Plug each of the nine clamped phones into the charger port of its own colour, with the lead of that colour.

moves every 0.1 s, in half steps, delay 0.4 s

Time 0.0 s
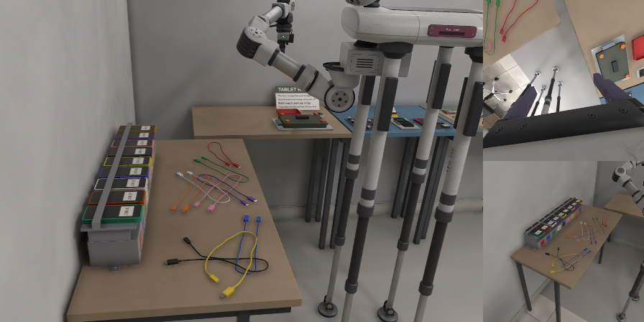C524 R548589713500600501509499600110e513558634

hold
B501502506
B503506520
B506511538
B508515554
B509518561
B508517559
B506514548
B504509531
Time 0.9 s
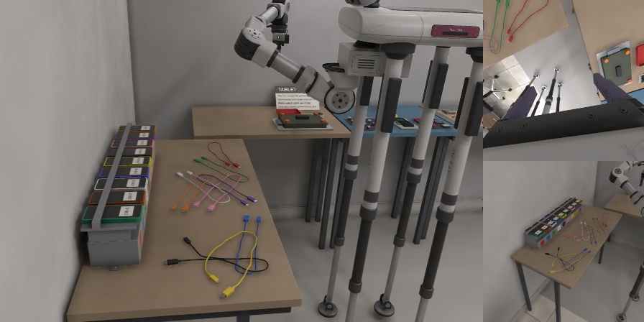C524 R537589700500600501500499600110e510558618

hold
hold
hold
hold
hold
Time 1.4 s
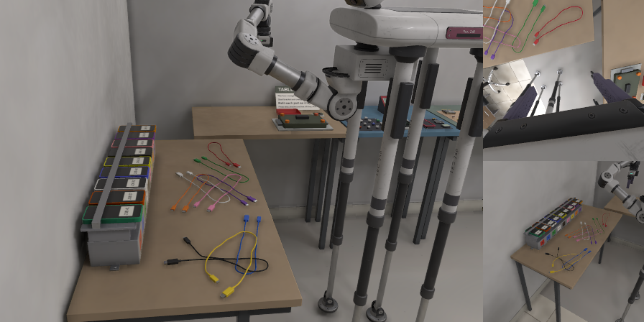C524 R523589676500600501485499599110e507558591

hold
hold
hold
R500508500e500508500
R500522500e500522500
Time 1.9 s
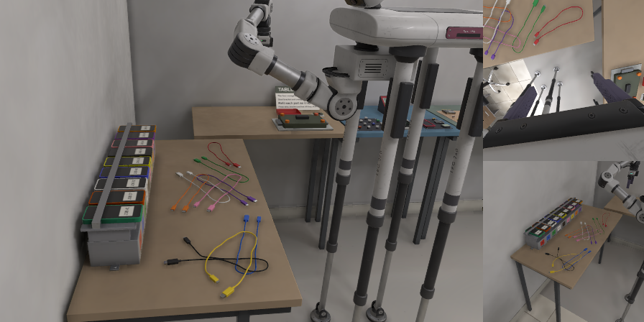C524 R523589677500600501486499599110e507558592

R500540500e500538500
R500552500e498548499
R500556500e498550499
R500552500e498548499
R500546500e500546500
R500534500e502542501
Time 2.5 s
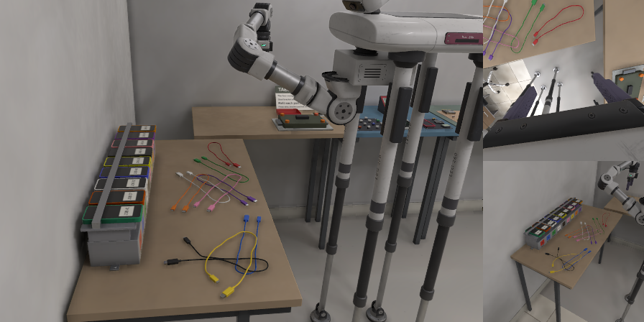C524 R523594677500600501486499599110e507562592

R500518500e503526502
hold
R500498500
hold
hold
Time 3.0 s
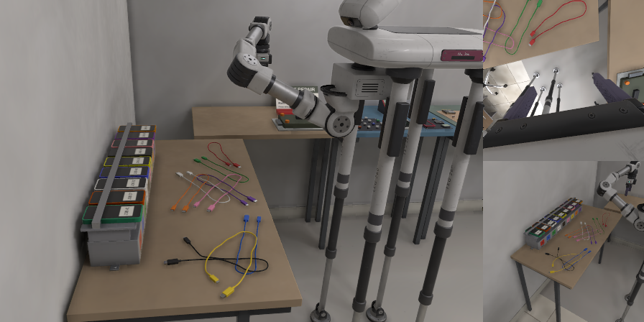C524 R523606677500600501486499599110e507575592

hold
E493506
E472523
E444547
E422565
E420566
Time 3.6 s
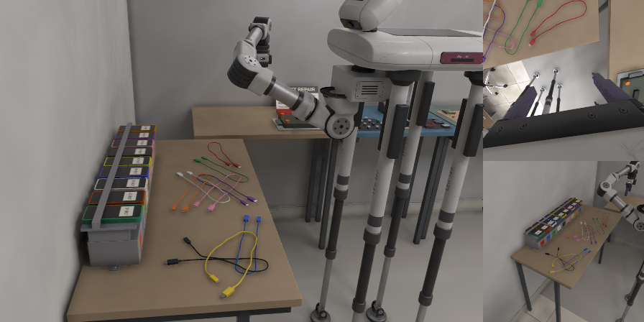C524 R523606677500600501486499599110e507575592

E441548
hold
hold
hold
hold
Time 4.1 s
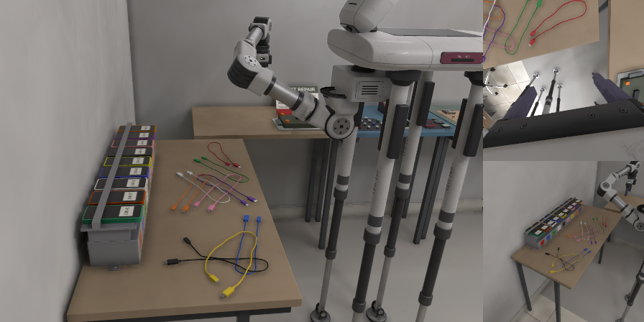C524 R523606677500600501486499599110e507575592

hold
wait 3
R504502501503500496500
R508506499505500491500e498504488
R512508500508498485500e499504480
R516508500509496481500e500504474
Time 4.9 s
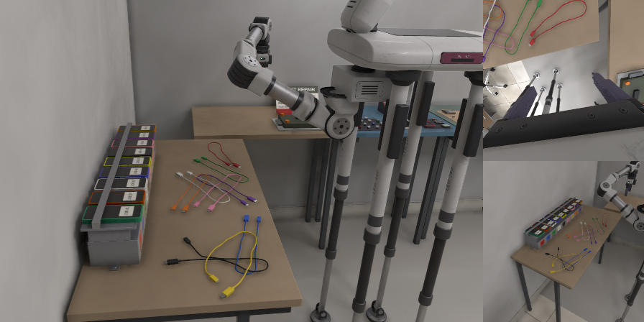C524 R523606677500600501486499599110e507575592

R522508501513496476500e500508468
R526506502516494470500e500510458
R530502502521492466500e501512452
R532496504523488461500e501514446
R531488506528486457500e504518438
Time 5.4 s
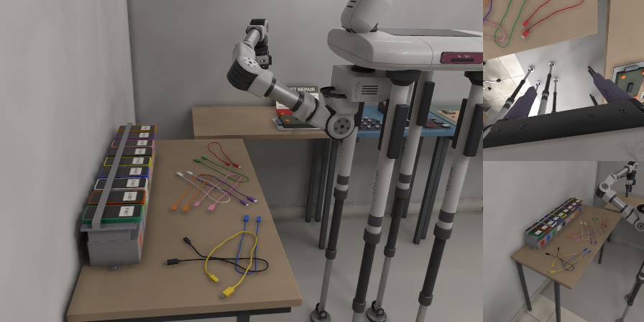C524 R526607677510599507484495599110e507576589

R529476508531480454500e507520432
R525464509533476450500e512520427
R516450512536470446500e517520422
R502438512540464443500e523522418
R482424512542456441500e528526415
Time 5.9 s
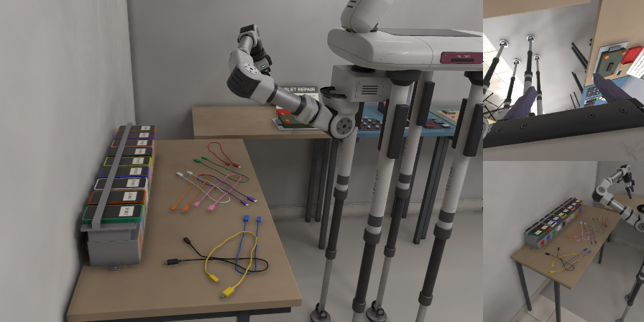C524 R533606678539588528472482594110e507578577

R459414506542450441500e534528412
R436408497543444439500e542526411
R409408486541438439500e551526408
R379414467541430437500e559530407
R356428448537424436500e565532410
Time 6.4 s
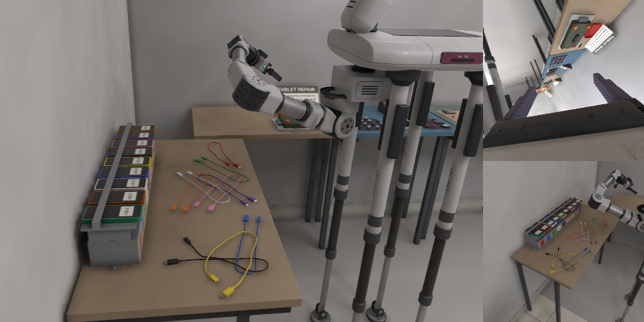C524 R533591681557548567435476572110e512583557

R337448423533420434500e572534413
R328472396529418433500e580532418
R326502369526414431500e587534421
R333534344522414428500
R349566322518414424500e598532435
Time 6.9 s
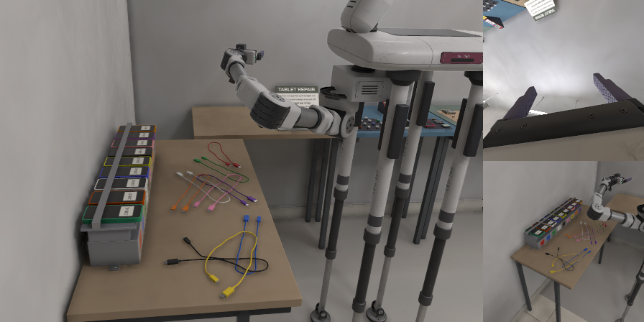C524 R506571673517497598402505517110e525590535

R366594300518416416500e598530445
R388616283523418408500
R408628268536416400500e592524462
R430632254552410396500e582516473
R455624256566408400500e567510483
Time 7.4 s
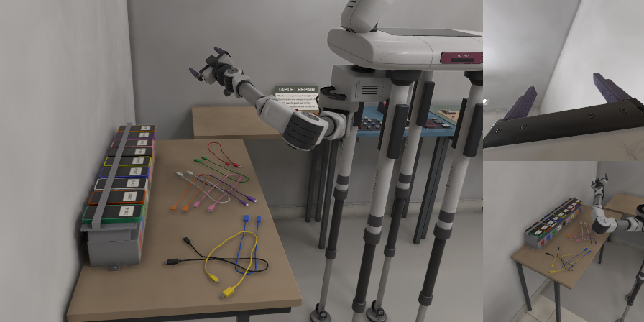C524 R462580630435494576442568456110e552599513

R476608273572408413500e554506487
R495588301572412427500e542500492
R510576326569414441500e529500496
R519564347565418450500e525496497
R527554364560420458500e518496498
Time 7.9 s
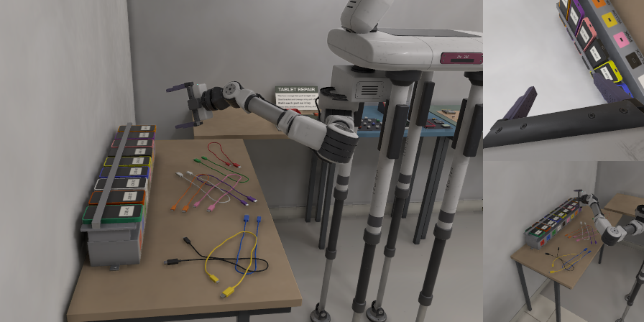C524 R448608577411537528533593484110e569603507

R533546379553424463500e518492498
R541542395549430468500e518498498
R543538407544434472500e518498498
R545536419540438473500e512498500
R544530431533444476500e512496500
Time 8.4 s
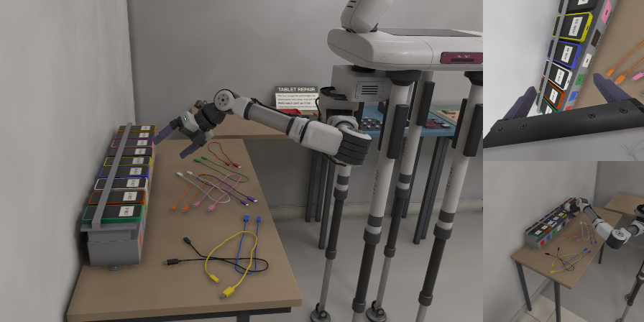C524 R454627534429570498549551571110e579604506

R540524443529450480500e510498499
R537518453524456483500e510498499
R532516460522464487500e512498500
R528514470518470488500e510500499
R521510477513478492500e504498501
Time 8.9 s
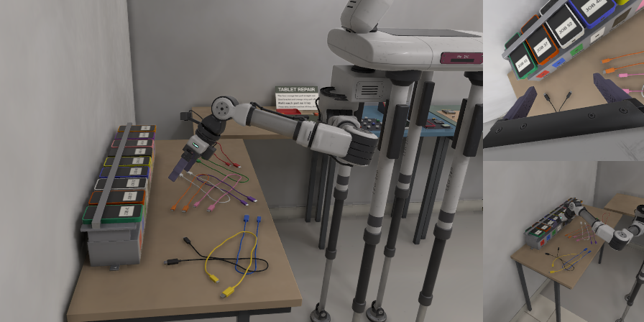C524 R464635516446584493515518597110e582604505

R514506486509484493500e502498500
R507502491
hold
R502502500500500500500
hold
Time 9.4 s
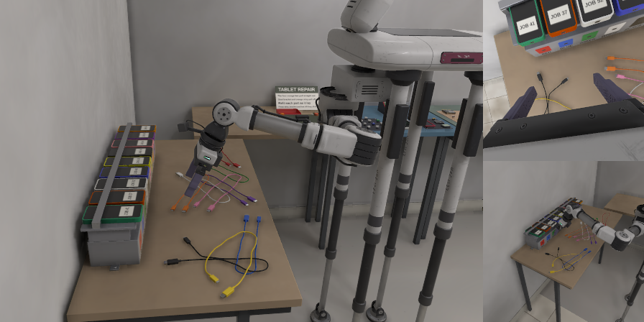C524 R471638508457590494488501599110e584603505

hold
R500500500500500500460
R511504493500498500460
R524510485500494500460
R548520472501478496500
R568528463501460494500
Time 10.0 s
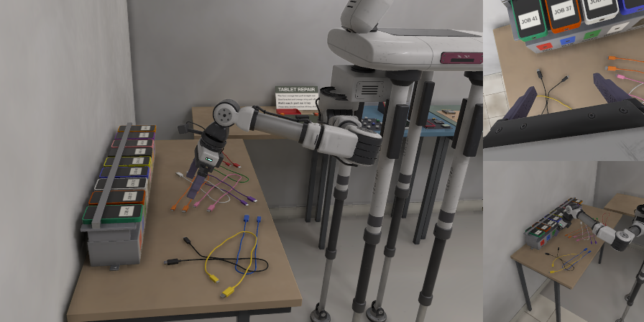C524 R472638507458591494486500599110e585603505

R583536455503444492460e562492504
R587538451503436492460e557484508
R588538449503432492460
R587538451505432493460
R590538450507432493465
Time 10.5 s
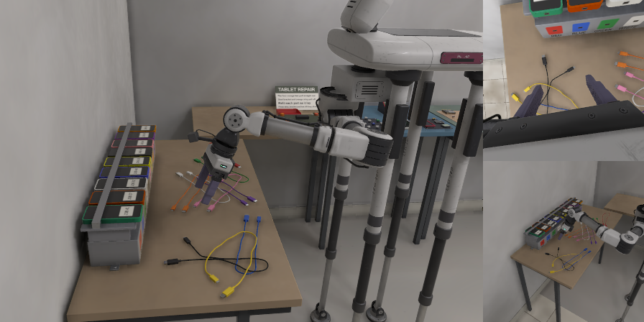C524 R482643501462592487467500595076e592604505

R588538449507432493500e543498508
R587540451507432493500e537496509
R585542453509432495500e535500509
R581550454509434495500
R572556457508440497500
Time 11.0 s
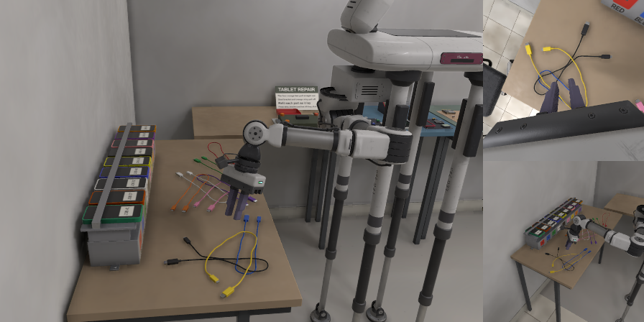C524 R505652489479594474421500561014e605603507

R550560471504458499500
R528556484502478500500
R511538495
R504522501
R500508500
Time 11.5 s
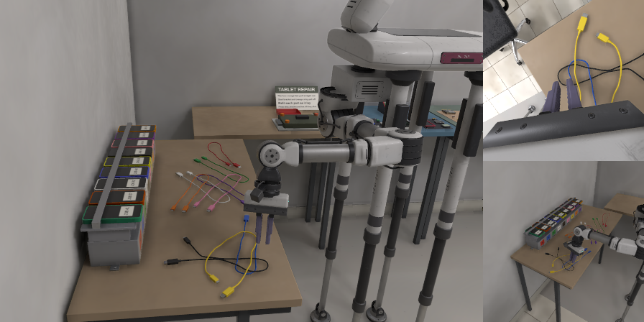C524 R525665478498597474401500510014e614605509

R500504500
hold
hold
hold
R498508498500498500500
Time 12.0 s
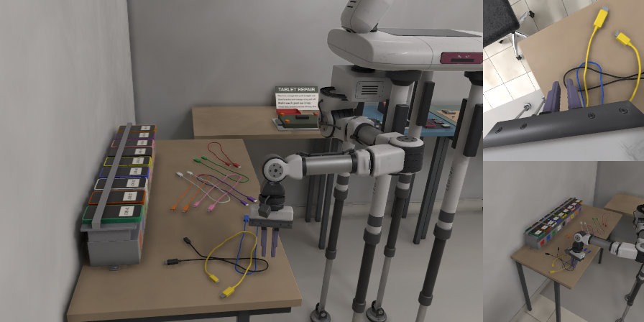C524 R527672476499597474400500505014e616610509

R499518496500494500500e490504497
R499536496500490498500e490508497
R499544496500488500500
R498542498
R498526498
hold
R500506500
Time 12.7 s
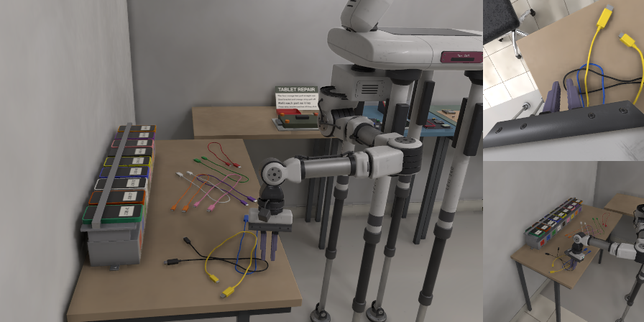C524 R527675476500597474400500501014e615611509

hold
hold
hold
R500502500500500500486
R500500500
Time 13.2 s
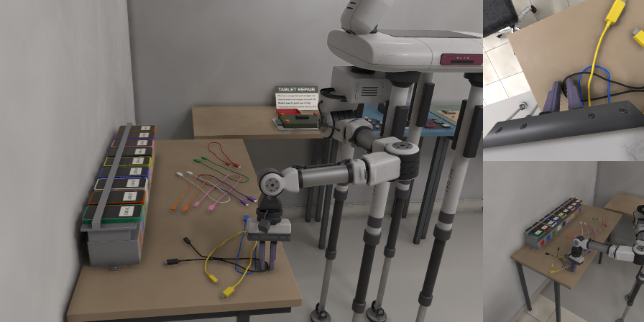C524 R527681475501597474400500498014e614614508

hold
hold
hold
hold
hold
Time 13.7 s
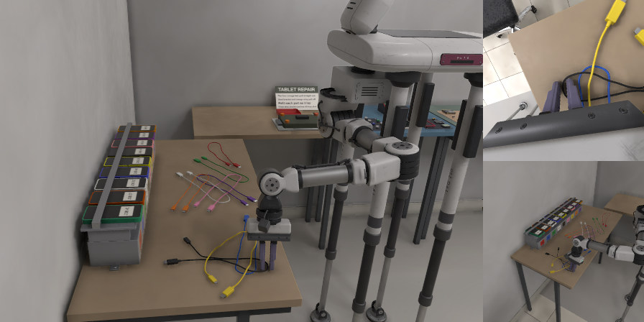C524 R527681475501597474400500498013e614614508

hold
Re502510500
hold
hold
R506490499
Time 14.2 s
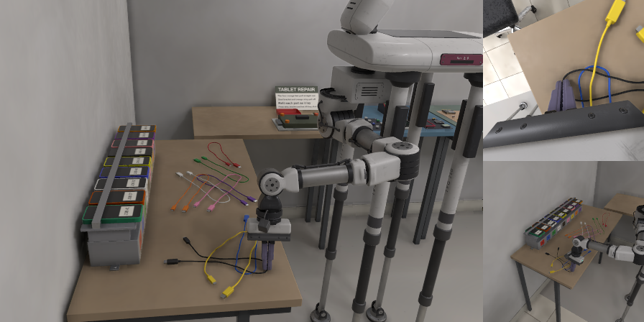C524 R527681476501597474400500498002e614614508

R515480496
R529458492
R542440488
R553418485e546518516
R556404485500500502500
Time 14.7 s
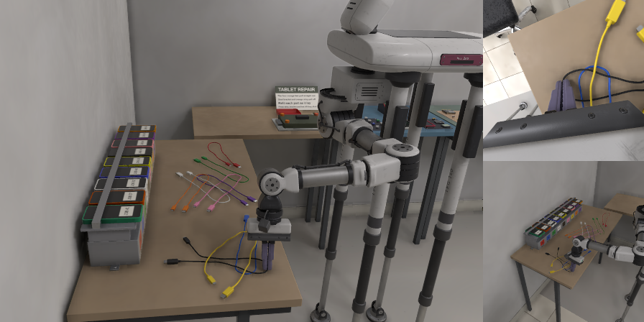C524 R527680475501597474400500498002e615615509

R554396485497498506500e549486523
R548390486495500505500e545450524
R538388489495500507500e537450523
R532386490495500507500e524474515
R527384492493498507500e511490508
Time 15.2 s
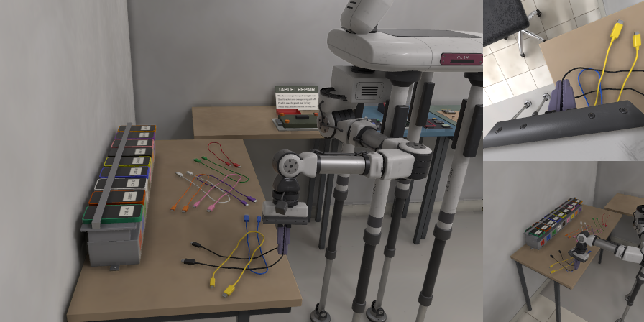C524 R539662472499597474400499498002e626613513

R523384493493500505500e502490502
R519382494493500505500
R513382496493500507500
R498388500489498509500e493438509
R477396505485498508500e490426513
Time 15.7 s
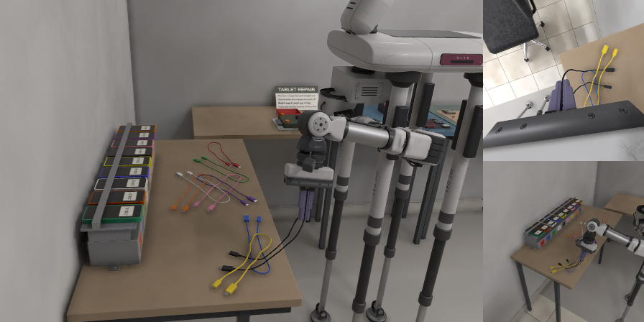C524 R548633470493595469400492497002e632606517

R450412511483496510500e481430509
R427432520484496514500e466448499
R406456524490498517500e449466487
R393470528496500516500e436476479
R387482529500502514500e427482476
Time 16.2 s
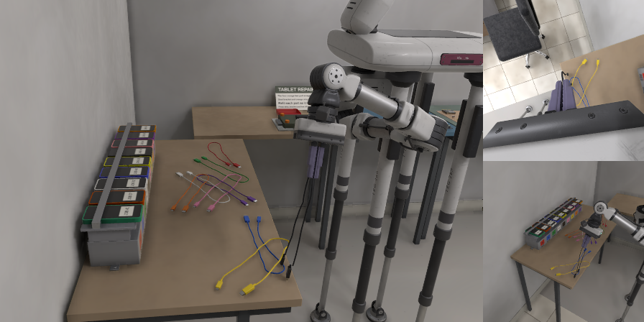C524 R548608470489592462401487498002e631595518

R387488531502502514500
R397490528502500512500e423502475
R412492524503500510500e430504480
R437494516501500508500
R460496511
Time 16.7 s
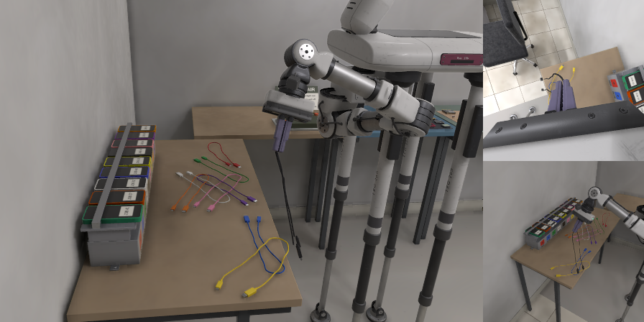C524 R522596477477586455404474498002e613585514

R483496506
hold
hold
hold
hold
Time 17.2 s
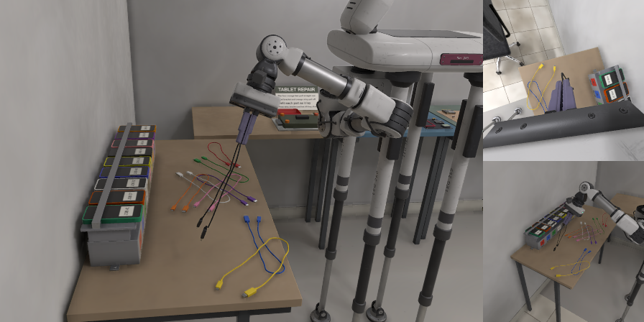C524 R506594481472585456406467497002e603585511

hold
hold
hold
hold
hold
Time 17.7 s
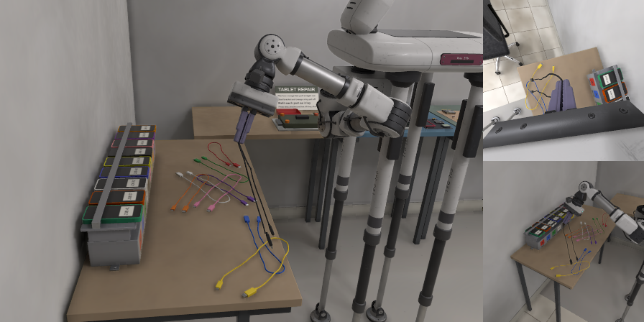C524 R505594481472585456406467497002e602585511

hold
hold
hold
hold
hold
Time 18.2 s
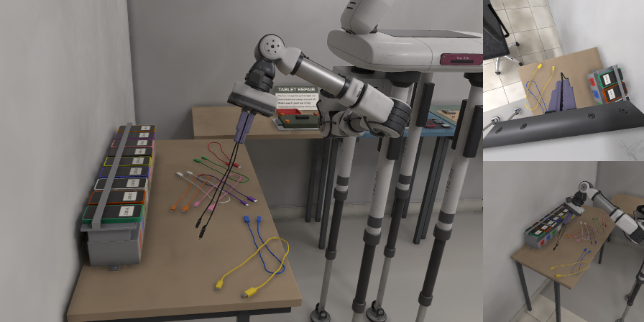C524 R505594481472585456406467497002e602585511

hold
hold
hold
hold
hold
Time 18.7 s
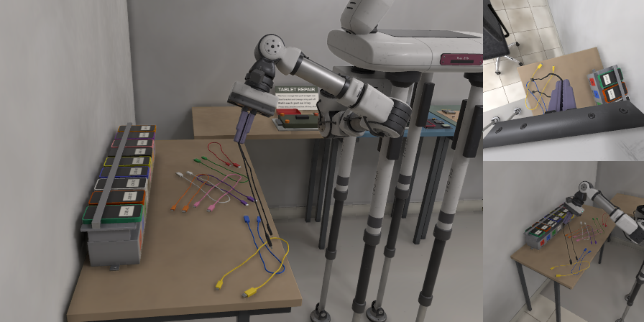C524 R505594481472585456406467497002e602585511

hold
hold
hold
hold
hold
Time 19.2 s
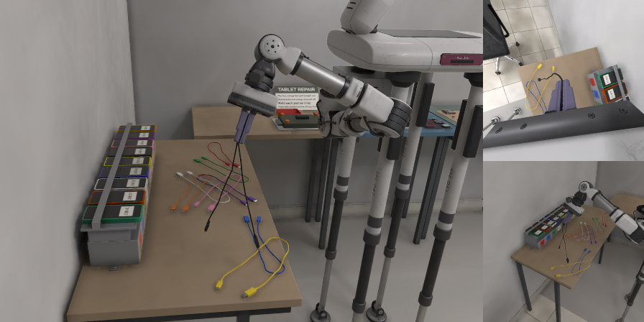C524 R505594481472585456406467497002e602585511

hold
hold
hold
hold
hold
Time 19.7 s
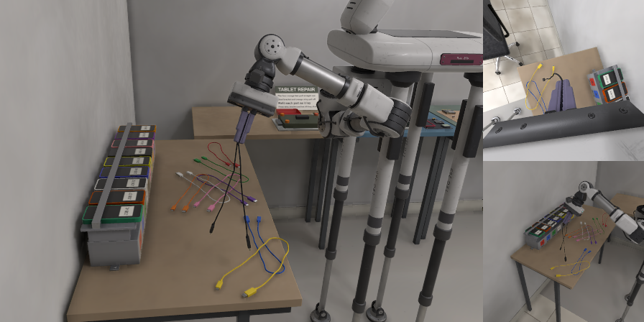C524 R505594481472585456406467497002e602585511

hold
hold
hold
hold
hold
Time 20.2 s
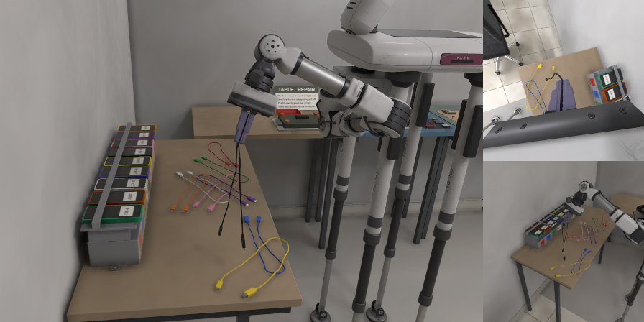C524 R505594481472585456406467497002e602585511

hold
hold
hold
hold
hold
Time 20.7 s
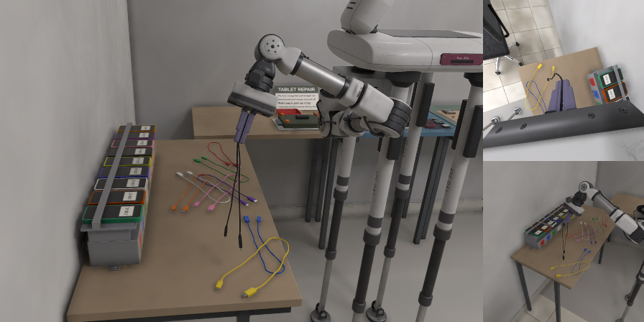C524 R505594481472585456406467497002e602585511

hold
hold
hold
hold
hold
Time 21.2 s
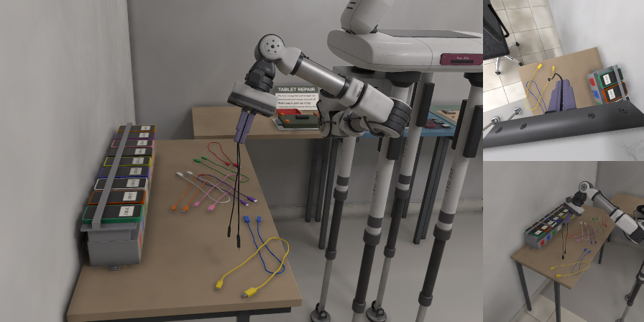C524 R505594481472585456406467497002e602585511

hold
hold
hold
hold
hold
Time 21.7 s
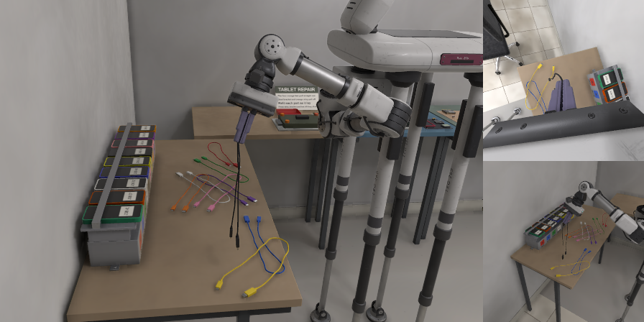C524 R505594481472585456406467497002e602585511

hold
hold
hold
hold
R494500501502502502500
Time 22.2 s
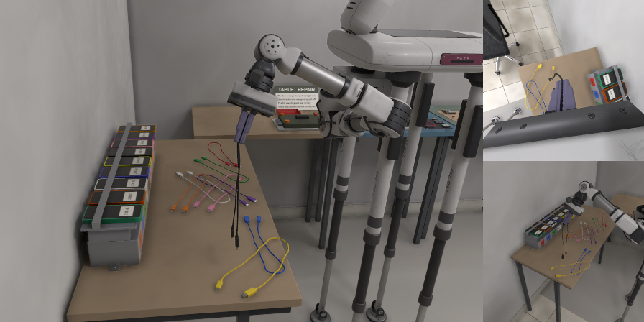C524 R505594481472585456406467497002e602585511

R487502504
R478502511500506500500
R470502516499512496500
R465502517495520493500
R465502517493528491500
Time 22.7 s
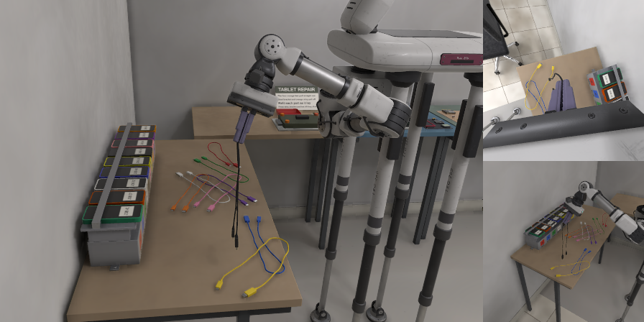C524 R504594482470585457406466498002e601585511

R463502517491534489500e476494501
R459502521490540486500e472494500
R452504524486546484500e466496499
R450504526486550484500e462498499
R448504525484552484500e460498501
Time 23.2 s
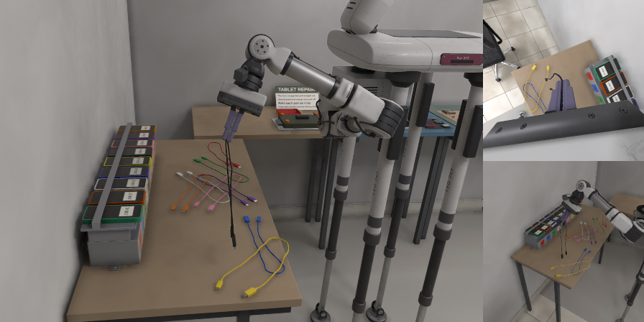C524 R496595486468585459405473517002e595585510

R448502525484552484500e460498501
R448502527484552484500e457498502
R446502527484552484500e457498502
R446504527484552486500e457500504
R446504525484554486500e457500504
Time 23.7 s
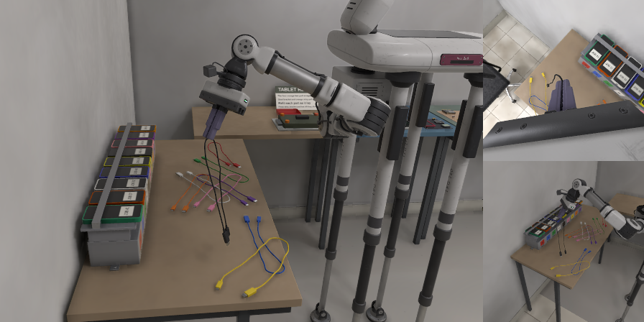C524 R483596492464586463419490557002e586584511

R448504525482554485500
R448502525482552485500
R448504527482552485500
R448504527482552485500
R450502526482548487500e456496512
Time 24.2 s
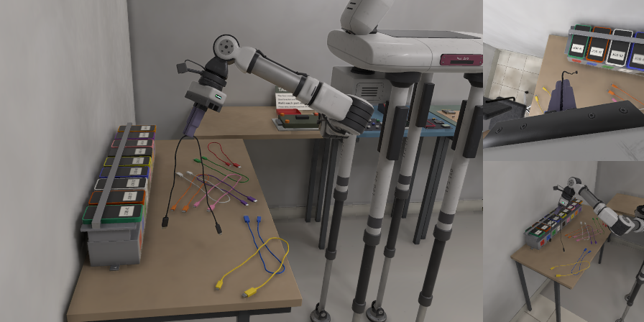C524 R471596497460586468448508585002e577584511

R453502522483544490500e462494513
R459502521487538490500
R465502517489532492500
R467502518491524495500
R468502516494516497500
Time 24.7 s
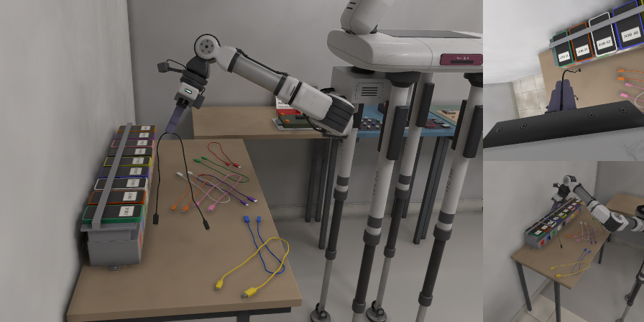C524 R458597504458587473491526596002e565584513

R474502513498508498500
R483502508
R495504507
R507506507500500498500
R523514511503500494500
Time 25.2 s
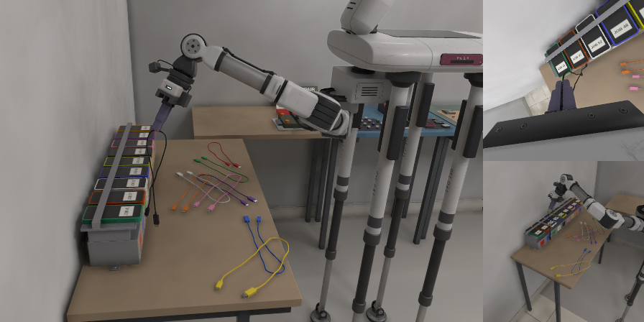C524 R449598508457587476514533593002e557584516

R534522517503502492500e524502489
R547532525502508488500e532504486
R558540532500514484500e539508483
R571550540500520482500e543518480
R579556545498524482500e552522477
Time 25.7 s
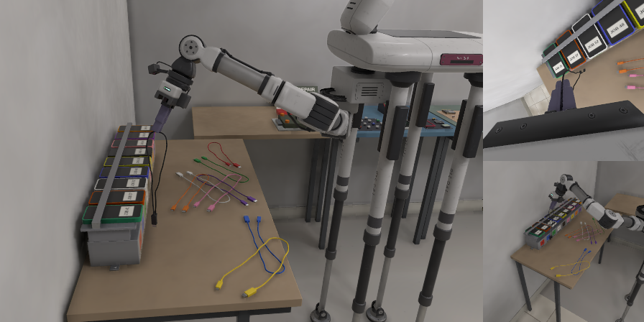C524 R451600510460588477515532594002e556585517

R584562550498528484500e560528476
R586564554498530488500e564532476
R585568556502532488500e562540478
R583568556504532488500e559544480
R581568555506534489500e557546483
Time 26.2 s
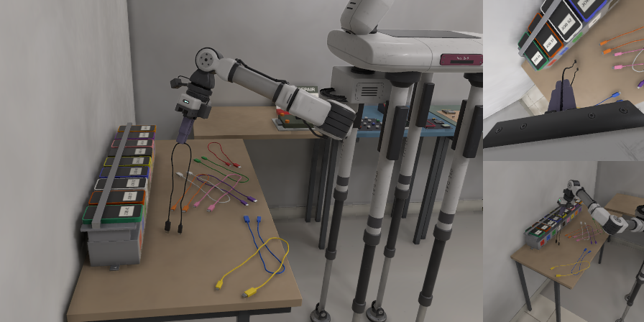C524 R469613521469593482536529589002e569589511

R579568555506534489500
R577572557506532489500
R575574555508532489500
R573578554510528489500e545554494
R572582552512524489500e549554497
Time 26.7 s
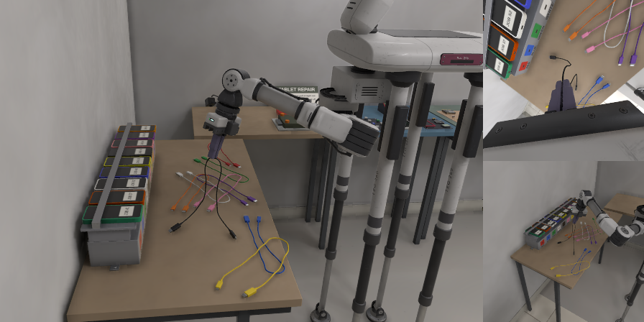C524 R487628533473596490559525577002e582597507

R568586552514514490500
R564586549517506490500
R557588544517502490500
R551590539515502490500e541560508
R542586532511500493500e537552511
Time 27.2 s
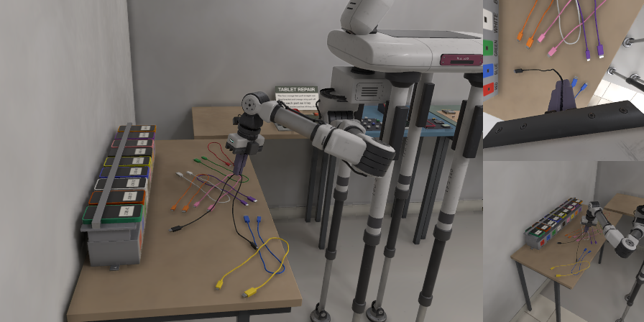C524 R506648547480598503577514562002e593611505

R531576524506500497500e531540510
R520564515e523536509
R511552508500500500520
R506536503
R502522500
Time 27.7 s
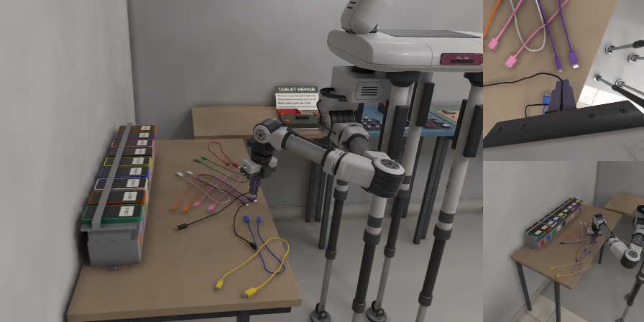C524 R519671557487598516579500561002e605629507

R500510498
hold
R500500500
hold
hold
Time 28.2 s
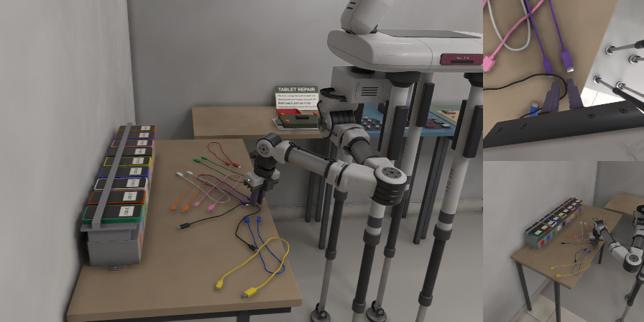C524 R521680558487598516579500561021e608633508

hold
R500486500
R498470498500498500500
R491452493502488500500
R480444483504472503500
R463446473505454505500
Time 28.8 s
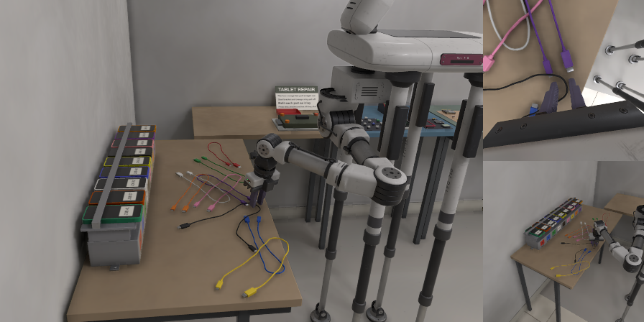C524 R521680558487598516579500561022e608633508

R451458463507442507500e488482496
R439470455507436509500e484484496
R436480449505432511500
R434486449505432511500
R432492448502432512500
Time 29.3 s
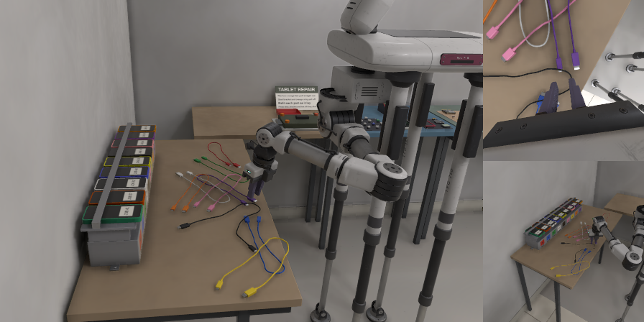C524 R516668554481597515563500578022e605628507

R432494448500432512500
R432496448500432512500e458490494
R432494448498432512500
R432494448496432512500
R434494449495432509500
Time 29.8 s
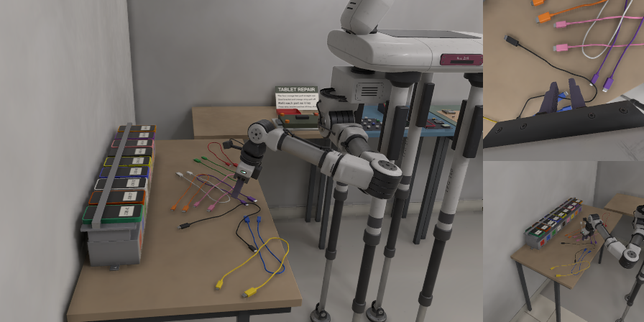C524 R501664543468595505516500599022e601627506

R436494449495436509500
R440494453497454508500e439486502
R449494461497472506500
R469498476
R489504492
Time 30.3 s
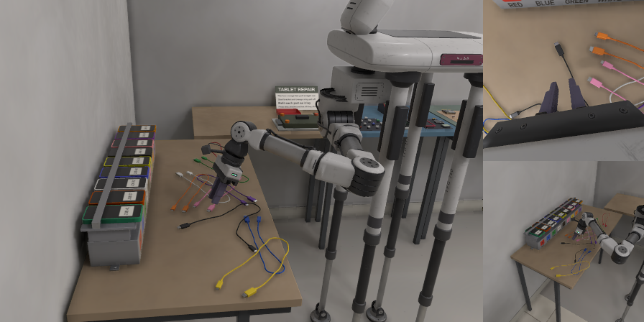C524 R484662530463591482458501591022e587625505

R498506500
R500504500
hold
hold
hold
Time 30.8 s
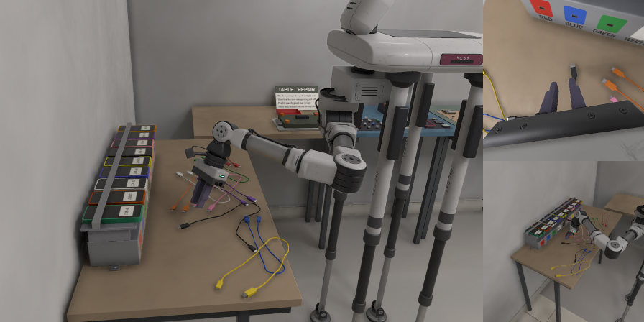C524 R474662522465589472438500579022e578623505

R496506501
R487516504500502500500
R473530506500504500500
R463542507500506500500
R463542507500506500500
R469536506e477512505
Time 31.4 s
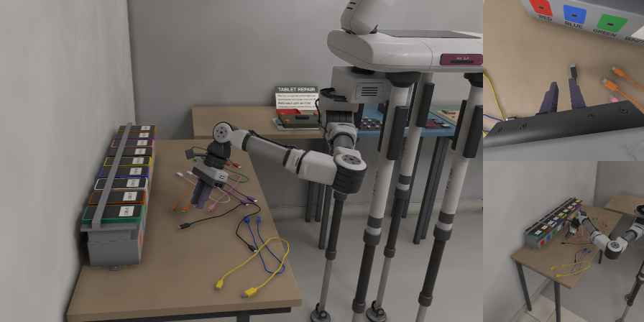C524 R474663522464589472439500579022e577624505

R481524504
R492516501
hold
R500504500
hold
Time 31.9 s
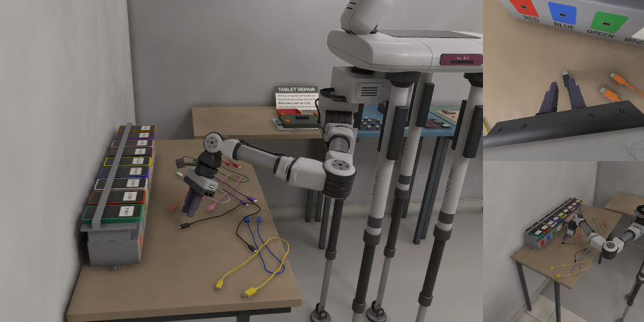C524 R466671524464589473442500581022e571628507

hold
R502510502
R503522505500502500500
R504530503
R502528500
R500524500
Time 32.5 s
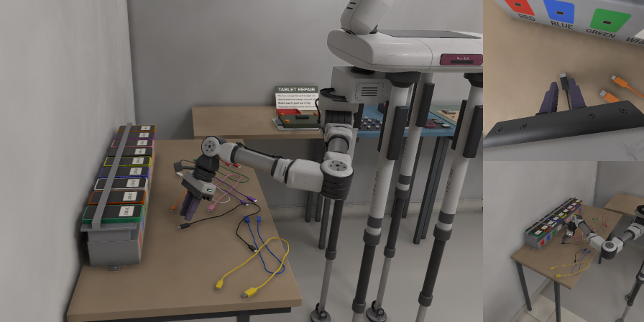C524 R465674524463589473442500581022e570629507

R500518500
hold
R500504500
hold
R500502500500500500478
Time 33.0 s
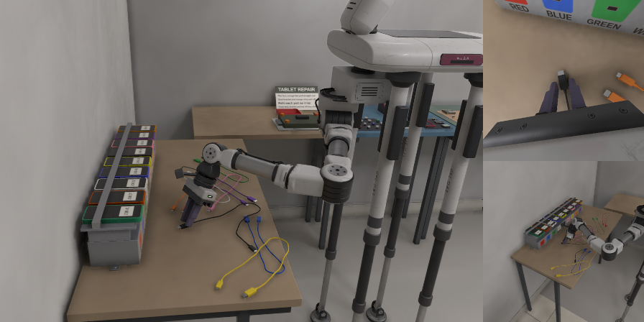C524 R466680524463589474442500582022e571633507

hold
hold
hold
hold
hold
hold
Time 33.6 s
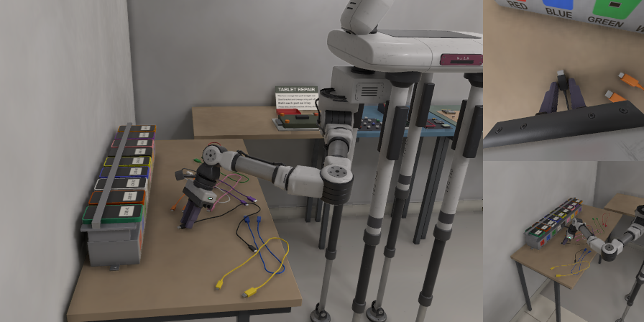C524 R466681524463589473442501582018e571633507

hold
R498486502
R498468500e496480497
R499436492e499458494
R502412482500502500500
R506404458500506500500
R507414434500512500500
R508436410500514500500e535468493
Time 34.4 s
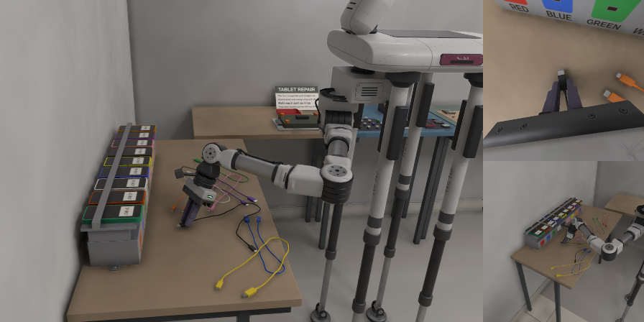C524 R466678524463589474442500582014e571632507

R508456398500512500500
R509474406500510500500
R508486428500510500500
R501494478498508502500
R496500528498508502500e500496500
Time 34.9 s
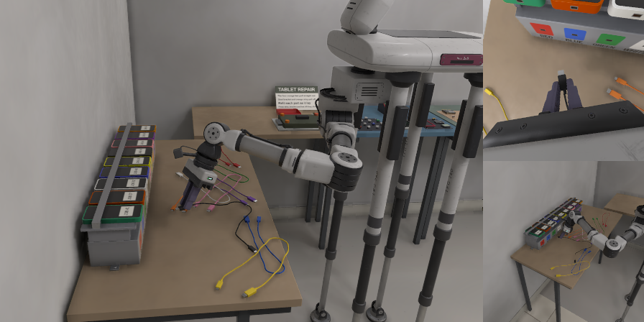C524 R467657510461589477449500586014e577620505

R492506576500510500500e492498501
R490508602500512500500e477500503
R488510615500514500500e469502504
R488512619500514500500e463500505
R488512619502514498500e459504506
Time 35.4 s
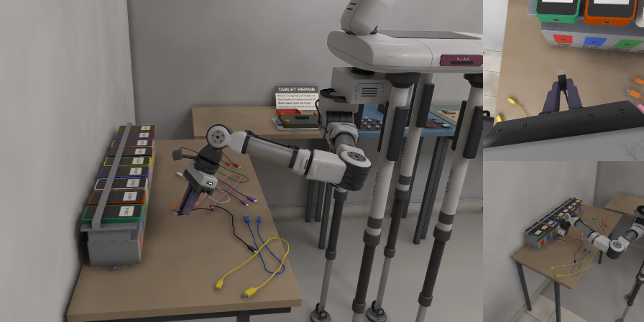C524 R468654503459589479456501590014e579620505

R488510619502514500500e452504510
R488510617500514500500e448504511
R488512617500514500500e442500514
R486512617500514500500e437498518
R480514616500514500500e426500524
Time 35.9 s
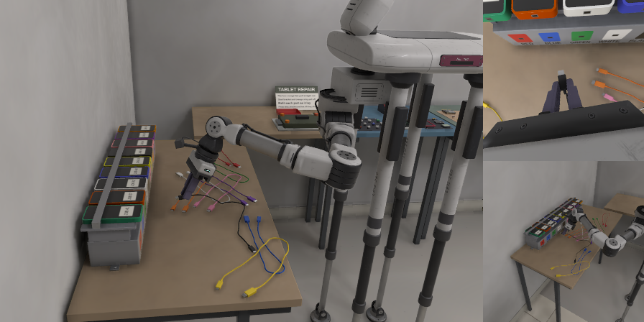C524 R465657528458589484465501594014e573621506

R467520611500514500500e422504528
R450528598500514500500e417508535
R428534571502512500500e420516542
R413542545502510500500e428516541
R417544517e443520537
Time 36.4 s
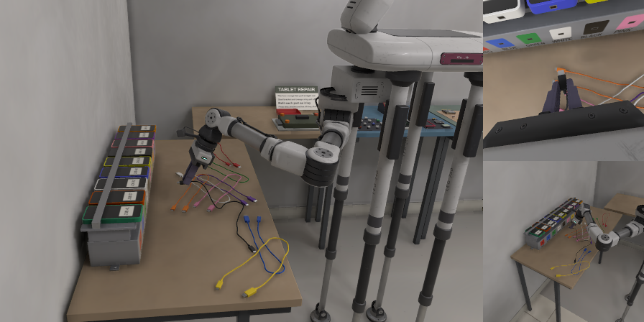C524 R461659558456589489477501597014e557621510

R431536501e460514527
R456516494500500502500e477510517
R477506493e489504509
R488500496
R494500497
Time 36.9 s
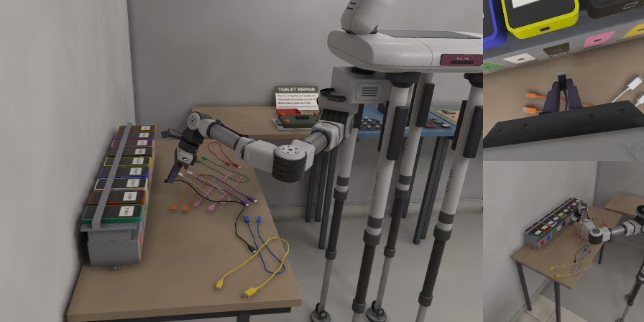C524 R442669574456589493486500599014e537625521

R498500500
hold
hold
R494500499500500498500
R490500497501500496500
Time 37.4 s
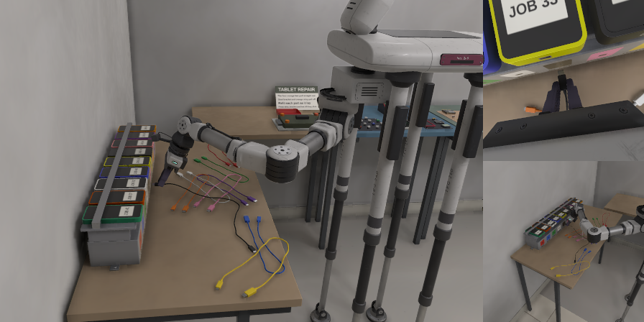C524 R437671573455589493486500599014e535625522

R486498496
R488498498
R488500498
R488500498
R482500498
R474500496
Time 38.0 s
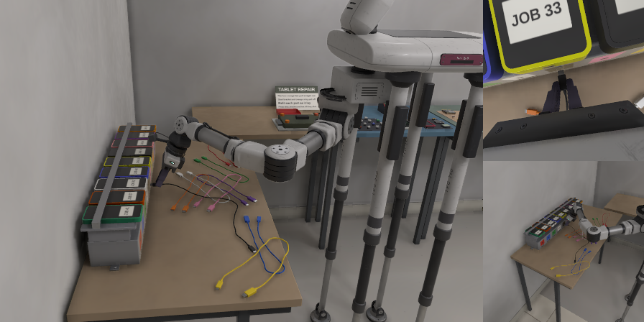C524 R435671572457590493486500599014e534625523

R468500496
R464500495
R466500495
R474500496
R484500498
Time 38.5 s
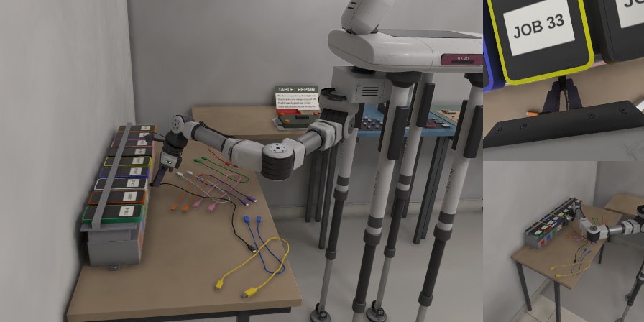C524 R434671572459591494486501599014e532625524

R494500499
R496500499
Re505498497
hold
hold
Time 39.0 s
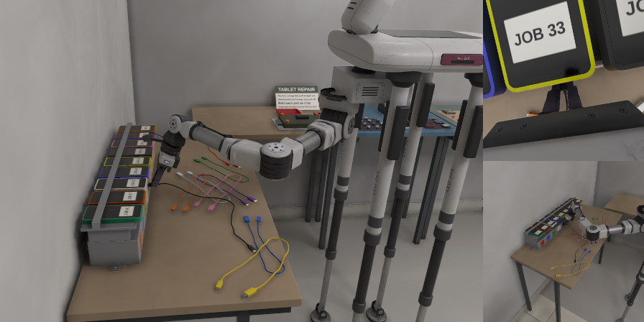C524 R433671572459591493486501599014e530625525

hold
R496500499500502502510
hold
hold
hold
hold
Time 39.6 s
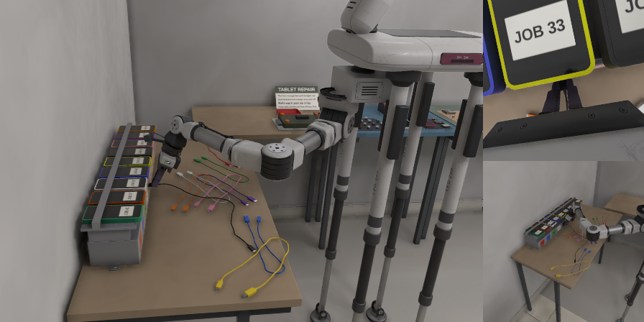C524 R433671572457590493486501599014e531625525

R500500502
R506494501
R516484502
R537470493
R562458478500498500500e547482464
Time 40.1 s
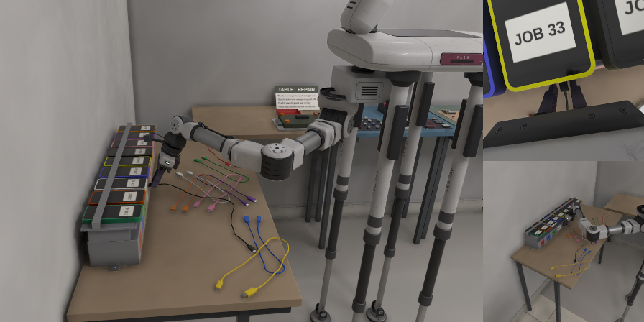C524 R432671572457590494487501599024e531625525

R575458452500492498500e565476454
R573466425500484498500e577482452
R566480404501476496495e576492458
R559492393501470496500e578500462
R553500390501466496500e571502469
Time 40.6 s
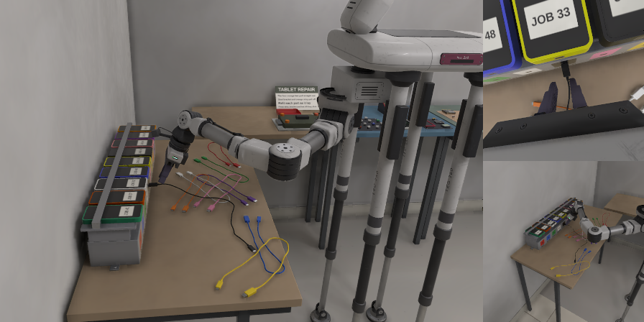C524 R441664569456590493486501599024e536623521

R549500390501464496500e568496473
R549500390501464496500e563498478
R550500388503466496500e565496481
R550500388502466498500
R550504388500466498500
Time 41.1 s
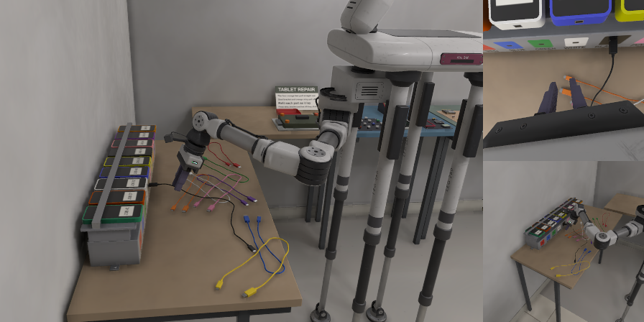C524 R456661545461591484463500593019e555621511

R549502390500464498500e552502491
R549502390503464496500e547498492
R550502388503464496500e545494494
R550502388503466496500e541494495
R550500388500466498500e537494497
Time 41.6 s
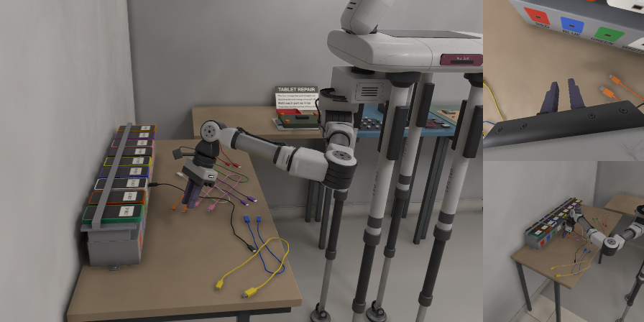C524 R470661514470592474435500576019e574621506

R550502388502466498500e531500498
R547502389502466498500e522498499
R549504390502464498500e516500500
R549514394500466498500e514502500
R546528397500470498500e508506499
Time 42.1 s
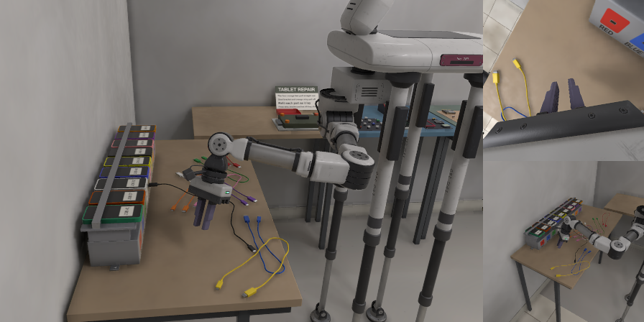C524 R483661487481593469415500553019e584620505

R535544418500480500500e506518501
R519550450500490500500e504526503
R509546481e504524503
R503536496500500500500e500516500
R498514500e502508500
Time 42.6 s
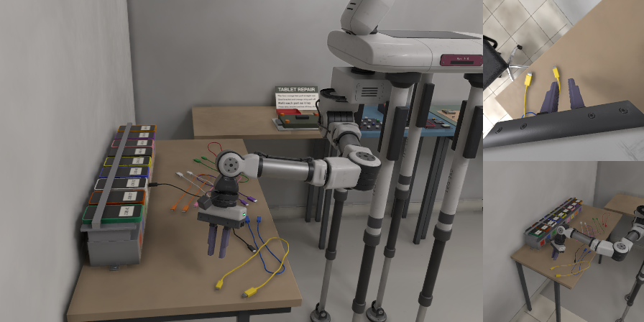C524 R495667461491594467404501529019e587622504

R500502500
hold
hold
hold
hold
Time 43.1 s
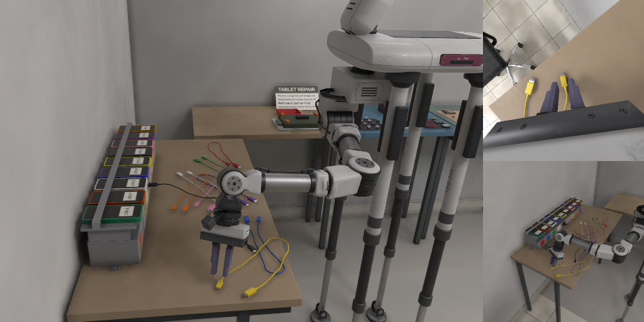C524 R496674459491594467404500528019e587625505

R500510500500498500500
R502522500
R502530500
R500528500
R500524500
R500520500
hold
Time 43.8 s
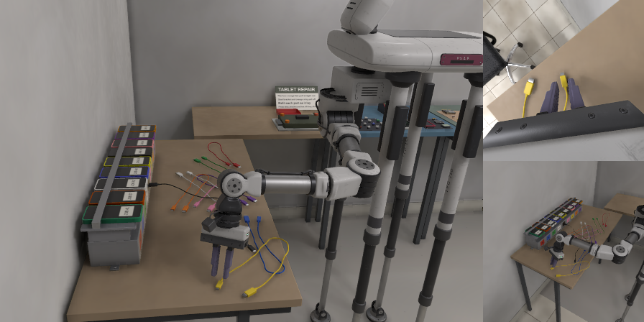C524 R496676459491594467404500527019e587627505

R500504500
R500502500500500500481
hold
hold
hold
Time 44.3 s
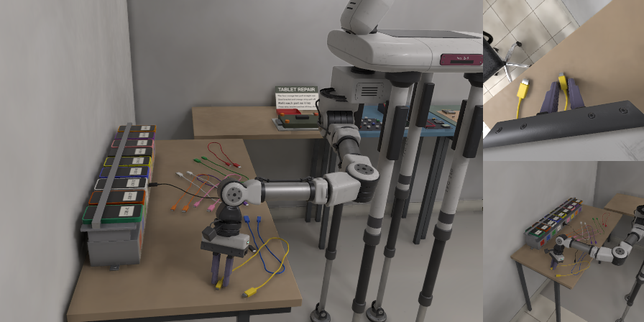C524 R496681459491594467404500527019e587630505

hold
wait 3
R498486502e500486498
R498466502
R497432508
R493410519
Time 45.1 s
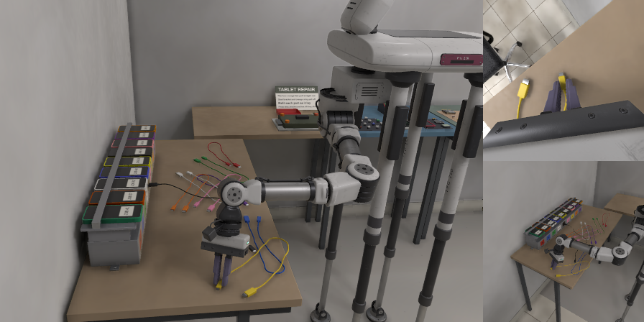C524 R496681459491594467404501527011e587630505

R484404544e490450497
R475416567e484452498
R465438592e476462499
R462460604
R459476611
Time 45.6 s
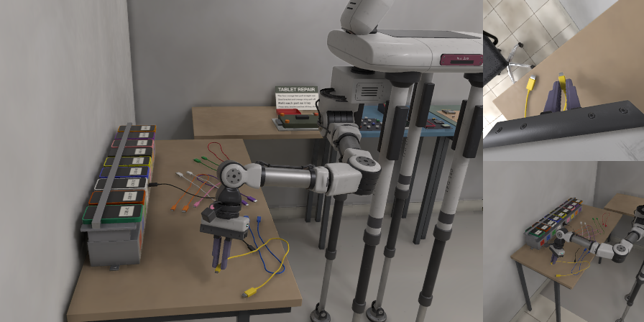C524 R495665463491594467404500527011e587622505

R458484613e455490504
R458488613e451488505
R458488613e442490508
R458488613502506500500e442486510
R458490613502514500500e450464511
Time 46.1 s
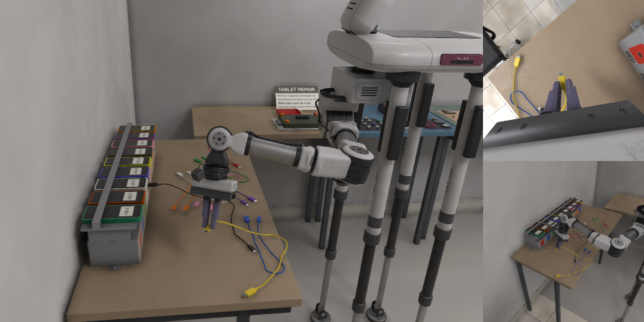C524 R486655485491594467404500527011e581617505

R461488610500530500500e456460512
R461488606500544500500e458476512
R462490604502552500500e462494511
R460488604502554500500e462498511
R462488604500556500500e458496514
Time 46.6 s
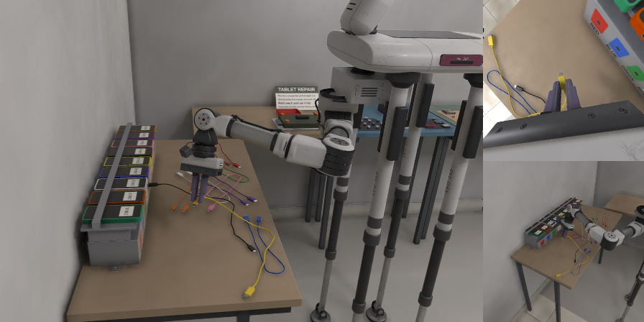C524 R474651516488594468407500536011e566609507

R462488604500556500500
R462490604500554500500
R462490604502554500500e446500523
R458490603500554500500e446496525
R452492598500554500500e441496530
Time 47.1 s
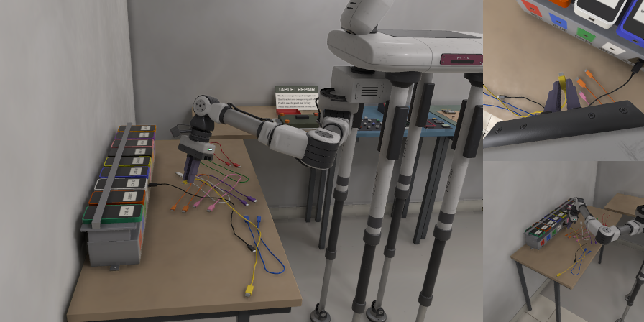C524 R465649539476594475430501571011e558608510

R439498591500550500500e435512536
R429506575502544502500e432528539
R427514547502528502500
R435518519
R455514502500502500500
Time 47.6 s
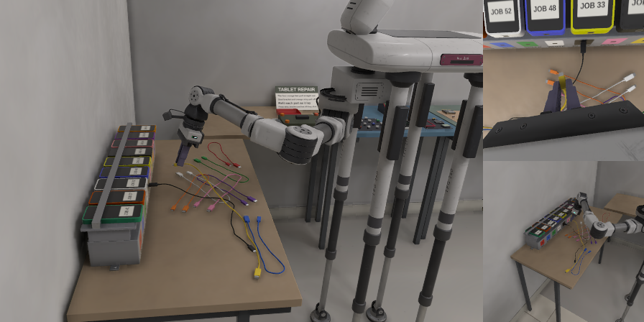C524 R453647567468594490474501596011e541608518

R476506499
R490500497
R494498497
hold
hold
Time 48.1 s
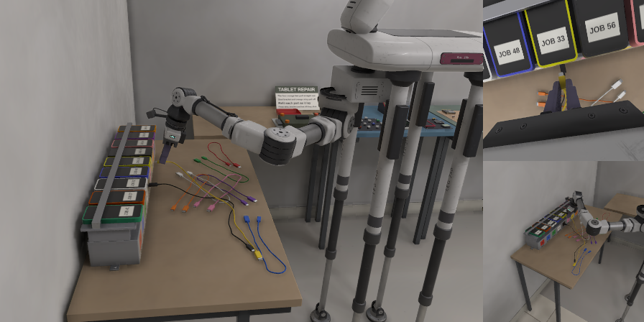C524 R440650573467594495486500599011e531613524

hold
R496500499500500502500
R492500499499500504500
R488502498
R488500498
R488500498
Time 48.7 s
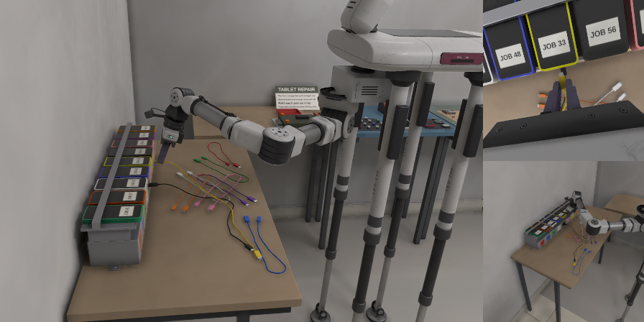C524 R438649573466594495486500599011e530613525

R488498498
R482500498
R476500497
R470500496
R464500495e488496511
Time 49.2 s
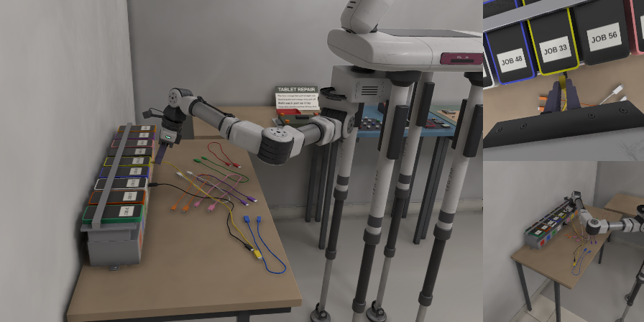C524 R436650572465594495486500599011e529613526

Re495494505
hold
R482500498
R494500499
R496500499
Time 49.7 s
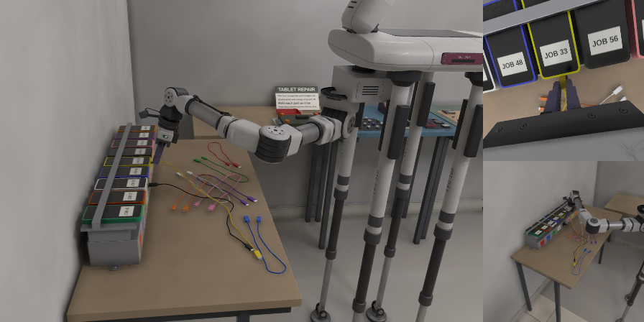C524 R435650572469595495486500599011e527612528

hold
hold
R494500499500500502511
hold
hold
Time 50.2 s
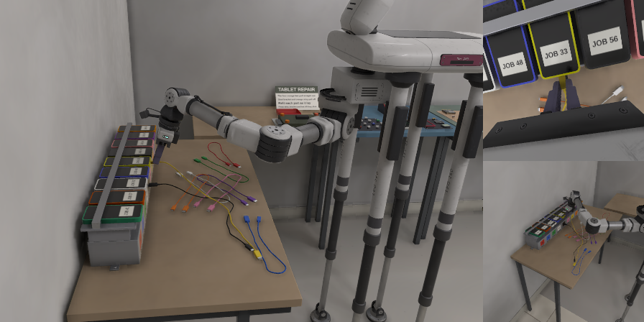C524 R435650572466594495486500599011e528612527

hold
hold
hold
R502498500
R510488501
R524478499
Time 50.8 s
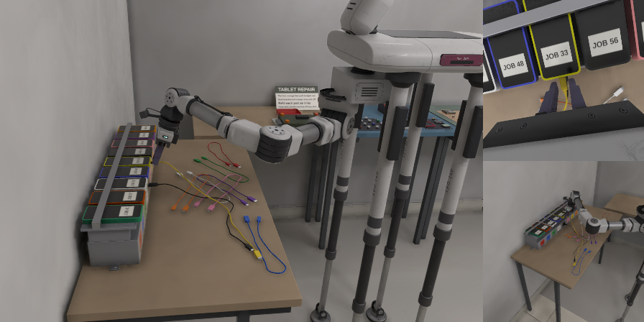C524 R434650572465594495486500599022e528612527

R551470485
R573470466500496500500e561486456
R584482443500484502500
R586498431500470502500
R583512424500460502500
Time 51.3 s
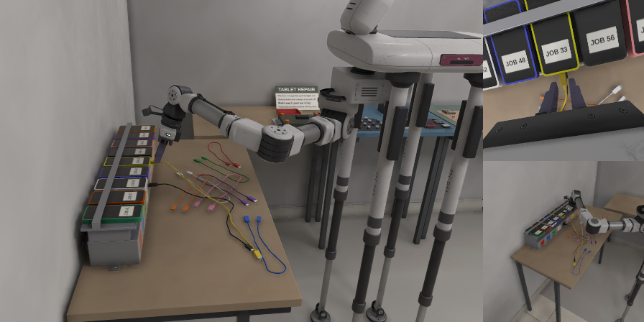C524 R437647572465594495486500599022e529612526

R577516422500454502500e576508462
R573518421498452502500e573502468
R573520421498452500500e573504472
R573522421498452500500e572506475
R573520421500452502500e569508481
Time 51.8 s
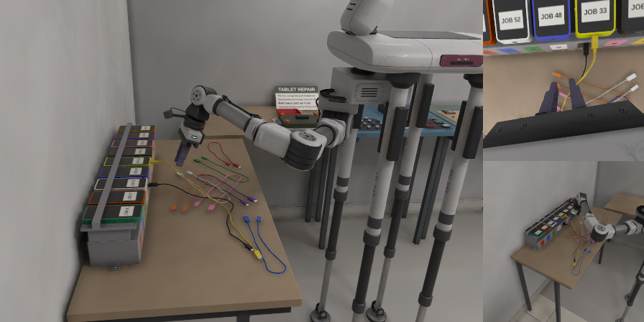C524 R458645557465593487466500594022e547611514

R573520423498452502500e569510483
R573520423498452502500e568506487
R571520423496452501500
R571520423498452502500e570484493
R573520423498452500500e571470496
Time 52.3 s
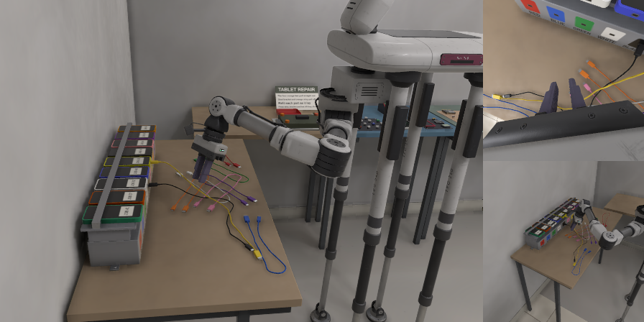C524 R476650537472592473430500572022e566613507

R573518421496450499500e563478498
R573520421496452499500e561494500
R571520423498452500500e556484504
R571522423498452500500e558470506
R571526425496452499500e548480506
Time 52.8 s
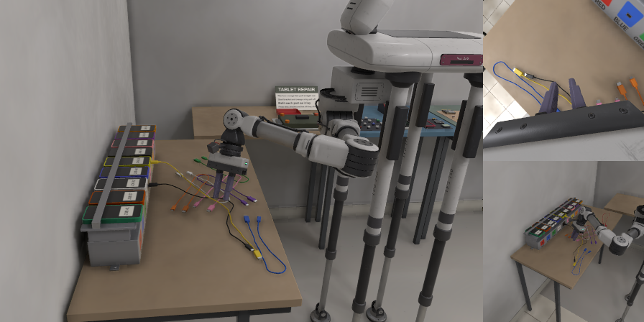C524 R494655518484591461407500537022e584611505

R569538427496456499500e542506506
R561550434496460499500e538522503
R543558453498474500500e526530502
R521558477500488500500e516526500
R507542493e502518500
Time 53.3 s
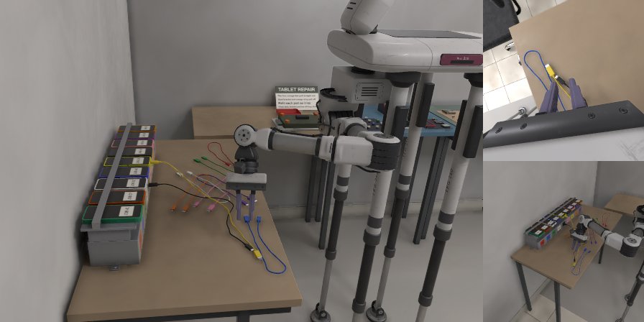C524 R514662497504589455400500493022e600608506

R502522498e500512500
R500506500
hold
R500502502
hold
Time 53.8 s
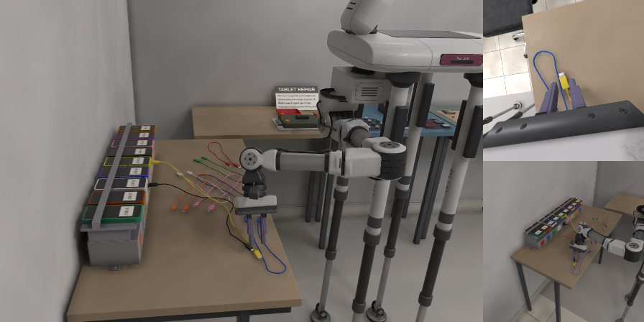C524 R520673491509589456402501481022e604613506

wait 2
R500502498500496500500
R498506498500492500500
R498510498500488500500
R498514500500484500500
R500514498500486500500
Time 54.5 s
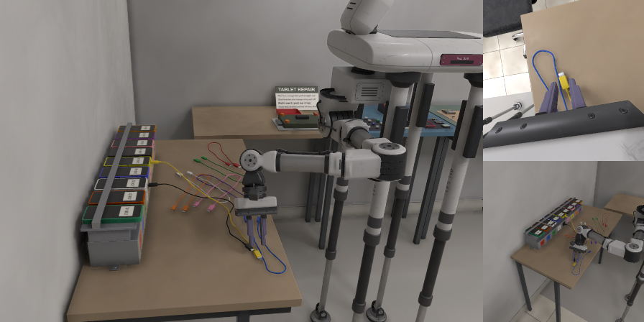C524 R520674491509589456402500481022e604614506

R500514500500490500500
R500516500
R500520500
R500520500
R500516500
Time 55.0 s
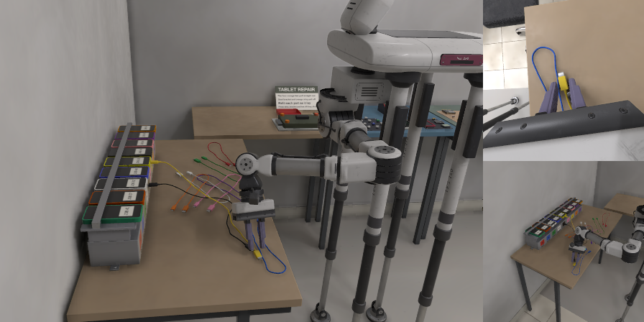C524 R520676490514589457404500470022e601616505

R500510500
hold
hold
R500508500500500500478
hold
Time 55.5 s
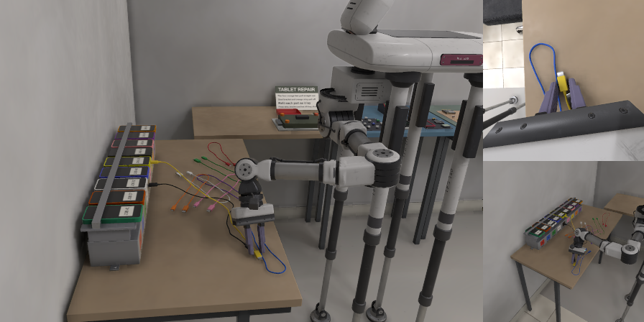C524 R520680490514589457405500469022e601619505

hold
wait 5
R496492499e500488498
R496474501
R496448518e500466500
R497428540500506500500e492434503
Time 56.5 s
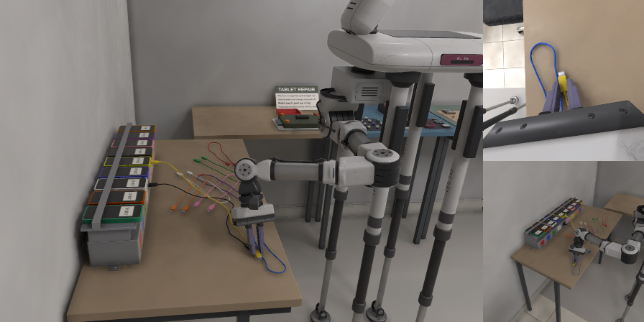C524 R520680491515589456405501469014e600619505

R490434573500516500500e492428503
R487454597500526498500e486452502
R485474611500534500500e478480501
R484486615500538500500e471468502
R484494619502540500500e463452505
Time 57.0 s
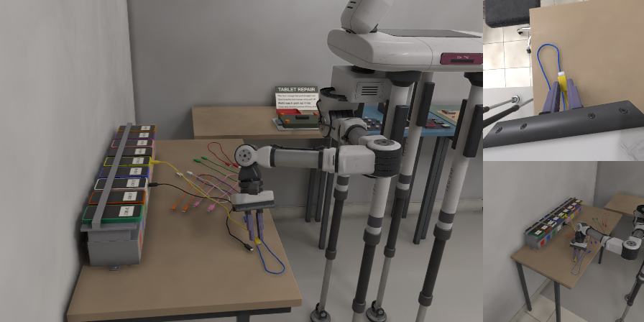C524 R519669496513589456404500472014e600611505

R484496619502540498500e455462502
R482496617502542498500e445484501
R480496616500542500500e433496501
R472498613500542500500e419496505
R465498612500540500500e404500509
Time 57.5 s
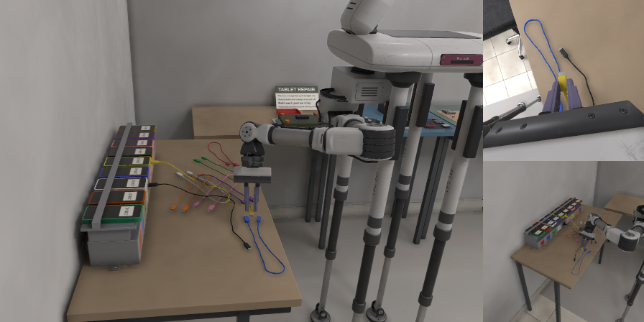C524 R515664527498589454400500505014e591598506

R453500607502540500500e397502516
R444500603502540500500e392500526
R432502596500540500500e393500530
R425502591500542500500e398504535
R418504586502542500500e408508538
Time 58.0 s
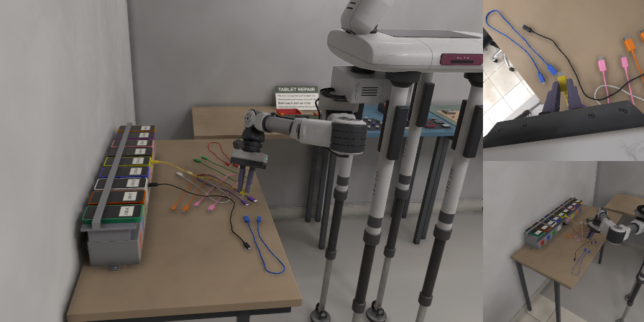C524 R508663552484589457407501537014e576597507

R414504583502542500500e416508539
R412504581500540502500e419508544
R412504581500540502500e425508544
R412504581502540502500e432524543
R413502579502542500500e438530542
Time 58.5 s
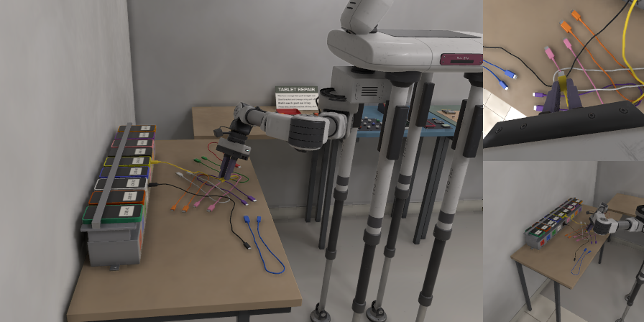C524 R490664575470589466426501567014e549598515

R413504579500542500500e439526546
R411504579500542502500e443514551
R409506574502540502500
R404508568502538502500
R398514553502530502500e455518550
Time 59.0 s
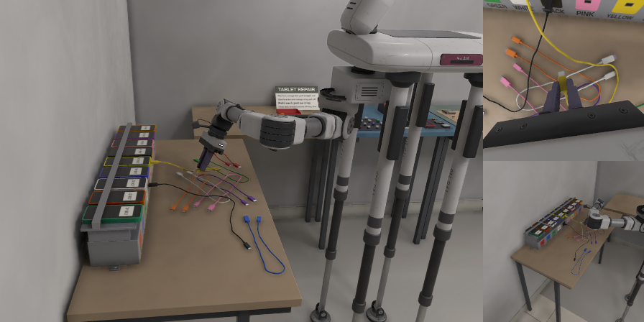C524 R466665597460589479457501590014e528603529

R396518540500522502500
R408520520500512500500
R427518502
R452512494
R475504495
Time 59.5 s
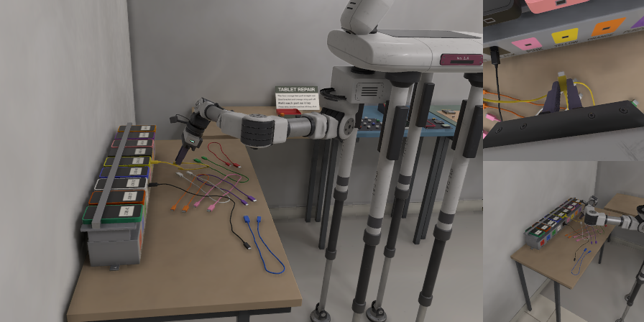C524 R441668613455589492484501599014e515607542

R490500497
R494498497500500502500
hold
R498500498
hold
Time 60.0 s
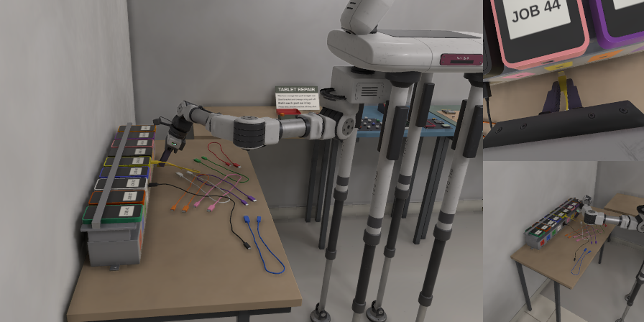C524 R430670613455589493486501599014e512611546

hold
hold
hold
R498498500
R496496499
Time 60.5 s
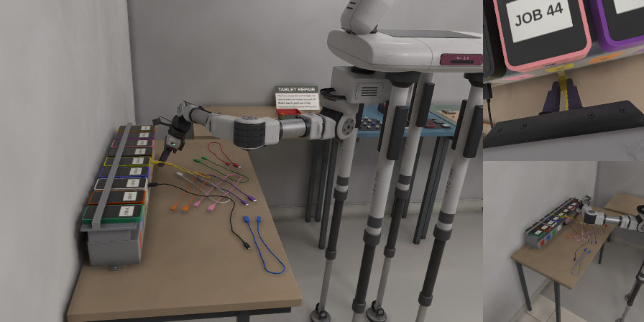C524 R430670613454589493486501599014e512611546

R492500499
R488504498
R488506498e500498502
R490506499
hold
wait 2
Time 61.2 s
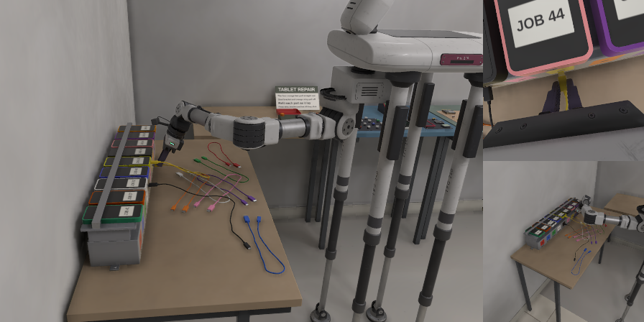C524 R428670613455589493486501599014e511611547

R494504499
R494502499
R490502499
R488502498
hold
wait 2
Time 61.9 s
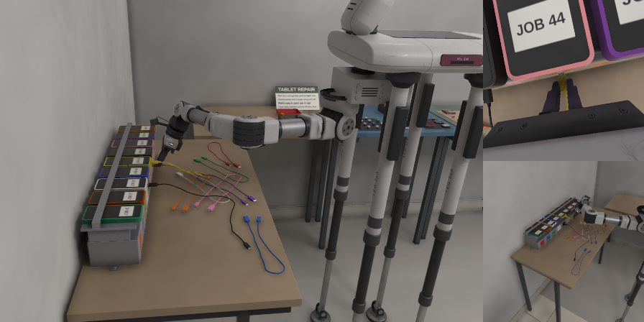C524 R428670613455589493486501599014e511611548

R496502497
R502502498
hold
hold
R488500498500500500500
R474500496
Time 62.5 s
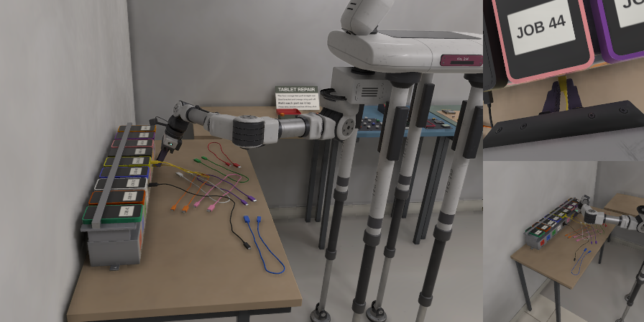C524 R427670613455589493486501599014e511611548

R468500496
R464502495
hold
hold
R484502496
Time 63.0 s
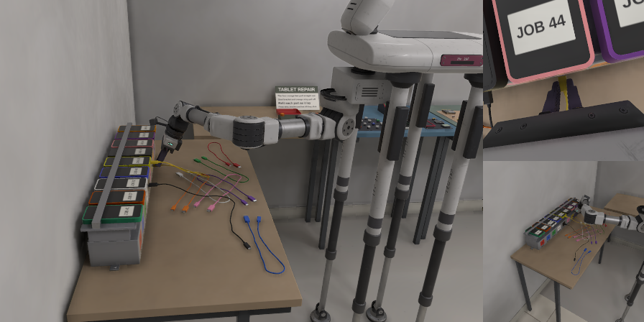C524 R427670613456589493486501599014e511611548

R492502497e503494494
R494502497
hold
R494500499
hold
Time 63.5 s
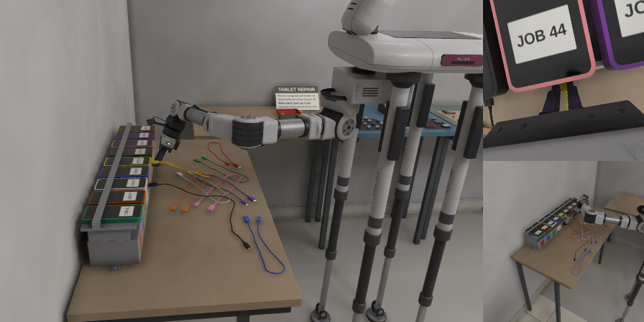C524 R426670613457590493486501599014e510612549

hold
R498500500
R502500500
hold
hold
R502500500500500500510
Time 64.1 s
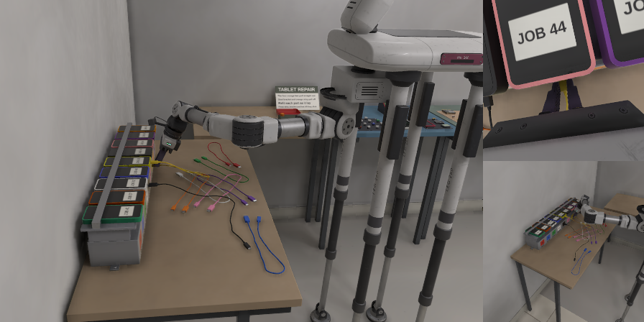C524 R426670613455589493486501599014e511611548

hold
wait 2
R502498500
R512490502
R526480504
R554466505
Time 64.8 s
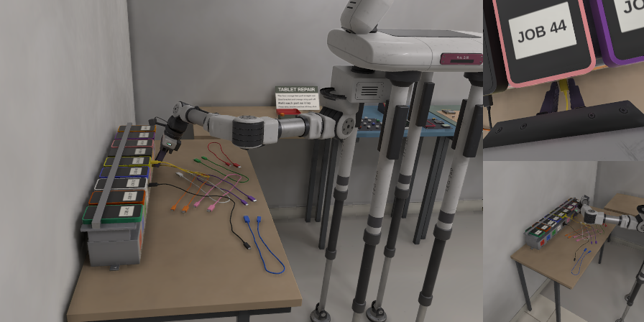C524 R426670613454589493486500599024e511611548

R580460507500500498500e524466471
R602464508501504494500e531468462
R614474507501508490490e533474462
R620488506502510486500e533484462
R622496507500508486500e531486466
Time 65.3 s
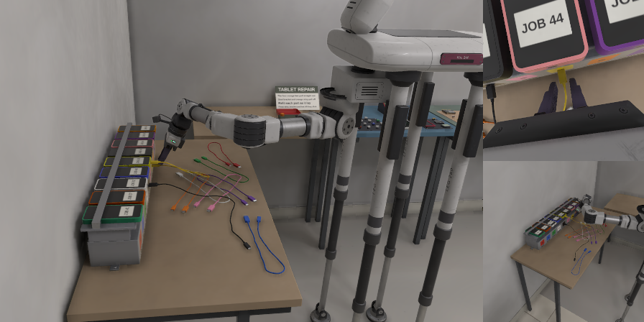C524 R432667613454589493486500599024e512609545

R622500507500508486500e528492470
R622502507500510486500e528494470
R620506506500510486500e526498471
R620508506500510486500e524498475
R616518506500508486500e519504478
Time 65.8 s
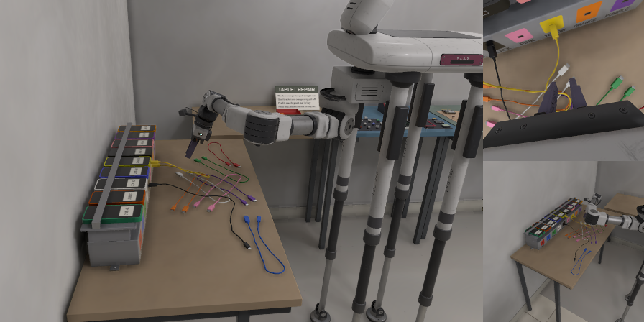C524 R459661615460592496492500600019e521603536

R606528504500508486500e512510487
R576542504e503520492
R544548504501504494500e498526498
R516538502e498518498
R504522501
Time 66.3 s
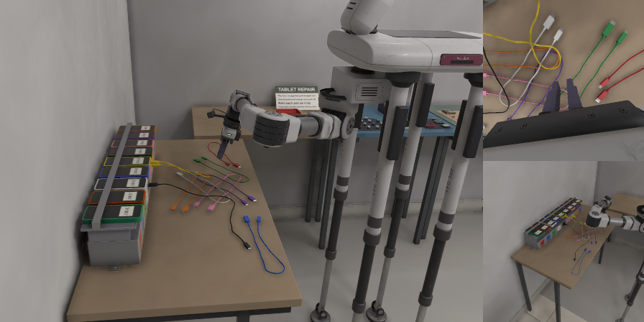C524 R489662617470595499500501600014e527602530

R500508500
hold
hold
hold
R498508500500502500500
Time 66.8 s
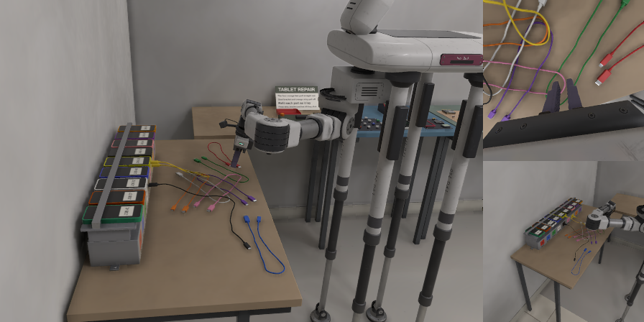C524 R499671618474597500503500600014e527606529

R496518499500504500500
R494534501500508500500
R496544501500512500500
R498540500
R500528500
R500514500
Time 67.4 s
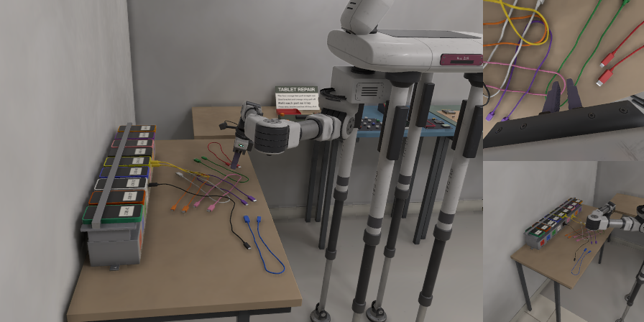C524 R499674618474597501505500600014e527608528

hold
R500502500500500500486
hold
hold
hold
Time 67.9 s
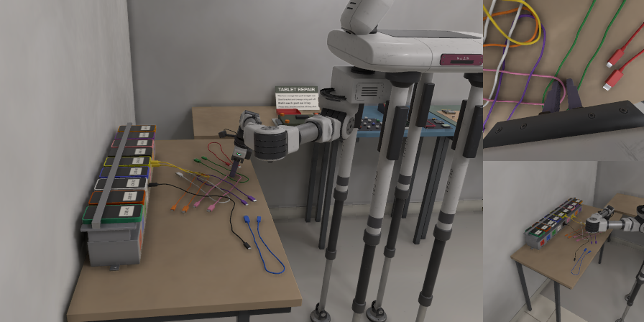C524 R498681618474597502510500600014e527612528

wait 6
R501492508
R506480515
R510458530e479474523
R517438541e471462532
R517416551e466452540
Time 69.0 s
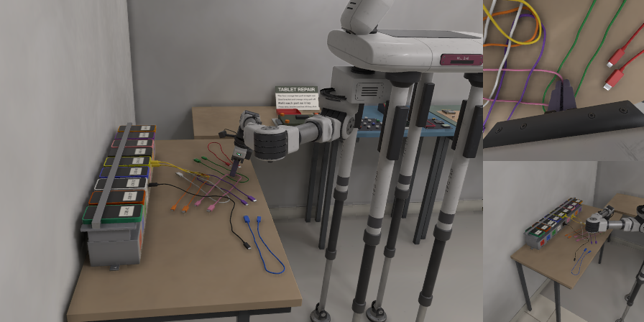C524 R498681618474597502510501600002e527612528

R519402553502500502500e470450540
R519392551506500503500e479450537
R518388547508500503500e486454528
R513386538510500503500e495456520
R510386532510500503500e500458514
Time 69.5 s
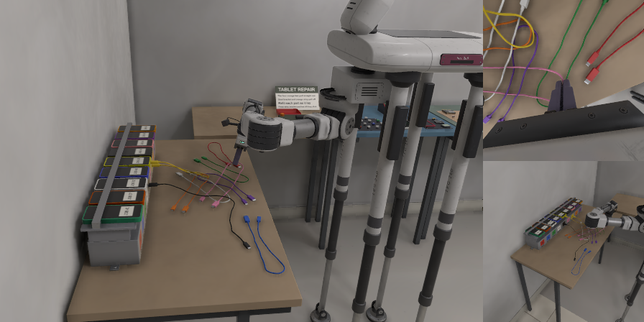C524 R501667627474597502509500600002e520603537

R507382525512500504500e509454509
R505382521512500504500
R506380517512500504500
R504382513512500504500
R498384502511498512500
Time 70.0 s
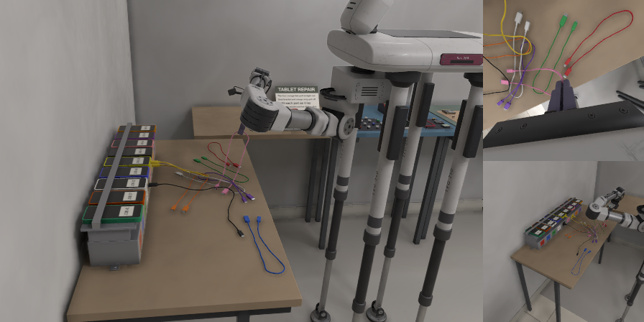C524 R505641636471595508510494599002e518594542

R492390485509496519500e530462486
R482406455505496525500
R473426432501496524500
R464450408493496521500
R460470396486498516500
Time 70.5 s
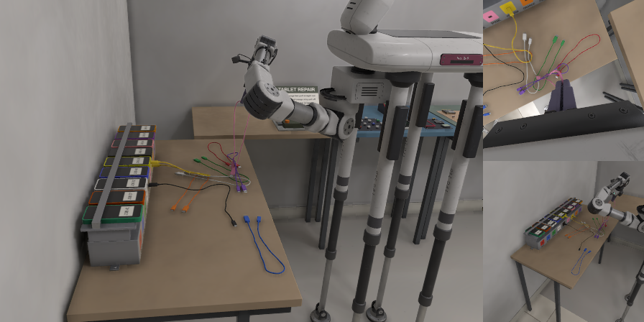C524 R506609640465592518510484598002e523582543

R457482389482498514500e567512436
R459486389481498509500e579500438
R461488398481498507500e569500451
R467490413483500506500e557502463
R476496438489500505500e550494474
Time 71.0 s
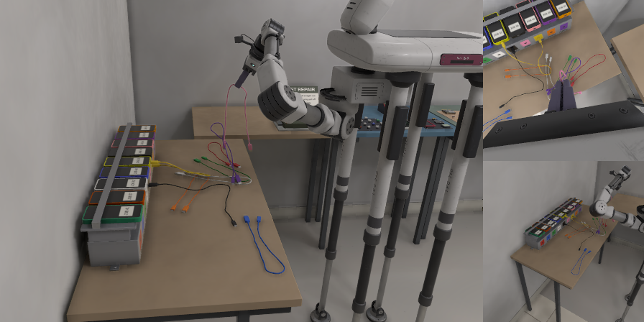C524 R500595622450585515510488599002e532584532

R485496460494500503500e541488483
R494498483496500501500e521490493
R497500494
hold
hold
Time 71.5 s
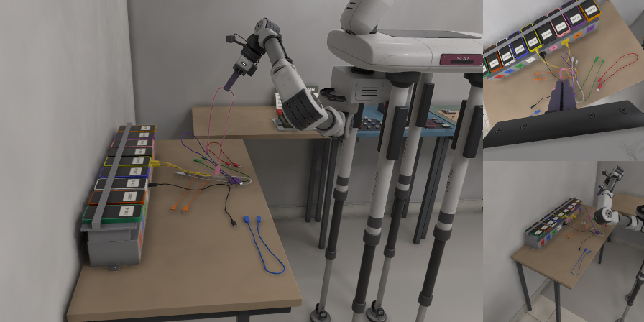C524 R491592598445583503510503599002e550584520

hold
hold
hold
hold
hold
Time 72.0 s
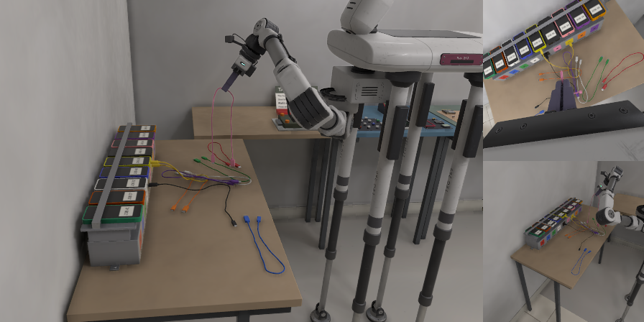C524 R490592596444583501510505599002e551583520

hold
hold
hold
hold
hold
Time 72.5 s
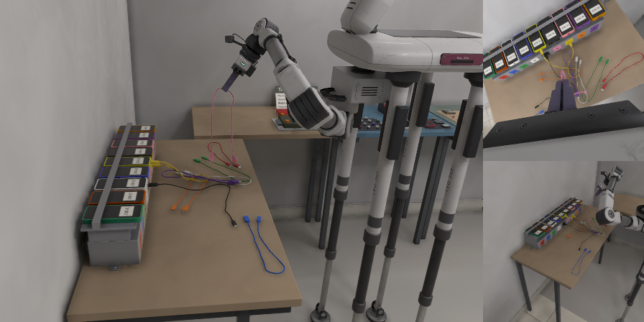C524 R490592596444583501510505599002e550583520

hold
hold
hold
hold
hold
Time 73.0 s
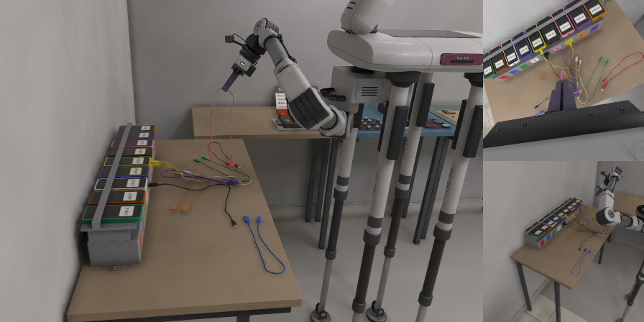C524 R490592596444583501510505599002e550583520

hold
hold
hold
hold
hold
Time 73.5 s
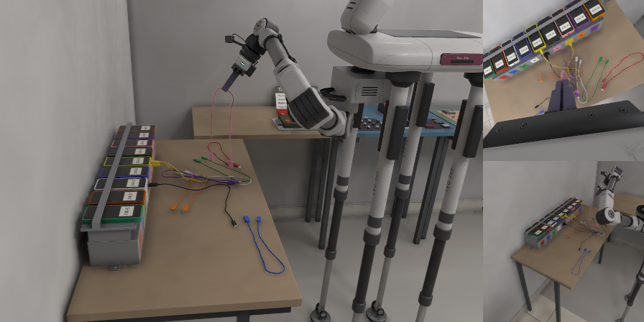C524 R490592596444583501510505599002e550583520

hold
hold
hold
hold
hold
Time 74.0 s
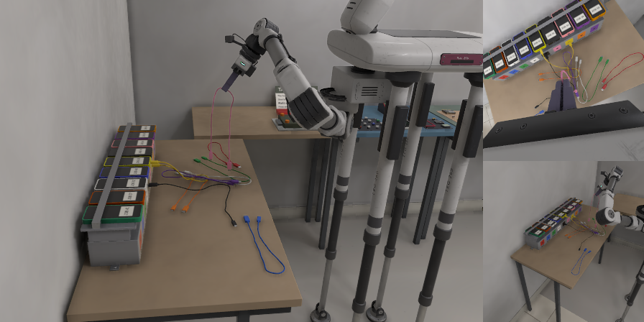C524 R490592596444583501510505599002e550583520

hold
hold
hold
hold
hold
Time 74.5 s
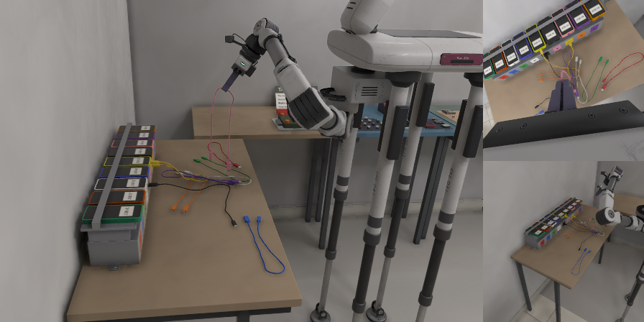C524 R490592596444583501510505599002e550583520

hold
hold
hold
hold
R499500496
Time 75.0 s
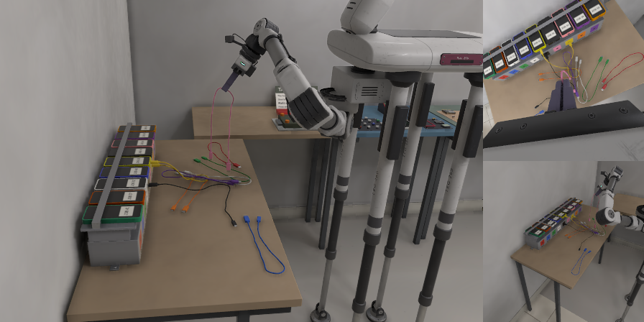C524 R490592596444583501510505599002e550583520

R495500489498500500500
R491500475496498499500
R487502464494496499500
R483504447496494499500
R478504437496490499500
R473504420496486497500e531514482
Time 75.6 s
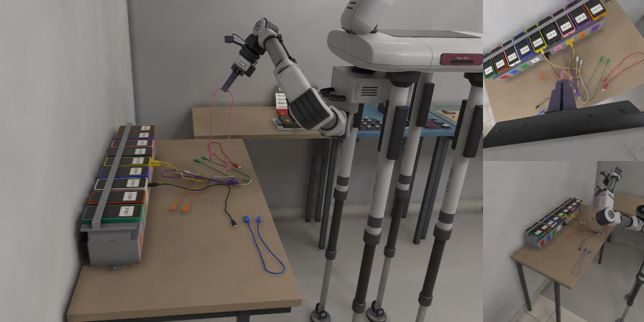C524 R490592595444583501510506599002e551583519

R468504409494484497500e549494484
R465504398494482497500e561486484
R464504392494482497500e553492485
R461506386496480497500e534506486
R461506386498480498500e522512489
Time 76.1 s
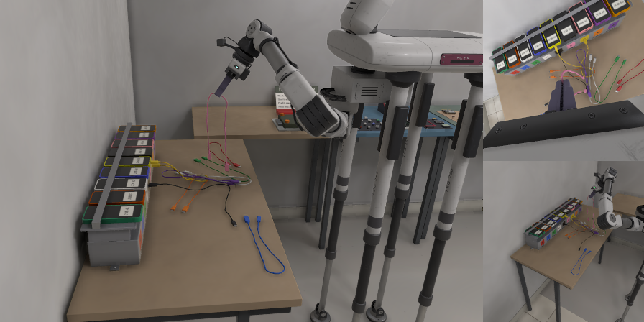C524 R485593580446584493502509600002e555587516

R462506392498480500500e515512492
R467504403498482500500e511510493
R471504415500486500500e505508497
R475504428500488498500e502504498
R480504441498492500500
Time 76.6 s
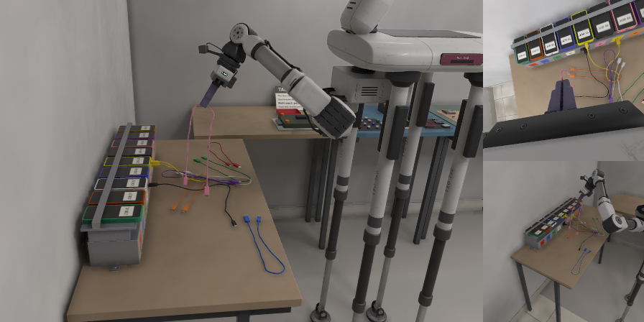C524 R476594552451585483486512598002e566587512

R484502455498494500500
R490500470
R493500481
R498504488498500498500
R504510488499500496500
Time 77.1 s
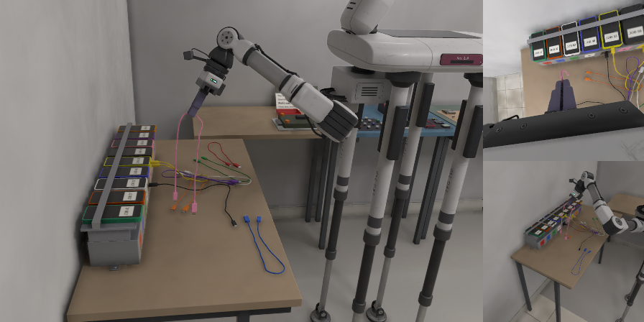C524 R469595532454585477476513596002e567589511

R512520485501498492500
R519530476503498490500
R525540465506496487500
R528548455506494485500e521516491
R534558444506492483500e526520489
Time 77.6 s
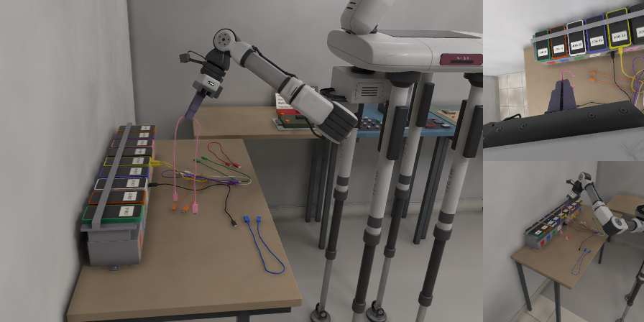C524 R469597528456587476475514596002e567590511

R539566435506492483500e542512490
R540570427504492488500e556508489
R541570421501492492500e558514490
R542568417501492496500e554534487
R540568415503492496500e548544488
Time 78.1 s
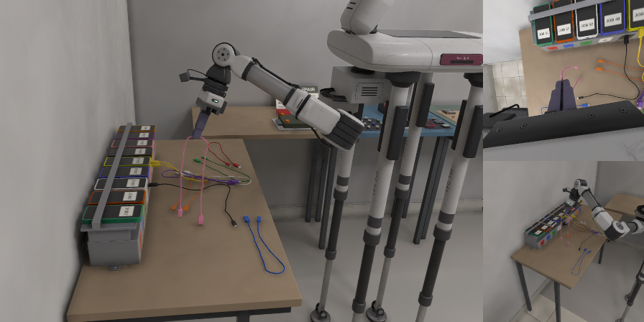C524 R476608518467592479472512595002e572594509

R540568417505492497500e542542492
R537570418505494495500e539544493
R537572418505494495500e533544494
R535574418507492495500e527542496
R535578422508492497500e521542497
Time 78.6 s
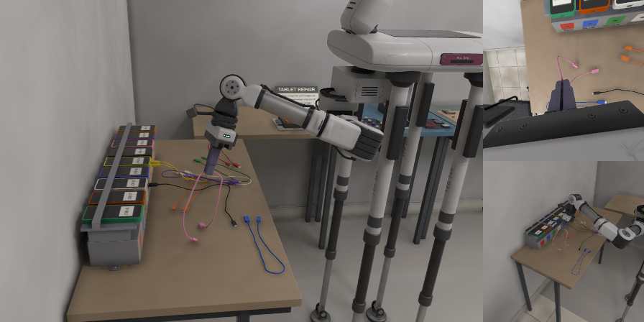C524 R487628496475595480466511593002e587602506

R533580424508494497500e518540498
R530584427508498497500e512544498
R528584429508500497500e506556501
R527588437508500497500
R524588443508498499500
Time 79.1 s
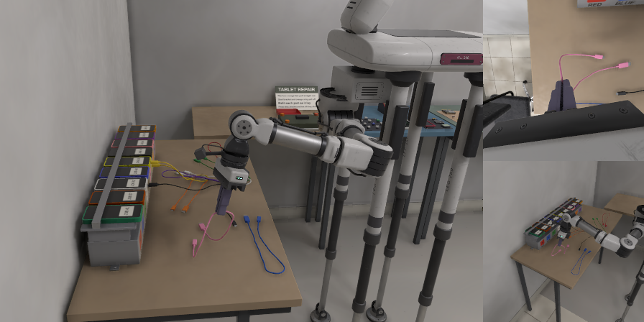C524 R496647476479597485461506592002e593613505

R520580456
R516574468502500500500
R509562481
R505550491500500500520e504518503
R502534498
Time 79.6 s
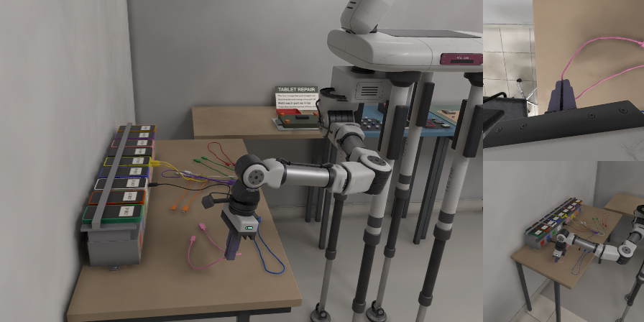C524 R503668461481598492461500592002e593626505

R502520500
R500508500
hold
R500500500
hold
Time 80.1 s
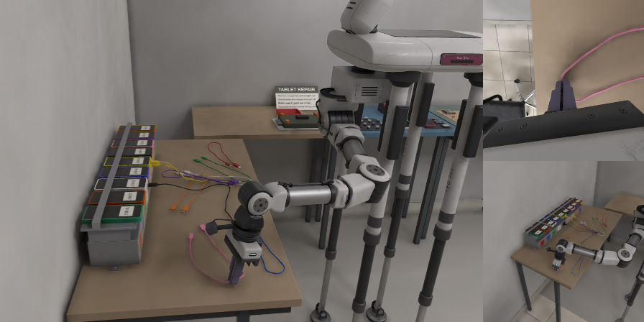C524 R504680458481598492461500592017e594631506

hold
hold
R500486500
R499470504500502500500
R494448515500512502500
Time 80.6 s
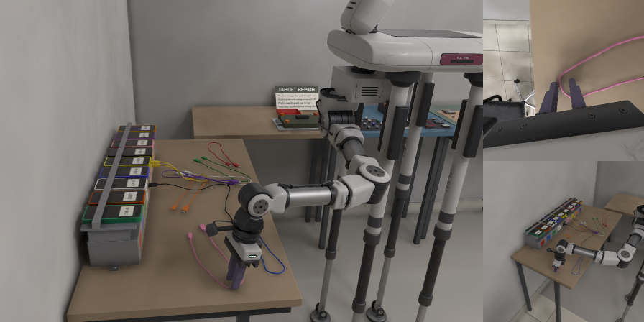C524 R504680458481598492461500592022e594631506

R487436533499526504500
R478440560497544508500e508482497
R469454581499558510500e510490499
R463472594498568512500e506506501
R462484598500570512500e498516502
R462492602502570512500e492518501
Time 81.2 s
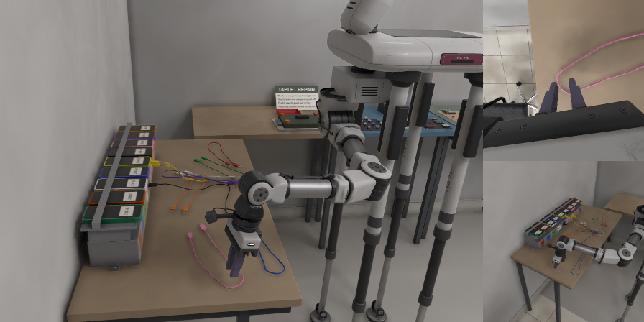C524 R503671461479598493469500595022e595628505

R462492602505568511500
R462494600507568511500
R460494600507568511500
R462498600509568509500e455516502
R462504600509568507500e447512503
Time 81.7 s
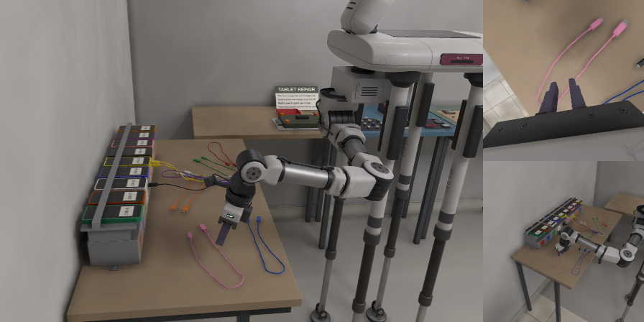C524 R494664484470595507524501597022e596629506

R463516592509564507500e447514505
R469530583507558507500
R478544556505538505500
R488548529504520503500
R497538508
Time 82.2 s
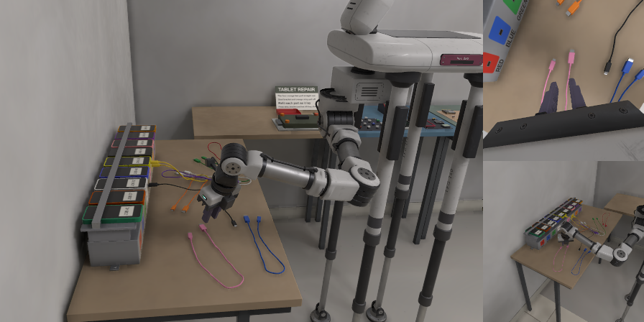C524 R484663509473591530574500568022e586633506

R500522502
R500510500
hold
hold
hold
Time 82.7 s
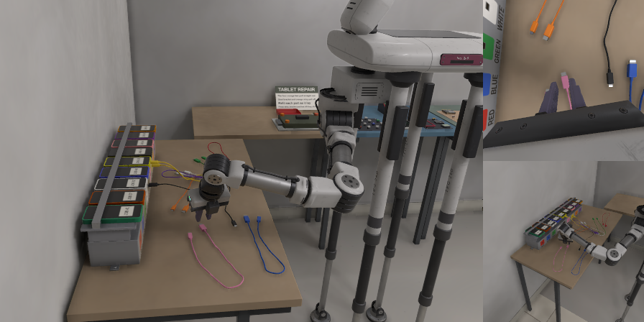C524 R480672521481589541590500543022e578640508

R502512498500502500500
R505524497
R502530498500502498500
R500526500
R500522500e504502501
R500518498e504504501
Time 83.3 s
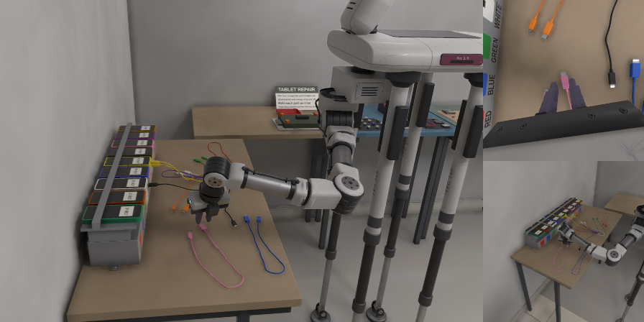C524 R480675521481589541591500542022e579642508

R500510498e502502500
hold
hold
R500500500500500500478
hold
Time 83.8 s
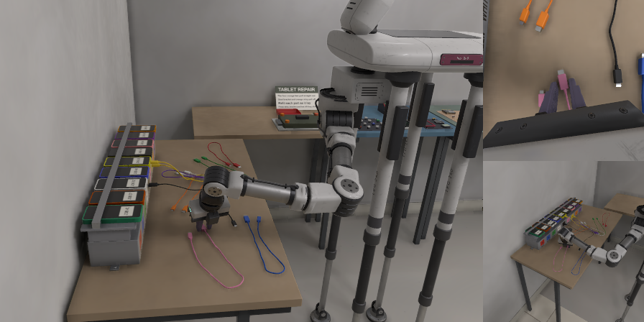C524 R480681520482589541591499542022e579643509

hold
hold
hold
hold
hold
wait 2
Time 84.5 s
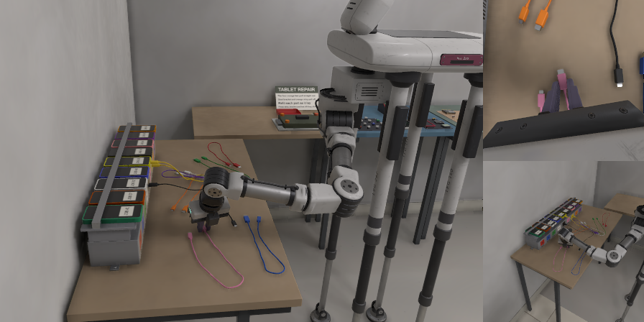C524 R480681520482589541591499542015e579643509

hold
R500486500
R500466500
R500432500
R500406500e491450489
R500384500e492434487
R500378500
R500378502
R499380504e480436495
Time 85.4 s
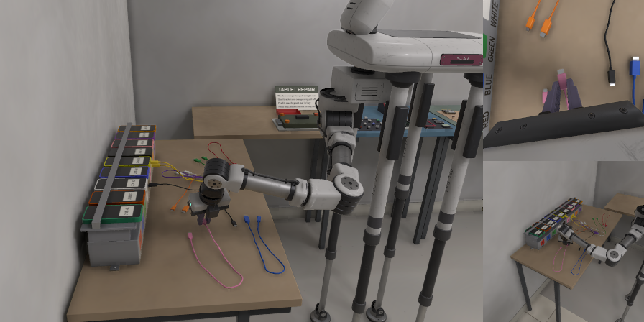C524 R480672520481589541591500542014e578641508

R494386517e476436499
R485396536e474438500
R473430565e467456506
R466468586e465478507
R458502601500496500500e460502509
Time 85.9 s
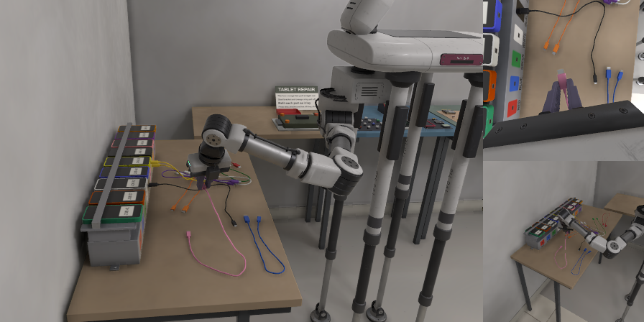C524 R480642521482589541591500542014e574625506

R457526607500488502500e465512507
R457542605500470500500e477514505
R460542602502454500500e483506504
R462540598502442500500
R462538598500440502500
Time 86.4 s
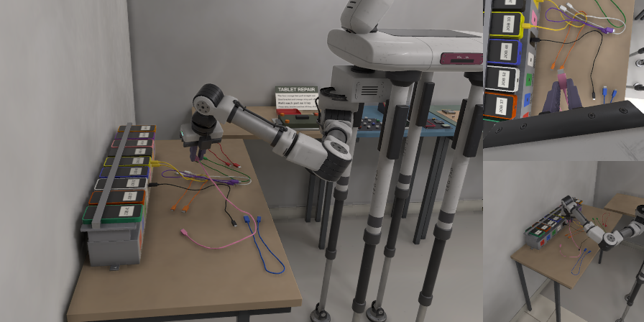C524 R471632543480589540589500545014e564616508

R460540598500438502500
R461540596500438500500e442474522
R459542593502438500500e431472529
R457546591502440500500e418470541
R452556584500440500500e411482548
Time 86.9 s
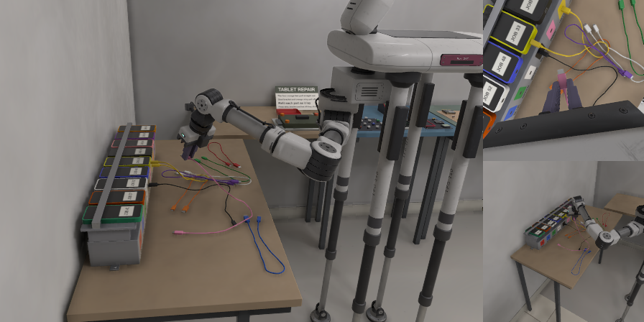C524 R461642567464589526560501580014e557616510

R446564571500438500500
R438570552500440500500
R435578536500446500500
R441574516500466500500
R451560503e468528528
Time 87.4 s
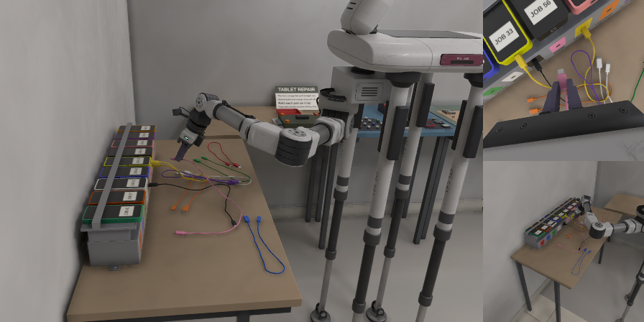C524 R450653587455589507517501598014e542610517

R469534494502496502500e488516511
R481512493e495504507
R490502497500500500500
R494498499
hold
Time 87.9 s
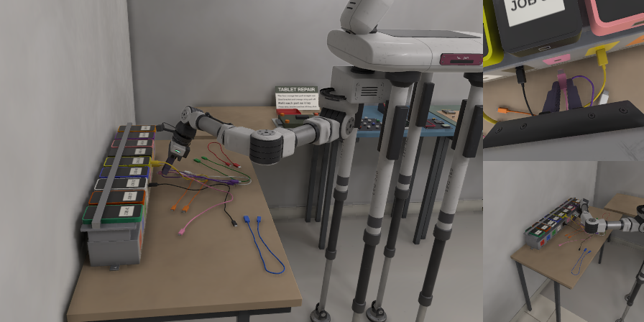C524 R436670593455589493487501599014e524616531

hold
hold
R494500499
R490500499500500502500
R488500500
R490502499
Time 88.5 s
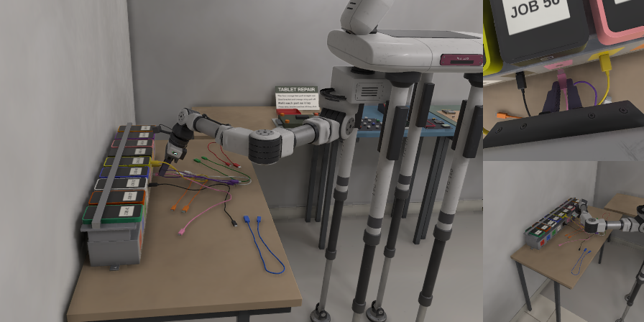C524 R434671593455589493486501599014e523616532

R490500499
R488500498
R480500497
R472500496
R468500496
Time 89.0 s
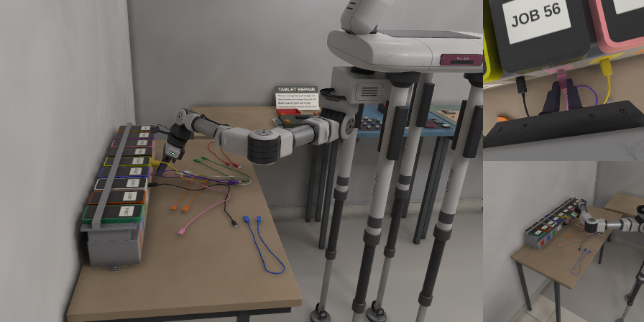C524 R432671593454589493486501599014e522617533

R464502495
hold
R474502496
R484502498
R492502499
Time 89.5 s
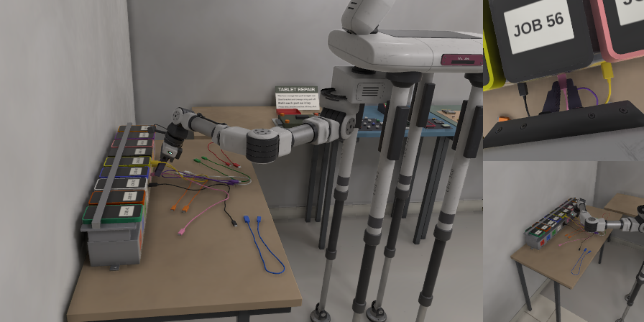C524 R430671592457590493486501599014e521617534

R494502499e505496493
hold
hold
hold
R494500499500500502510
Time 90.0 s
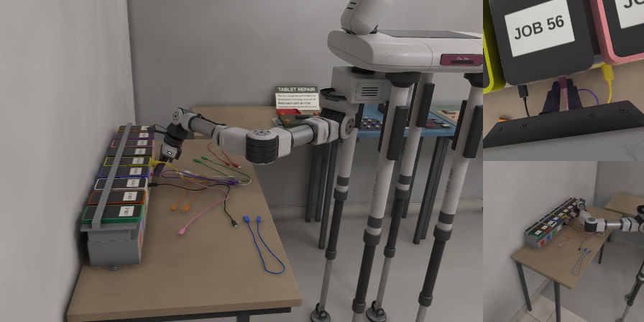C524 R430671592456589493486501599014e521617534

hold
hold
hold
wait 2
R502498500
R510492501
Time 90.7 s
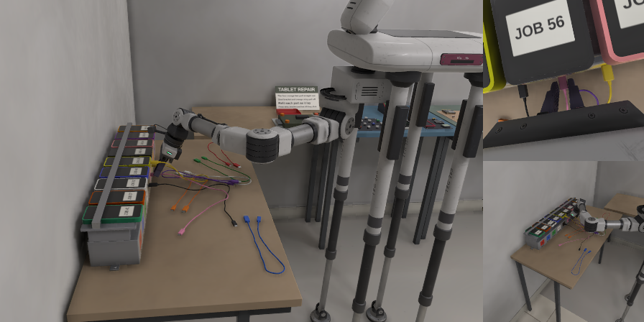C524 R429671592455589493486501599024e521616534

R524478503
R548456506
R567438509500498500500
R577424511500488498500e525450479
R580418509501478496495
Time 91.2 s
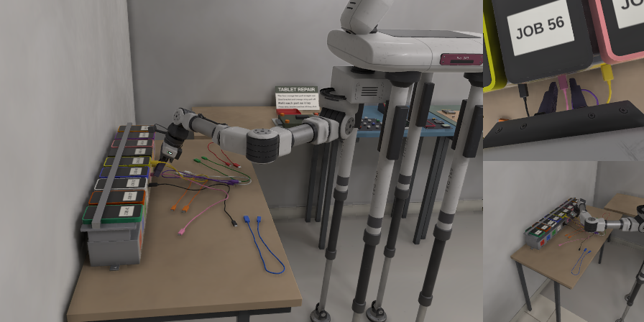C524 R431670592454589493486501599024e521616534

R574416502501470496500
R568424489501468494500
R554446457501466494500e529464482
R542472425503466494500e545478468
R528500397503462496500e554496459
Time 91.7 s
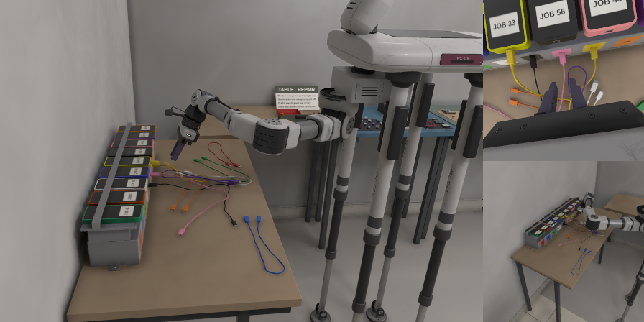C524 R449651595456589488474500597024e527605529

R519518388503462496500e554510459
R512530385503462496500e552516463
R508532384503462496500e547518468
R507532386503462496500e544520472
R507532386503462496500e542516475
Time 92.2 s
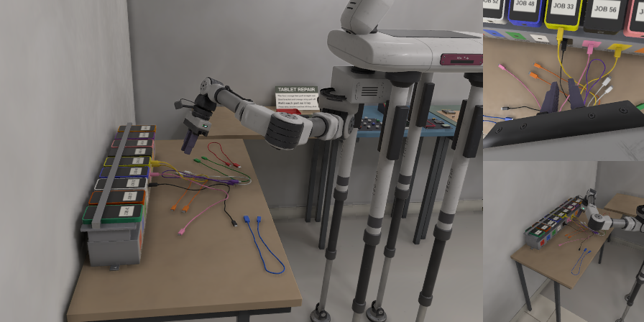C524 R459644579464591478449500586019e535600523

R507532386503462496500e537518479
R505532386503462496500e533516482
R507536386503462496500e528518486
R507540388502462498500e526520487
R506550396504464499500e522528489
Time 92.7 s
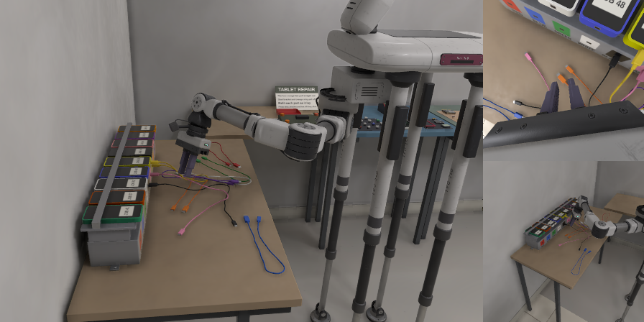C524 R461653547476592470422500562019e549606514

R504558410504470501500e517534490
R504564438502480500500e513530494
R502562468e505532497
R501544490e500526498
R498520498e500510500
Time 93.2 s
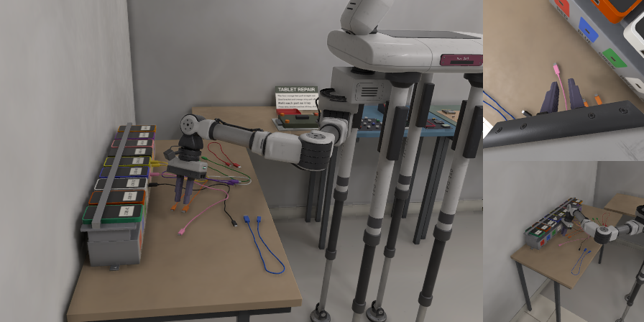C524 R463664521488594468406500535019e555612510

hold
R500502502
hold
hold
hold
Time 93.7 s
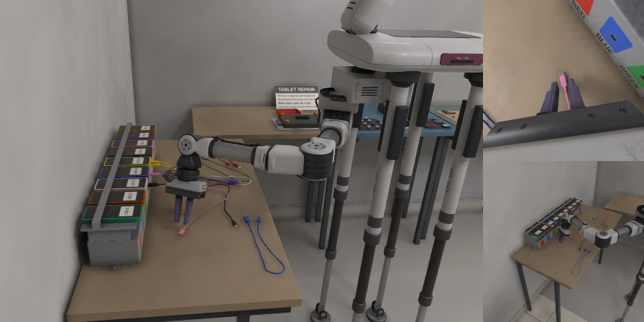C524 R464674516489594467405500532019e556617510

R500512498
R503524496
R503530496
R502528498
R500522500
R500518500
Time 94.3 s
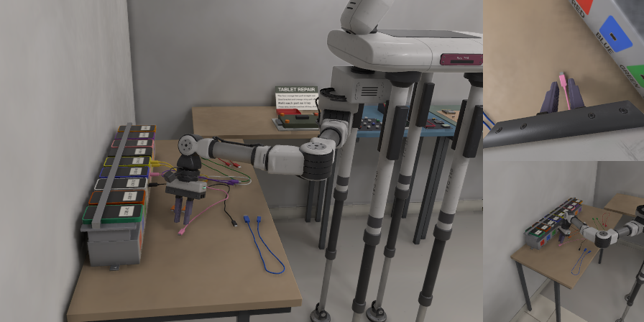C524 R464674517489594467405500532019e556617510

R500510500
hold
R500502500500500500481
hold
hold
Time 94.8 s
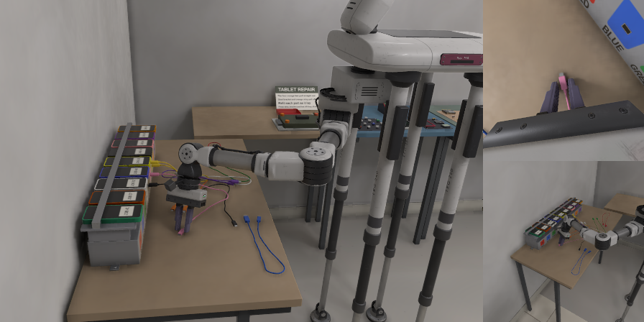C524 R464681516489594467405500532019e557621510

hold
hold
hold
hold
hold
R498488502
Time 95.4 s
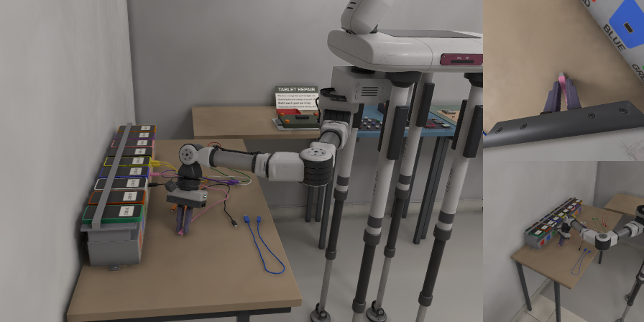C524 R464681516489594467405500532011e557621510

R498470502500502500500e498478500
R499436508500504500500e500462498
R498412518500508500500
R495404540500518500500
R489416565500528500500e485458508
R484436589500534500500e478462511
R482454604500536498500e468472516
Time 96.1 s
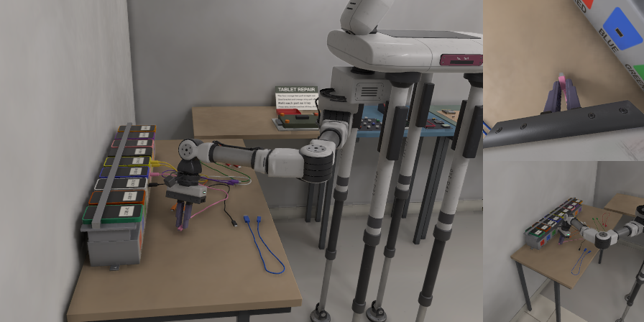C524 R464673517488594467406500534011e557615510

R481470612500536498500e457484520
R480482614500536500500e455492522
R480486616500538500500e454490524
R480486614500538500500e452490528
R480484614500536500500e447494531
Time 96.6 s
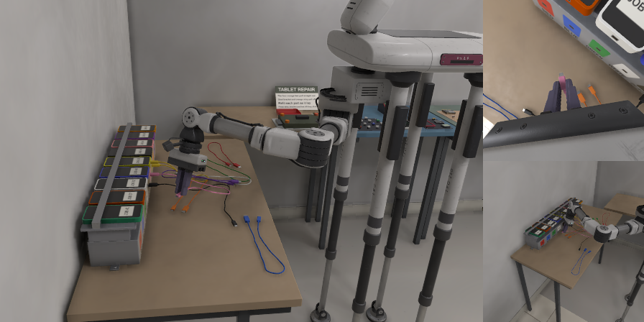C524 R461656534482594471416500554011e553608512

R480486616502536500500e445492537
R480486616502536500500
R480486614500536500500
R480484614500536500500e443494547
R480486616500536500500e442492553
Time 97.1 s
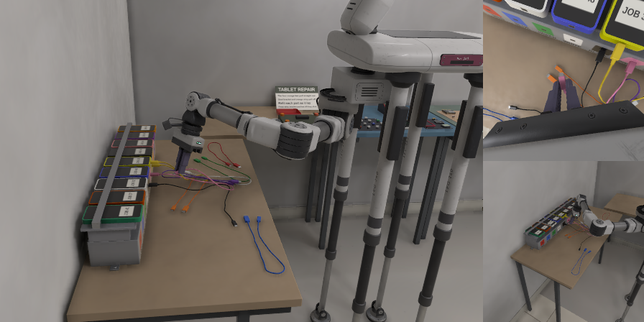C524 R456652562474594477437501577011e540605519

R476486616502536500500e444496555
R469490611502536500500e443498561
R454496599500530500500e445500565
R442504583500522502500e449504566
R437514550500512502500e460510553
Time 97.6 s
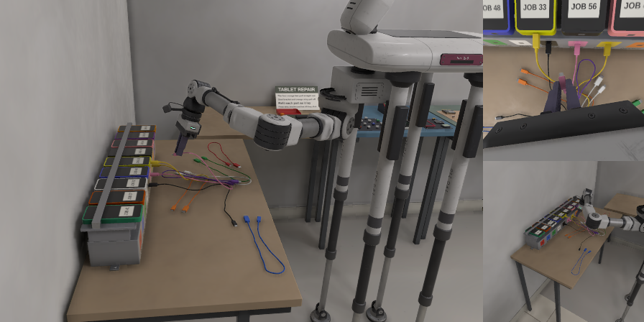C524 R450648594468594488467501594011e523603533

R441516518e475512535
R458512500e487508518
R476506497
R488500498
hold
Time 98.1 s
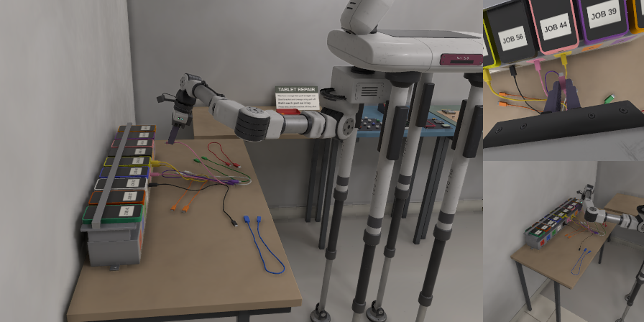C524 R437648614466594494486501599011e512605547

hold
R498500500
hold
hold
hold
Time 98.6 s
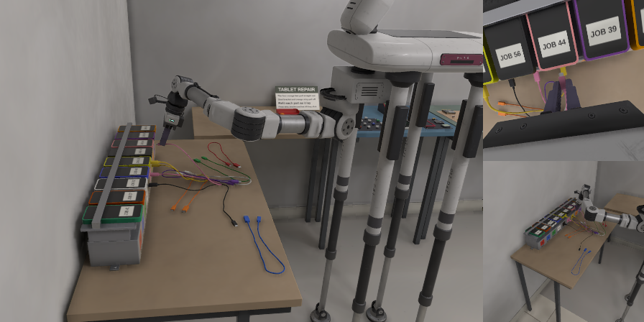C524 R433650614466594494486501599011e511605549

R496500497501500496500
R492500499501500494500
R490500499503500494500
R492500499
R492500499
R488500498
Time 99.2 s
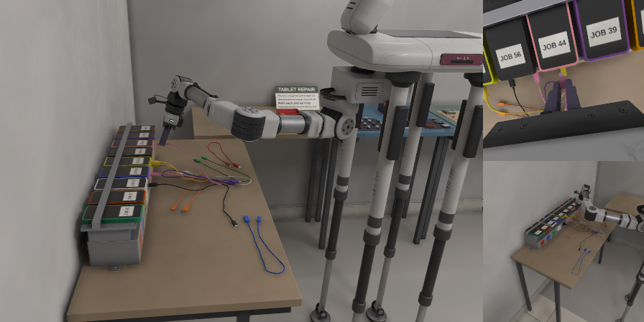C524 R432650613467594495486501599011e510605550

R484502498
R478502497
R472502496
R468502496499500504500
hold
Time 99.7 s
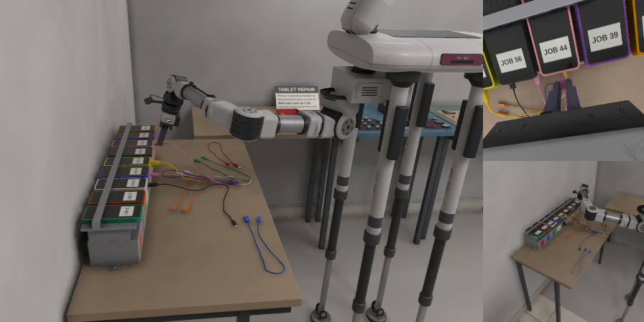C524 R430649613469595496486500599011e509606551

hold
R486504496
R494504497
R496502497
R496502497
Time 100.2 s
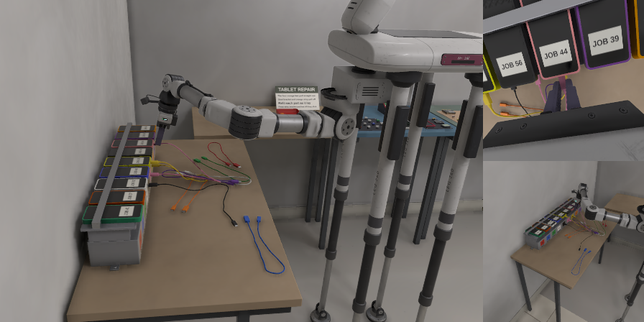C524 R429649613473596495486501599011e508606554

hold
hold
R496502497500500502510
R496502497500500502508
hold
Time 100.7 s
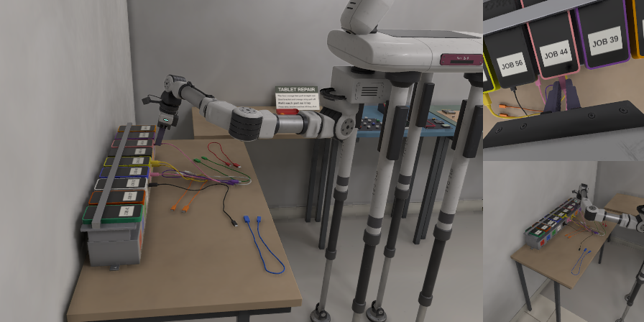C524 R429649613470595496486500599011e509606552

hold
R504494501
R514486502e505484495
R533476494
R555468479
R570474457500492500500
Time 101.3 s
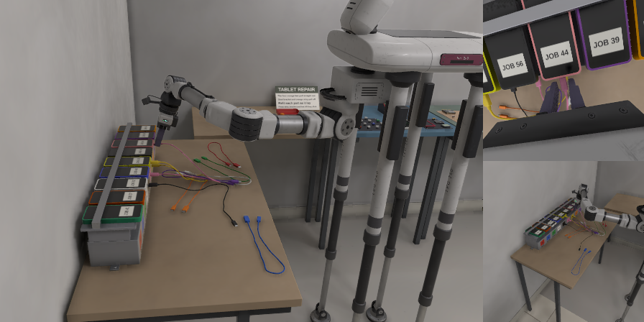C524 R428650613469595496486500599019e509606552

R577488438500478500500e549488434
R575504425500464500500e553490435
R569512421500454500500e552494441
R566516418500448498500e550500446
R564520418500448498500e549500452
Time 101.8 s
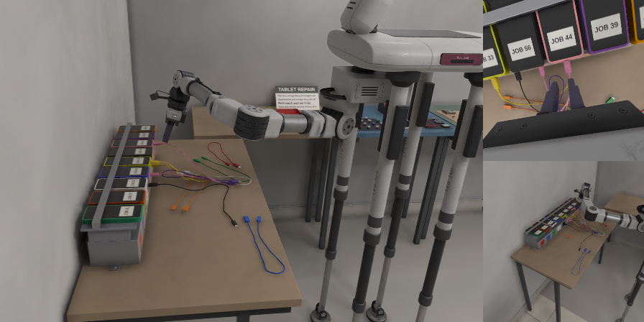C524 R440644608468595494483500599019e517602541

R563522420498448500500
R563522420498448500500
R561520420500446500500
R561520420500448500500e556504459
R561520422498448500500e562482462
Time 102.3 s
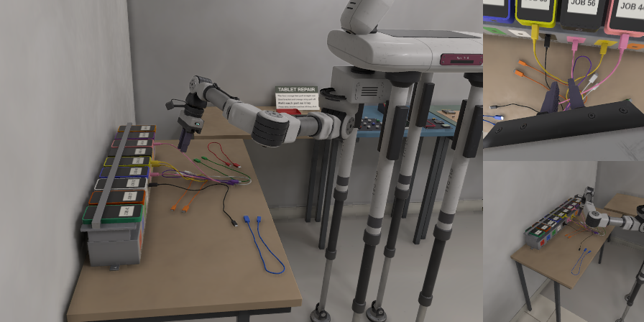C524 R457647588473595483446500584019e530602527

R563520422498448498500e565464468
R561518420498448500500e565474470
R561520420500448500500e565492470
R561520422500448500500e564498472
R563520422500448498500e567472481
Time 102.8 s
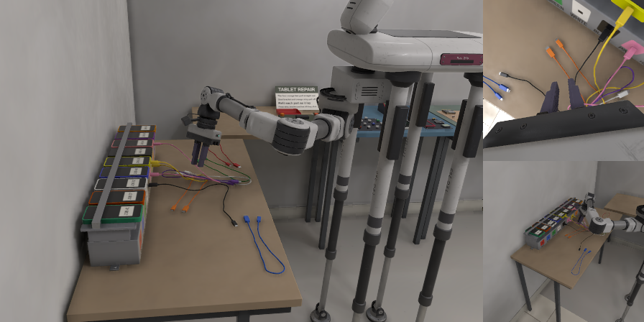C524 R471652570481594473417500555019e541602519

R563522422498448498500e567472483
R561524422498448500500e565484485
R559534425498450500500e561508482
R554546429498454500500e555520483
R542554445500466500500e540524487
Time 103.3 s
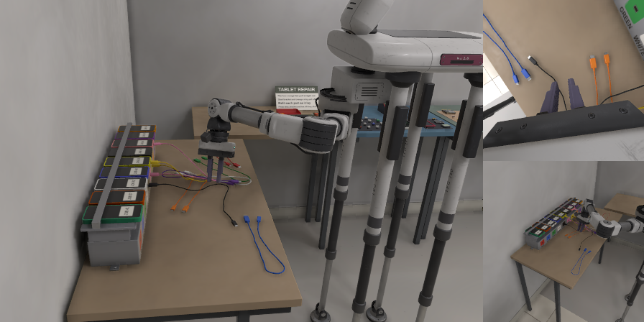C524 R488657548497594466400500509019e561595511

R524558469500482500500e524528489
R510548487
R502532498
R500514500
R500504500500500500500
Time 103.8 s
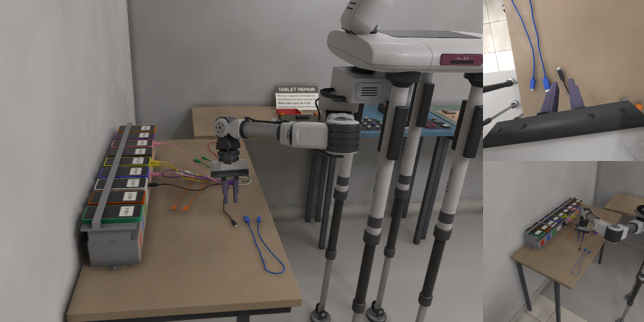C524 R501667533509594467404500474019e573598508

R500502500
hold
hold
hold
R502510498500490500500
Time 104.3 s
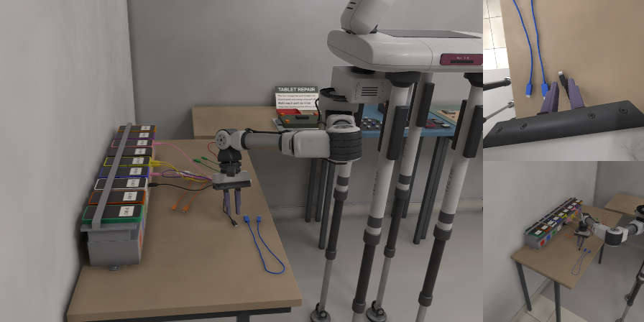C524 R502674531510594467404500471019e573602507

R503522496500480500500
R502530498500482500500
R502528500
R500522500
R500516500
R500510500
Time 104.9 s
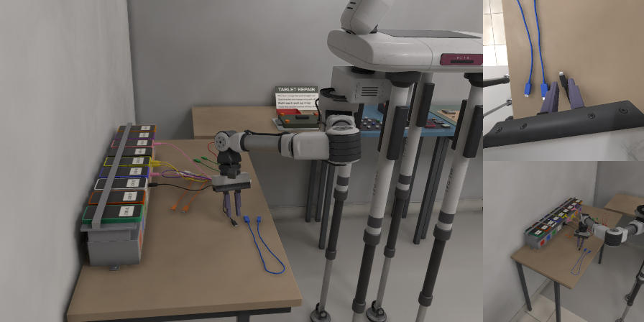C524 R502677531513594468407500463019e572605507

hold
R500502500500500500481
hold
hold
hold
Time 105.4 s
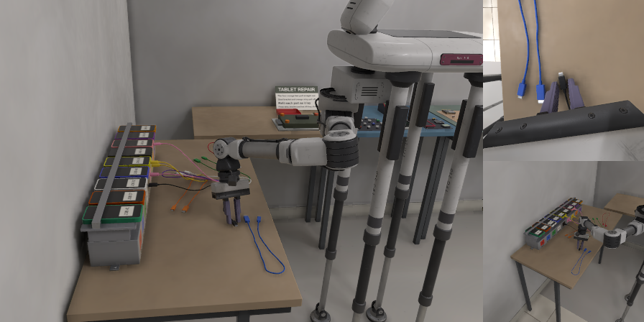C524 R503681531513594468408500462019e572607506

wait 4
R500488500e500488502
R500470502e499478504
R500444516500504500500e501466504
R501428536500510500500e495462507
R503432567500524500500e483466510
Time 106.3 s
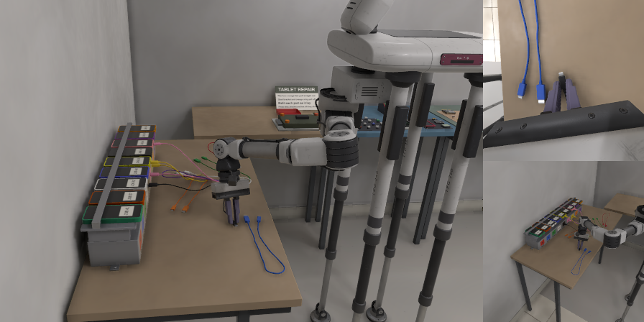C524 R503681531513594468408500462011e572607506

R504448589500536498500e470468512
R504470603500544498500
R504482605500548500500
R504490607500550500500
R504492607500550500500e437492522
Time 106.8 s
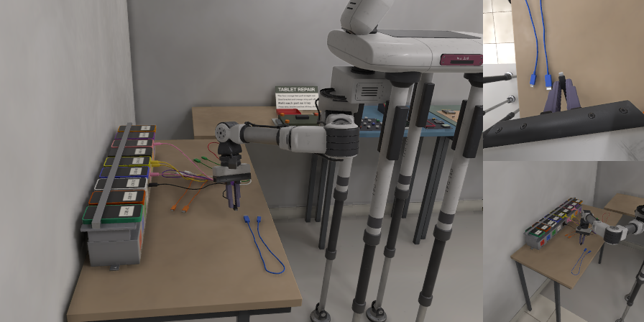C524 R503667540509594467404500472011e569598508

R504492607502548498500e432490527
R502492605502548498500e427492534
R496490604502548500500e424492540
R484486603500548500500
R463476592500548500500
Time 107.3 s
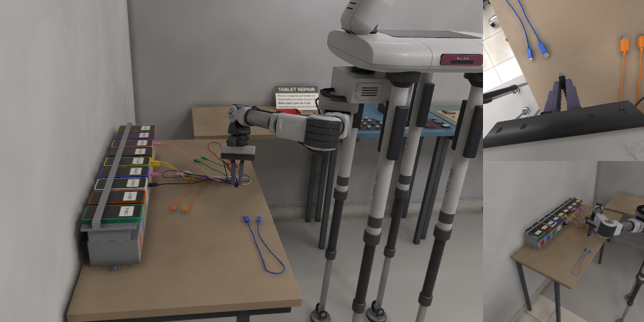C524 R503663564497594465400500509011e557596512

R443470579500550500500
R422464554502550500500
R409460532502548500500e477496519
R402458511502548500500e493496507
R401460501500550502500e495500505
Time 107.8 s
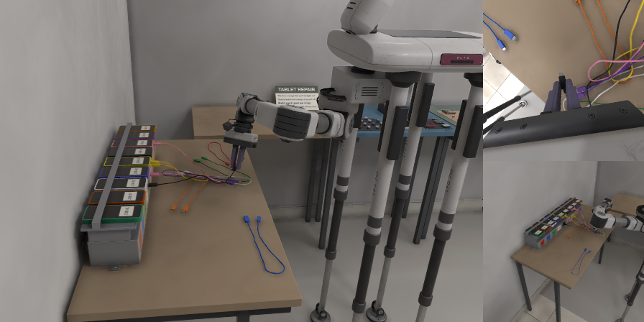C524 R500659590483594469413501549011e538594523

R398464494500550502500e496508501
R396468494500548502500e491508505
R394478494500548502500e487514506
R394488492500548502500e480520511
R390504489500542502500e476526513
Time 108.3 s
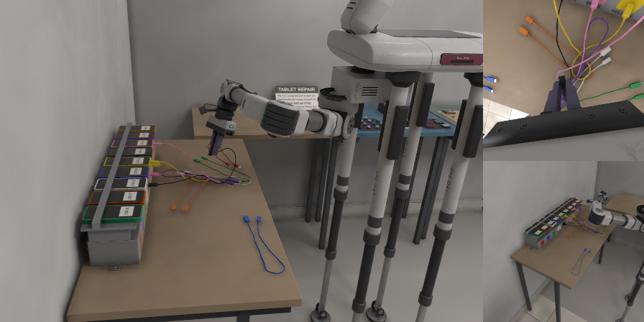C524 R476649597472594481445501583011e532594528

R390516489500534502500e467526524
R406524491500520502500
R428524492
R459518492
R478508497500500500500
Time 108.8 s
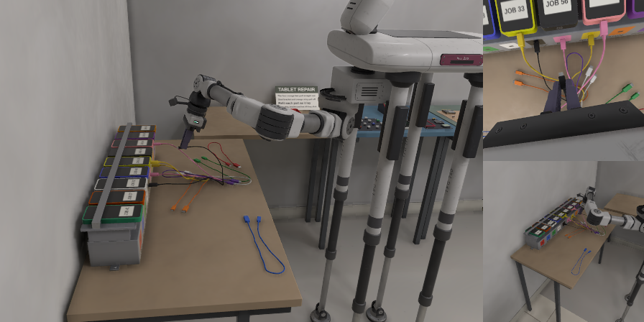C524 R449646595467594493480500598011e526599531

R490502499
R494500499
hold
hold
hold
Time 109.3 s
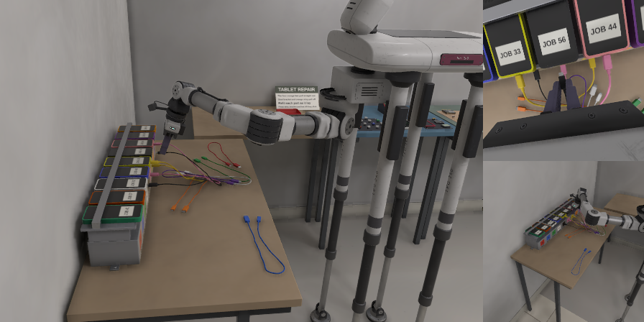C524 R436650593466594495486500599011e521602535

R496500499
R490500499
R488500498
R490500499
R490500499
R488500498
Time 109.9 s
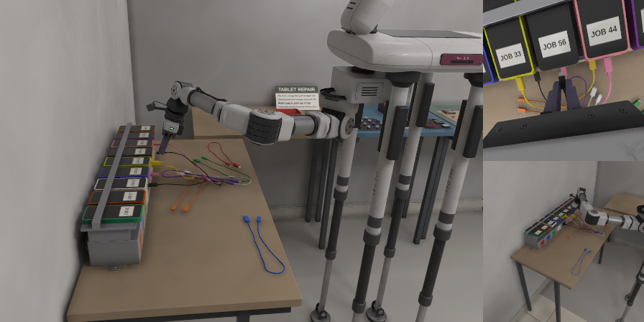C524 R435650593466594495486500599011e521602535

R482500498
R476500497
R472502496
R468502496
R468502496
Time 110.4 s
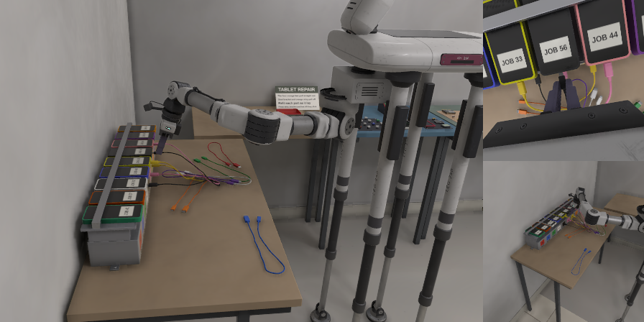C524 R433649593467594495486501599011e520603537

R476502497e500494502
R484502498
R494502499
R496502499
hold
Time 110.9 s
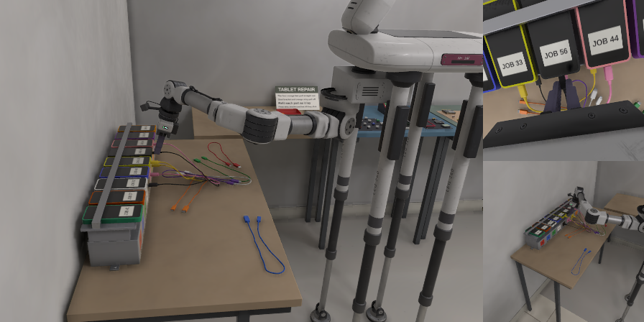C524 R432649593470595495486501599011e518603539

hold
hold
hold
hold
R494500499500500502510
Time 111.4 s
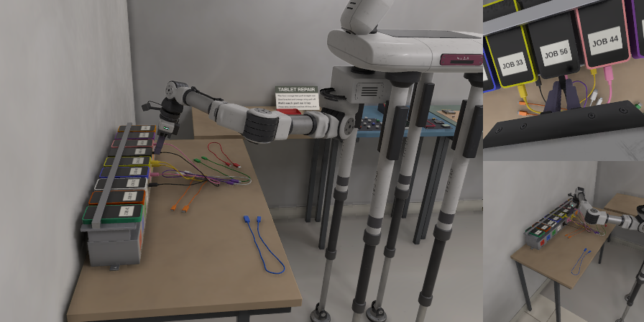C524 R432649593467594495486501599011e519602537

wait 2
R498502500
R504498501
R512488500
R530478502
R560472506
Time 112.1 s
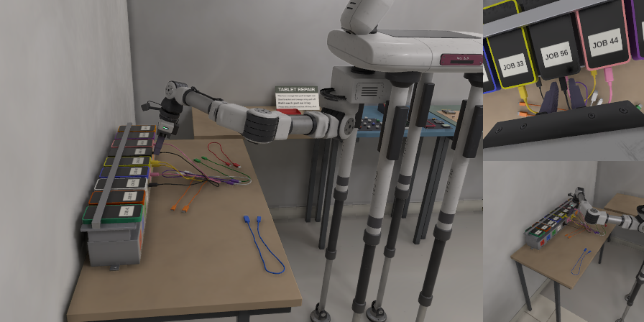C524 R431650593466594495486501599021e519602538

R587476510500496498500e539476465
R608490511501490494500e541476465
R616508510502482488493e537486469
R618522510504478484500e535498468
R616530508504476484500e532500472
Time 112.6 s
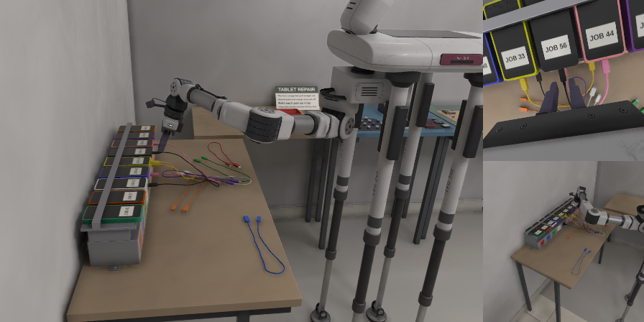C524 R437646593466594495486501599021e522601535

R616532508504476484500
R616534508504476484500
R616534508506478485500e530512476
R616534510506478485500e530510476
R616534510506476485500e530512476
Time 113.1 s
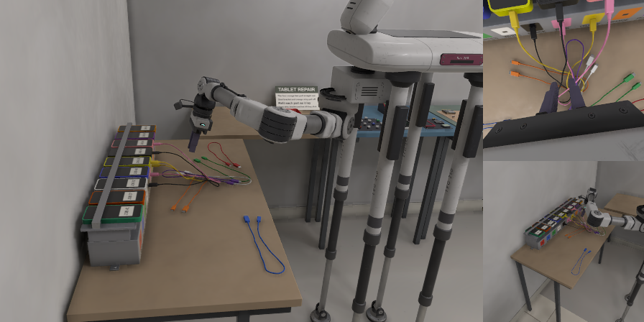C524 R465648596474596492472500596021e531598527

R614538509508476485500e529518480
R610548507508476485500e532524476
R596556507508480487500e527528479
R566560505505488493500
R534552503503494496500
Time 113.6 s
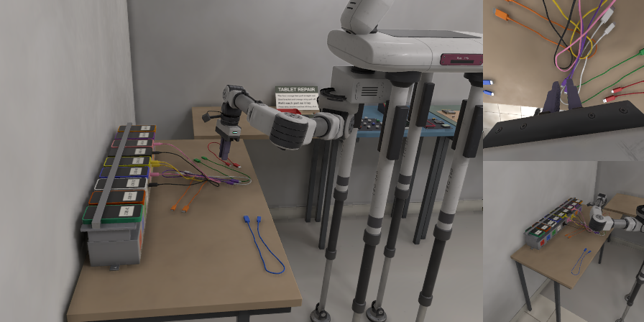C524 R493656598487599493454500589014e539600521

R512536502
R502518500
R500508500
hold
hold
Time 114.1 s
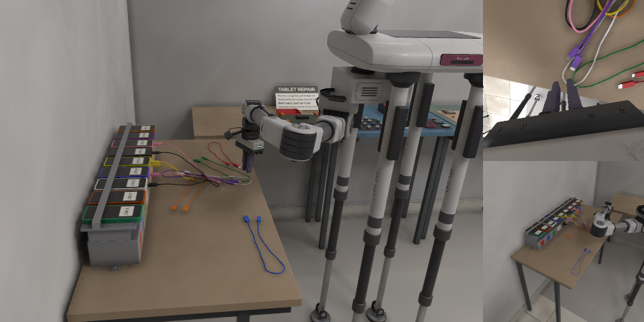C524 R513670600495600497442500581014e544608516

hold
R498508500
R496520499
R496536499
R496544497
R498542498
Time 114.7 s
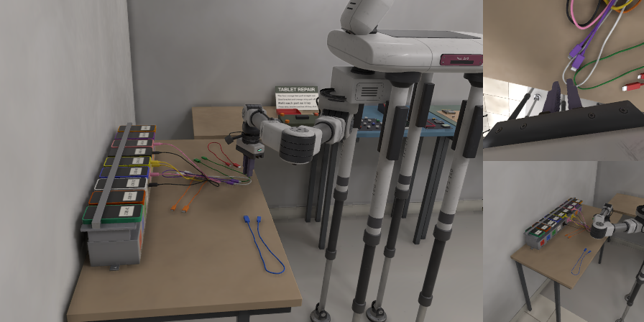C524 R513672600495600497442500581014e544608516

R500530500
R500514500
hold
hold
R500502500500500500486
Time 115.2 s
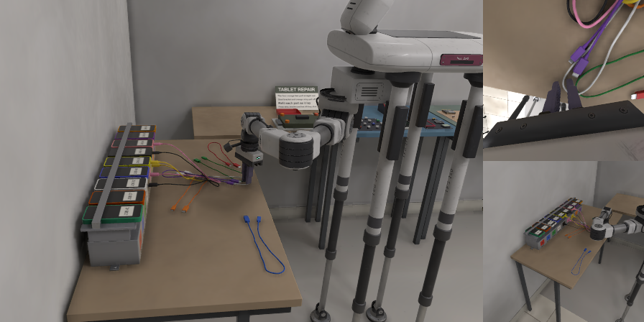C524 R512681599495600497442500581014e543614516

hold
hold
hold
hold
hold
hold
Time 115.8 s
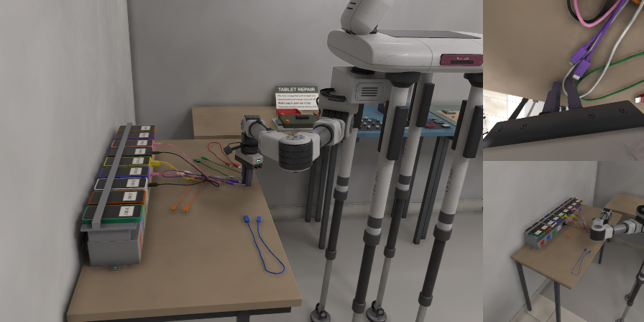C524 R512682599495600497442500581012e543614516

hold
hold
hold
R498490502
R498474502e502478500
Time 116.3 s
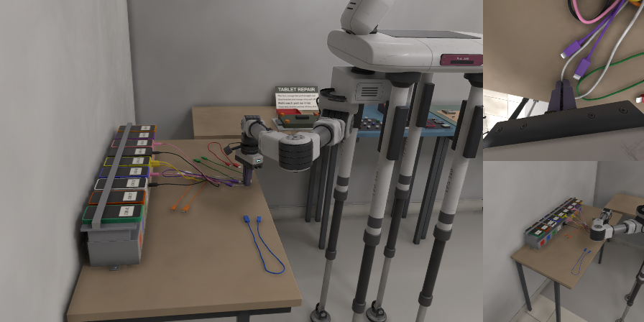C524 R512682599496600497442500581002e543614516

R500448500
R500424500
R500400500501500504500
R500388500501500510500
R500380498502500516500
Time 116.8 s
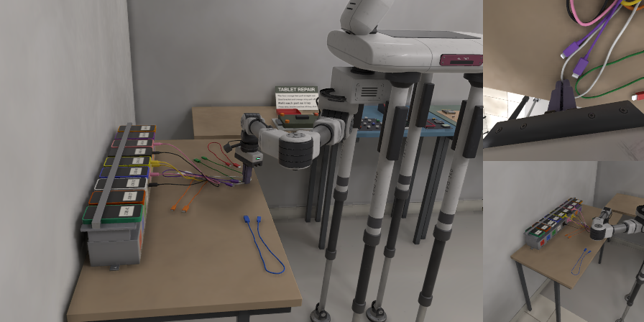C524 R512677599495600497442500581002e544610516

R500378500503500521500e533446494
R500378500503498521500e535446493
R500380500503498523500e533450498
R498380500503498521500e531456498
R498378500503498521500
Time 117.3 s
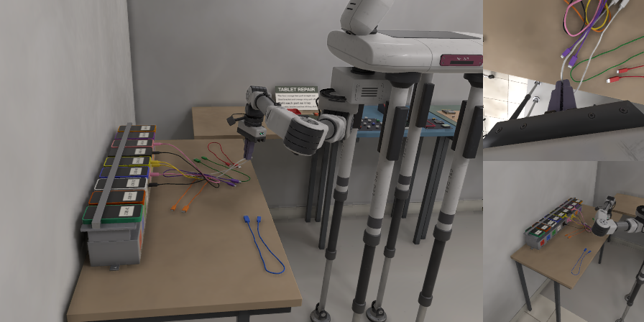C524 R512652599487599498442494581002e548601515

R496378499504496519500
R496380499504496519500
R485382504503496525500
R471386508504494533500
R452398514506492533500
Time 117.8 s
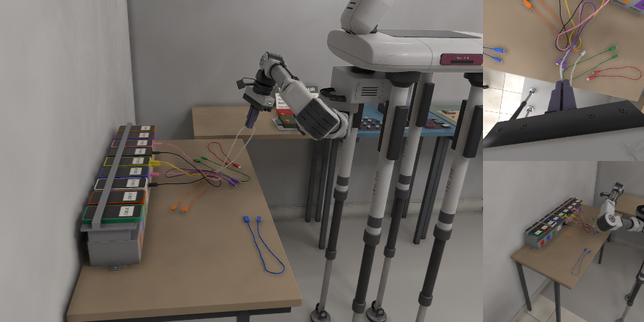C524 R512622599469595501443481580002e555589515

R435416517506492529500e495460524
R422440522505494521500e482466526
R422462524504498513500e474474527
R439478518
R460490511
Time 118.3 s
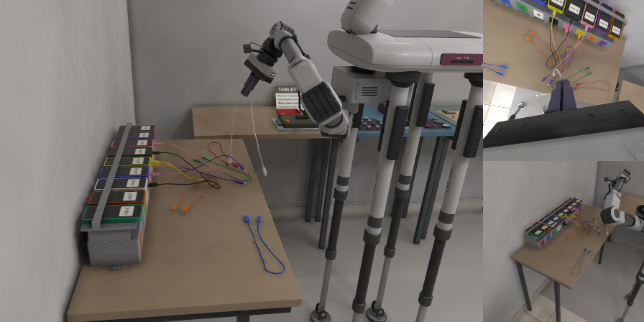C524 R505594601448586502445465576002e558579519

R481496504
hold
hold
hold
hold
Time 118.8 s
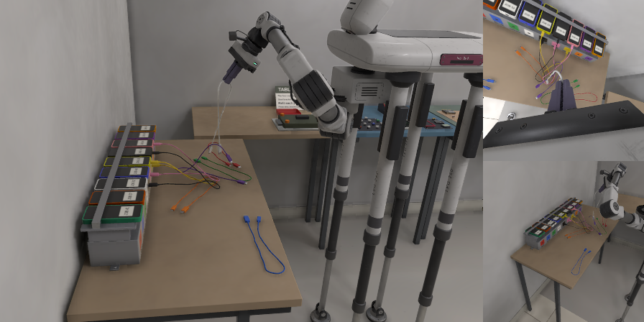C524 R491587605442581503447460575002e553572524

hold
hold
hold
hold
hold
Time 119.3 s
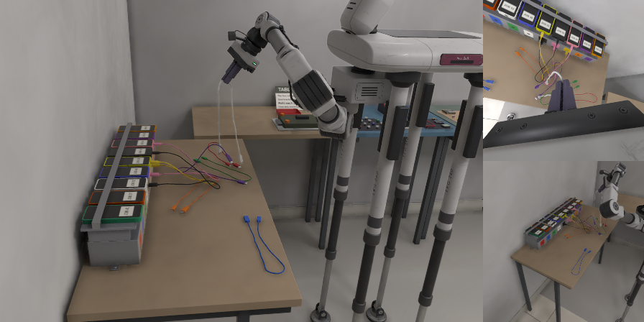C524 R490587605442581503447459575002e552572524

hold
hold
hold
hold
hold
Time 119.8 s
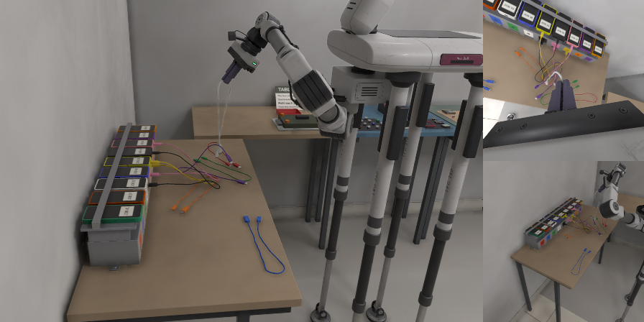C524 R490587605442581503447459575002e552573524

hold
hold
hold
hold
hold
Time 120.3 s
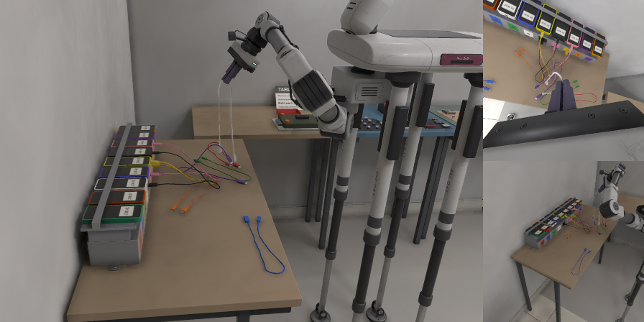C524 R490587605442581503447459575002e552573524

hold
hold
hold
hold
hold
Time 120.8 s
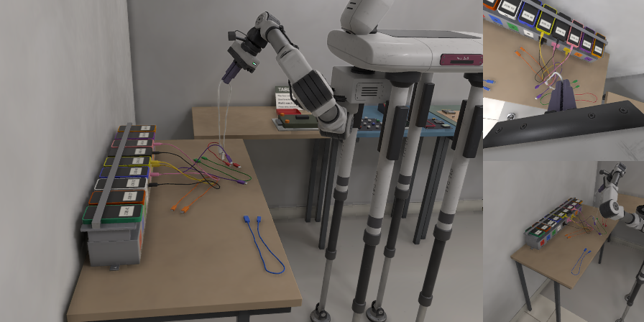C524 R490587605442581503447459575002e552573524

hold
hold
hold
hold
hold
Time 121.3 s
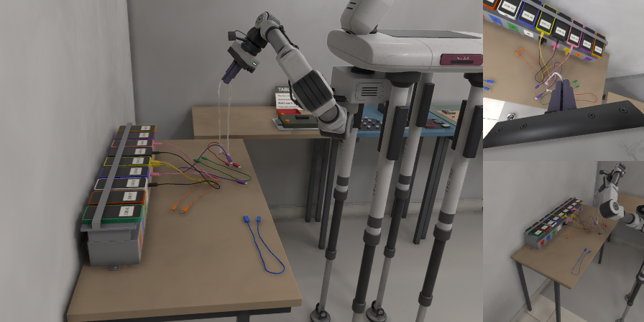C524 R490587605442581503447459575002e552573524

hold
hold
hold
hold
hold
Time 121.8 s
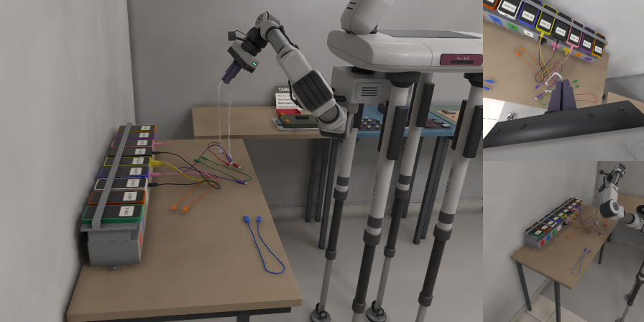C524 R490587605442581503447459575002e552573524

hold
hold
hold
hold
hold
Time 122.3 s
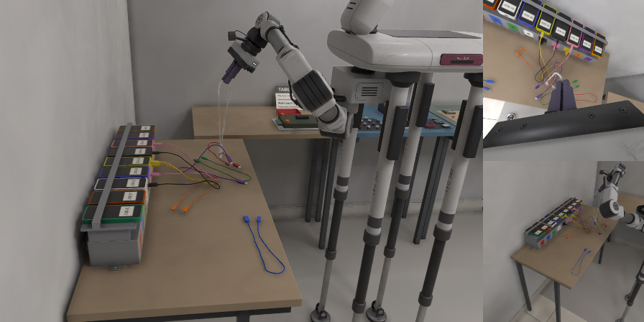C524 R490587605442581503447459575002e552573524

hold
hold
hold
hold
hold
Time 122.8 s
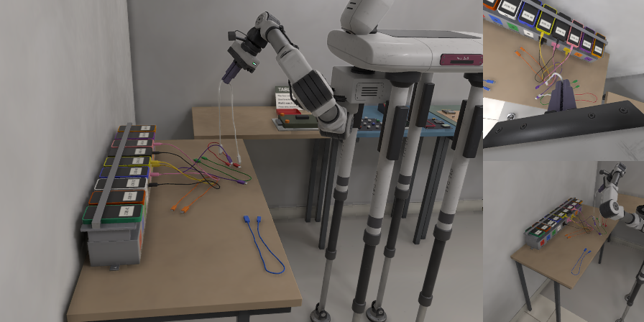C524 R490587605442581503447459575002e552573524

hold
hold
hold
hold
hold
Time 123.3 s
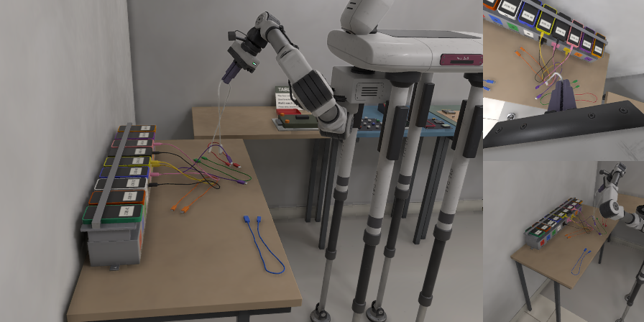C524 R490587605442581503447459575002e552573524

hold
hold
hold
hold
hold
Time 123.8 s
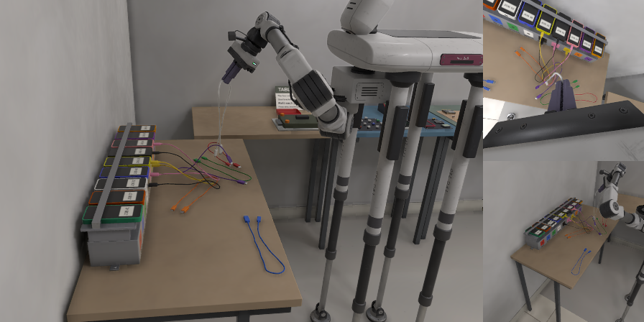C524 R490587605442581503447459575002e552573524

hold
hold
hold
hold
hold
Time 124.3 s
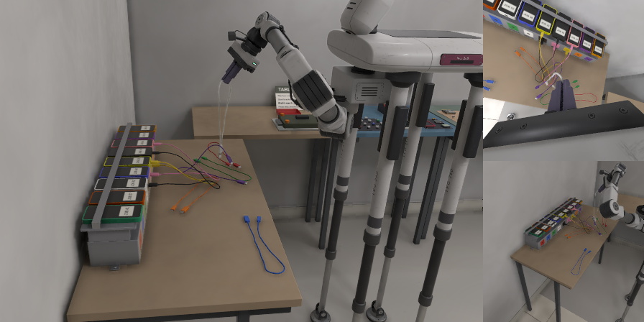C524 R490587605442581503447459575002e552573524

hold
hold
hold
hold
hold
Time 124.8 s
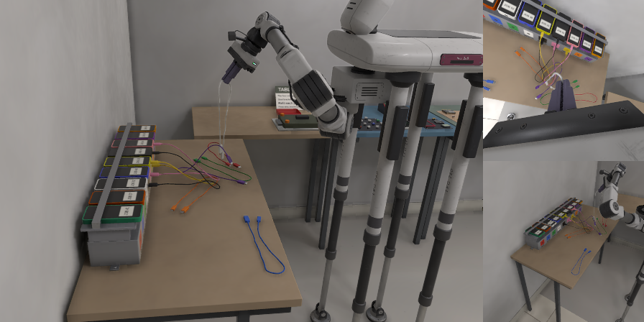C524 R490587605442581503447459575002e552573524

hold
hold
hold
hold
hold
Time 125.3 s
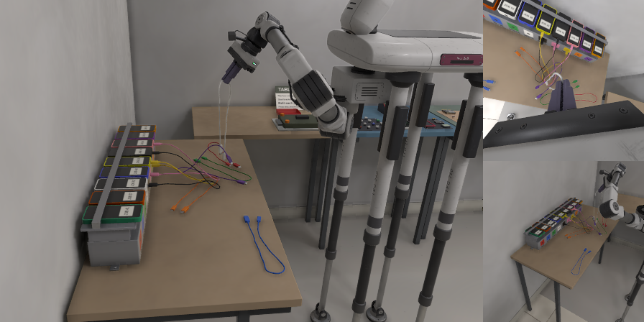C524 R490587605442581503447459575002e552573524

hold
hold
hold
hold
hold
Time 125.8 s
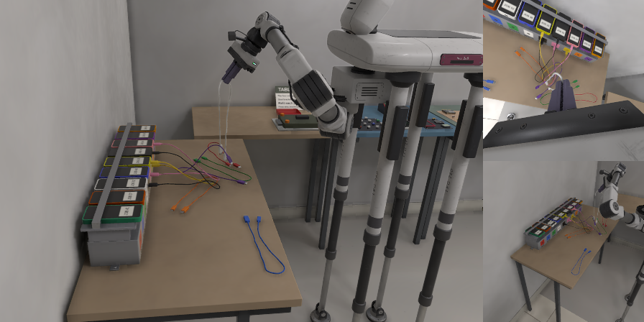C524 R490587605442581503447459575002e552573524

hold
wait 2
R506500501501500504500
R512500500501498506500
R522502499498500512500
R529502498496502518500
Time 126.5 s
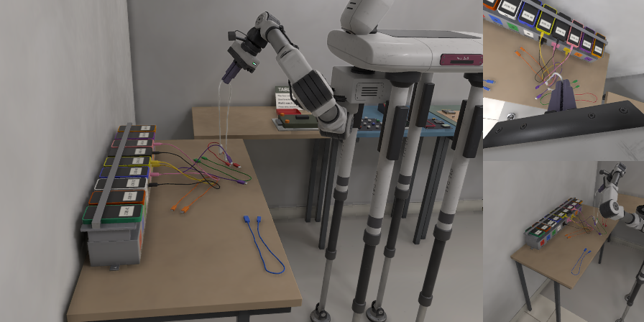C524 R490587605442581503447459575002e552573524

R537502497491506523500
R543502496487510524500
R550506489479514523500
R551508479473518521500
R545510466466520516500
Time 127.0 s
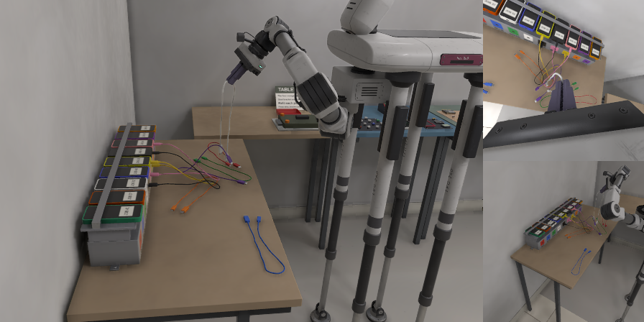C524 R495587605434575502452455575002e555574522

R536510458462524509500
R521510452459526503500e530540474
R509510451460526499500
R503510452462522497500
R498508455468516496500e541520483
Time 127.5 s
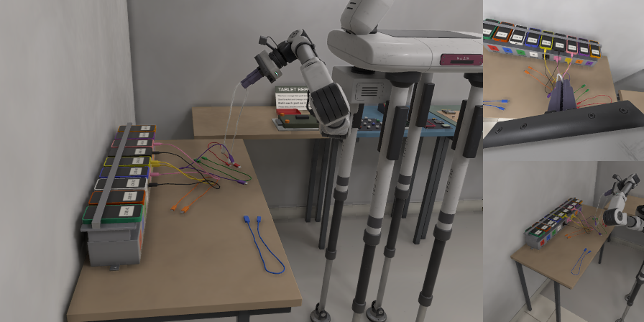C524 R507589600422562498471467590002e563579517

R495508449475508495500e560508486
R496510443479502493500e556512485
R495510445483500494500e538522485
R494510453487500494500e526522489
R493516463491500493500e535508495
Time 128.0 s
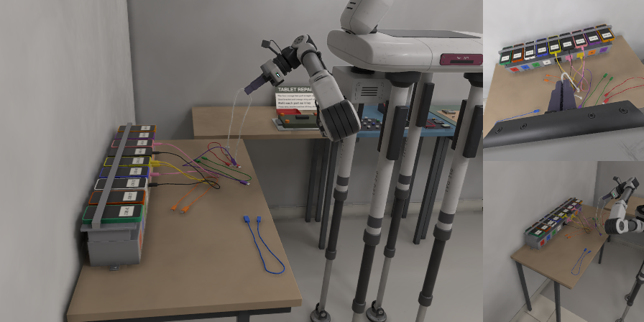C524 R508591587423563492489499599002e574588510

R490526466492500487500e543494498
R483540459493500479500e533498498
R478550451492502473500
R476560436491504464500
R476568426491506460500
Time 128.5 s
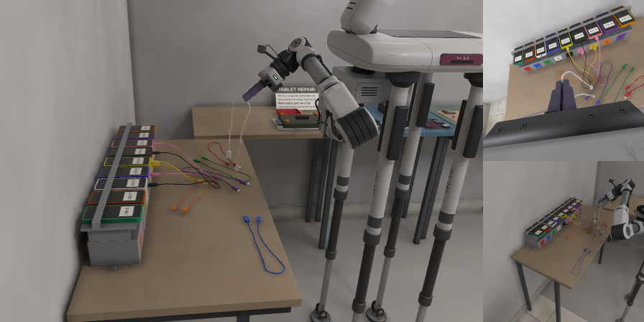C524 R507594576426566486490510599002e581592508

R475572418493506463500
R475574414496508471500e511546491
R476574410501510478500e526558489
R478574408505510480500e525560491
R480574408507510479500e521556493
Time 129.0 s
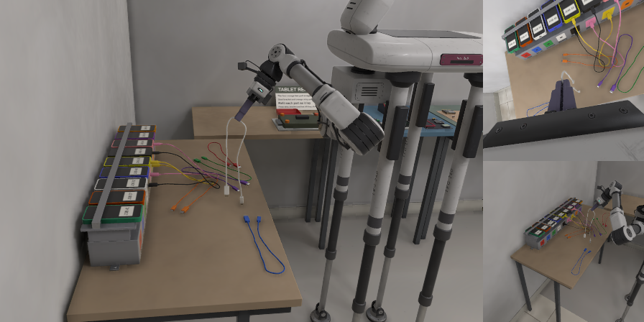C524 R501610559449584482499519598002e584597507

R480574408507510479500
R480576410505510480500
R480578412502510482500
R481580415502510484500
R481582417504510488500e502534500
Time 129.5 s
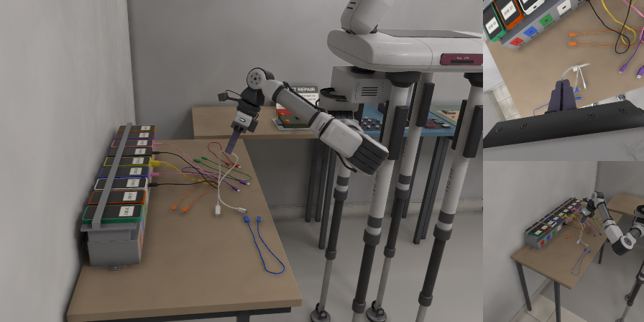C524 R496627539464593489510516598002e589609505

R483586419505506491500
R482588421509502495500
R483590429512500498500
R485592435512500498500e497544506
R488588452
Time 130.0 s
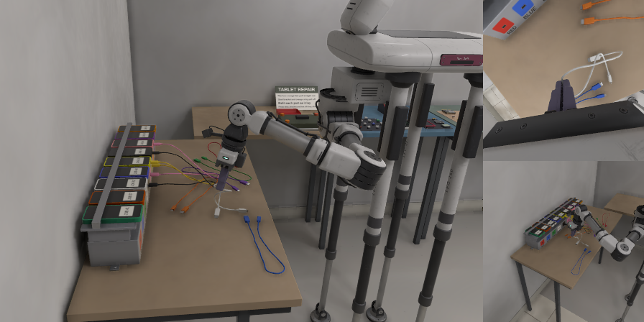C524 R491650515478597496521508597002e589622504

R493580465502498498500
R495568481
R497552490500500500520
R498536498
R500522498
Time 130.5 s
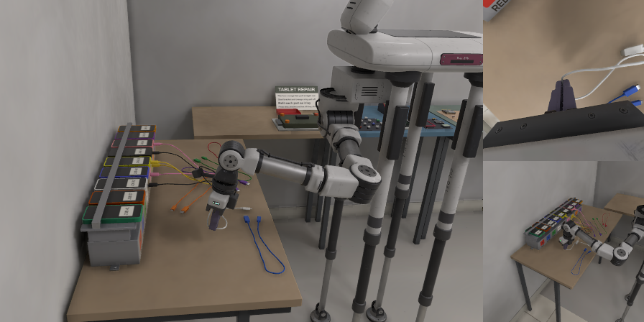C524 R488672501480598504521500598002e588633506

R500510500
hold
hold
hold
hold
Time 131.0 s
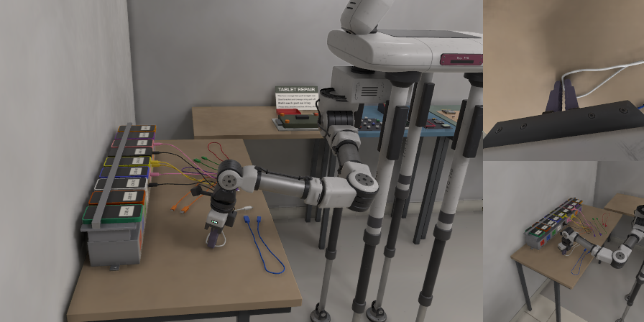C524 R488681499480598504521500598021e588638507

hold
hold
hold
hold
hold
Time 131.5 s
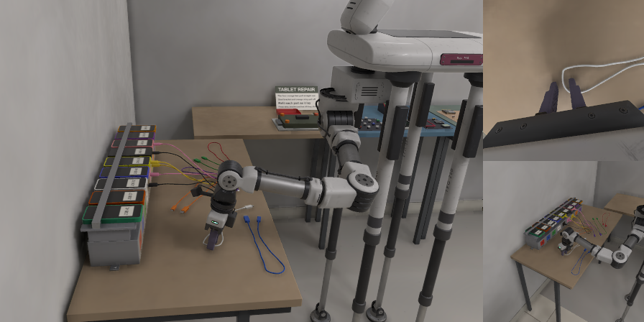C524 R488681499480598504521500598022e588638507

hold
hold
hold
hold
hold
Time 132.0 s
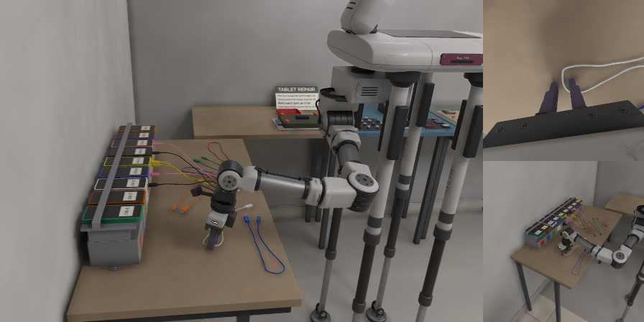C524 R488681499480598504521500598022e588638507

hold
hold
R500484500
R500466500500502502500
R503434506501518504500e507466493
R510412514503538508500
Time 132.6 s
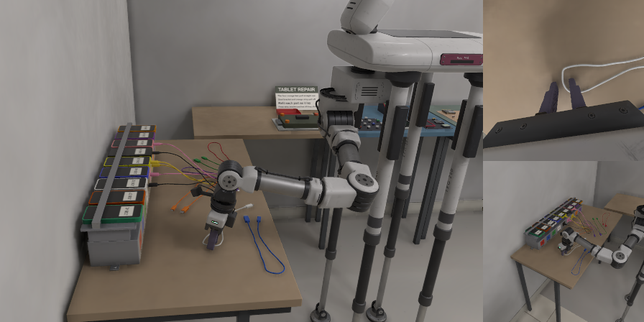C524 R488681499480598504521500598022e588638507

R526406534505556511500
R541420558506564513500
R554452580508570513500e544508504
R563482589511570512500
R566506596513572510500
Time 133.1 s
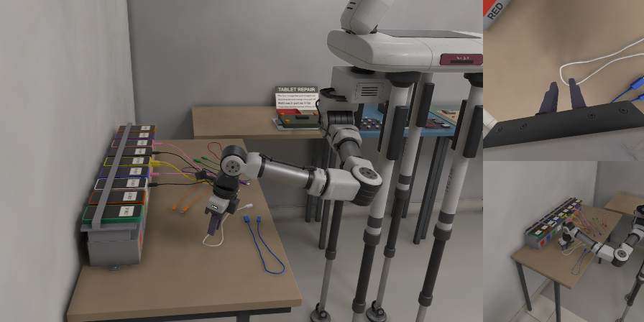C524 R490665502477597511542500591022e590631506

R566522596515572508500
R561536589515568506500e528546516
R552548576514562504500e529520510
R535558551510544503500e523510507
R519558527506524501500e513520508
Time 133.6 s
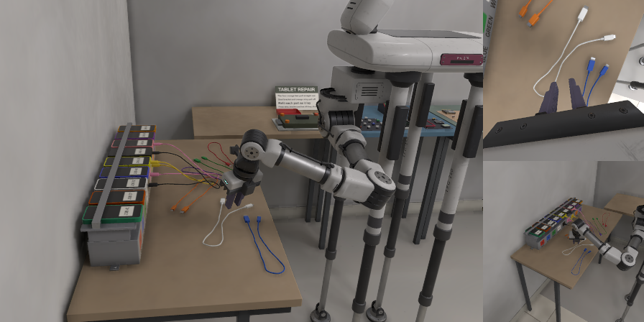C524 R503659522479593530583501556022e599636507

R507542509e507522507
R502524502e501512504
R500510500
R500504500500500500500
hold
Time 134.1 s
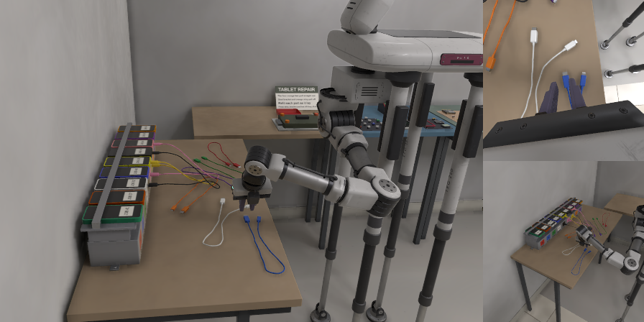C524 R512672535491589544598500521022e605643510

hold
hold
R502512500500504500500
R504522501500506500500
R504530501500506500500
R502528500
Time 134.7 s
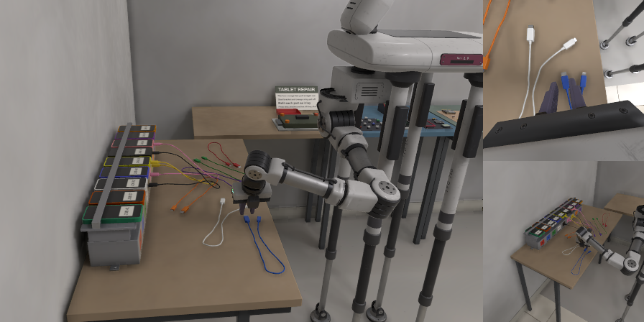C524 R513674536491589544598500521022e605645511

R500524500
R500518500
hold
hold
R500502500500500500478
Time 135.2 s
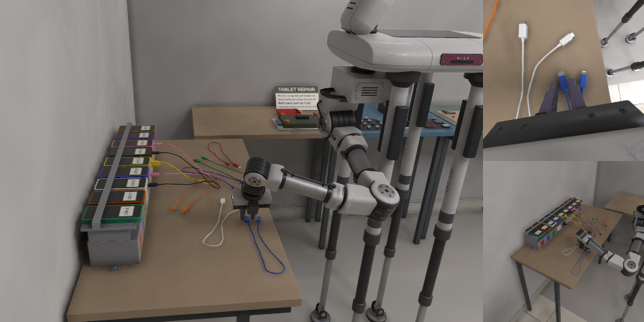C524 R513679536492589544599500517022e605647512

hold
hold
hold
hold
hold
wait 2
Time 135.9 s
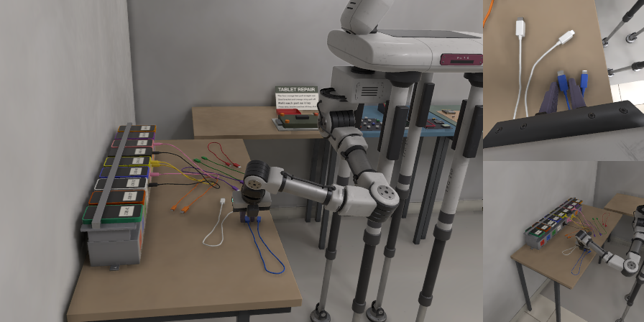C524 R513681536492589544599500517016e606649512

R498486500
R496468499500498500500
R488442496500490500500e492468487
R473428490500478500500e484460484
R450432481500458500500e476462485
R429450472502442500500e476468487
R414470466502432500500
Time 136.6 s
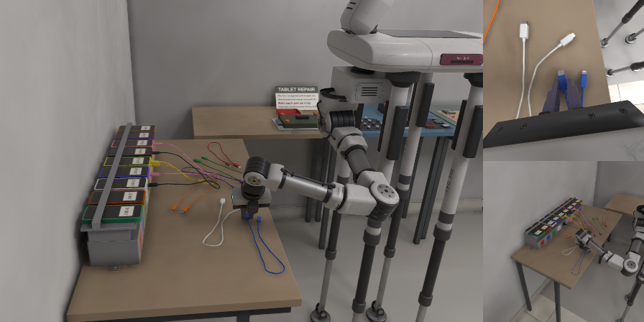C524 R512675535491589544598500520014e605646511

R406484463500430502500
R402494462500428502500
R402500460500428502500e454486494
R403504459500428500500e450482493
R405508459498430500500e444480494
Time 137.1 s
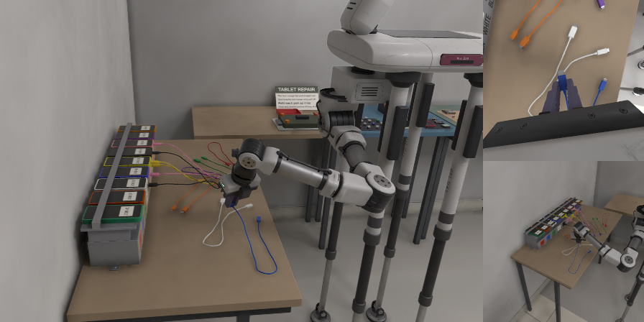C524 R495664528472589536578499562014e597638507

R404512461498428502500e438484498
R404516463498428502500e427488502
R402522466500432500500e416488507
R401526470500440500500e410490512
R412526478498460502500e417494515
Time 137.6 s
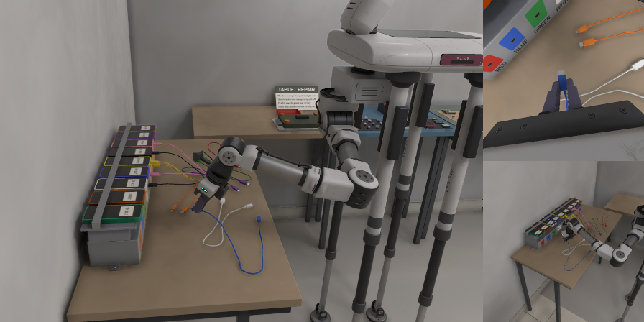C524 R471665518457589513528500596014e584634506

R429522486498482502500e433498515
R455514492
R474506496
R490502499
hold
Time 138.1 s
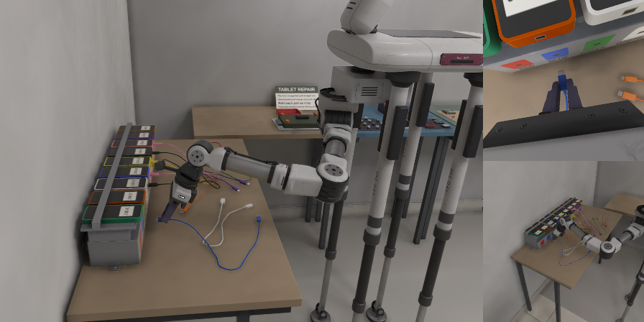C524 R450669512455589494487500599014e567632508

R498502500
hold
hold
hold
R496502497500498500500
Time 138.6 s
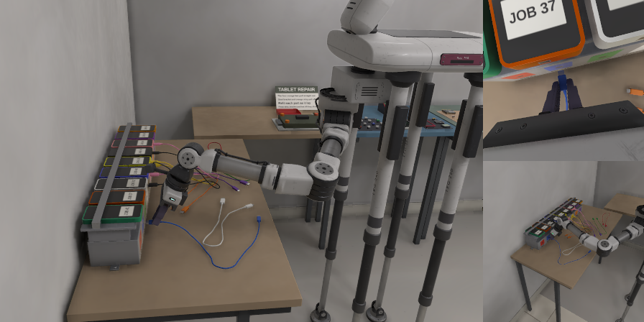C524 R445671511455589493487501599014e561632510

R492502497
R490502499
R492500499
R490500499
R488500498
R482500498
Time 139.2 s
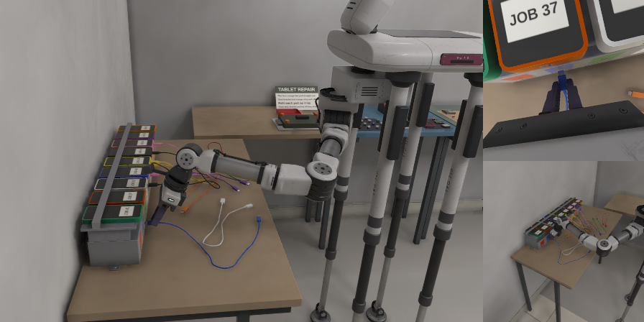C524 R444671511455589493486500599014e560632510

R474500496
R470502496
R466502495
hold
hold
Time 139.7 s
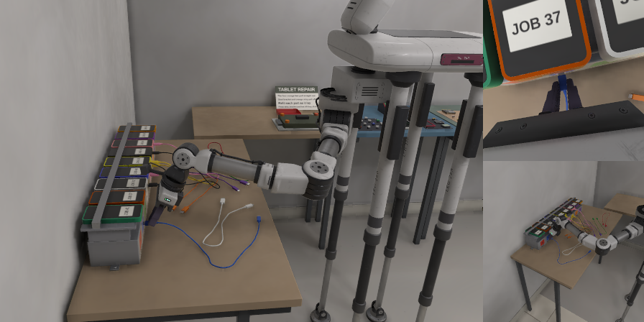C524 R443671511456590493486500599014e558632511

R484502498
R494502499
hold
R494502501
hold
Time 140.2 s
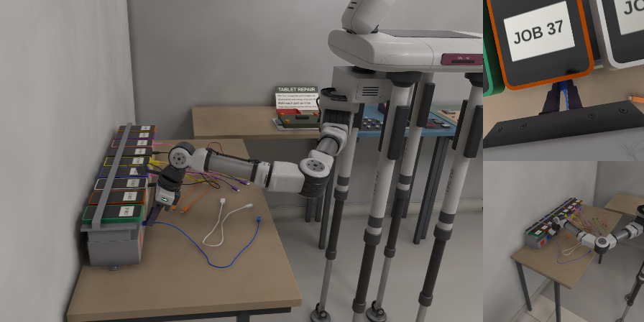C524 R441671511458590494486500599014e555631512

hold
R494502501499502504510
R494502501499502504508
hold
hold
hold
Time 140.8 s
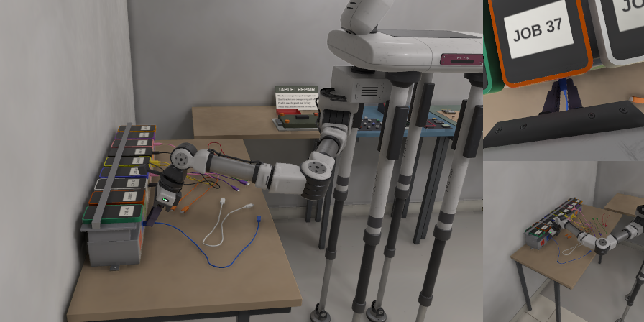C524 R441671511456589493486501599014e557632511

R500500500500500500500
R506492501
R516482502e515486492
R533464507
R552442515
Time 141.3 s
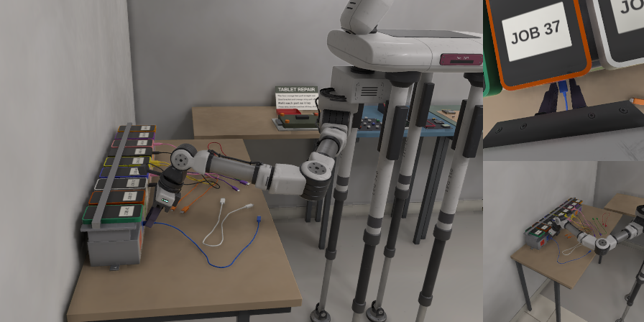C524 R441671511454589493486501599022e557632511

R562430537500504500500
R562432563500508500500e542474486
R550448590500514498500e530476490
R536464606500520498500e506484497
R522482618500524498500e492494501
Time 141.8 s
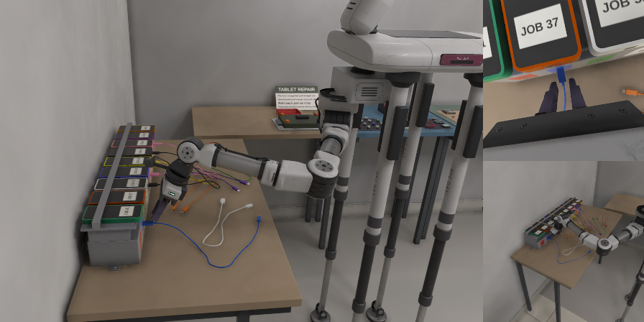C524 R447665512454589493486501599022e562629509

R512490623500526500500e477494505
R505496624502524500500
R504498622502524498500
R504498622500524498500e449498515
R506498622500524500500e449492517
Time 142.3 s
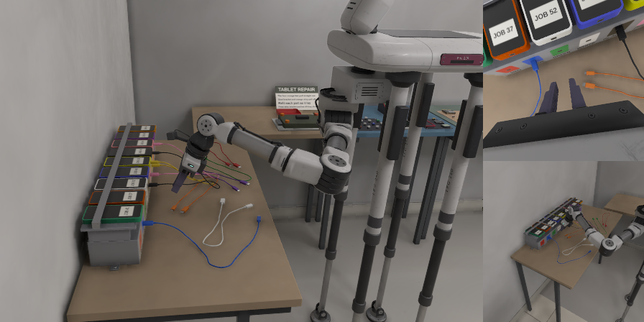C524 R458653534454589498499501600022e567625507

R506498622500524500500e445492521
R506498622502524500500e440492526
R504500622500524500500e435494530
R504498622500524500500e435492532
R506498622500524500500e430492539
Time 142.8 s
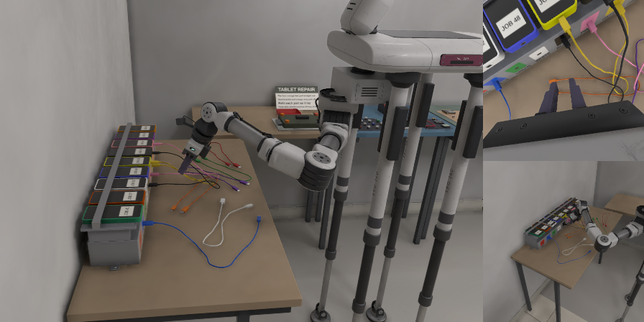C524 R459652567455589509521501598022e554623511

R506496622502524498500e432492541
R506498622500524498500e427492551
R504498620500524500500e430490553
R504500620500524500500e429494561
R504498620502524500500e433490566
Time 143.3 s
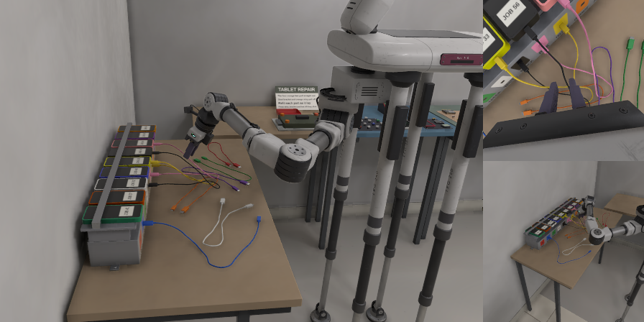C524 R459651595457589517539501592022e540622518

R506510620500524500500e434496572
R504522616500524500500e440504573
R504550602500522500500e453520560
R502578577502520500500
R501588549502514500500
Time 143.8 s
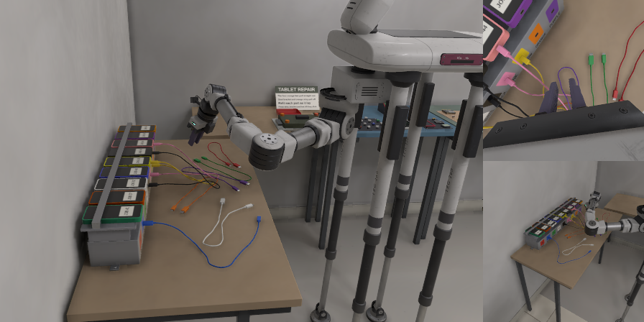C524 R461651625463589526557500582022e522619532

R501582522
R501560506
R500534500
R500514498
R500506498
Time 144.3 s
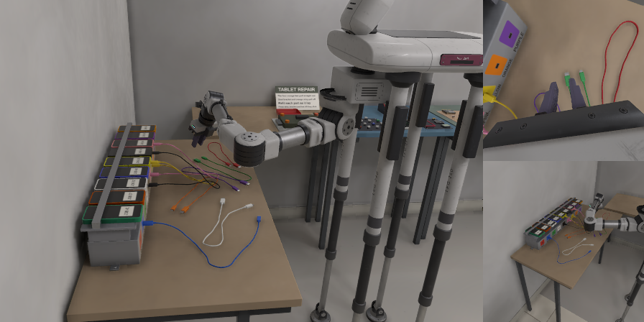C524 R461667648468589532571500570022e512628547

hold
hold
hold
R502512498500502500500e503498496
R504524499500504500500
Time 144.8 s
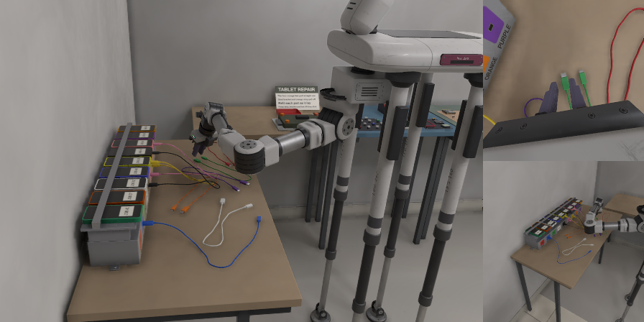C524 R461674648468589532571500570022e513631546

R504530499
R502528500
R500522500
R500516500
R500508500
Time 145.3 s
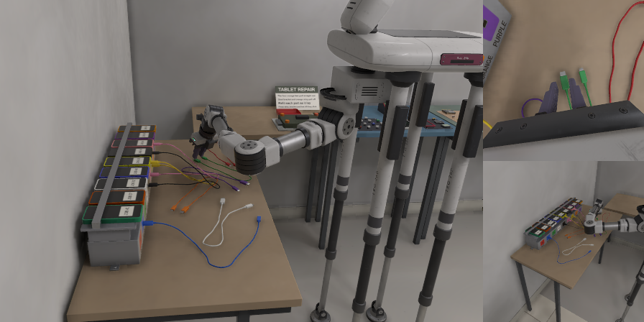C524 R462677648469589533572500569022e513631546

R500504500
hold
R500502500500500500478
hold
hold
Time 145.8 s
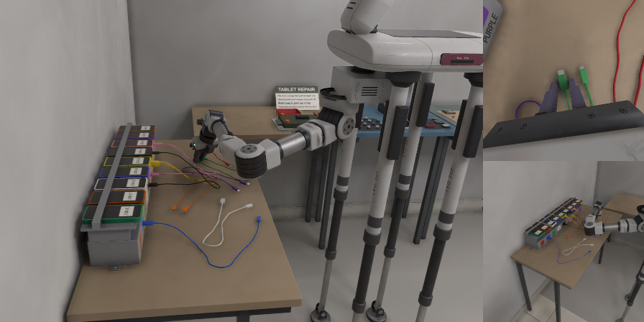C524 R462681648468589533572500569022e514634546

hold
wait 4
R502486500
R500468498
R500440482
R501422460e512454471
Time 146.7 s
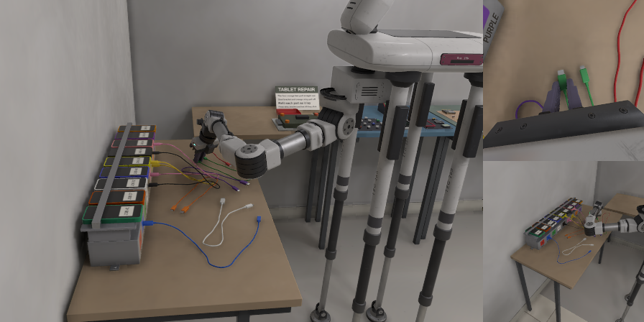C524 R462681648468589533572501569014e514634545

R503420430
R506434408
R507454392
R507464386e570492429
R508470384e574492433
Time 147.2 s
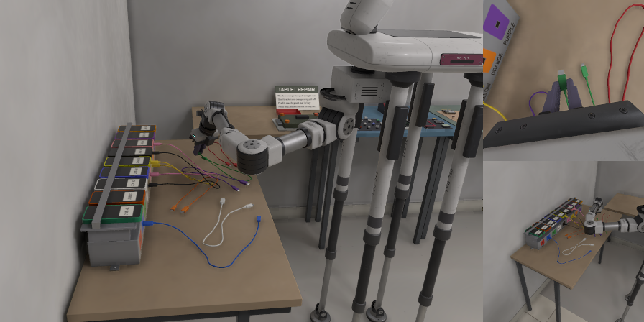C524 R462667641468589533572501569014e517627540

R508472384e577496438
R508474384e576498446
R508474384e577500450
R508474382498500500500e574498458
R506474382498498500500e574500462
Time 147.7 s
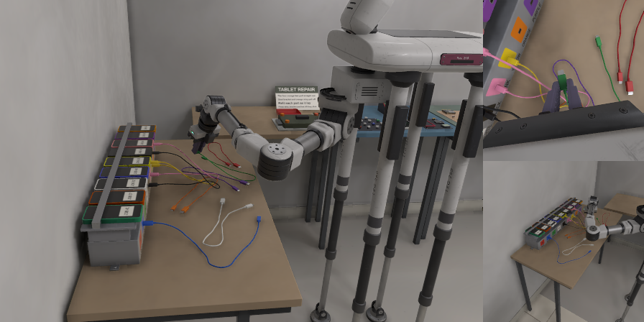C524 R464658616469589533573500569014e530625525

R508474384500488500500e569496469
R507474388500476500500e569492471
R507474390500466500500e564488476
R507474390500460500500e561486480
R507476392500458500500e561486482
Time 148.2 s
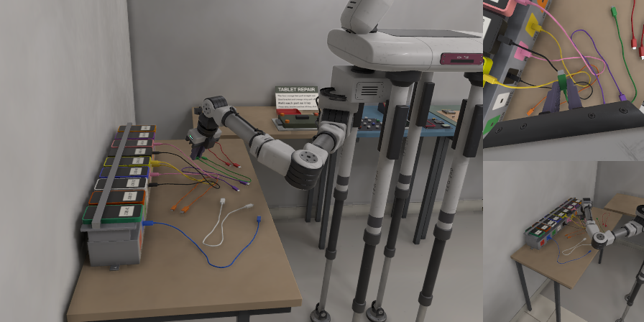C524 R467650583468589532571500571014e553625512

R505478392498458500500e554486485
R499486391498458500500e548488488
R492500394500458500500e537494493
R478522406500460500500e521504497
R466548425500460500500e502512500
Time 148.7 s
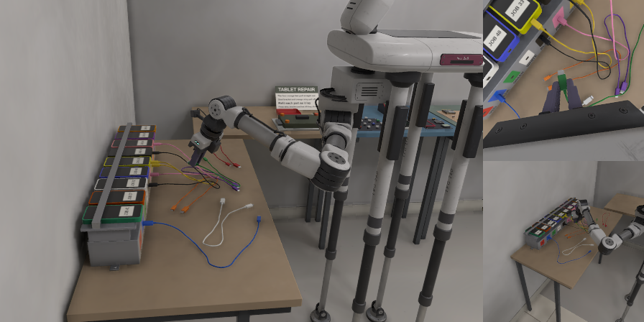C524 R469644556459589520544500590014e569622507

R450574453500460500500
R441586476498460502500
R433588491498462502500
R426582492500464500500
R428566494500478500500e439518520
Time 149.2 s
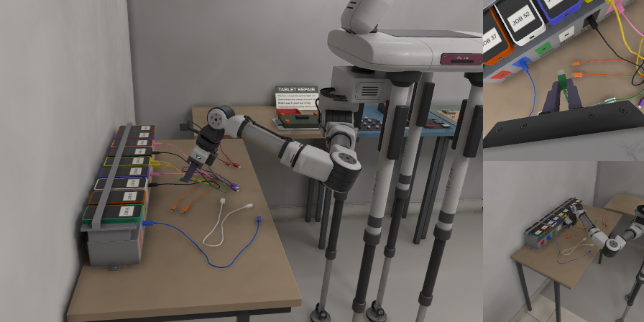C524 R464650536455589506513500599014e573622506

R438546494500490500500e451512518
R458522496e468504512
R476508501
R488500500
hold
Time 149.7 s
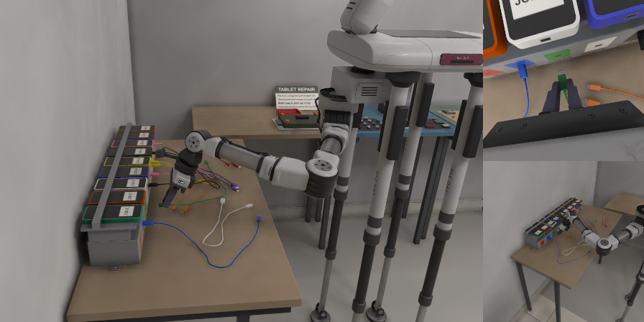C524 R448669532455589493486501599014e560629510

R496500499
hold
hold
hold
R496500499
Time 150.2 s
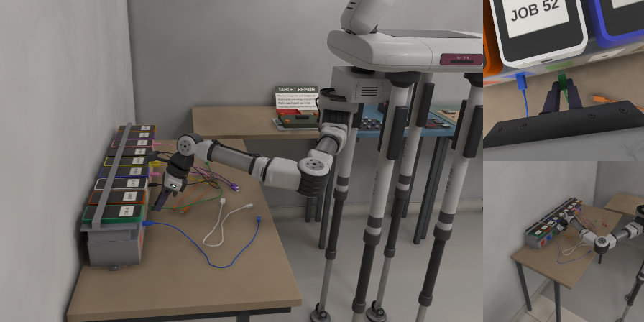C524 R443671532455589493486500599014e555630511

R492502499501500496500
R490502499
R490500499
R490500499
R490502499
R482502498
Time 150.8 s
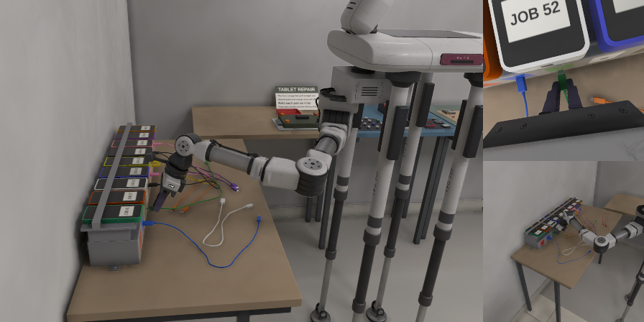C524 R441671531457590494486500599014e553630512

R474502496
R468502496
R466502495
R470502496
R474502496
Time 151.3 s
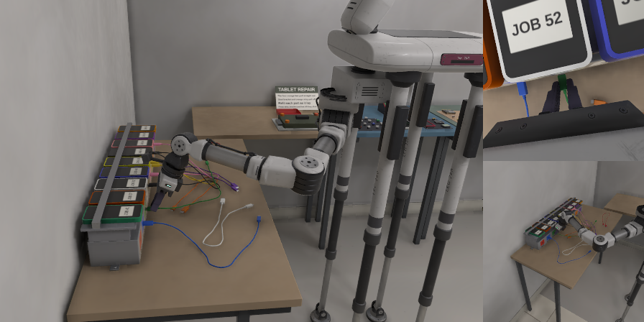C524 R440671531458591494486500599014e551629513

R484502498
R492502499
R494502499
hold
hold
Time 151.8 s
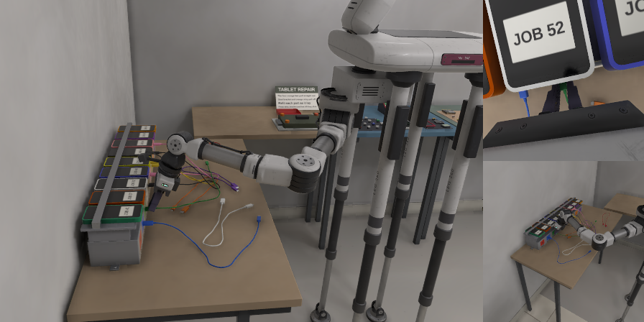C524 R439671531459591494486500599014e549629514

R492502501499500504510
hold
hold
R498502500
R504498501e505492497
R512488502
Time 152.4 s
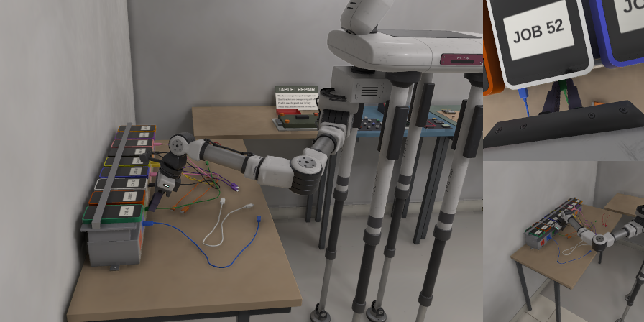C524 R439671531457590493486501599016e550630514

R524478505
R546462520500502500500
R563450541500508500500
R566454561500528498500e539480483
R557466572501548496495
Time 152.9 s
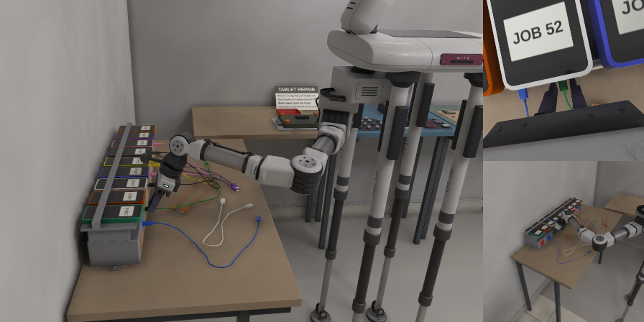C524 R439670531456590493486501599024e551629513

R545480573499564492500
R535486567497572490500
R530492565496574487500
R525492566496572487500e473486508
R525494566492572485500
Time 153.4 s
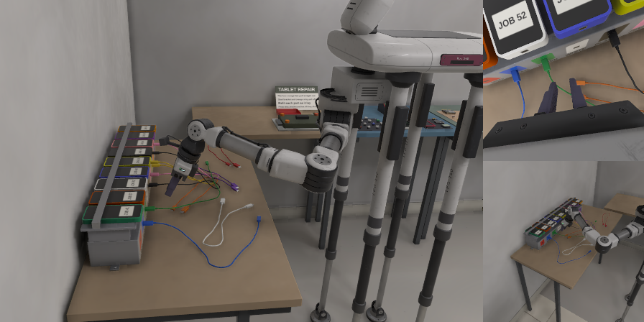C524 R452661542456590500503501600024e560625509

R526494564490572486500
R525496566487572488500
R525494566485572488500e448478523
R525494566483572490500e450472524
R526494564485572494500e452472524
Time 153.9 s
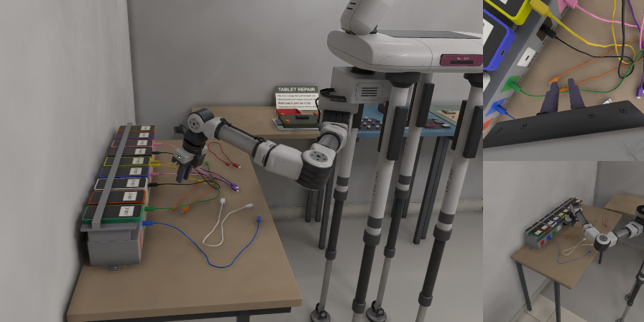C524 R459658559473594519560501580019e555623511

R526496564486572496500
R526494564488572498500
R525494566490572499500
R525494566492570501500e460488529
R525494566496570501500e462490529
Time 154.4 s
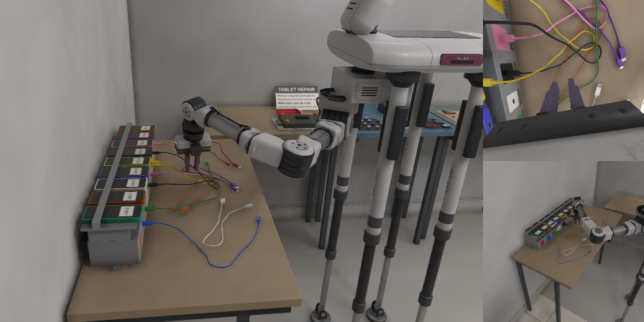C524 R466657575494598517596501529019e543618517

R526494564500572500500e464494529
R526496564502572498500e466502528
R526496564502572498500
R525494566505572497500e465474534
R525494566507572493500e465474536
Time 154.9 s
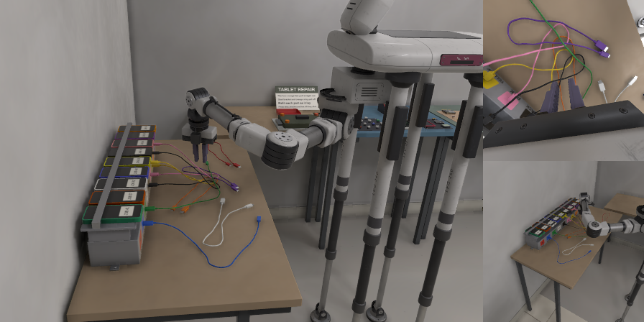C524 R472655593504600509593500462019e530615525

R526494564505570491500e460474545
R525494566506570489500e459472549
R525494566504572486500e456472557
R526494564504572486500e457470561
R526496564502572486500e459464567
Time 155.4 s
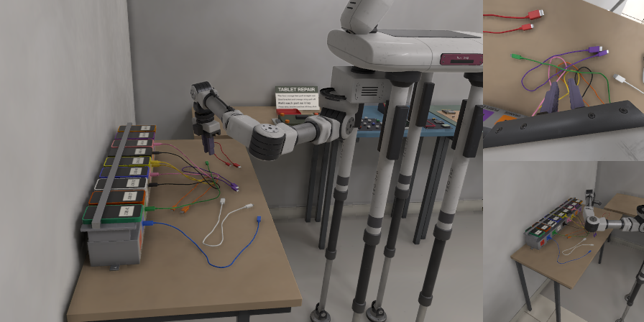C524 R478654608511599508558500419019e523612532

R526498564500570488500e461450575
R525504566498572488500e460462583
R526512564497572490500e466462584
R522522560497572492500e469480583
R521534553499570496500e472500575
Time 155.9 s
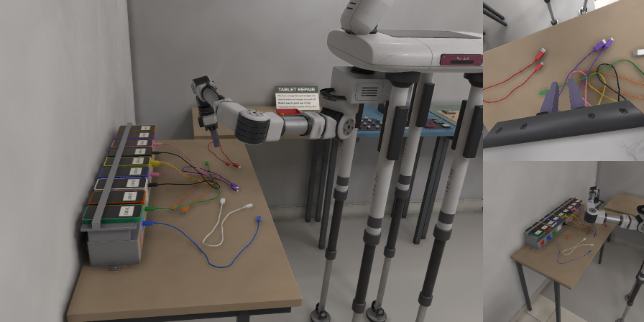C524 R485652626526596498493499400019e511602550

R518556545498568498500e473528563
R514574534500562498500e477540551
R507576521500542500500e483542534
R503568508500522500500e492532513
R502548500
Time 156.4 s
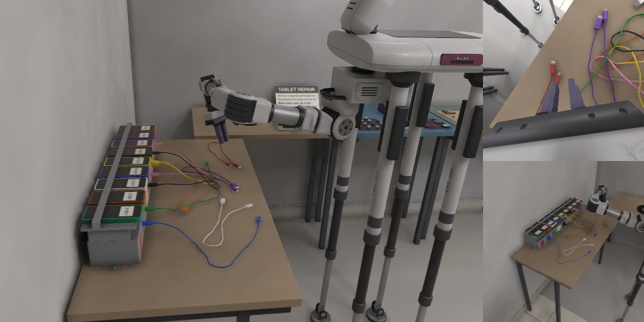C524 R490656640527594480441499419019e504598567

R500524500
R500508500
hold
hold
hold
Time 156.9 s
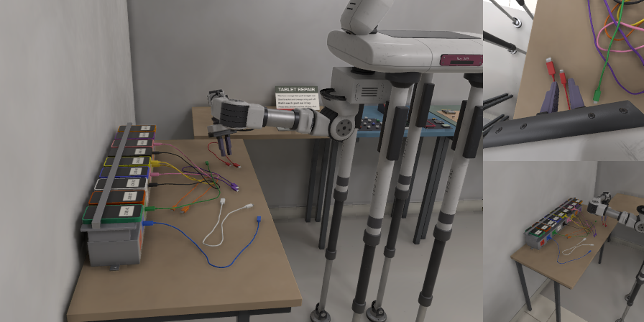C524 R492673644520594471419499442019e500606574

R505510497
R507522495
R505530495500502500500
R500528498
R500524500
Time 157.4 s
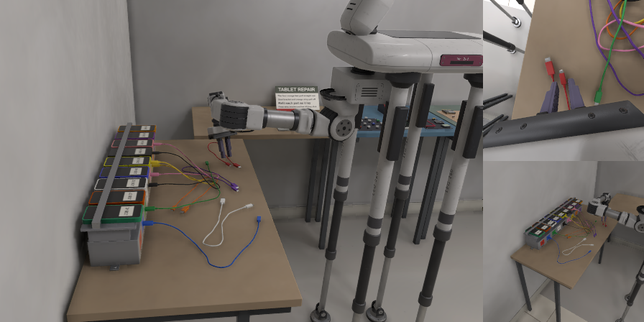C524 R492674644519594472419499442019e500607574

R500518500
hold
R500502500
R500502500500500500481
hold
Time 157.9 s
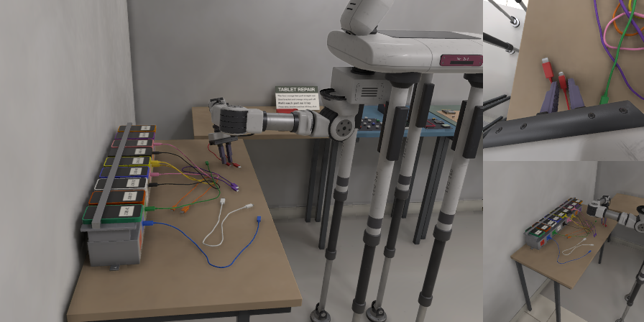C524 R493680644519594471418499442019e500611574

hold
hold
hold
hold
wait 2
R498486500e500486500
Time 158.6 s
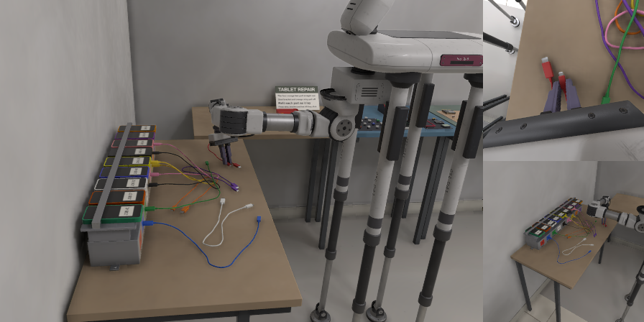C524 R493681644519594472418499442011e500611574

R498466498500498500500e503476496
R500434500502488500500e505464493
R502414500500474500500e510456483
R500406500502454502500
R500420500502438502500
R498430498503430505500e517466466
R498436500503428506500e521460463
R500436500503428508500e525454461
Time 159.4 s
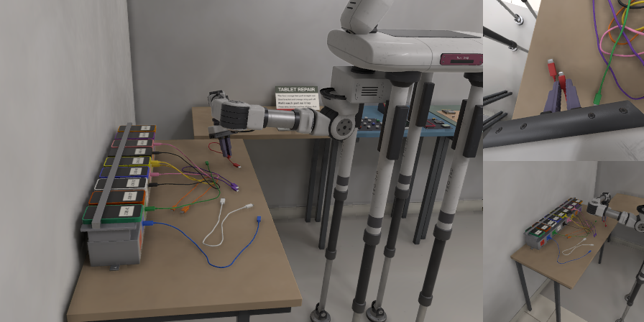C524 R493670644521594474423500436011e501605572

R502436500503428510500e527454463
R500434500502428512500e531448464
R500436500500428512500
R500436498498428512500e526468469
R503438494496428512500e520486472
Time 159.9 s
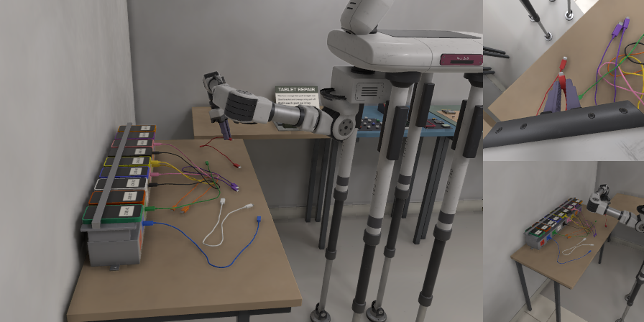C524 R493650644526596493477499403011e507592562

R502438488494428511500e520488472
R502440482495428509500e520488474
R505442475495428507500e524482471
R509448465493428505500e524486469
R510456455494428503500e529490464
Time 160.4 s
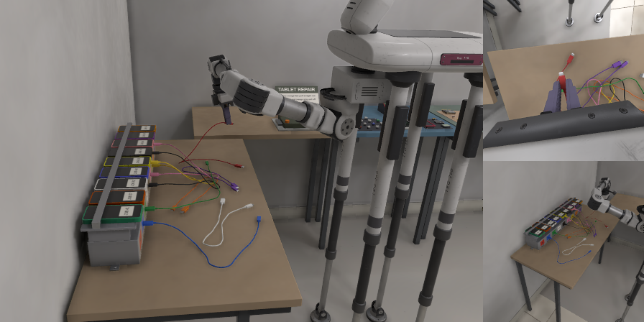C524 R493634643515599506538499408011e514585554

R511464449496428501500e540482457
R512474445500428500500e543492449
R512480441500428500500e542504445
R512488439504428499500e550506442
R513492437506428499500e565494440
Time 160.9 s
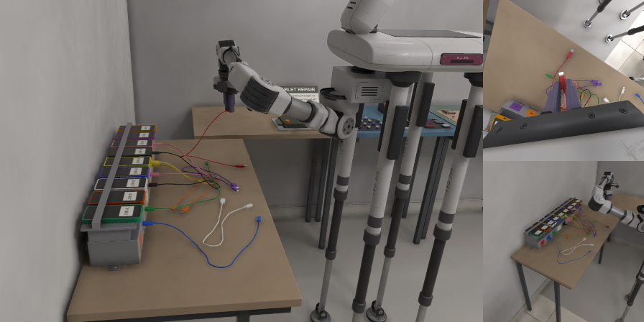C524 R495622636506600508582500442011e519582548

R515496437508428499500e573494437
R515498437508428501500e563520438
R515498437510428503500e565526440
R513498437512428504500e578516444
R513496437511428506500e594498448
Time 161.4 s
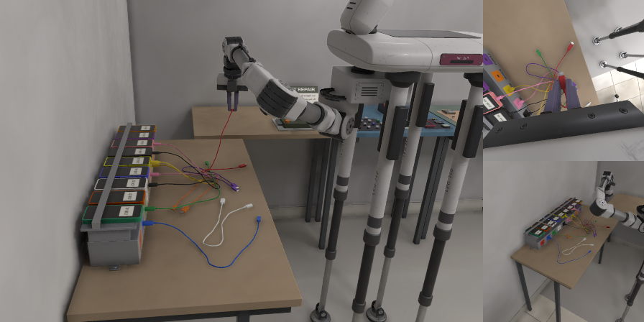C524 R498617620499599512600500507011e535580531

R515498437511428508500e599494457
R513498437509428509500e600490465
R511500437507428509500e599488471
R509500437505428509500e580500477
R509500437503428508500e563508480
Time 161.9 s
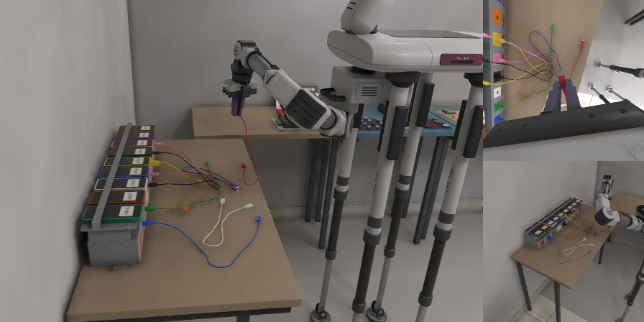C524 R501616605487598517580500559011e551584519

R507502434501428508500
R505504430501430506500
R506506414499442504500
R504508398500458500500e576514490
R500512385500476500500e575538484
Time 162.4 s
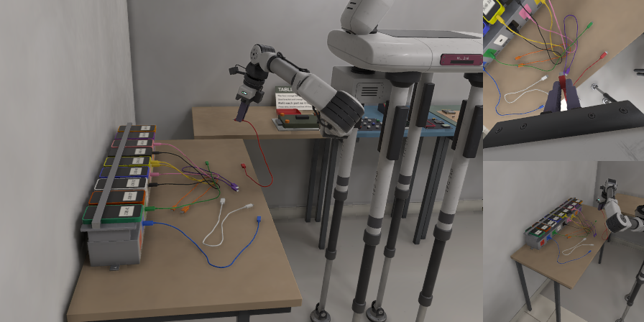C524 R504616590470595510530500595011e572583512

R496514380e569552483
R494516380e559560484
R492516380e550554489
R488518379e542550492
R484520381e529540496
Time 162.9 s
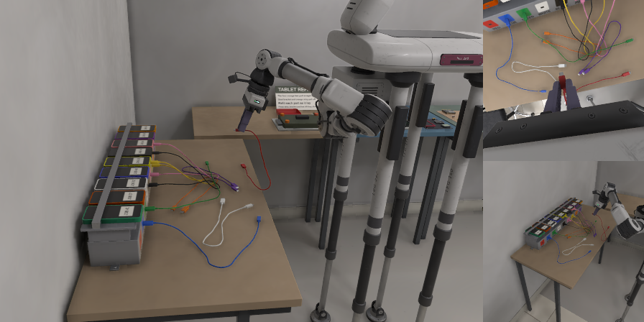C524 R505618567466594496487500599011e590585510

R469526387e509532495
R451532399
R428540418
R412546436
R399548458e418514493
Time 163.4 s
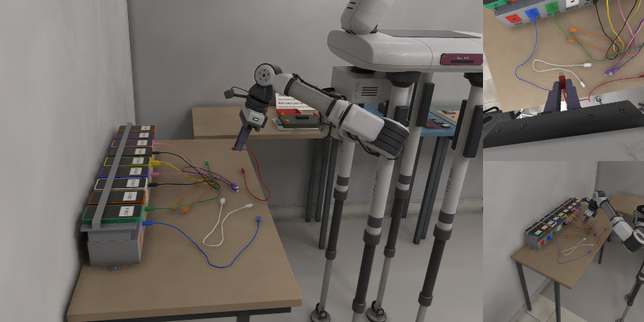C524 R503622537466594496486499599011e602599507

R391550473e407510498
R387550485e407512501
R385550488498500502500e402516507
R387548489e399516513
R388546491e405516517
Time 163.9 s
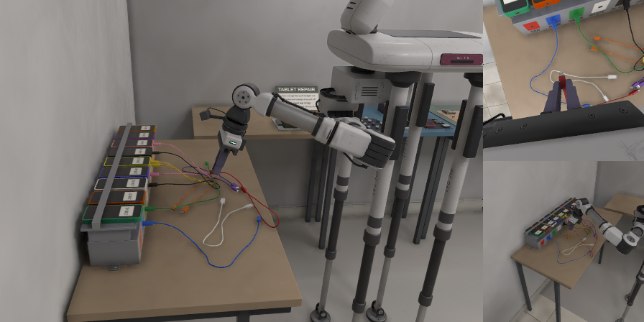C524 R484634516467594496486500599011e586605505

R404540491e417518519
R424532494e437514518
R452518497e460508513
R471504502e475502509
R486498502e489498505
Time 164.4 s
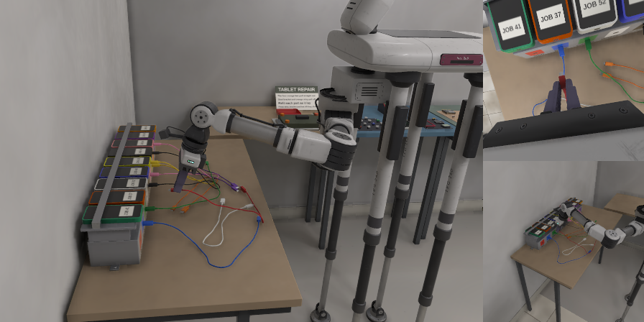C524 R459645512467594495486500599011e567609507

hold
R496500499
hold
hold
hold
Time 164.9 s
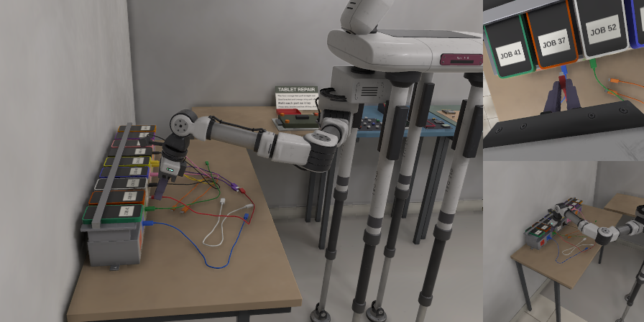C524 R448649511466594495486501599011e556610510

R496500501
R492500501
R490500501
R492500499
R490500497
R488500496
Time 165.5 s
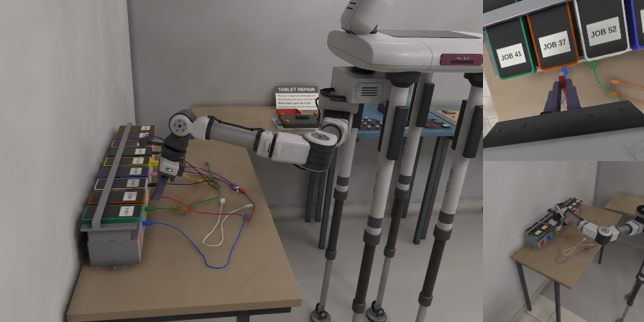C524 R447649511466594495486501599011e555610511

R484500498500500502500
R478500497
R474500496
R470500496
R470500496
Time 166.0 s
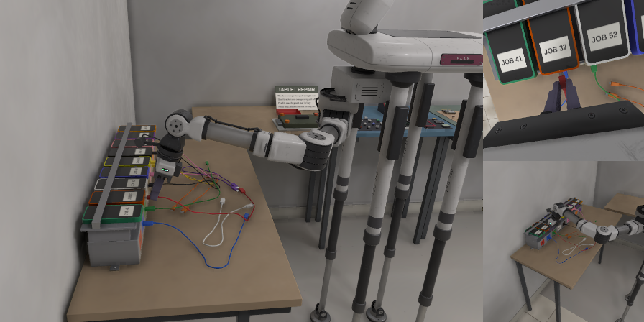C524 R445650511467594495486501599011e553610511

R476500497
R488500498
R496500499
R498500502
hold
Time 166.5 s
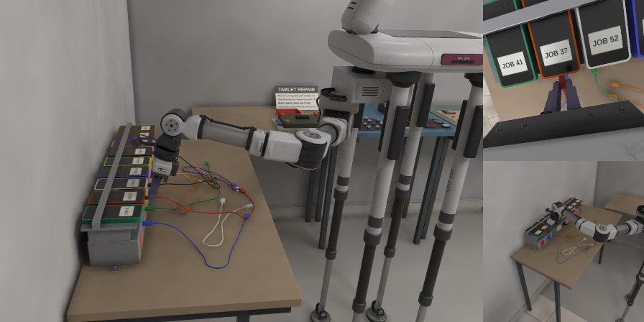C524 R444649511469595495486500599011e550610513

hold
R496500501500500502511
hold
hold
hold
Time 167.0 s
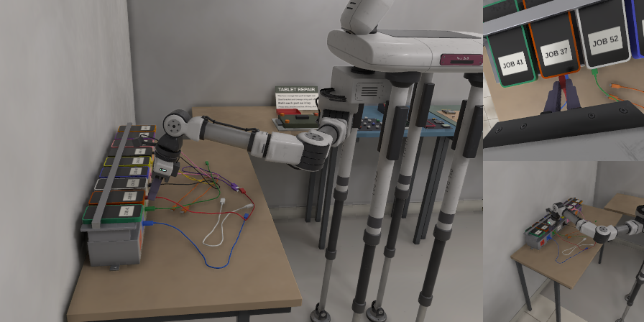C524 R444650511466594494486501599011e552611512

R502498500
R512488502
R525478505e519482493
R549470525500502500500e540482485
R568472548502506500500e561486480
R580486567502518502500e572502477
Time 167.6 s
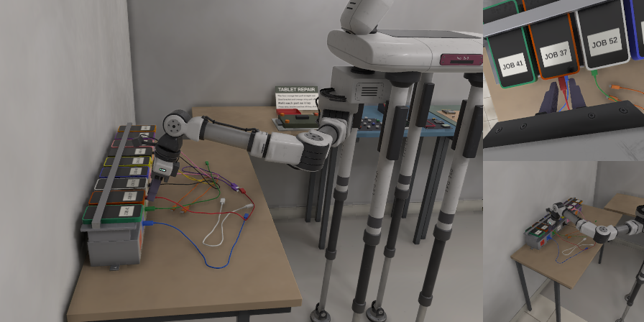C524 R444649511465594494486501599022e553611512

R580502580500532502500e571516479
R575516585500542502500e561528484
R571522586502548502500e556530487
R569524586502548502500
R567524586501548504500
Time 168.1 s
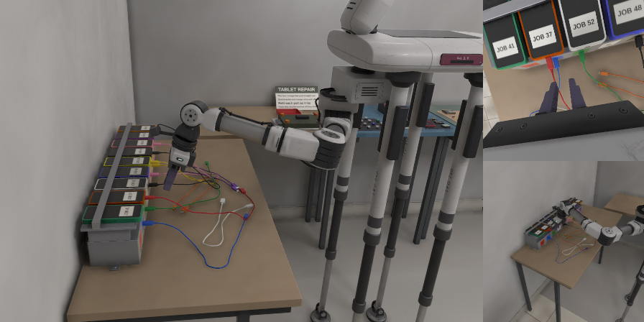C524 R458644521464593497493501600022e567609507

R567524586503548505500
R569526584504548503500e539538497
R569524584504548503500e532532500
R567524584502548502500e528532500
R567524584504548503500e522536503
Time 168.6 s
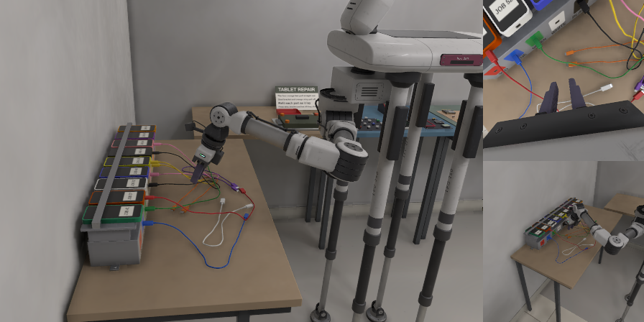C524 R475649542463592511532501595022e580618505

R567526584504548503500e520536503
R567526584504548503500e514534504
R567532584504548503500e512538504
R564542577504546501500
R557552570504542501500
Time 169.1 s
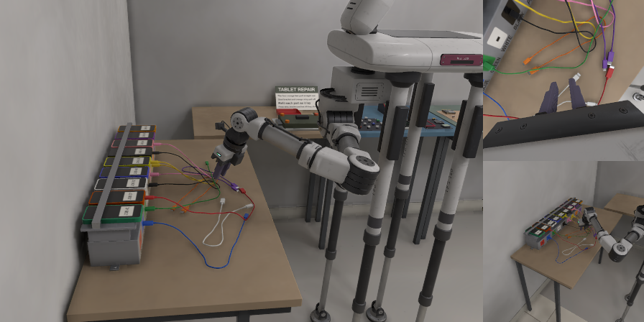C524 R490655561468591526564501577022e586625505

R538560548502528500500
R521560527502514500500
R507544509
R502524502
hold
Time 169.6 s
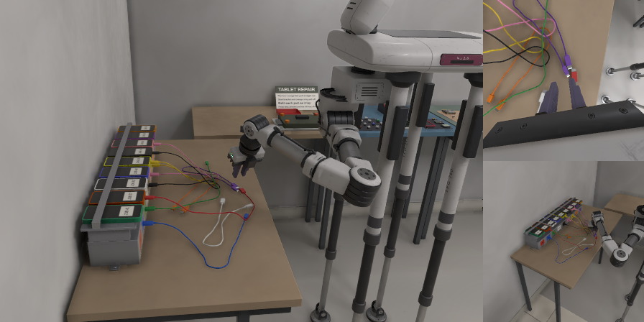C524 R507666582480589540590501543022e589637507

R500502498
hold
hold
R500500500
hold
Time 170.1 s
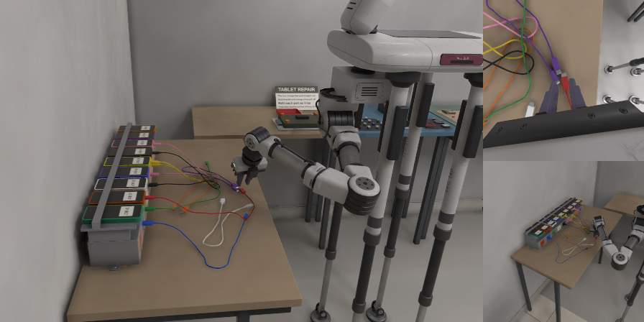C524 R509674584482589541592500540022e590641508

hold
R502512500500504500500
R502524502500508500500e502506502
R502530502500508500500e504508503
R500528500
R500524500
R500518500
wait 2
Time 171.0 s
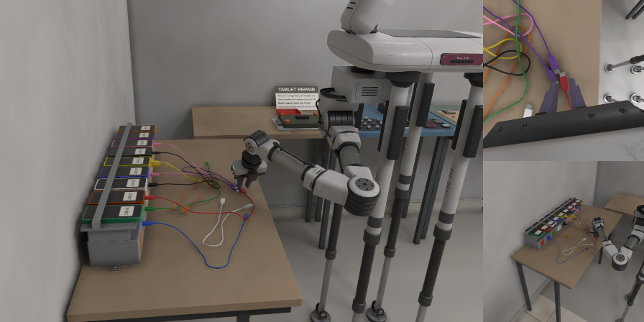C524 R509678584484589542593500536022e591642508

hold
R500502500500500500478
hold
hold
hold
hold
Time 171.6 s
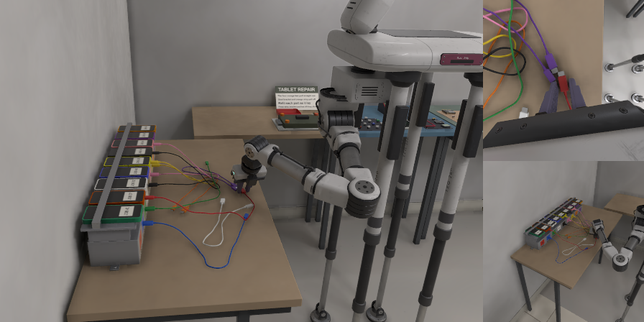C524 R509681584484589542593500536022e592644509

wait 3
R500486500
R499468496
R491442481500496500500
R479430461500490500500
R466438435500476500500e509462491
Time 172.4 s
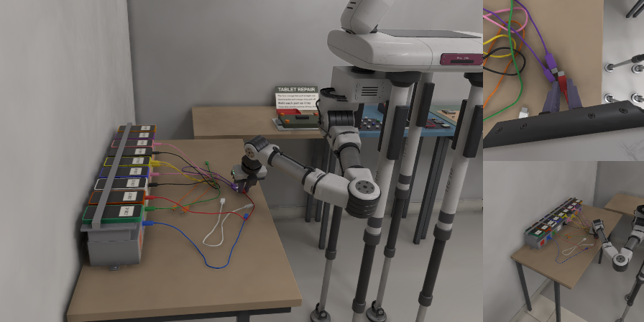C524 R509681584484589542593500536014e592644509

R455458415500464500500e519472494
R449478402500458500500e525484497
R447492400500458500500e520490499
R449500398500456500500e520492499
R449502400500456502500e512494500
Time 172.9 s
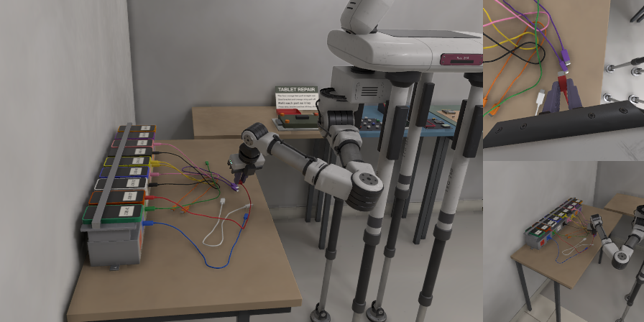C524 R503667573478589539587500549014e593636507

R449500400500456502500e506492499
R449502400500458500500
R449500398498458500500
R449502400498458500500
R447500400498456502500e478490497
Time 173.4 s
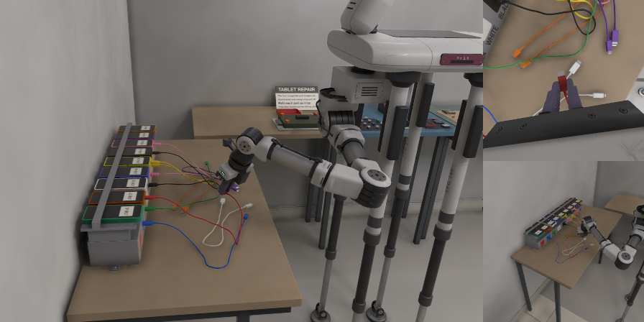C524 R492666550466589530566500575014e596634506

R447502400500456502500e476486497
R447500398500456502500e472484496
R449502400500456500500e464486497
R444502404498456500500e456486498
R436506409498458500500e443486500
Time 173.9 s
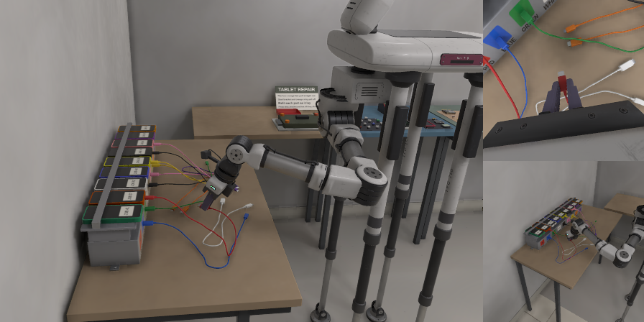C524 R478666522457589514531500595014e591631506

R425512415498462502500e431488503
R417516426500468502500e420492507
R418518450500480500500e417496513
R429518474e429496515
R453514492e452500512
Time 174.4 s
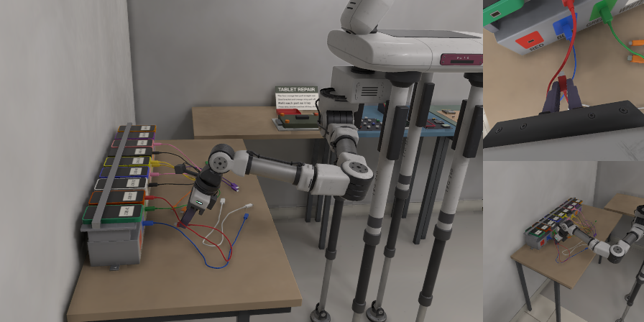C524 R465667500455589499498500600014e583629505

R474506496498500502500
R488500498
hold
hold
R498500500
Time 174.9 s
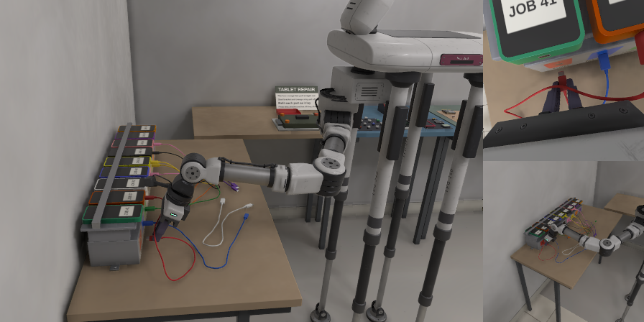C524 R449670491455589493486500599014e565627508

hold
hold
hold
R496502499
R492504499
R490504501
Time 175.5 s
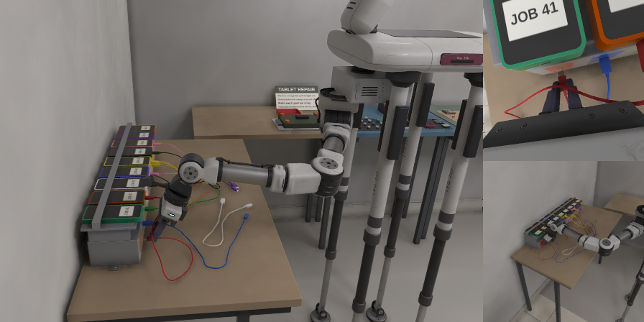C524 R448670491454589493486501599014e563628508

R492502499
R490500499
R488500498
R482500500
R474500498
R470500498
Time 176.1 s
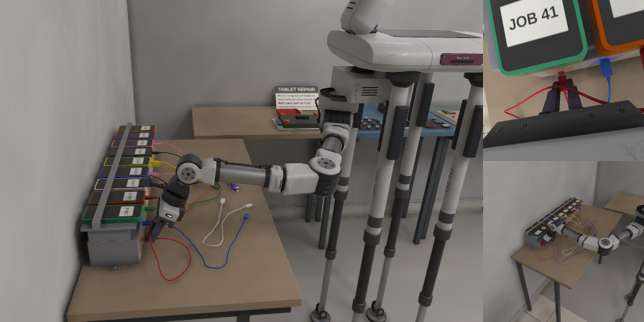C524 R447671491455589493486501599014e562628509

R466500495
hold
R476502497499500508500
R486502498
R494502501
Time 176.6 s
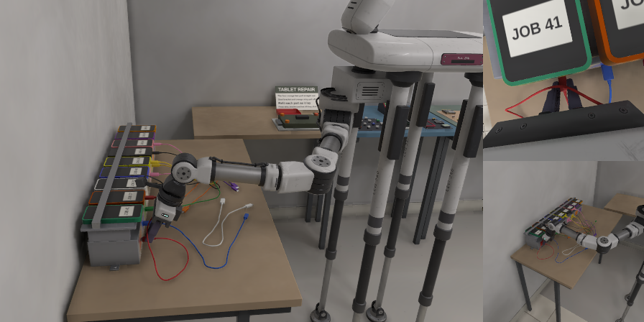C524 R445671490458590494486500599014e557627510

R496500501
R496500501
hold
hold
R494500501500500502510
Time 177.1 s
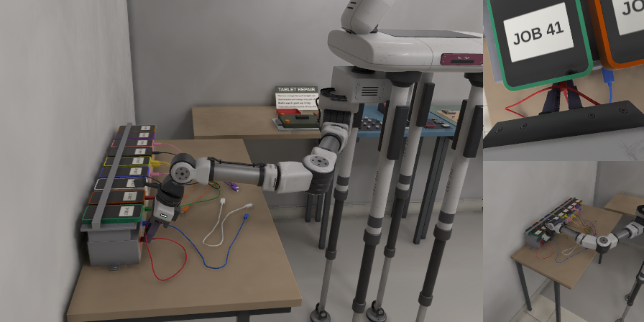C524 R444671490456590494486500599014e558627510

hold
R496500501
hold
hold
hold
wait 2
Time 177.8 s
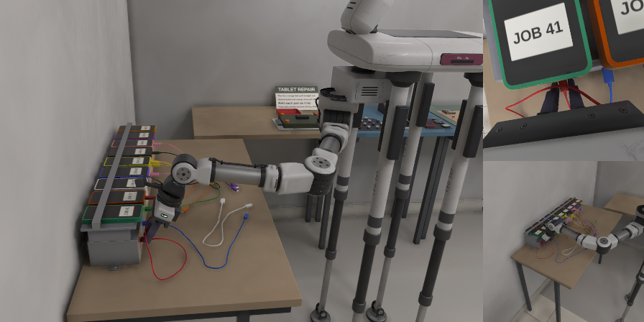C524 R444671490455589493486500599024e558628510

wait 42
R506494501
R516486502
R534470505e534480486
R556450506
R572432508500504500500
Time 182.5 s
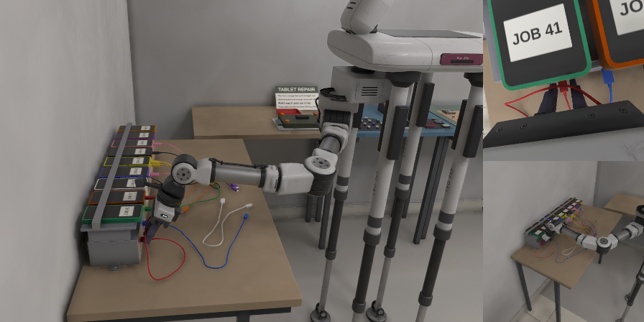C524 R444671490454589493486500599024e559628510

R579420511500508498500
R577418514500516498493
R572416520500522498495e558462490
R561426539500528498500
R549446569501530496500
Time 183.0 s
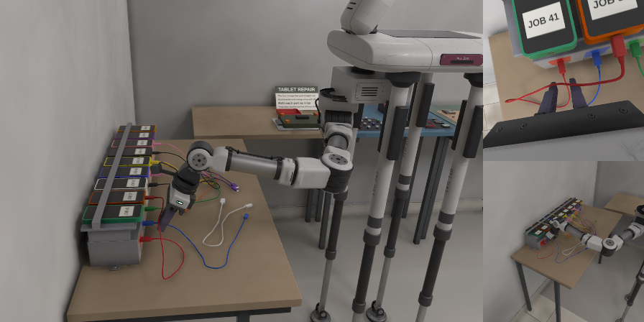C524 R455660492454589493487501599024e569624507

R531470595501530496500
R517492609501530496500e502498498
R508508616501532496500e492504501
R502514617501532496500e480504501
R500520617501532496500e473510502
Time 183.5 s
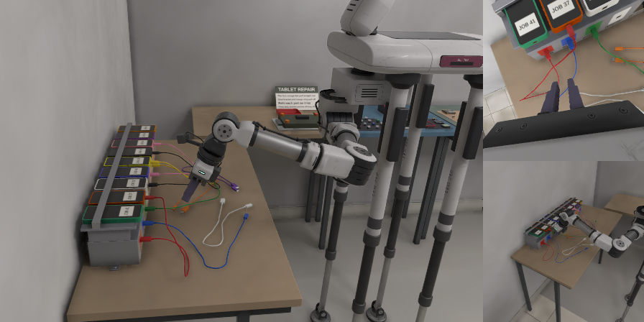C524 R471642505456590503510501599019e583617505

R500518617501530496500e471510502
R500516617500530498500e467506504
R500518615500530498500e461510505
R499516615500532498500e453506508
R500520615498532498500e448506509
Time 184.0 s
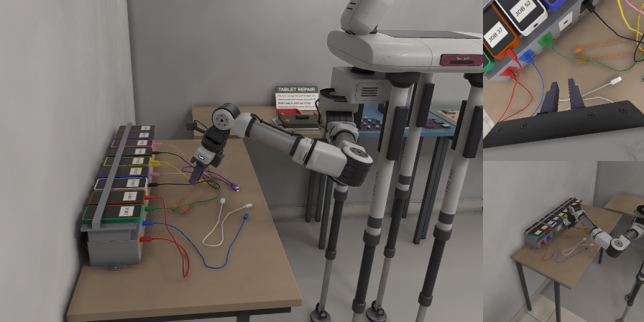C524 R472645534461591514536501593019e579618505

R500514615498532498500e440498514
R502518615498530498500e435502517
R500516615500530498500e435500519
R500520615500530498500e428502525
R500516615498530498500e423502530
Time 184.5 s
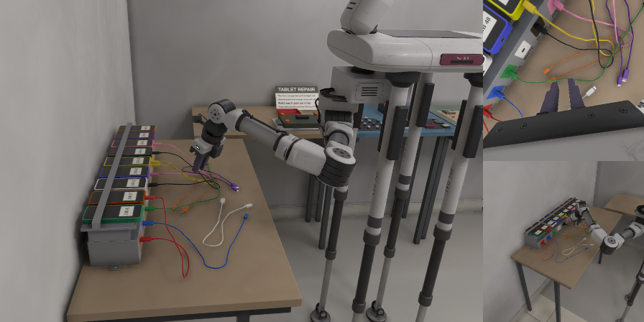C524 R472649560467592522557501582019e570619506

R500518615498530498500e418502537
R498514615498532498500e418496541
R500520615498532498500e417500547
R500518615498530500500e418498551
R500514615498530500500e419498558
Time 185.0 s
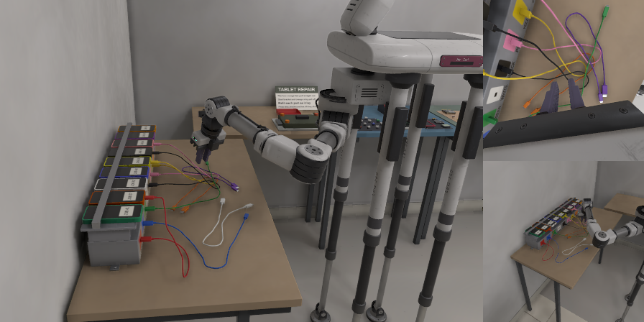C524 R471654592476593529578501562019e548619514

R501518613498530500500e423502562
R499522613498530500500e424504568
R499534609498526500500e429510573
R500546603498520500500e438516570
R499550581500514500500
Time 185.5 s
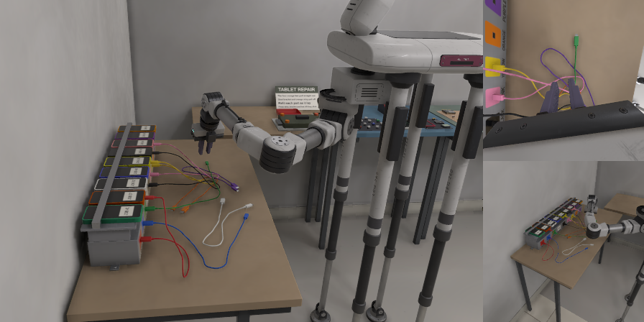C524 R471658618485594532591501542019e532619524

R502560547
R500548518
R501532504
R500514500
hold
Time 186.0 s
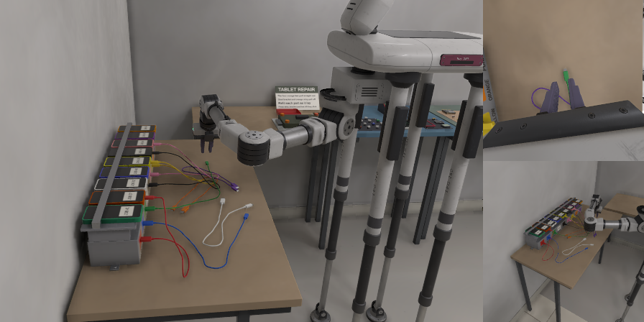C524 R471669643491594532597501524019e514623542

hold
R500500500
hold
hold
R502512500500506500500
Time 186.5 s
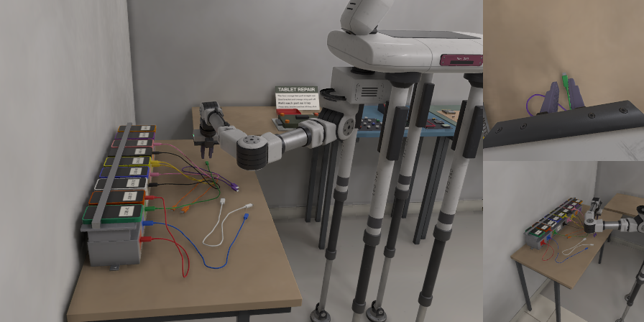C524 R471674643491594533597501524019e514626543

R504524501500512500500
R504532501
R502528500500504500500e502510500
R500522500e502506498
R500516500e500502502
R500510500
hold
R500502500500500500481
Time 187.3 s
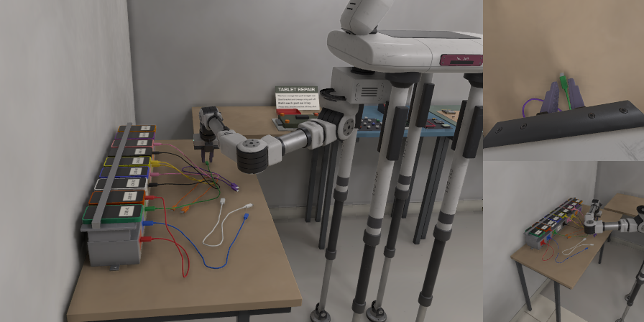C524 R472680643493594533598501519019e515629543

hold
hold
hold
hold
hold
hold
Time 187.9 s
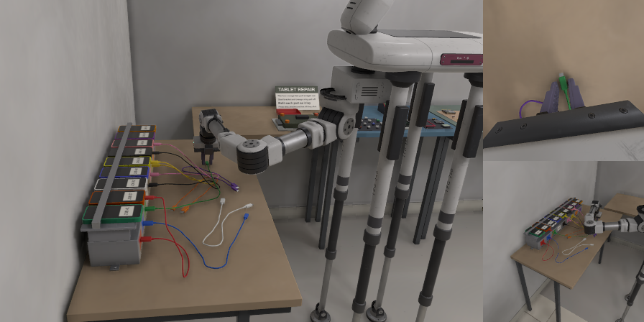C524 R472681643493594533598501519019e515629543

hold
R498488500
R498468500
R499436494500498500500
R500412482500496500500e504456488
R498406455500486500500e518446470
R496416429500476500500
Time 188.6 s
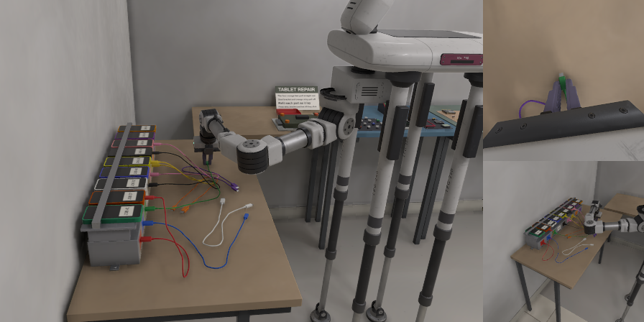C524 R472681643493594533598501519011e515629543

R493438406500470498500
R492458394500466498500e562482432
R492478384500464500500e572490431
R494486382500464500500e576494434
R494490382500466500500e577498442
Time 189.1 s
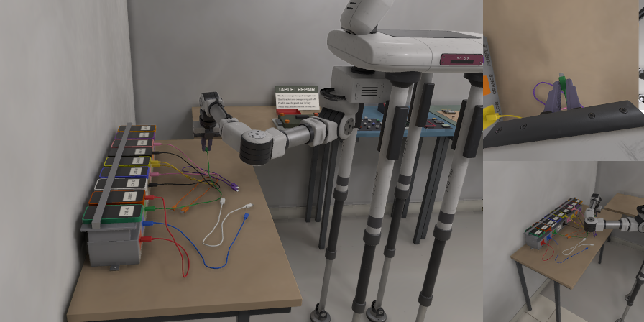C524 R471660633489594532595501530011e521618534

R492490382500466500500e573498449
R492490382498464500500e573500453
R492490380500464500500e572494463
R492492382500464500500
R492490382500464500500
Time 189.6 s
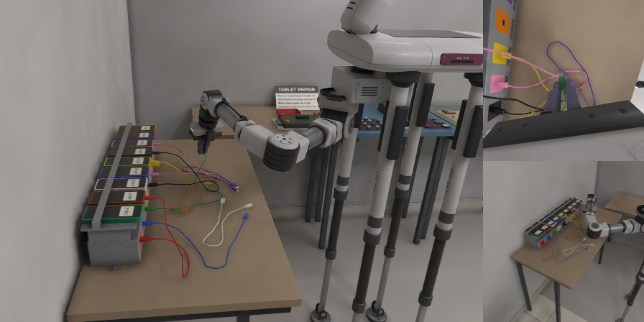C524 R470655604480594528582500557011e540617518

R492490382498464500500e558496478
R492490382498466500500e557490480
R492490380500466500500e553494483
R492490382500464500500
R492490382500464500500e542492490
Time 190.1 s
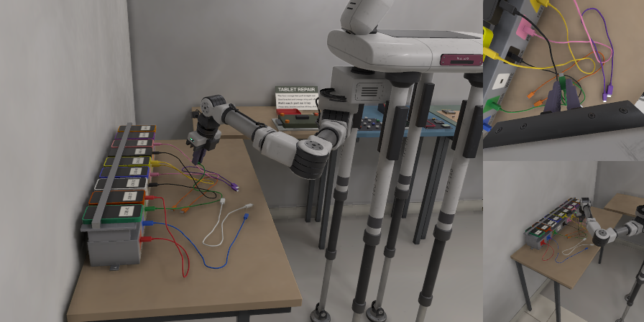C524 R468652577473594522563500578011e554617511

R492490382498464500500e533488492
R492490380498464500500e529490494
R492488382500464500500e525488495
R492492382500464500500
R492490382500464500500
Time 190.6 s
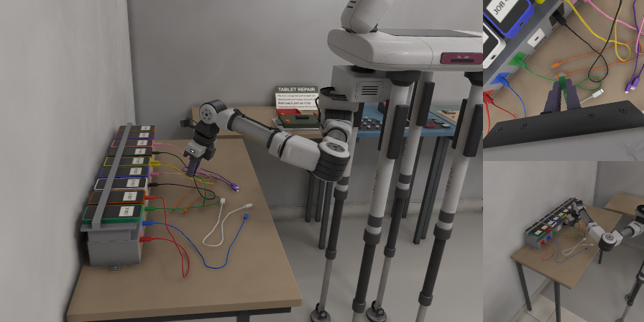C524 R467650548468594513537500593011e566615507

R488492381498466502500e500490500
R482494382498468502500e490486503
R466500390498474500500e473490506
R453508403500480500500e450498511
R442514434e437500516
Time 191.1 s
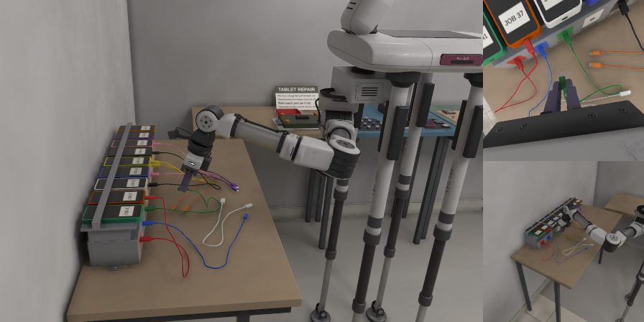C524 R465647518466594502507500600011e572613506

R442522464e441506516
R455510490
R474502498
R490504501
R494502499
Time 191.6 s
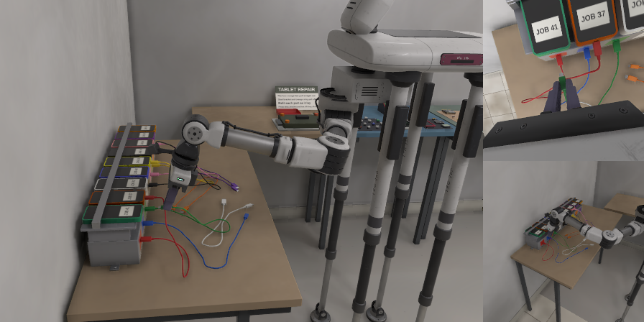C524 R455649492466594496486500599011e560612509

R496500499
hold
hold
hold
R496500499
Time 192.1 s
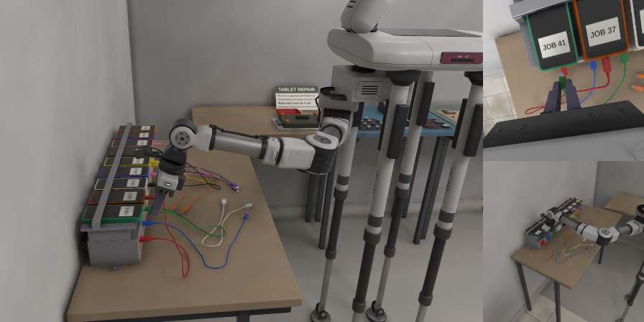C524 R450650491466594495487500599011e557612510

R492500499500500502500
R490500499
R492500501
R492500501
R490500499
R484498498
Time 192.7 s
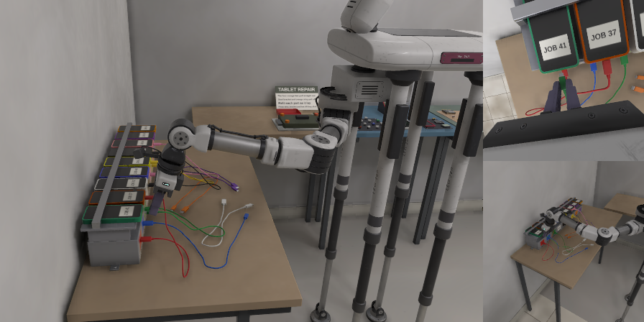C524 R449650490465594495486500599011e556612510

R478498497
R472500496
R470500496
R470500496
R476500497
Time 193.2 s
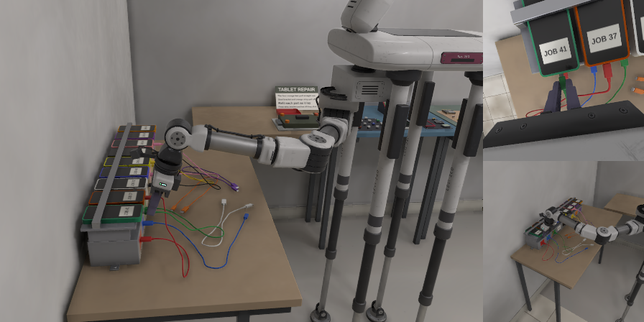C524 R448650490467594496487500599011e554612511

R486500498
R496500499
R498500502
hold
hold
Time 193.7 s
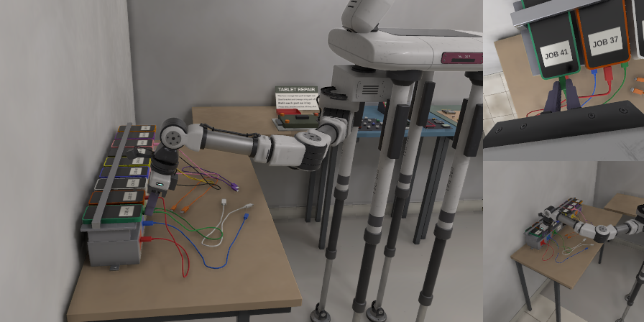C524 R446650490469595496486500599011e551611512

R496498501500500502511
hold
hold
hold
hold
hold
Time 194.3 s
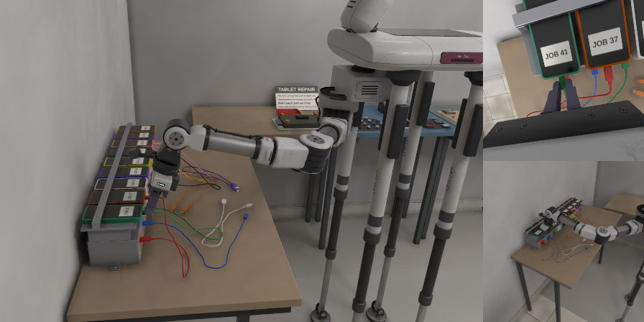C524 R446650490466594495486501599011e553612511

R502500500
R510490501
R521480507
R541470526e547482484
R556470550500506500500
R558480566500526500500
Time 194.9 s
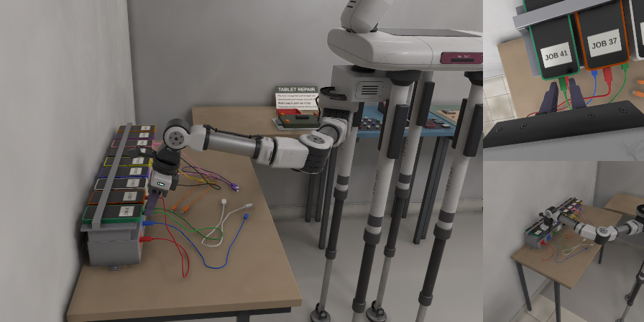C524 R446649490465594495486500599022e554612511

R551494573500548498500
R537506568501564496500
R530508561501570496500e508516497
R525508554499570494500e500508500
R525510554497570492500e490506503
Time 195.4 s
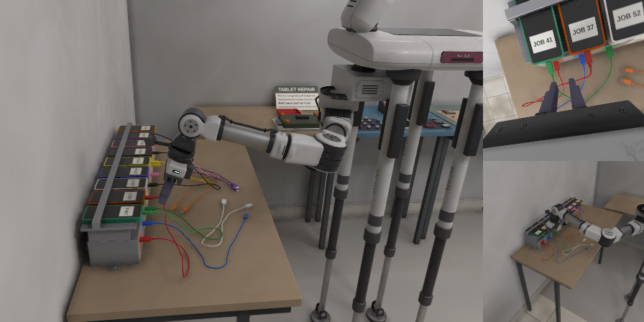C524 R457643500464593498497501600022e566611507

R523510554495570491500e481500504
R525514554493570489500e479504505
R523508554491570491500e479494505
R525514554491570491500e481498506
R523510554489570492500
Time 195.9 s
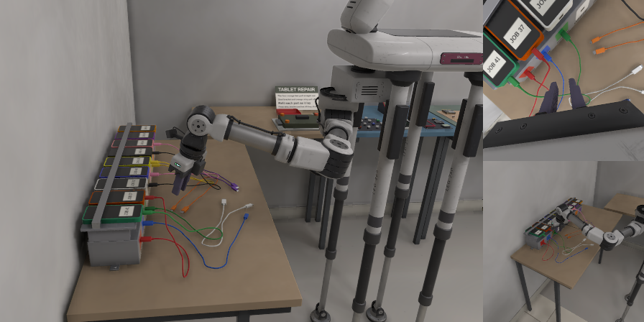C524 R464645514472595514548501588022e567613507

R525512552489570494500
R525510554488570496500
R523510552490570499500e487498504
R523510552490568499500e487492504
R523510552492568499500e495468503
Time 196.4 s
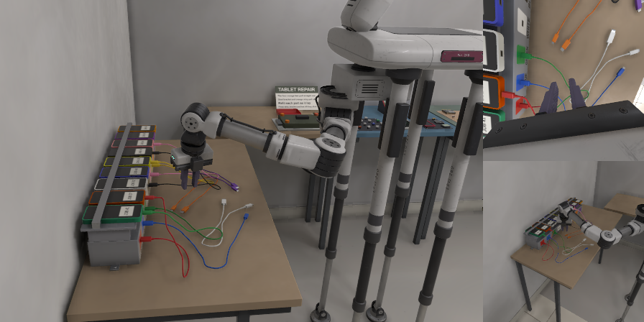C524 R470648527490598518589500545022e562613508

R525510554494570499500e494474503
R525510552498570502500e494488503
R523510554500570500500e490508503
R523512552502568498500e487504504
R523510554505570497500e487480506
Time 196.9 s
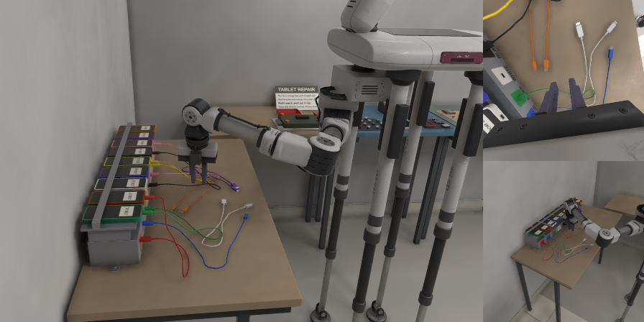C524 R475651540502599512599500486022e559611509

R525512552507570495500e487480506
R523508552507570493500e472486512
R523510554506568489500e470480514
R523512554506568487500e463472519
R525510554504570484500e460456525
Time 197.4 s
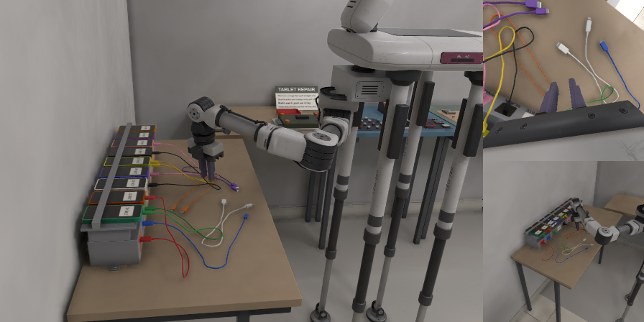C524 R482654555509599508569500428022e556607511

R525510552504570482500e454470528
R523510552502568482500e449468533
R523512552500568482500e447472537
R523510552496570483500e442476543
R525512554494570485500e442492543
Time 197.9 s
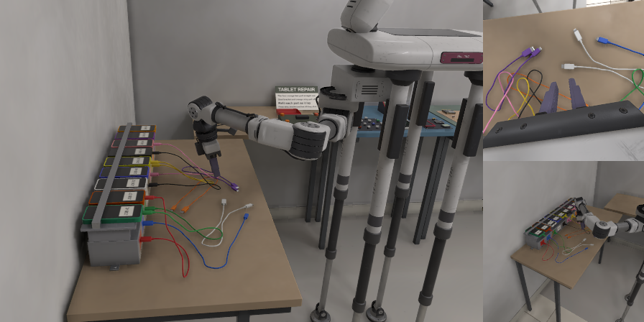C524 R487656567522597504522499402022e549602514

R523514552494570487500e441500545
R523518552493568489500e447486547
R524520550493568491500e453470552
R523528552495566493500e455480550
R524538550497560495500e455504546
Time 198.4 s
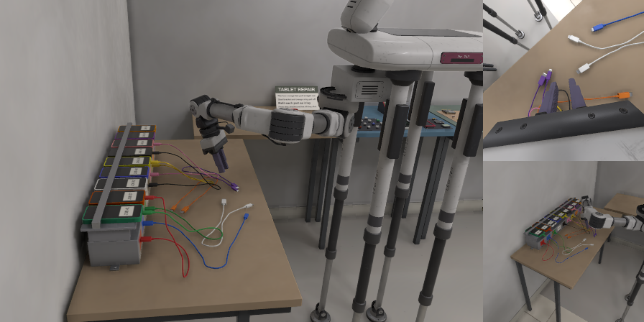C524 R493659580534593485462499407022e535597524

R517550539498540498500e463522531
R511554524500520500500e475528519
R505542509
R502524502
hold
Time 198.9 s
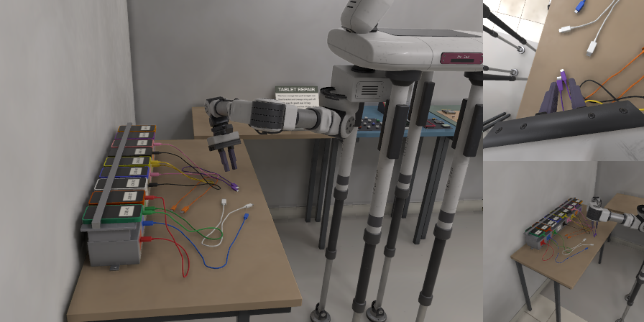C524 R499665593526589462418500443022e523594536

R500504500500500500500
hold
R500500500
hold
hold
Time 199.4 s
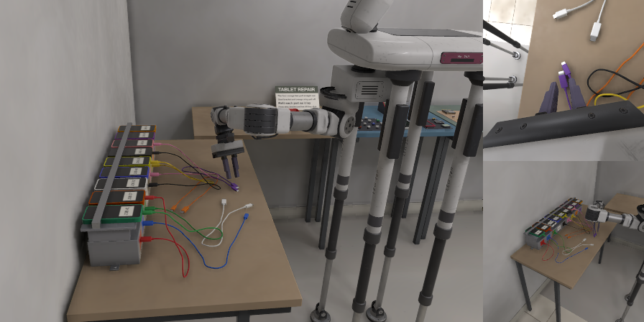C524 R500674596522589460413500451022e519598538

hold
R502512498
R505522497
R505530497
R502528498
R500524500
R498516500
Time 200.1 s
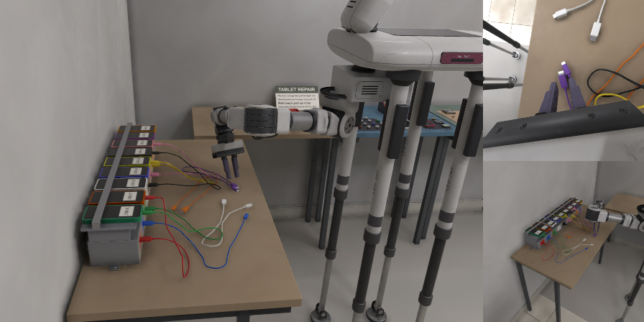C524 R500675596522589460413500451022e519600538

R500508500
R500506500
hold
R500506500502500500478
hold
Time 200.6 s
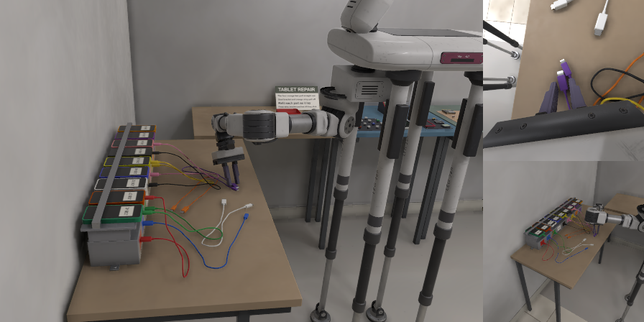C524 R501680595522589460413499451022e518603538

hold
R500504500500500498500
hold
hold
R502490502e502488500
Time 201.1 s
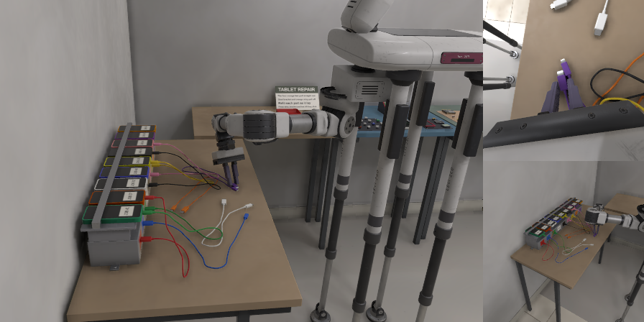C524 R500680595521589460413499451015e518603538

R502470502502498498500e506478497
R502436500502488500500e515464492
R500412498500474500500e522454487
R498410500500454502500e524456487
R495422503504438503500e526464485
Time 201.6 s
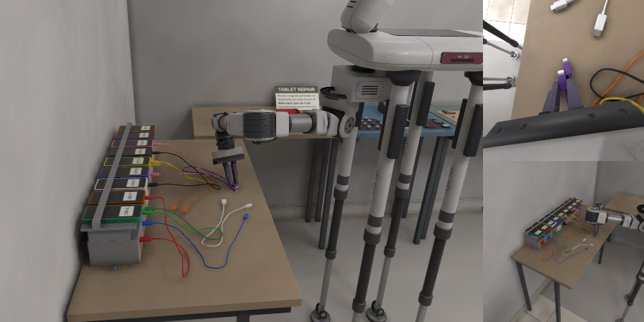C524 R500678596522589460413499450014e519601538

R493432507505430505500e531470478
R488436511507428507500e531472480
R483442518505428511500e531468482
R477448523504428513500e528466488
R472454528504428517500e525466493
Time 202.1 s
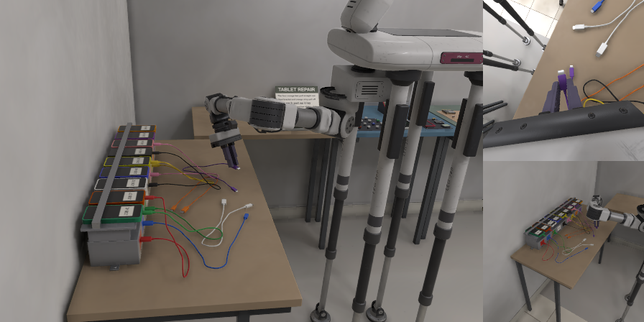C524 R500660596532590472435499424014e523592536

R467460534504428519500e515486494
R462470539500428518500e503506494
R458478543498428516500e490520499
R456486544496428516500e485512508
R458492545494428515500e478516513
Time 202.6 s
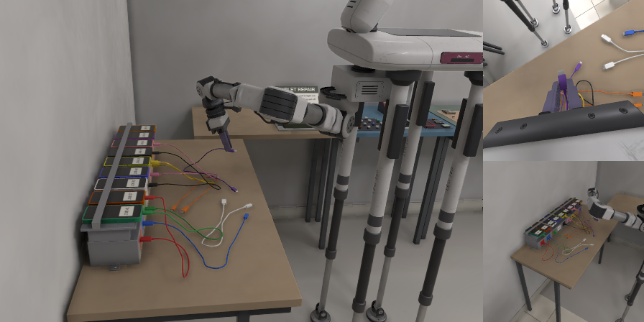C524 R495646601531595497492499400014e531584532

R456496544492428513500
R456500544493426509500e472506525
R455504546495426507500e470506530
R455506546497428506500
R456510544498428502500
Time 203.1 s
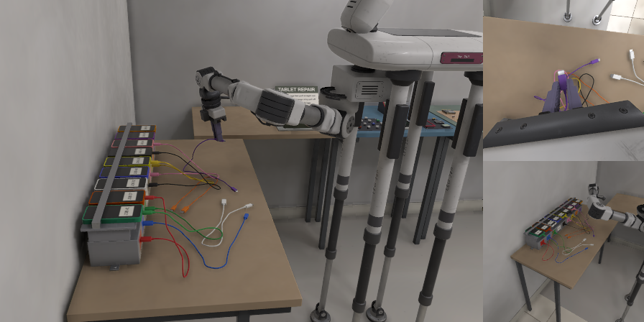C524 R484642612515598509552499414014e528587533

R456510544500428500500e471502534
R458516545504428499500e470518528
R458518545508428499500
R458520543510426499500
R460522543512426502500
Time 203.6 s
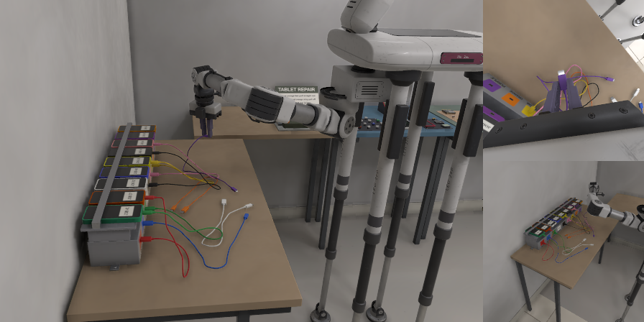C524 R473643623505599511592500461014e521587541

R460526541514426504500e492498515
R462528541515428506500e494494513
R462528541517428508500e494490515
R462530539517428510500e494488517
R460532539515428512500e488490527
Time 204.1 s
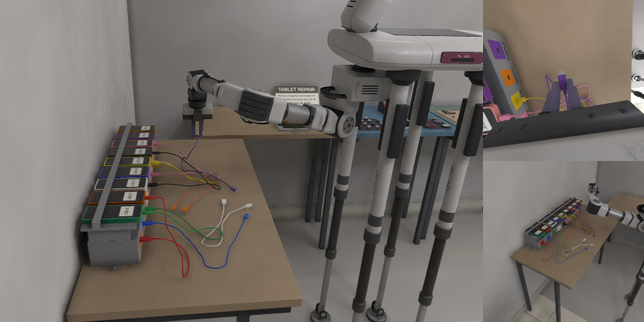C524 R462648634495598519597500523014e515590547

R462532539512428514500e477512533
R461530537510428514500e472514545
R459532535506426513500
R455532532505426511500
R451532532503428510500
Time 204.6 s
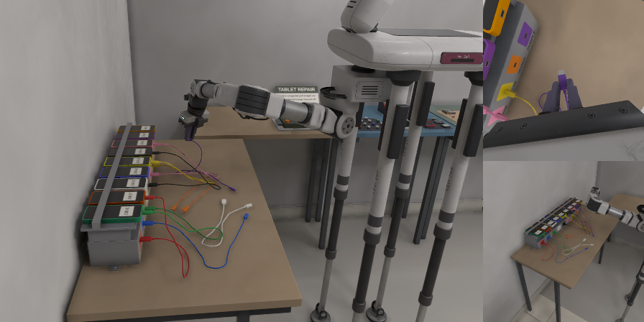C524 R453655644473594523566500575014e513588552

R440538528501432506500e465520594
R428540525499440504500e468526599
R425534514500460502500
R433526503
R454514496
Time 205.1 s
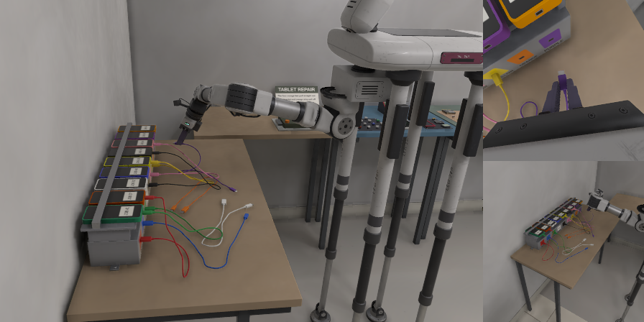C524 R441663652455589504510500600014e505591568

R476506497
R490500499
R494500499
hold
hold
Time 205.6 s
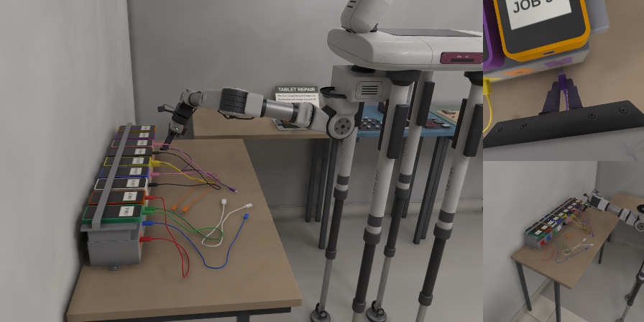C524 R426670654454589493486500599014e500598584

R500500500
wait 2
R498498500
R494496499
R490498499
R488502498
R488506498
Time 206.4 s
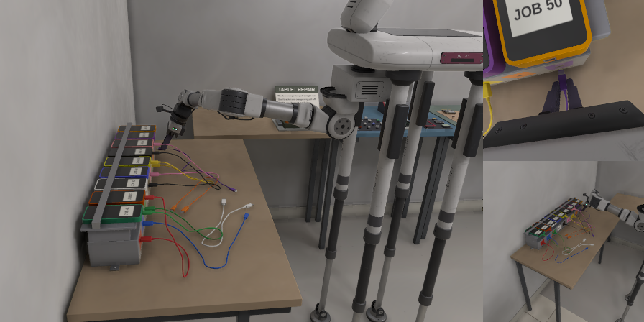C524 R425670654454589493487500599014e500599584

R490506499
R494504499
R494504499
hold
hold
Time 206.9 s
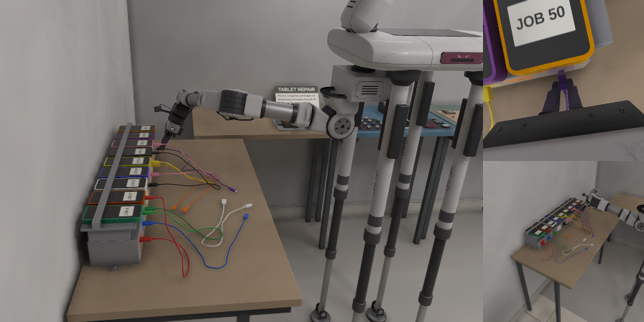C524 R423670654455589493486500599014e499600585

R494502499
R494500499
R492500499
R490500499
R488500498
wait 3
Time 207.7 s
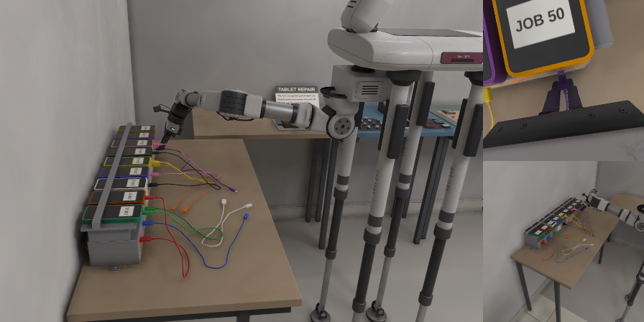C524 R423670654455589493487501599014e499600585

R482500498
R474500496
R468500496e499502510
R466502495e499502508
Re499500504
R472502496
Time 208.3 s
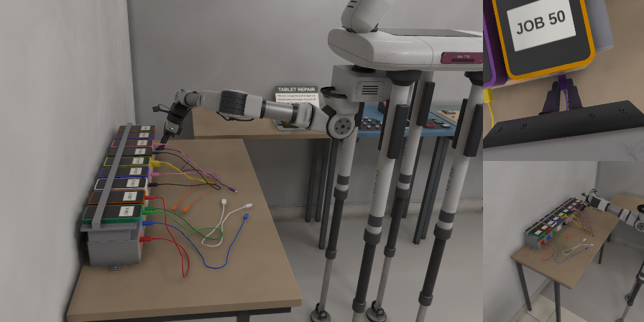C524 R422670654457590493486501599014e499601586

R486502498
R496502499
hold
R496500499
hold
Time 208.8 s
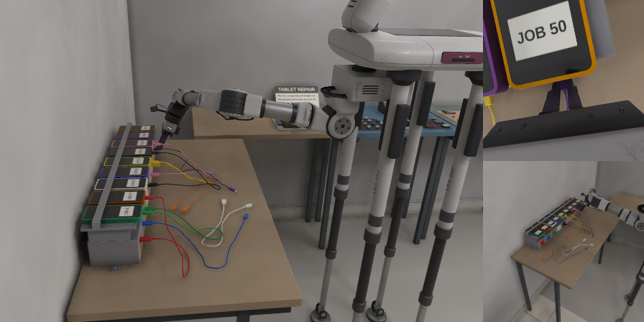C524 R421670654457590493486501599014e499600587

hold
R498500500
R502500500
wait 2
R502500500500500500510
R502500500500500500508
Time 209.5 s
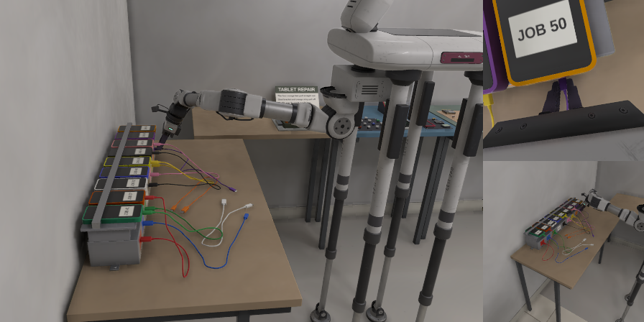C524 R421670654455589493486500599014e499600586

hold
hold
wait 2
R502498500
R510490501
R524478499
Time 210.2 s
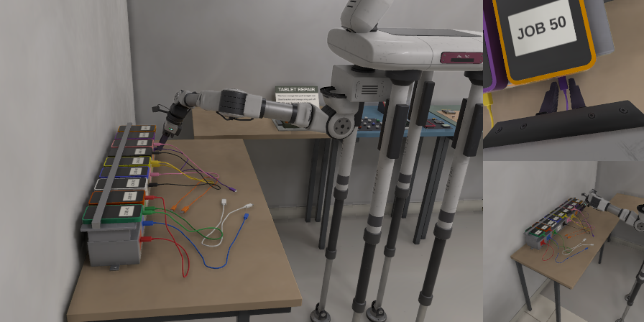C524 R421670654454589493487500599022e499600586

R546462490
R566450477500498500500e521448450
R577446454500490498500e528438439
R580452434500482498500e530456427
R576460419500474498500e529480419
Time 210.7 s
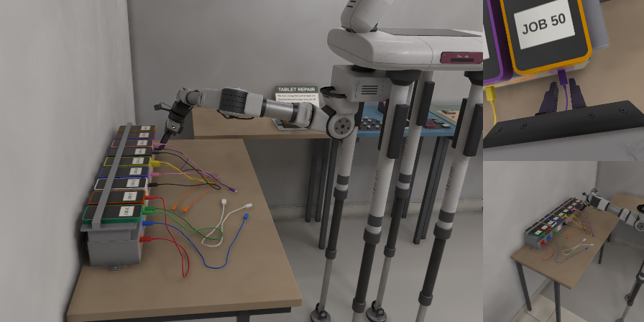C524 R426666653454589494487500599022e500597582

R570464413500470500500e526508415
R567468408498468500500e531502419
R567470406498468498500e537492424
R566472404498468498500e539502425
R562472401500466500500e541508425
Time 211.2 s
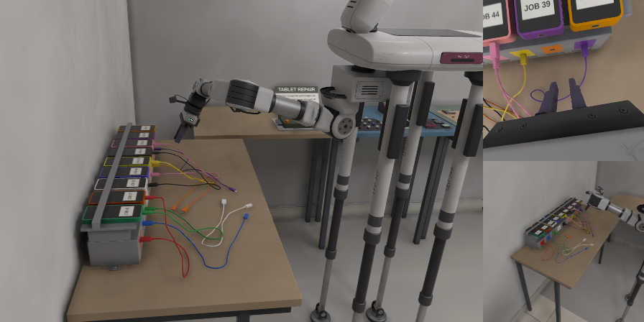C524 R443656640455589488474500597022e506588568

R554482396500466500500e548500426
R547488391500466498500e554490431
R536500386498466498500e558492431
R522508384500468498500e557500437
R510520384500468500500e552510444
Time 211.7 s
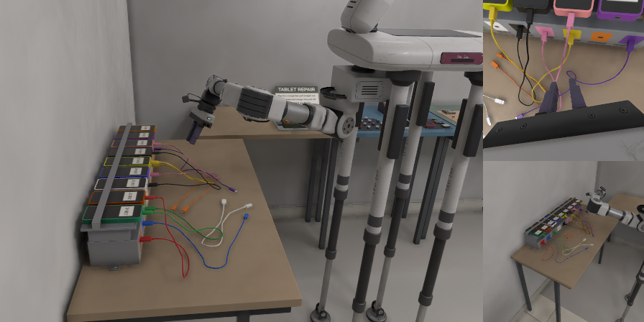C524 R459648616460589477449500586022e515589549

R499526387500468500500e547514450
R493532388498468500500e542516457
R487534387500468500500e539516463
R487538389500468500500e535520466
R487540391500468500500e530524470
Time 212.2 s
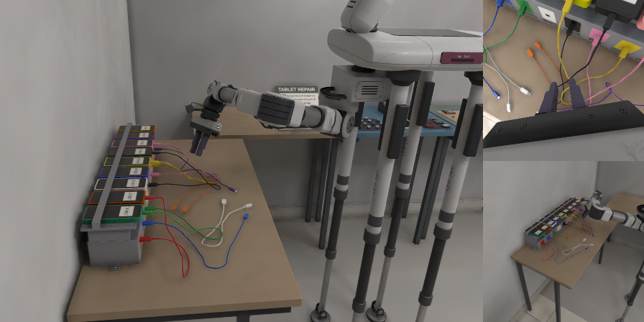C524 R466650588468589467427500568022e529588532

R490552398498470500500e524530475
R488560410498476500500e517532480
R492566438500484500500e508532487
R496560469
R499542490
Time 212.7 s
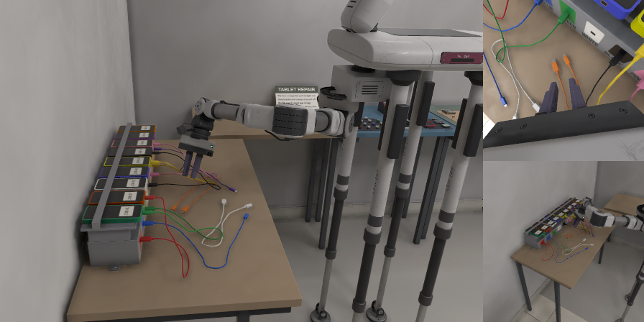C524 R463659561479589459411500546022e538593523

R500522498
R500508502
R500504502
hold
hold
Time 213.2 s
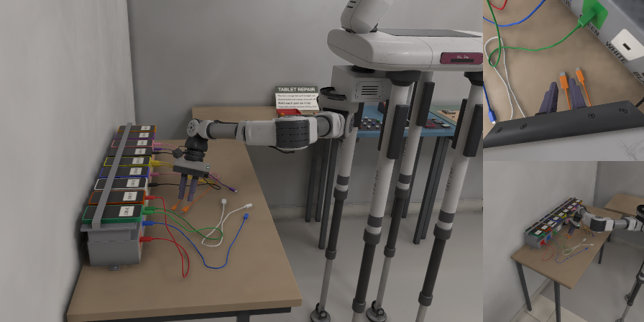C524 R462673549483589457407500537022e540601519

hold
R500512498
R501522496
R501530496
R500528498
R500524500
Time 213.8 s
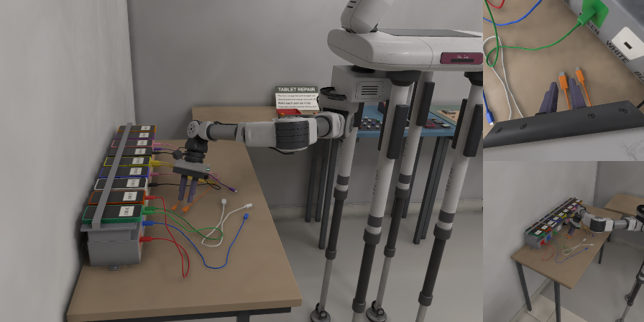C524 R462674549483589457407500537022e540601519

R500516502
R500508500
hold
hold
R500502500500500500478
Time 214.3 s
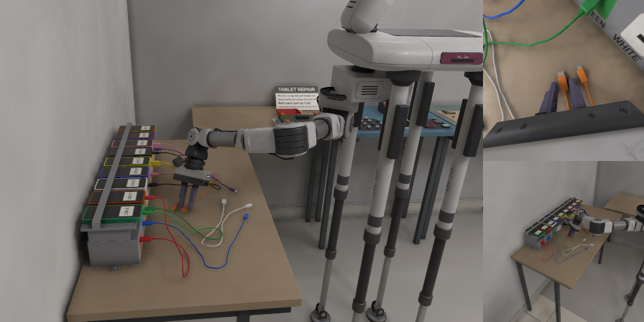C524 R462680549483589457407500537022e540605519

hold
hold
hold
hold
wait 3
R501488494e506488497
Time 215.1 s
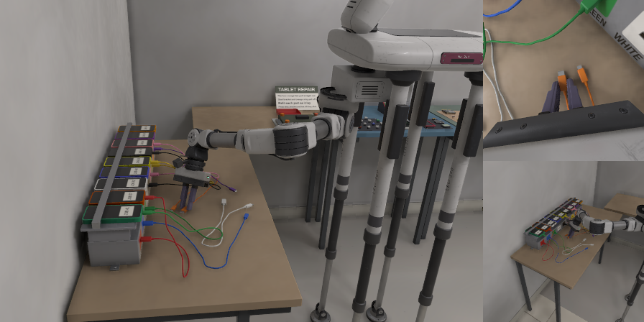C524 R462681549483589457407500537015e540606519

R506472487e515476494
R516442472e534460486
R526422459500502500500e553454479
R532406446500506500500e572444475
R538406441500512500500
R541406437500516500500
R541408437500518500500
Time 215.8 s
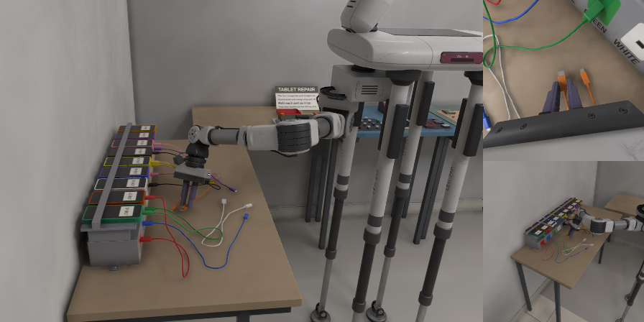C524 R463675546483589457407500537014e543602518

R541408435500518498500e593460486
R541410437498518500500e589482486
R540410443498518500500e581502485
R536414454500518500500
R524430487500516500500
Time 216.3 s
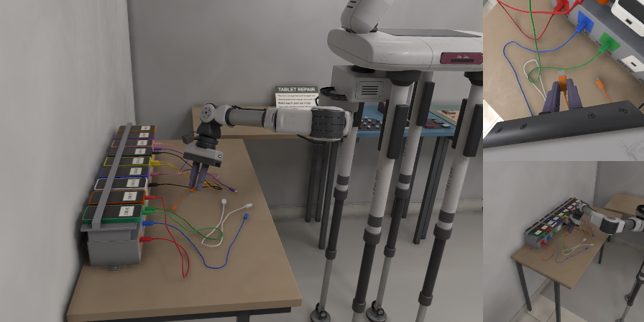C524 R474650530477589460412499548014e568588511

R511450526500514500500
R493482570498514500500e477482509
R479508596500516498500e452486510
R469524611500518500500e436492511
R467528613500520500500e428500512
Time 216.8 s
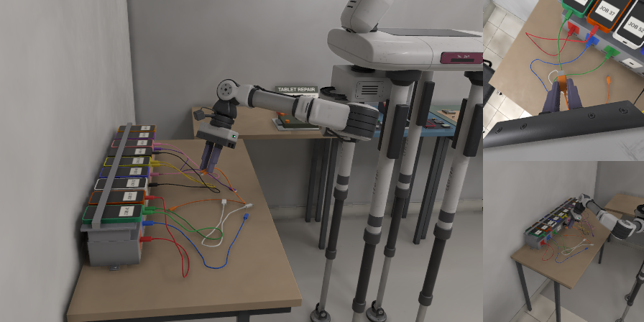C524 R482630520472589463420500560014e582587509

R469530613500520500500e425502516
R469532613502520500500e420502521
R469530613502520500500e418502527
R470526613500520500500e415500533
R470524615500520500500e414502537
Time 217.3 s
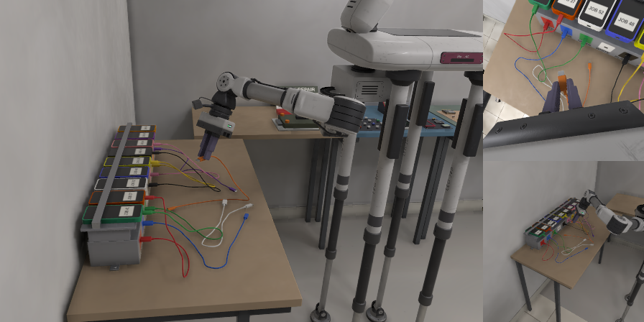C524 R476632546467589467431501572014e567585513

R472520615500520500500e415500543
R474518616502520500500e417502549
R476514616500520500500e412522551
R476512618500520500500e410538552
R478510618500520500500e413534561
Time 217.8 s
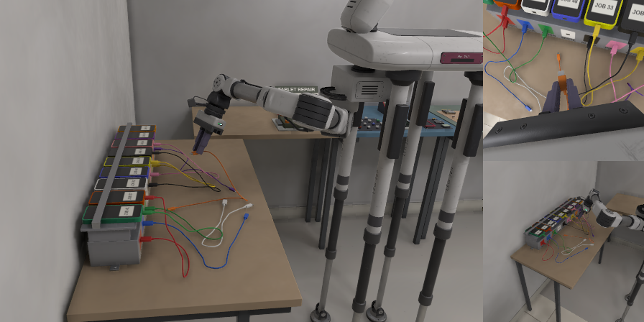C524 R468639574462589474444501583014e546585521

R478508618502520500500e424512568
R478508618502520500500e431502573
R476512616500520500500e435506578
R472518613500520500500e439512580
R464534604500520500500e445520577
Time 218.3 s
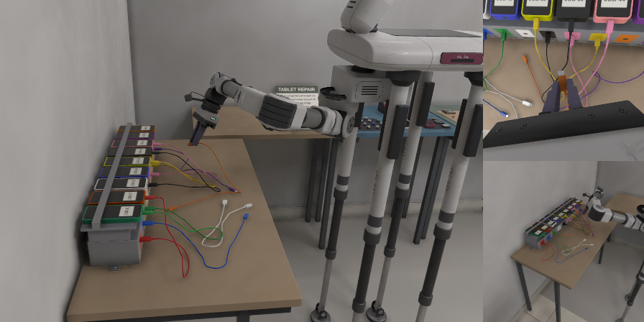C524 R463642600459589480457501590014e528590532

R452550588502518502500e452532568
R440572554502518502500e466544544
R430584523502518500500e477554521
R422586497500514500500e485554510
R416580491500510502500e486550512
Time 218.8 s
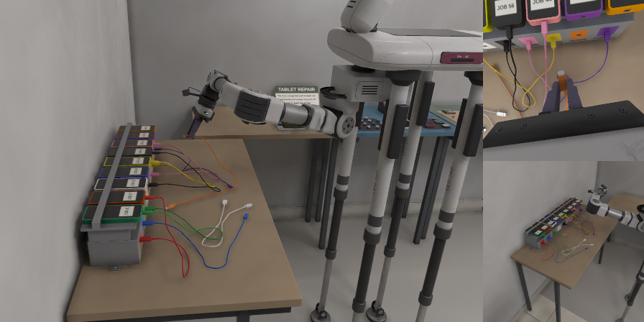C524 R456646629456589487473501596014e512592552

R421560487
R433538489
R455516490
R475506495
R488500496502500500500
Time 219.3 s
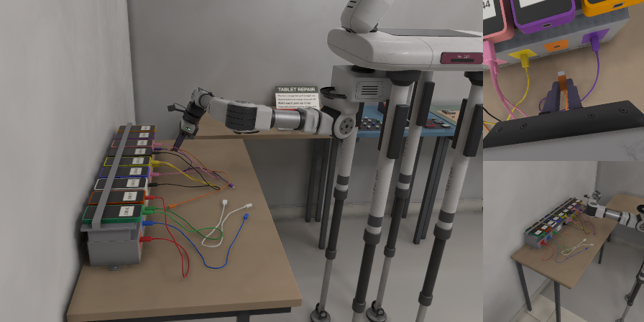C524 R436667635455589493486501599014e504606561

R494500499
R496500497
hold
hold
hold
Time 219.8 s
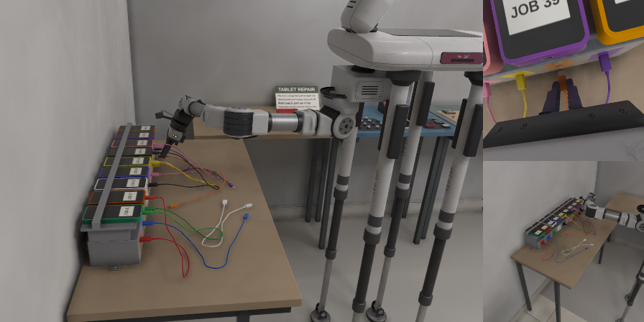C524 R428671634454589493486501599014e503608563

R496500499
R492500499
R490500499
R490500499
R490500499
R488500498
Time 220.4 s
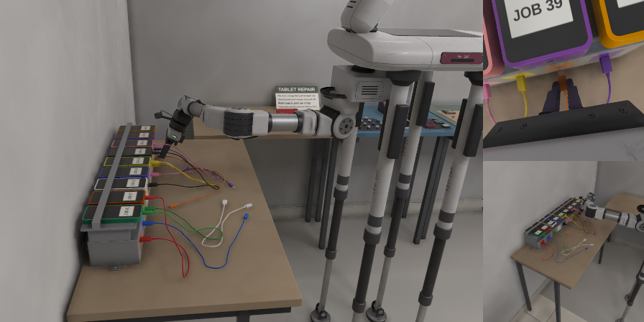C524 R427671633454589494486500599014e503609563

R482500498
R474500496500500502500e497498510
R470500496e497498510
R466500495e497498510
R466502495
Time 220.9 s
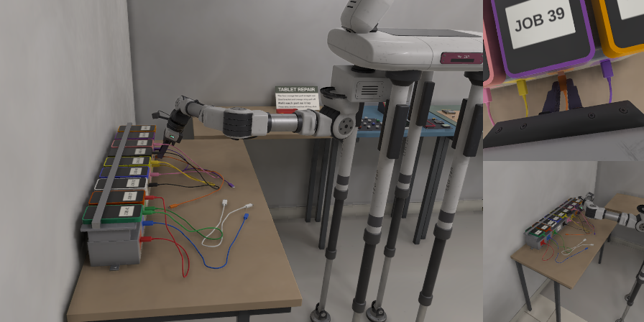C524 R425671633455589494486500599014e503610564

R472502496
R486502498
R494502499
R496502499
hold
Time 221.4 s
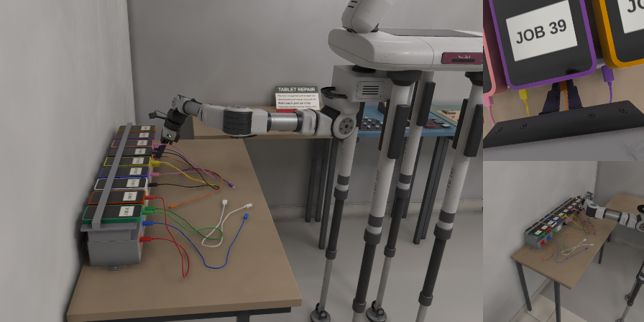C524 R424670633457590493486501599014e502609566

hold
R496500499500500502510
hold
hold
hold
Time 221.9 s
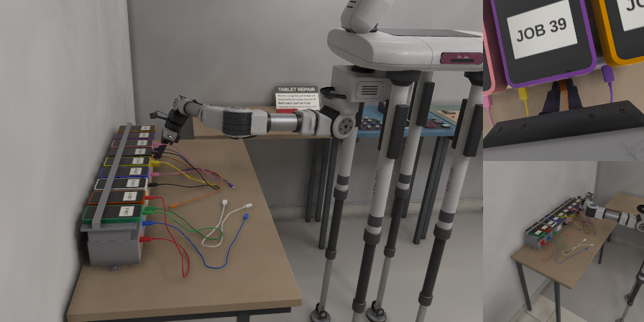C524 R423671633455589493486500599014e503609565

R502498500
R510492499
R524480501
R548460506e511470479
R565442509e513458480
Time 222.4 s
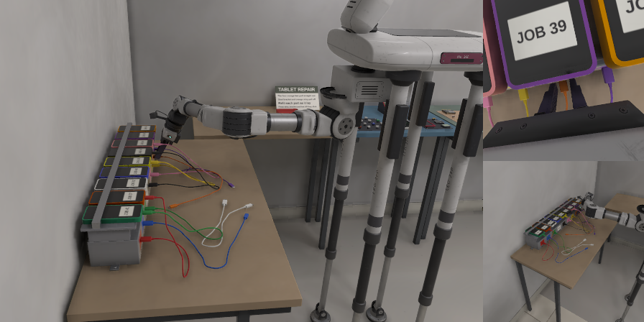C524 R423671633454589493486501599024e503609565

R577426511500496498500e515450482
R580420509501490494495e516450484
R574416504501486492500e515448490
R566420491501484492500e518452486
R553436463501482492500e524464469
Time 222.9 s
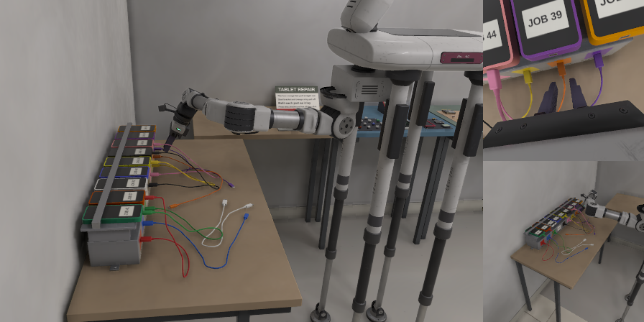C524 R433662634454588493486500599024e505604561

R541456433501482492500e533476450
R525480403501482490500e542490431
R515496389503482490500e546500426
R506510384503482490500e548508426
R504514383503482492500
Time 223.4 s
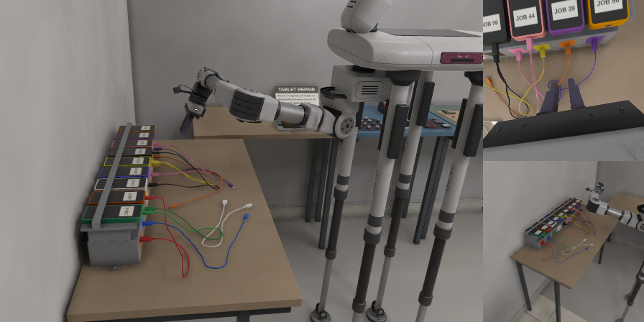C524 R450643631460591489474500597019e509592557

R502514383503480492500
R502516383503480492500e551514440
R501516385503482492500e552514444
R501516385503482492500e551512450
R501516385503482492500e551514454
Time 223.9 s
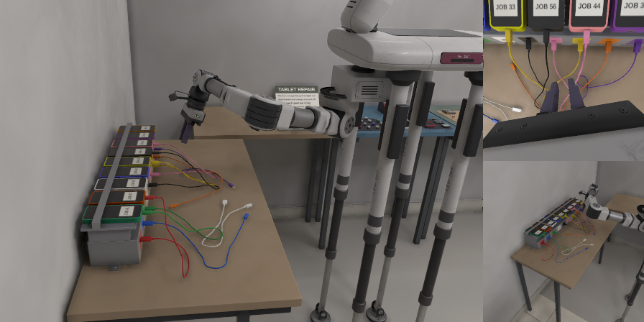C524 R453643603468594486459500591019e521592539

R501520385503480492500e548518458
R503530389503482492500e546522462
R502546395505482495500e541526467
R502568413505484495500
R501584436503484494500
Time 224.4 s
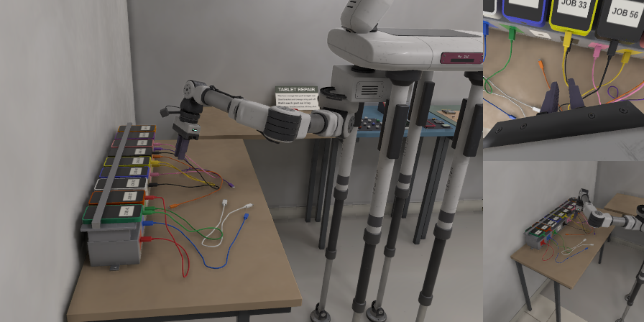C524 R454648575477596485445500584019e534596525

R501584466
R500570488500496500500
R500544498
R500522500e502506498
R500508500500500500500
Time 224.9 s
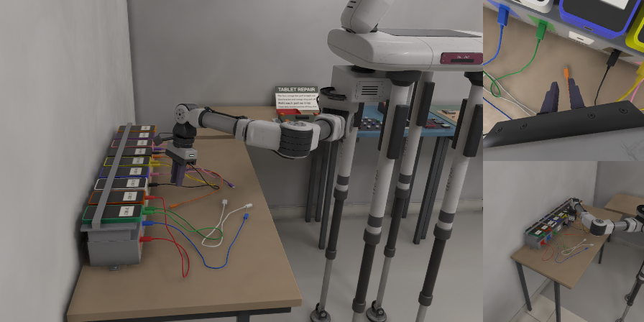C524 R454663553484598486434500575019e542605518

hold
R500502500
hold
hold
R498502502500502502500
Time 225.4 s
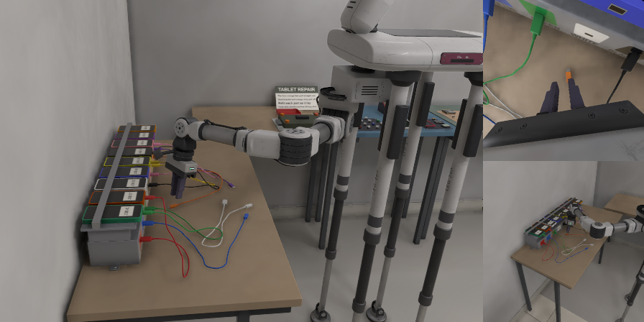C524 R454671552484598485433500574019e542610517

R497506504497504504500
R495512505495508505500
R493516507493510509500
R493518509490512513500
R495518507490512513500
R495518505493510509500
R498518502495506505500
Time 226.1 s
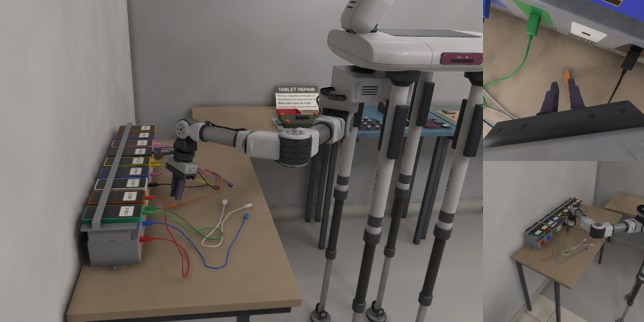C524 R453673553480597483437500578019e542611517

R498518502
R500520500
R500520500e502504498
R500518500
hold
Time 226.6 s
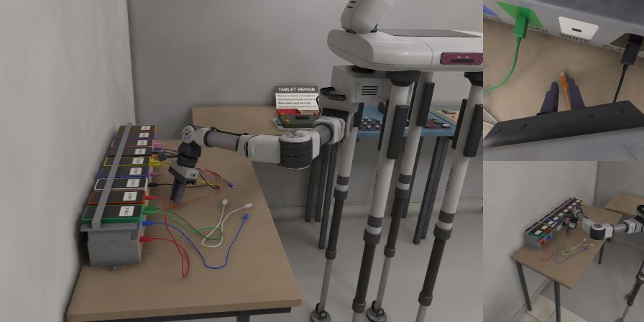C524 R452677554472594480442500582019e543612516

hold
R500502500500500500481
hold
hold
hold
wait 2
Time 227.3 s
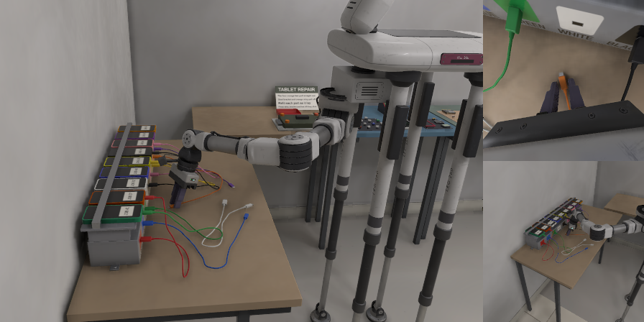C524 R452681554472594479442501582019e543614516

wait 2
R500486500
R500466500
R500432500500502500500
R500406500500504500500e508450499
R499388504500508500500e508442501
R498382512500510500500e505440505
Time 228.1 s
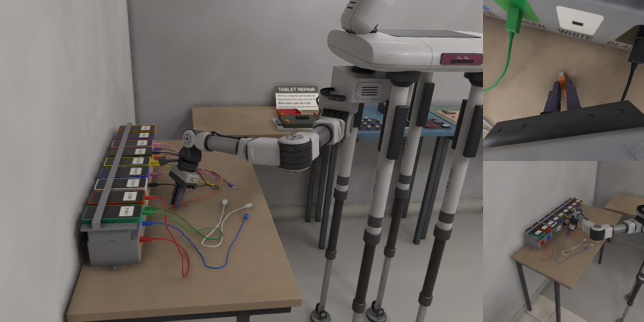C524 R452679554472594479442501582011e543613516

R495390534500512500500e494444513
R492402557500514500500e479450523
R490428585500514500500e461462533
R488456605500514500500e448474541
R486482617500514500500e439488546
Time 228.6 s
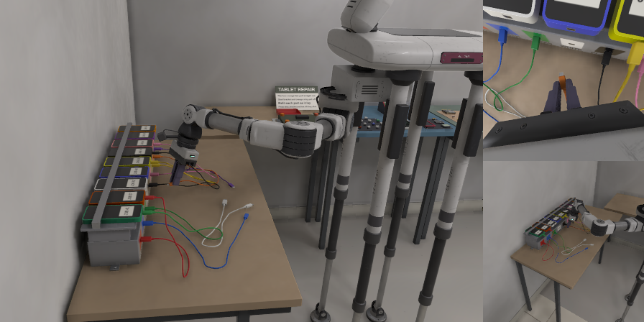C524 R452655556470594481447500585011e544600517

R486498619500514500500e436494552
R488504619500514500500e436496556
R488506621500514500500e437494562
R488506621500514500500e439496566
R488506621500514500500e440502571
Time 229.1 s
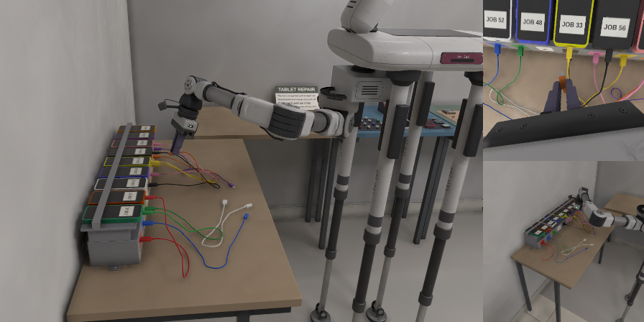C524 R450641576468594484457500590011e535594525

R488506619502514500500e441504575
R488506621502514500500e445504579
R486506621500514500500e448504586
R486506621500516500500e454504589
R482506619500516500500e457506593
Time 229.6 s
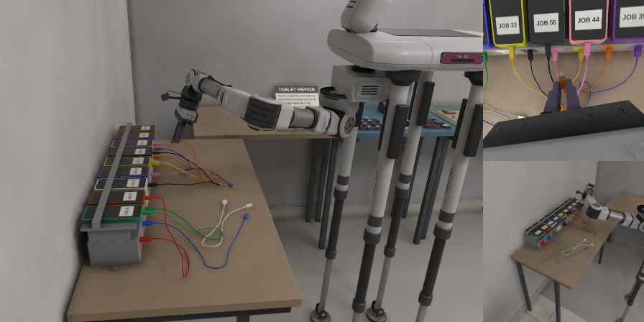C524 R446643610467594488469501595011e516593545

R478508616502514502500e461510596
R463512608502510502500e467514594
R449520590502508502500
R440522554
R440522522500502500500
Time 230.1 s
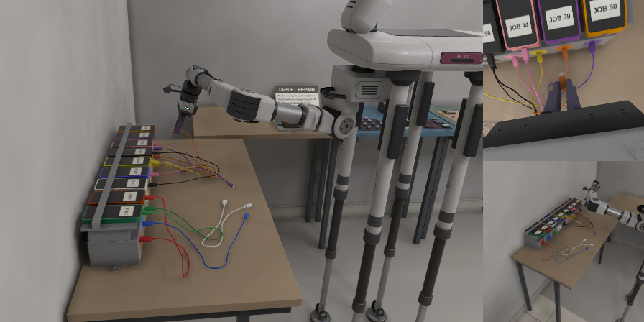C524 R442644640466594493481501598011e504594568

R455514502
R474506498
R488500496
R494498497
hold
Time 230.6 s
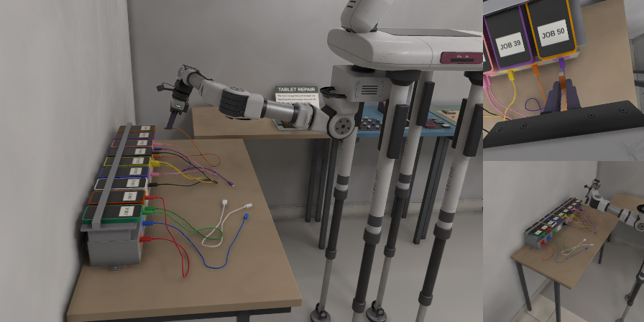C524 R429649655466594495486500599011e499599584

R498500500
hold
hold
hold
R496500499
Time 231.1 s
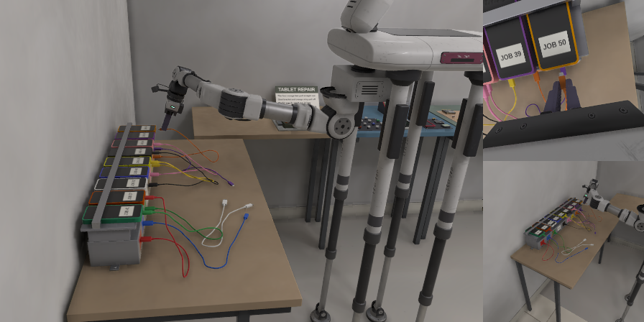C524 R427649655466594495486500599011e499600585

R492500499
R490500499
R492500499
R490500499500500502500
R490500499
R484500498
R478500497
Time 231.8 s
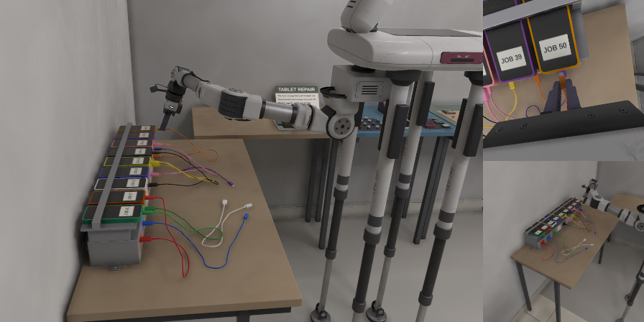C524 R425649655466594495486500599011e499600586

R472500496e501496510
R468500496
R468502496
R474502497
R486502498
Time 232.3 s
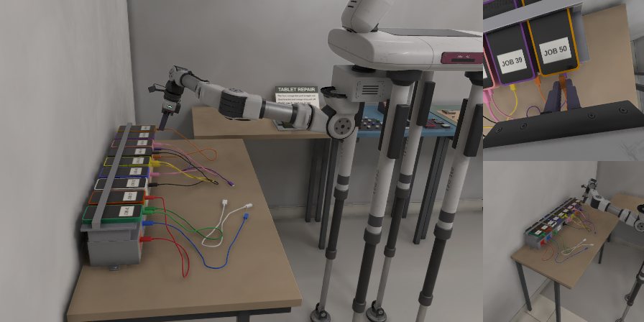C524 R424649654468595494486501599011e499601588

R496502499
R498500500
hold
hold
R496500499502500500510
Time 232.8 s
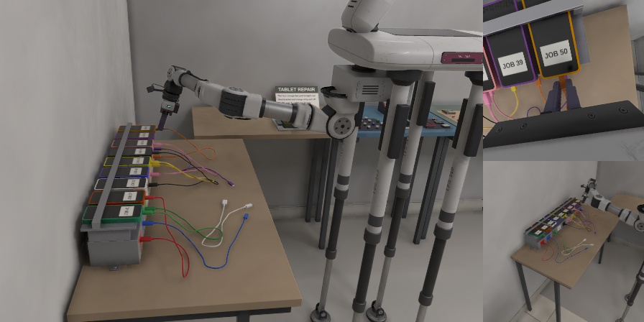C524 R423649654467594494486501599011e499600588

R496500499502500500508
hold
R498500500500500502500
hold
hold
R500498498
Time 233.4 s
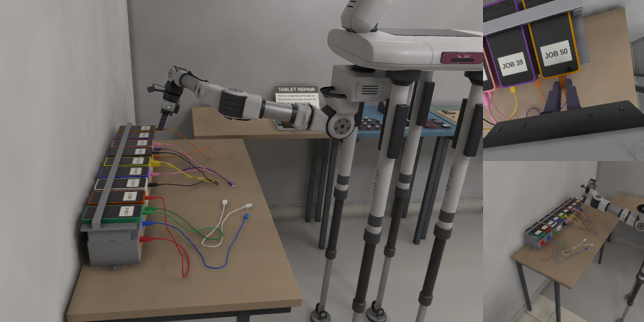C524 R423649654466594495486500599011e499600587

R510490499
R524478499
R552470487500504500500
R573472472500510500500e518472428
R574484464500532498500e522482410
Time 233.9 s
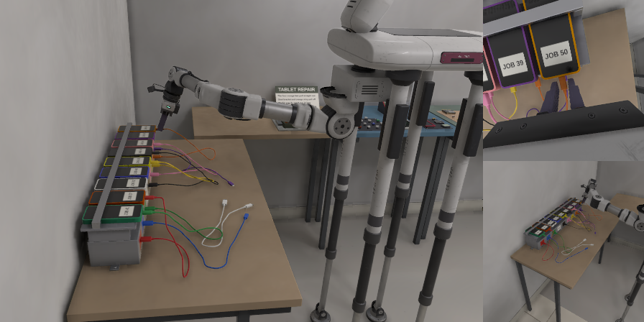C524 R423649654465594495486500599019e499600587

R561496464501552496500e525498408
R549506466499568494500e521516418
R543510469499572492500e519522432
R538510471497572492500e518526442
R536510471495572489500e517526452
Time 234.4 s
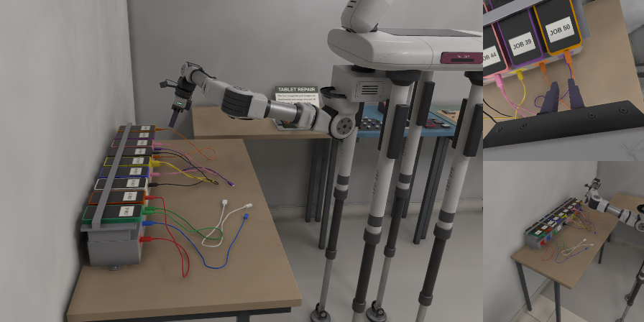C524 R437644649465594500500500600019e502595574

R536510471493572489500e513522463
R536512471491572489500e510520473
R536512471489572490500e509518477
R534510470489572492500e506514485
R535512468487572494500e506510487
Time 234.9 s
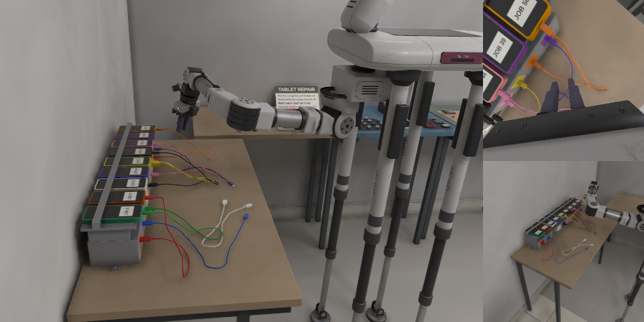C524 R447646642477596516558500582019e507600557

R537512469486572496500e506506489
R537512469488572496500e506506489
R536510471490570499500e508506485
R534510470492570499500e511510479
R536512471494572501500e511512479
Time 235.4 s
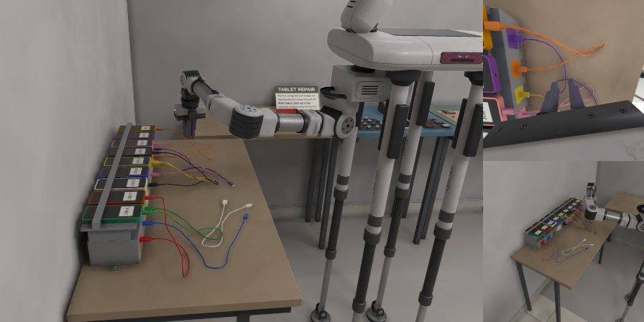C524 R457649633495599515596500527019e509605551

R535512468496572499500e513516476
R536512471500572500500e516516474
R537510469502572498500e518520470
R536510471502572498500e518518472
R534510470505572497500e515518478
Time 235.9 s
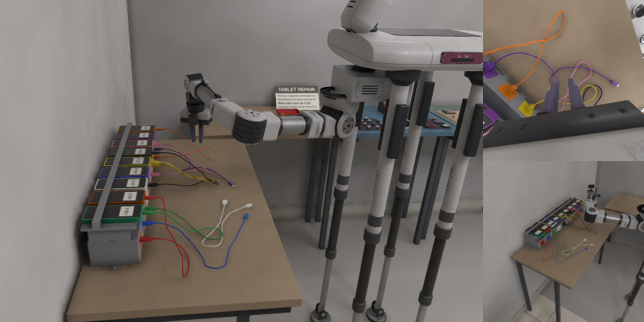C524 R465652627502600509596500472019e511607547

R534512470505572495500
R535512468505570491500e515516480
R537512469504572488500e515494482
R536512471504572488500e512476487
R536512471502572486500e512464489
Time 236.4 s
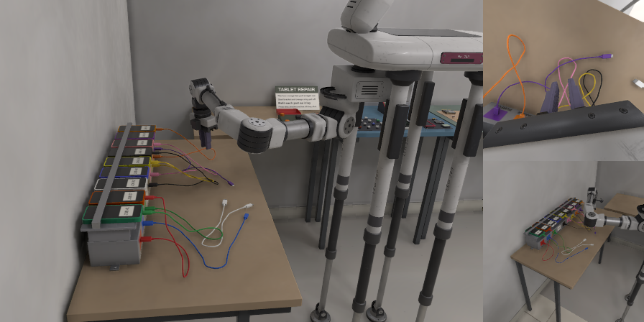C524 R474654619509599507562500421019e516611541

R536512471500570486500e509456495
R534512470500570486500e506458499
R534514470498572488500e504462503
R534518470497572490500e503466505
R534520470495572491500e504478501
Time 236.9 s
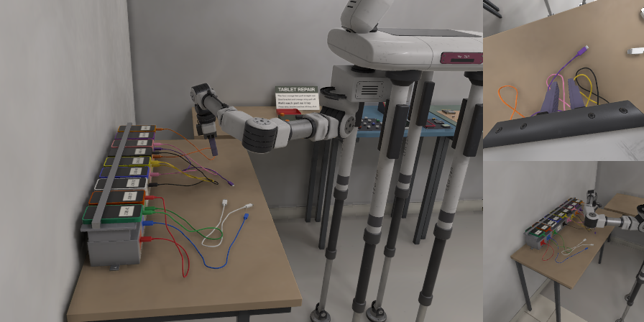C524 R483657612522597500505499400019e519609536

R532522472497570492500e502496498
R532528474497570495500e503506496
R530536476498564498500
R523546481498546500500
R514552488498526498500
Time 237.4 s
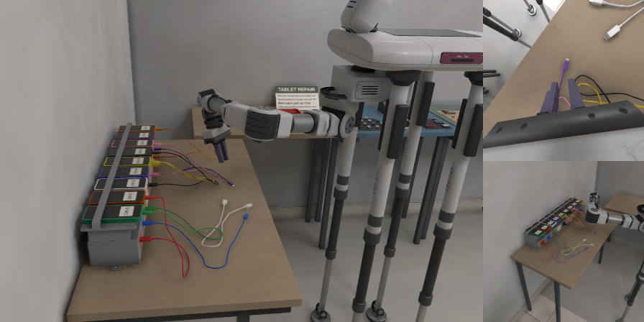C524 R492662604526595482446499416019e520600536

R507542495
R502524498500502500500
R500508500
hold
hold
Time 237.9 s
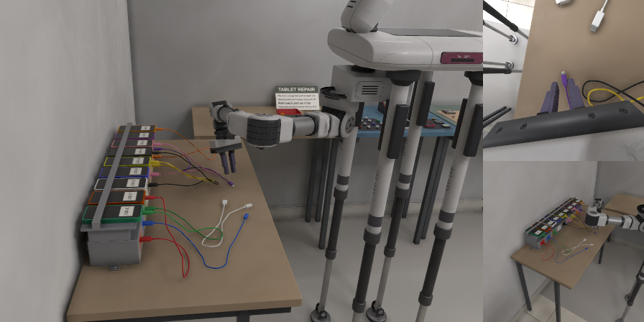C524 R497672600519594471417499444019e521605535

R498512502500504500500
R498524502500508500500e495506503
R498530502500508500500e495508503
R498526500
R500522500
R500518500
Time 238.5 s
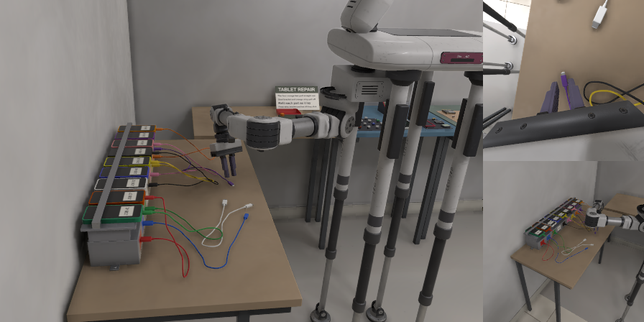C524 R497675600518594471417499445019e521607534

hold
hold
R500502500500500500481
hold
hold
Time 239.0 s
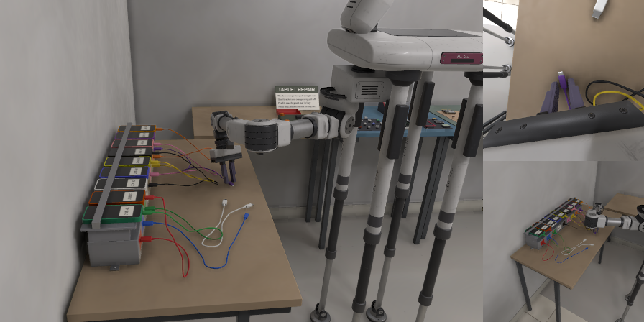C524 R497681600517594470415499448019e520609535

hold
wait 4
R498488498
R498470500500498500500
R498446502500486500500
R493432505500472500500e506464497
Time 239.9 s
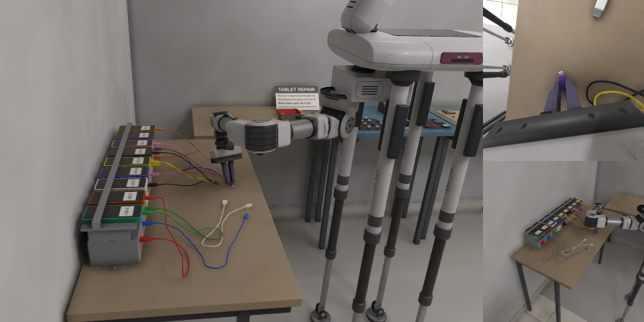C524 R497681600517594470415499448011e520610535

R489434507502452500500e509468495
R486448510504438503500e509476495
R482460512503430505500e512486489
R480464513503430506500e511486491
R478468515505430509500e514486490
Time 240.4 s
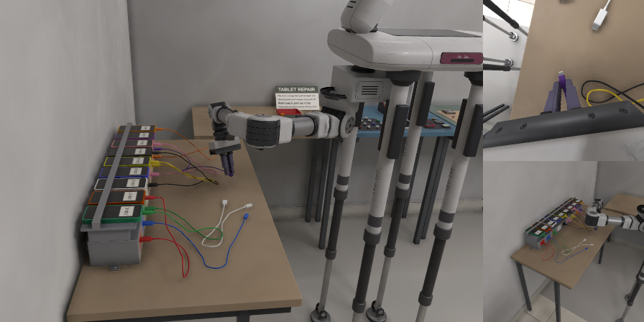C524 R496670600521594473422499437011e521605535

R476472517505428511500e516484488
R471474518502428512500e513480492
R469478522500428512500e508480497
R469480522500430512500e506478501
R467482522498430514500e503476505
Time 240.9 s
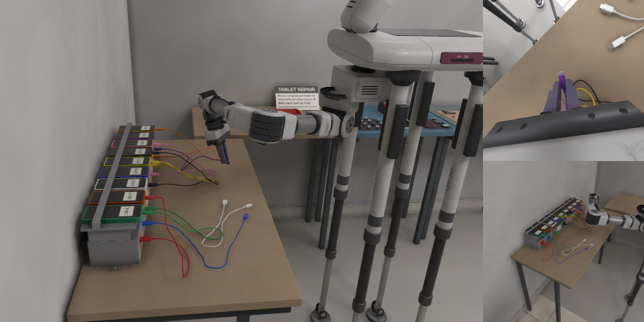C524 R491660604526596493477499403011e524600532

R467486522496430514500e503472506
R466488526496428512500e498470512
R466490526495428507500e494470517
R465490523495428507500e491470521
R465492523495428505500e489474525
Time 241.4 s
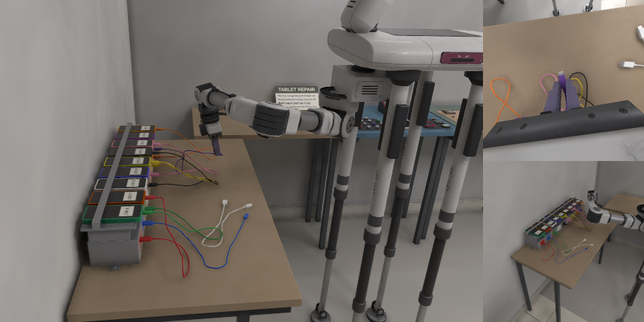C524 R484655609516599505532499405011e526595532

R465492523497428504500e485492520
R467492524500430500500e479510519
R467492524500430500500
R465492523502428500500
R464490525504428501500e491484519
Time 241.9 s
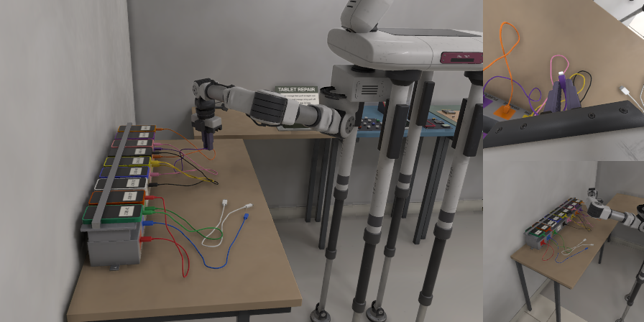C524 R475653615505600507581500442011e524588537

R464492525508428499500
R467492524510430499500e489512509
R465492523512428502500e492516503
R465492523511428506500e495502505
R465492523511428508500e498484512
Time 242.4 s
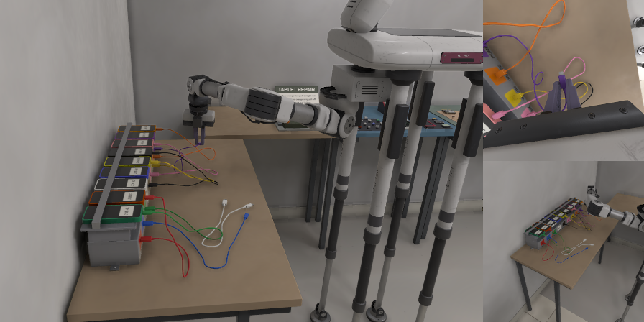C524 R465650621499599512600500505011e520587542

R466492524511430508500e495494509
R465494521511430508500e490504511
R463494521509428509500e487498518
R461496521507428511500e482500526
R463494521505428511500e478504531
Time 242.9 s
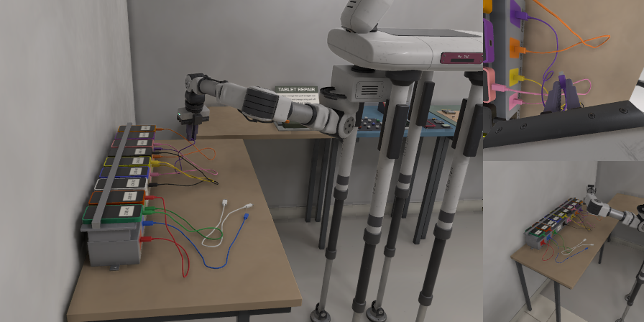C524 R457648627487598517582501557011e519588544

R461498519505428509500e476498541
R459500517503428506500e475490553
R453500516501432506500e466510558
R446502515499440504500e463520562
R440512508500460502500
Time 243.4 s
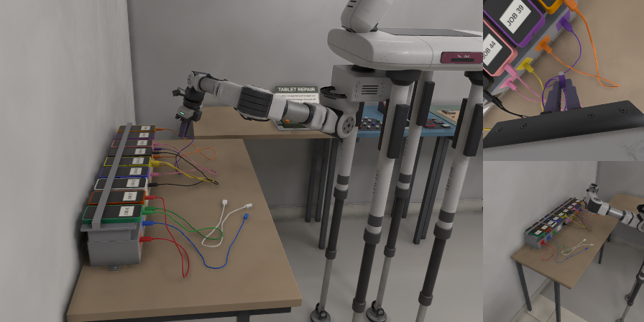C524 R447647632469595509528500596011e514588551

R439516500
R456512498500496500500
R476506499
R490500499
R494498499
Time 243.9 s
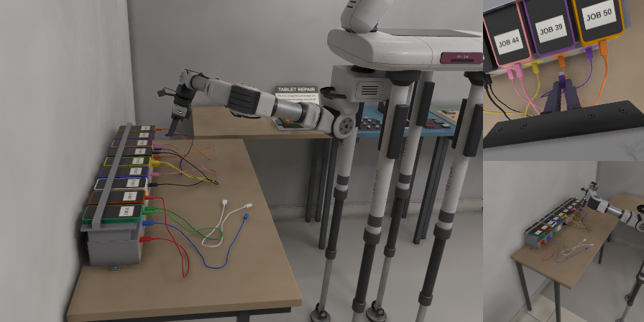C524 R434649635465594495486500599011e506591564

hold
hold
hold
hold
hold
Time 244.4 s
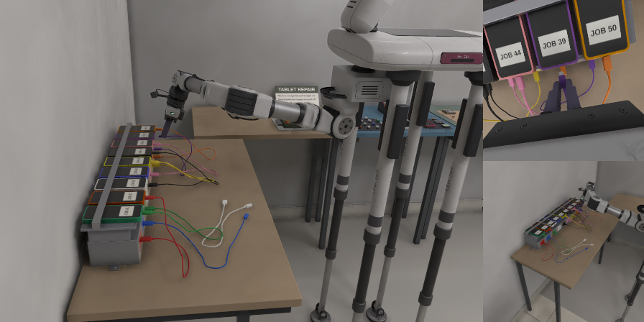C524 R430649634466594495486500599011e505593566

R496500499500500502500
R492500499
R490500499
R492500499
R492500499
R490500499
R484500498
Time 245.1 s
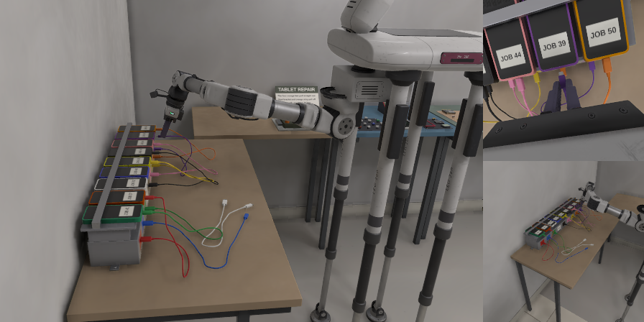C524 R429649634465593495486500599011e505593566

R478500497
R474500496
R468502496e499498506
hold
R474502496
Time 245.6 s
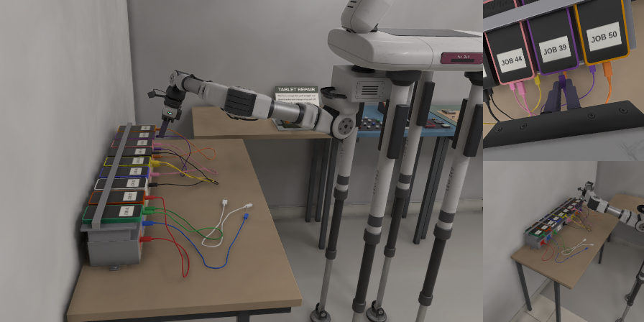C524 R428649634466594495486501599011e504594567

R488502498
R498502500
hold
hold
R498500500
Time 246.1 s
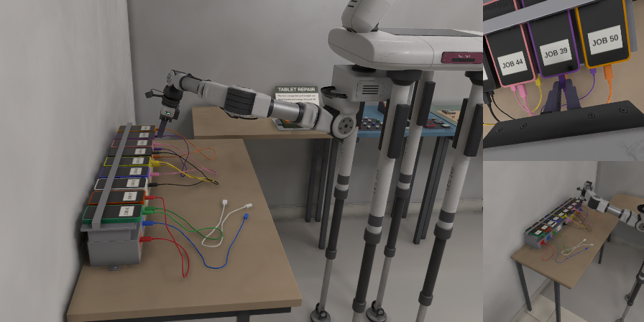C524 R426649634468595494486501599011e504594569

hold
hold
R498500500502500502511
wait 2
R498500500500500500500
hold
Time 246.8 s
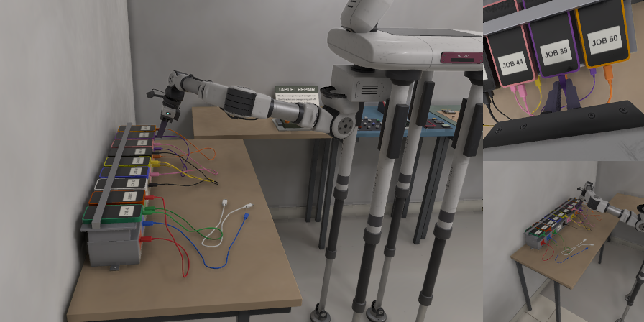C524 R426649634465594495486500599011e504593568

hold
R506494499
R516484500
R538474491
R560470472500502500500e529472447
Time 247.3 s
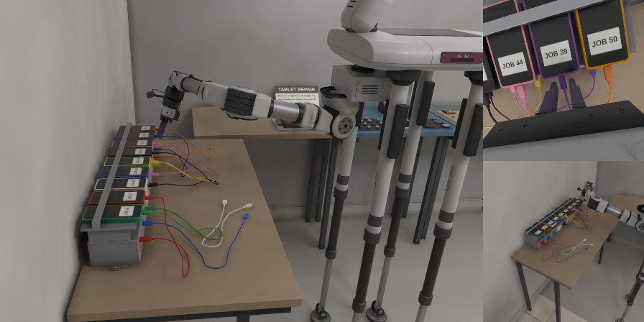C524 R426649634465593495486500599022e504593568

R576478448500514500500e548472414
R580494428500532502500e561486391
R578510418500548502500e573506377
R574520415500558502500e581524376
R570524415502562502500e589536383
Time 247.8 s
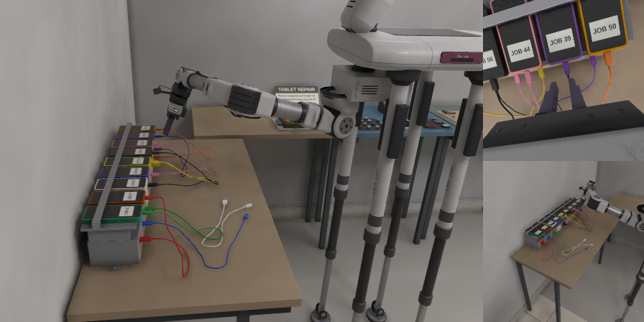C524 R435645631464593496487500599022e507590562

R568524414502562502500e596544390
R568524414502562502500e600552401
R568524416502562502500e603560411
R568526416502562502500e603562425
R568524416504562503500e603564437
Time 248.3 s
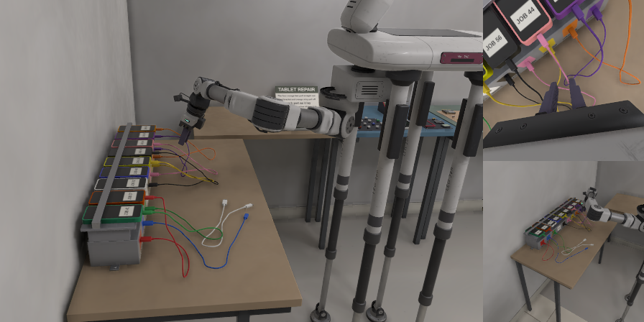C524 R455648608464592514536500593022e530594528

R568524416504562503500e600562451
R566524414504562503500e592564462
R566526416502562502500e582558473
R566528416502562502500e573552482
R566540418502562500500e566552487
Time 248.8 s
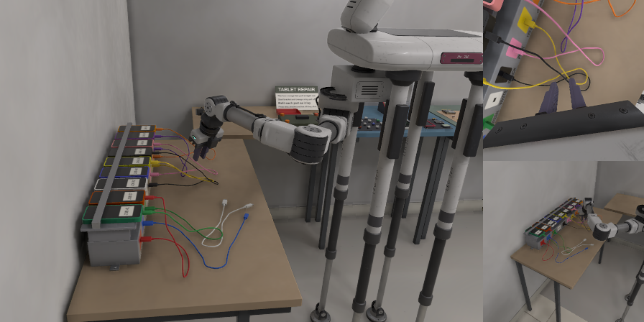C524 R472654587474591533578500562022e556609510

R561546422502560500500e553548493
R549556438502548500500e536542499
R529564464500528500500e524538501
R512556484500512500500e514528502
R505534495
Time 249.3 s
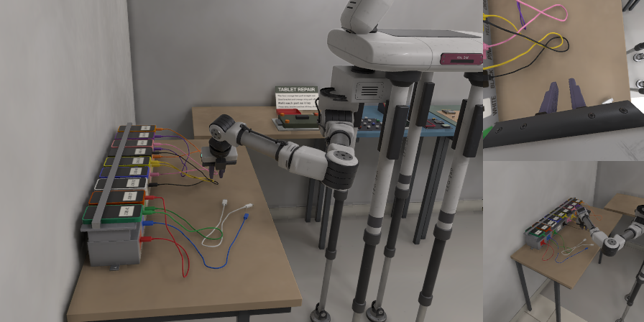C524 R489663567493590544599500515022e575623506

R500514498
R498504500
hold
hold
hold
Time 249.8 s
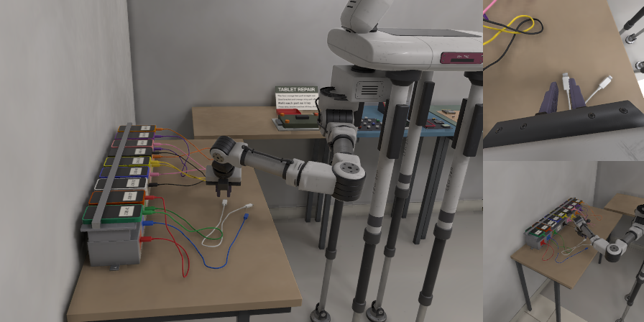C524 R493674562499589545600500502022e578630506

R505512505500510500500
R509524505500518500500
R507532505500516500500
R502528500
R500522500
R500516500
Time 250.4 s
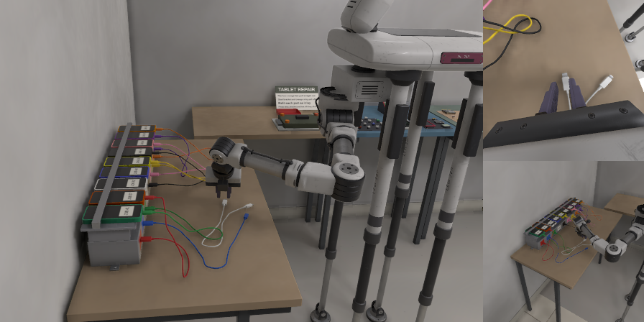C524 R494676562502589545600500496022e577631506

R500510500
hold
R500502500500500500478
hold
hold
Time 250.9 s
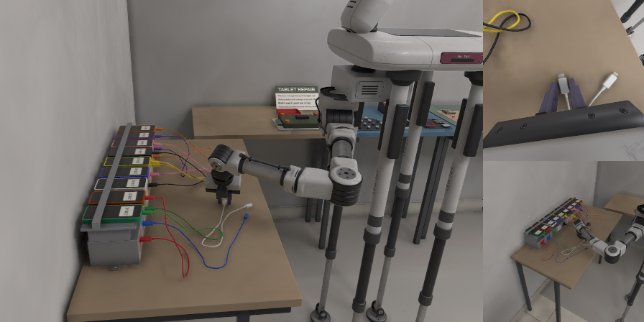C524 R494681562503589545600500493022e577634507

hold
R498502500
hold
hold
hold
R498486500
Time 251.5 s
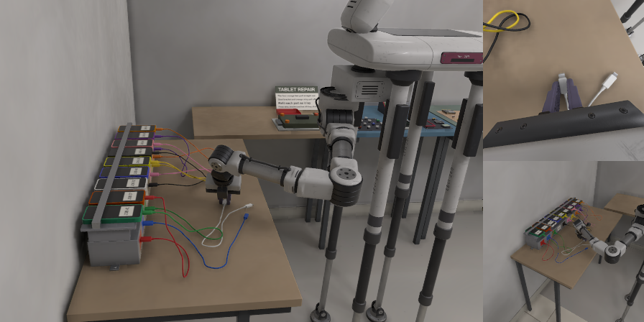C524 R494681562504589545600500492014e577634507

R498468500500498500500e499478496
R492440499500488500500e499462494
R480422495500474500500e499456494
R459426490500454500500e497460495
R439442486500440500500e492464497
R429448484502430500500e490466499
R429440484502428500500e490458499
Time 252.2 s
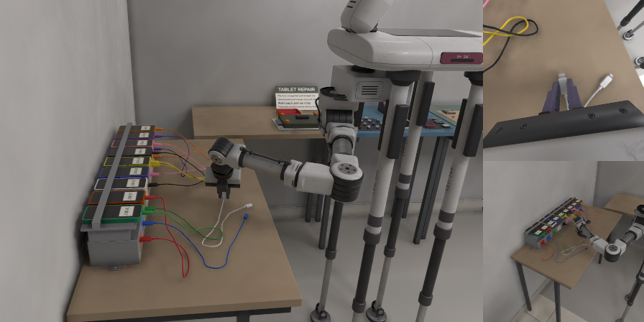C524 R492671562500589545600500501014e577628506

R437432485500428500500e490446499
R445428488500430500500e490438501
R445440488500432502500e485438504
R441460488500436502500e477446507
R437502487500436500500e466462510
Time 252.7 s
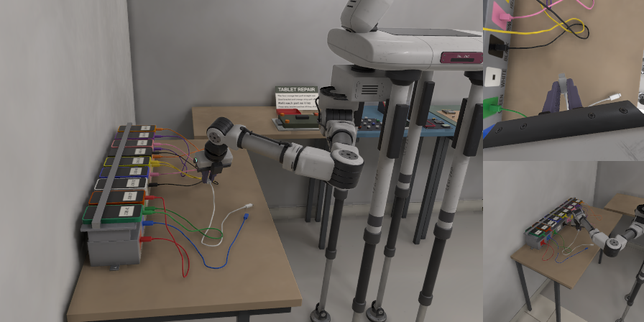C524 R478657559478589540587500550014e575620505

R437540489502432500500e460478511
R439566492500430500500e454486512
R443576492500428500500e443490517
R441578492500430500500
R437574489500436500500
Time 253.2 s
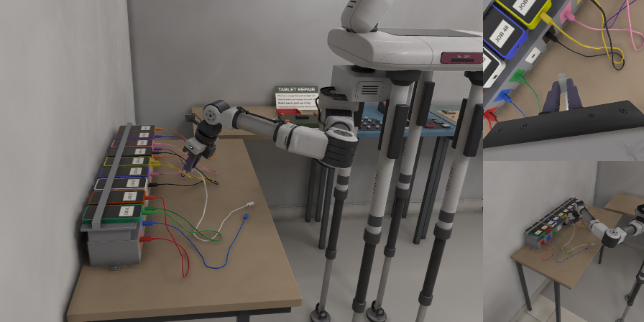C524 R462650555458589518540500591014e568606507

R437560491500458500500
R443546492
R459526492
R476510497
R490500499
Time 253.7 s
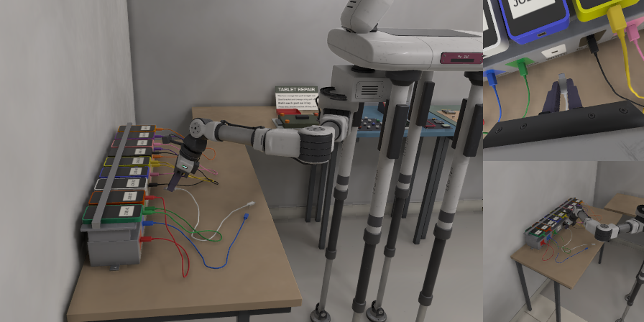C524 R448666553454589496490500600014e555606511

R496498499
hold
R498500500
hold
hold
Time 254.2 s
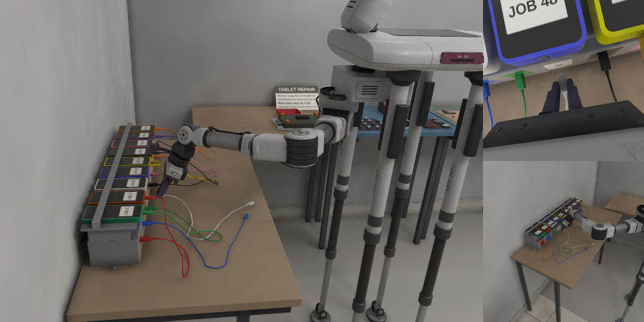C524 R440671552454589494487500599014e546610515

hold
R496500499500498502500
R492500499e498494502
R490502499
R490500499
R490500499
R488500498
R482500498
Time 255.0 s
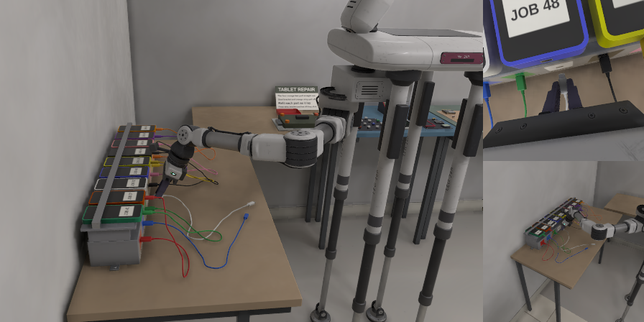C524 R439671552454588493486500599014e546610515

R478500497
R478500497
R476500497
hold
hold
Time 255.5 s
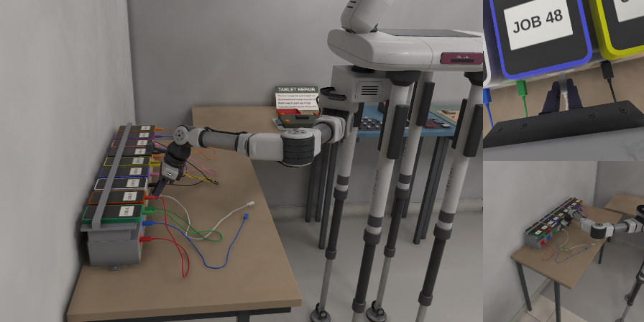C524 R436671551454589493486500599014e543610516

R492502499
R502502500
R504502501
hold
hold
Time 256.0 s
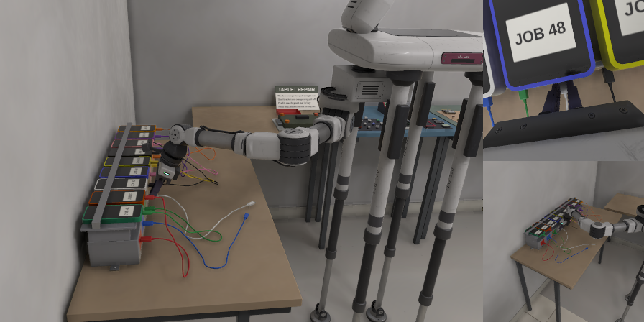C524 R435671551456590493486500599014e542610517

R494500501
R486500500e487492508
R480500497e487494508
R476500497
hold
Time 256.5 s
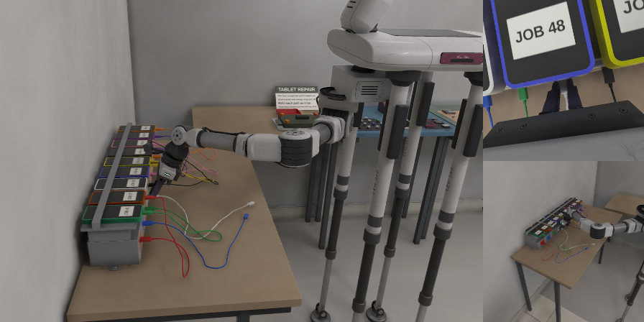C524 R435671551453588493486500599014e543611516

hold
R492502499
R502502500
hold
R502500500
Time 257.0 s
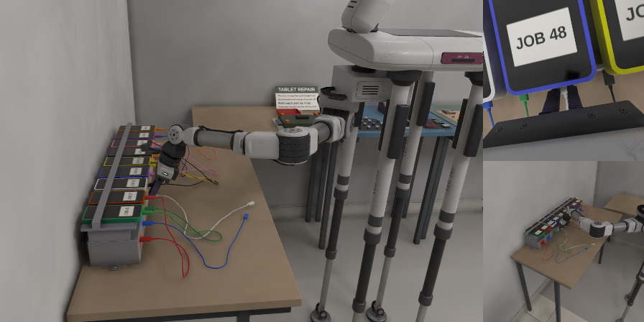C524 R434671551456590493486500599014e541610518

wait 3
R502500500500500500510
hold
hold
R502500500
R502498500
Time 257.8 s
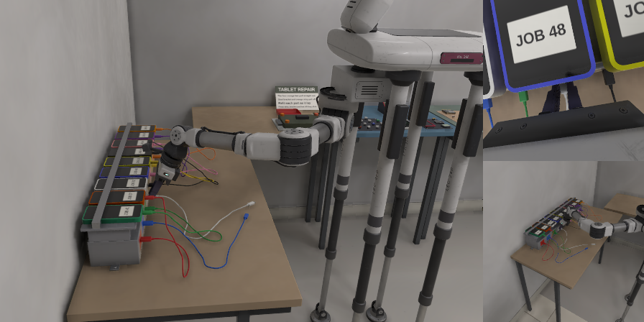C524 R434671551454588493486500599014e542610517

R510492501
R524480503
R550468507500502500500
R571460510500508500500e556470475
R580466509499526496500
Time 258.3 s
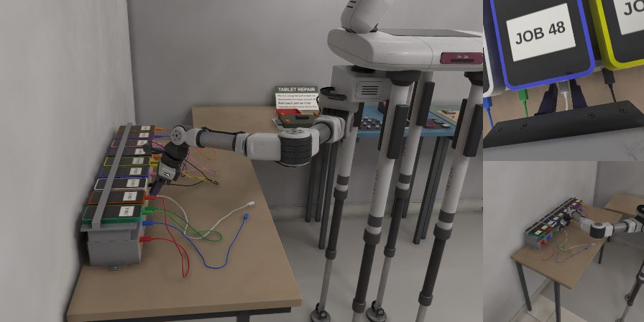C524 R435671551454588493486500599024e543610516

R574474508499548492495
R568486507500562484500
R564490507497568479500
R563494509493568477500e519494495
R561496508491568477500e508488499
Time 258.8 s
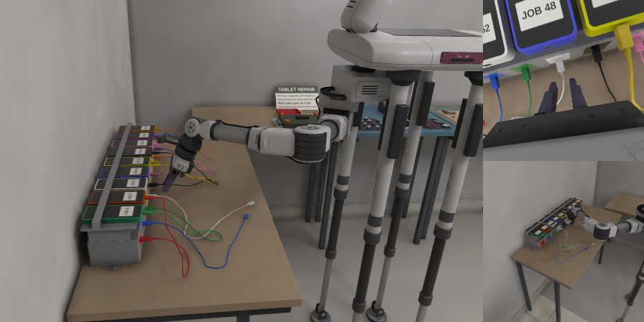C524 R447663553454589496493501600024e553605512

R562500506489568478500e504488501
R562500506487570480500e502492500
R564500507486570484500e506492499
R563500509487568488500e510496497
R563502509493568495500e523504493
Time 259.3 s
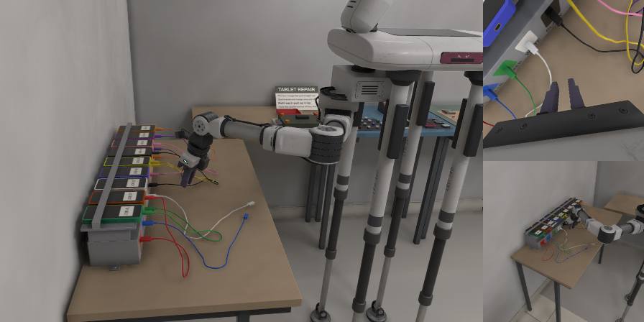C524 R465661555475596514552501585019e561604509

R562502506496568497500e527510492
R562502504502568500500e538514489
R562502506508568501500
R563502509512568500500
R562502506514568500500
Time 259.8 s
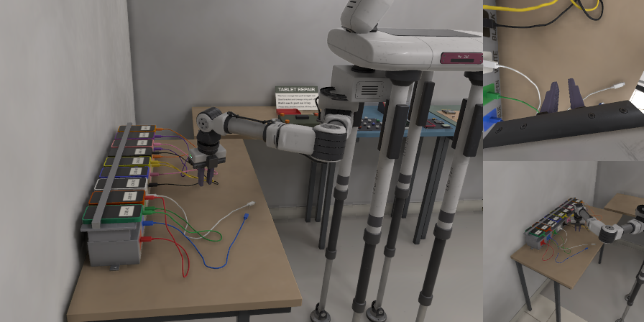C524 R479661557492599513588500547019e564603508

R562504506517568496500e531534492
R562506506517568494500e523530495
R561510508515568494500e512526498
R559514508511568493500e508522497
R558522506507564495500e504518501
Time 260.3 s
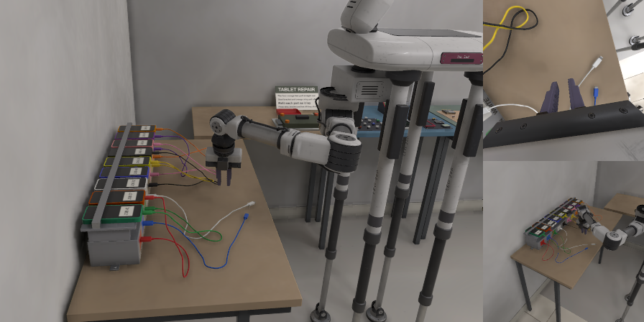C524 R496662559504597523599500484019e575612505

R550532505503558496500
R534542503502540498500
R520548503500522500500
R508540501500508500500
R502522500
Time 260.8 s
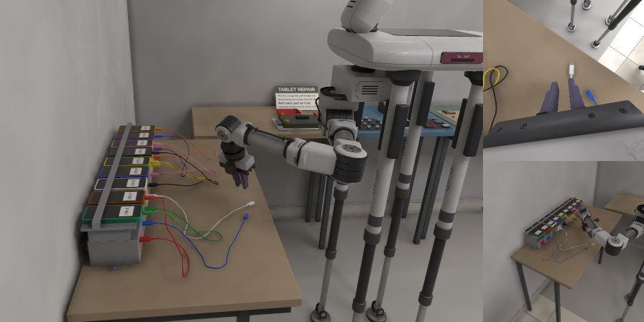C524 R511665561523594525574500433019e578618505

R500508500
hold
hold
hold
R502512500500506500500
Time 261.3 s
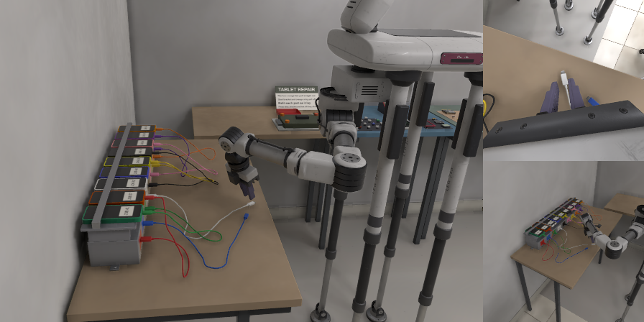C524 R515674561527594521563500423019e578622505

R504524501500510500500e496504501
R504530501
R502528500
R500524500
R500518500
hold
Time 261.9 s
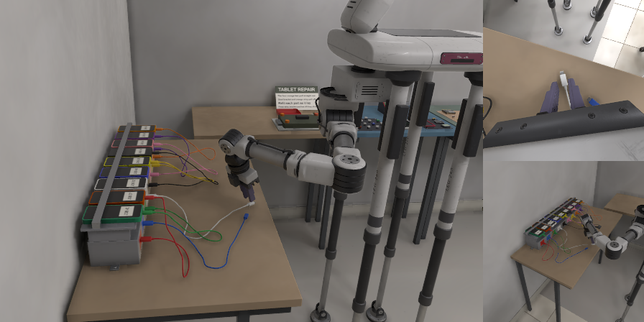C524 R515677561528594520560499420019e578623505

hold
R500502500500500500481
hold
hold
hold
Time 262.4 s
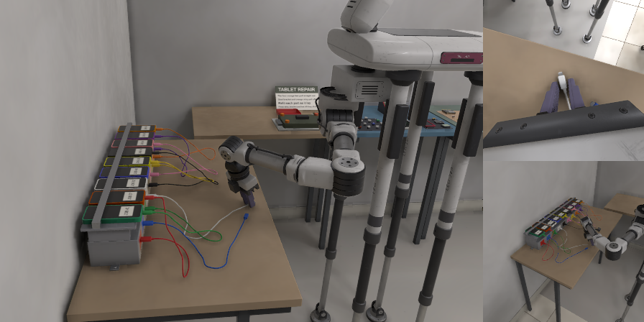C524 R516681561528594520560500420019e578625505

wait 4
R500488500
R498472500
R496446497500492500500
R492426497500478500500e506462497
R483424492498460502500e515456496
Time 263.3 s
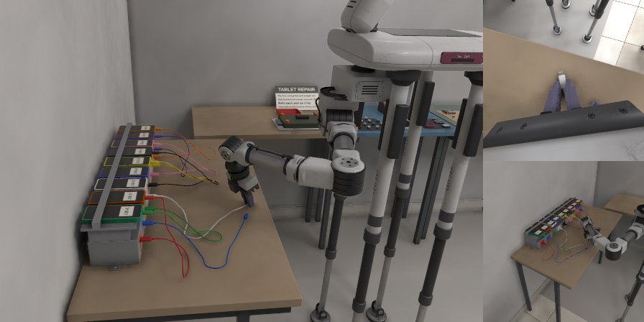C524 R516681561528594520560500420011e578625505

R475434489495444505500e521456497
R466446483491434507500e520462499
R460452480487432506500e514456500
R453460477485432506500e502454502
R449468477483432506500e495452503
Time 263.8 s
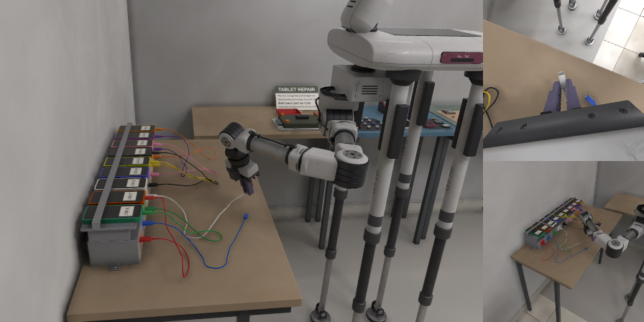C524 R514668560524594523571499429011e579619505

R443472474483432504500e485456504
R443480474486432502500e477458507
R441484472488432500500e473458508
R441486472490432499500e468462510
R439486472494434499500e466470510
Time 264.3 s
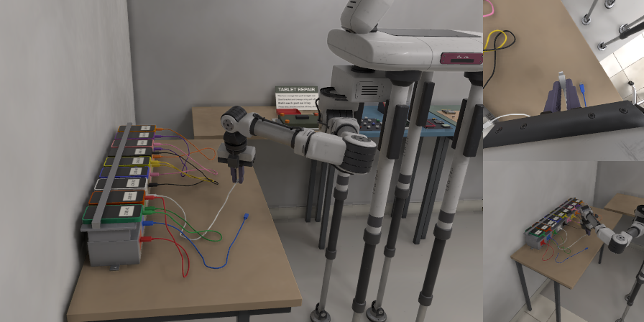C524 R502656555503598520599499485011e581606505

R439488472500432500500e473478508
R441488472506432503500e479484507
R441488472509432507500e487492504
R439486474509432511500e490496503
R439488474510432514500e492494503
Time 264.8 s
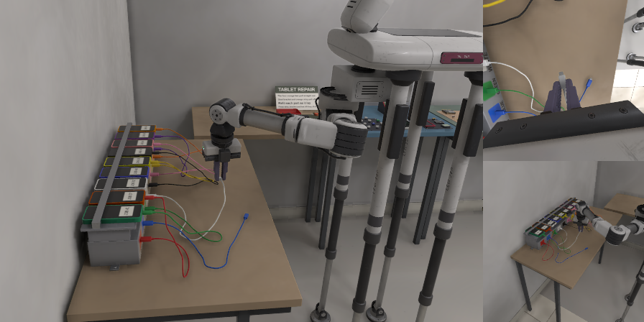C524 R489652548496599511593500537011e574598507

R439488474510432515500
R439490474508432517500
R439492476504432515500
R439496476502434512500e474480511
R431500476501438510500e455476518
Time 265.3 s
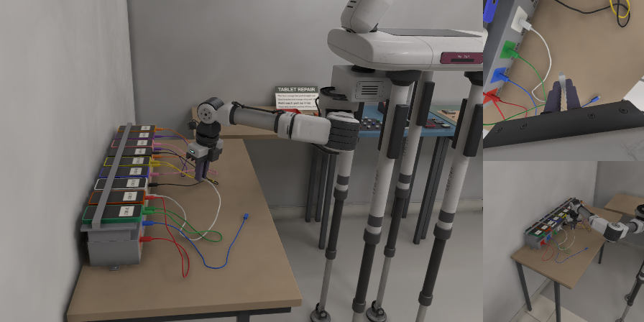C524 R472649541481597512551500586011e570595509

R426504478499444508500e442482522
R428510482499464504500e437498522
R439514486500484502500e447508517
R459512492
R476506497
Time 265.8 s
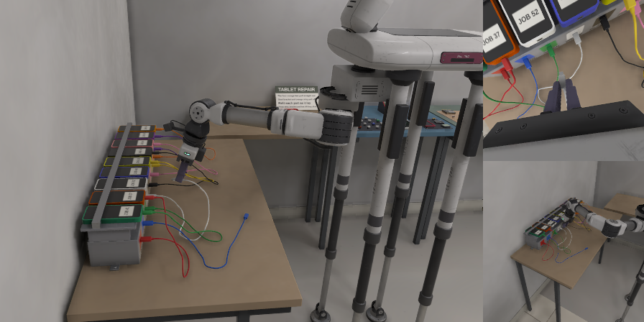C524 R458647535467594501503500600011e564592511

R490500499
R496500497
hold
R498500500
hold
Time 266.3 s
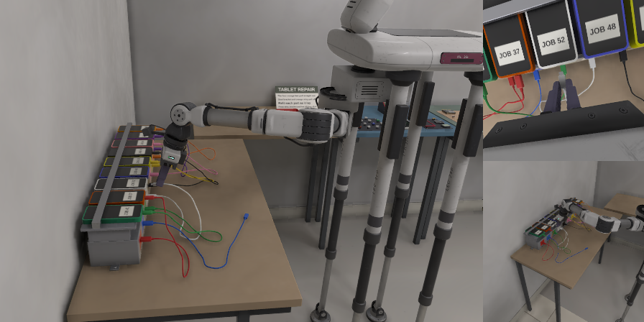C524 R445650532465594495486500599011e553593515

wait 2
R498500500
R494500499500500502500
R490500499
R490500499
R490500501
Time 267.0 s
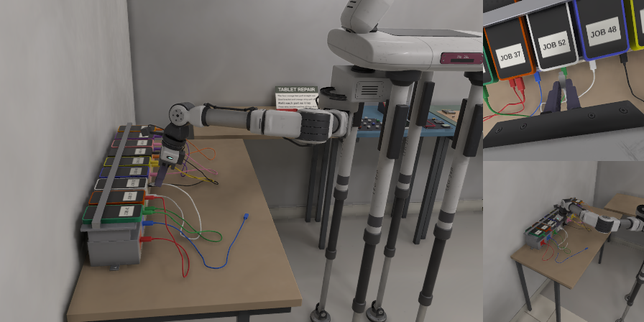C524 R444650532465594495486500599011e552593515

R488500500
R482500500
R478500497
R472500496
R468500496
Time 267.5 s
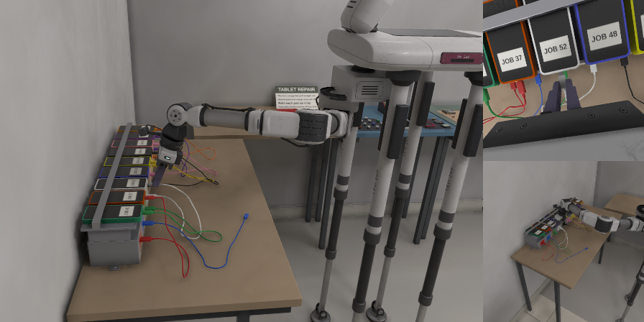C524 R442650531465594495486501599011e551594515

hold
hold
R484502498
R494502499e511494495
R496502499
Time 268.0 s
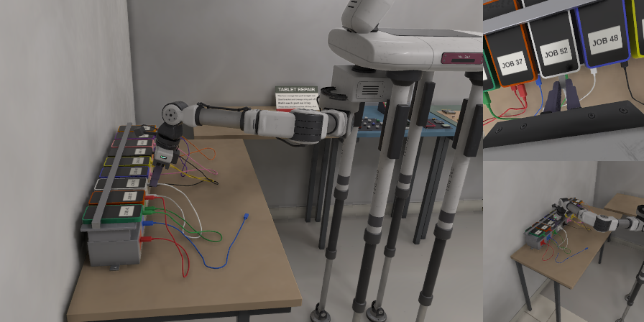C524 R441649531468595495486500599011e548595517

hold
hold
R494500501500500502510
R494500501500500502508
hold
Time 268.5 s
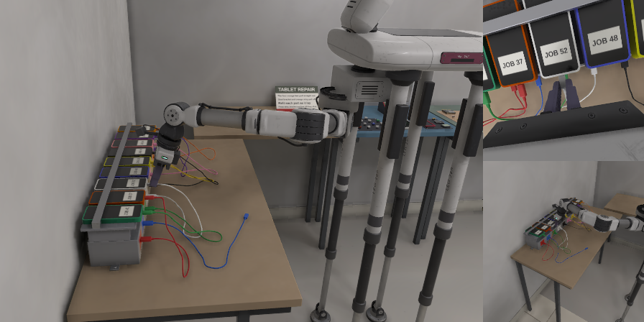C524 R441650531465594495486500599011e549594516

hold
R502498500
R512490502
R524480503
R552474505500502500500
R578474509500508498500e569478479
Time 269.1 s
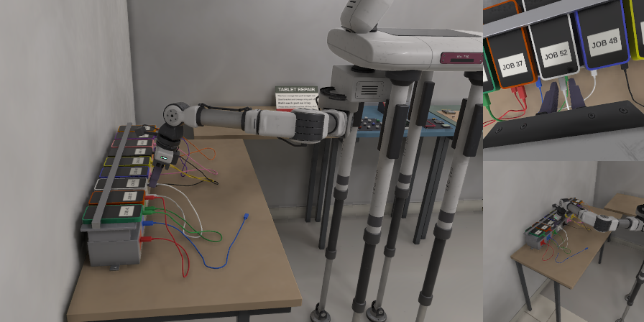C524 R440650531465593495486500599020e549594516

R589488510501528496500e580490475
R587502512501550494500e574510474
R582514509500564488500
R579518511498568484500
R577524511495570481500e532522488
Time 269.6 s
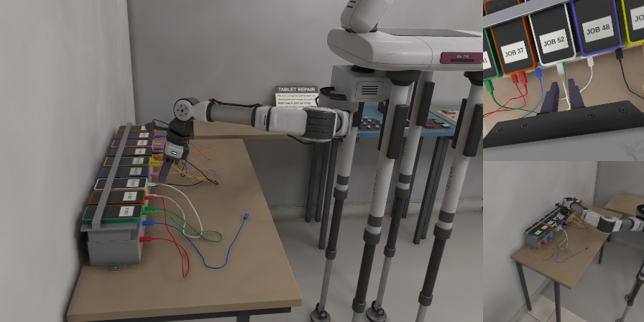C524 R452645533465594496490501599019e562590512

R575524510494570483500e527516492
R576526508494570487500e534518490
R575524510495570491500e540524489
R576526508498568498500e550530489
R575526510502568502500e556538489
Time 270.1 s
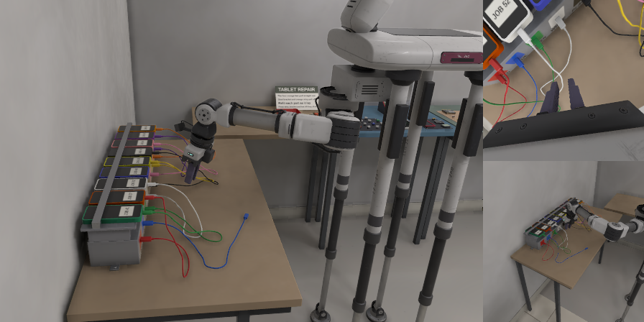C524 R472649535478597510544501590019e573596508

R576526508507570505500e560550490
R573526510513570506500e555554493
R571530510518570504500e553558495
R570536507516568502500e539554495
R563544509512566500500e526548500
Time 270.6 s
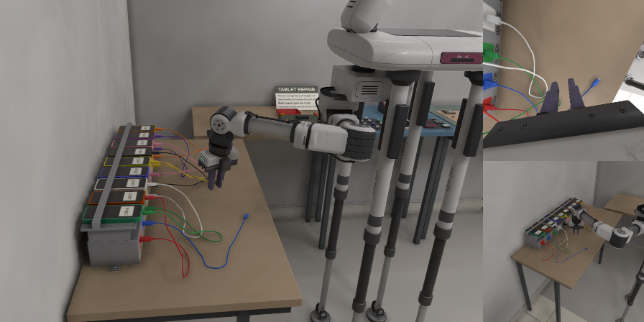C524 R489654537489598516583500555019e583602506

R554552505508560499500
R536554503506544499500
R522556503502524498500e502530502
R508542501500510500500e500516502
R502522500
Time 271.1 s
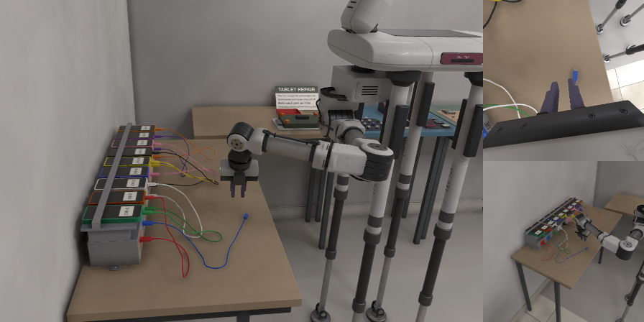C524 R507663540500595531600500499019e594615505

R500510500
hold
hold
hold
R502512498500508500500
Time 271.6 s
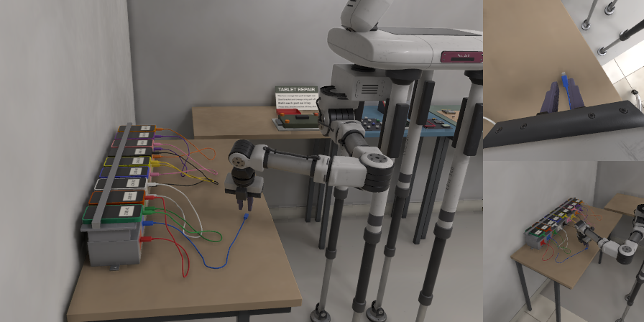C524 R512674541508594533597500477019e596622505

R503522496500516500500
R503530496
R500528498
R500524500
R500516500
hold
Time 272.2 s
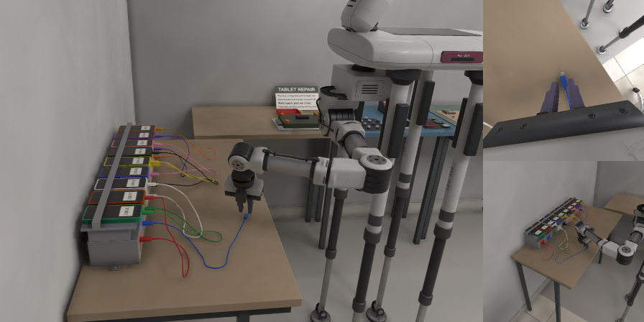C524 R512676540509594532596500473019e595623505

R500504500
R500502500500500500481
hold
hold
hold
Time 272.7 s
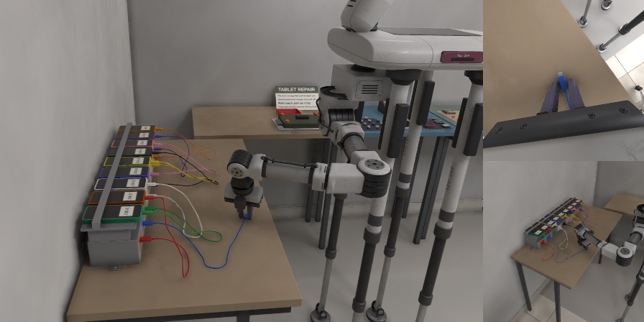C524 R512681540510594532596500471019e595626505

hold
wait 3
R500488500
R498470500e496478497
R494440501500490500500e501464496
R487418504498476500500e503458496
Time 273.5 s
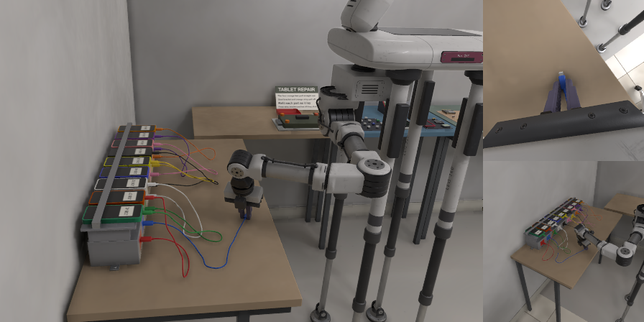C524 R512681540510594532596500471011e595626505

R477414507494456499500e503450496
R462424509492440501500e494448499
R448438513488432500500e476440501
R437448516484430498500e462436501
R429460519484430496500e443434504
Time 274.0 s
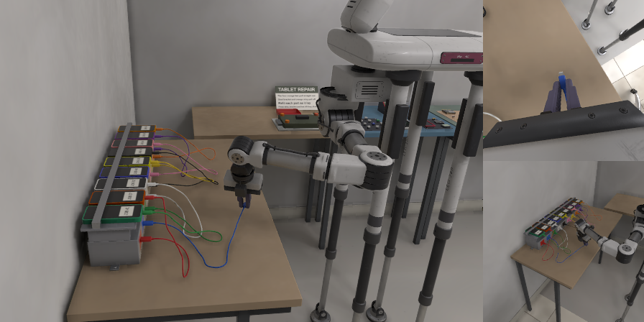C524 R511669540506594532598500481011e595620505

R423468520486430496500e430438509
R420476521491430495500e426446512
R420480521494430497500e427456514
R419482519500430502500e435466515
R419482519505430507500e446474515
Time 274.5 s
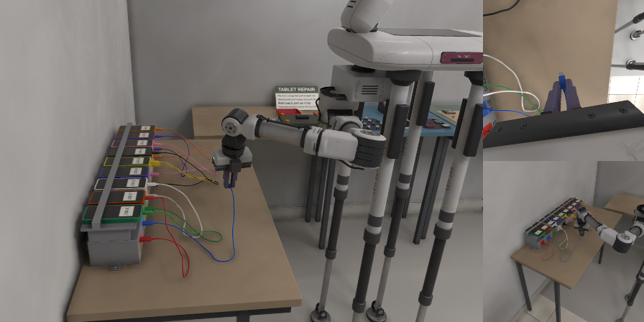C524 R496655544492598520592500539011e588605505

R421484519509430511500e453476516
R419484519508430515500
R419486517506428517500
R417490517504430517500
R412496512502434512500e433472531
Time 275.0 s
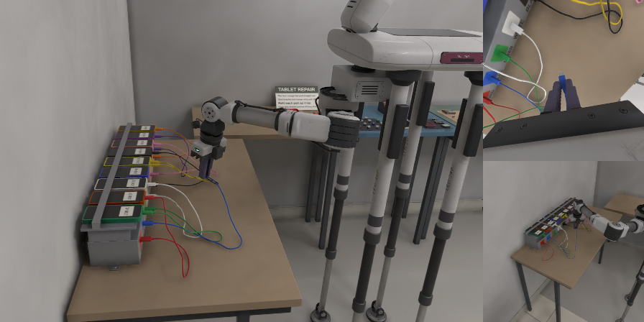C524 R476650549483598511554500584011e571595509

R410502508501442508500e422476538
R419510503499462504500e429492535
R434516499500482502500e442512524
R456512494e464512515
R476504495
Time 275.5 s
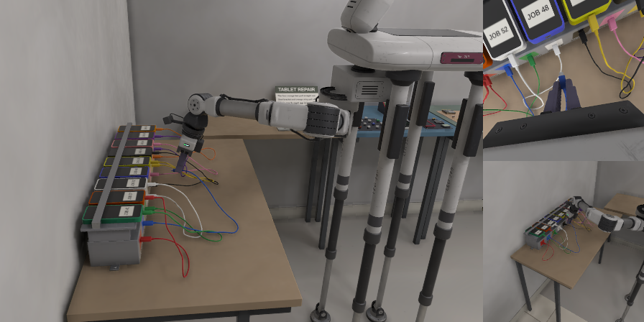C524 R452647553467594498494500600011e553587516

R490500499
R494500499
hold
R500500500
hold
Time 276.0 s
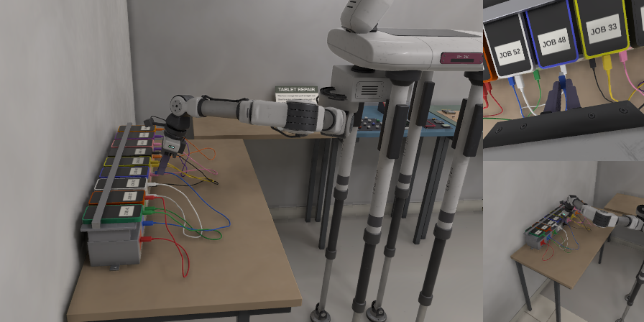C524 R442649552466594495486500599011e545589520

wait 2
R496500499500500502500
R492500499
R490500499
R490500499
R490500499
R488500498
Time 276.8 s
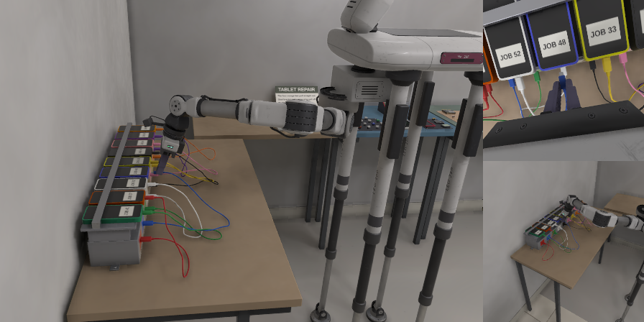C524 R441649552465594495486500599011e544589520

R484500498
R480500497
R474500496
R470500496
R470502496
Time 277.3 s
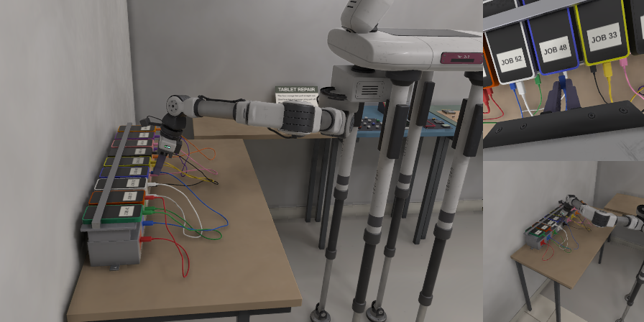C524 R439649552466594495486500599011e542590521

R474502496
R488502498
R496502499
R498502500
hold
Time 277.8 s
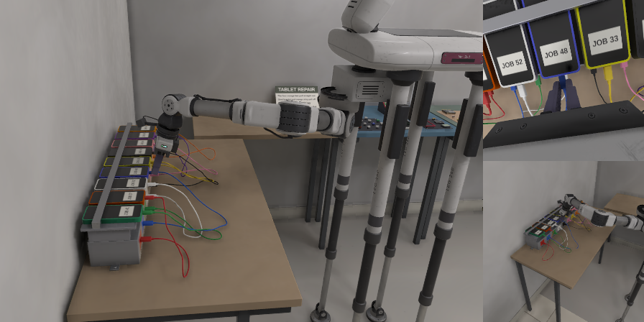C524 R438649552469595495486500599011e540591522

R498500500
hold
hold
R498500500500500502510
hold
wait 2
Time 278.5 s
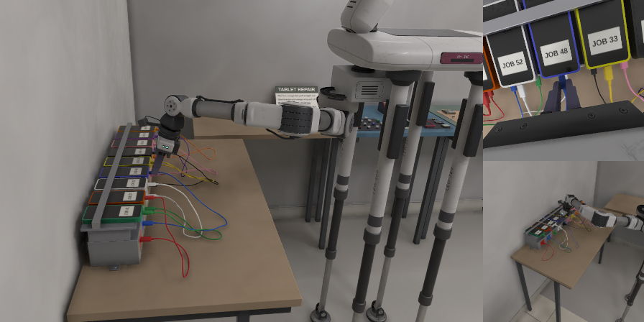C524 R438649552466594495486500599011e542591521

R506496501
R516490502e512484498
R538478505
R563468509
R585462512500500498500e563494470
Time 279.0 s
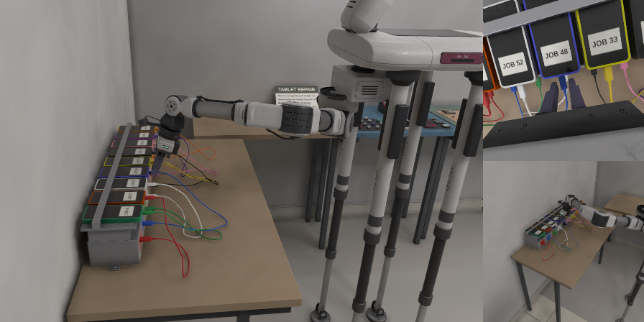C524 R438649552465593495486500599021e542591521

R599464513e571500467
R601470514500500498540e576492472
R601478514500500498540e578482478
R585486512500500498540e563494482
R559492508500500498540e541520481
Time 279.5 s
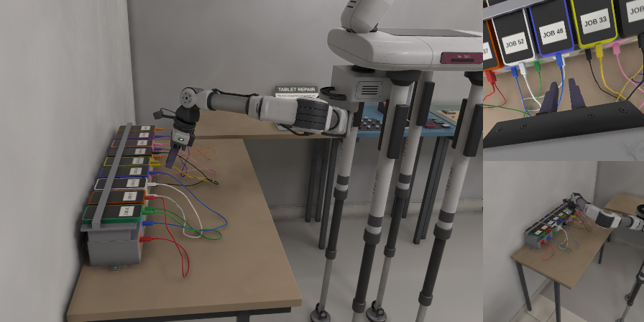C524 R451643554465593495486500599021e551587517

R534498505502500498540e518530486
R514500502502500498540e505520493
R504500501500500498530e500506498
hold
hold
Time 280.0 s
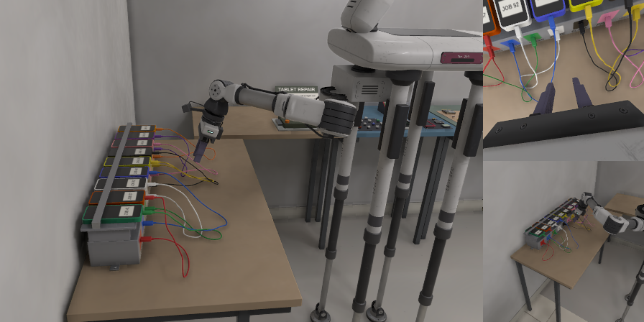C524 R472638557465594495486500599050e568588511

hold
hold
hold
hold
hold
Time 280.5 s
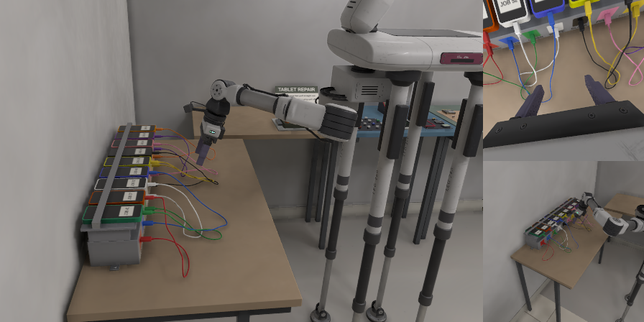C524 R472638557466594495486500599080e568589511

hold
hold
hold
hold
hold
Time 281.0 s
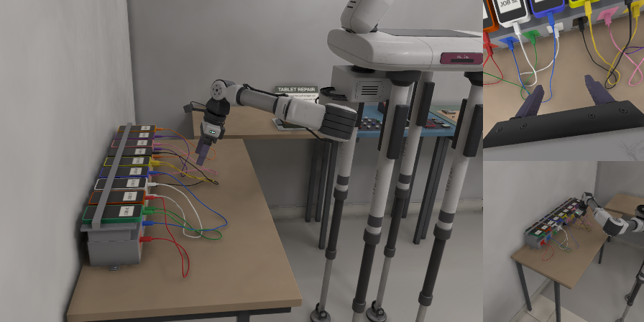C524 R472638557466594495486500599080e568589511

hold
hold
hold
hold
hold
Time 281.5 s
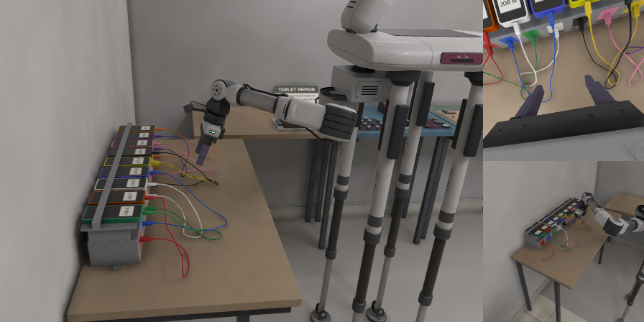C524 R472638557466594495486500599080e568589511

done
